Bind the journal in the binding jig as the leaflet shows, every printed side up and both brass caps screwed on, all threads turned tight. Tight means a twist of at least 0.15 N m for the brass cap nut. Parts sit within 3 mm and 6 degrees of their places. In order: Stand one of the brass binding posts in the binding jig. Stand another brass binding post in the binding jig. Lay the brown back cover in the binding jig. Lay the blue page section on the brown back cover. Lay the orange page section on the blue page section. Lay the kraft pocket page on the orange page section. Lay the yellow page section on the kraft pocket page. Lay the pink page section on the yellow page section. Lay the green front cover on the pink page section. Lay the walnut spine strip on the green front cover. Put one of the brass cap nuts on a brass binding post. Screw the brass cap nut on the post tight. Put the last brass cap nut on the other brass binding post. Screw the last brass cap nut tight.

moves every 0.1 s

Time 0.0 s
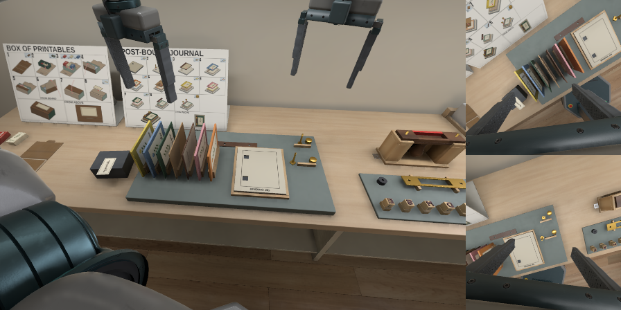C546 R558563374500600500587500452128e585510294 L451567361500600500588500452128e377520325 E529546

R500499498 L500499498
B500502505
B499505516
L499499499 B497511532
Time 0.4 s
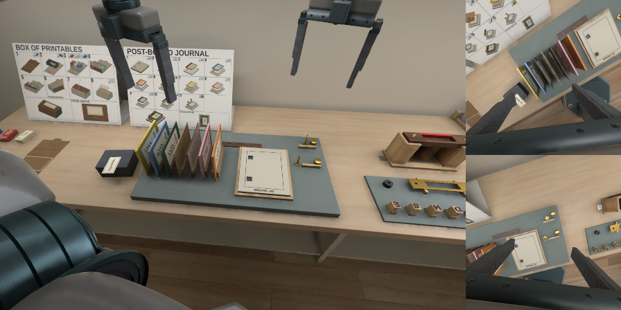C546 R557564374500600500587500452128e585510293 L451567361500600500588500452128e378520327 E529546

B496516546
B495520558
B494522566
B493523570
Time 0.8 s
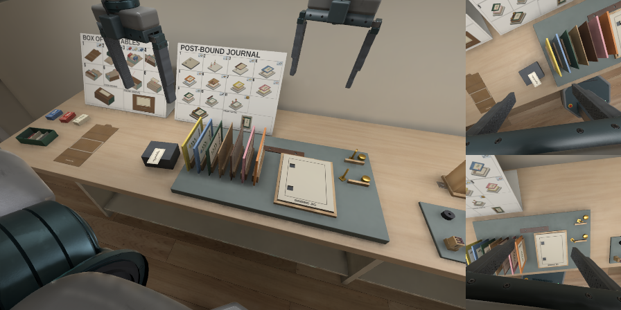C546 R557564374500600500588500452128e588510291 L451567361500600500588500452128e381520327 E529546

B493523569
B494522565
B495519557
B496515545
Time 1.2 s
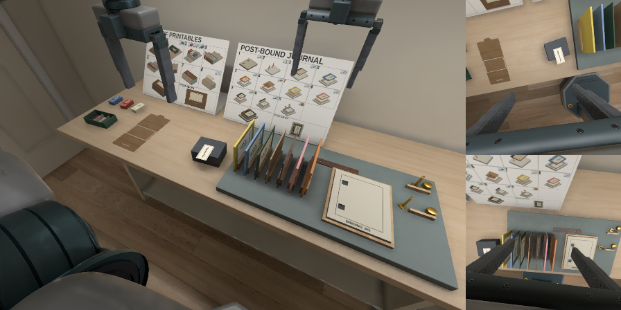C546 R558563374500600500587499452128e588510292 L452567361500600500588499452128e381520327 E529546

B497510530
B499504515
hold
hold
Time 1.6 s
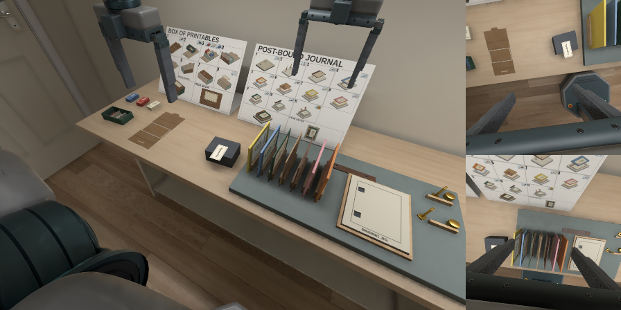C546 R558563374500600500587500451128e585510294 L452567361500600500588500452128e378520325 E529546

hold
hold
hold
hold
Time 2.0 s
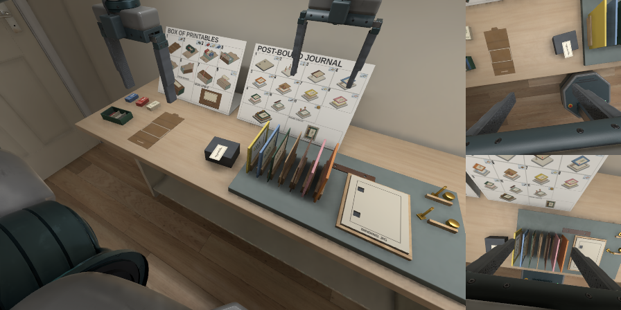C546 R558563374500600500588500452128e585510294 L451567361500600500588500452128e378520325 E529546

hold
R501499498 E499500
E486499
E458496
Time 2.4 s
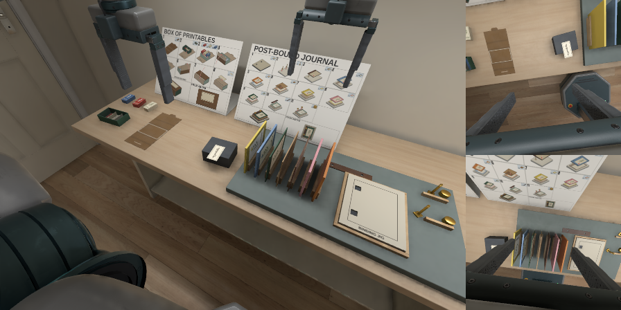C546 R553563375500600500589500454128e583510296 L447567360500600500589500454128e374520321 E528545

E425493
E398490
E388489
E397490
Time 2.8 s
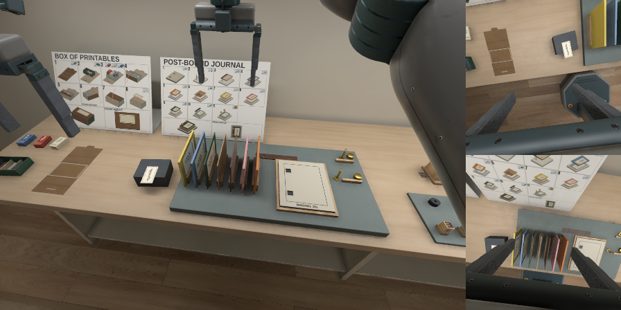C543 R488564382500600500600500494128e547511322 L398568325500600500600500494128e347521261 E504543

E425493
hold
hold
hold
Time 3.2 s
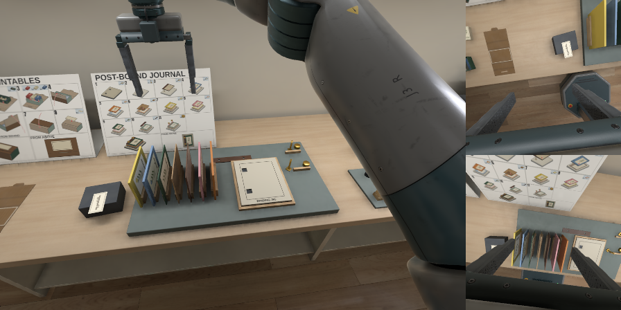C542 R458565376500600500599500514128e527512328 L380568302500600500599500514128e343522229 E493542

L501499499
hold
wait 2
R511504498500502500460
R522510498500505500460
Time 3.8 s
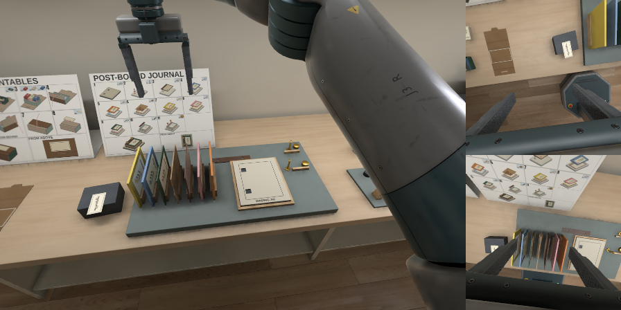C542 R459566376500600500599500513101e528511329 L380568302500600500599500514128e343522229 E492542

R539519497500510500460
R552525497500513500460
R560529496500515501460
R562530495500516501474e566503510
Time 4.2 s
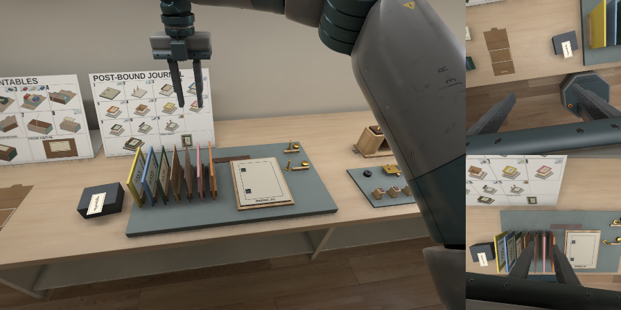C542 R476575375500600501600500497027e548511334 L380568302500600500599500514128e343522228 E492542

R562531495499516500500e563504505
R561531495499516500500
R561531495499516500500
R562531495499516500500
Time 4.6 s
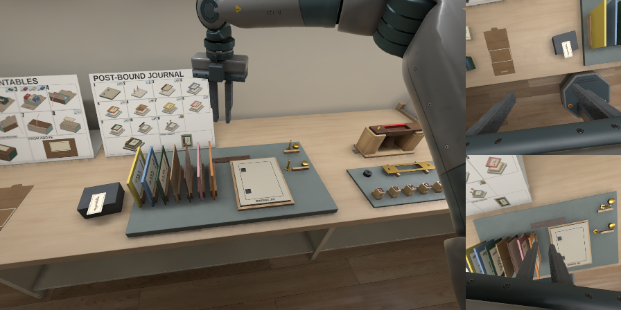C542 R497586374500600500598500478024e571512335 L380568302500600500599500514128e343522228 E492542

R562531496499516500500
R562531496500516500500e552510493
R562531496500516500500
R561530495500516500500
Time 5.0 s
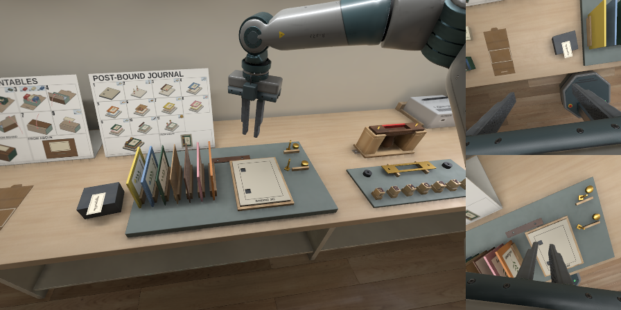C542 R518597373500600501591501459024e590516333 L380568302500600500599500514128e342522228 E492542

R561531495499516500500
R561531496499516500500
R562532496500516500500e545516485
R559530496500516500500
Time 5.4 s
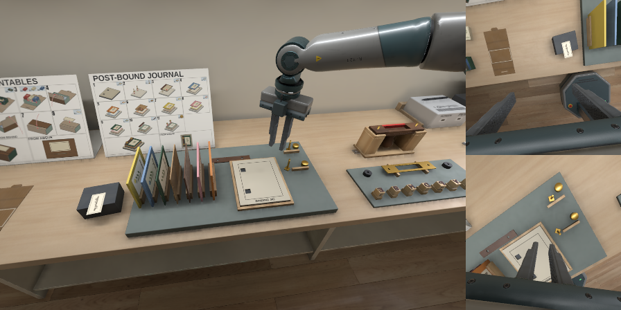C542 R540609372499600500581500442024e608522328 L379568302500600500599500514128e342522228 E492542

R545528496500512500500
R530524497500508499500
R514516498
R506508499
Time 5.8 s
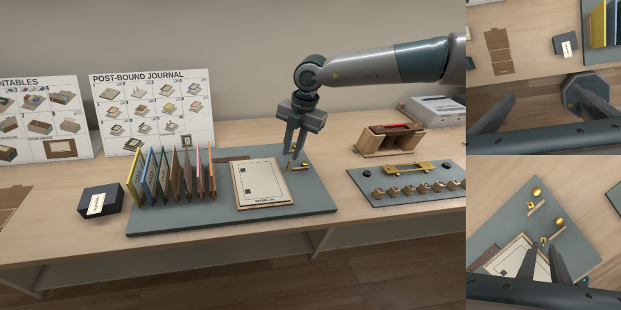C542 R549617372500600500576500435024e617527325 L379569302500600500599500514128e342522228 E492542

hold
hold
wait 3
R501498499
hold
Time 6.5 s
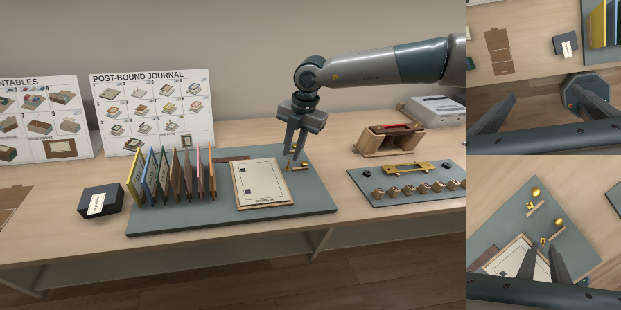C542 R550617372500600500576500435024e617527325 L379569302500600500599500514128e342522228 E492542

hold
hold
R500507500
R499516500500500501500
R500522500
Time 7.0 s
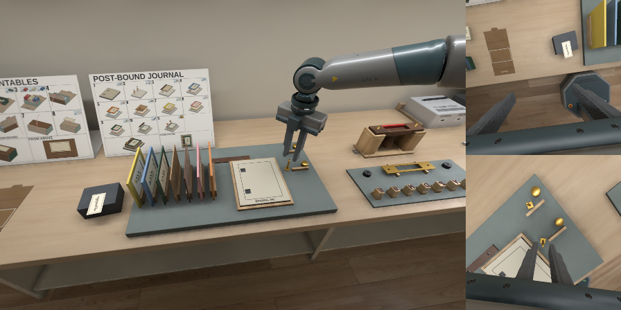C542 R549619372500600500576500435024e617528326 L379569302500600500599500514128e342522229 E492542

R500522500
R501516499
R500509499
R500504499
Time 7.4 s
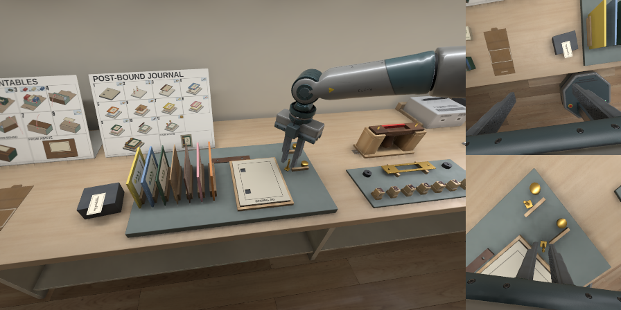C542 R549626372500600500576500435024e617532327 L379569302500600500599500514128e342522228 E492542

R500501499500500500476
hold
hold
hold
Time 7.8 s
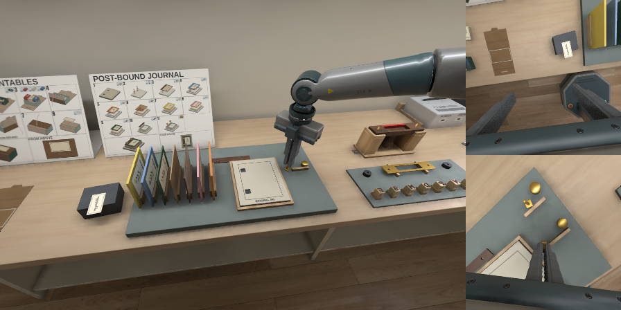C542 R549626372500600500576500435005e617532327 L379569302500600500599500514128e342522228 E492542

R501497499
R501489499e498493499
R499480498501499500500
R488471490501492500500
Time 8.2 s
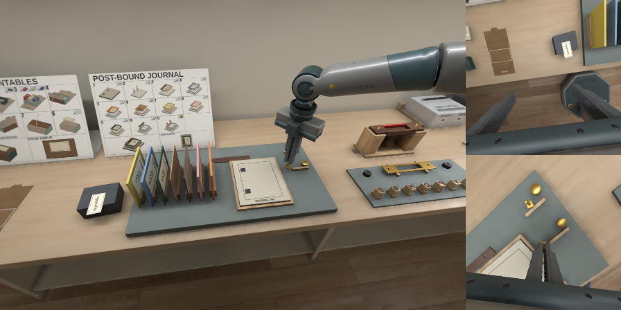C542 R549622372500600500576501435005e617530326 L379568302500600500599500514128e342522228 E492542

R476468480500483500500
R463477470499474500500
R455489464499468500500e475490511
R450498461500465500500
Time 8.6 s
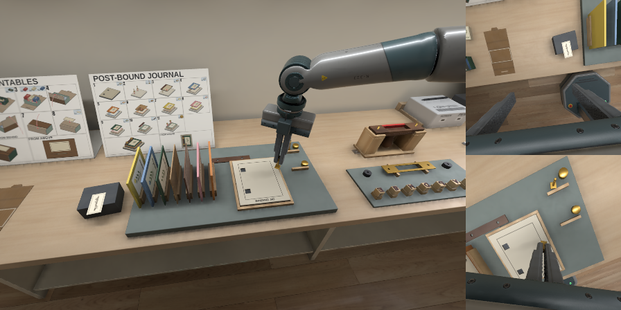C542 R536615362500600500593500462005e612525327 L379568302500600500599500514128e342522229 E492542

R449501460500465500500
R449502460500465500500
R451502461499466500500e462499516
R463506470499474501500e469502513
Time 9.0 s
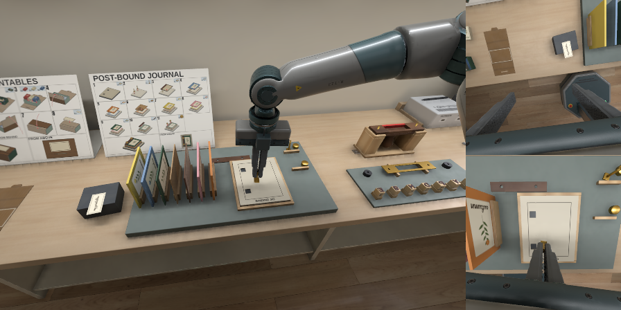C542 R518616348500600500600499504005e600523333 L379568302500600500599500514128e342522229 E492542

R476510480500483501500e478506510
R490510490500492501500e489507506
Re495505503
hold
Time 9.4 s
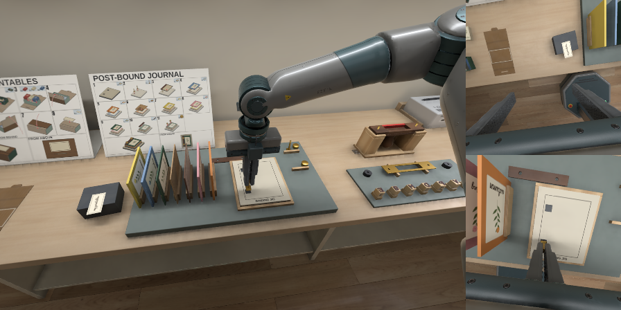C542 R514619345500600500599500514005e594524335 L380568302500600500599500514128e342522229 E492542

hold
hold
R501502499
R501505499
R501508499
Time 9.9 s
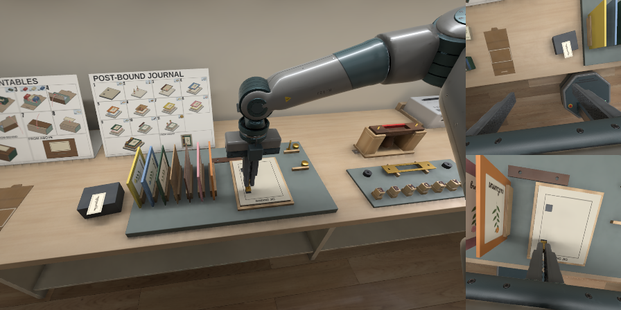C542 R514620344500600500599500514005e594525335 L380568302500600500599500514128e342522229 E492542

R501508499
R501507499
R501505499
R501504499
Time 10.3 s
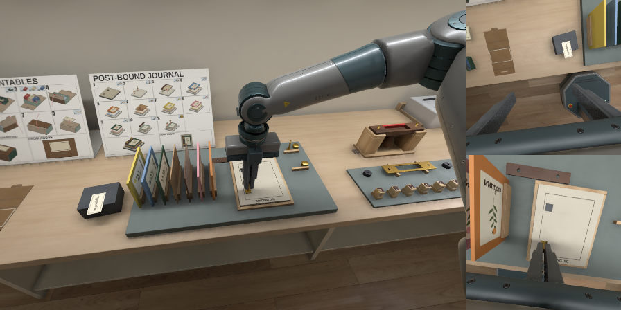C542 R514622344500600500599500514005e594527336 L380568302500600500599500514128e342522229 E492542

R501503499
hold
hold
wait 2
R501500499500500500519 L510501503501500500460
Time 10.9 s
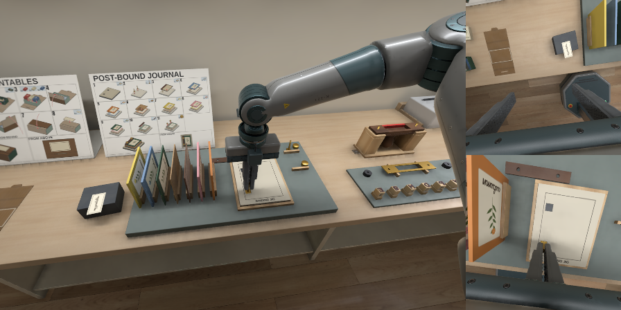C542 R514623344500600500599500514005e594527336 L380568302500600500599500514128e342522229 E492542

R501498499 L522505509502500500460e503497516
R501490499 L538509517504500501460
R502478501 L550513524506500501460
R507463507500501500500e508481491 L558515526507500501460e514483539
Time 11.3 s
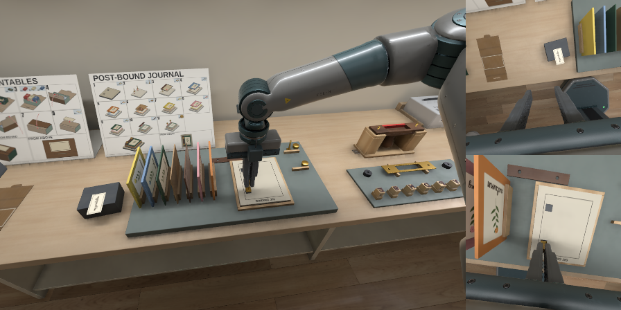C542 R514619345500600500599500514019e595526335 L393572309499600505599501514041e344519235 E492542

R515456516500503500500e514479488 L562516527507500500473
R526466530500506500500e521488488 L563516528507500500500
R535483541500508500500e523501491 L563516529507501500500
R541498549500509500500e523510494 L563517530508501500500
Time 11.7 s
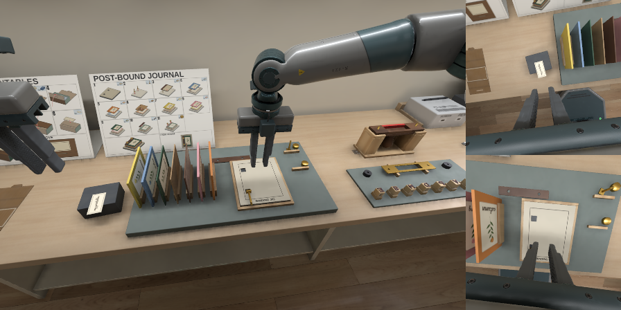C542 R523609356500600500600500507024e601521331 L414578319497599512599501514024e352510251 E492542

R542504551500509500500e519513496 L563517529508501500500
R543506551500510500500e517514497 L562516529508500500500
R543506551501510500500e513514498 L562516528508500500500
R543506551501510500500e509514500 L562516528507500500500
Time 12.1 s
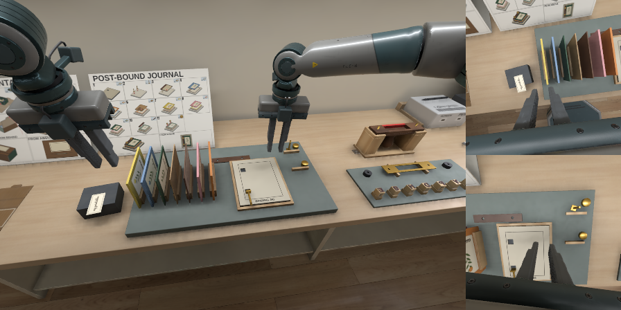C542 R537611374499600499600501495024e608525330 L435584329496598521599501514024e365502269 E492542

R543506552501510500500 L562516528507500500500
R542507551501510499500 L561515529507500500500
R540507549501509499500 L561516529508501500500
R530510538501507499500 L560518528508501500500
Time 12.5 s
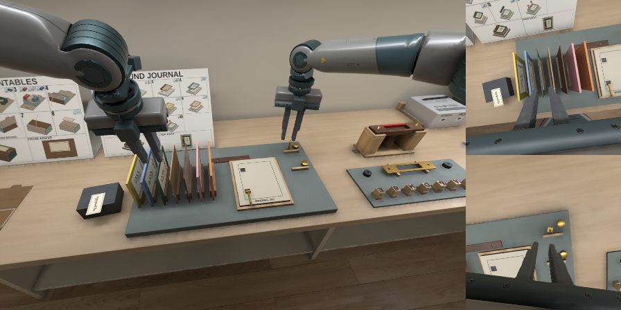C542 R551614392499600499599501483024e609530330 L456590340495596528599501514024e383498287 E492542

R520512525 L556520526507500500500
R509510511 L540523518505500500500
R503505504 L522524510e523511522
L507518503e509509512
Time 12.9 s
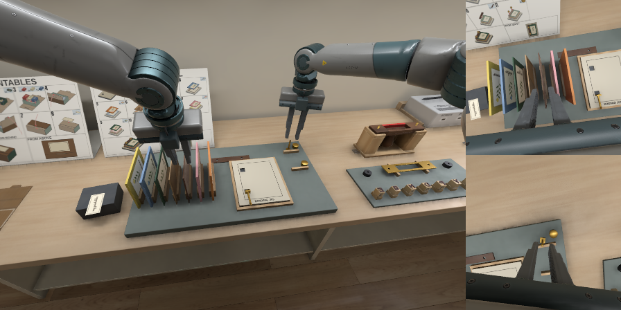C542 R555617397500600500598500481024e608534331 L468599346494594533599501514024e397500299 E492542

R498499499501501500500
L499502500501500499500
hold
R500499499
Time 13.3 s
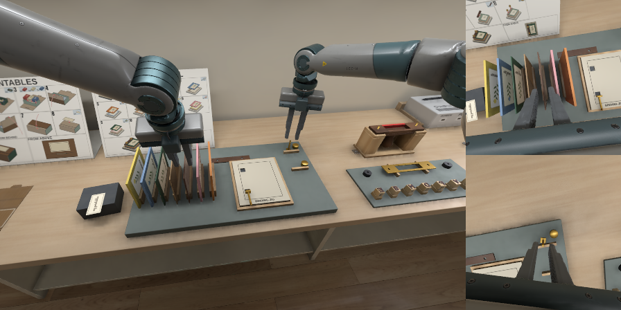C542 R555617397499600500598501480024e608534331 L469600346495594534599500514024e398501301 E492542

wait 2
R498498498 L499498498
hold
L499498498
hold
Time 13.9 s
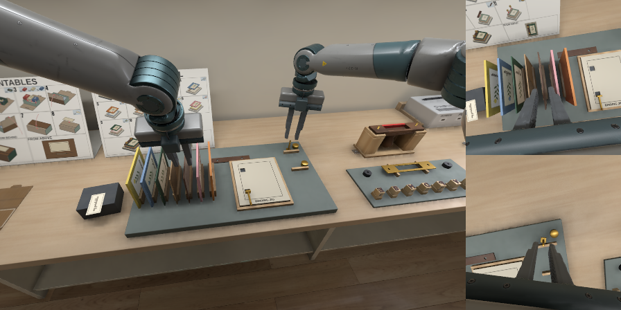C542 R555617397500600500598501480024e608534331 L469600346495594534599500514024e398501300 E492542

hold
R499507499500498500500
R499515500500496500500
R499521500
R499520500
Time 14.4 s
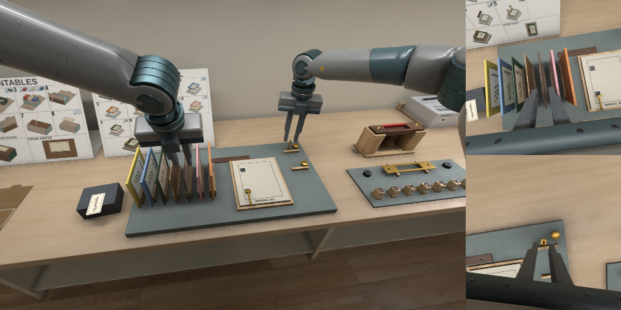C542 R554621397499600500599501483024e608536332 L469600346495594534599500514024e398501300 E492542

R499515499e495507504
R500509498
R500503498
R500500499500500500476
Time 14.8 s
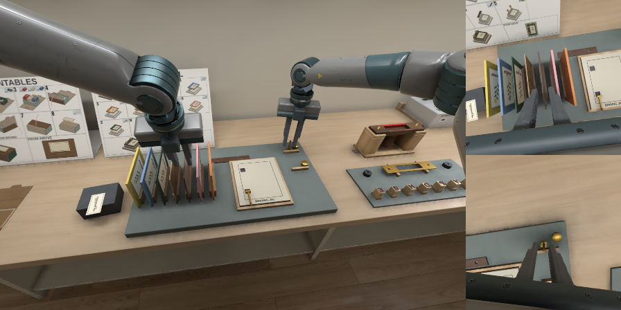C542 R555626397500600500599500484024e608538332 L469600346495594534599500514024e398501300 E492542

hold
hold
hold
R499497499
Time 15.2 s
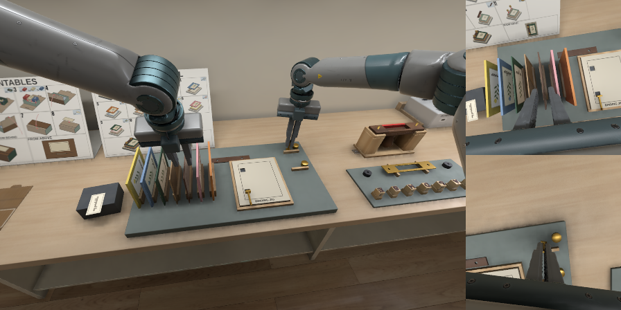C542 R555626397499600500599500484005e607538333 L469600346495594534599500514024e398501300 E492542

R499490498
R497482497501499500500
R485477489501497500500
R471478479500494500500
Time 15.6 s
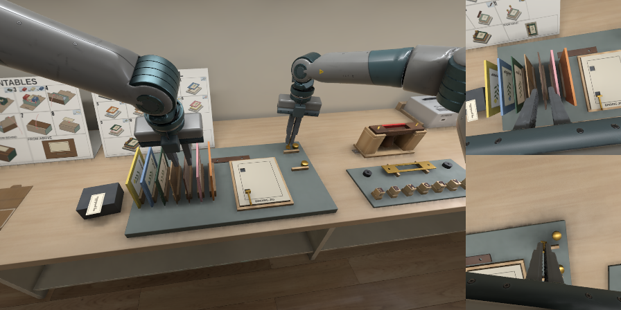C542 R553621396499600501599501485005e608535332 L469600346495594534599500514024e398501300 E492542

R458483471500492499500
R452490467499491499500e481489506
R450494465499491500500e478489507
R449496465499490500500
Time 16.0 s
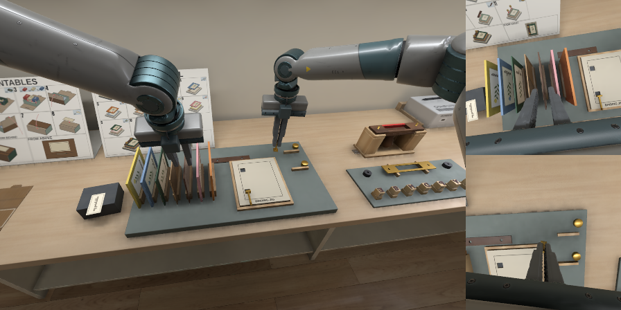C542 R538617385500600500600500495005e603531333 L469600346495594534599500514024e398501300 E492542

R449496465500490501500
R449497465500490500500
R449496465500490501500
R452497466499491500500
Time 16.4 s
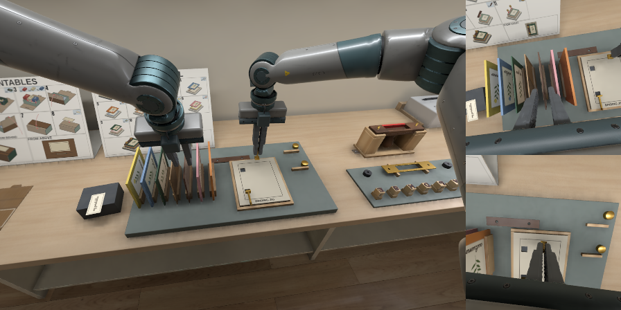C542 R520616373500600501600500507005e594528336 L469600346495594534599500514024e398501300 E492542

R464503474499493500500e475499507
R477508483
R490508492500498501500
L500499499
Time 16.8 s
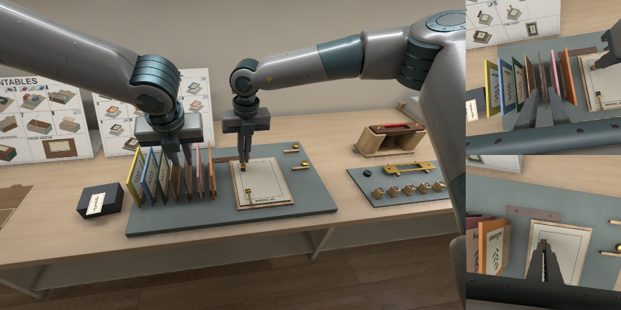C542 R510618366500600500599500514005e587528338 L469600346495594534599500514024e398501300 E492542

R500501499
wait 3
R500499499
hold
R501500499
hold
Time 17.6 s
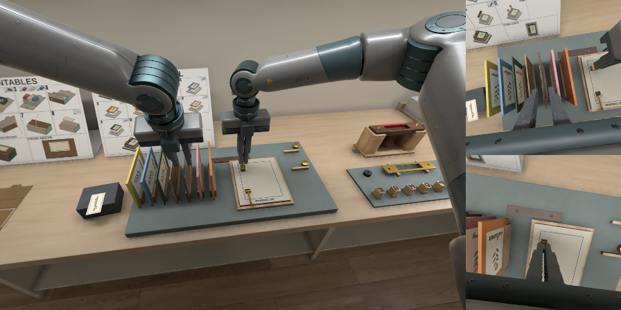C542 R510619366500600500599500514005e587528338 L468600346495594534599500514024e398501300 E492542

hold
R500502499 L500509499
R500505499 L500518499
R500507499 L500526499
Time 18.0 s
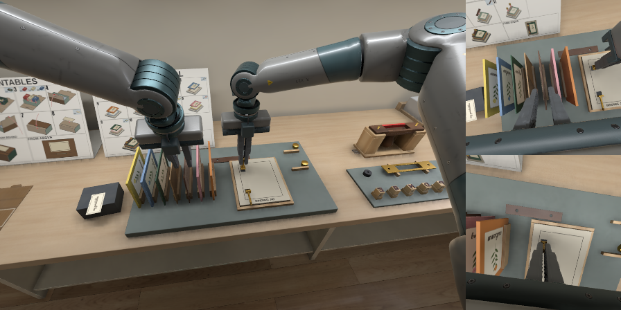C542 R510620366500600500599500514005e587529338 L468603346495594534599500514024e398503302 E492542

R500507499 L500525500
R500506499 L500519499
R500505499 L500512499
R501504499
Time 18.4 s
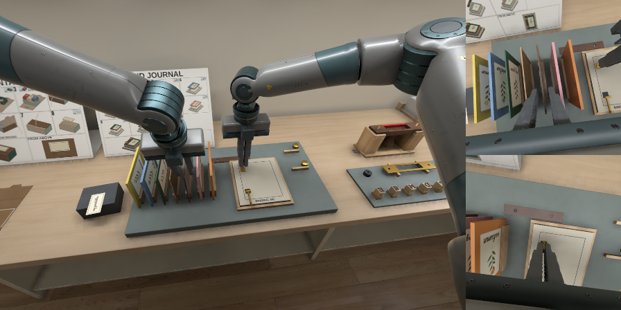C542 R510622366500600500599500514005e587530338 L468610346495594534599500514024e399507305 E492542

R501503499
hold
hold
hold
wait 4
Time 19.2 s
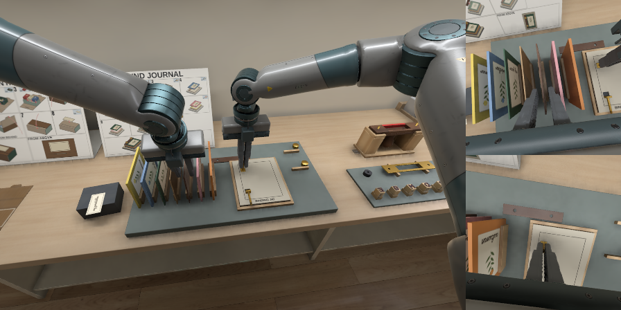C542 R511623366500600500599500514005e587531338 L468611346495594534599500514024e399508305 E492542

R500500499500500500519 L501499499500500500476
hold
hold
L500499499
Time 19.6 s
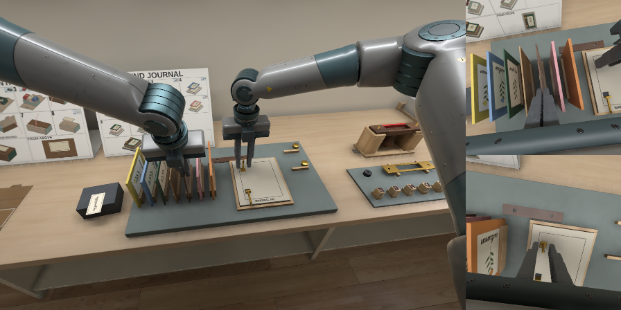C542 R511623366500600500599500514024e587531338 L469611346495594534599500514002e399508305 E492542

R501495498500500502540
R504489496499500505540
R508477493499500511540 L500494499e502494498
R513465489498500518540 L500486499e501490495
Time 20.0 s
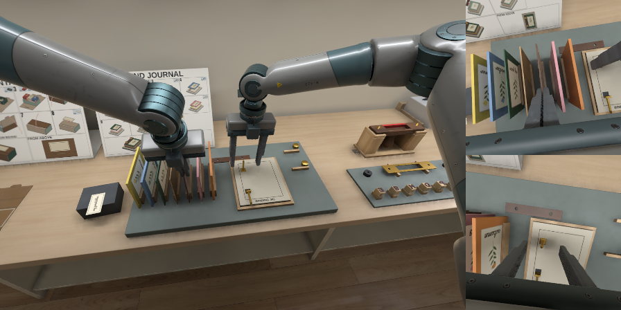C542 R512619365491600499599509514087e593531337 L469610346495594533599500514002e399507305 E492542

R518454486497500523540 L501471499
R520449484496500526526 L501456499
R520447484496500526500e568511464 L501444499
R520446485496500526500e561513463 L500439499
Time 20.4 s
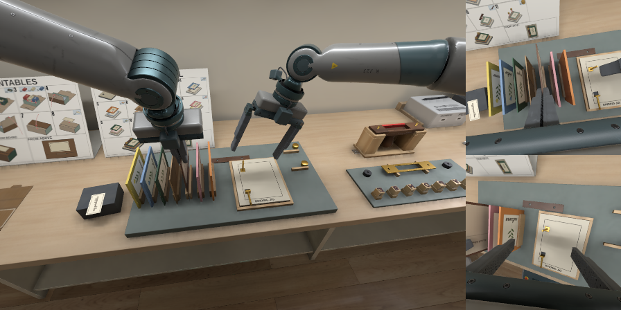C542 R519602360462592495591538513128e617533326 L469595346495594534599500514002e398500300 E492542

R517452487497500523500e550512466 L506442499501500497500
R513462490497500518500e537515474 L518450499502500490500
R508476493498500512500e522512484 L534470500503500480500
R503488496e509505493 L550493502504500470500
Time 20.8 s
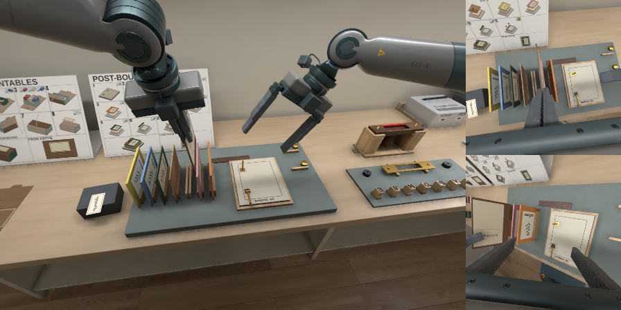C542 R524589357444582493582557511128e632537316 L476580347509593536598486514002e394494293 E492542

Re503502498 L559511502505500464500
L565518501506501460500
L565518499505501460500
L563517497505501461500
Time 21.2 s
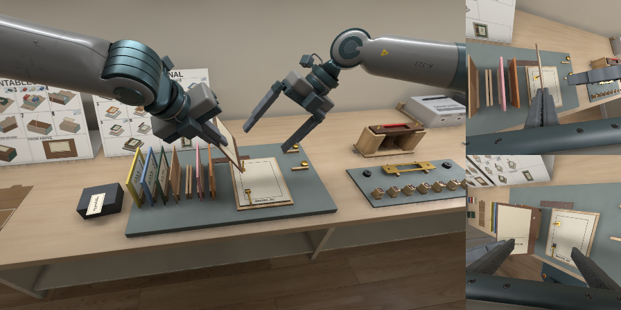C542 R524589357443582492581557511128e633537315 L499586348548577542582443512002e387509299 E492542

L556515497504501465500
L545512497504501471500
L532507498503501479500e496568516
L518503497502500487500e498541508
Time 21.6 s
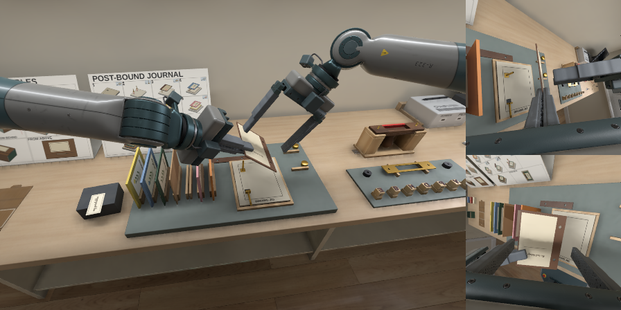C542 R524589357443582492581557511128e633537315 L514589348569557544560420508002e384536307 E492542

hold
L502500498
hold
hold
hold
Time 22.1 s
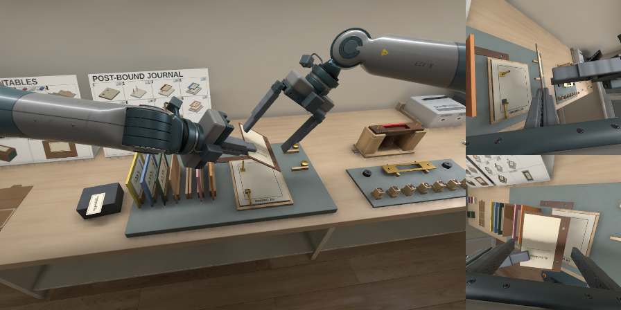C542 R524589357443582492581557511128e633537315 L515590348571554545557418508002e384540308 E492542

R495505499
R491510498500499500500
R489513498
R490513498501499501500
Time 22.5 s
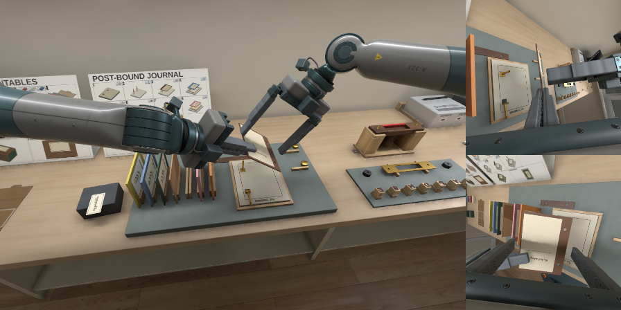C542 R521592357443582492581557512128e632538317 L515590348571554545557418508002e384540308 E492542

R493509499
R495505498
hold
R498500499500500500476
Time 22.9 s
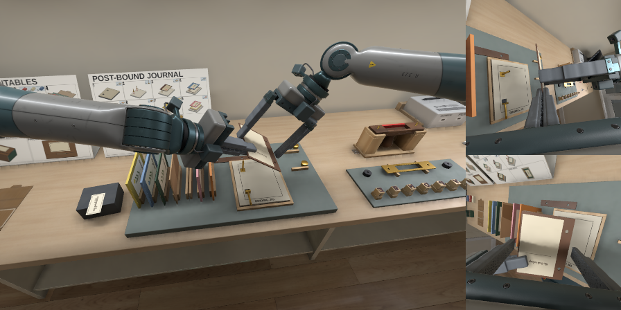C542 R520595357442581492580558512128e631540318 L515590348571554545557418508002e384540308 E492542

hold
hold
hold
L500499499500500500522
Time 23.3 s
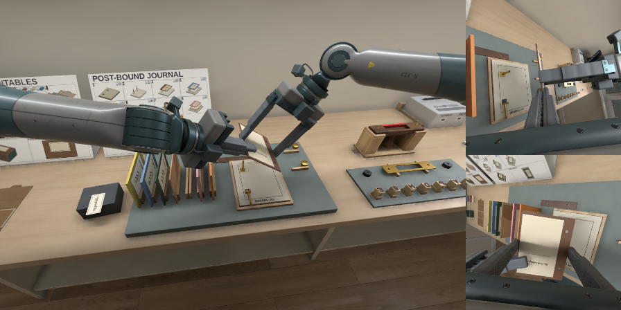C542 R520595357442581492580558512111e631540318 L515590348571554545557418508002e384540308 E492542

hold
R500499499500500499490
hold
L498498498
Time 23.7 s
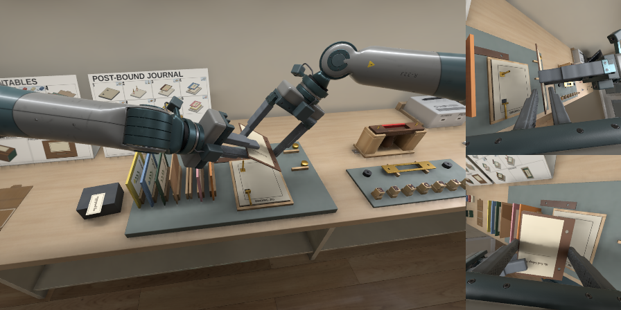C542 R520595357443582492581558512111e631539318 L515590348571554545557418508024e384540308 E492542

R499499498 L492494494
L484488489
L472481484500500501500
R499499499500501500500 L460479481500501505500e469465467
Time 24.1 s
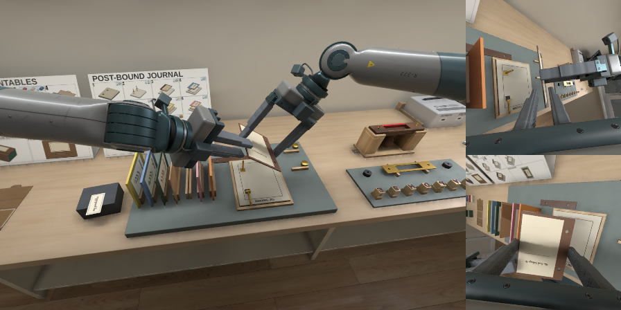C542 R520595356443582492581558512111e631539318 L509586344571555545558419508024e379537304 E492542

R501500499497507498500 L447488486499501513500e474446461
R502501500493515495500 L437499492497500522500
R505503500488526490500e492480502 L432507498496500528500
R507505501483536487500e487474504 L429510500495500531500
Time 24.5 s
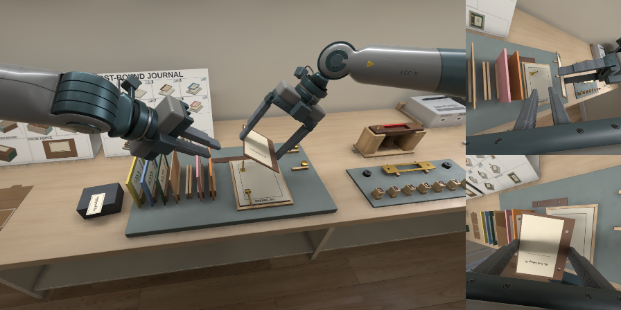C542 R521596357448585495585551489111e630536318 L487585342555572543576436510024e372518291 E492542

R508506501480543484500e482469506 L427511501495500533500
R508506500479545483500e478469508 L426510501495499533500
R507507499481547484500e476470508 L425510500495499533500
R505508500483548485500e475471508 L426510500495499533500
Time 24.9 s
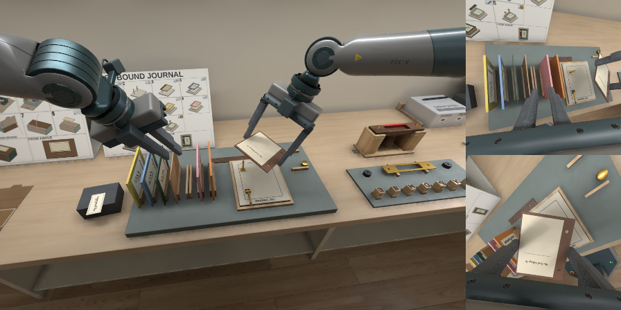C542 R524599357464593498571526435111e624526320 L462589342524589538594469513024e372505282 E492542

R503509500486550487500e474472507 L431516500496500531500
R500511500489551488500e472472507 L440522501496500527500
R499512500492552488500e469474508 L459527500497500519500
R498512499493552488500e464473509 L477525500
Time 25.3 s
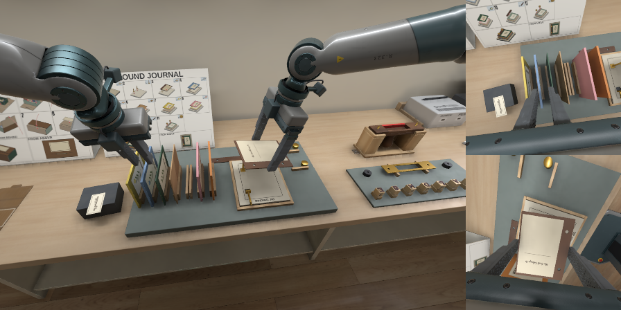C542 R524603358479598503521507403111e614516322 L443597342498594534599497513024e375501282 E492542

R498512499493552489500e461474509 L490517500500499505500
R498512498493552489500e459479510 L497509499
R499512498493552490500e465493513 L500502499500500501500
R499513497494552491500e468498513
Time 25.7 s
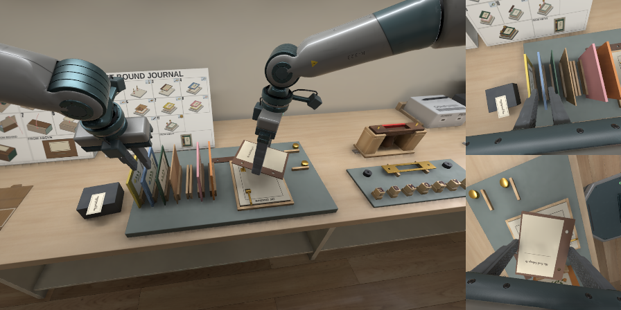C542 R523607357494600503459500409111e602508325 L442600342495594534599500514024e376502284 E492542

R499514498495552493500e479508514 L500499499
R500515498496553496500e485510511
R500516498498553498500e492513510
R500516499500551499500e497514508
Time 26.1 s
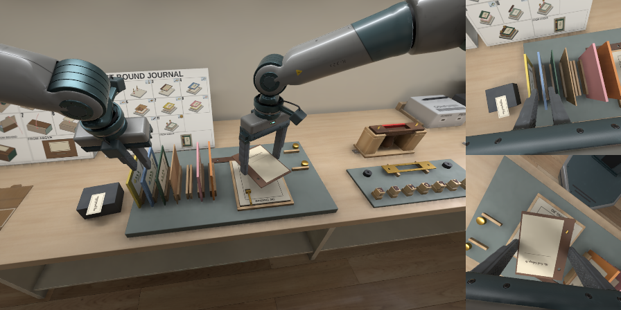C542 R523613357500600500413500451111e596510328 L442600342495594534599500514024e376502284 E492542

R500513499500542500500
R500510499500532500500
R500505499500518500500
R500502499500508500500
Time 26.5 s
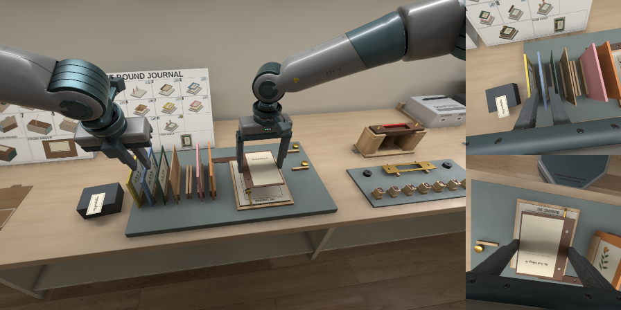C542 R523617357500600500401500485111e595513330 L442600342495594534599500514024e376502284 E492542

hold
hold
hold
R501501499 L501508500
R502504499 L500518500
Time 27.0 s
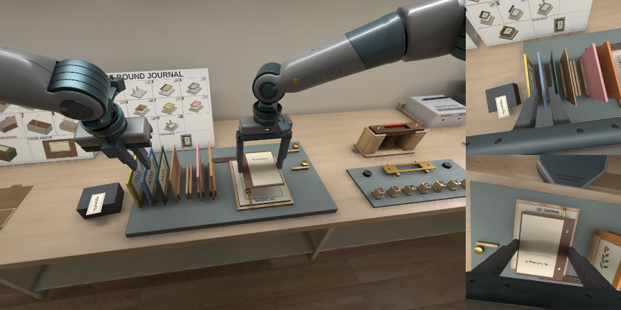C542 R523617357500600500401500486111e595513330 L442601342495594534599500514024e376503284 E492542

R502506499500500499500 L500525499e498523515
R501506499 L500525499e494529515
L500519499e494525511
L500512499e497516507
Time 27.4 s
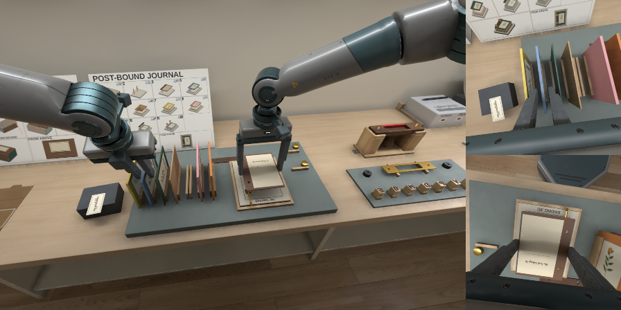C542 R523619357501600500401501486111e594514331 L442609342495594534599500514024e374511289 E492542

hold
hold
hold
hold
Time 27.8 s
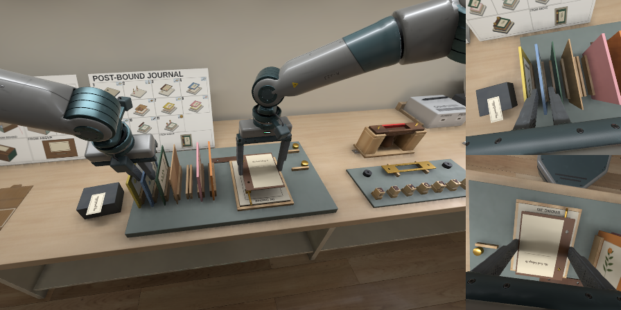C542 R523619357501600500401501486111e594514331 L442611342495594534599500514024e374512289 E492542

R500496500 L500488499
R501492500 L501476499500501501497
R503484500 L506460498501505503500
R509479500 L513453497501513507500
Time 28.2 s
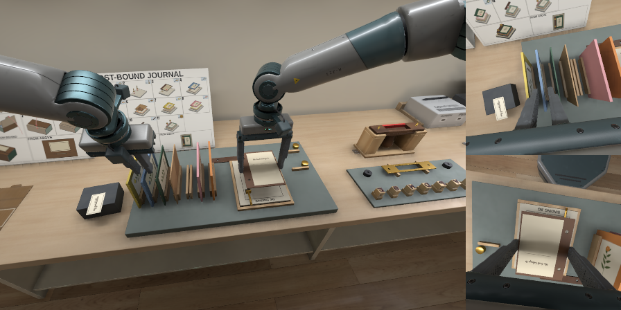C542 R524616357501600500401501486111e595513330 L443602342495594535599502510021e374508287 E492542

R525482502 L526460495502526514500e529467503
R542488504e539508486 L538474493503539521500e544468515
R555495506e551519484 L547485492504547526500e555471522
R561499507e553521481 L551490492504550527500e558475522
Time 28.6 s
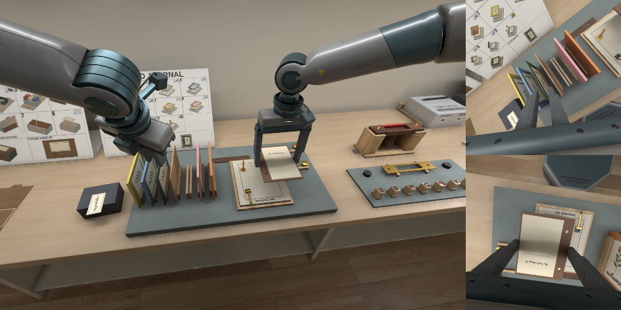C542 R538612359500600500401500486111e607514325 L456593341489590542590527466021e387497290 E492542

R561500507e550518478 L551490492504550527500
R558499506e547523478 L549491492504550527500
R547498505e538522482 L548493491503550528500
R534499503e525515487 L548497492503550529500
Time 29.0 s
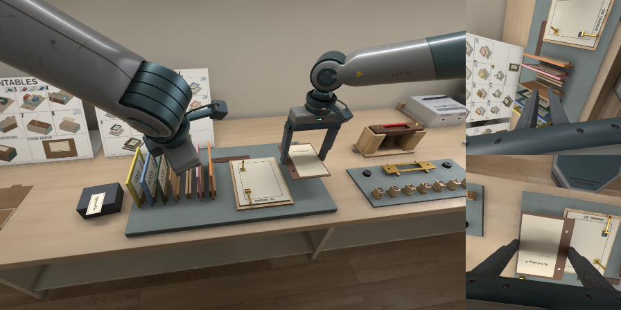C542 R557612362500600500401500486111e624522318 L473590338488584552541552425021e407488296 E492542

R519499502e512506493 L547502494502549530500
Re504503498 L545508494501548531500
L543514495500546534500
L542519496500545535500
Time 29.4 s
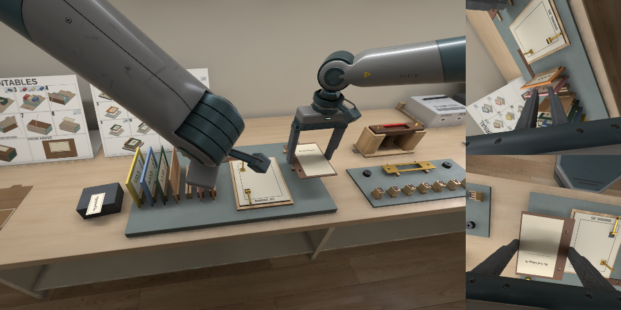C542 R560612362501600500401501486111e627523316 L489593337488579560472555421021e430485299 E492542

L542523497500544536500
L542524498500544536500
L541524497500544537500
L541525497500543536500e554529514
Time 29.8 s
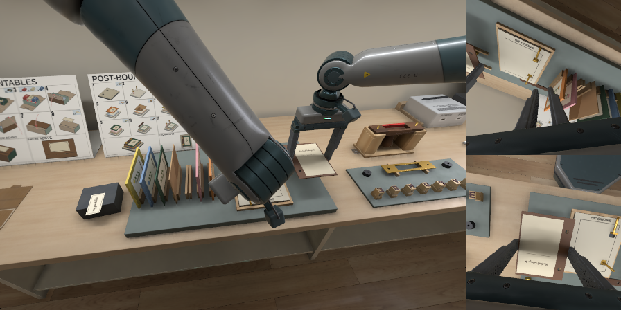C542 R560612362501600500401501486111e627523316 L504602336487574566417528452021e455487301 E492542

L536532497500539532500e536550529
L530540498500532526500e521565539
L519540499501521517500e511565537
L510534498501511508500e504555529
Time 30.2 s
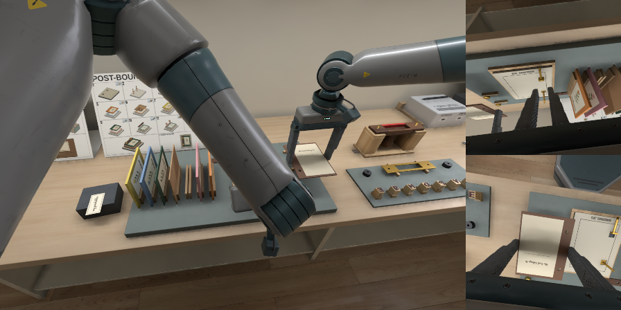C542 R560612362501600500401501486111e627523316 L514615336489571570401500484021e466505312 E492542

L503521498e499535518
Le498517508
hold
L499499499500500500500
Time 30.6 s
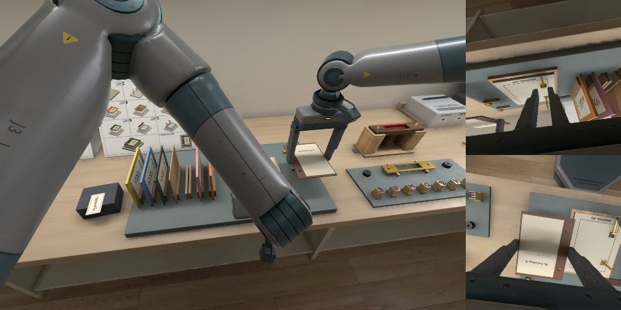C542 R560612362501600500401501486111e627523316 L514619336490571570401500486021e466514316 E492542

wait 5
R499498499
hold
L498499499
hold
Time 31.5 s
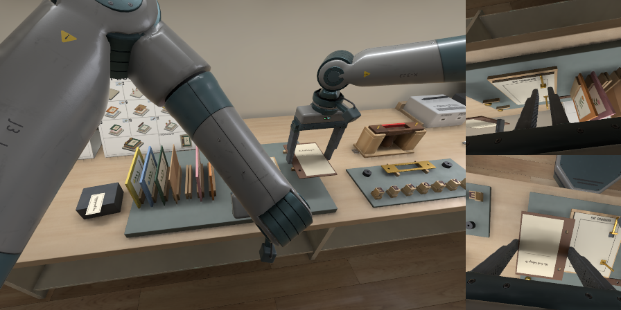C542 R560612362501600500401501486111e627523316 L514619336490571570401500486021e465514316 E492542

R499499499
hold
L500504499e498510505
L500511499500499500500e496524511
L499517499500498500500e495533514
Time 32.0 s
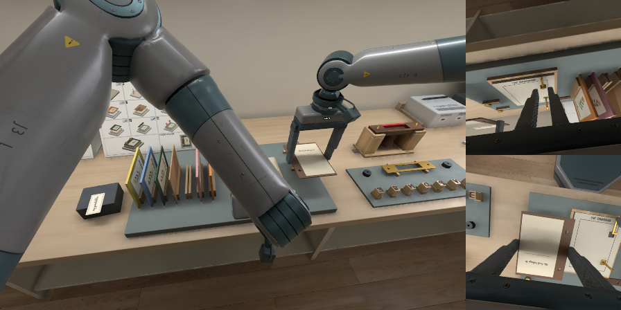C542 R560612362501600500401501486111e627523316 L514621336490571570401500486021e465517318 E492542

L499517499e495534513
L499514499e495529510
L499509499e494523508
Le493515506
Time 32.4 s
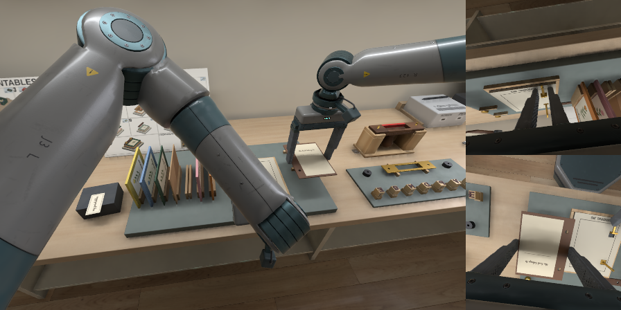C542 R560612362501600500401501486111e627523316 L514626336489571570401499485021e463527321 E492542

hold
hold
hold
L499500499500500500479
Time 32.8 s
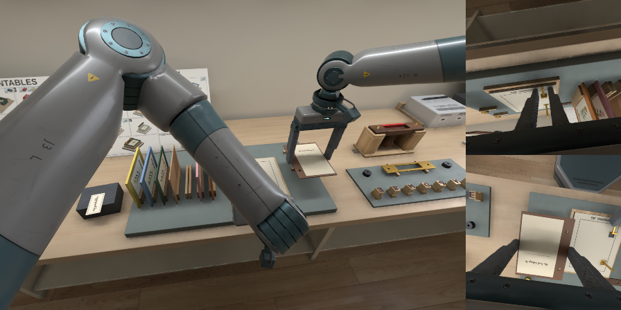C542 R560612362501600500401501486111e627523316 L514626336489571570401500485021e462529322 E492542

hold
hold
hold
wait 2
L499499499
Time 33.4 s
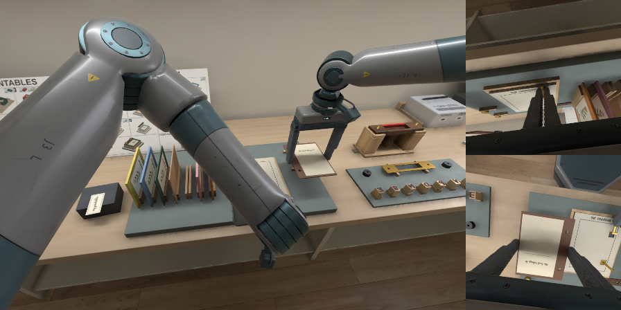C542 R560612362501600500401501486111e627523316 L514626336489571570401500485005e462529322 E492542

L499496500
L499489500500498498500
L499480501501496496500
L499477501502488488500
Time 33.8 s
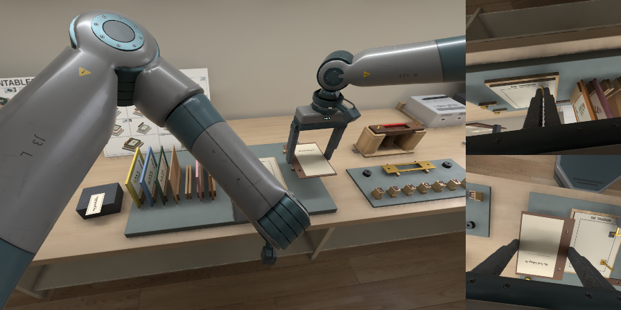C542 R560612362501600500401501486111e627523316 L514622337489571570402503482005e460527322 E492542

L499481502504477477500
L498487503505467467500
L498491503506461462500
L498491503506460460500
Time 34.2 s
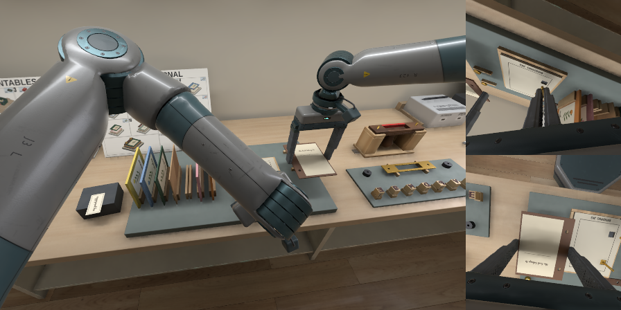C542 R560612362501600500401501486111e627523316 L514618338489571570425540448005e454531324 E492542

L499492503507459460500e485526507
L499492503507459460500e492512503
L499491503507459460500e497500500
L498492503506460460500e494498500
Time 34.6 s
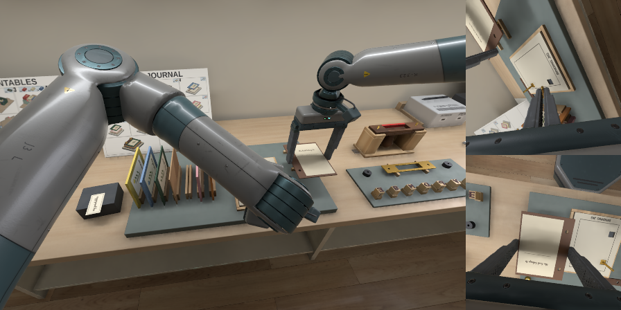C542 R560612362501600500401501486111e627523316 L513615339489570570484568429005e450537326 E492542

L498495503506460460500e493502501
L498499503506460460500e495502501
L499501503506459460500e495506502
L499502502506459459500e496503501
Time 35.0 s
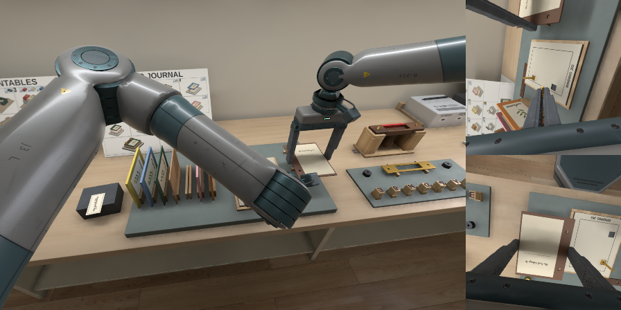C542 R560612362501600500401501486111e627523316 L513615341489571570551565443005e449537326 E492542

L499502502505460459500e494506501
L499502502506460459500e493507502
L499502503505460459500e494505501
L499503503505462462500e494511502
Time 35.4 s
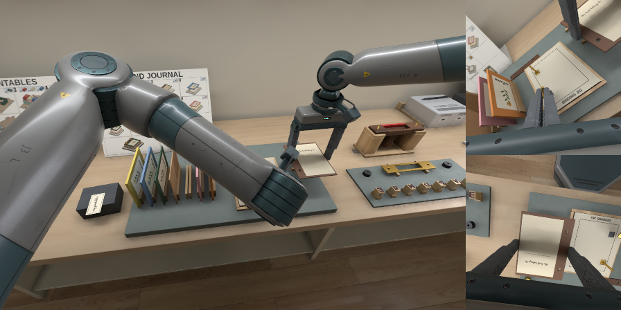C542 R560612362501600500401501486111e627523316 L513616342490571570594530483005e447539326 E492542

L499503503505466466500e497507501
L499506501504474474500e499505501
L499510500503484484500e501506501
L499511499501493492500e502507500
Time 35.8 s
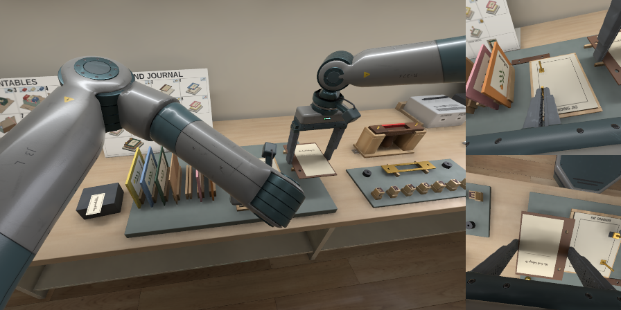C542 R560612362501600500401501486111e627523316 L513619343490571570599502513005e447542327 E492542

hold
hold
hold
L500499499500499500500
L500500499499499499500
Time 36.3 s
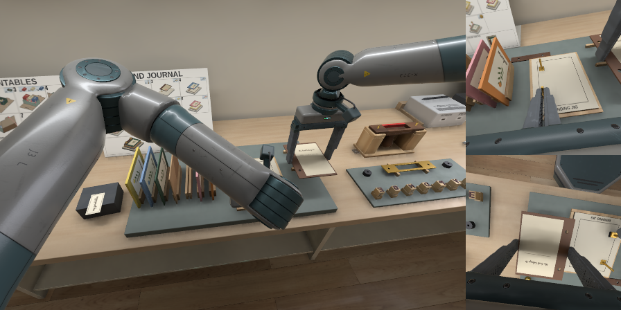C542 R560612362501600500401501486111e627523316 L513620343490571570599500514005e447542327 E492542

L500501500
hold
hold
L500499499
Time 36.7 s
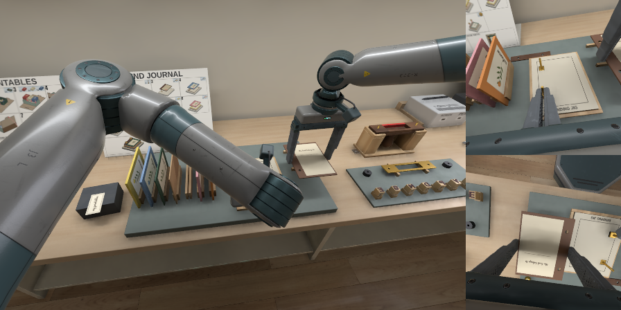C542 R560612362501600500401501486111e627523316 L513621343490572569599500514005e446543327 E492542

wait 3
L499500499
L499501499
L500502499
L500503499
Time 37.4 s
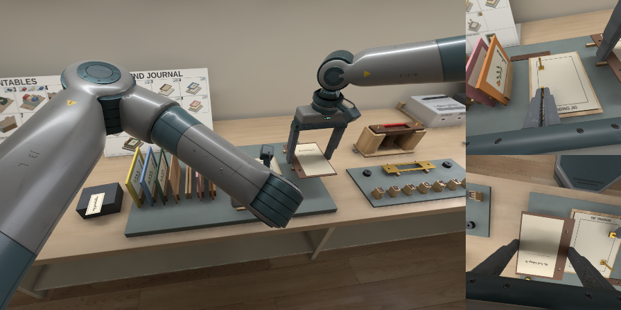C542 R560612362501600500401501486111e627523316 L513621343490572569599500514005e446543327 E492542

L500503499
L499502499
L499501499
hold
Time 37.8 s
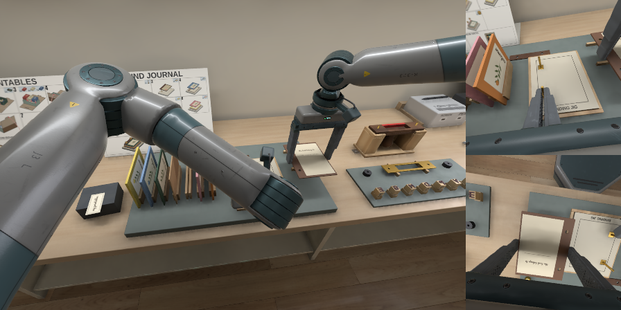C542 R560612362501600500401501486111e627523316 L513622343490572569599500514005e447544327 E492542

hold
hold
L499499499500499500519
hold
hold
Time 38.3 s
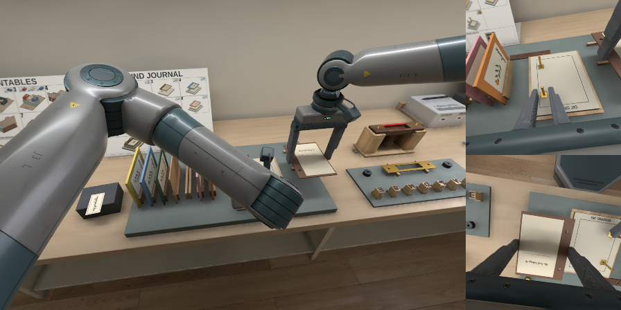C542 R560612362501600500401501486111e627523316 L513622343490572569599500515024e447544327 E492542

hold
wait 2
L500495495
L501489488
L500479482e502485499
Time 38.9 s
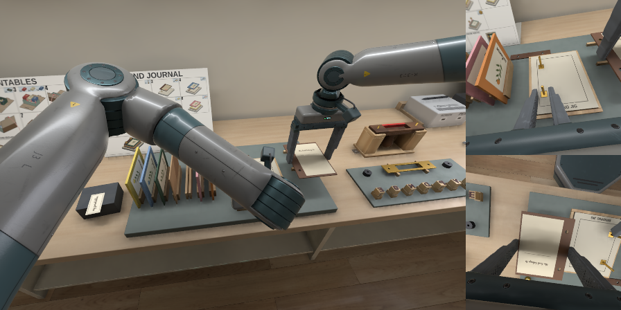C542 R560612362501600500401501486111e627523316 L513621342490572569599500515024e447544327 E492542

L498468479498501499500e500467495
L491458483495500499500e488452492
L483449491492500499500e469450490
R494498498 L474444498489500499500e451455488
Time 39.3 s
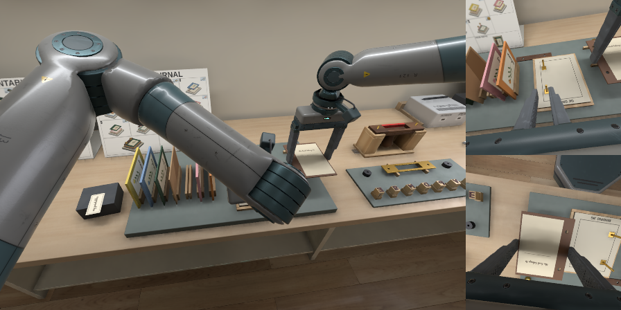C542 R560612362501600500401501486111e627523316 L511608336491575566599499515024e444530324 E492542

R485498498 L466444503487501499500
R471498496 L456452505487501499500
R456498493 L446466506488500499500
R444497492 L438481506490500499500
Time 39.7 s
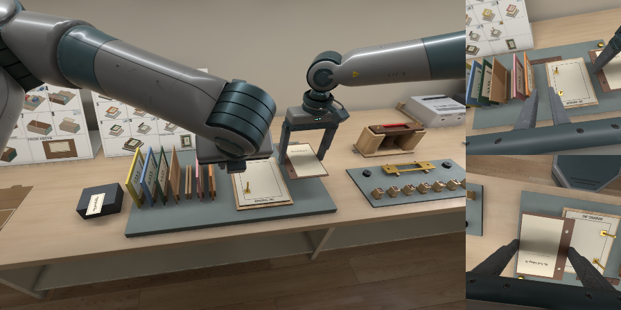C542 R551612361501600500401501486111e621522320 L497592338492584553599500514024e421520319 E492542

R438497491501500501500e454490525 L434493505492500499500
R438499491e452491524 L432500505493500499500
R440501491e452493522 L431503505493500499500
R452506492 L431504505493500499500
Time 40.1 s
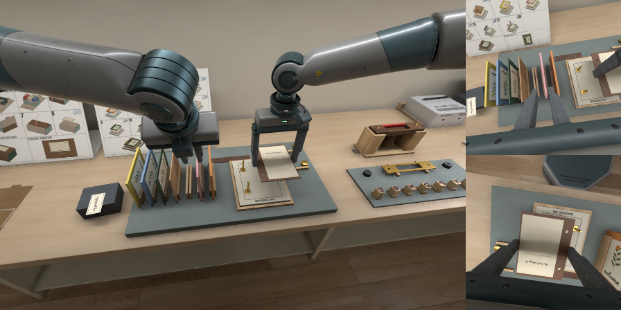C542 R531612358501600500401501486111e605518328 L474590340494589545599500513024e394523310 E492542

R469513495 L431504505493499500500
R485515497 L433507505493499500500
L436510505493499500500
L448517504494500500500
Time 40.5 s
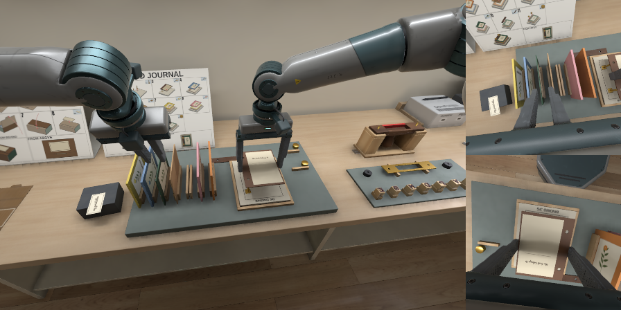C542 R523616357500600500401500486111e598520331 L451593342495593537599500514024e372530296 E492542

L466522502
L484521500
L495513500
hold
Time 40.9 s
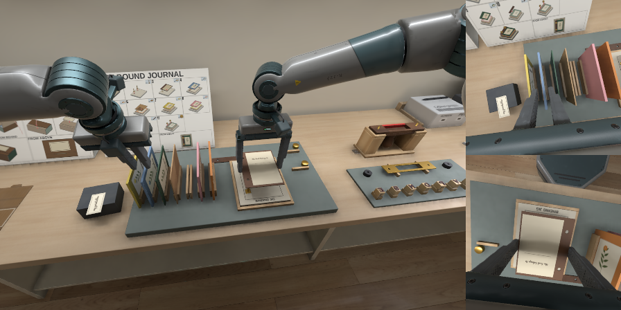C542 R523616357500600500401500486111e599520331 L442600342495594534599500514024e365536291 E492542

L501500499500500500500
hold
hold
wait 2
R502500499 L501499499
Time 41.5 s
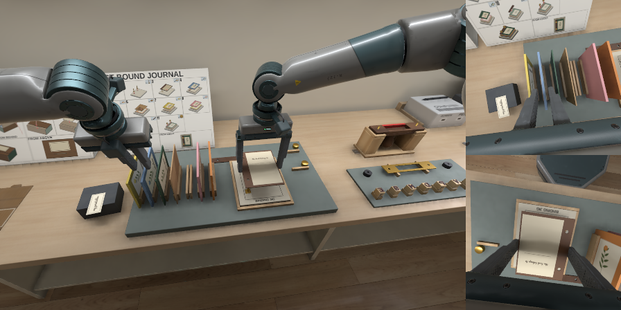C542 R523616357500600500401500486111e599520331 L442600342495594534599500514024e365536291 E492542

hold
hold
L501499499
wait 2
R500502499 L501508499
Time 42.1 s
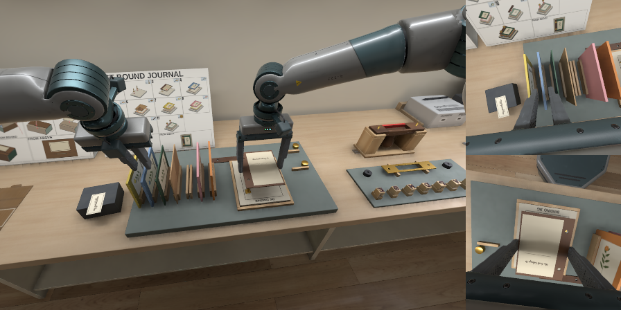C542 R523617357500600500401500486111e599520331 L442600342495594534599500514024e365536291 E492542

R501504499 L501517499
R501506499499500499500 L500524499
R501505499 L500525500
R500503499 L500519499
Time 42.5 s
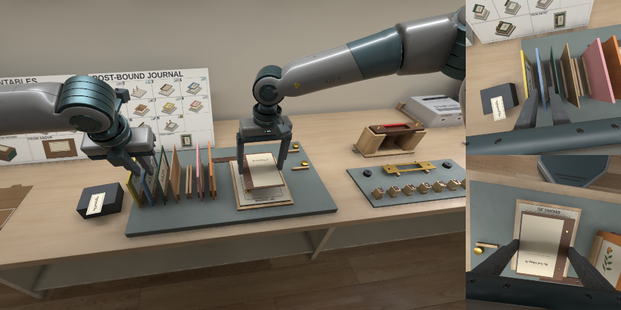C542 R523619357501600499401501486111e598521332 L442607342495594534599500514024e365541292 E492542

L500512499
hold
hold
hold
R500501499
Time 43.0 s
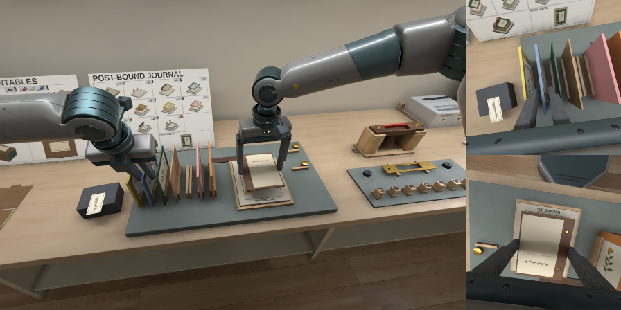C542 R523619357501600499401501486111e598521332 L442610342495594534599500514024e365543292 E492542

R500503499 L501500499500500500476
R500507499
R500511499
R501518499
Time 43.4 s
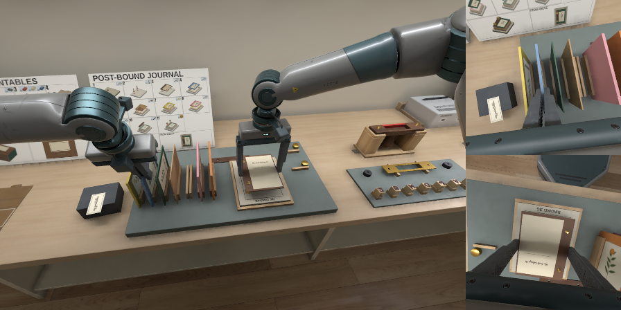C542 R523621357501600499401501486111e598523333 L442611343495594534599500514005e365543293 E492542

R501522499 L500497499
R500520499 L500490499
R500513499 L500478499
R500505499 L501461499
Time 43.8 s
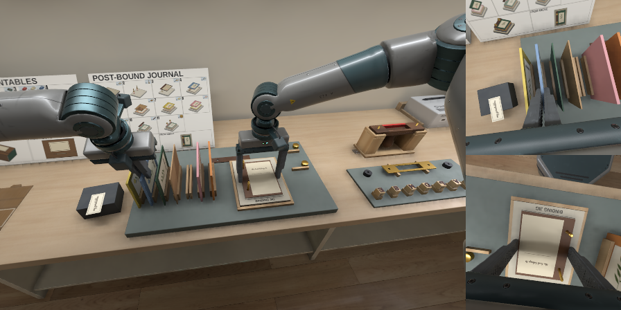C542 R523628357501600499401501486111e597526334 L442608342495594534599500514005e365541292 E492542

R501501499501499500514 L501446499
L501438499e505466495
R501501499500500500500 L503437499500500499500e505465494
L515445500501500495500e507471497
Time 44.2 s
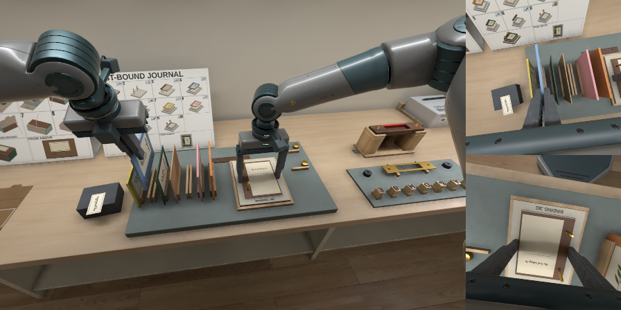C542 R523629357500600500401500485111e598527334 L442588342496594534599500514005e366531290 E492542

R501500499 L531459501502500489500
R500493499 L548480503502500483500
R500483499500500501503 L560498503503500478500
R500466499499500509500e524490487 L567510503503500475500
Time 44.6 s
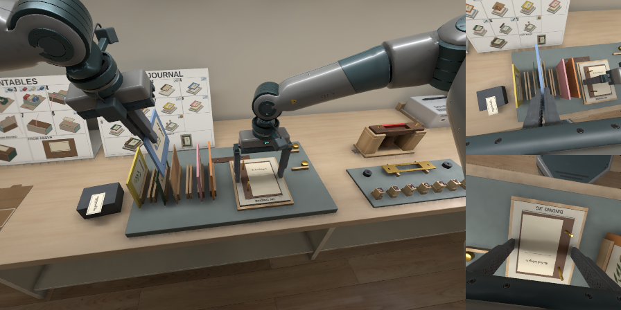C542 R523627357500600500401500486128e598526334 L456579344512593536598483514005e369528292 E492542

R501453499498500517500e543494479 L569513503504500473500
R502443499497500525500e558501471 L571513503504500473500
R502440499496500529500 L571512503504500473500
R502439499496500531500 L570512503504500473500
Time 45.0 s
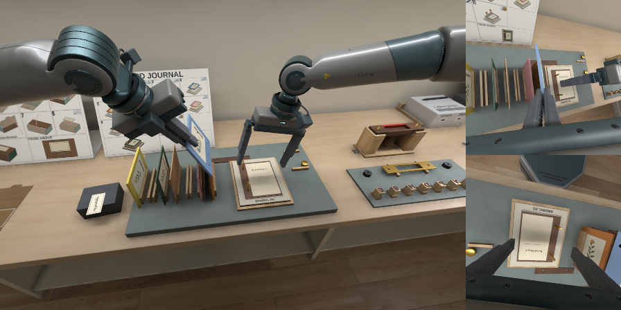C542 R523609357475597497404475486128e616525325 L481584345539583540587453513005e373539299 E492542

R501441500496500530500 L569512503504500473500e517549520
R500451500496500525500 L568512503504500473500e519552520
R500463500497500518500 L565511502504501474500
R500479499498500510500 L554508501503501478500
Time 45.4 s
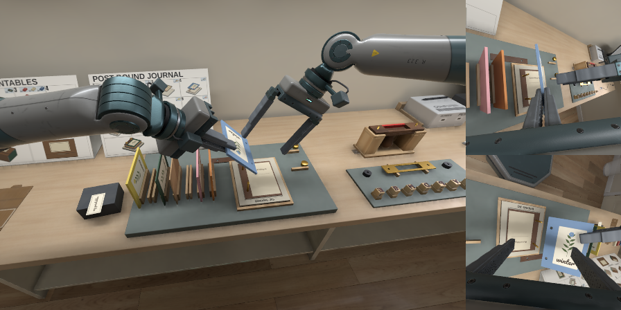C542 R523591357446584493417446488128e631531316 L504588347562565543569428510005e379556306 E492542

L539505500503500483500
L522502499502500490500
hold
hold
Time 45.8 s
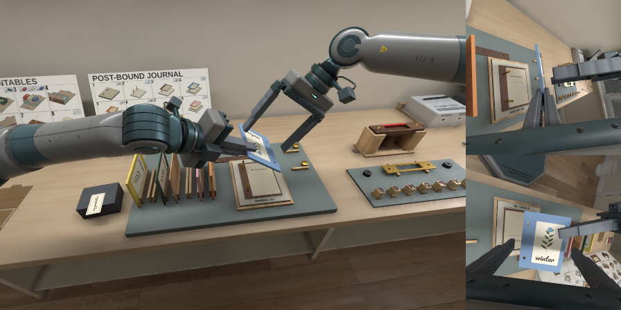C542 R523589357443582492419443488128e632532315 L515590347571554544557418508005e384567309 E492542

hold
hold
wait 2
R498499498 L498500499
hold
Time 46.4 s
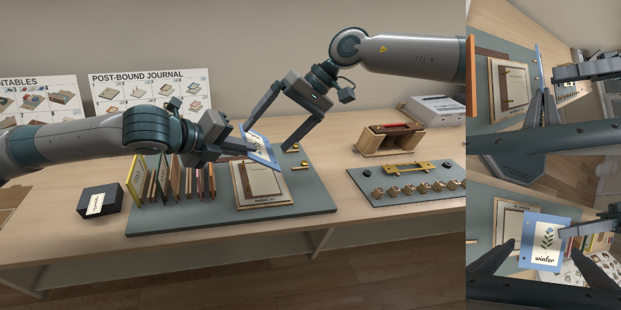C542 R523589357443582492419443489128e632532315 L515590348571554544557418508005e384568309 E492542

R498499498
hold
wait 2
R495505498
R492511498
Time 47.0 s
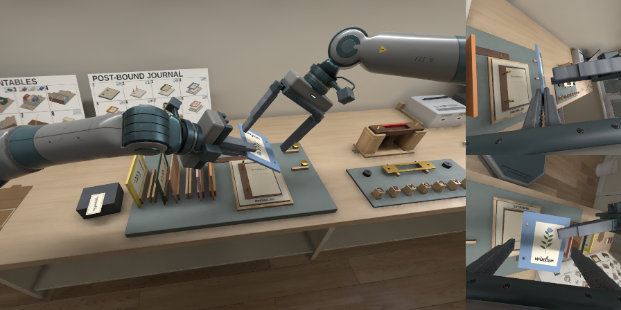C542 R523589357443582492419443488128e632532315 L514590348571554544557418508005e383568309 E492542

R490515497500501501500
R490513497
R493509497
R495505498501500500500
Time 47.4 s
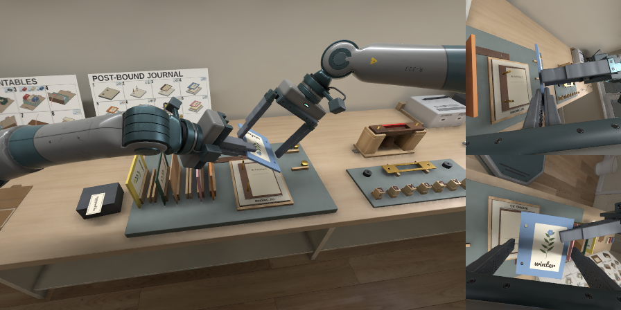C542 R520594356443581492419442489128e631534317 L514590348571554544557418508005e383568308 E492542

hold
R498500499501500500476
R499499499500500500500
hold
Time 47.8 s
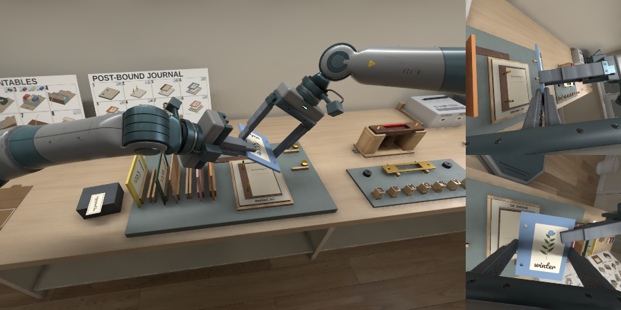C542 R519595356443582493419442489111e630534317 L514590348571554544557418508005e383568309 E492542

hold
L500499499500500500519
hold
R500499499500500500490
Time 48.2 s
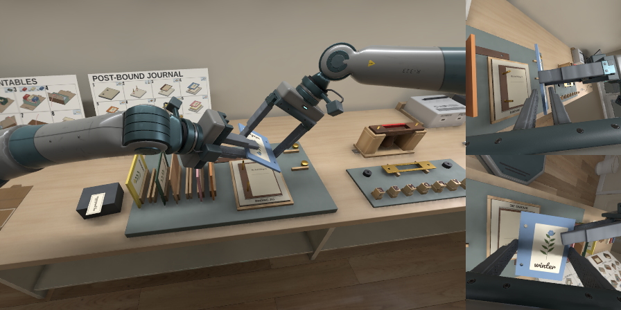C542 R519595356443582493419442489111e630534317 L515590348571554544557418508024e384568309 E492542

L499499499
hold
L497498498
L495496496
L491493494
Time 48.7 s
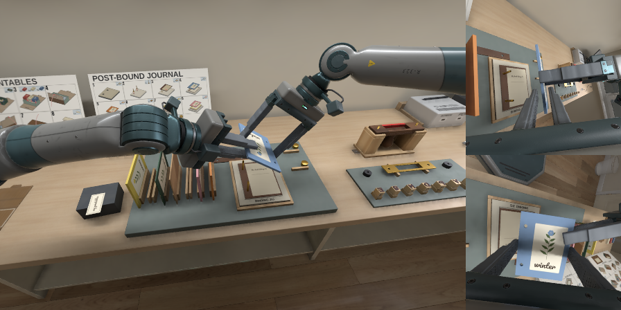C542 R519595356443582492419442489111e630534317 L514589347571554544557418508024e383567308 E492542

R499499499501499500500 L488490491
R500500498504493498500 L484487489
R502501498508485496500 L481485487
R504503499514474493500e487496510 L478486488500500504500e483479489
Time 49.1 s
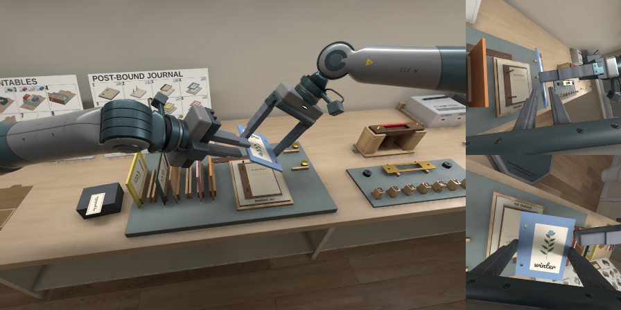C542 R520596356446584491420445476111e629534318 L508585344571554544557418508024e378565305 E492542

R506505500520464491500e484495512 L477490490499500508500e487471492
R507506500523458490500e483494512 L480496496498500513500
R508506500524455490500 L483502500498500517500
R507506500523453490500 L486506503497500520500
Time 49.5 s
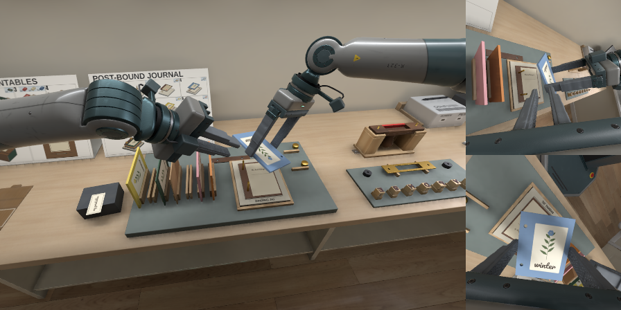C542 R523598357460591492440467427111e625532321 L501584343562566543569429510024e376554304 E492542

R505507500520452490500 L487507505497500522500
R502509499517451491500e478499515 L487507504497500522500
R500511498513450491500e474500517 L486507505497500522500
R499512498512449491500e473501517 L485506505497500522500
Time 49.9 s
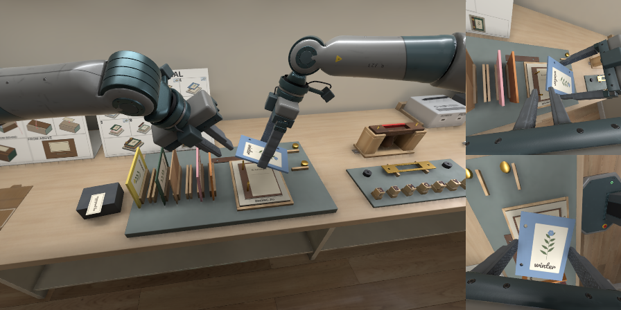C542 R523602357476597492491489401111e618532326 L497587345542581540585449512024e383542308 E492542

R499512498511448491500e472502517 L485506505497500522500
R499511499510448491500 L485506504498500522500
R498511499510449491500 L485505504498500521500
R498511499510449491500 L485506504498500521500
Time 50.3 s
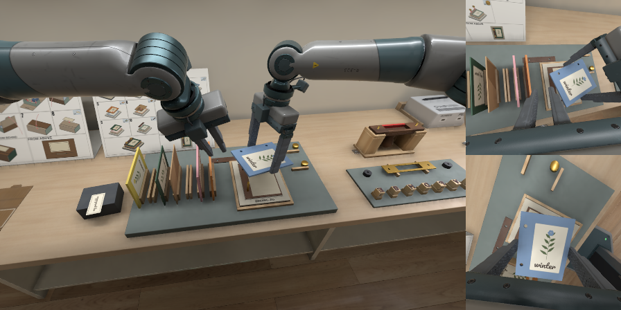C542 R523606356491599494551499414111e609533331 L491590347520591537596473513024e393532312 E492542

R498512500509448492500e481503510 L485507505497500521500
R498513500507447495500e486506508 L487512504498499520500
R499515500505447497500e491509506 L489518503498499517500
R500516499503447499500 L492520502499500512500
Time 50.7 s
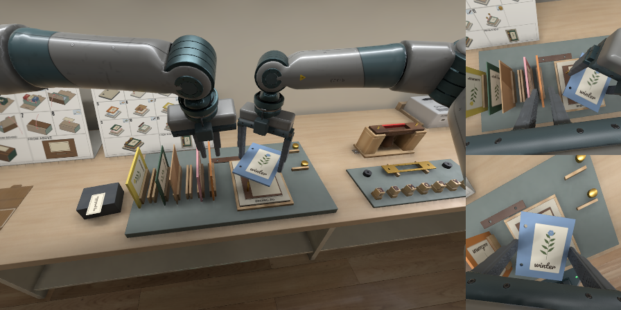C542 R522612357499600500593500463111e604534333 L487595348499594534599496514024e403527315 E492542

R500515499501449499500 L495520501
R500512499500458500500 L497515500500500503500
R499509499500469500500 L498510499
R499505499501482500500 L499505499
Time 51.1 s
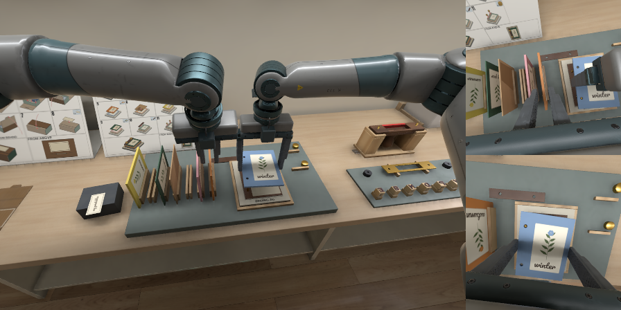C542 R523616357500600500599500510111e604539334 L486600349495594534599500514024e406529317 E492542

hold
hold
hold
R500502499499500500500 L500508499e500504501
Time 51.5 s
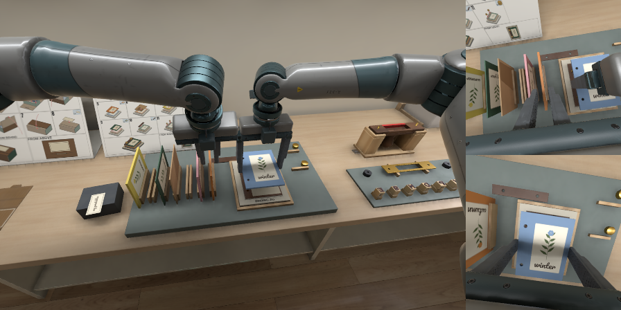C542 R523616357500600500599500514111e604540334 L486600349495594534599500514024e406529317 E492542

R500505499 L500517499e501510503
R500506500 L500524498e500515504
R500505500 L500525499e500515504
R500503499 L499519498e500513503
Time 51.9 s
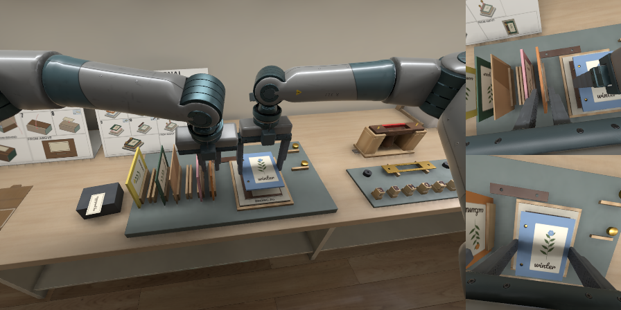C542 R523619357500600499599500514111e604541335 L486609349495594534599500514024e406533318 E492542

L499511499
L500505498
L500501499
hold
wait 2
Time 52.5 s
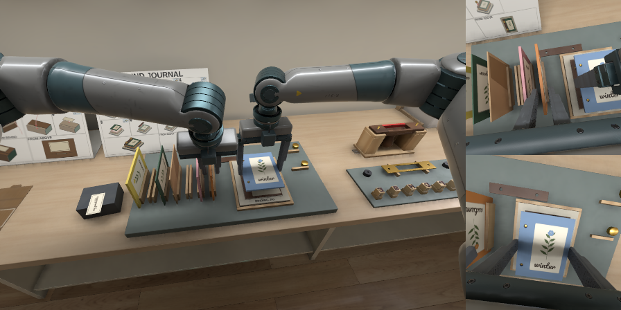C542 R523619357500600499599500514111e604541335 L486611349495594534599500514024e406535319 E492542

hold
hold
R500498500
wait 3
R499500499
R499502499
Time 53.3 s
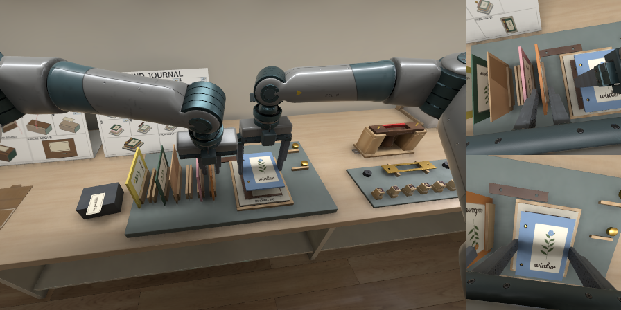C542 R523619357500600499599500514111e604541335 L486611349495594534599500514024e406535319 E492542

R499507499
R499511499
R499517498
R500520498e498508502
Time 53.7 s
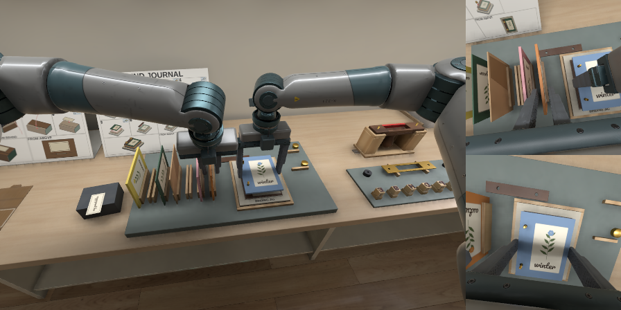C542 R523624357500600499599500514111e604543335 L486611349495594534599500514024e406535319 E492542

R500517498e497507502
R500510499 L499499499500500500476
R499504499500501500500
hold
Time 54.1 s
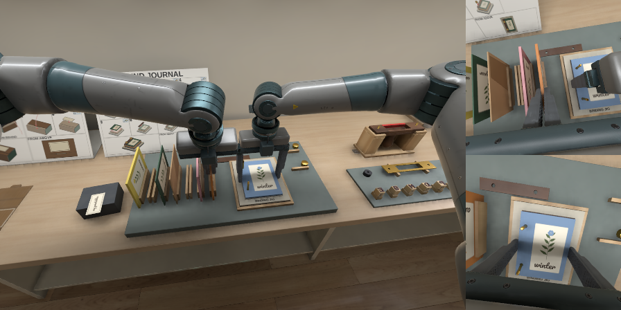C542 R523628357500600499599500514111e604545335 L486611349495594534599500514005e406535318 E492542

L500499499
R500499499500500500514
hold
hold
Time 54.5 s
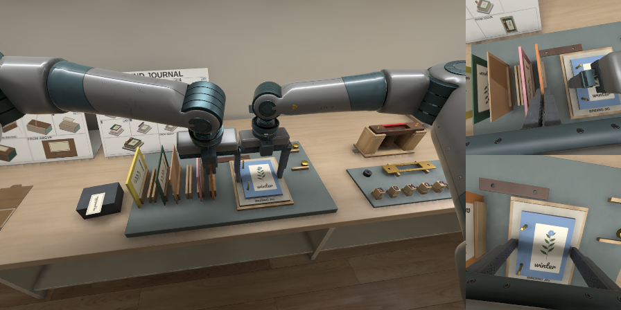C542 R523628357500600499599500514125e603545336 L486611349495594534599500514005e406535319 E492542

hold
L499498499
L499491499
R499498499 L500480499
R499491499 L500464499
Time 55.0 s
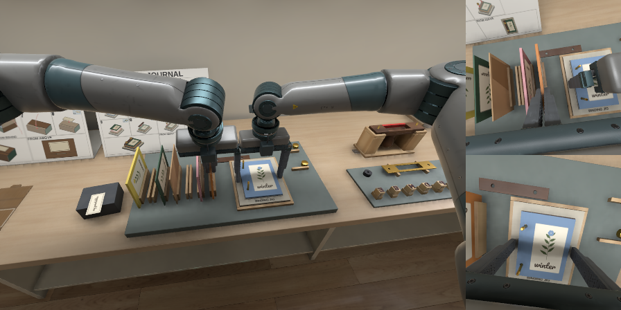C542 R523628357500600499599500514125e604545335 L486608349495594534599500514005e406533318 E492542

R499482499500500502503 L500450498
R500467499499500509500 L499441498
R501454499498500517500 L501439498500500499500e498465488
R501445499497500525500 L507445498501500493500
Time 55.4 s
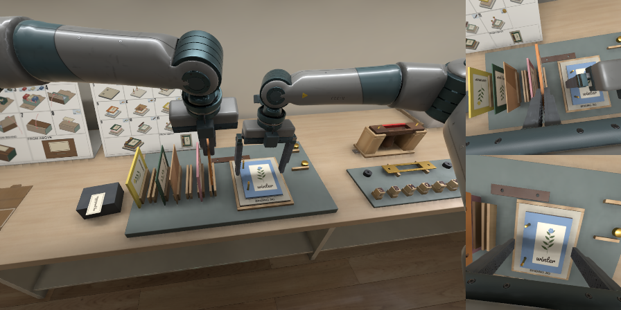C542 R523618357491600498599509513128e610543332 L486590348496594534599500514005e406523315 E492542

R501442498497500529500 L515455499502500486500
R501441499497500530500 L525479499503500476500
R500442499496500529500e541508471 L534502499504500467500
R500452500497500524500 L539517498505500461500
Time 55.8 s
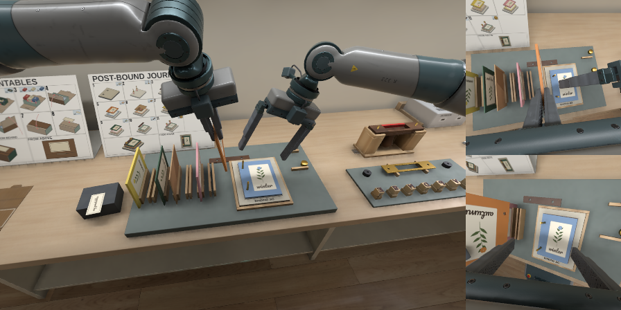C542 R523598357457590494589543512128e627545322 L494580349518591537596476514005e398524312 E492542

R499465500498500518500 L540520497506500459500
R499480499499500510500 L540519496506500459500
R499491499499500505500 L538516495505500460500
R499497499 L531513495504501467500
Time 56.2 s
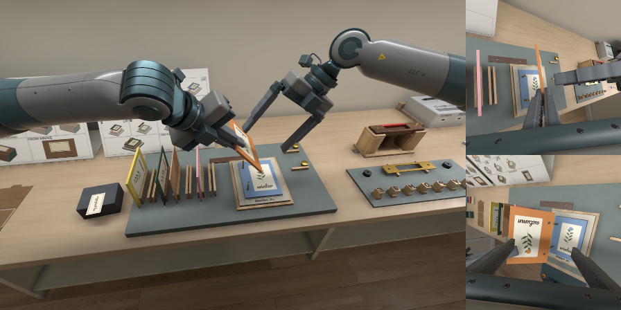C542 R523589357443582493581557511128e633546317 L508587348557570543574433511005e386551311 E492542

L522509496503501476500
L513504497502500486500e494536494
Le497516497
L501500498501500498500
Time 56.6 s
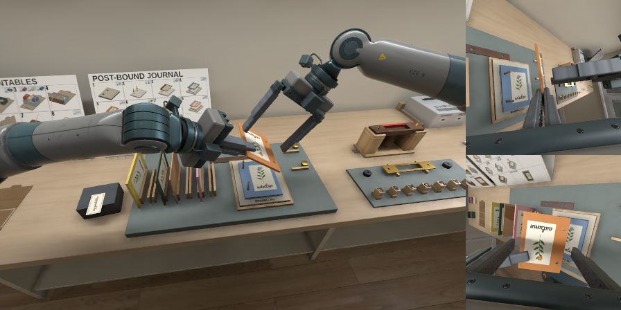C542 R523589357443582492581558511128e633547317 L514590348571555544557419508005e384566309 E492542

hold
hold
hold
hold
R495505498
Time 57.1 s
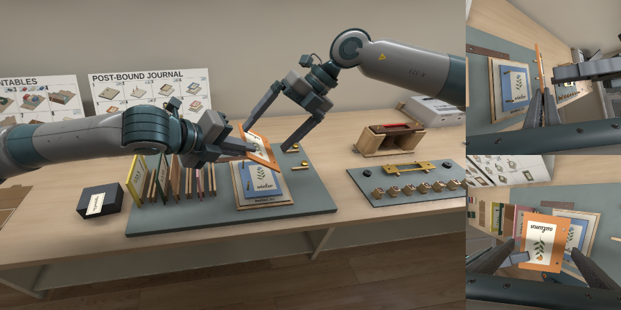C542 R523589357443582492581558511128e633546317 L514590347571554544557418508005e383567309 E492542

R491510497
R488514497
R489512498
R492509498500500500500
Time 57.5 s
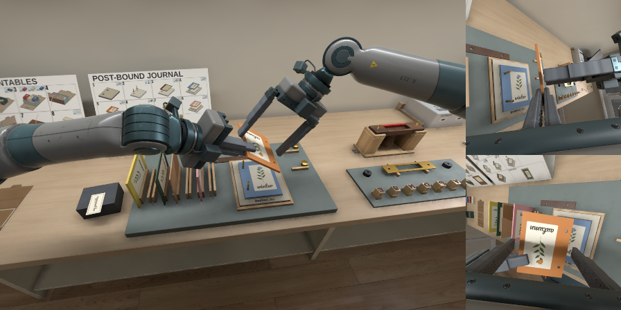C542 R520593357443582492581557511128e631548319 L514590347571554544557418508005e383567309 E492542

R495505498 L500498499
hold
R499500498500500500476
hold
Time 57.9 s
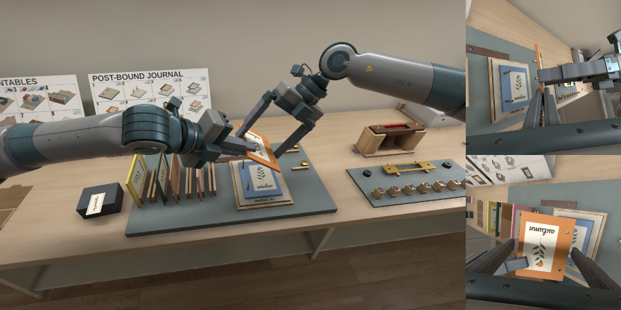C542 R519595356443582492581558511126e631549319 L514590348571554544557418508005e383566309 E492542

hold
R499499499
L500500499500500499519
hold
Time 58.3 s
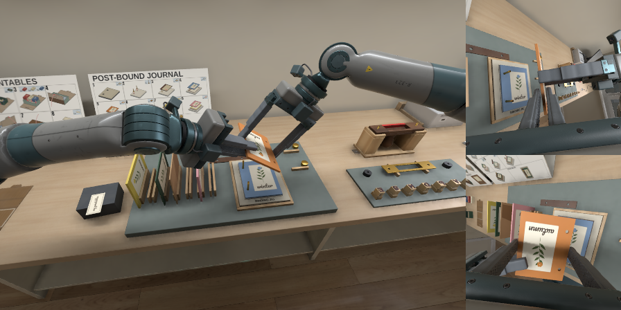C542 R519595356443582492581558511111e631549319 L514590348571554544557418508024e383566309 E492542

R499499499500500500490
hold
L498498498
L493494495
L486489491
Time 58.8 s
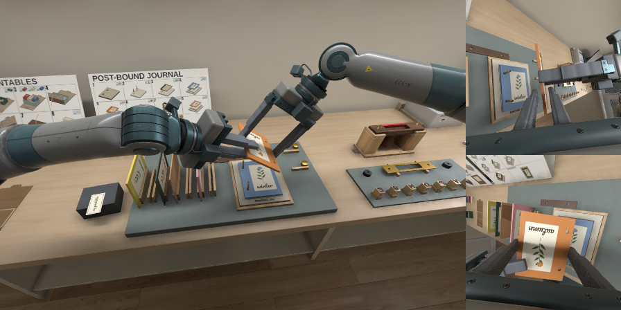C542 R519595356443582492581558511111e630549319 L514589347572554544557418508024e382567308 E492542

L474482485500500502500
R500498499500501500500 L464480482500500505500e470471480
R501499499497506498500 L451488487498500516500
R502501500493514495500 L442500494496500527500
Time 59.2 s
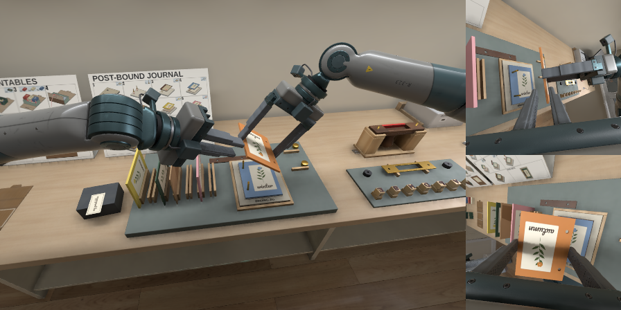C542 R519595356443582492581557509111e631549319 L503584343568559544562422509024e374558302 E492542

R505504500488526490500 L437509501495500536500
R507506501483536486500e491478505 L434513504494500540500
R509505501481543484500e486472507 L433513504494500542500
R509505500480545483500 L433513504494500541500
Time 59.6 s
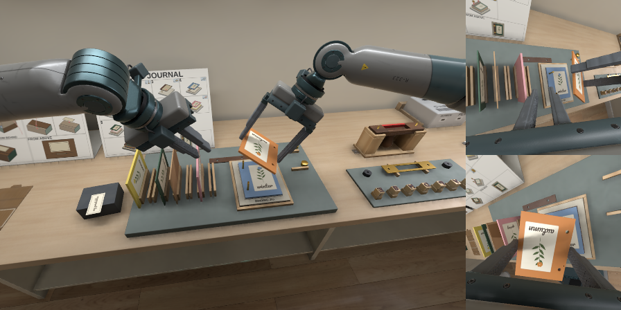C542 R521597357454588496584543467111e628542321 L480588343536585540589457512024e374538300 E492542

R508506500481547484500 L437518504495500538500
R505508500483548486500 L446524503495500533500e521480510
R503510500486550487500 L463528502497499523500e516492510
R500511500489551488500 L480525501498499514500e510501509
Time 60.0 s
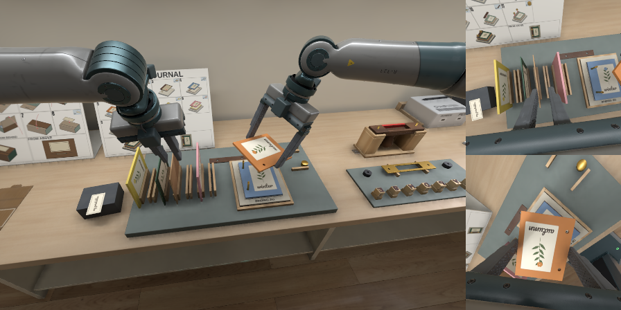C542 R524600357469595499555517418111e622535324 L462596345500594534599495514024e379530302 E492542

R499511499492551488500 L492517500
R498511499493551488500e473479511 L497508499
R498511499493552489500e469480512
R498510499493552489500
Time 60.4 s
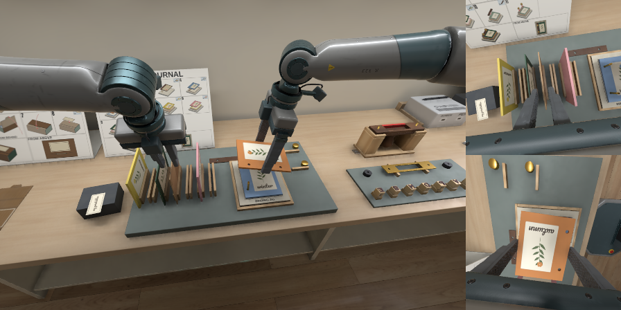C542 R523605357485599504498503400111e613527327 L460600345495594534599500514024e380531304 E492542

R498511499494552490500
R498512498494552491500
R499513498495552493500e475492509
R499514498496553496500
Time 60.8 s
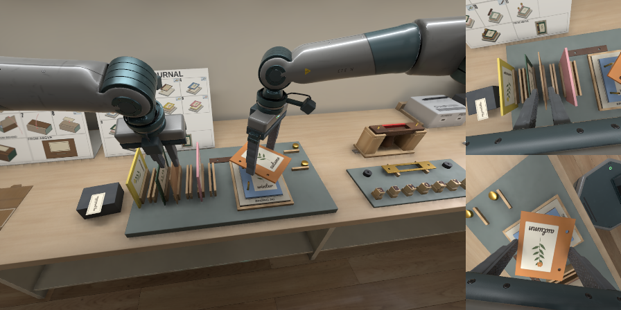C542 R523609357498600501439500421111e603523331 L460600345495594534599500514024e381531304 E492542

R500515498498553498500
R500515499500551499500
R501513499500542500500
R500509499500531500500
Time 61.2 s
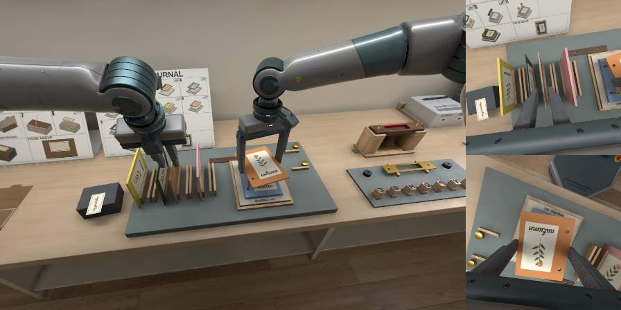C542 R523615357500600500404500470111e600522332 L460600345495594534599500514024e381531304 E492542

R500505499500518500500
hold
hold
hold
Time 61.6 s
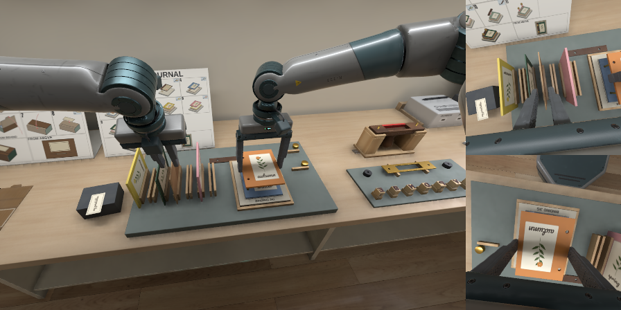C542 R523616357500600500401500486111e600523332 L460600345495594534599500514024e381531304 E492542

hold
hold
hold
L501499499
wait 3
R500502499e498499501 L500508499
R501505499 L500517499
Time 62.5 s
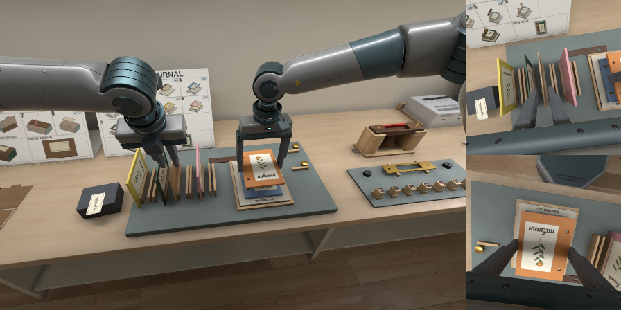C542 R523617357500600500401500486111e600523332 L460601345495594534599500514024e381531304 E492542

R501507499 L500525498
R501506499 L499526499
R500504499 L500519499
R500501499 L500511499
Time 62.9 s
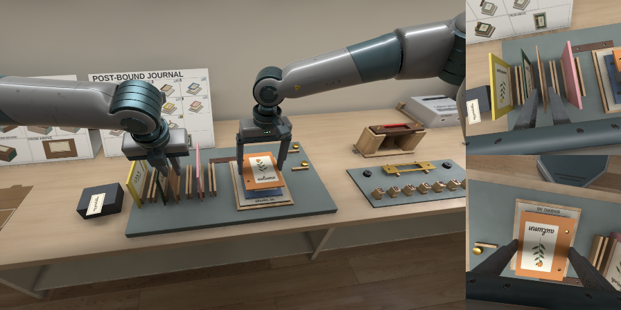C542 R523619357500600500401500486111e599523332 L460610345495594533599500514024e381537305 E492542

hold
L500501499
L500500499
hold
hold
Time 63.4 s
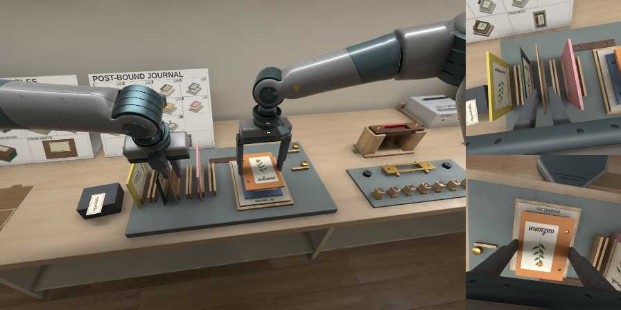C542 R523619357500600500401500486111e599524333 L460611345495594534599500514024e381538305 E492542

R501500499500501500500
R501501498
R501504498
R500508499
R500513499
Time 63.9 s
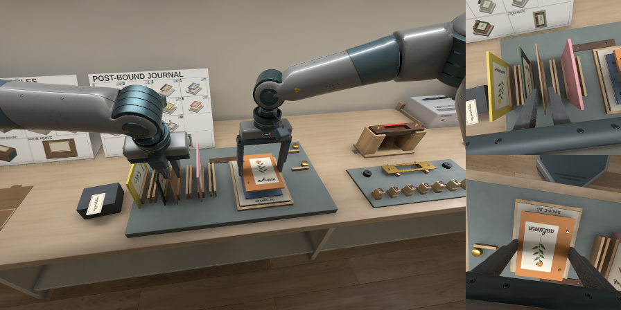C542 R523621357500600500401500487111e599524333 L460611345495594534599500514024e381538305 E492542

R500517499 L500499499500500500476
R500515499
R500510499
hold
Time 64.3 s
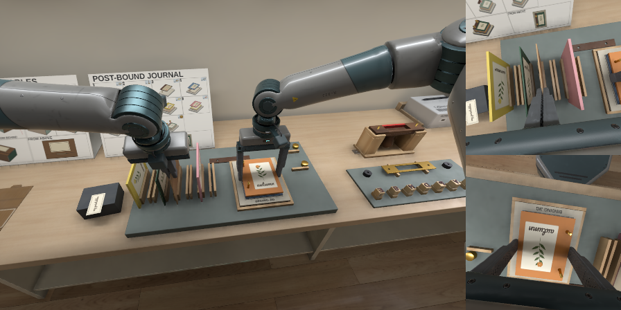C542 R523626357500600500401500487111e599528334 L460611345495594534599500514002e381538305 E492542

R500501499500500500514 L500497499
L500489499
L500476499
L500458499
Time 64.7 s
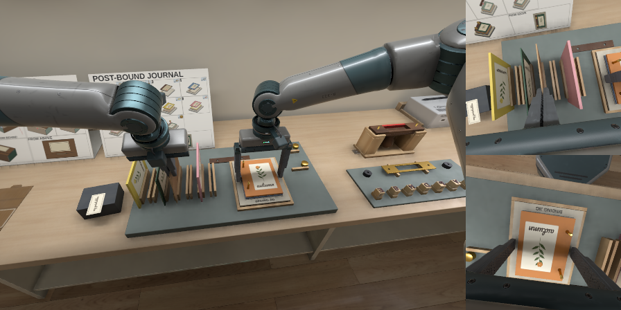C542 R523627357500600500401500487125e599528334 L460608345495594533599500514002e381536305 E492542

R500497499 L500443499e499466490
R500491499 L500434499e501461488
R500482499500500502503 L504434499501500498500e502464488
R500468499499500509500 L521449499502500490500e500481493
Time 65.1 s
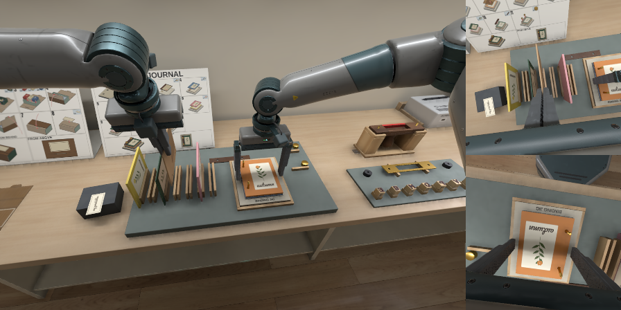C542 R523624357500600499401499487128e599527333 L460587345496594534599499514002e381523301 E492542

R501456499498500517500 L542470500503500480500e499502500
R501447499497500524500 L561493502504500471500e495524506
R501443499497500529500 L570508503505501466500
R501442500496500531500 L574516503505501463500
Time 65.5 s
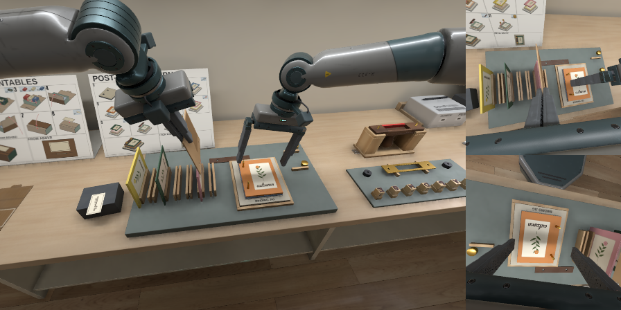C542 R523608357475597497404475487128e616527325 L478581346522590538595471514002e380527302 E492542

R501443500496500530500 L574517502505501462500
R501453500497500525500 L574517501505500462500
R500466499498500518500e523512484 L571515500505500463500
R499481499499499510500 L559512499504500469500
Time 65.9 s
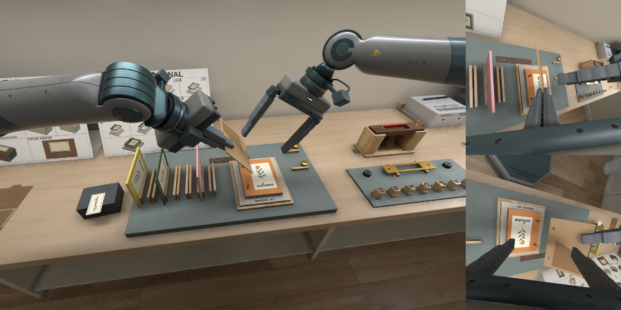C542 R523591357446584493417446489128e631533316 L503587347558570543573433511002e381550308 E492542

R499491499 L543508499503501476500e509557505
L524504498503501486500
L511502498502500493500
hold
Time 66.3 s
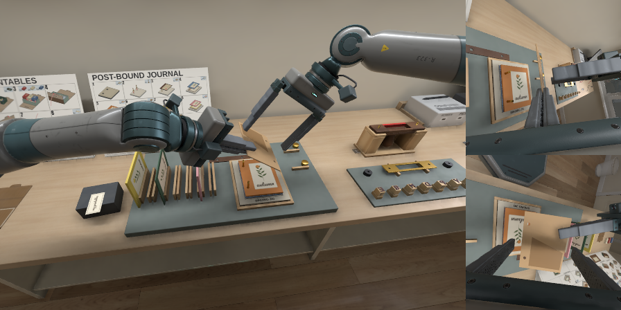C542 R524588357443582492419443488128e632533315 L515589347571554545557418508002e383564309 E492542

L500499499500500499500
L499499499
hold
hold
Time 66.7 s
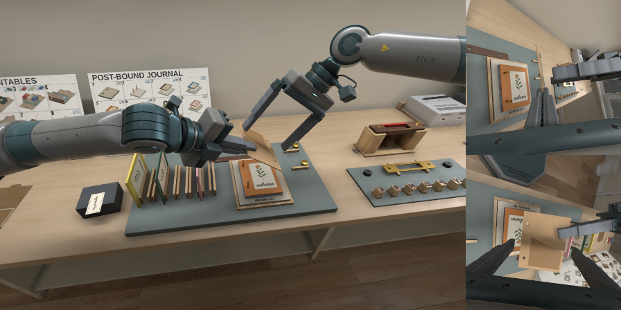C542 R524588357443582492419443488128e632533315 L515589348572554544557418508002e383565309 E492542

hold
R496505498
R492510497
R490514497
R491513497
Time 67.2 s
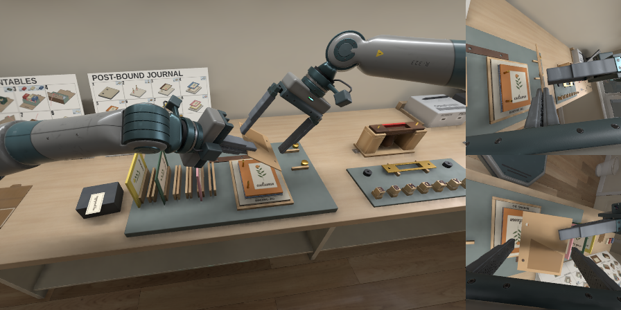C542 R522591357443582492419443488128e631534316 L515589348572554544557418508002e383565309 E492542

R493509498
R495505498
hold
R498500498500501500476
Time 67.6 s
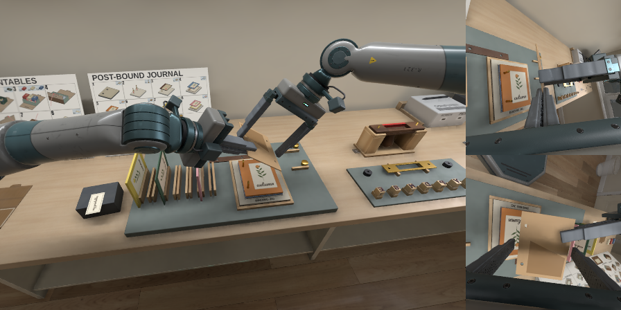C542 R520594356443582492419443488128e630535317 L515589348572554544557418508002e383565309 E492542

R499499499
hold
hold
L500499499500500500522
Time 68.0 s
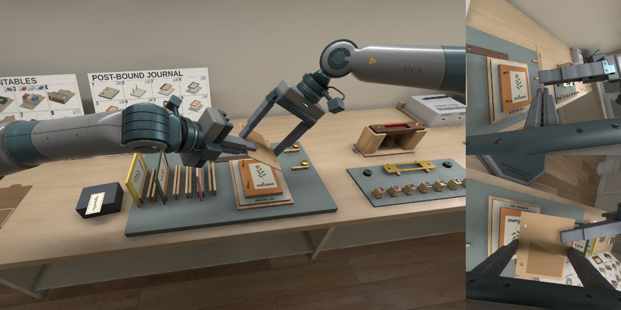C542 R520594356443582493419443489111e630535317 L515589348572554544557418508002e383565309 E492542

hold
R500499499500500500490
hold
L498499498
L493495495
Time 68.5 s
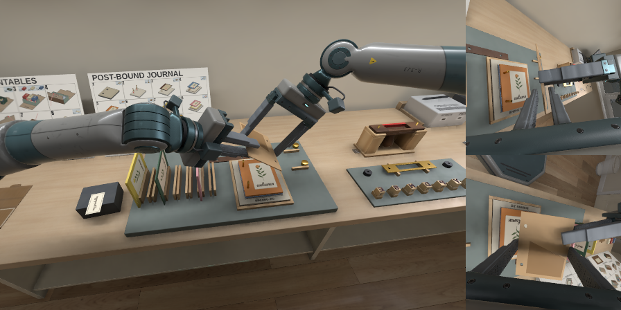C542 R520594356443582493419443489111e631535317 L515589348572554544557418508024e383565309 E492542

L485489490
L473482485500500501500
R499499498501499500500 L462479481500500504500
R500499498504493499500e499500502 L449486485499500511500e465463472
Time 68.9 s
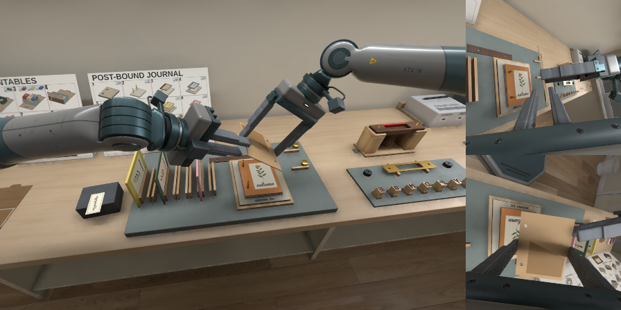C542 R520594356443582492419443488111e631535317 L507584343571555545558419508024e376560304 E492542

R501501498508485497500 L440496490498500518500e466456471
R504503499514474494500 L434505496497500523500
R506506500519464491500 L431509498496500526500
R508506501523458489500 L430510499495500527500
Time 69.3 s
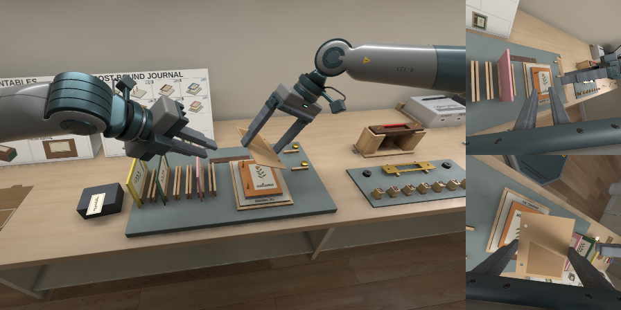C542 R521596356450586490423451459111e628535320 L485585341555571543575435510024e366547294 E492542

R507506501524455489500e482493512 L430510499495500528500
R506507500523453490500e482494512 L430509499496500528500
R505508499520452490500e481497513 L429508499496500528500
R503510498517450491500e478500515 L429507500496500528500
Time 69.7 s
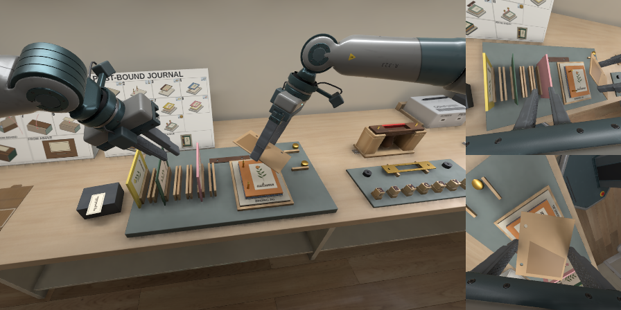C542 R524599357467594492456478413111e622534323 L461588341530587539592463512024e361538287 E492542

R500512498514449491500e475502517 L429509500496500527500
R499512498511449491500e474502517 L435515500496500525500
R498513498510449491500e472502517 L443522500497499522500
R498513499510449491500 L461526500498499516500
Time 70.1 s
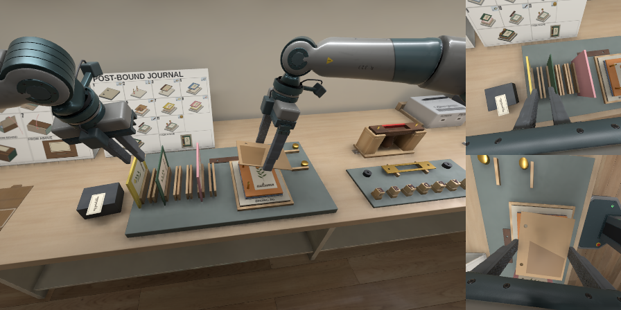C542 R524603356482598491515494401111e614534329 L438593341503594535599492514024e359535283 E492542

R498513500510449491500 L479525499
R499512500510448492500 L493517499500500504500
R499513500509448493500e481503510
R500514499507448495500 L500502499500500501500
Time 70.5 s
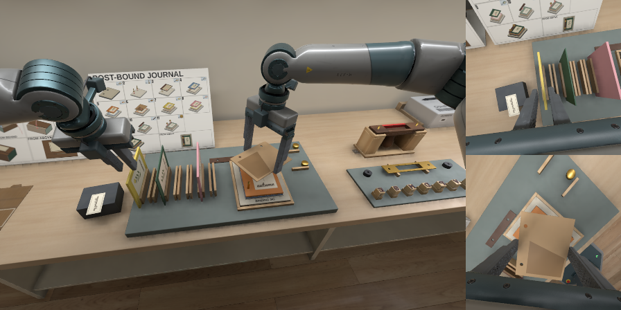C542 R523608357496600497570500429111e607535333 L433600341496594534599499514024e359537283 E492542

R500515500505448497500
R500516500503447498500
R500515500501449499500
R501513499500457500500e497511503
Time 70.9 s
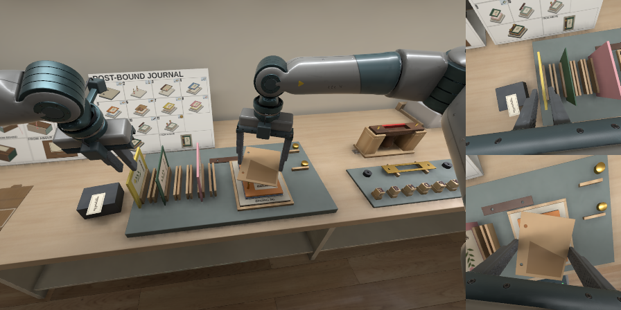C542 R523614357500600500599500485111e604539334 L433600341495594534599500514024e359537283 E492542

R501509499500469500500
R501505499500482500500
hold
hold
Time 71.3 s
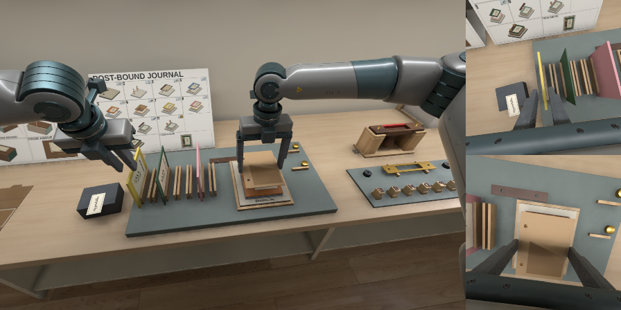C542 R523617357500600500599500514111e604541335 L433600341495594534599500514024e359537283 E492542

R500499499
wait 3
R501499499
hold
hold
R501502499 L501508499
R501505500 L501517499
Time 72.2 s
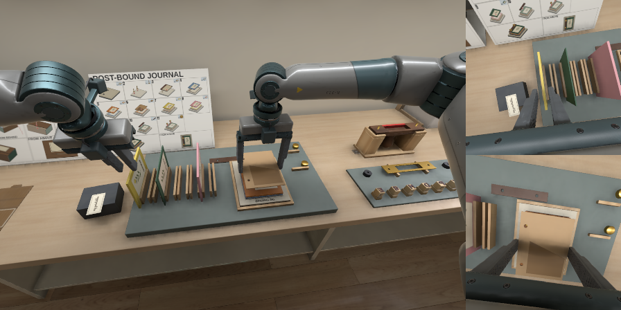C542 R523617357500600500599500514111e605541335 L433601341495594534599500514024e359538284 E492542

R501507500 L501525499e500511503
R501506500500500501500 L500525499e499512502
L500519499
L500511499
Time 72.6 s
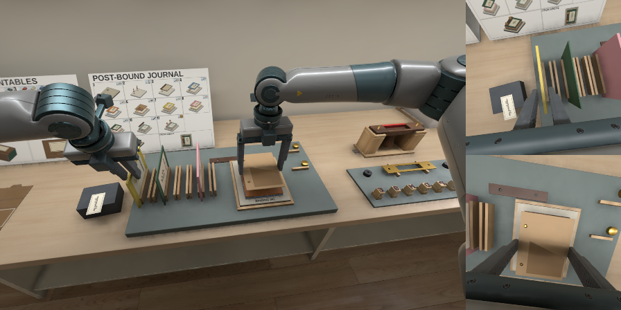C542 R523619357500600500599500514111e605542335 L433609341495594534599500514024e359541284 E492542

L501504499
hold
hold
hold
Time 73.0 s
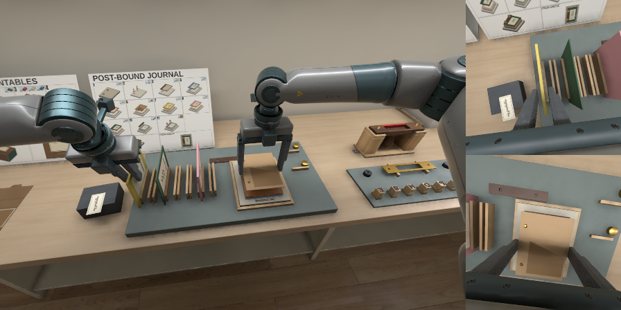C542 R523619357499600500599501514111e605542335 L433611341495594534599500514024e359542284 E492542

R500500499 L500499499500500500476
R499502499
R499504499
R500506499 L500498499
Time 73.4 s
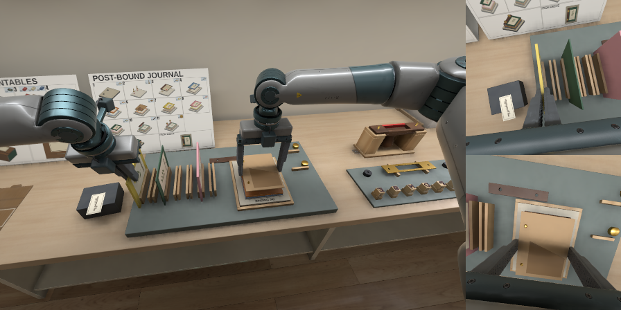C542 R523620357499600500599501514111e605543335 L433611341495594534599500514005e359542284 E492542

R501510499 L501490499
R501513499 L501479499
R501512499 L501462499
R500508499 L501448499
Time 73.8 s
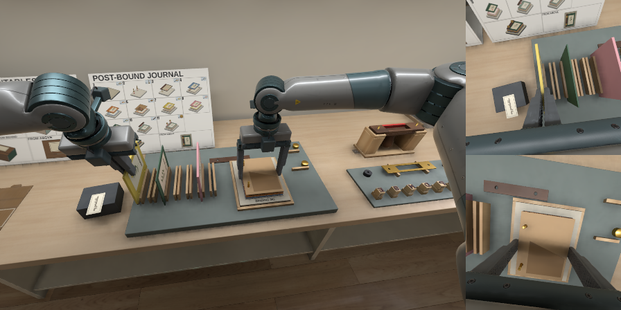C542 R523625357500600500599501514111e605545335 L433603341495594534599500514005e359539284 E492542

R500504499 L501439499e504468495
R500501499500500500514 L502437499e505466495
L513444500501500496500
L526455501501500492500
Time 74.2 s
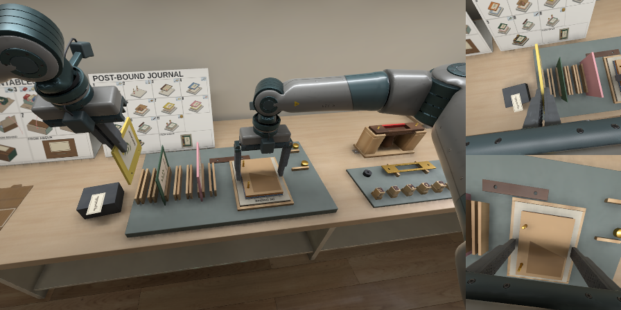C542 R523625357500600500599500514125e605546335 L435582341498594534599497514005e360528282 E492542

L544476502502500486500
R500497499500500500503 L557495503503500481500
R500489499500500501500 L565508503503500478500e510518519
R500476499500500504500 L568511504503500477500e510520520
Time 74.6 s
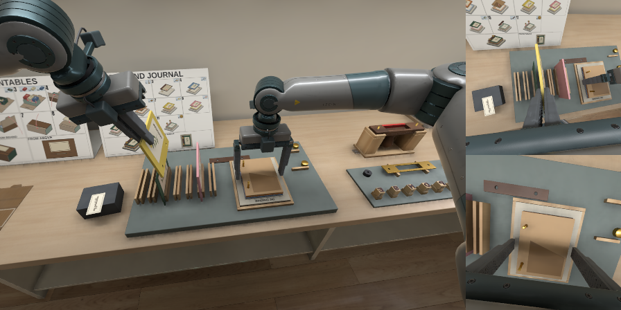C542 R523623357499600499599501514128e605546335 L455580343518591537596476514005e364529287 E492542

R501458499499500515500 L569511504503500477500e511523521
R501443499497500526500 L569511503504501477500e512529522
R502433499495500535500 L569511502504501477500e513532522
R502431499495500537500 L569511503504500476500e516535523
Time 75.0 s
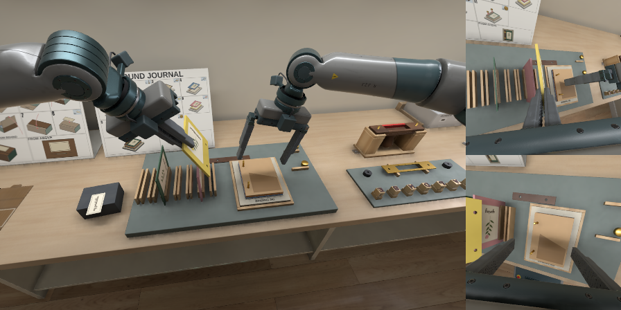C542 R523604357469595495594531513128e619544327 L478584345541582540586451512005e368536295 E492542

R502440499496500533500 L568511503503500476500
R502454499497500525500 L567510503503500476500
R501473499498500515500 L566509503503501477500
R500487499 L563509503504500477500
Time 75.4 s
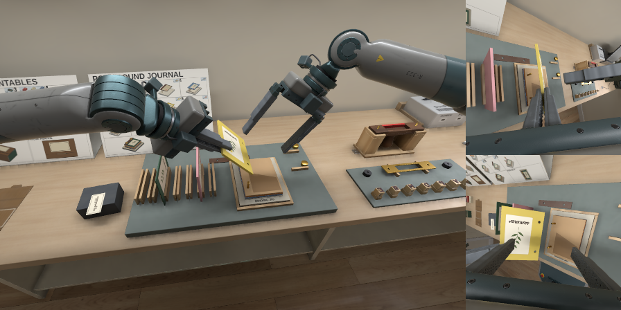C542 R524590357444583492582556512128e632548318 L502588347561566543570429510005e376550304 E492542

L552507502503500481500
L538505501503500485500e519537511
R499499499 L522502500e511522506
hold
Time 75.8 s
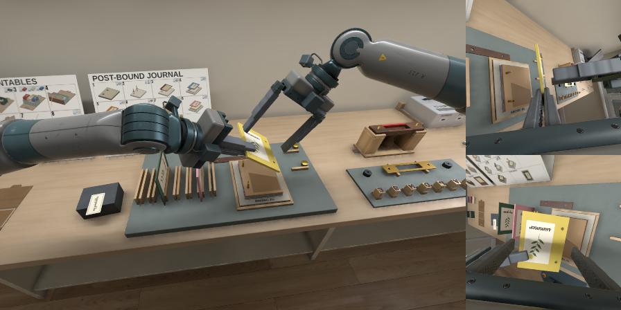C542 R524589357443582492581557511128e633548317 L514590347571554545557419508005e383564309 E492542

hold
hold
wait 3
R498500498 L498499499
hold
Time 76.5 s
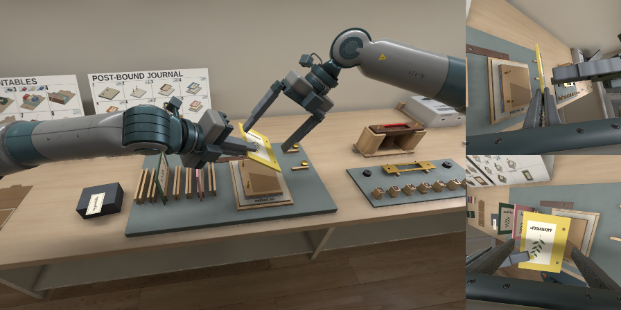C542 R523589357443582492581557511128e633548317 L515590348571554545557418508005e383565309 E492542

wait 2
R499499499
hold
R498500499
R495505499
R491510498e496502504
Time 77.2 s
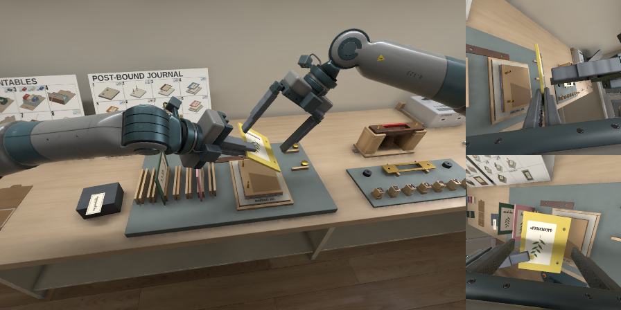C542 R523590357443582492581557511128e632548318 L514590348571554545557418508005e383565309 E492542

R489513498500500501500
R490512498
R493509498
R495505498
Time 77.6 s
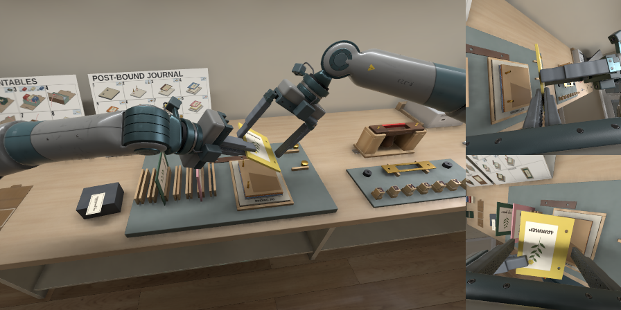C542 R520594356443582492581558511128e631550319 L514590348571554545557418508005e383565309 E492542

hold
R498500498500500500476
hold
hold
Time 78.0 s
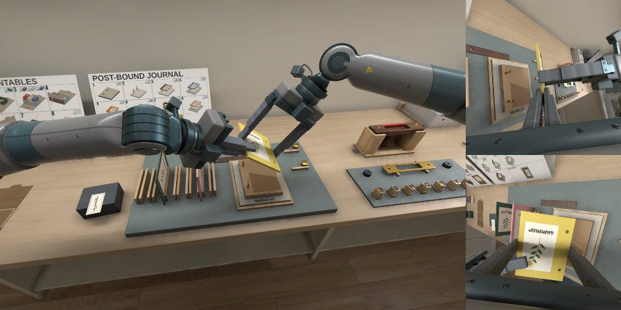C542 R519595356443581492581558511111e631550319 L514590348571554545557418508005e383565309 E492542

L500499499500500499500
L500499499500500499519
hold
R499499499500500500490
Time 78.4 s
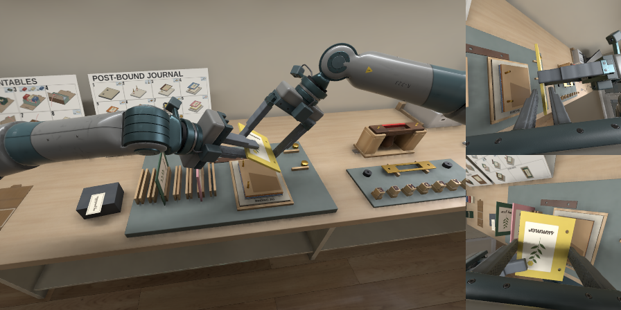C542 R519595356443582492581558511111e631550319 L515590348571554545557418508024e383565309 E492542

hold
L498498498
L493495495
L487490491
R500498499 L476483485500500502500
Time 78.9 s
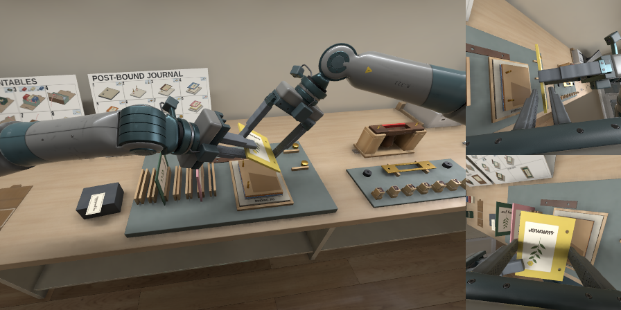C542 R519595356443581492581558511111e630550319 L513589346572554545557418508024e381564307 E492542

R500498499500501499500 L466479482500500505500
R501499499497506497500 L461488488498500516500
R502501500494514495500 L459500497496500528500e501438498
R505503501488526490500 L460509504495500536500e518433507
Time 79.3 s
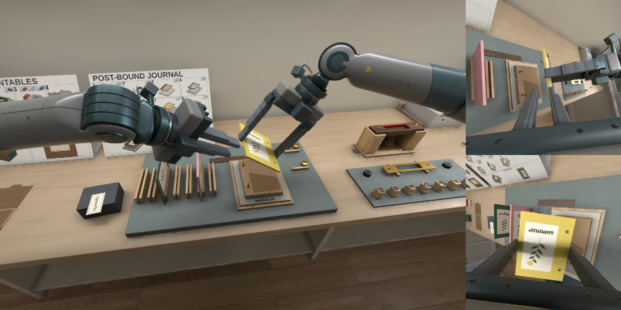C542 R520596357445583493583556504111e631549320 L501585343562565544569428509024e376551303 E492542

R508505501483536487500 L461512507494500540500e529435512
R509506500480543484500 L460512508494500541500e537442514
R509506500480545483500 L459512508494500541500
R507507500481547484500 L462519507495500538500
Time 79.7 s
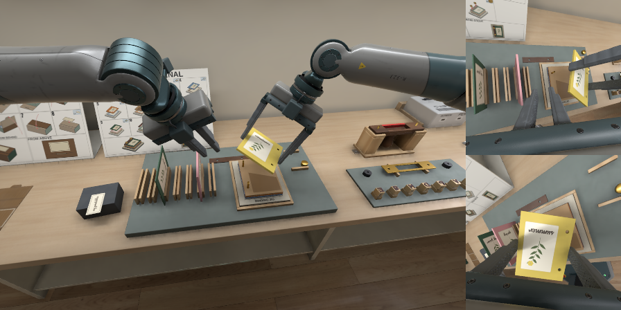C542 R522598357458591497581536453111e627542322 L487589346525589538594468513024e386530307 E492542

R505508500483548485500e481478510 L466526506496500534500
R502509500487550487500e481478509 L477529504497500523500
R500510500490551488500e479478509 L487525502499499513500
R498511499492551488500e476481511 L495516500
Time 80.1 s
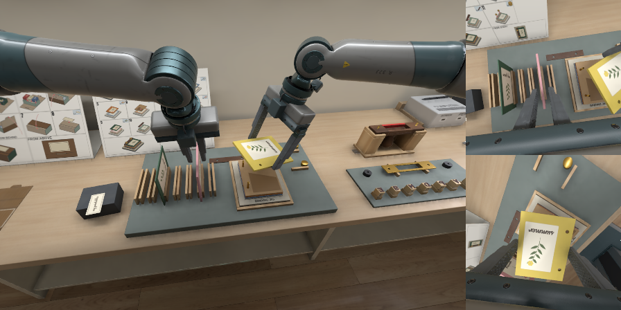C542 R523601357473596501542513410111e620534324 L478598347497594534599498513024e396526312 E492542

R497511499492552489500e473482512
R497511499493552489500 L499501499
R498511498493552489500
R498511498493552489500
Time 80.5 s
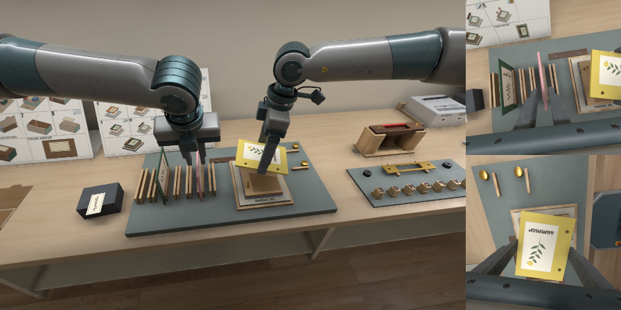C542 R523606357489599504482502402111e611528329 L477600347495594534599500514024e397527313 E492542

R498512497494552491500e469490512
R499513498495552493500e476492509
R499514498497553496500e483495506
R500515499499553498500e490498504
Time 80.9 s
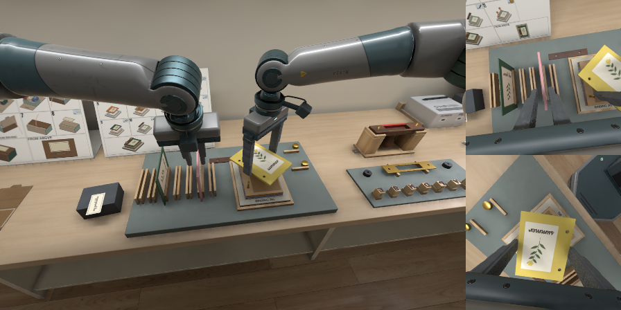C542 R523611357499600500427500432111e602524332 L477600347495594534599500514024e397527313 E492542

R500515499500551499500
R500513499500542500500
R500509499500531500500
R500505499500518500500
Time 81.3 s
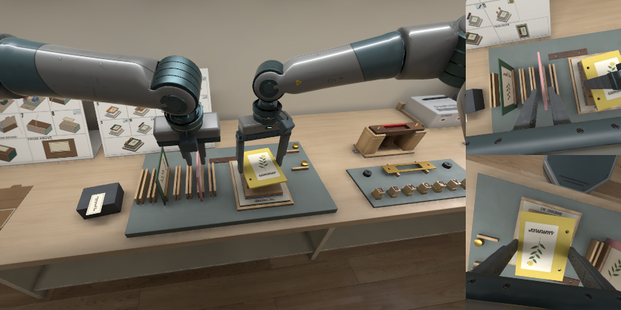C542 R523616357500600500402500479111e600525332 L477600347495594534599500514024e397527313 E492542

hold
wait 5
R500498499
hold
hold
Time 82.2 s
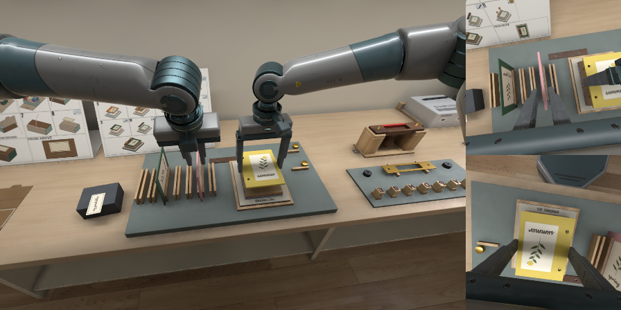C542 R523616357500600500401500486111e600525332 L477600347495594534599500514024e397527313 E492542

R501501499500501500500 L500508499
R501503499 L500517499
R501505499 L500525499
R500505499 L500525499
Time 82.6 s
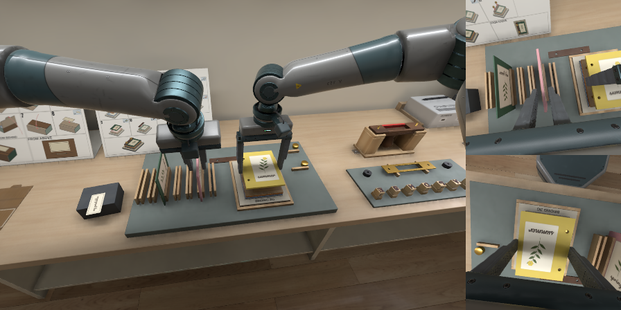C542 R523618357500600500401500487111e600525333 L477606347495594534599500514024e397530314 E492542

R500504499 L500519499
R500503499 L500511498
L500505498
hold
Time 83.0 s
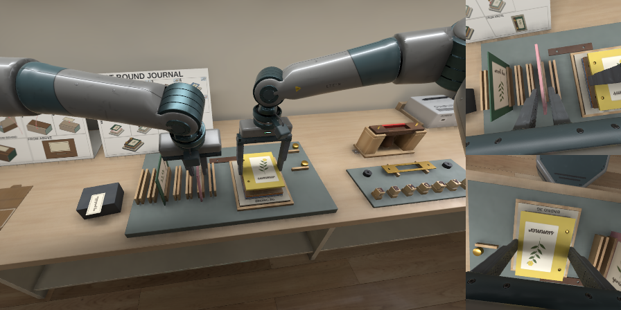C542 R523619357500600500401500487111e600526333 L478611347495594534599500514024e398533315 E492542

L499500499
hold
hold
R500501499 L500499499
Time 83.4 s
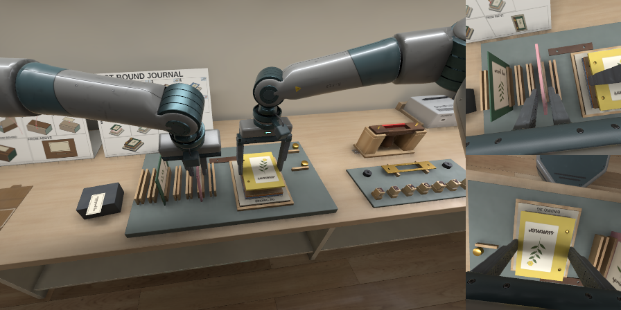C542 R523619357500600500401500487111e600526333 L477611347495594534599500514024e398534315 E492542

R500503499
R500508499
R499512499 L500499499500500500476
R499512498
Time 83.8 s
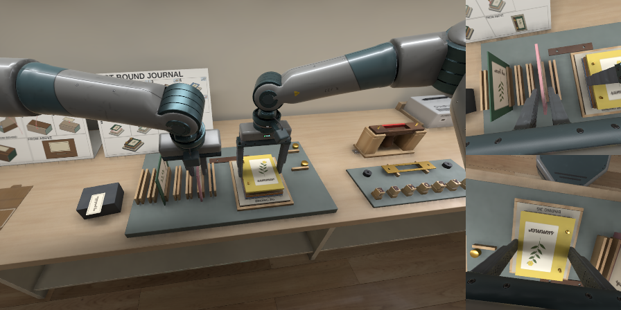C542 R523623357500600500401500487111e600528333 L477611347495594534599500514008e398534315 E492542

R499509499
R500505499
R500502499500500500514 L500498499
L500491499
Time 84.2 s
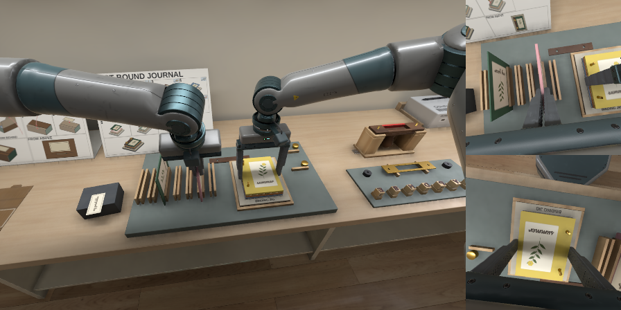C542 R523624357500600500401500487111e600529334 L477611347495594534599500514005e398534315 E492542

L500480499
L500464500500500500500e499476493
R500499499500500500517 L500450499
R500490499500500501500e501494498 L500441499
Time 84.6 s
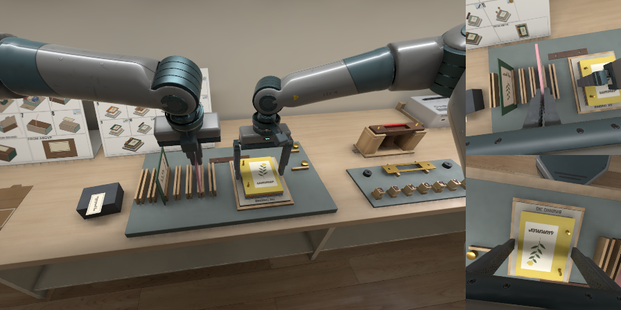C542 R523624357500600500401500487128e600529334 L477598347495594534599500514005e397526313 E492542

R500477499500500504500 L501439499500500499500
R500458499499500514500 L508445499501500494500
R500444498497500525500 L519455499502500486500
R501435499495500535500 L534479499503500476500
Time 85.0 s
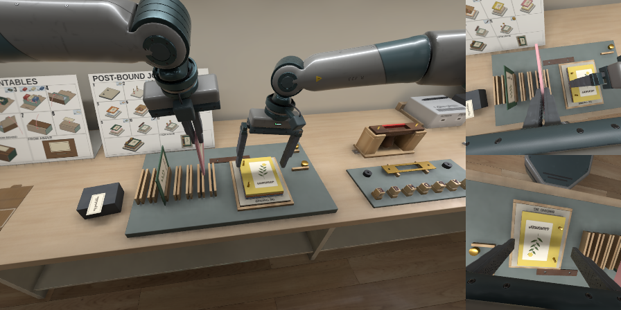C542 R523610357481598497403481487128e610527329 L482580348505593535598490514005e396518309 E492542

R501432500495500538500 L546501500505500467500
R501441500496500534500 L553516499505500462500
R500455500497499526500e535518476 L554520499506500459500e471568502
R499473499498499515500 L553519498505501459500
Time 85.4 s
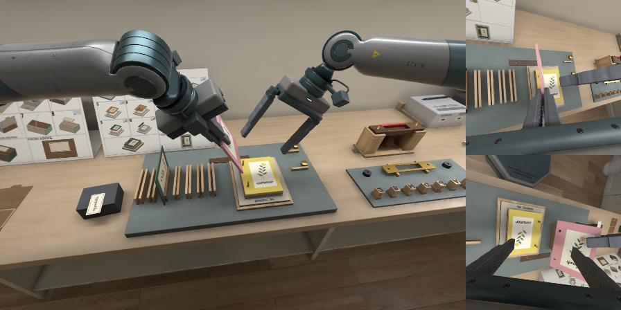C542 R523591357446584493417445488128e630534317 L499585348543580541584448512005e387533309 E492542

L551517497505501460500
L541513496504501467500
L530509496504500475500
R500499499 L517504497503500485500
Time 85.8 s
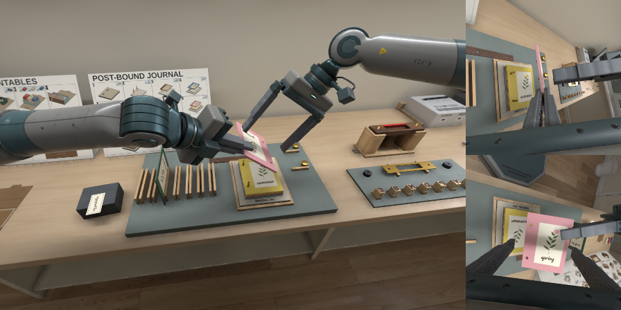C542 R523589357443582492419443488128e632535315 L513589348569557544560420509005e383559309 E492542

hold
hold
hold
hold
R496505498
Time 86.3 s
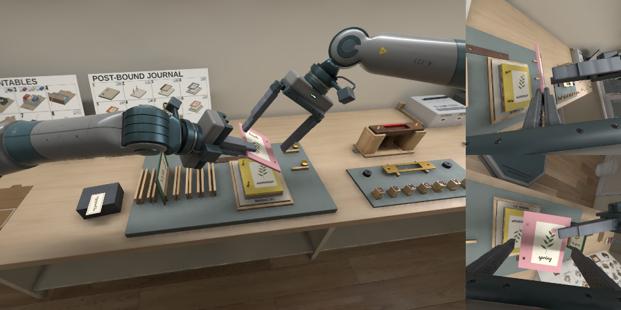C542 R523589357443582492419443488128e632535315 L515590347571554545557418508005e383564309 E492542

R492510497
R490514497
R490512497500501501500
R493509497
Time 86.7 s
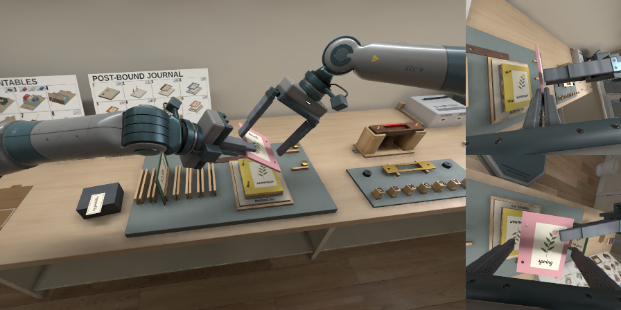C542 R521593356443582492419443489128e631537317 L515590347571554545557418508005e383564309 E492542

R495505498
R497502498500500500500
R498500499500499500476
R499499499
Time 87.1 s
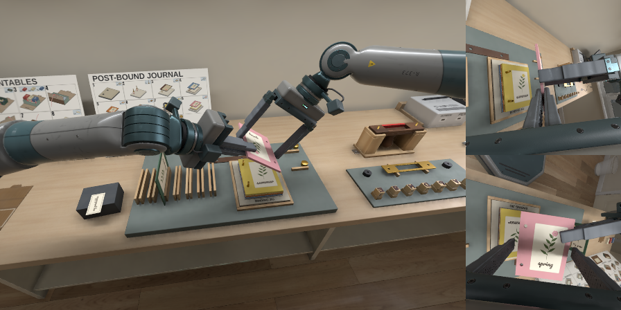C542 R519595356443582492419442489123e631537317 L515590347571554545557418508005e383564309 E492542

R500499499500500500500
hold
L499499499500500500519
hold
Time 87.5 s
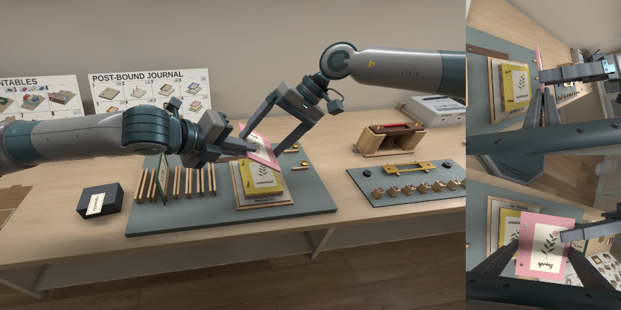C542 R519595356443582492419442489111e631537317 L515590347571554545557418508014e383564309 E492542

R499499499500500500490
hold
L499499498
L493494495
L484488490
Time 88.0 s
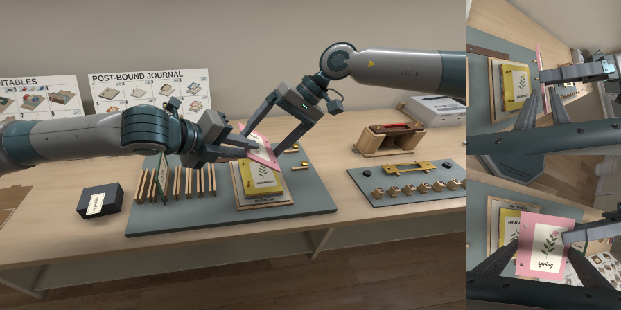C542 R519595356443581492419442489111e631537317 L514589347571554545557418508024e382564308 E492542

L470482484500500502500
R499498498501499499500e498500502 L457480481499500507500e467466475
R500499498504493498500e495499504 L443489487498500517500e469449474
R502501498508486496500 L434501495496500528500
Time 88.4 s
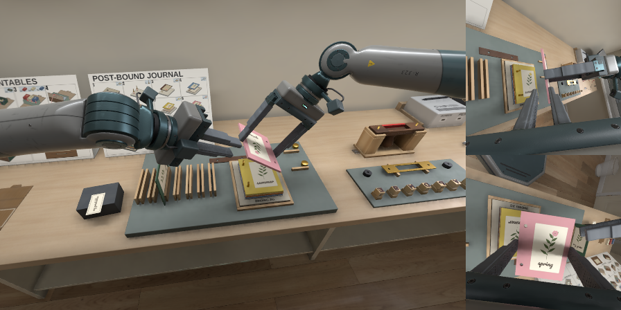C542 R519595356444582492419443486111e630537318 L501584342567560545563423509024e373554301 E492542

R505504499514474494500 L428510500495500535500
R507506500520464492500 L425512502494500539500
R508507501523457490500 L423512503494500540500
R508506501525455489500e482494512 L423513503494500540500e508461497
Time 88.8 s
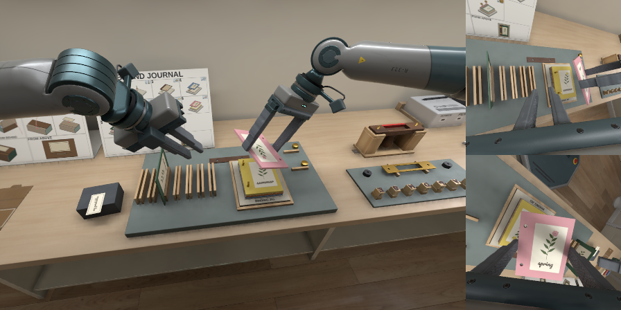C542 R522597356454588490428457445111e626537321 L475588343535585540589457512024e369536295 E492542

R507507501523454490500e482494512 L427518502494500537500e511472501
R505508500521452490500e481495512 L436523502495500533500e511483505
R503510499517451491500e478499515 L456527501497500523500e509496507
R500511498514449491500 L475526501498500514500
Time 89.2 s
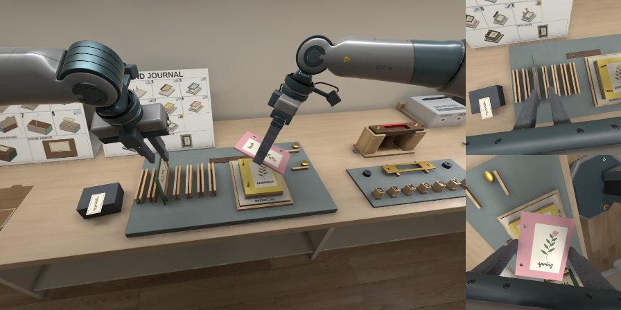C542 R524600357470595493469483406111e620535325 L453595344501594535599494513024e372529296 E492542

R499511498511449491500 L490519500
R498511498510449491500 L496509499
R498511498510449491500e473500515
R499511499510449491500
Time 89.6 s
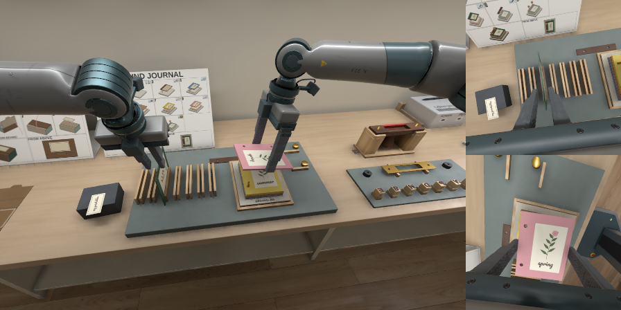C542 R523605356486599492530496405111e612536330 L451600344496594534599500513024e373530297 E492542

R499511500510448491500
R499512500509448492500
R499514500507447495500
R499515500505447497500e491510506
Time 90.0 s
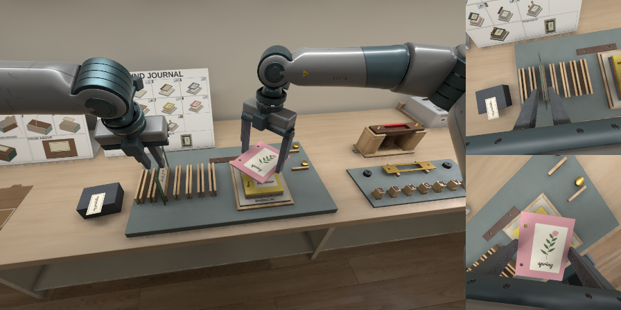C542 R523609357498600498581500441111e606537334 L451600344495594534599500514024e373530297 E492542

R500516499502447499500e495511504
R500515499501449499500e498511503
R500513499500458500500e500511502
R500509499500469500500
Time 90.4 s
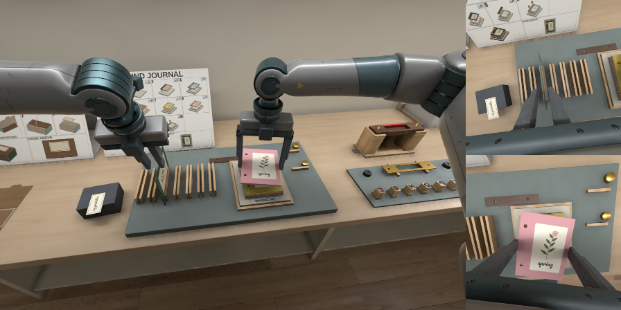C542 R523615357500600500600500498111e605541335 L451600344495594534599500514024e373530297 E492542

R500504499500482500500
hold
hold
hold
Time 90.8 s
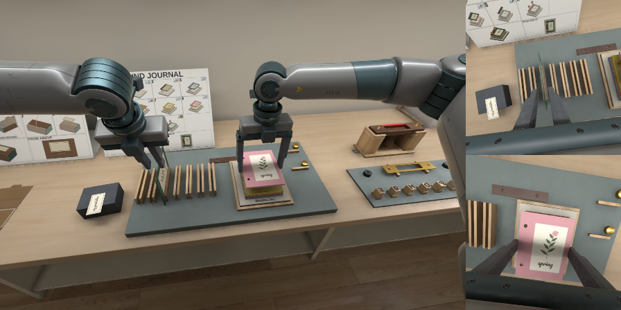C542 R523616357500600500599500514111e605542335 L451600344495594534599500514024e373530297 E492542

hold
hold
L501499499
hold
hold
L501499499
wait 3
R501503499 L500508499
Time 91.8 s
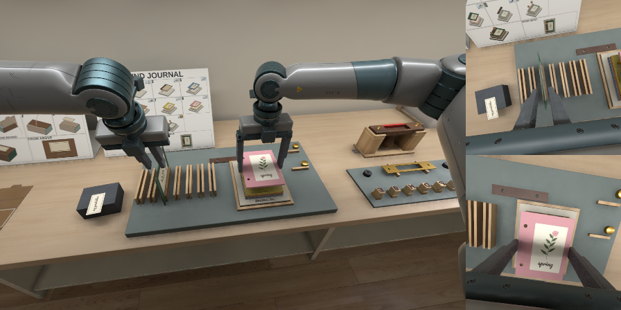C542 R523616357500600500599500514111e604542335 L451600344495594534599500514024e373530297 E492542

R501506500 L500518499
R501507500 L500525499
R500506500 L500525499
L500518499
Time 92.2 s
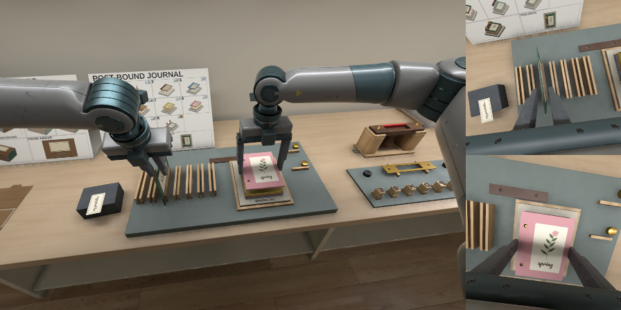C542 R523619357500600500599500514111e605543335 L451609344495594533599500514024e373535298 E492542

L500511498
R500499498 L500504499
hold
L500500499
hold
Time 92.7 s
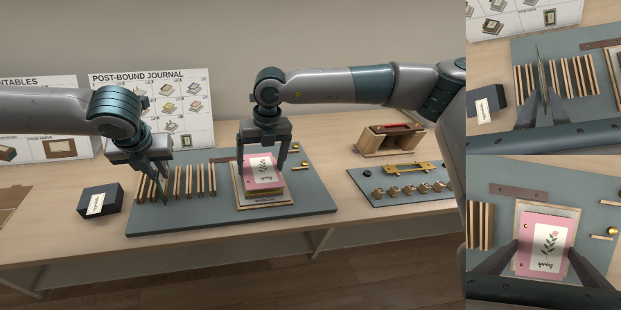C542 R523619357500600500599500514111e605543335 L451611344495594534599500514024e373537299 E492542

hold
hold
R501499500
hold
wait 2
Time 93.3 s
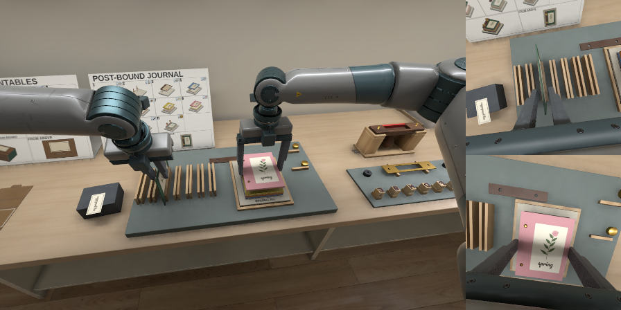C542 R523619357500600500599500514111e605544335 L451611344495594533599500514024e373537299 E492542

R500500498 L500499499501500500476
R500501498
R500504498
R500507499 L501498499
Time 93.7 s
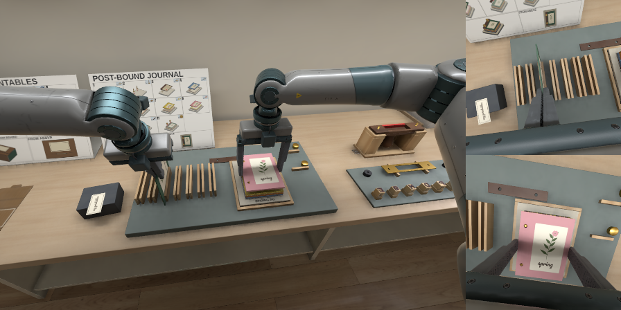C542 R523620357500600500599500514111e605544335 L451611344495594534599500514002e373537299 E492542

R500508499 L501490499
R500506499 L501478499
R501503499 L500459499500500500500e502475494
R501501499501500500514 L500445499e503466491
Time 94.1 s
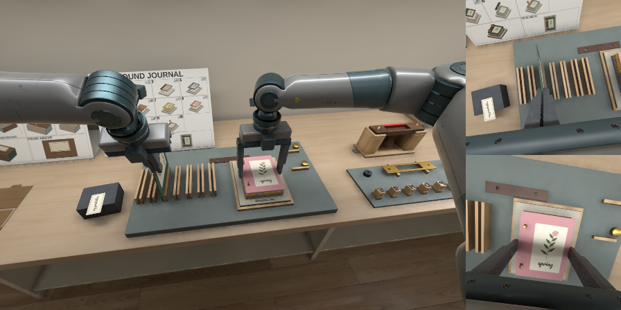C542 R523622357500600500599500514111e605545335 L451602343495594534599500514002e373533298 E492542

L500435499
R500499499 L503436499500500499500
L518447500501500493500
R500497499 L536463501502500485500
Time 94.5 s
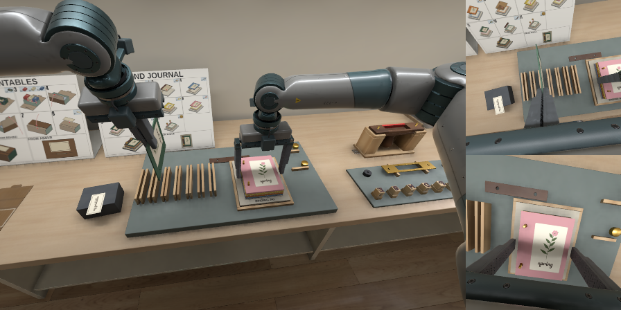C542 R523622357500600501599500514125e605545335 L454582344500594535599495514002e374521294 E492542

R500490499500500501500 L554485502503500478500
R500478499499500504503 L564502503504500473500e503523512
R500461499498500514500 L570513503504500470500e502534515
R500446499497500526500 L572515502504500469500e502540516
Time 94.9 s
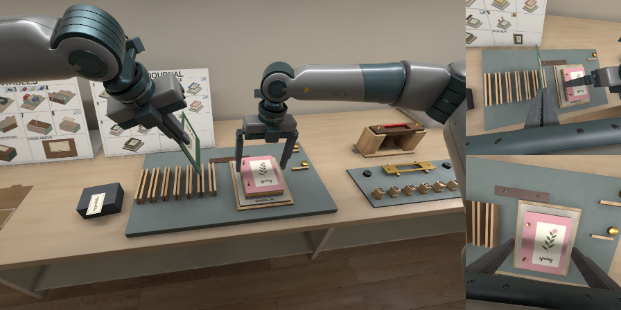C542 R523614357491600499599509514128e608544333 L476582345528588539593465514002e376526298 E492542

R501437499495500535500 L573515501504501468500
R502435499495500539500 L573513502505501468500
R503444500496500534500 L571514502505501469500
R502457500497500526500e531511476 L568512502504500470500
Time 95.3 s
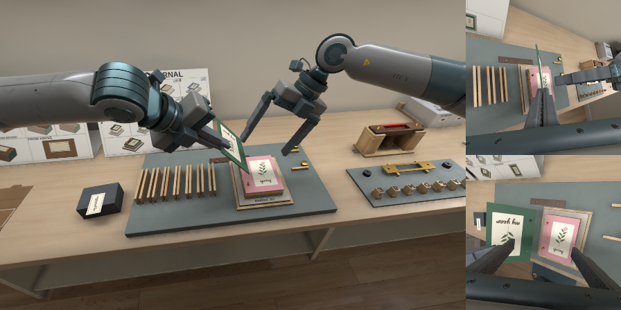C542 R523593357451587494586550512128e628547321 L501587347557570543574433510002e378544305 E492542

R500474500498500515500 L556510500503500474500
L541507500503500480500
L523504499502500488500
hold
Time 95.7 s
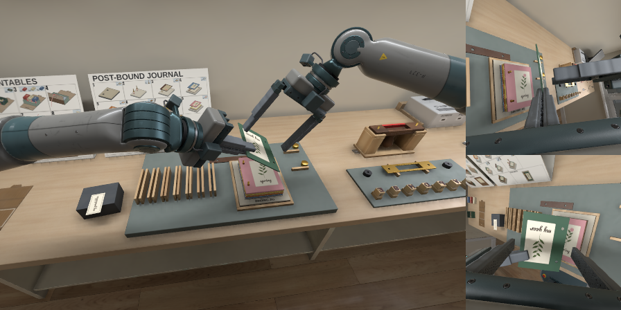C542 R524589357443582492581557511128e633548317 L515590348571555544558419509002e383562309 E492542

L503499498501500498500
hold
hold
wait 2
R499500499 L498500499
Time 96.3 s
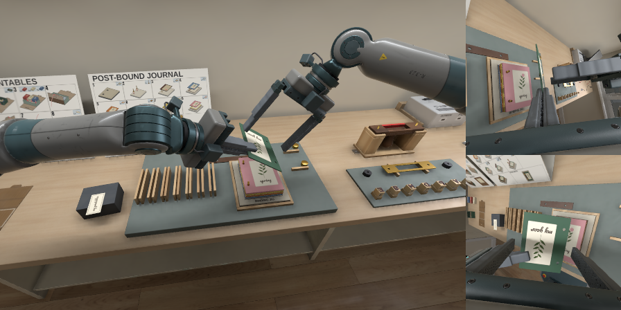C542 R524589357443582492581557511128e633548317 L515589347571554545557418508002e383563309 E492542

R498500498 L498500500
hold
hold
hold
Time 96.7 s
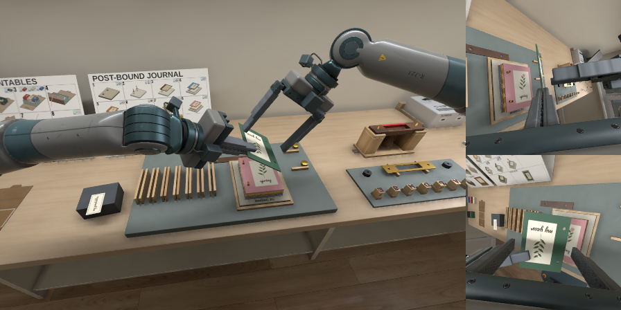C542 R523589357443582492581557511128e633548317 L515590348571554545557418508002e383563309 E492542

R496505499
R492510499
R489514498
R489513498
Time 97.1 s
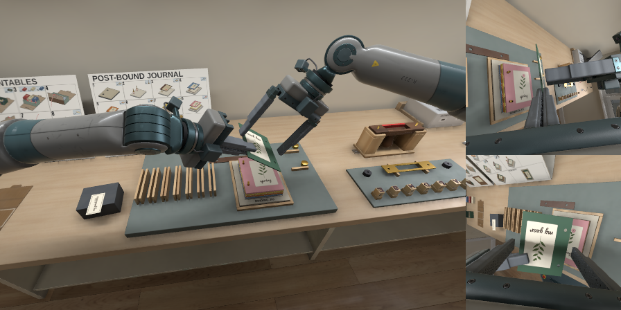C542 R521593357443582492581557511128e632550319 L515590348571554545557418508002e383563309 E492542

R492509498
R495506498
hold
R499500499500500500476
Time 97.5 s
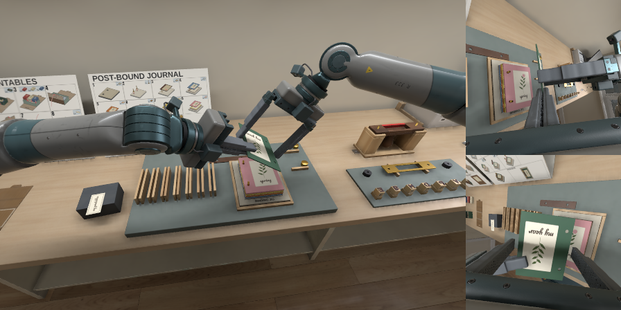C542 R519595357443582492581557511127e631551319 L515590348571554545557418508002e383563309 E492542

hold
hold
hold
L499499498500500500522
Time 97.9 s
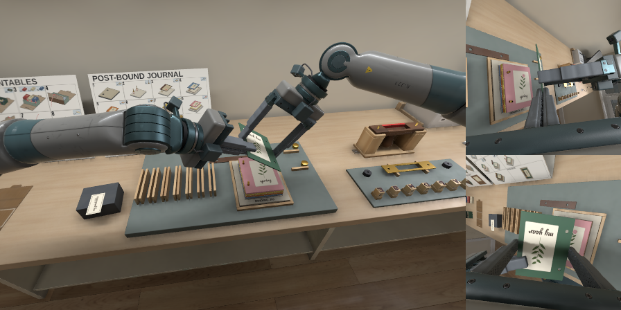C542 R519595357443582492581557511111e631551319 L515590348571554545557418508004e383563309 E492542

Le500497500
R499499499500500500490
hold
L499498499
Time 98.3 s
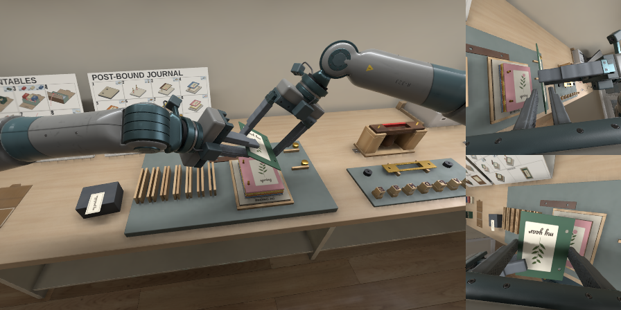C542 R519594357443582492581557511111e630551320 L515589348571554545557418508024e383562309 E492542

L492493495
L484488490
L470481484499501502500
R500499498500501499500 L458480481497501505500e465466473
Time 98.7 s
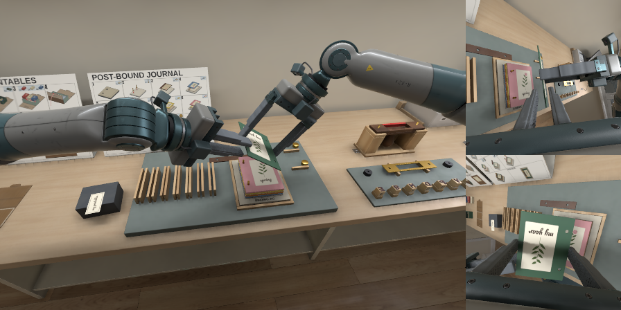C542 R519594357443582492581557511111e630551319 L508585344571555544558419509024e378559306 E492542

R501500499497506497500 L444487485493503514500e466451470
R502501499494514495500 L435497491489504523500
R504503500488526491500 L429504497486506529500
R507505501483536487500 L427506498484506532500
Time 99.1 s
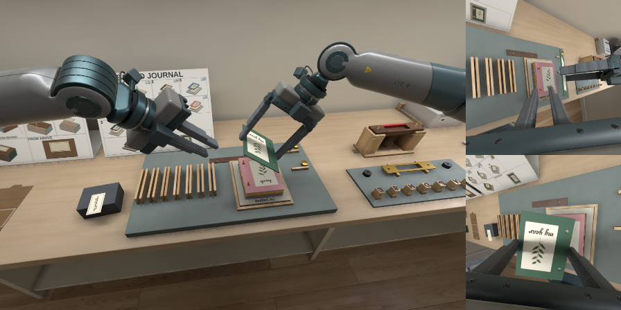C542 R520596357448585495585551489111e630549320 L486585342555577533577438514024e368543296 E492542

R508505501480543484500e487476508 L426506498483507533500
R508506500479545484500e482473510 L425506497483506533500
R507506499481547484500e482476510 L424504497483506533500
R506508499483548486500e481479510 L426503497484506532500
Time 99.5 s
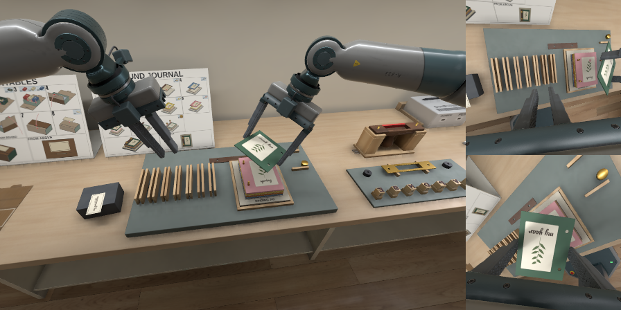C542 R523599357464593498571526434111e625540323 L460587341523596513595475517024e369532294 E492542

R503509500487550487500 L438501498486505527500
R501511500489551488500 L453500498490504521500
R499512500492552488500 L472500499494502513500
R498513499493552489500
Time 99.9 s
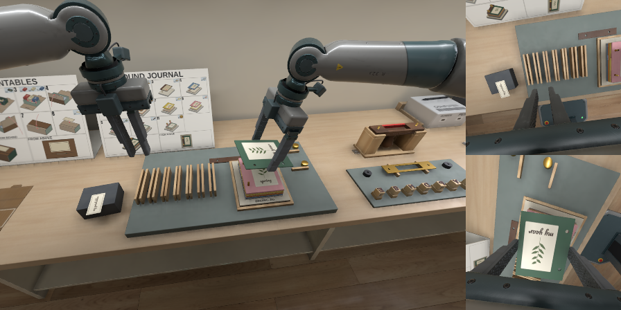C542 R523603357479598503521507402111e619534326 L445587341502600500599498514024e372527295 E492542

R497512499493552489500e470482513
R498512498493552489500
R499512498493552489500 L500499499500500501500
R499513498494552491500
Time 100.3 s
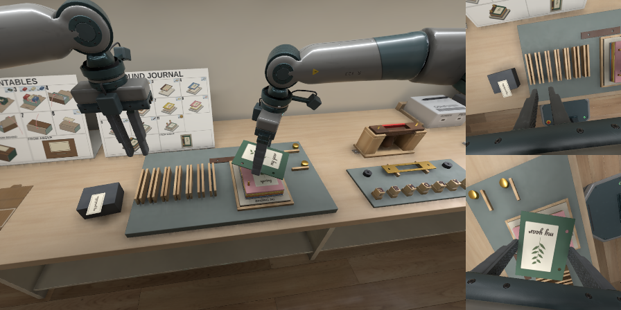C542 R523608357494600503459500409111e609528330 L444587341500600500599500514024e373526295 E492542

R499514498495552494500
R500515499497553496500e483497507
R500515498498553498500e490498504
R500515499499551499500e492499503
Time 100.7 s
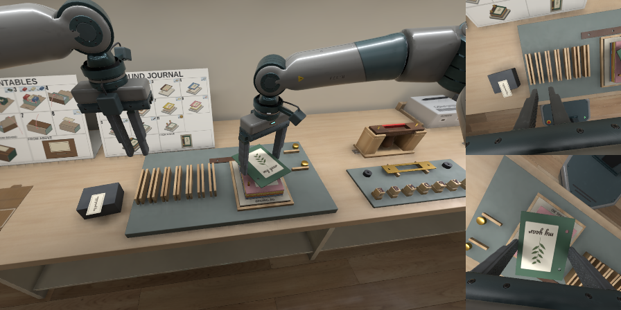C542 R523613357500600500412500452111e602527332 L444587341500600500599500514024e373526295 E492542

R500513499500542500500
R500509500500532500500
R501505500500518500500
hold
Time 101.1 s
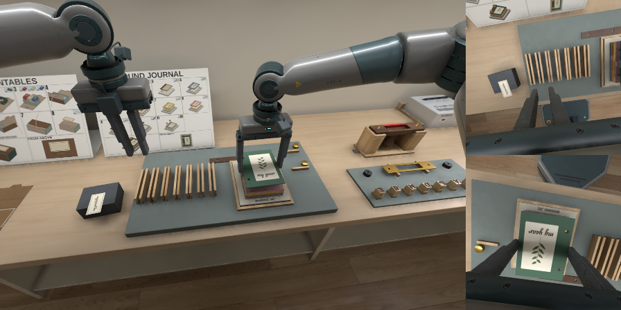C542 R523617357500600500401500485111e601527333 L444587341500600500599500514024e373526295 E492542

R500500499501502500500
hold
hold
R501498499500500500500
hold
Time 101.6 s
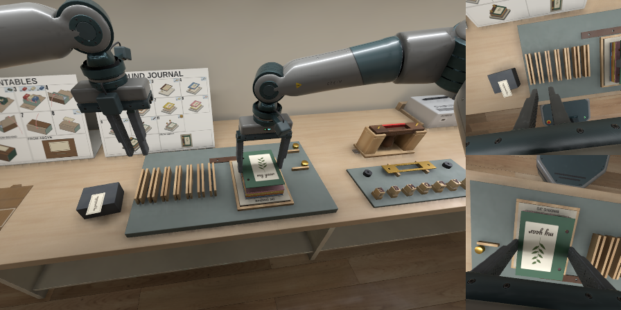C542 R523617357500600500401500486111e601527333 L444587341500600500599500514024e373526295 E492542

hold
R500499499
L501500499
hold
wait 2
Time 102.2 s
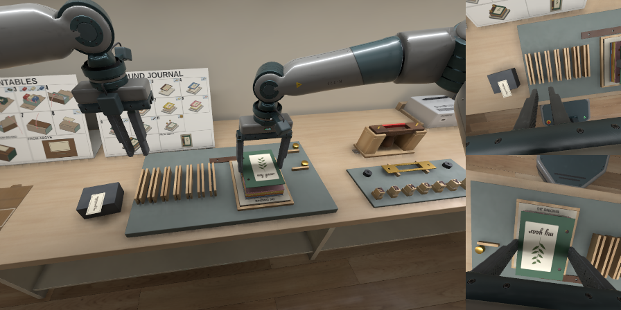C542 R523616357500600500401500486111e601527333 L445587341500600500599500514024e373526295 E492542

R501502499
R501505499499501500500
R501507499
R501506499
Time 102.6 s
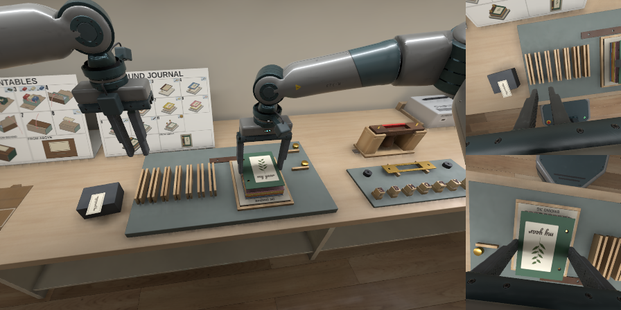C542 R523618357500600499401500487111e601528333 L445587341500600500599500514024e373526295 E492542

R501504499
hold
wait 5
R501498500
hold
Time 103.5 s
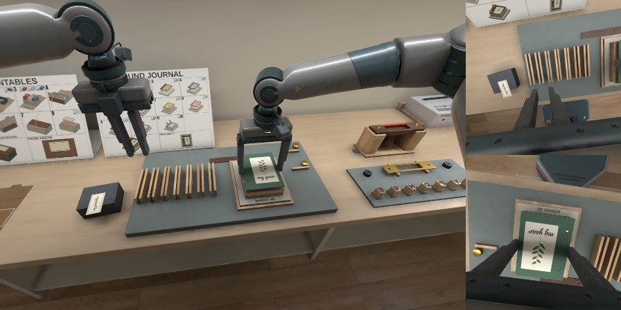C542 R523619357500600499401500487111e601529333 L445587341500600500599500514024e373526295 E492542

hold
hold
R500499499
R500499498500499501500
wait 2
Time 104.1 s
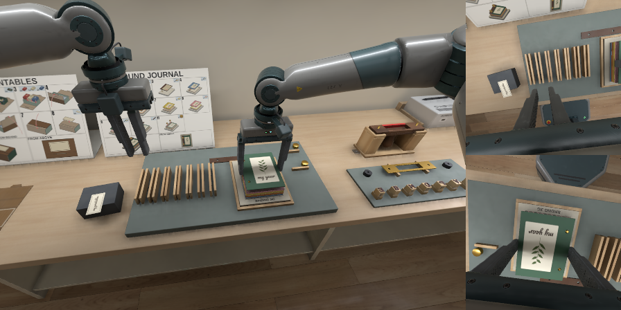C542 R523619357499600499401499486111e602529333 L445587341500600500599500514024e373526295 E492542

hold
R499500499
R499501499
R499503499
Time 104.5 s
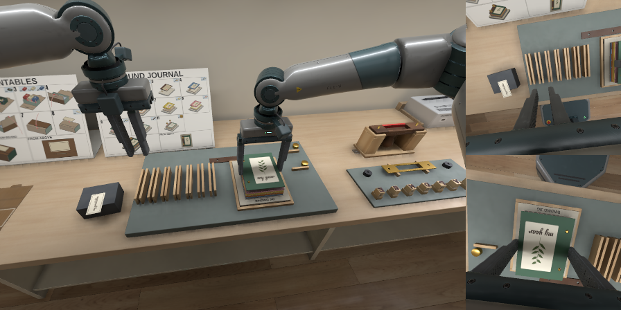C542 R523620357499600499401499486111e602529333 L445587341500600500599500514024e373526295 E492542

R500504499 L501499499500501500516
R500505499 L507503504500506500500
R500504499 L514509510500512500500
R501503499 L525518520500522500500e524510524
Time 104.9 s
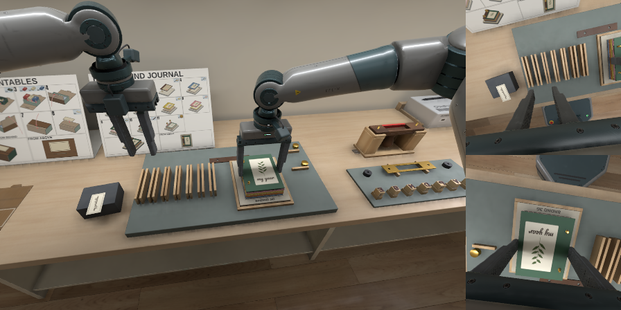C542 R523621357500600499401500486111e602530334 L447589343500600500600500505040e375527298 E492542

R501502499500500500514 L534525527500531500500
L541529532501536500500
L544531535501538500500
L544531535501539500500
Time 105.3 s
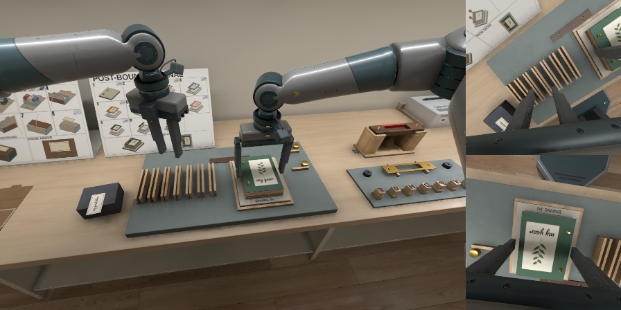C542 R523622357500600499401500486125e601530334 L461600355500600499593500463040e387533308 E492542

R500497499 L544531534501539500500
R500488499 L543530534501539500500e548523527
R502480500500496500460 L543531535501539500500e551523525
R510478504500481500460 L543531535501539499500e552521522
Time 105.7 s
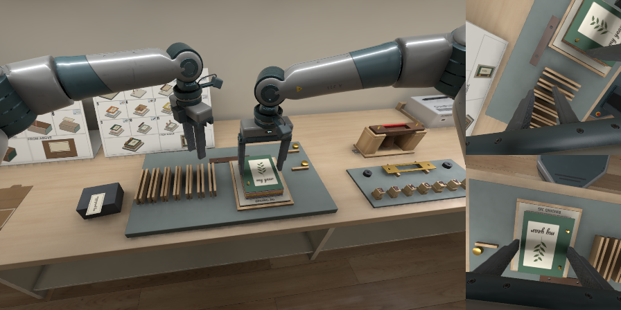C542 R524618357500600499401500483092e602529333 L476611367499600499565499424040e404541319 E492542

R519483508501464500460 L543531535501539499500
R526491511501452500460 L543531535502539499500
R530497512500447500472e520510493 L542530533502537500500
R530501513500445500500e520511493 L532528525502529500500
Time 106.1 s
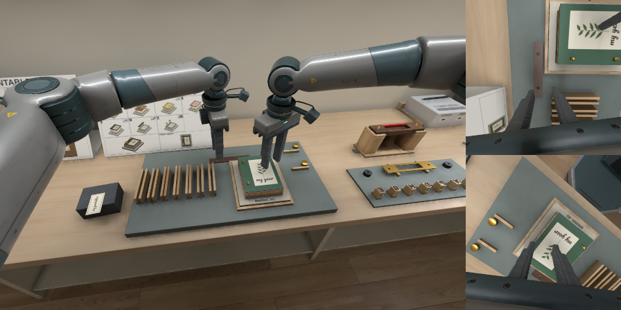C542 R532615361500600499426499433039e609530330 L491622379500600499525499403040e423549325 E492542

R530502513500444500500e520511492 L519523515502518500500
R529502512501444500500e520514492 L507514507
R528502512501444500500e519514492 L501506502501503499500
R529502512501444499500e516512493 L500501500
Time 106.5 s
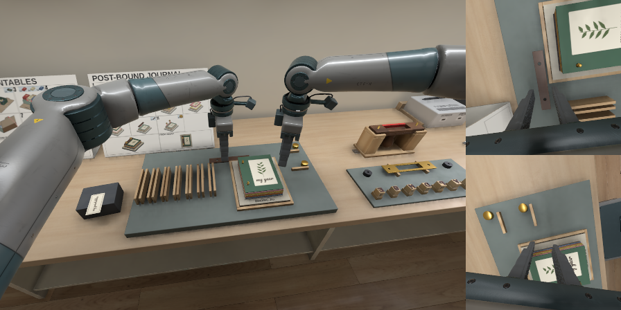C542 R543616366499600500485500401039e616534327 L494627382500600500514500401040e430553326 E492542

R530502513501445499500e516510492
R530503513500445499500e515509492
R530503513500445500500
R530502513500444500500
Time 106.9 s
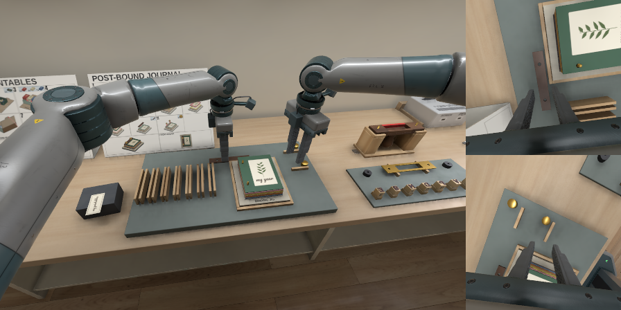C542 R554618371499600500549500413039e622537324 L494627382500600500514500401040e430553326 E492542

R530502513500444500500
R529505513500445499500
R527509512501449499500e508511496
R519516508501464499500e505511498
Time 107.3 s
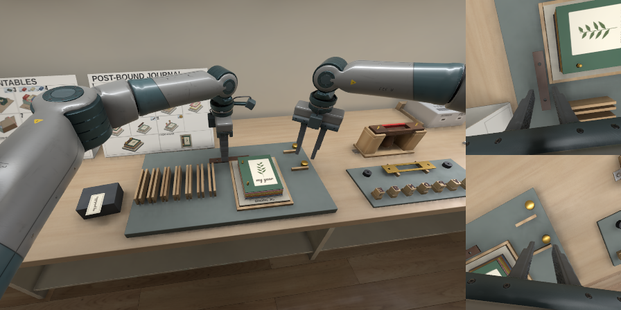C542 R564620376500600500592500460039e627541321 L494627382500600500514500401040e429553326 E492542

R510521503500480500500e501511501
R503517500500492500500
hold
hold
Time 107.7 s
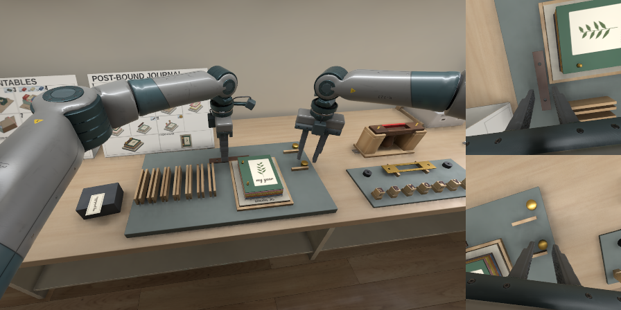C542 R565626377500600500596500471039e628544320 L494627382500600500514500401040e429553326 E492542

hold
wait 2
R498499499 L499499499
hold
R498498499 L498498499
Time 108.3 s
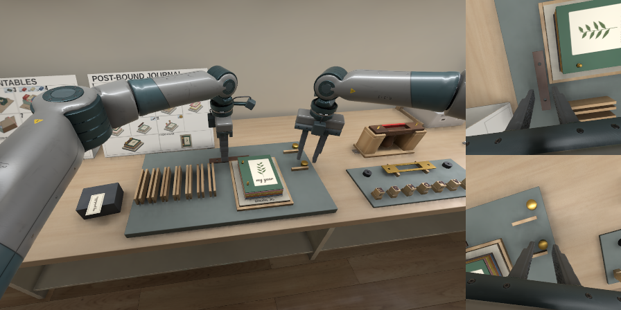C542 R565626377500600500596500471039e628544320 L494627382500600500514500401040e429553326 E492542

hold
hold
hold
R499499499 L500508498
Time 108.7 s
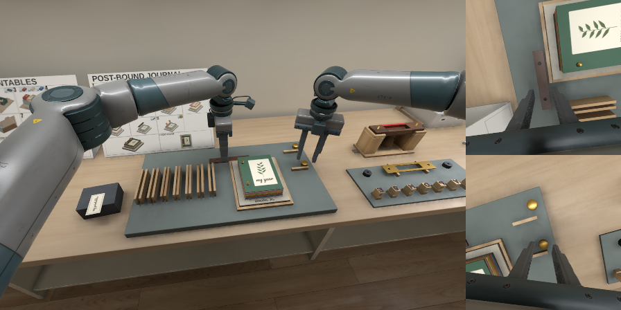C542 R565625377500600500596500471039e628544321 L494627382500600500514500401040e429553326 E492542

L500515497
L500517497
L500511498
hold
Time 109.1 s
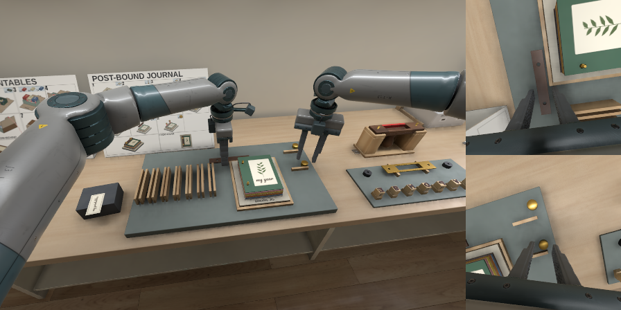C542 R565625377500600500596500471039e628544321 L494632382500600500514500401040e429556326 E492542

L499501499500500500472
L499500499
hold
hold
L499497499
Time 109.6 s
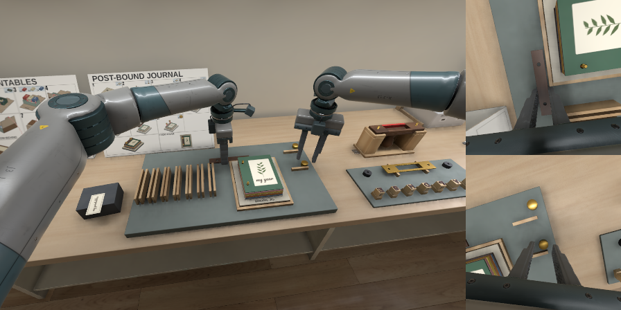C542 R565625377500600500596500471039e628544321 L494633382500600500514500401023e429557326 E492542

L499489499
L500478498501499500500
L503462493501492500500
L507452486500482500500e501473499
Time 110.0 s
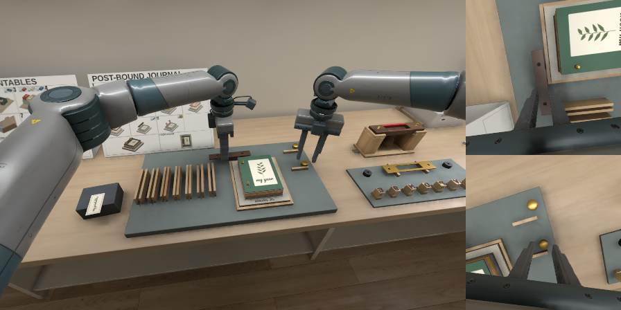C542 R565626377500600500596500471039e628544320 L494624381500600501519501402023e429553326 E492542

L512458476500468500500e501473499
L517473467499456500500e502480499
L520487461499449500500e501489499
L521493460499446500500e503490499
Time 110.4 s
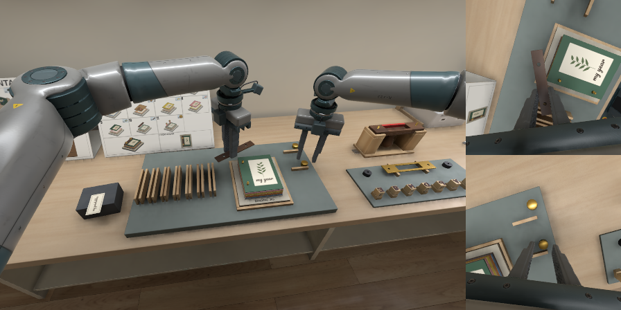C542 R565625377500600500596500471039e628544321 L501615370500600501566501425023e428545326 E492542

L521495460499445500500
L521495460500445499500
L522495460500445499500
L521497461500448499500e509492500
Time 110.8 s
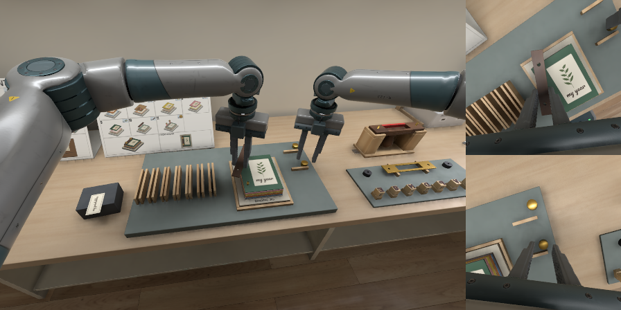C542 R565625377500600500596500471039e628544321 L509614357500600501598501481023e429541325 E492542

L516502470499459499500e508494500
L510508480499472500500e507502501
L504508490e504505501
L501505495
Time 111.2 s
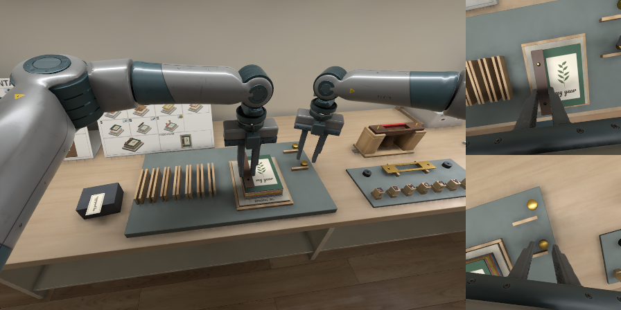C542 R565625377500600500596500471039e628544321 L512616350499600500599501513023e431540326 E492542

hold
hold
hold
R499505500 L499502499
R499512500 L499505500500499499500
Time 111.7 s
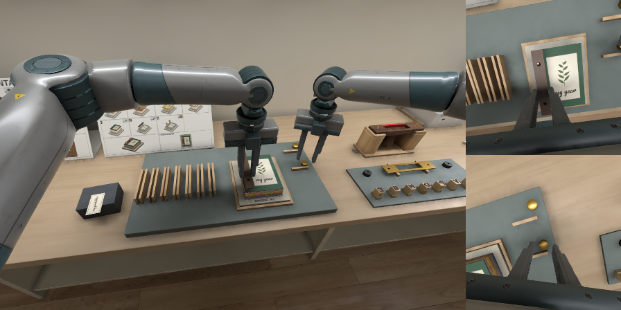C542 R565626377500600500596500471039e628544321 L512617350499600500599501513023e431540326 E492542

R499515500 L499507500
R499514499 L499505500
R499509499 L499503499
R500506498
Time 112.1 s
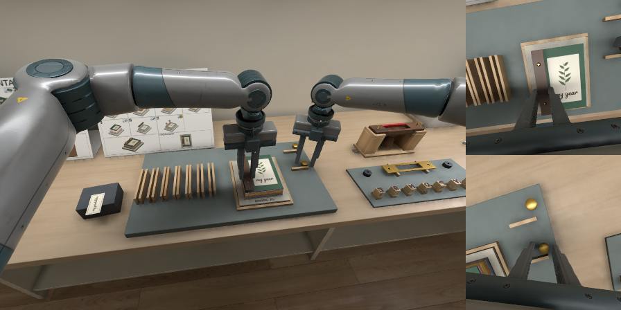C542 R565631377500600500596500471039e627547321 L512619350500600500599500514023e431542326 E492542

hold
R499500499500500500473
hold
hold
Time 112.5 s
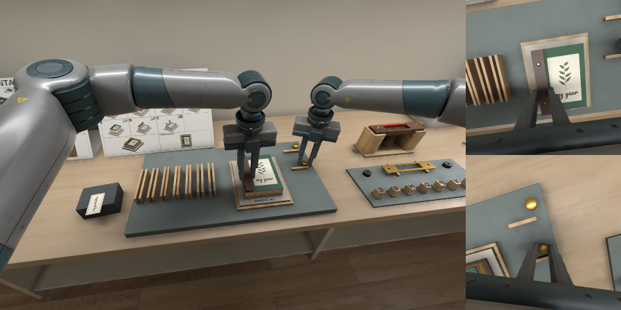C542 R565632377500600500596500471023e627547321 L512619350500600500599500514023e431542326 E492542

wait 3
L499500499
L499501499
L499503499
L499504499
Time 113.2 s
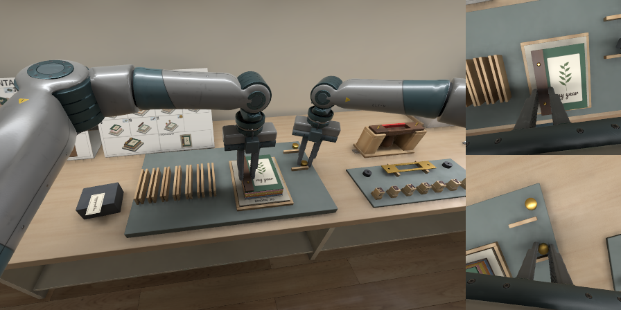C542 R565632377500600500596500471023e627547322 L512620350500600500599500514023e431543326 E492542

R500499499
R500497499 L499501499500500500517
R499488498
R495478496501496500500 L499498499
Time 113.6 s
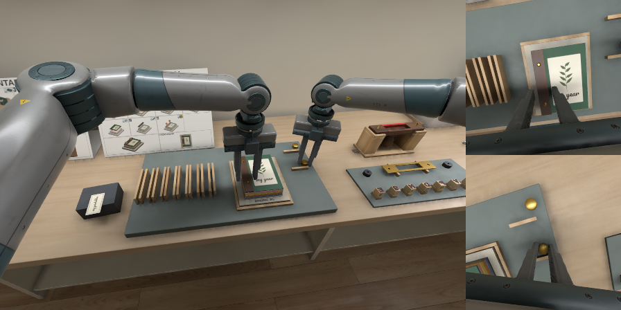C542 R565630377499600500596501471023e627547321 L512620350500600500599500514040e431543326 E492542

R481470488501484499500 L497490498
R466469478500470499500e488483507 L491482498
R453471470500460499500e481484512 L475475496
R447475466499454500500e476486515 L457474494
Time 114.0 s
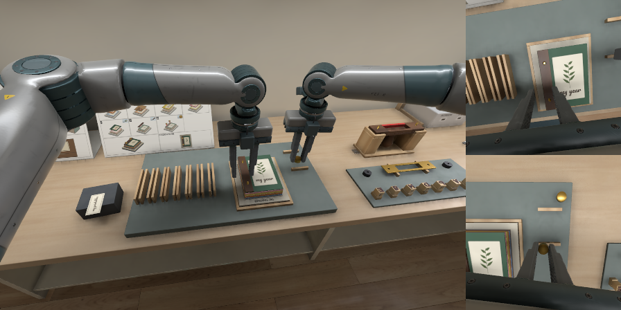C542 R553620370500600501600500507023e624541323 L507615350500600500599500514040e428540325 E492542

R444478465499452500500e474488516 L445473491
R444479465499451500500e469489518 L441474490
R445479465500451500500e467489518 L440473491
R445479465500451500500e464488518 L440473491
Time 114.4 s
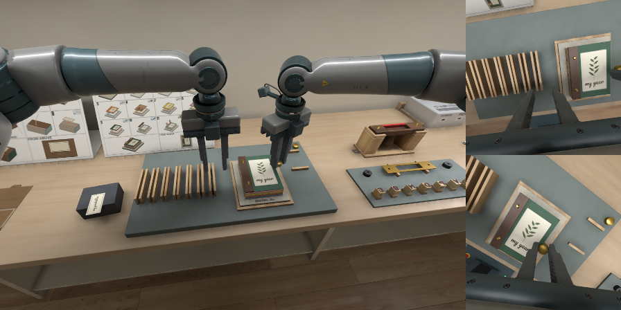C542 R534613358500600501579499562023e615537328 L487606347501600500599499514040e409535320 E492542

R444479464500452500500 L440474491500500501500
R446480465499453500500 L440474490
R455483471499461500500 L440474491
R466487478499470500500 L440473491e453489469
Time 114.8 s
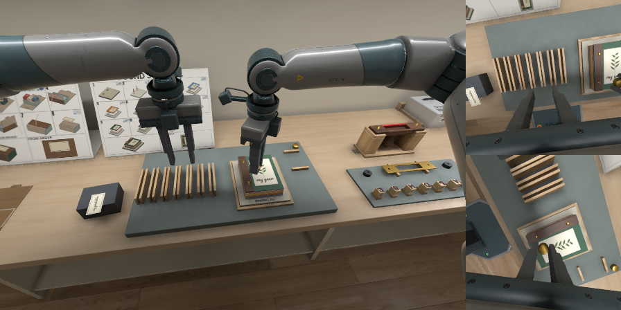C542 R517607347501600500536500593023e602533334 L467596344500600501599500514040e391531310 E492542

R481493487500483500500 L441474491
R491496493 L443475491
L453479492
R500499499500500501500 L465484494
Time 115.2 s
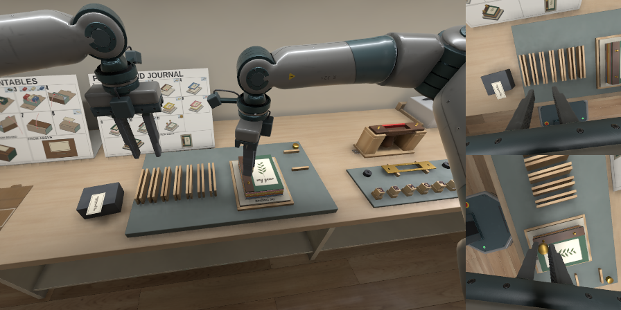C542 R513605344500600500526499597023e597532336 L448588341500600501599499514040e376528299 E492542

L481491496
L492496498
hold
hold
hold
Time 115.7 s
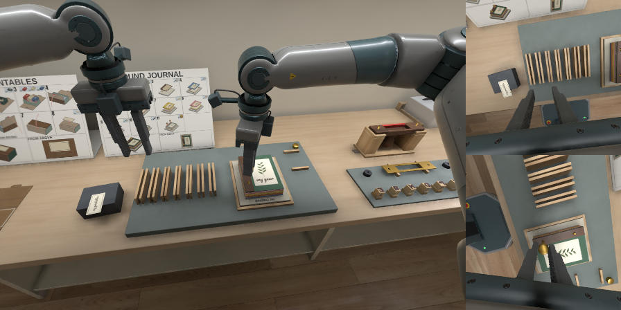C542 R513605344500600500526500597023e598532336 L444587341500600500599500514040e373528296 E492542

hold
L501499499
R502499499
L502499499
hold
L501499499
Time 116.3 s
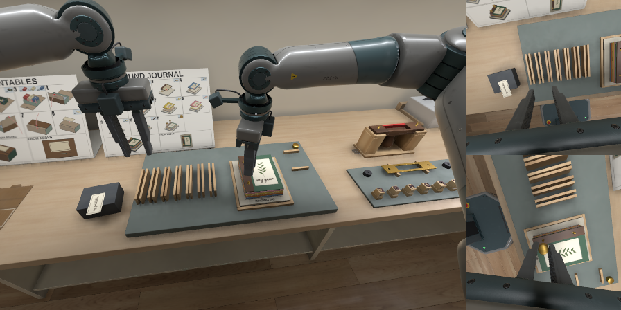C542 R514605344500600500526500597023e598532335 L445587341500600500599500514040e373528296 E492542

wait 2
R500510499
R500520499
R500528499e497514504
R500528499
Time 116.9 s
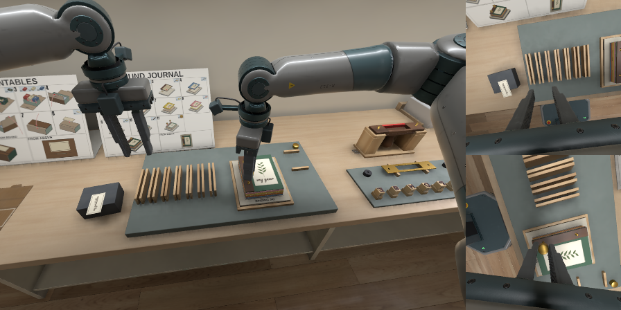C542 R514611344500600500526500597023e598535336 L445587341500600500599500514040e373528296 E492542

R500522499
R501514498
R501507499
R500504499500504500500
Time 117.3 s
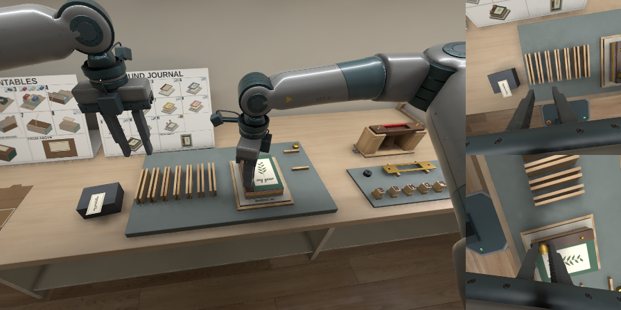C542 R514617344500600500526500597023e598538337 L445587341500600500599500514040e373528296 E492542

R500502499500523500500
R500501499500546500500
R501501499500562500500e498496500
R501501499500568500500
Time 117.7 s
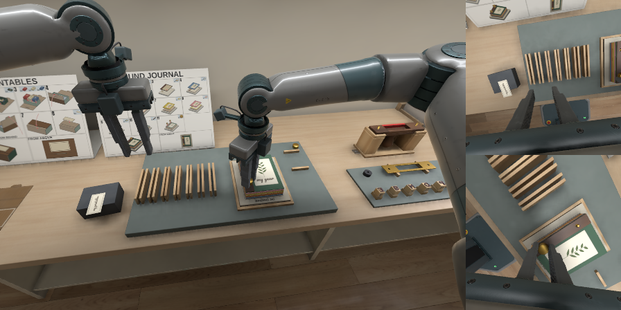C542 R514618344500600500564500577023e597538337 L445587341500600500599500514040e373528296 E492542

R501501499500570500500
R501501499500570500500e497496500
R500501498500570500500
R500501498500570500500e499492499
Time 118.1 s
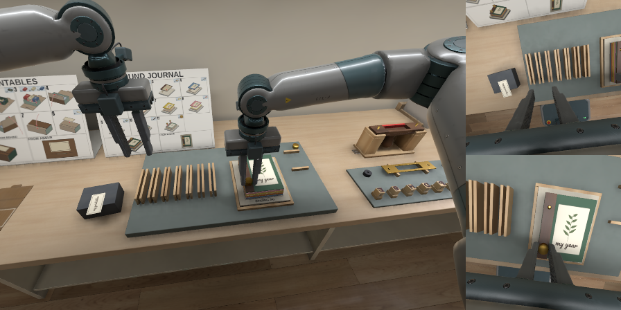C542 R514618344500600500600500503023e597536337 L445587341500600500599500514040e373528296 E492542

R500501498500570501500
R500501498500570501500
R500501498500570501500e497496500
R500501498500570500500
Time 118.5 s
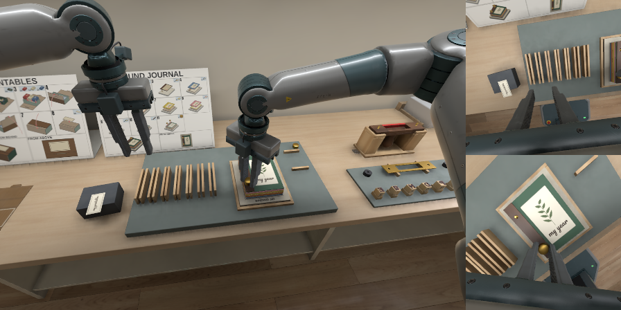C542 R514618344500600501569500428023e596533336 L445587341500600500599500514040e373528296 E492542

R499501498500570500500e496492500
R499501499500570501500
R500501499500570501500e497492499
R500501499500570501500
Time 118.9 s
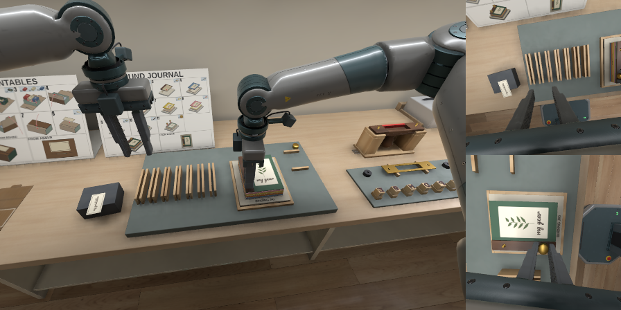C542 R514618344500600501492501400023e595530336 L445587341500600500599500514040e373528296 E492542

R500501499500570500500
R500500499500571500500e495492499
R499500499500571500500
R499500499500570501500e495489498
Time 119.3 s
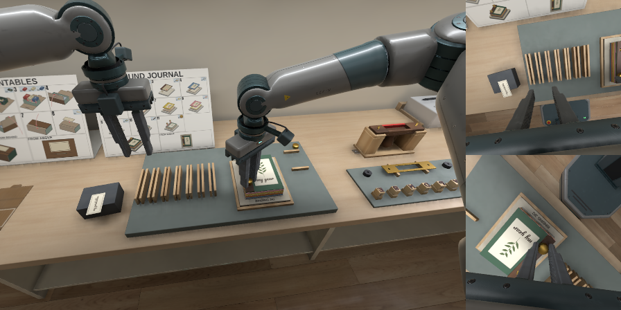C542 R514618344501600500420501440023e594527335 L445587341500600500599500514040e373528296 E492542

R500500499500570501500
R500500499500570501500
R500500499500570500500
R499500499500569500500e493490499
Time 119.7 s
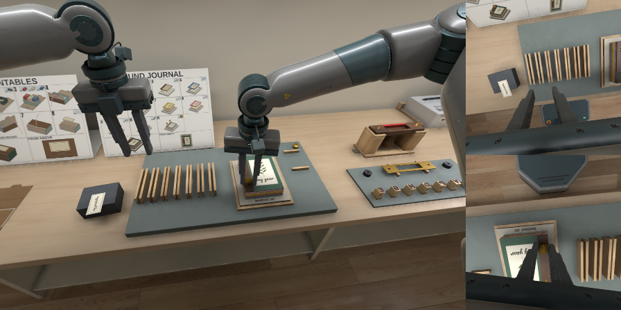C542 R514618344500600500402500521023e593523335 L445587341500600500599500514040e373528296 E492542

R500500499500569500500
R500500500500570501500
R500500500500569501500e496488497
R500500500500553501500
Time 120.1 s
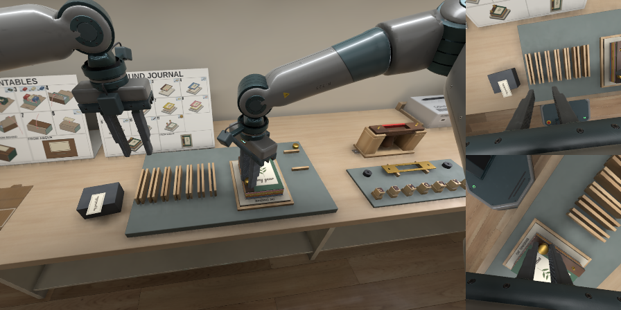C542 R514618344500600500450500587023e592519334 L445587341500600500599500514040e373528296 E492542

R500500500500530500500
hold
hold
hold
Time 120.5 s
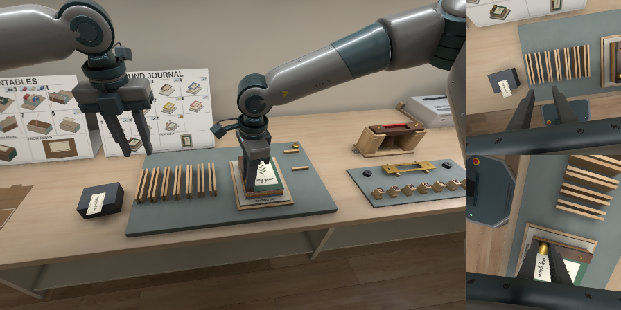C542 R514618344500600499475501597023e591517333 L445587341500600500599500514040e373528296 E492542

R500500499501476500510
R500500499501452500509
R500500499501435500500
R500498499500431500500e505514504
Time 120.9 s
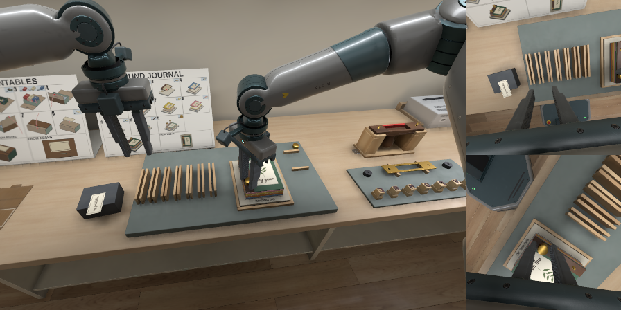C542 R513618344500600500436500576032e592520334 L445587341500600500599500514040e373528296 E492542

R500499499500431500500
R500499499500431500500e504511503
R501499499500430500500
R501499498500430500500
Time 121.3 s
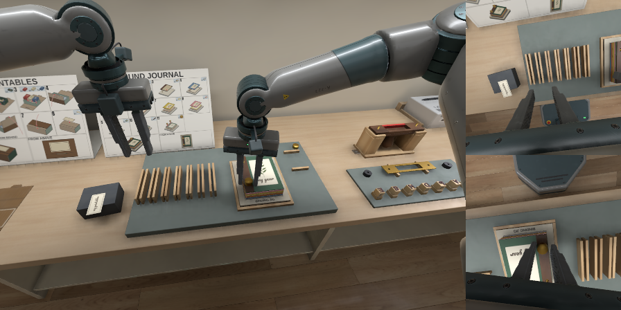C542 R513618344500600500400500503032e593524335 L445587341500600500599500514040e373528296 E492542

R500499498500430500500e505511502
R500499498500430500500
R500500499500430500500
R501499499500430500500e503511502
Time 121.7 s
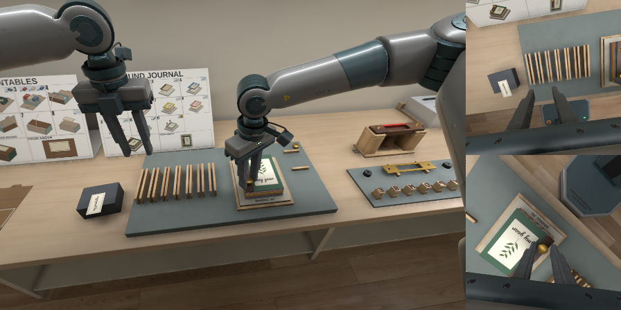C542 R513618344500600500432500426032e595528336 L445587341500600500599500514040e373528296 E492542

R501500499500430500500
R501499499500430500500
R501499499500430500500e502510502
R501499499500430500500
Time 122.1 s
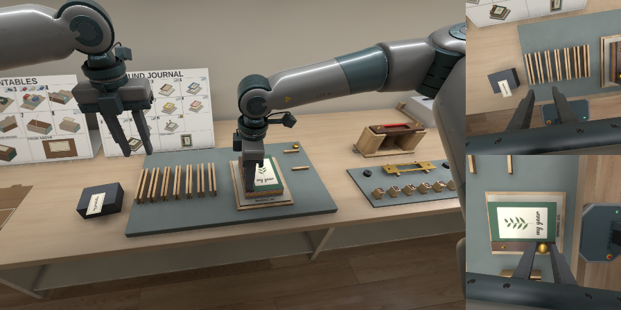C542 R514618344500600500511500401032e596531336 L445587341500600500599500514040e373528296 E492542

R500499499500430500500
R501500499500430500500e499510502
R501499500500430500500
R501500500500430500500
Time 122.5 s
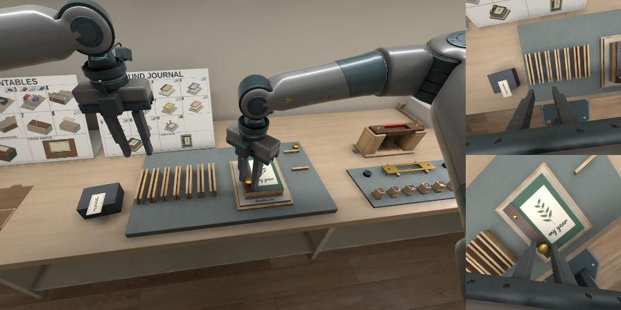C542 R514618344500600500582500443032e597534336 L445587341500600500599500514040e373528296 E492542

R500500500500430499500e499507502
R500499500500430499500
R500499499500430499500
R500499499500430500500e501507501
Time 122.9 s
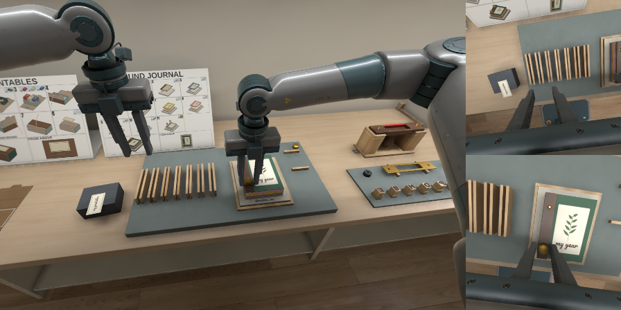C542 R514618344500600500597500524032e597537337 L445587341500600500599500514040e373528296 E492542

R501499499500431500500
R501499500500430500500
R500499500500431500500e501506501
R500500500500447500500
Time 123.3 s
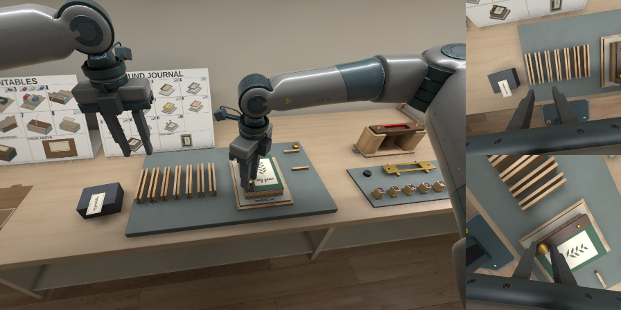C542 R514618344500600500546500589032e597539337 L445587341500600500599500514040e373528296 E492542

R500499499500471500478
R500499499500506500500
R500499499501537500500
R500499499501558500500e498496500
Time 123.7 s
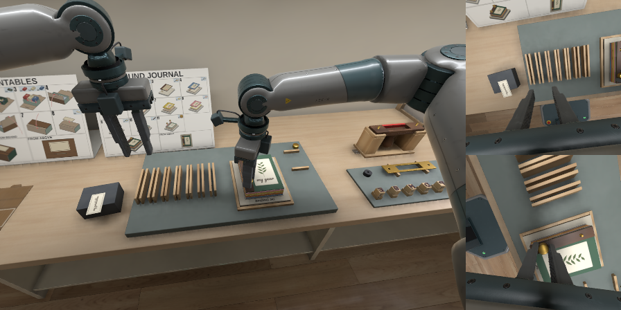C542 R514618344500600500539500592023e597539337 L445587341500600500599500514040e373528296 E492542

R500499499500567500500
R500499499500570500500
R500499499500570501500e499493499
R500499498500570501500
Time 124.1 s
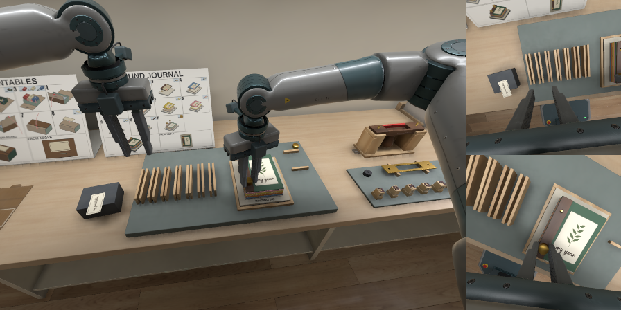C542 R514618344501600500594500533023e597537337 L445587341500600500599500514040e373528296 E492542

R500499498500570501500
R500499498500570500500e497495500
R500499498500570500500
R500499499500570500500e498492499
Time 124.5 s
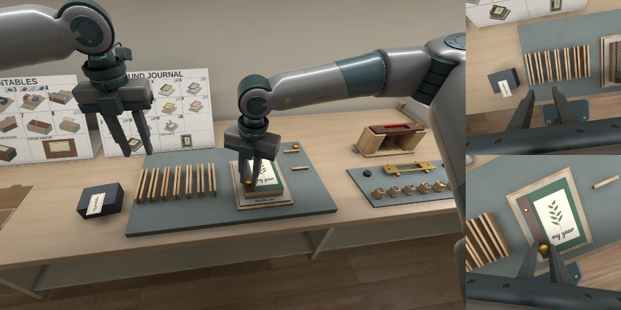C542 R514618344500600500587500451023e596534337 L445587341500600500599500514040e373528296 E492542

R500499499500570501500
R499499499500570501500
R499499499500570500500e496494500
R499499499500570500500
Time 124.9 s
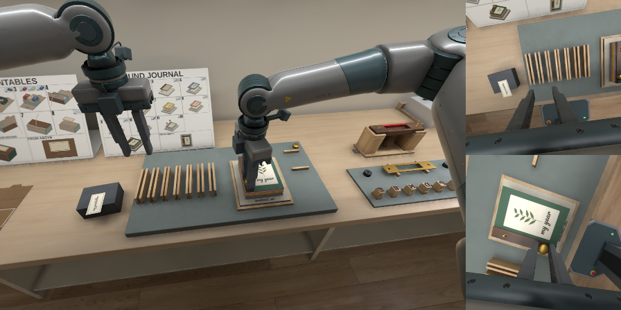C542 R514618344500600500521500402023e596532336 L445587341500600500599500514040e373528296 E492542

R499499499501570500500e497490499
R500499499501570500500
R500500499501570500500
R500500499500570501500e497490498
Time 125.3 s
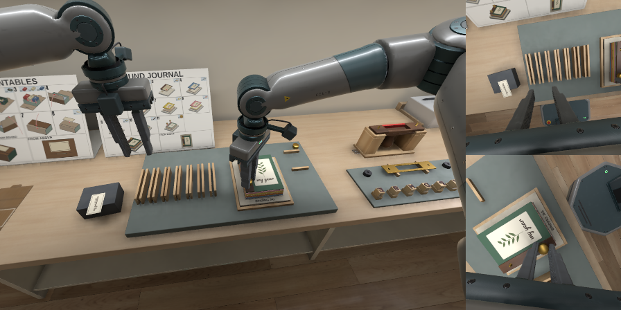C542 R513618344500600500440500420023e595529336 L445587341500600500599500514040e373528296 E492542

R500500499500570500500
R500499499500570500500
R500499499500570500500
R500499499500570500500
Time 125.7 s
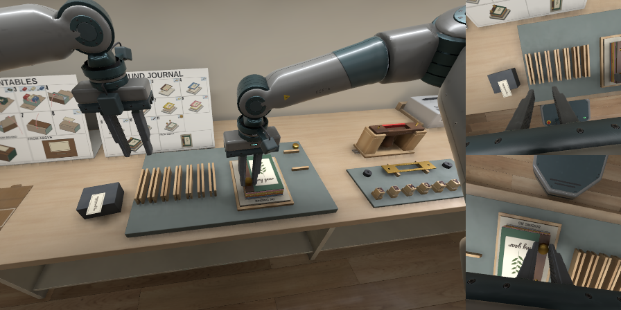C542 R513618344500600500400500492023e594525335 L445587341500600500599500514040e373528296 E492542

R500499499500570501500e495490498
R500499500500570501500
R500499500500570500500
R500499500500570500500
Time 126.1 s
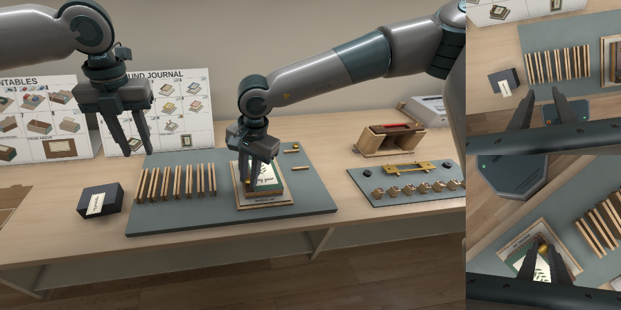C542 R513618344500600500428500570023e592521334 L445587341500600500599500514040e373528296 E492542

R500499499500560500500e494489498
R500499499501537500500
R500499499501516500500
hold
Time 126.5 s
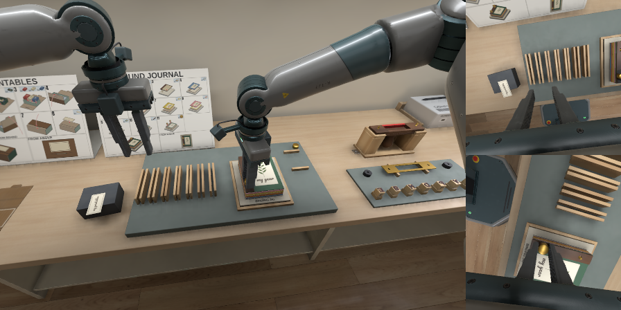C542 R514619344501600500474500597023e591517333 L445587341500600500599500514040e373528296 E492542

hold
hold
R500499499500477501510
R500499499500453500509
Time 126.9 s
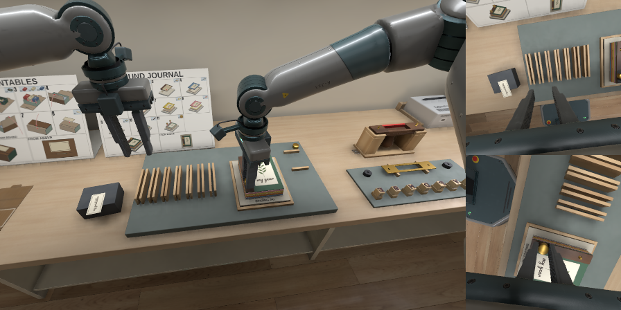C542 R513619344500600500469500595032e591518333 L445587341500600500599500514040e373528296 E492542

R500499499500436500500
R500499499500431500500e504514504
R501500499500430500500
R501499499500430500500
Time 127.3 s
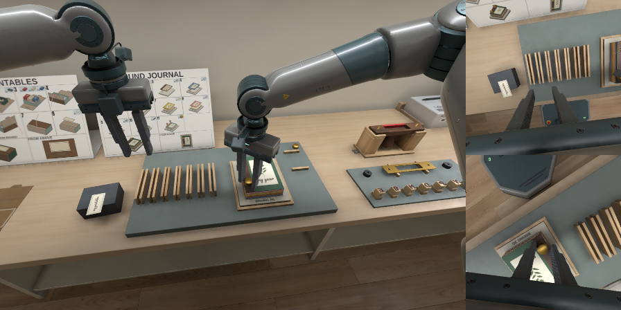C542 R513619344500600500410500543032e593523334 L445587341500600500599500514040e373528296 E492542

R500500499500430500500e503512503
R500499499500430500500
R500499499500430500500
R501499498500430500500
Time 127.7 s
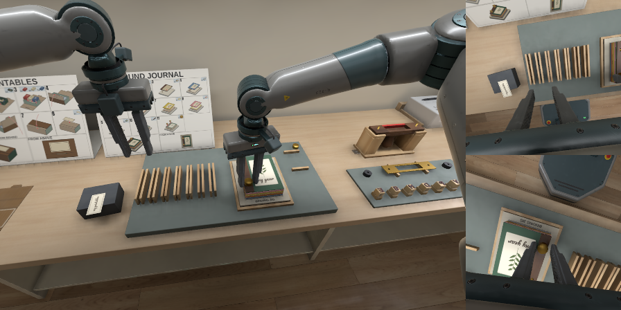C542 R513619344500600500408500461032e594527335 L445587341500600500599500514040e373528296 E492542

R501500498500430500500e502511502
R501499499500430500500
R500499499500430500500
R500499499500430500500e502510502
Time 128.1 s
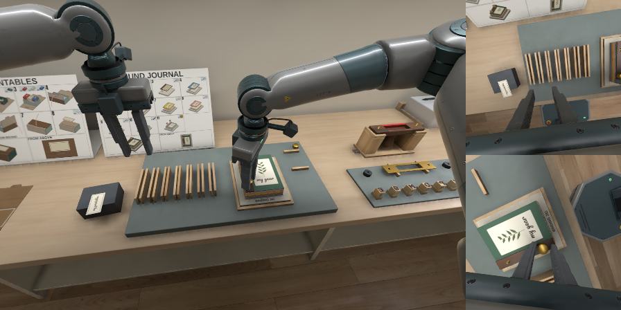C542 R513618344500600500469500405032e595530336 L445587341500600500599500514040e373528296 E492542

R501500499500430500500
R501500499500430500500
R501499499500430500500e500509502
R501499499500431500500
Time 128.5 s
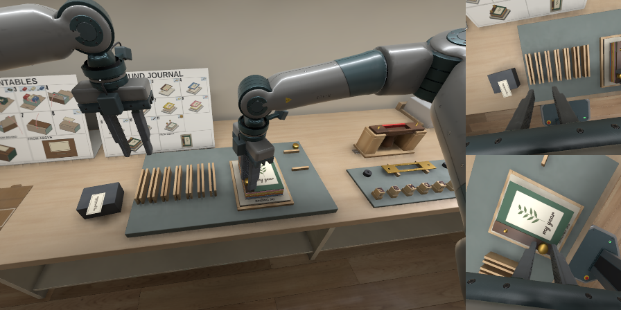C542 R514619344500600500551500414032e596533336 L445587341500600500599500514040e373528296 E492542

R500499499500430500500
R500500499500430500500e499509502
R501499500500430500500
R501499500500430500500
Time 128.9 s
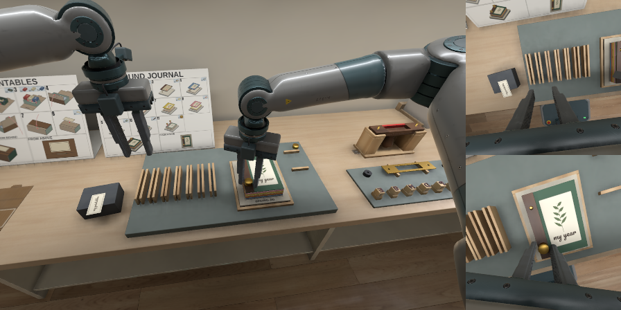C542 R514619344500600500598500482032e597536337 L445587341500600500599500514040e373528296 E492542

R501499500500430500500e500506501
R500500500500430500500
R500499500501430500500
R500499499501430500500e500507501
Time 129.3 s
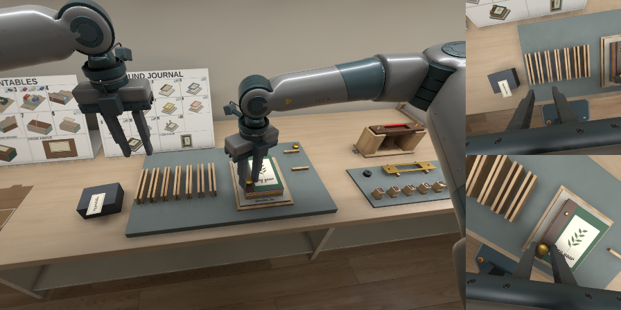C542 R514619344500600500579500562032e598538337 L445587341500600500599500514040e373528296 E492542

R500499499501431500500
R500499499500447499500
R500499499500471499478
R500499499500506500500
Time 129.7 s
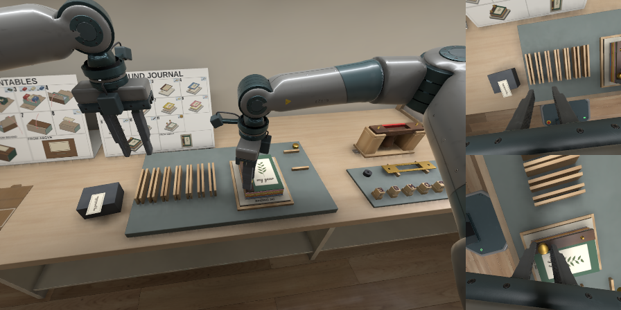C542 R514618344500600500524500597030e597540337 L445587341500600500599500514040e373528296 E492542

R501499499500538500500e498497500
R501499499500559500500
R501500499500567500500e497494500
R500500499500569500500
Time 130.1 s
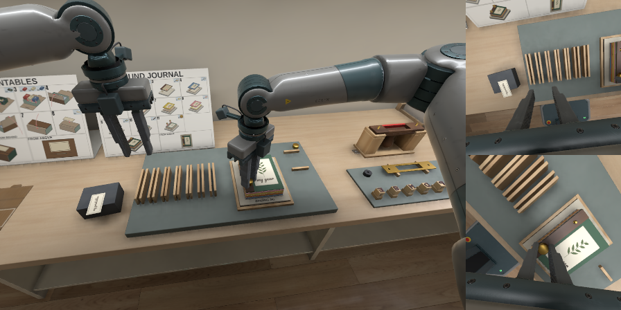C542 R514619344500600500572500569022e597538337 L445587341500600500599500514040e373528296 E492542

R500500498500570500500
R500499498500570500500e499493499
R500499498500570501500
R500500498500570501500
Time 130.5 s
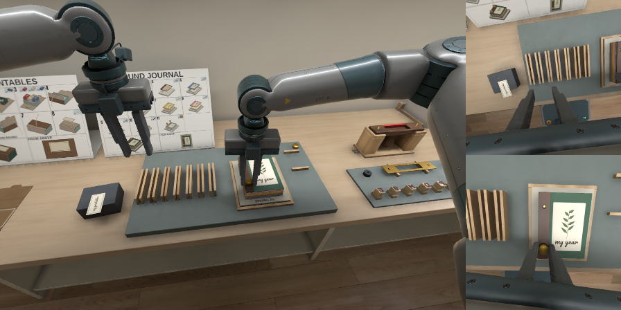C542 R514618344500600500600500491022e597536337 L445587341500600500599500514040e373528296 E492542

R500500498500570500500e498495500
R500500499500570500500
R500500499500570500500e498491499
R500500499500570500500
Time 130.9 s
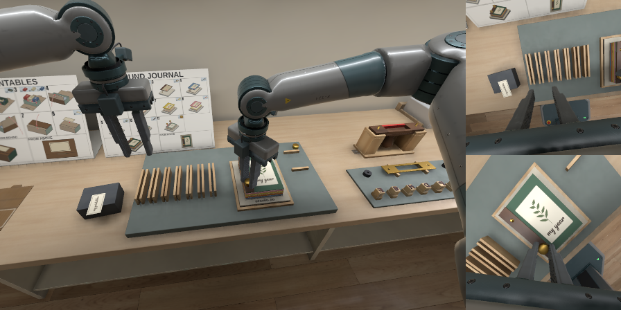C542 R514619344500600500559500419022e596533336 L445587341500600500599500514040e373528296 E492542

R500500499501570500500
R499500499501570500500
R499500499500570500500e496494500
R500500499500570500500
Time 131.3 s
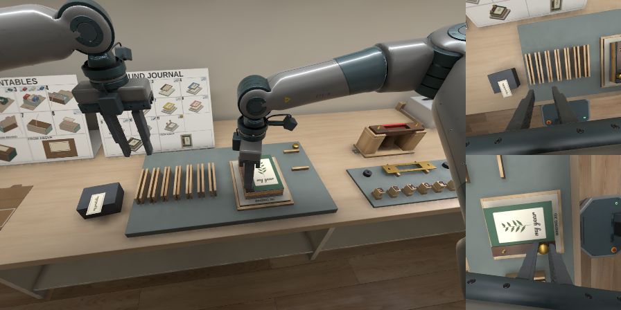C542 R514619344500600500478500402022e595531336 L445587341500600500599500514040e373528296 E492542

R500500499500570500500e496491499
R500500499501570500500
R500500499500570500500
R500500500500570500500e496491499
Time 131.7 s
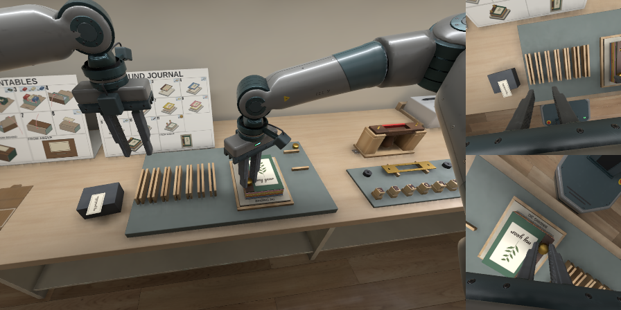C542 R513619344501600500412501452022e594527336 L445587341500600500599500514040e373528296 E492542

R500500500500570501500
R500500500501570500500
R500500499501570500500e495490498
R500500500500570500500
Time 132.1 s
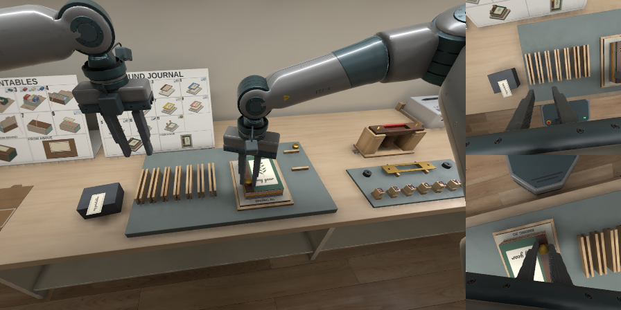C542 R513619344500600500406500534022e593524335 L445587341500600500599500514040e373528296 E492542

R500500500500570500500
R500500500500570500500e494488498
R501500499500560500500
R501500499500537500500
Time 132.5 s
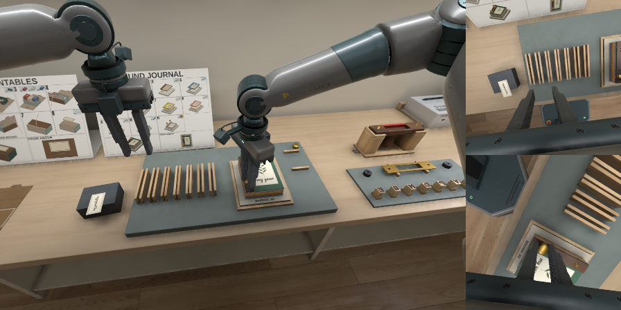C542 R513619344500600500461500592022e591519334 L445587341500600500599500514040e373528296 E492542

R501500499500516500500
hold
hold
hold
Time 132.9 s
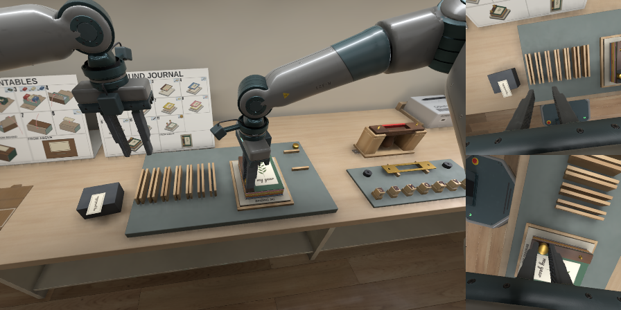C542 R514619344500600500475500597022e591518333 L445587341500600500599500514040e373528296 E492542

R500499499500476500510
R500499499500452500500
R500499499500436500500e503513504
R500499499500431500500
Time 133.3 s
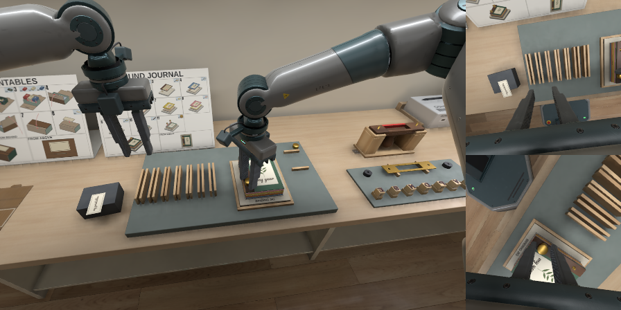C542 R513619344500600500436500577032e592521334 L445587341500600500599500514040e373528296 E492542

R500499499500430500500
R500499499500430500500e503512503
R500500499500430500500
R500499499500430500500
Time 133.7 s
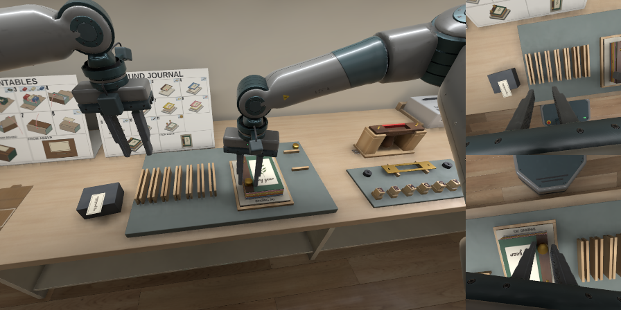C542 R513619344500600500400500502032e593525335 L445587341500600500599500514040e373528296 E492542

R500499498500430500500e505510502
R501499498500430500500
R501499499500430501500
R501499499500430500500e503511502
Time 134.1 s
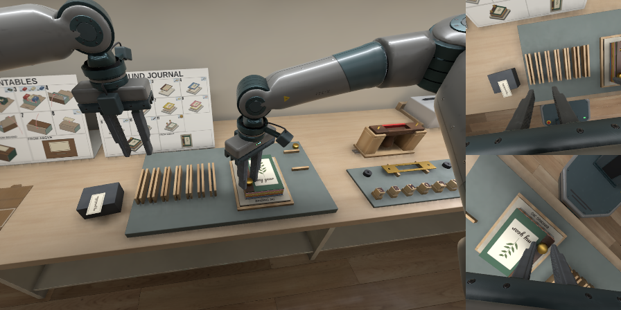C542 R513618344500600500432500426032e595528336 L445587341500600500599500514040e373528296 E492542

R501500499500430500500
R500499499500430500500
R501500499500430500500e501510502
R501500499500431500500
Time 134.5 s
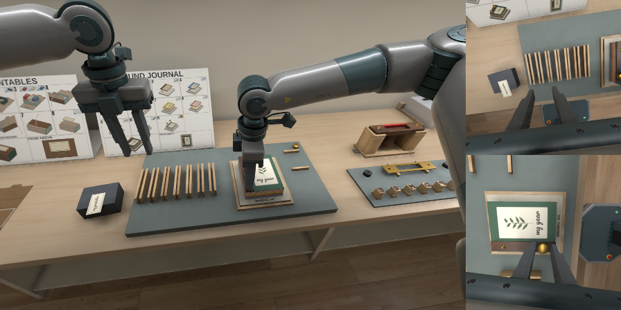C542 R514619344500600500511500401032e596532336 L445587341500600500599500514040e373528296 E492542

R501499499500430500500
R501499499500430500500e502507501
R500499500500430500500
R500500500500430500500
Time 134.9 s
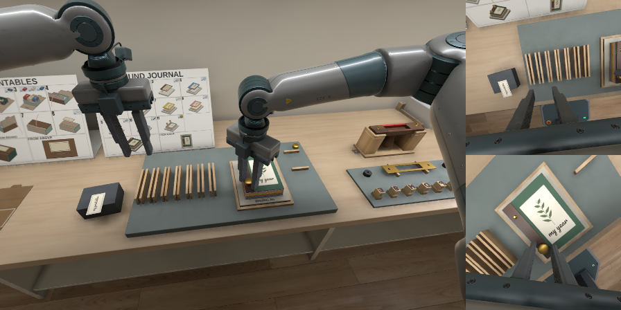C542 R514619344500600500582500443032e597534336 L445587341500600500599500514040e373528296 E492542

R500499499500430500500
R501499499500430500500e500507501
R501499499500430499500
R501499500500430499500
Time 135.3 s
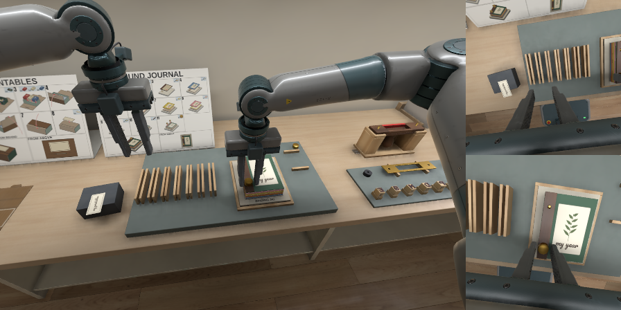C542 R514619344500600500597500524032e597537337 L445587341500600500599500514040e373528296 E492542

R500499500500430500500e498508502
R500499500500430500500
R500500500500431500500
R500500499500447500500e499504501
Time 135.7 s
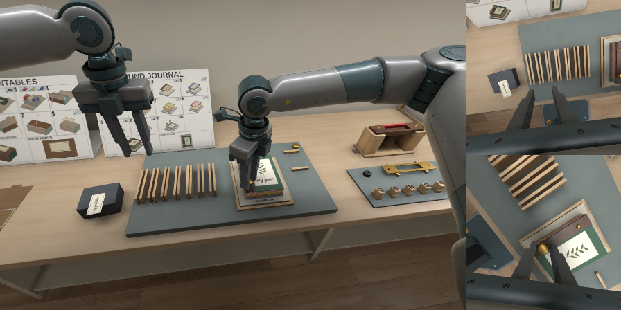C542 R514619344500600500546500589032e597540337 L445587341500600500599500514040e373528296 E492542

R500499499500471500477
R500499499501506500500
R500499499501537500500
R500499499501559500500
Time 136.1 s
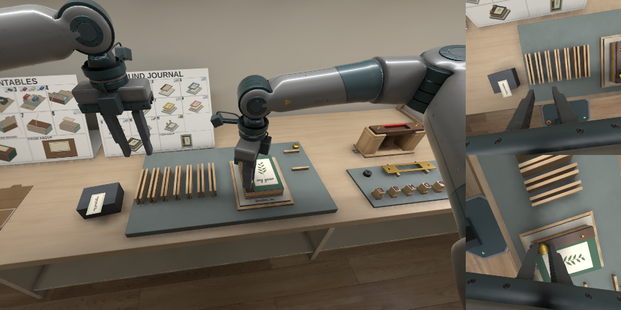C542 R514619344500600500539500592023e597539337 L445587341500600500599500514040e373528296 E492542

R501499499500568500500e498496500
R500499499500570501500
R500499499500570501500e499493499
R500499498500570501500
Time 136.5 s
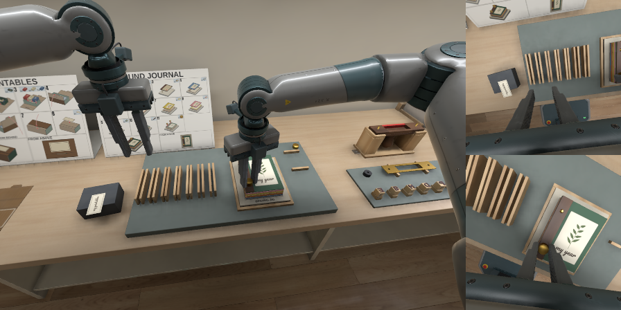C542 R514619344500600500594500533023e597538337 L445587341500600500599500514040e373528296 E492542

R500499498500570500500
R500499498500570500500e498495500
R500499498500570500500
R500499498500570501500e497493499
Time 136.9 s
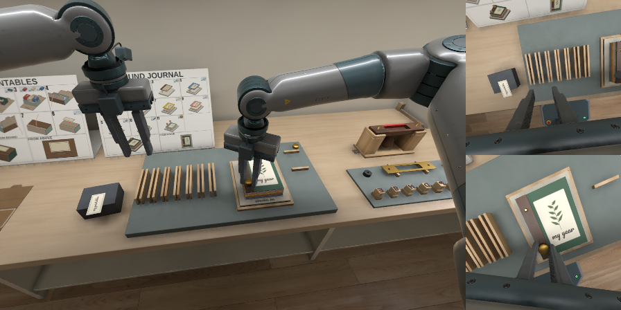C542 R514619344501600500587500451023e596535337 L445587341500600500599500514040e373528296 E492542

R500499499500570501500
R499499499500570501500
R499499499500570500500e498491499
R499499499500570500500
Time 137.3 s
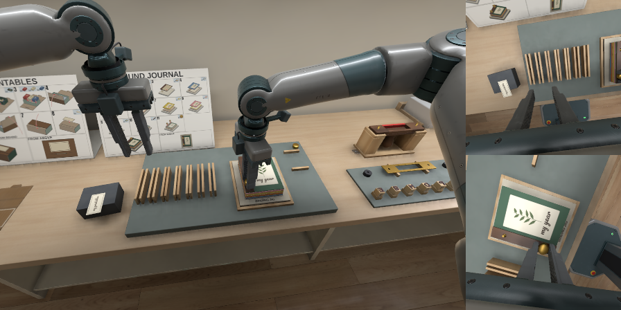C542 R514619344500600500520500402023e596532336 L445587341500600500599500514040e373528296 E492542

R499499499501570500500
R499499499501570500500
R500499499501570500500e497492499
R500499499500570500500
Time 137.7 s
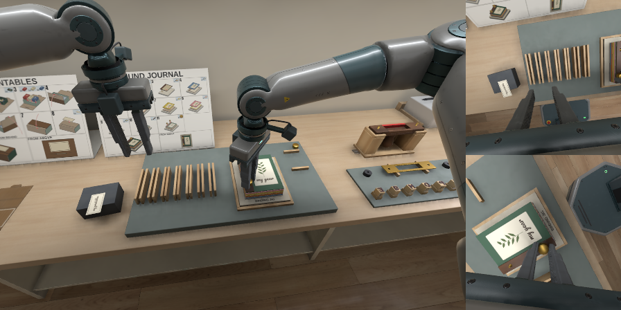C542 R513619344500600500440500420023e595529336 L445587341500600500599500514040e373528296 E492542

R500499499500570500500e495491499
R499499500500570500500
R500499500501570500500e495491499
R500499500501570500500
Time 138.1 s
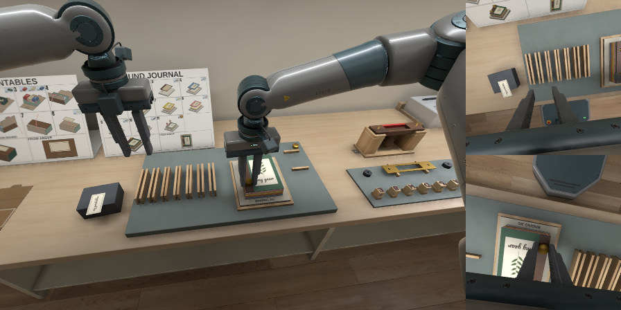C542 R513619344500600500400500492023e594526335 L445587341500600500599500514040e373528296 E492542

R500499500501570500500e494488498
R500499500500570500500
R500499500500570500500
R500499500500570500500e493488498
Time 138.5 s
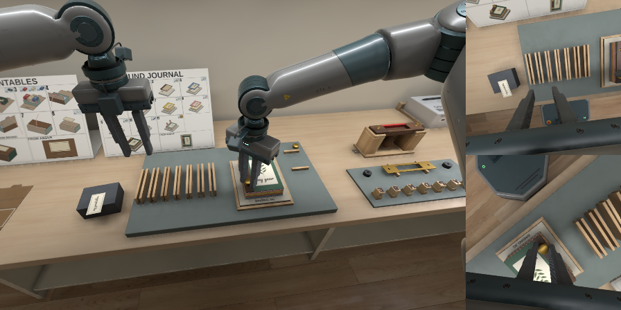C542 R514619344500600500428500570023e593522334 L445587341500600500599500514040e373528296 E492542

R500499500500560500500
R500499500500537500500
R500499500500517500500
hold
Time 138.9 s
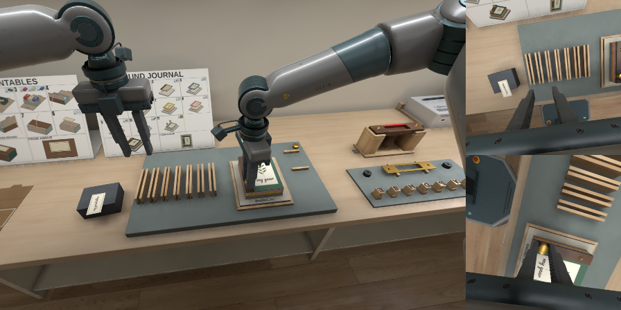C542 R514619344500600500474500597023e592519334 L445587341500600500599500514040e373528296 E492542

hold
hold
R500499500500476500510
R500499500500453500509
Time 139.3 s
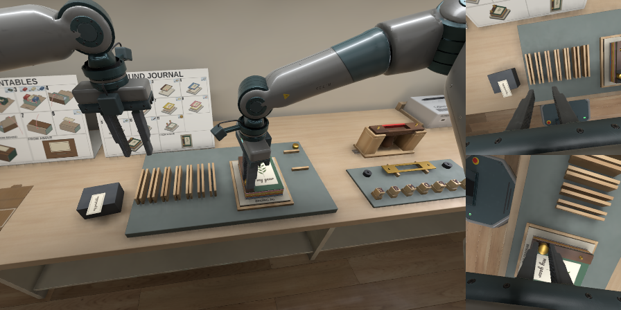C542 R514619344500600500469500595024e592519334 L445587341500600500599500514040e373528296 E492542

R500499500500436500500e502514504
R500500498500431500500
R500499498501431500500
R500499498501431500500e503512503
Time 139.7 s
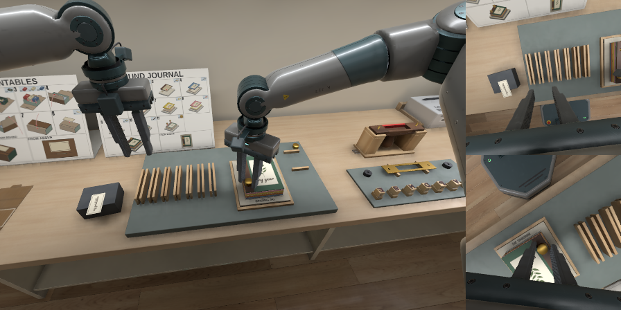C542 R513619344500600500410500544032e593524335 L445587341500600500599500514040e373528296 E492542

R501499499500431500500
R500499499500431500500e503509502
R500500499500431500500
R500500499500431500500
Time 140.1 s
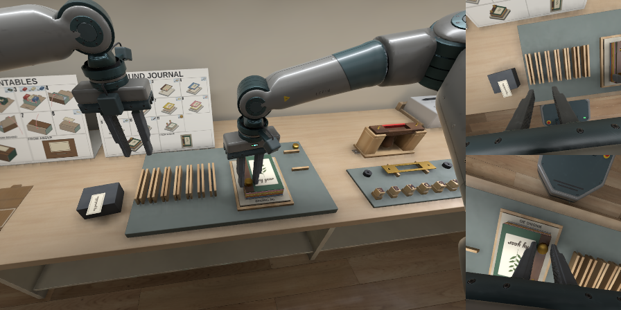C542 R513619344500600500407500463032e594527335 L445587341500600500599500514040e373528296 E492542

R501499499500431500500e503511502
R501499499500431500500
R501499499500431500500
R501499499500431500500e501510502
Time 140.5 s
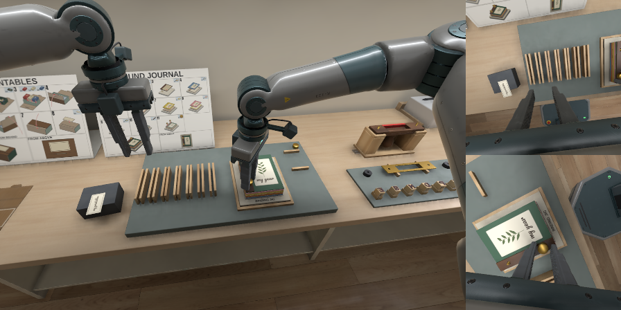C542 R513619344500600500466500406032e595531336 L445587341500600500599500514040e373528296 E492542

R501499499500431500500
R500499499500430500500e502506501
R500500499500430500500
R501500499500431500500
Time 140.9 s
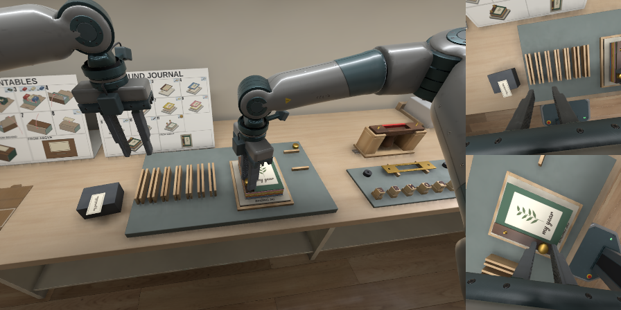C542 R514619344500600500547500412032e596533336 L445587341500600500599500514040e373528296 E492542

R501499499500431500500
R501499499500431500500e501507501
R501499499500431500500
R500499500500431499500
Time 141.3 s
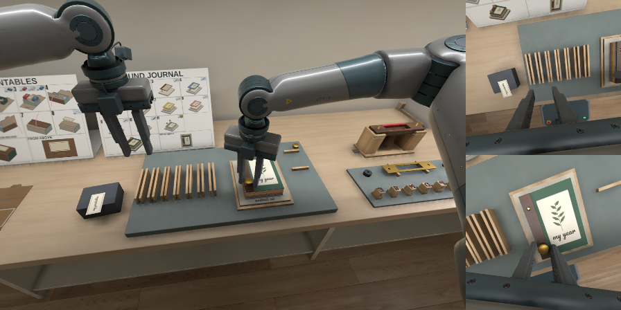C542 R514619344500600500597500477032e597536337 L445587341500600500599500514040e373528296 E492542

R500499500500433499500e499507502
R500500500500452500500
R501499499500477500478
R501499499500513500500
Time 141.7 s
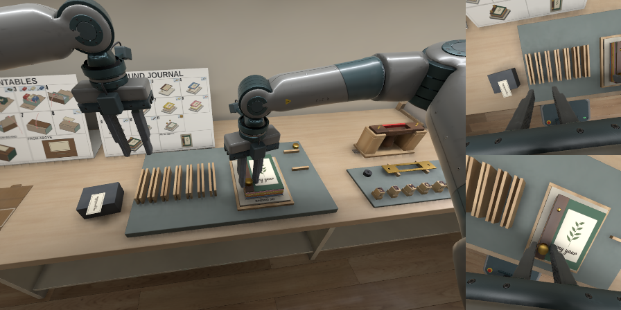C542 R514619344500600500593500537023e597537337 L445587341500600500599500514040e373528296 E492542

R501499499500542500500
R500499498500561500500e498494500
R500499498500568500500
R500499498500570500500
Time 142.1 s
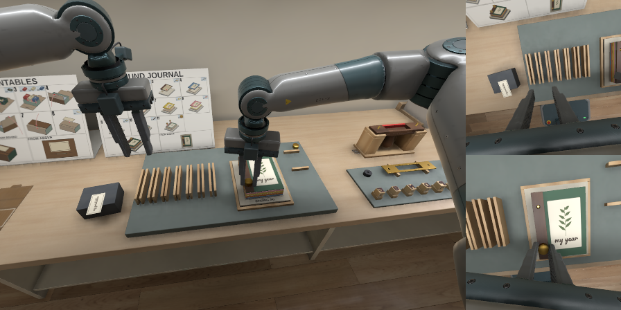C542 R514619344500600500597500478023e597536337 L445587341500600500599500514040e373528296 E492542

R500499498500570500500e498492499
R500499498500570500500
R500499499500570500500
R500499499500570500500
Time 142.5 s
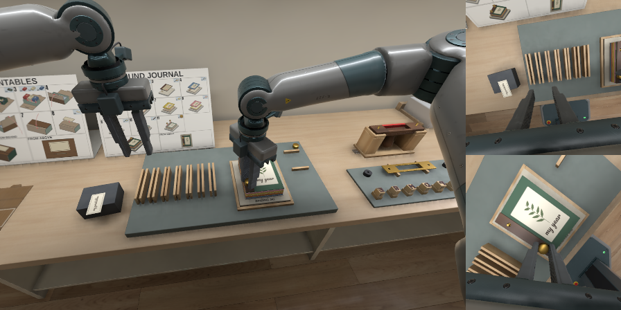C542 R514619344500600500548500412023e596533336 L445587341500600500599500514040e373528296 E492542

R500499499500570500500e496494500
R500499499500570500500
R500499499500570500500e496490499
R500499499500570500500
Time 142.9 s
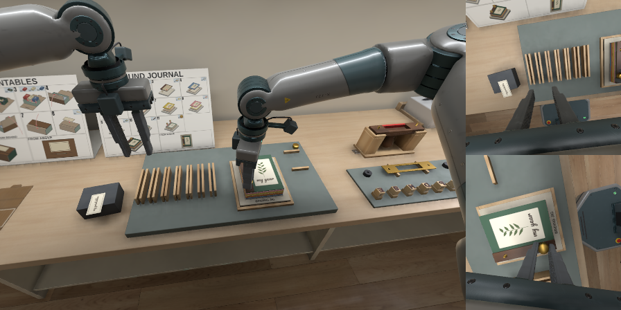C542 R513619344500600500466500406023e595531336 L445587341500600500599500514040e373528296 E492542

R500499499500570500500
R500499499500570500500e496492499
R500499499500570500500
R500499499500570500500
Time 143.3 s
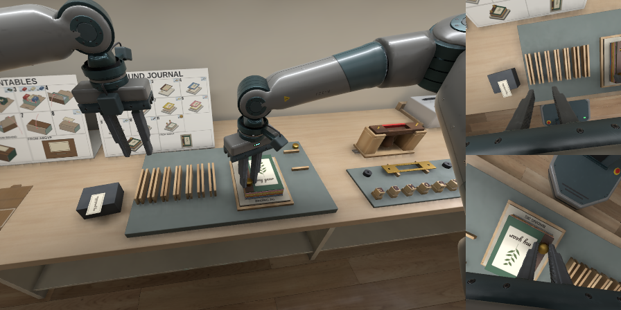C542 R513619344500600500407500463022e594527335 L445587341500600500599500514040e373528296 E492542

R500499499501568500500e495491499
R500499499501549500500
R499499499500526500500
hold
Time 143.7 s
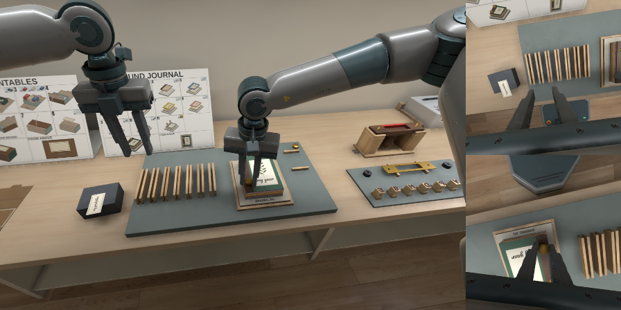C542 R514619344500600500403500524023e594525335 L445587341500600500599500514040e373528296 E492542

R499499499500503500500
hold
hold
R499499499500522501500
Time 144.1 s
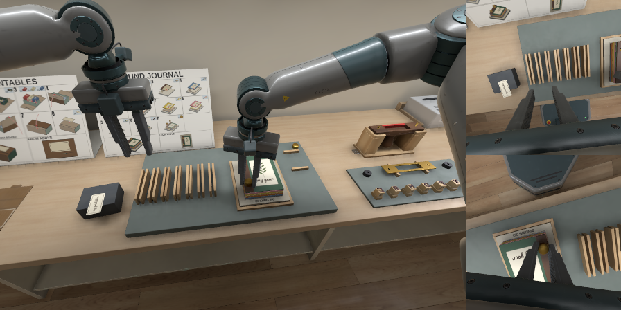C542 R514619344501600500404501527023e593525335 L445587341500600500599500514040e373528296 E492542

R500499499500544501500
R500499500500559501500e496491498
R500499500500560500500
R500499500500543499500
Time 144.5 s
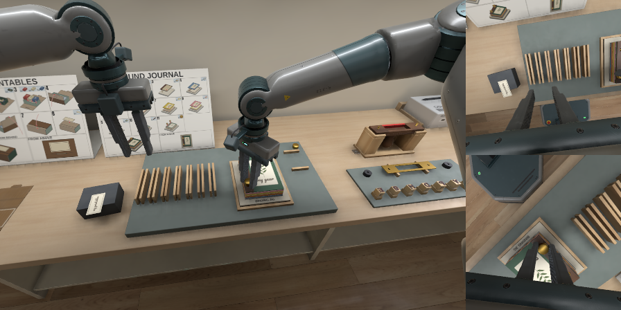C542 R514619344500600500434500575023e593522334 L445587341500600500599500514040e373528296 E492542

R500498500500523500500
hold
R500498500
hold
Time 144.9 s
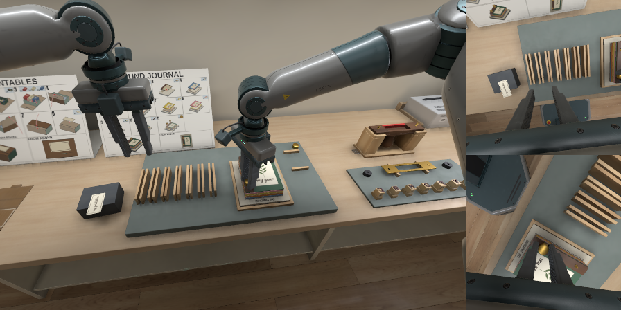C542 R514619344500600500450500587023e592521334 L445587341500600500599500514040e373528296 E492542

R500498500501500500517
hold
hold
hold
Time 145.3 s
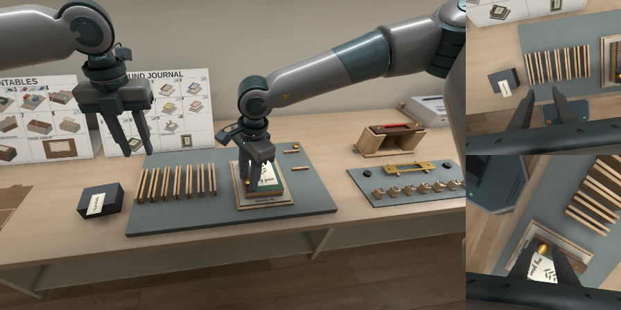C542 R514619344500600500450500587040e592521334 L445587341500600500599500514040e373528296 E492542

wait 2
R500498499
R501491499
R503483502500498500500
R513480514500491500500
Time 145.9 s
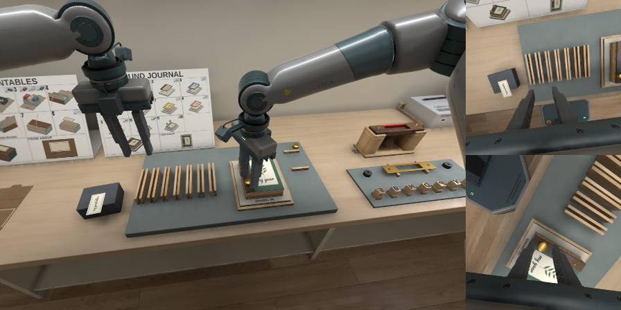C542 R514616345500600500449500586040e593519333 L445587341500600500599500514040e373528296 E492542

R525483528500482500500
R535492539500474500500
R540500544500471500500
R542505546500470500500
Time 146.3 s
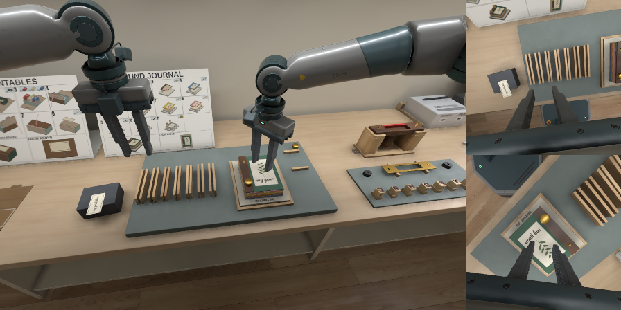C542 R525613359500600500426500567040e602523331 L445587341500600500599500514040e373528296 E492542

R542505546500469500500e521518496
R542505546501469500500
R542505546501469499500
R542505546501469499500
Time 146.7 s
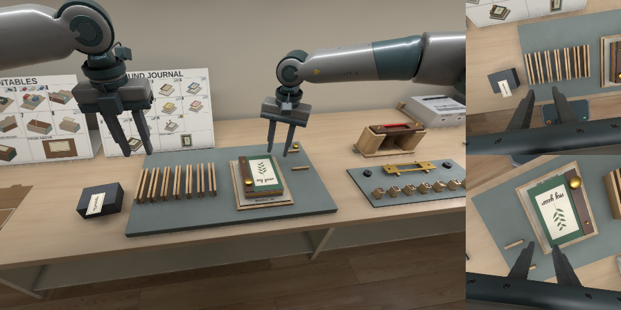C542 R540615375500600499406500535040e609529330 L445587341500600500599500514040e373528296 E492542

R541505546501469500500
R541506546501469500500
R541507546501470500500
R539509544501471499500
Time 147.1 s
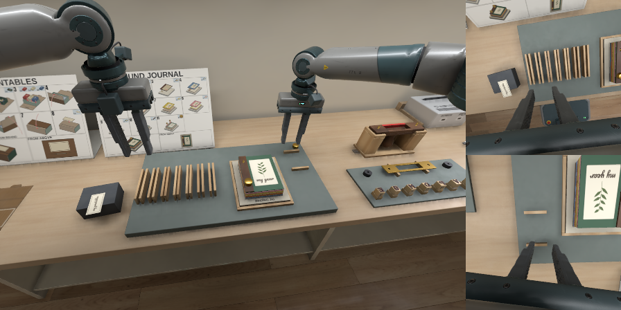C542 R554618392499600499400499499040e612535330 L445587341500600500599500514040e373528296 E492542

R536513540501473499500
R524518528502481500500
R513521514502490500500
R504516504e495508505
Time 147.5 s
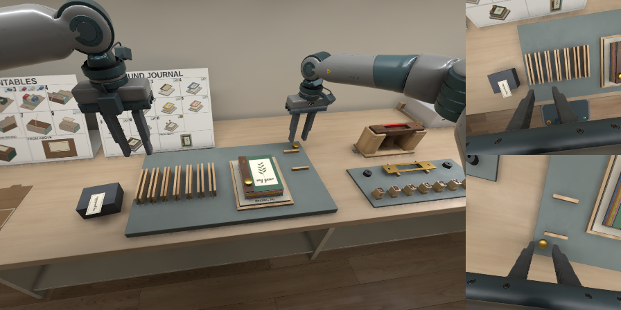C542 R563624401500600500402499478040e610541332 L445587341500600500599500514040e373528296 E492542

R500507500501499499500
hold
hold
hold
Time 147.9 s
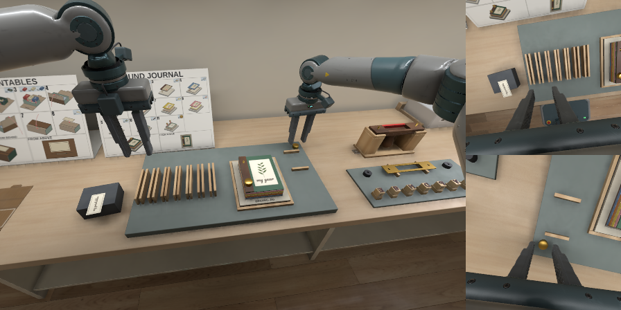C542 R563626401500600500403500478040e610541332 L445587341500600500599500514040e373528296 E492542

R500505499
R501511499
R501515499
R501514499
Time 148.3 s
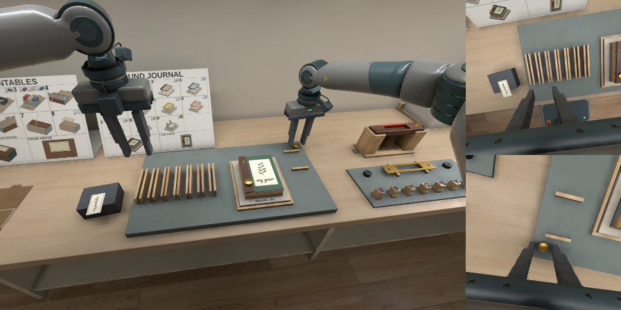C542 R563630401500600500403500478040e610543332 L445587341500600500599500514040e373528296 E492542

R500510499
R500506499
hold
R500500499500500500472
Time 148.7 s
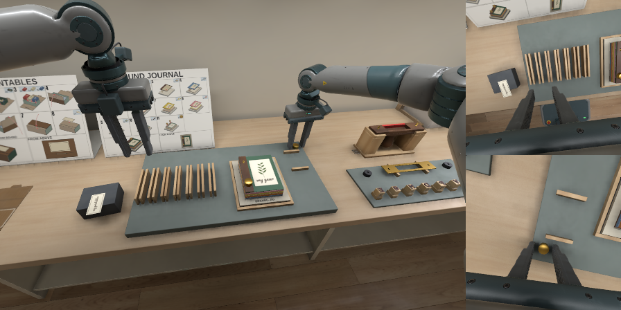C542 R563632401500600500403500478040e610545333 L445587341500600500599500514040e373528296 E492542

hold
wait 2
R500498499
R499489499500499500500
R497479497500495500500
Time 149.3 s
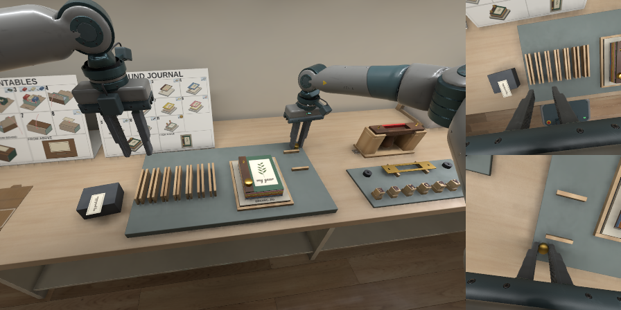C542 R563631401500600500403500477023e610544332 L445587341500600500599500514040e373528296 E492542

R490473493500480500500
R483474487500463500500
R477479484500451500500
R474485482500446500500e494493502
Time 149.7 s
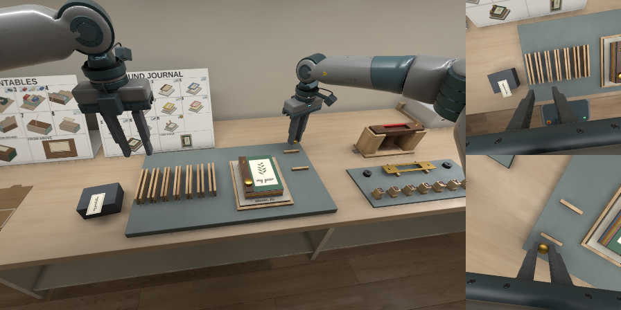C542 R558623398500600500417501444023e610541332 L445587341500600500599500514040e373528296 E492542

R474488482500444500500
R473489481499443500500
R474490481499443500500
R473490482499443500500
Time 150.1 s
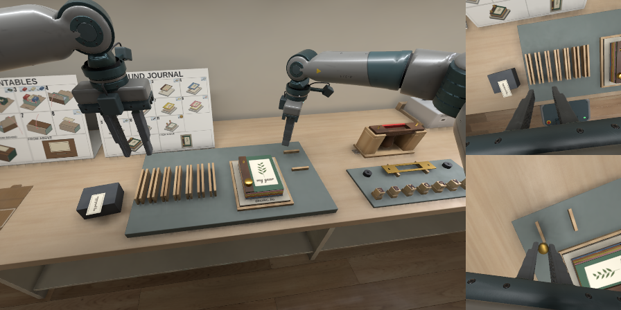C542 R549619392500600500472501404023e609539332 L445587341500600500599500514040e373528296 E492542

R474490482500444500500
R474490482500444500500e491499504
R474490482500443500500e490497504
R474489482499443500500e488497505
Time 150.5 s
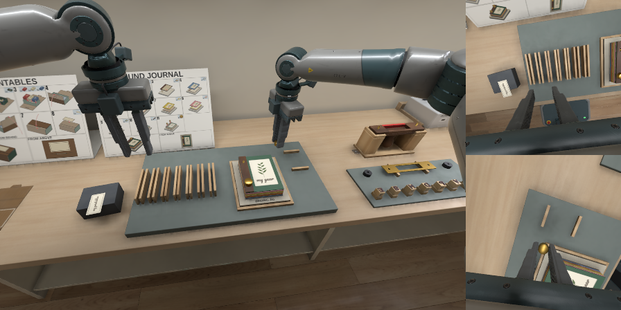C542 R540616386500600501539501408023e606538333 L445587341500600500599500514040e373528296 E492542

R474489482499443500500e486498506
R474490482499444500500
R474490482500443500500
R474490482500443500500
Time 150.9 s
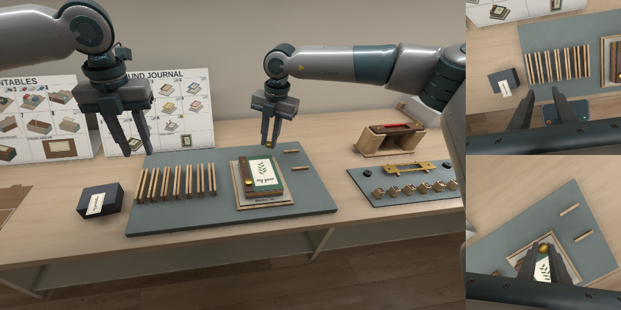C542 R531613380500600500589500454023e603537335 L445587341500600500599500514040e373528296 E492542

R474490482500443500500
R474490482500444500500e484498506
R474490482500444500500
R474489482500444500500
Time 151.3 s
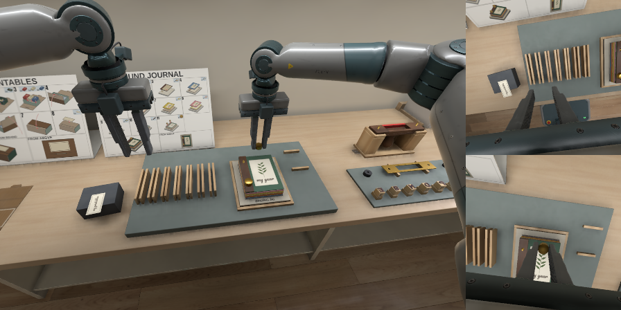C542 R522610374500600500598500521023e598537336 L445587341500600500599500514040e373528296 E492542

R474489482499443500500
R475490483499445500500
R478492486500454500500e483498505
R484494489500466500500e486498504
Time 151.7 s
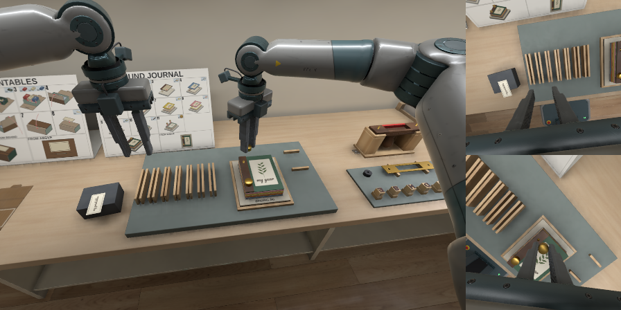C542 R513606368500600500564500577023e592537338 L445587341500600500599500514040e373528296 E492542

R491495493500480500500
hold
hold
hold
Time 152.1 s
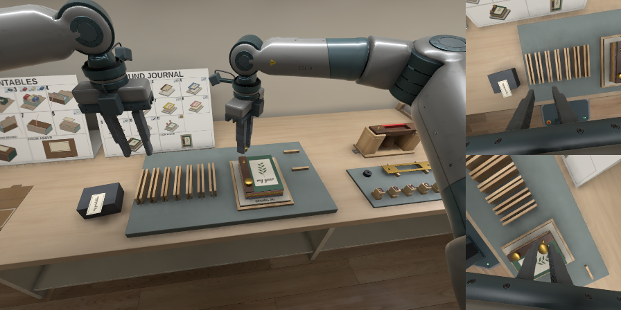C542 R510606367500600500550500587023e591536339 L445587341500600500599500514040e373528296 E492542

hold
R501509499501500500500
R501520498
R502528498
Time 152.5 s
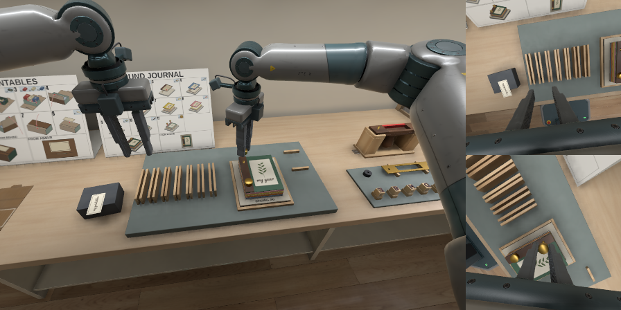C542 R511610367500600500550500587023e591538339 L445587341500600500599500514040e373528296 E492542

R501529499
R501522499
R501514499
R501507499
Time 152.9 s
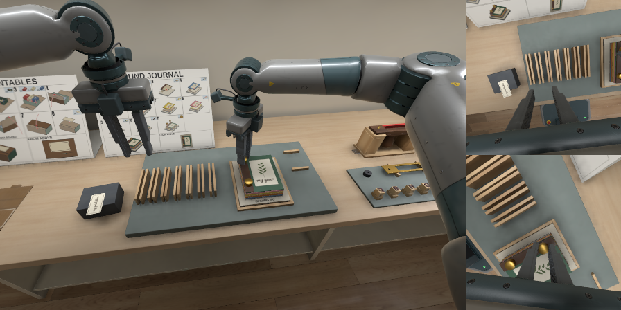C542 R511617366500600500550500587023e591543340 L445587341500600500599500514040e373528296 E492542

R500504499500504500500
R500502499500523500500
R500501499500545500500e499498500
R501501499500561501500
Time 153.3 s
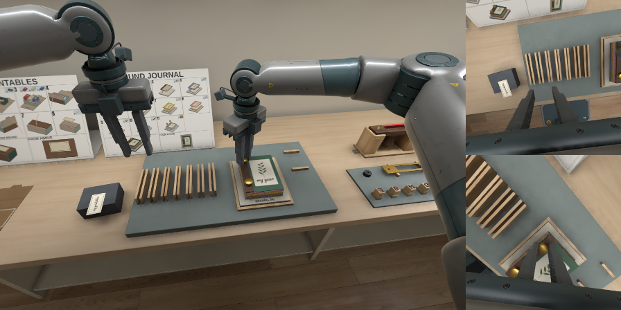C542 R511618367500600500575500566023e591543340 L445587341500600500599500514040e373528296 E492542

R501501499500568500500
R501501498500570500500e498496500
R500501498500570500500
R500501498500570500500
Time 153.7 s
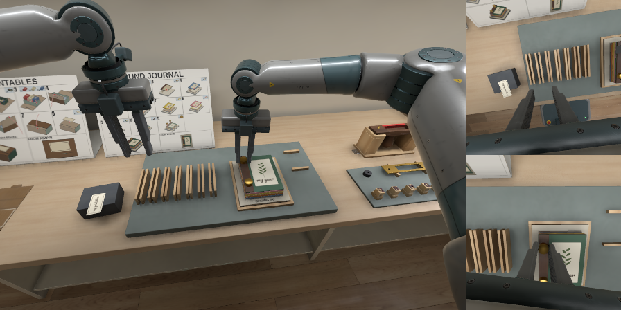C542 R511618367500600500599500489023e591541340 L445587341500600500599500514040e373528296 E492542

R500501498500569500500e496494500
R500501498500569500500
R500501498500570500500
R500501498499570500500
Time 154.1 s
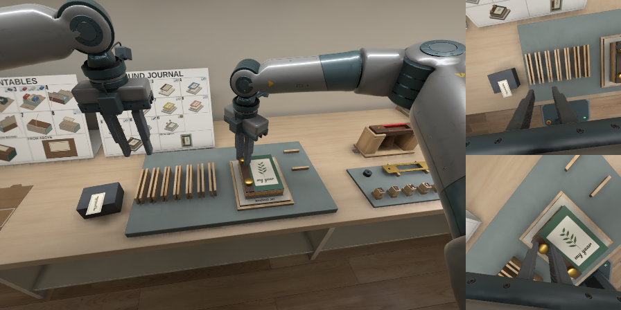C542 R510618367500600501558501418023e590538339 L445587341500600500599500514040e373528296 E492542

R500501498499570501500e497494500
R500501498500570501500
R500501498500570500500
R500501498500569500500
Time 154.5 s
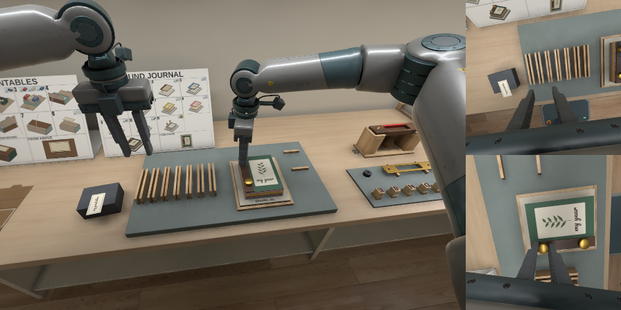C542 R510618367500600501477501403023e590536339 L445587341500600500599500514040e373528296 E492542

R500501499499569500500e495494500
R500501499499569501500
R500501499500570500500
R500501499500570500500
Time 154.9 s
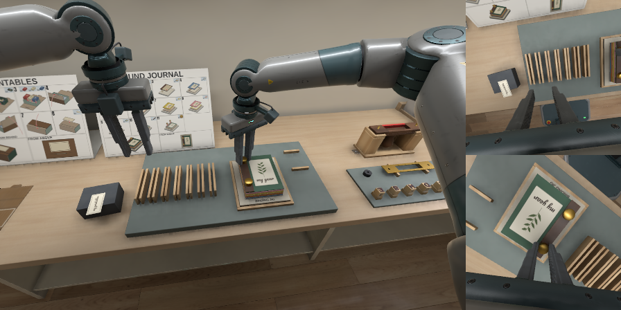C542 R510618367500600500413500452023e589533339 L445587341500600500599500514040e373528296 E492542

R500501499500570500500e495490499
R500501499500570501500
R500501499500570500500
R500501499500569500500
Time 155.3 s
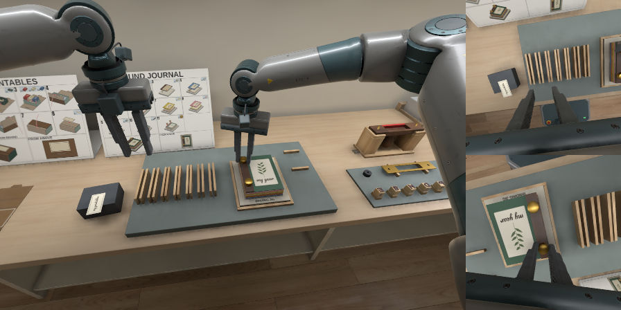C542 R511618367500600500406500533023e588529338 L445587341500600500599500514040e373528296 E492542

R500501499500569500500
R500501499500570501500e494489498
R500501499500571500500
R501500499500570500500
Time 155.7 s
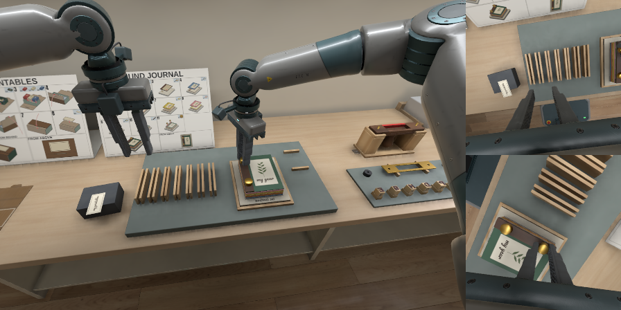C542 R511618367500600500462500593023e586524337 L445587341500600500599500514040e373528296 E492542

R501500499500553500500
hold
R501500499500511500500
hold
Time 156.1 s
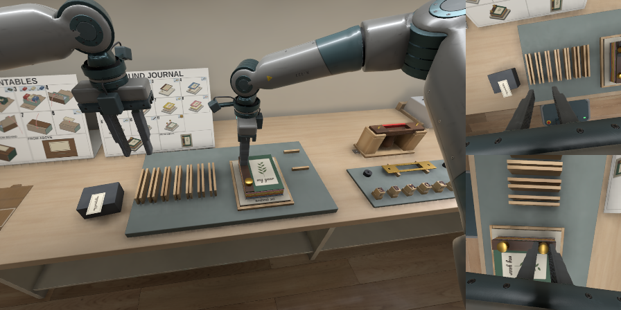C542 R511618367500600500497500600023e585522336 L445587341500600500599500514040e373528296 E492542

hold
R500500499500476500510
R500500500500452500509
R500500500500436500500
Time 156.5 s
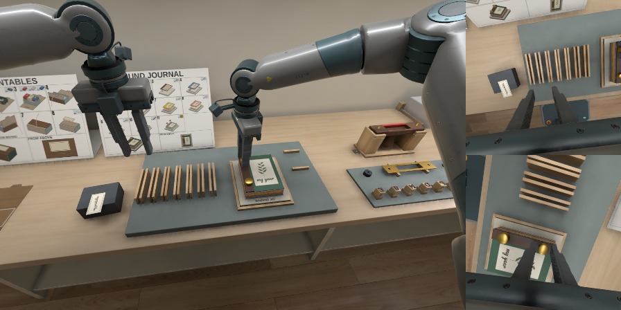C542 R511618367500600500464500593032e586524337 L445587341500600500599500514040e373528296 E492542

R500499500501431500500e502511503
R500499499501430500500
R500498498501430500500
R500499498500430500500
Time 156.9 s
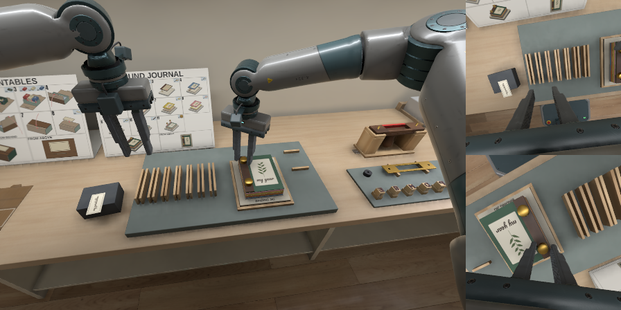C542 R510618367500600500406500535032e588527338 L445587341500600500599500514040e373528296 E492542

R500499499500430500500
R500500499500430500500
R500499499500430500500e502510502
R500499498500430500500
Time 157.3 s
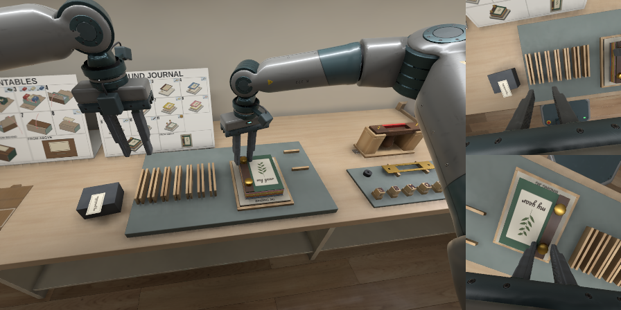C542 R510618366500600500412500453032e589532338 L445587341500600500599500514040e373528296 E492542

R500498499500430500500
R501499499500430500500
R501500499500430500500e501511502
R501500499500431500500
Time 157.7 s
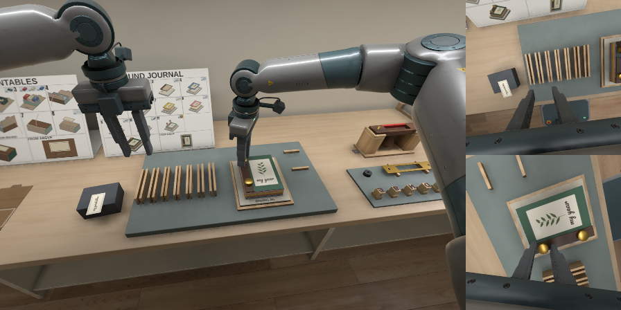C542 R510618366500600500477500403032e590535339 L445587341500600500599500514040e373528296 E492542

R501499498500430500500
R501499498500430500500e501507501
R501499499500430500500
R501499499500430500500
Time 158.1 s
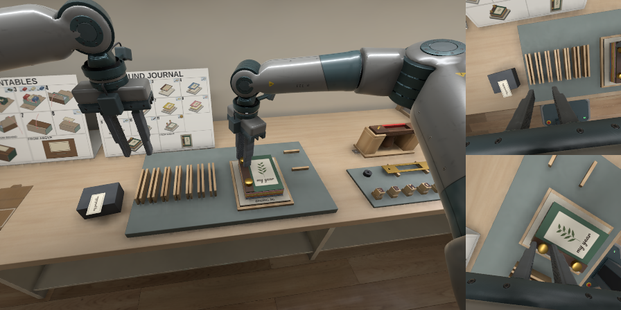C542 R511618366500600500558500419032e590538339 L445587341500600500599500514040e373528296 E492542

R501499499500430500500
R501500499500430500500
R500499500500430500500e500507501
R501499500500430500500
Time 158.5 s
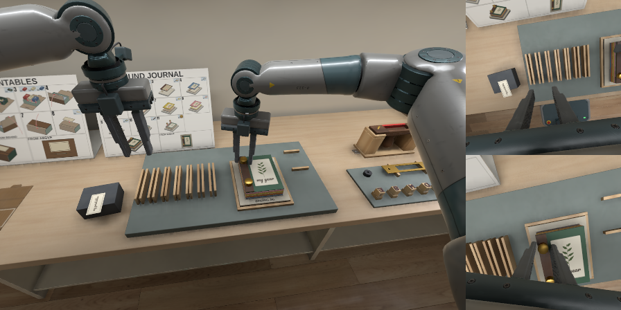C542 R511618366500600500600500490032e591541339 L445587341500600500599500514040e373528296 E492542

R500499500500430500500
R500500499500430500500e499505501
R500500499501430500500
R500499499501431500500
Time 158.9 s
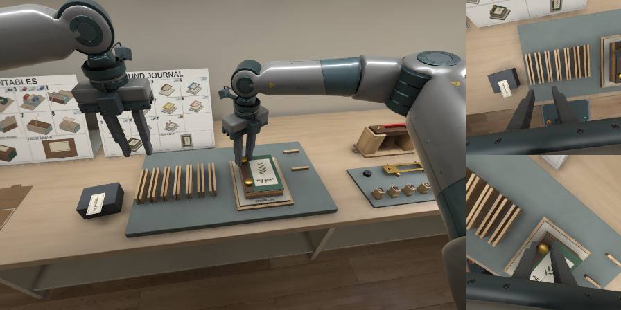C542 R511618366500600500573500569032e591542340 L445587341500600500599500514040e373528296 E492542

R501499499500447500500
R501499500500471499478
R501499500500506500500
R500499499501537500500
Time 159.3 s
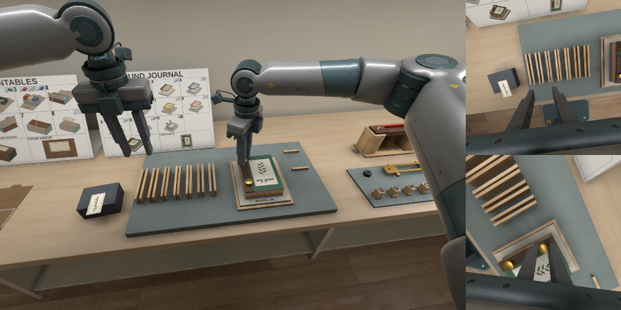C542 R511618366500600500553500585022e591544340 L445587341500600500599500514040e373528296 E492542

R500499499501559500500e498495500
R500499499500568500500
R500499499500570500500
R500499499500570500500
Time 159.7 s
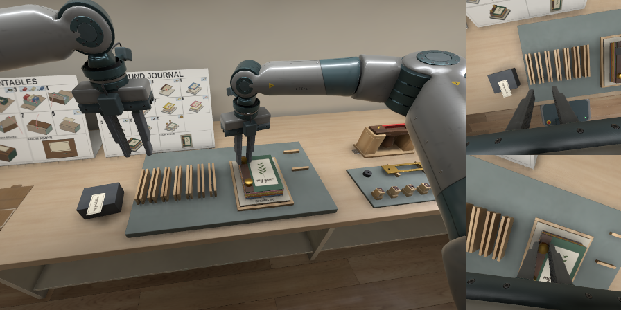C542 R511618366500600500598500521022e591542340 L445587341500600500599500514040e373528296 E492542

R500499499500570500500e497494500
R500499499500570500500
R500499499500570500500
R500499499501570500500
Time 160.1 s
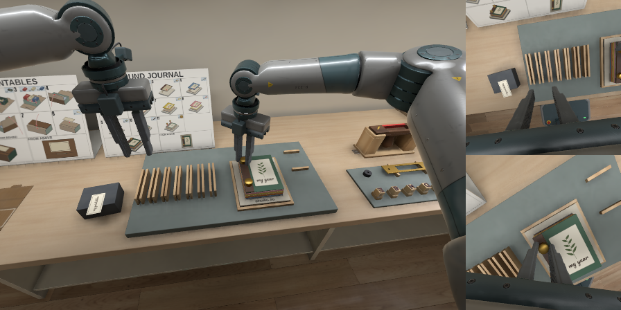C542 R511618366500600500580499440022e590540339 L445587341500600500599500514040e373528296 E492542

R500499499501570500500e499493499
R500499499501570500500
R500499499500570501500
R500499499500570501500e498492499
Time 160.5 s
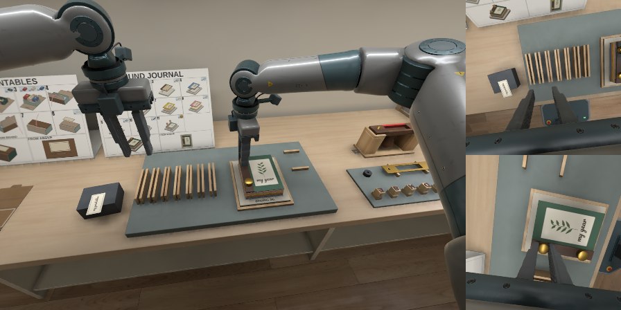C542 R510618366500600500508500400022e590537339 L445587341500600500599500514040e373528296 E492542

R500499499500570500500
R500500499500570500500
R500500499500570500500
R500500499500570500500
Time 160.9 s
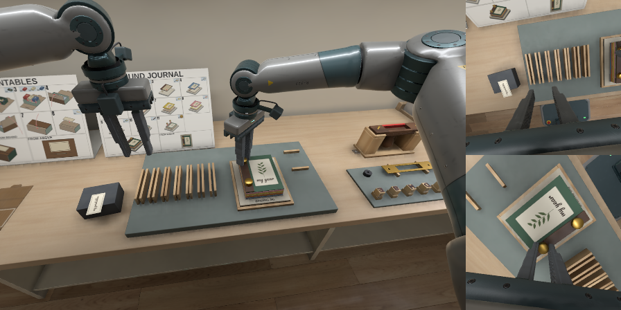C542 R510618367500600500430500428022e589534339 L445587341500600500599500514040e373528296 E492542

R500500499500570500500e496491499
R500499499500570500500
R500499499500570500500
R500499499500570500500
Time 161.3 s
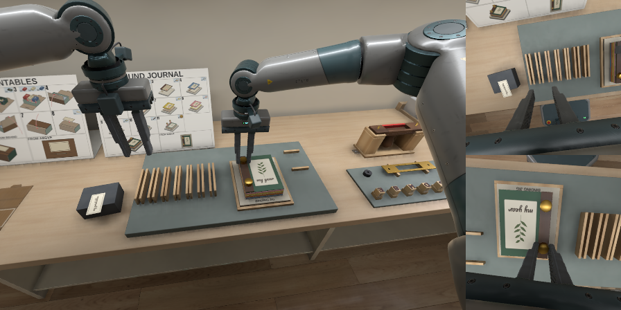C542 R510618367500600500400500505022e588531338 L445587341500600500599500514040e373528296 E492542

R500499499500570500500e495491499
R501500499500570500500
R501500499500570500500
R501500499500570500500e494488498
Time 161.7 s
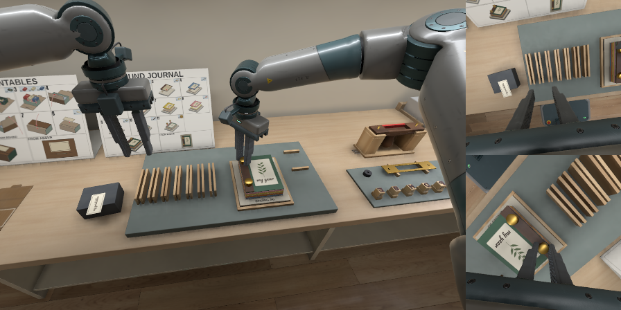C542 R511619367500600500438500578022e587527338 L445587341500600500599500514040e373528296 E492542

R501500499500570500500
R501500499500559500500
R501499499500537500500
hold
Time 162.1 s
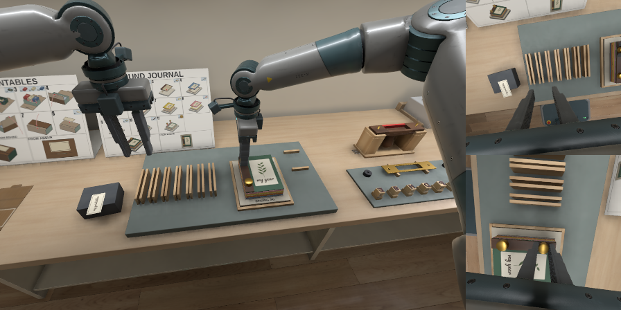C542 R511619367500600500496500600022e586523337 L445587341500600500599500514040e373528296 E492542

hold
R500499499500501500500
hold
hold
R500499499500476500510
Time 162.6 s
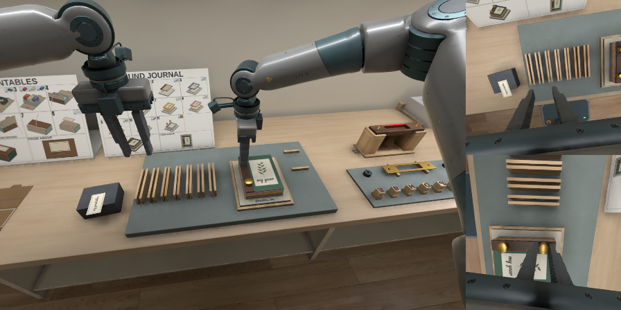C542 R511619367500600500498500600022e585523337 L445587341500600500599500514040e373528296 E492542

R500499499500453500500
R500499500500436500500
R501499500500432500500
R500500499500430500500e502513503
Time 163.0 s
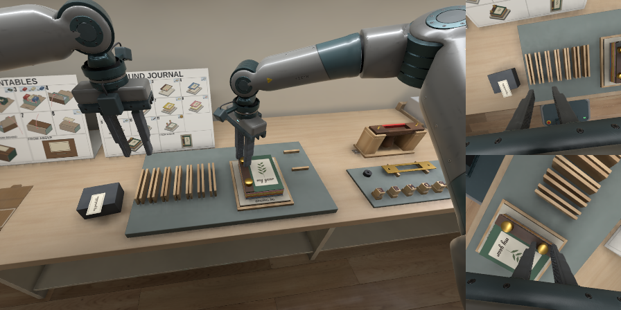C542 R511619367500600500438500578032e587527337 L445587341500600500599500514040e373528296 E492542

R500499499501430500500
R500499498500430500500
R500499498500430500500
R500500499500430500500e500511503
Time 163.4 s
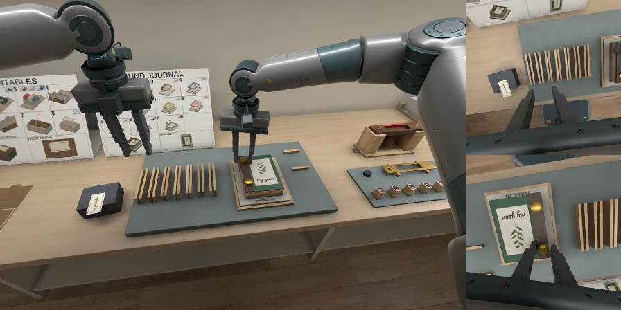C542 R510618366500600500400500504032e588531338 L445587341500600500599500514040e373528296 E492542

R500500499500430500500
R500499499500430500500
R500499499500430500500
R501499498500430500500
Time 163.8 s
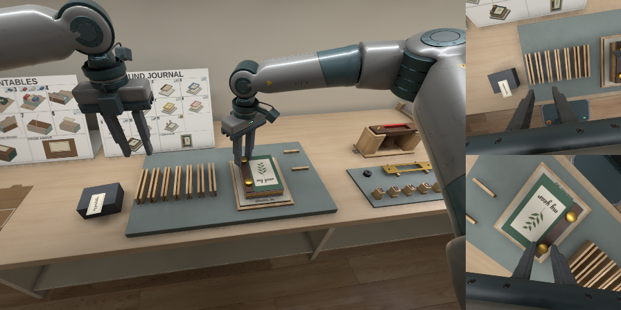C542 R510619366500600500431500428032e589534339 L445587341500600500599500514040e373528296 E492542

R501499498500430500500e502509501
R501499499500430500500
R501499499500430500500
R501499499500430500500e500510502
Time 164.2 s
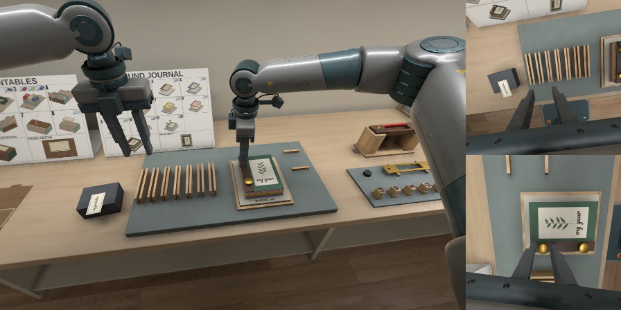C542 R510618366500600500509500400032e590537339 L445587341500600500599500514040e373528296 E492542

R501499499500430500500
R501499499500430500500
R501500499500430500500e500506501
R501500499500430500500
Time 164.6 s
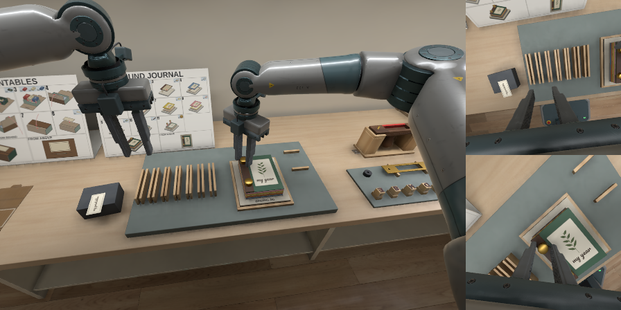C542 R511619366500600500581500441032e591540339 L445587341500600500599500514040e373528296 E492542

R501499499500430500500
R500499499500430500500
R500499500500430499500
R500499500500430499500e499506501
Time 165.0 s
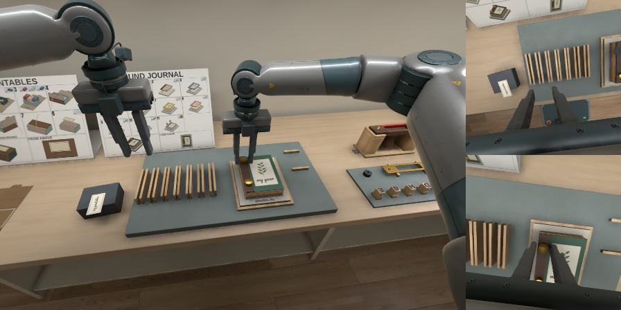C542 R511619366500600500598500522032e591542340 L445587341500600500599500514040e373528296 E492542

R500499500500430500500
R501499500500431500500
R501499499500447500500
R501499499501471500477
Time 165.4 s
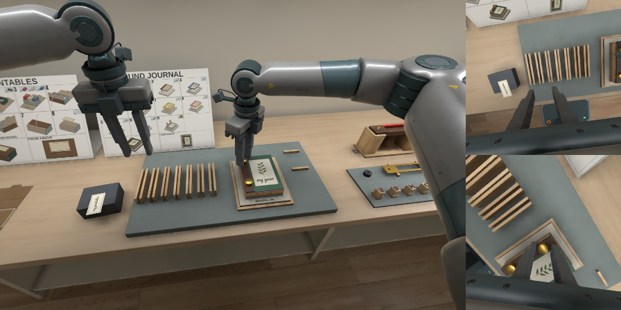C542 R511618367500600500552500585032e591544340 L445587341500600500599500514040e373528296 E492542

R500499499500506500500e499498500
R500500499500538500500
R500500499500559500500
R500500498500567500500
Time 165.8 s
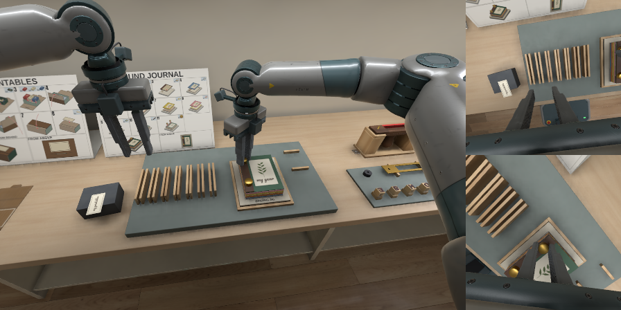C542 R511618367500600500574500567023e591543340 L445587341500600500599500514040e373528296 E492542

R500500499500569500500e498495500
R500500499500570500500
R500500499500570500500
R500500499500570501500
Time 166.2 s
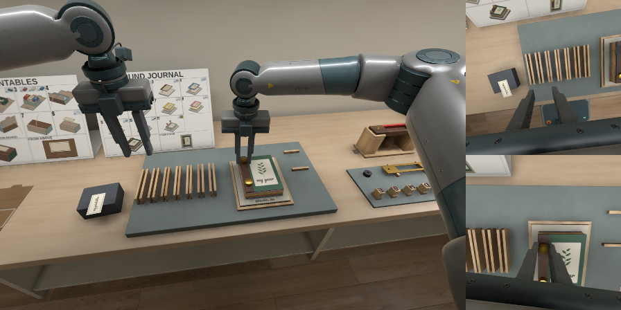C542 R511619366501600500599499489023e591541340 L445587341500600500599500514040e373528296 E492542

R500500499501570501500e500494499
R500500499501570501500
R500500499500570500500
R500500499500570500500
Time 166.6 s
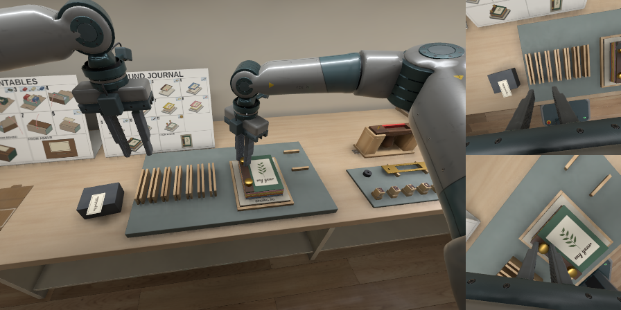C542 R511619366500600500558500418023e590539339 L445587341500600500599500514040e373528296 E492542

R500500499500570500500e496493500
R500500499500570500500
R500500499500570500500
R500500499500570500500
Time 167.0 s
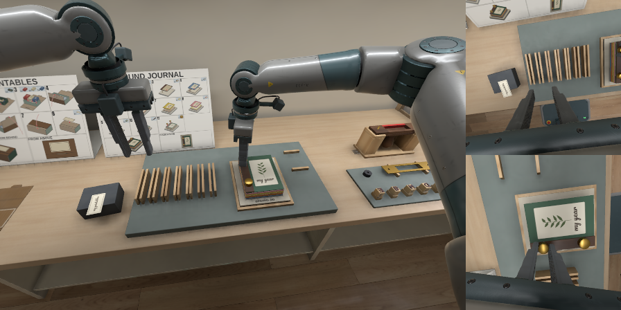C542 R510619366500600500477500403023e590536339 L445587341500600500599500514040e373528296 E492542

R500500499500570500500e497492499
R500500499500570500500
R500500499500570500500
R500500499500570500500
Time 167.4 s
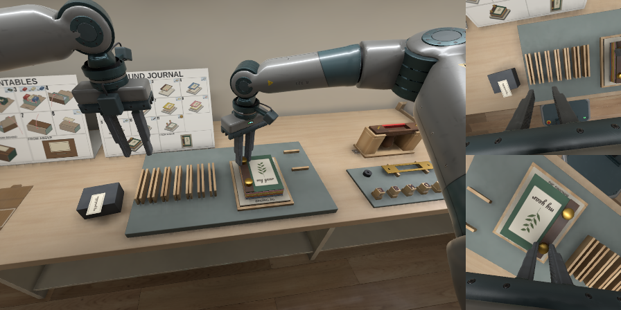C542 R510619367500600500411500453023e589533339 L445587341500600500599500514040e373528296 E492542

R500500499500570500500e495491499
R500500499500570500500
R500500499500570500500
R501500499500570500500
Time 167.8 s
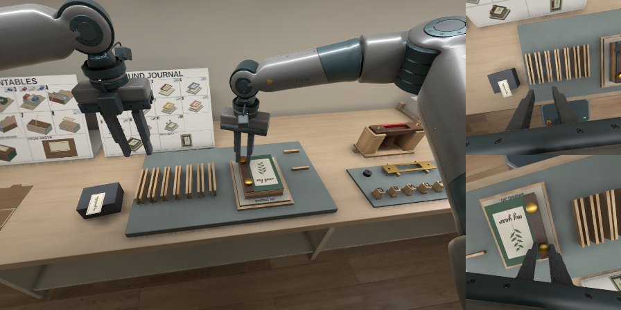C542 R510618367500600500407500536023e588529338 L445587341500600500599500514040e373528296 E492542

R501500499500570500500
R501500499500570500500e494490499
R501500499500570500500
R501500499500559500500
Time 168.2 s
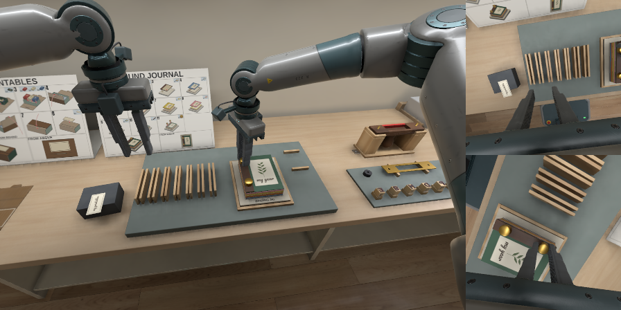C542 R511619367500600500465500594023e587525337 L445587341500600500599500514040e373528296 E492542

R500500499500537500500
hold
R500500499500505500500
hold
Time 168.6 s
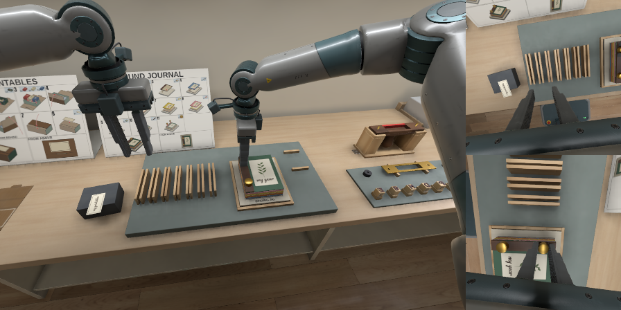C542 R511619367500600500498500600023e586524337 L445587341500600500599500514040e373528296 E492542

hold
hold
R500500499500476500510
R500499499500452500509e501508502
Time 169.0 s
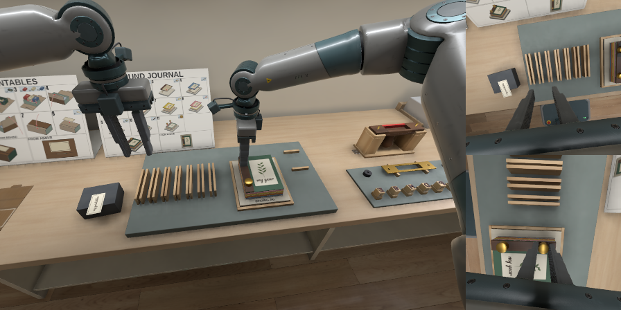C542 R511619367500600500492500600028e586524337 L445587341500600500599500514040e373528296 E492542

R500499499500435500500
R500498500500430500500
R500499499500430500500
R500499499500430500500
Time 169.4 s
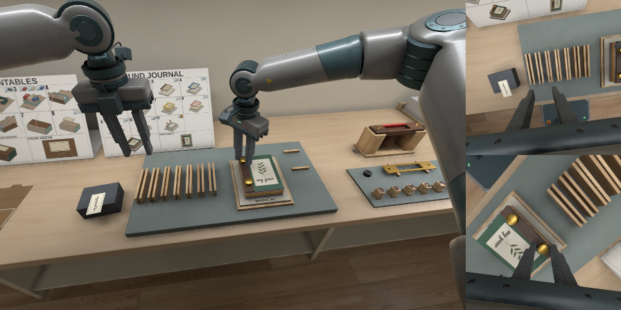C542 R510618367500600500422500563032e587528338 L445587341500600500599500514040e373528296 E492542

R500500499500430500500
R500499499500430500500e502510502
R500499499500430500500
R501499499500430500500
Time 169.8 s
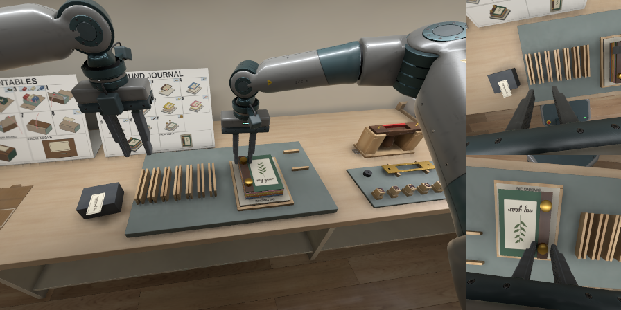C542 R510619366500600500401500483032e588532338 L445587341500600500599500514040e373528296 E492542

R501499499500430500500
R501499499500430500500
R500499498500430500500e500509502
R500499498500430500500
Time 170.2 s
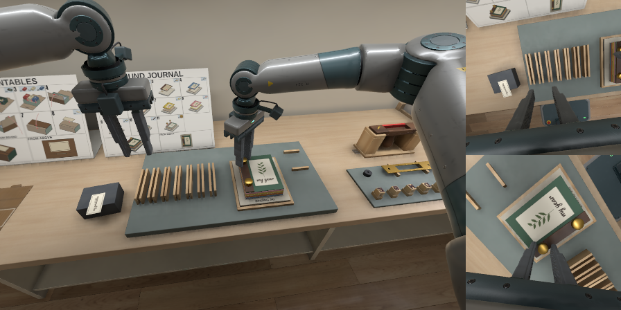C542 R510619366500600500448500415032e590536339 L445587341500600500599500514040e373528296 E492542

R500499498500430500500
R501500499500430500500
R501500499500430500500e501508501
R501499499500430500500
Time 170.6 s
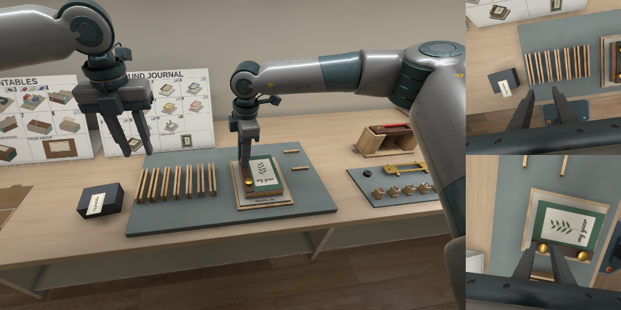C542 R510619366500600500530500405032e590538339 L445587341500600500599500514040e373528296 E492542

R501499499500430500500
R501499499500430500500
R501499500500431500500e500506501
R501499500500431500500
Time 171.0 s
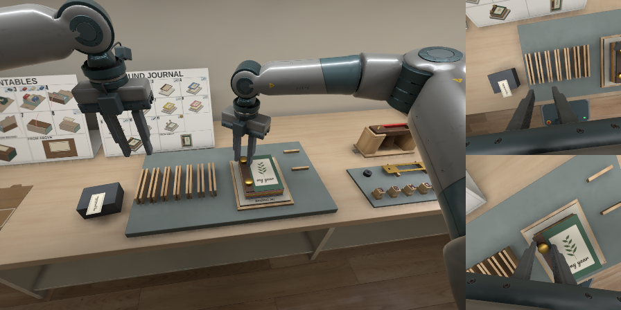C542 R511619366500600500591500460032e591541339 L445587341500600500599500514040e373528296 E492542

R501499499500430499500
R501499499500430499500
R500499499500430500500
R500500500500430500500e499505501
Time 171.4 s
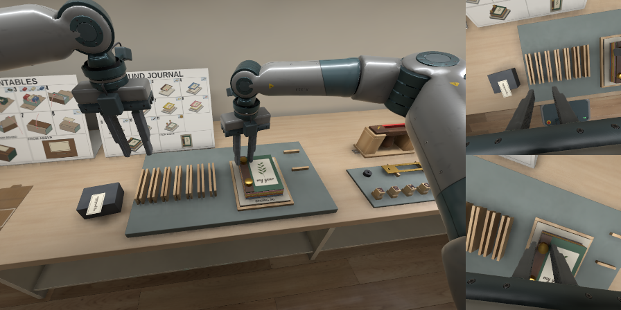C542 R511619366500600500591500542032e591543340 L445587341500600500599500514040e373528296 E492542

R500499500500431500500
R500499500501447500500
R500499499500471500478
R501500499500505500500
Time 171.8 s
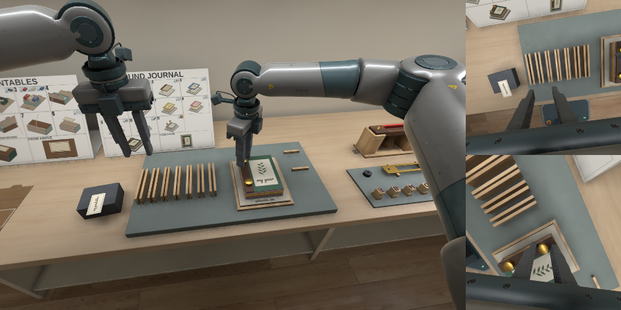C542 R511619367500600500546500589027e591544340 L445587341500600500599500514040e373528296 E492542

R501500499500537500500
R501500499500558500500e498496500
R501500499500568500500
R500500498500570500500
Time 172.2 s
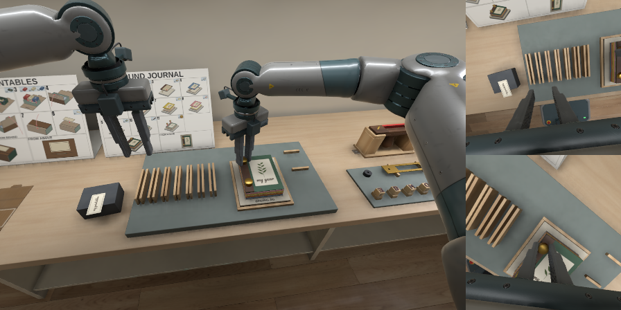C542 R511619367500600500586500551023e591543340 L445587341500600500599500514040e373528296 E492542

R500500498500570500500
R500500498500570500500e498495500
R500500498500570500500
R500500498500570500500
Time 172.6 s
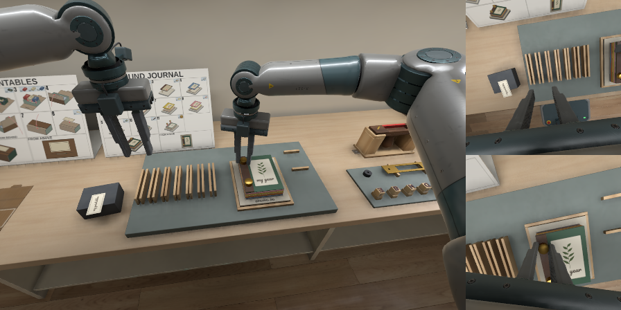C542 R511619366500600500595500469023e591541340 L445587341500600500599500514040e373528296 E492542

R500500498500570500500
R500499499500570501500e497495500
R500500499500570501500
R500500499500570501500
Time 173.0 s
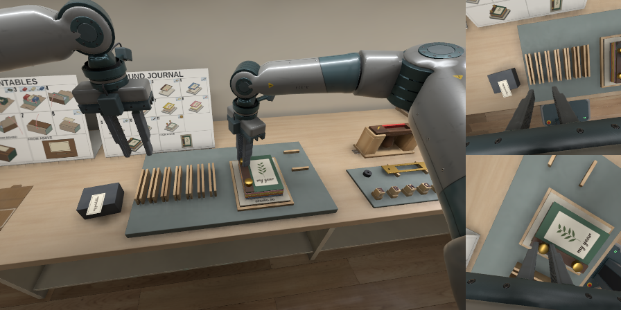C542 R511619366500600500539500408023e590539339 L445587341500600500599500514040e373528296 E492542

R500500499500570500500e496494500
R500500499500570500500
R500500499500570500500
R500500499500570500500e495493500
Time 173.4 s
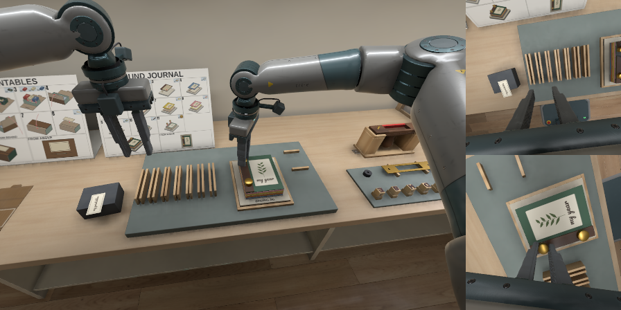C542 R510619366500600500457500410023e590536339 L445587341500600500599500514040e373528296 E492542

R500500499500570500500
R500500499500570500500
R500500499500570500500e496491499
R500500500500570500500
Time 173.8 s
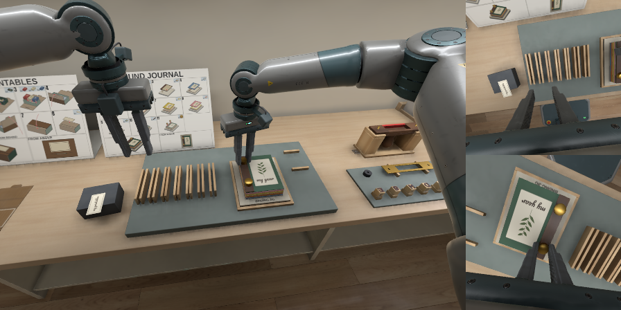C542 R510619366500600500404500473023e589533339 L445587341500600500599500514040e373528296 E492542

R500500500500570500500
R500500500500570500500
R501500500500570500500e495491499
R501500500500570500500
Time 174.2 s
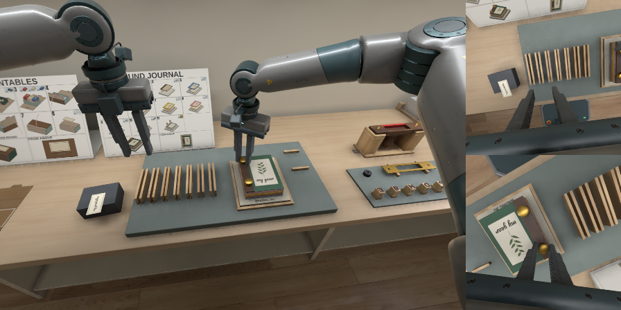C542 R510619367500600500416500555023e588529338 L445587341500600500599500514040e373528296 E492542

R501500499500570500500
R501500499500570500500
R501500499500560500500
R501500500500537499500
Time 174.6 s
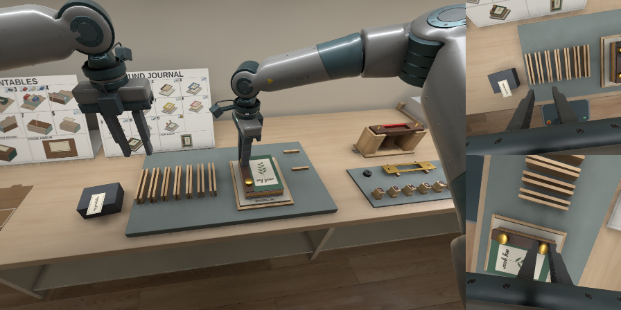C542 R511619367499600500483500599023e587525337 L445587341500600500599500514040e373528296 E492542

R501500500500517499500
Re496497500
R501500500500501500500
hold
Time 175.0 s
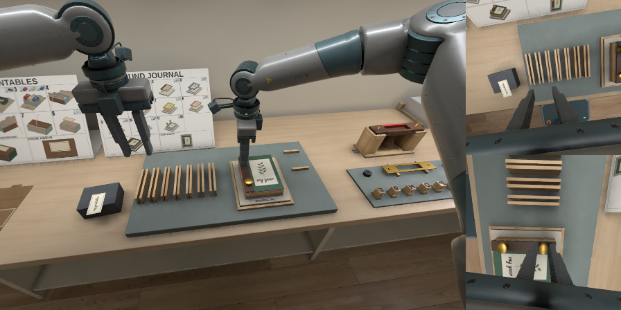C542 R511619367500600500498500600023e586524337 L445587341500600500599500514040e373528296 E492542

hold
R500500500500475500510
R500499500500451500509
R500499500500434500500
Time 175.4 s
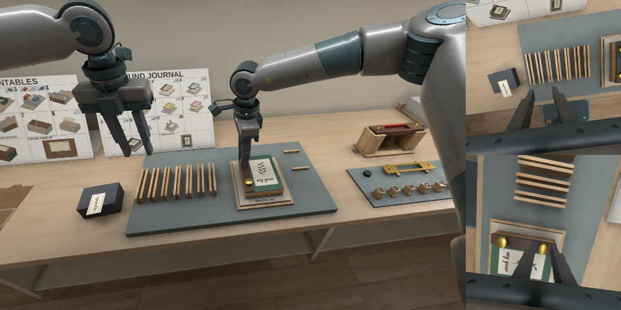C542 R511619367500600500474500597032e586525337 L445587341500600500599500514040e373528296 E492542

R500499499500429500500
R500499499500428500500
R500499498500428500500e501512503
R500499499500428500500
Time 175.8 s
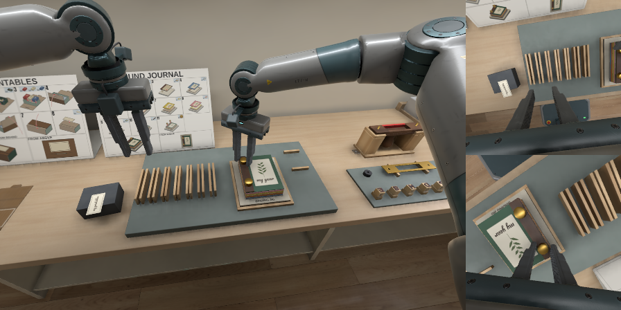C542 R510619367500600500410500543032e588530338 L445587341500600500599500514040e373528296 E492542

R500499499500428500500
R500499498500429500500
R500499499500429500500e501510502
R501499499500428500500
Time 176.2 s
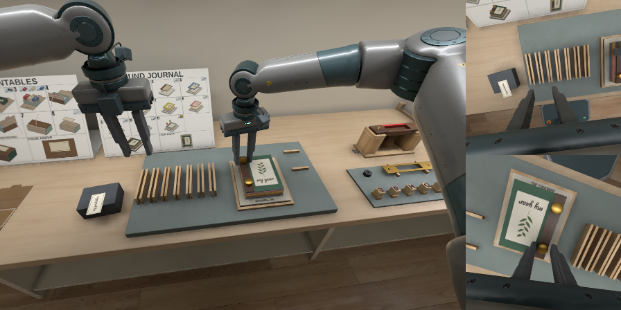C542 R510619366500600500409500459032e589534339 L445587341500600500599500514040e373528296 E492542

R501500498500428500500
R500499498500429500500
R500499499500431500500e502509501
R500499499500432500500
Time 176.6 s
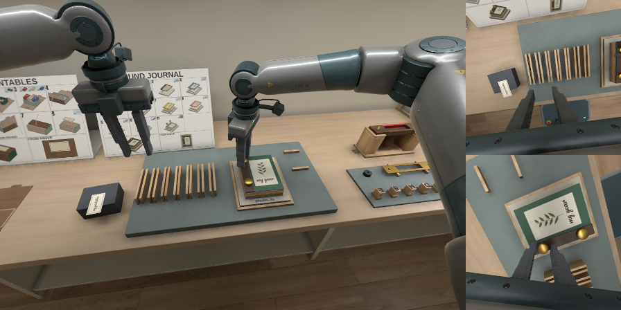C542 R510619366500600500473501404032e590537339 L445587341500600500599500514040e373528296 E492542

R501500499500432500500
R501499498500432500500e501507501
R501499499500432500500
R501499499500432500500
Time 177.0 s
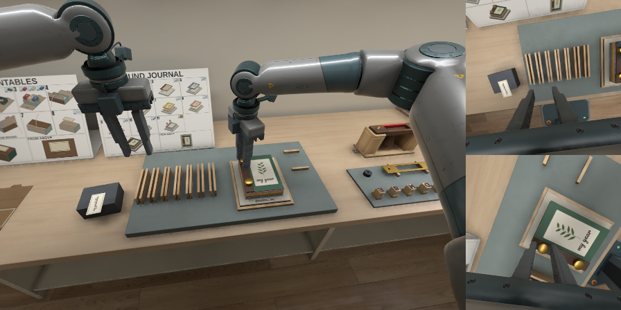C542 R510619366500600501552501415032e591539339 L445587341500600500599500514040e373528296 E492542

R501500499500432499500
R501499500500431500500e500507501
R501499499500431499500
R501499499500432500500
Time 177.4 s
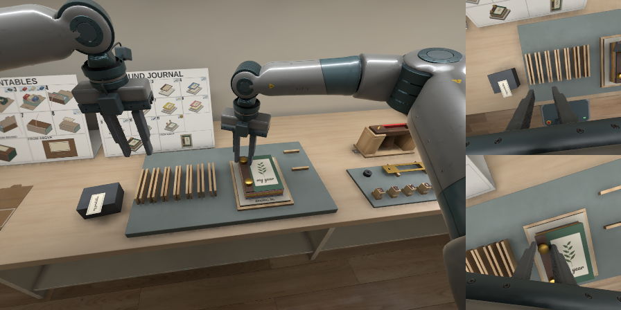C542 R511619366500600500598500481032e591541339 L445587341500600500599500514040e373528296 E492542

R500499499500432500500
R500499500500432500500e499506501
R500499500500432499500
R500499500500440499500
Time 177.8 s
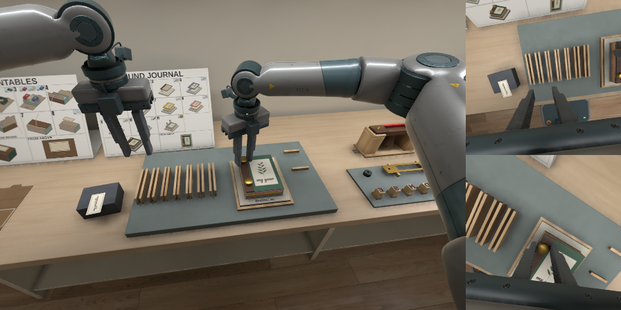C542 R511619366500600500580500560032e591543340 L445587341500600500599500514040e373528296 E492542

R500499499500461500500
R501499499500491500478
R501499499500526500500
R501500499501551500500e499497500
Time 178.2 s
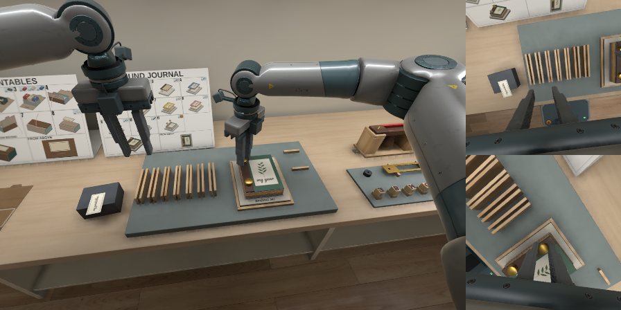C542 R511619366500600500565500576023e591544340 L445587341500600500599500514040e373528296 E492542

R501500499500564500500
R501500499500568500500
R501500498500569500500e497494500
R501500498500569500500
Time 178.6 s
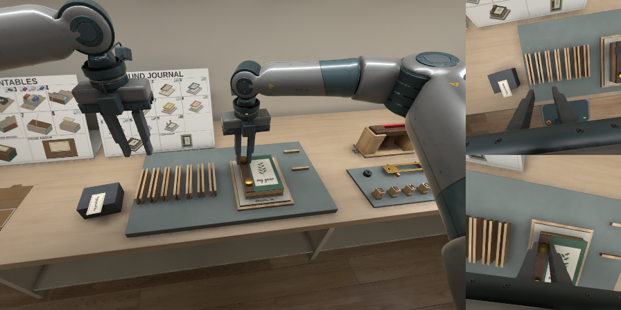C542 R511619366500600500600500507023e591542340 L445587341500600500599500514040e373528296 E492542

R500500498500569500500
R500500498500569500500
R500500498500570500500e497494500
R500500498500570500500
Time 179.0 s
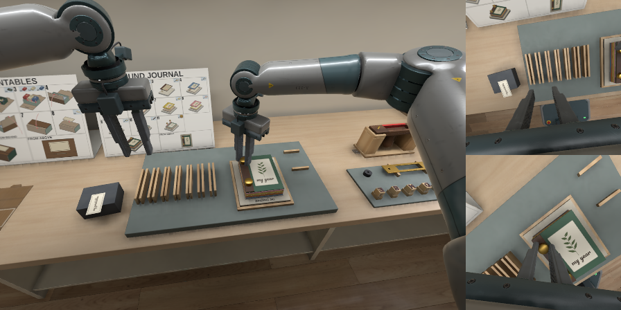C542 R511619366500600500572500430023e590540339 L445587341500600500599500514040e373528296 E492542

R500500498500569500500
R500500498500569500500
R500500498500569501500e497495500
R500500499500570501500
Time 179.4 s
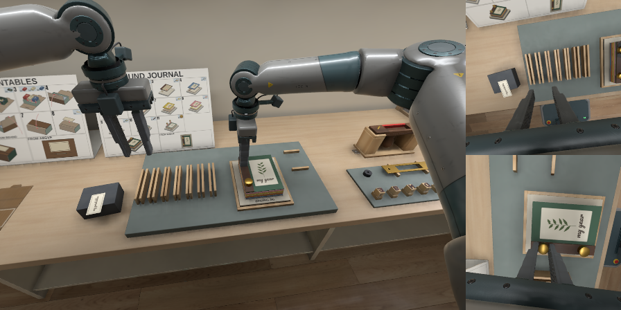C542 R511619366500600500496500400023e590538339 L445587341500600500599500514040e373528296 E492542

R500500499500570500500
R500500499500570500500e495492500
R500499499500569500500
R500499499500569500500
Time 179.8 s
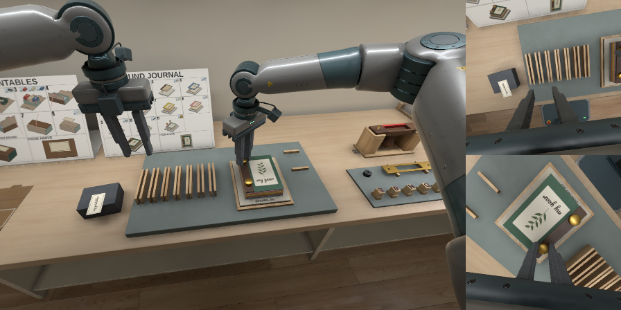C542 R511619366500600500423500437023e589535339 L445587341500600500599500514040e373528296 E492542

R500500499500569500500
R500500499500570500500e496492499
R500500499500570500500
R500499499500561500500
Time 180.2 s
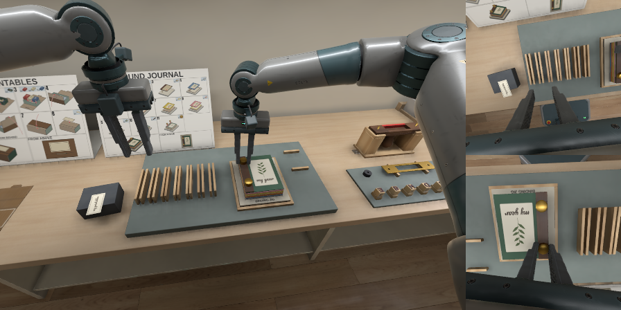C542 R510619367500600500401500515023e588531338 L445587341500600500599500514040e373528296 E492542

R500499500500540500500
hold
hold
hold
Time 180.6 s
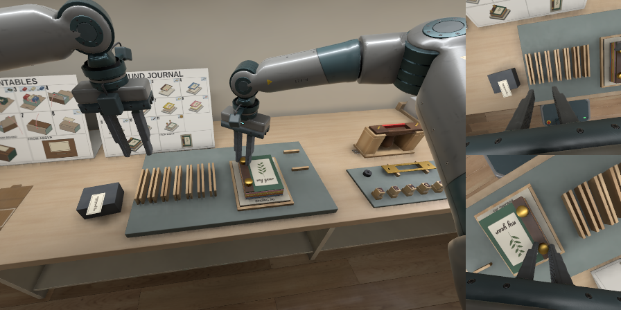C542 R511619367500600499412501548023e588530338 L445587341500600500599500514040e373528296 E492542

hold
R500499499501522500500
R500499499501544500500
R500499499501560500500e496489498
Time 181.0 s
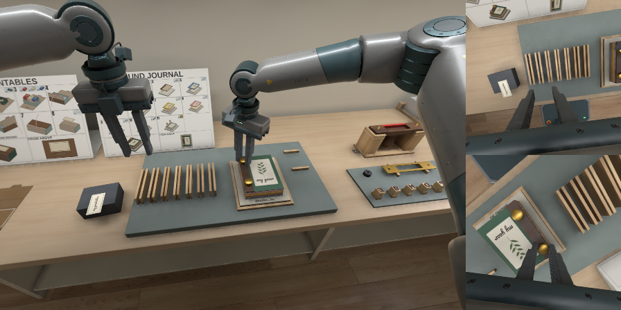C542 R511619367500600500424500566024e587529338 L445587341500600500599500514040e373528296 E492542

R500499499500560500500
R500499499500543500500
R500499499500523500500
hold
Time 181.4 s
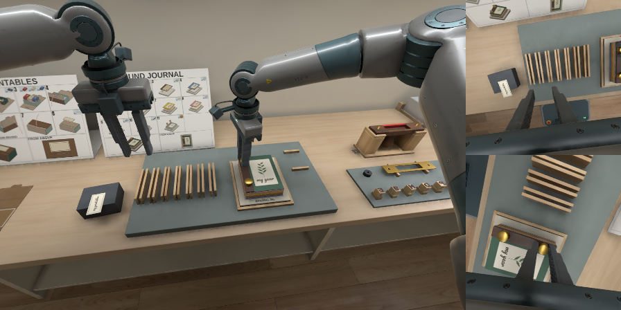C542 R510619366500600500470500595023e586526337 L445587341500600500599500514040e373528296 E492542

R501499500
hold
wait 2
R501499500500500500517
hold
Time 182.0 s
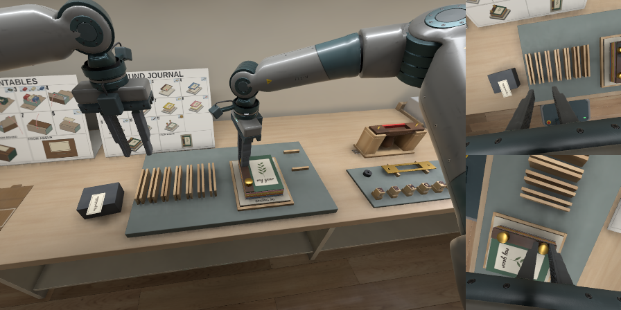C542 R511619367500600500471500596023e586526337 L445587341500600500599500514040e373528296 E492542

hold
hold
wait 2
R501494498
R501486498
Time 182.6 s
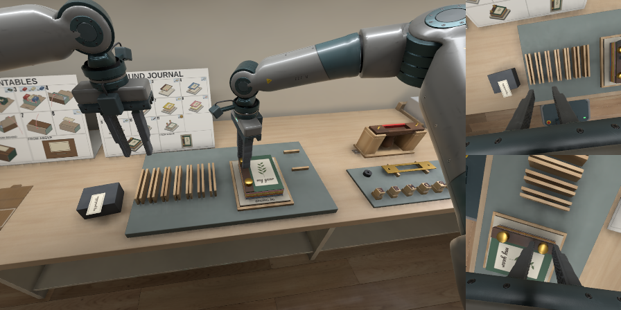C542 R511619367500600500471500596040e586526337 L445587341500600500599500514040e373528296 E492542

R509476493500499500500
R522468484500497500500
R535465475500495501500
R544466470500494500500
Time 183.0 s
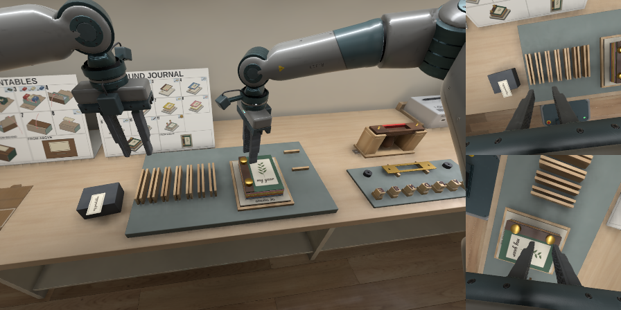C542 R517609362500600500469500595040e595520333 L445587341500600500599500514040e373528296 E492542

R547468468500494500500
R547469467500494500500e548485470
R547469467499494500500
R547470467499494499500
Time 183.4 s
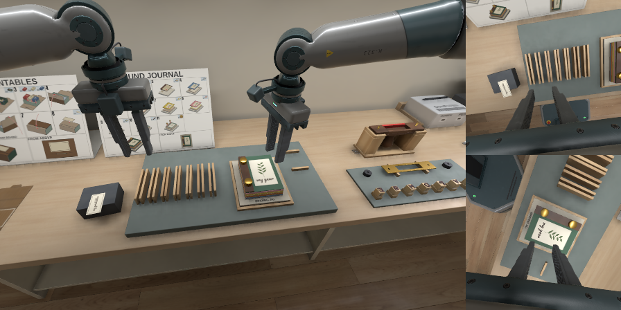C542 R533598352499600501462499592040e612515323 L445587341500600500599500514040e373528296 E492542

R543473470499494499500
R533479476499495499500
R522486484
hold
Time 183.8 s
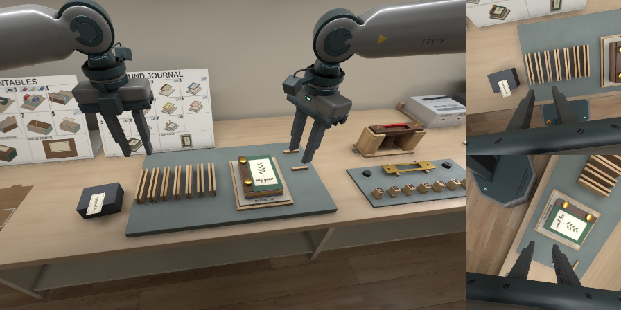C542 R545590344500600501456499590040e625514313 L444587341500600500599500514040e373528296 E492542

hold
R500498498
hold
hold
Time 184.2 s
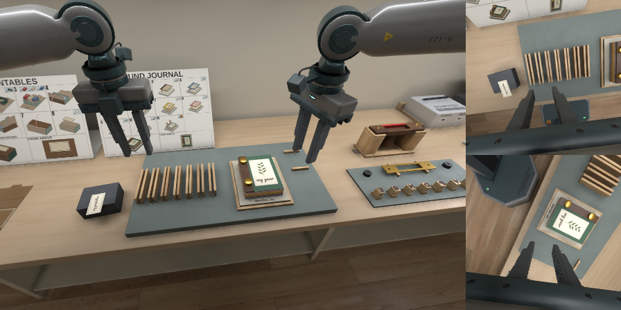C542 R546590343500600500456500590040e626514313 L445587341500600500599500514040e373528296 E492542

hold
hold
hold
hold
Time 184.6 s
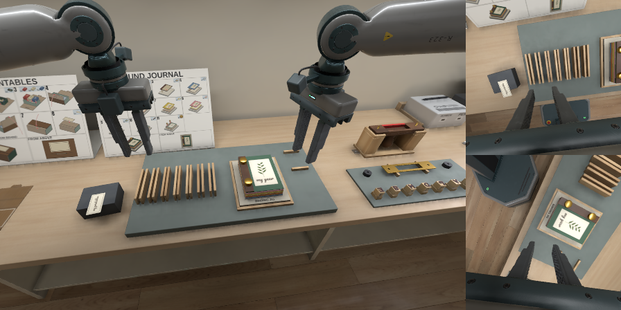C542 R546590343500600500456500590040e625514313 L445587341500600500599500514040e373528296 E492542

hold
hold
hold
hold
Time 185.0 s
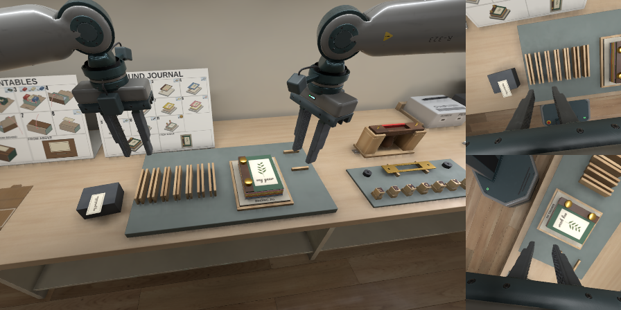C542 R546590343500600500456500590040e625514313 L445587341500600500599500514040e373528296 E492542

done
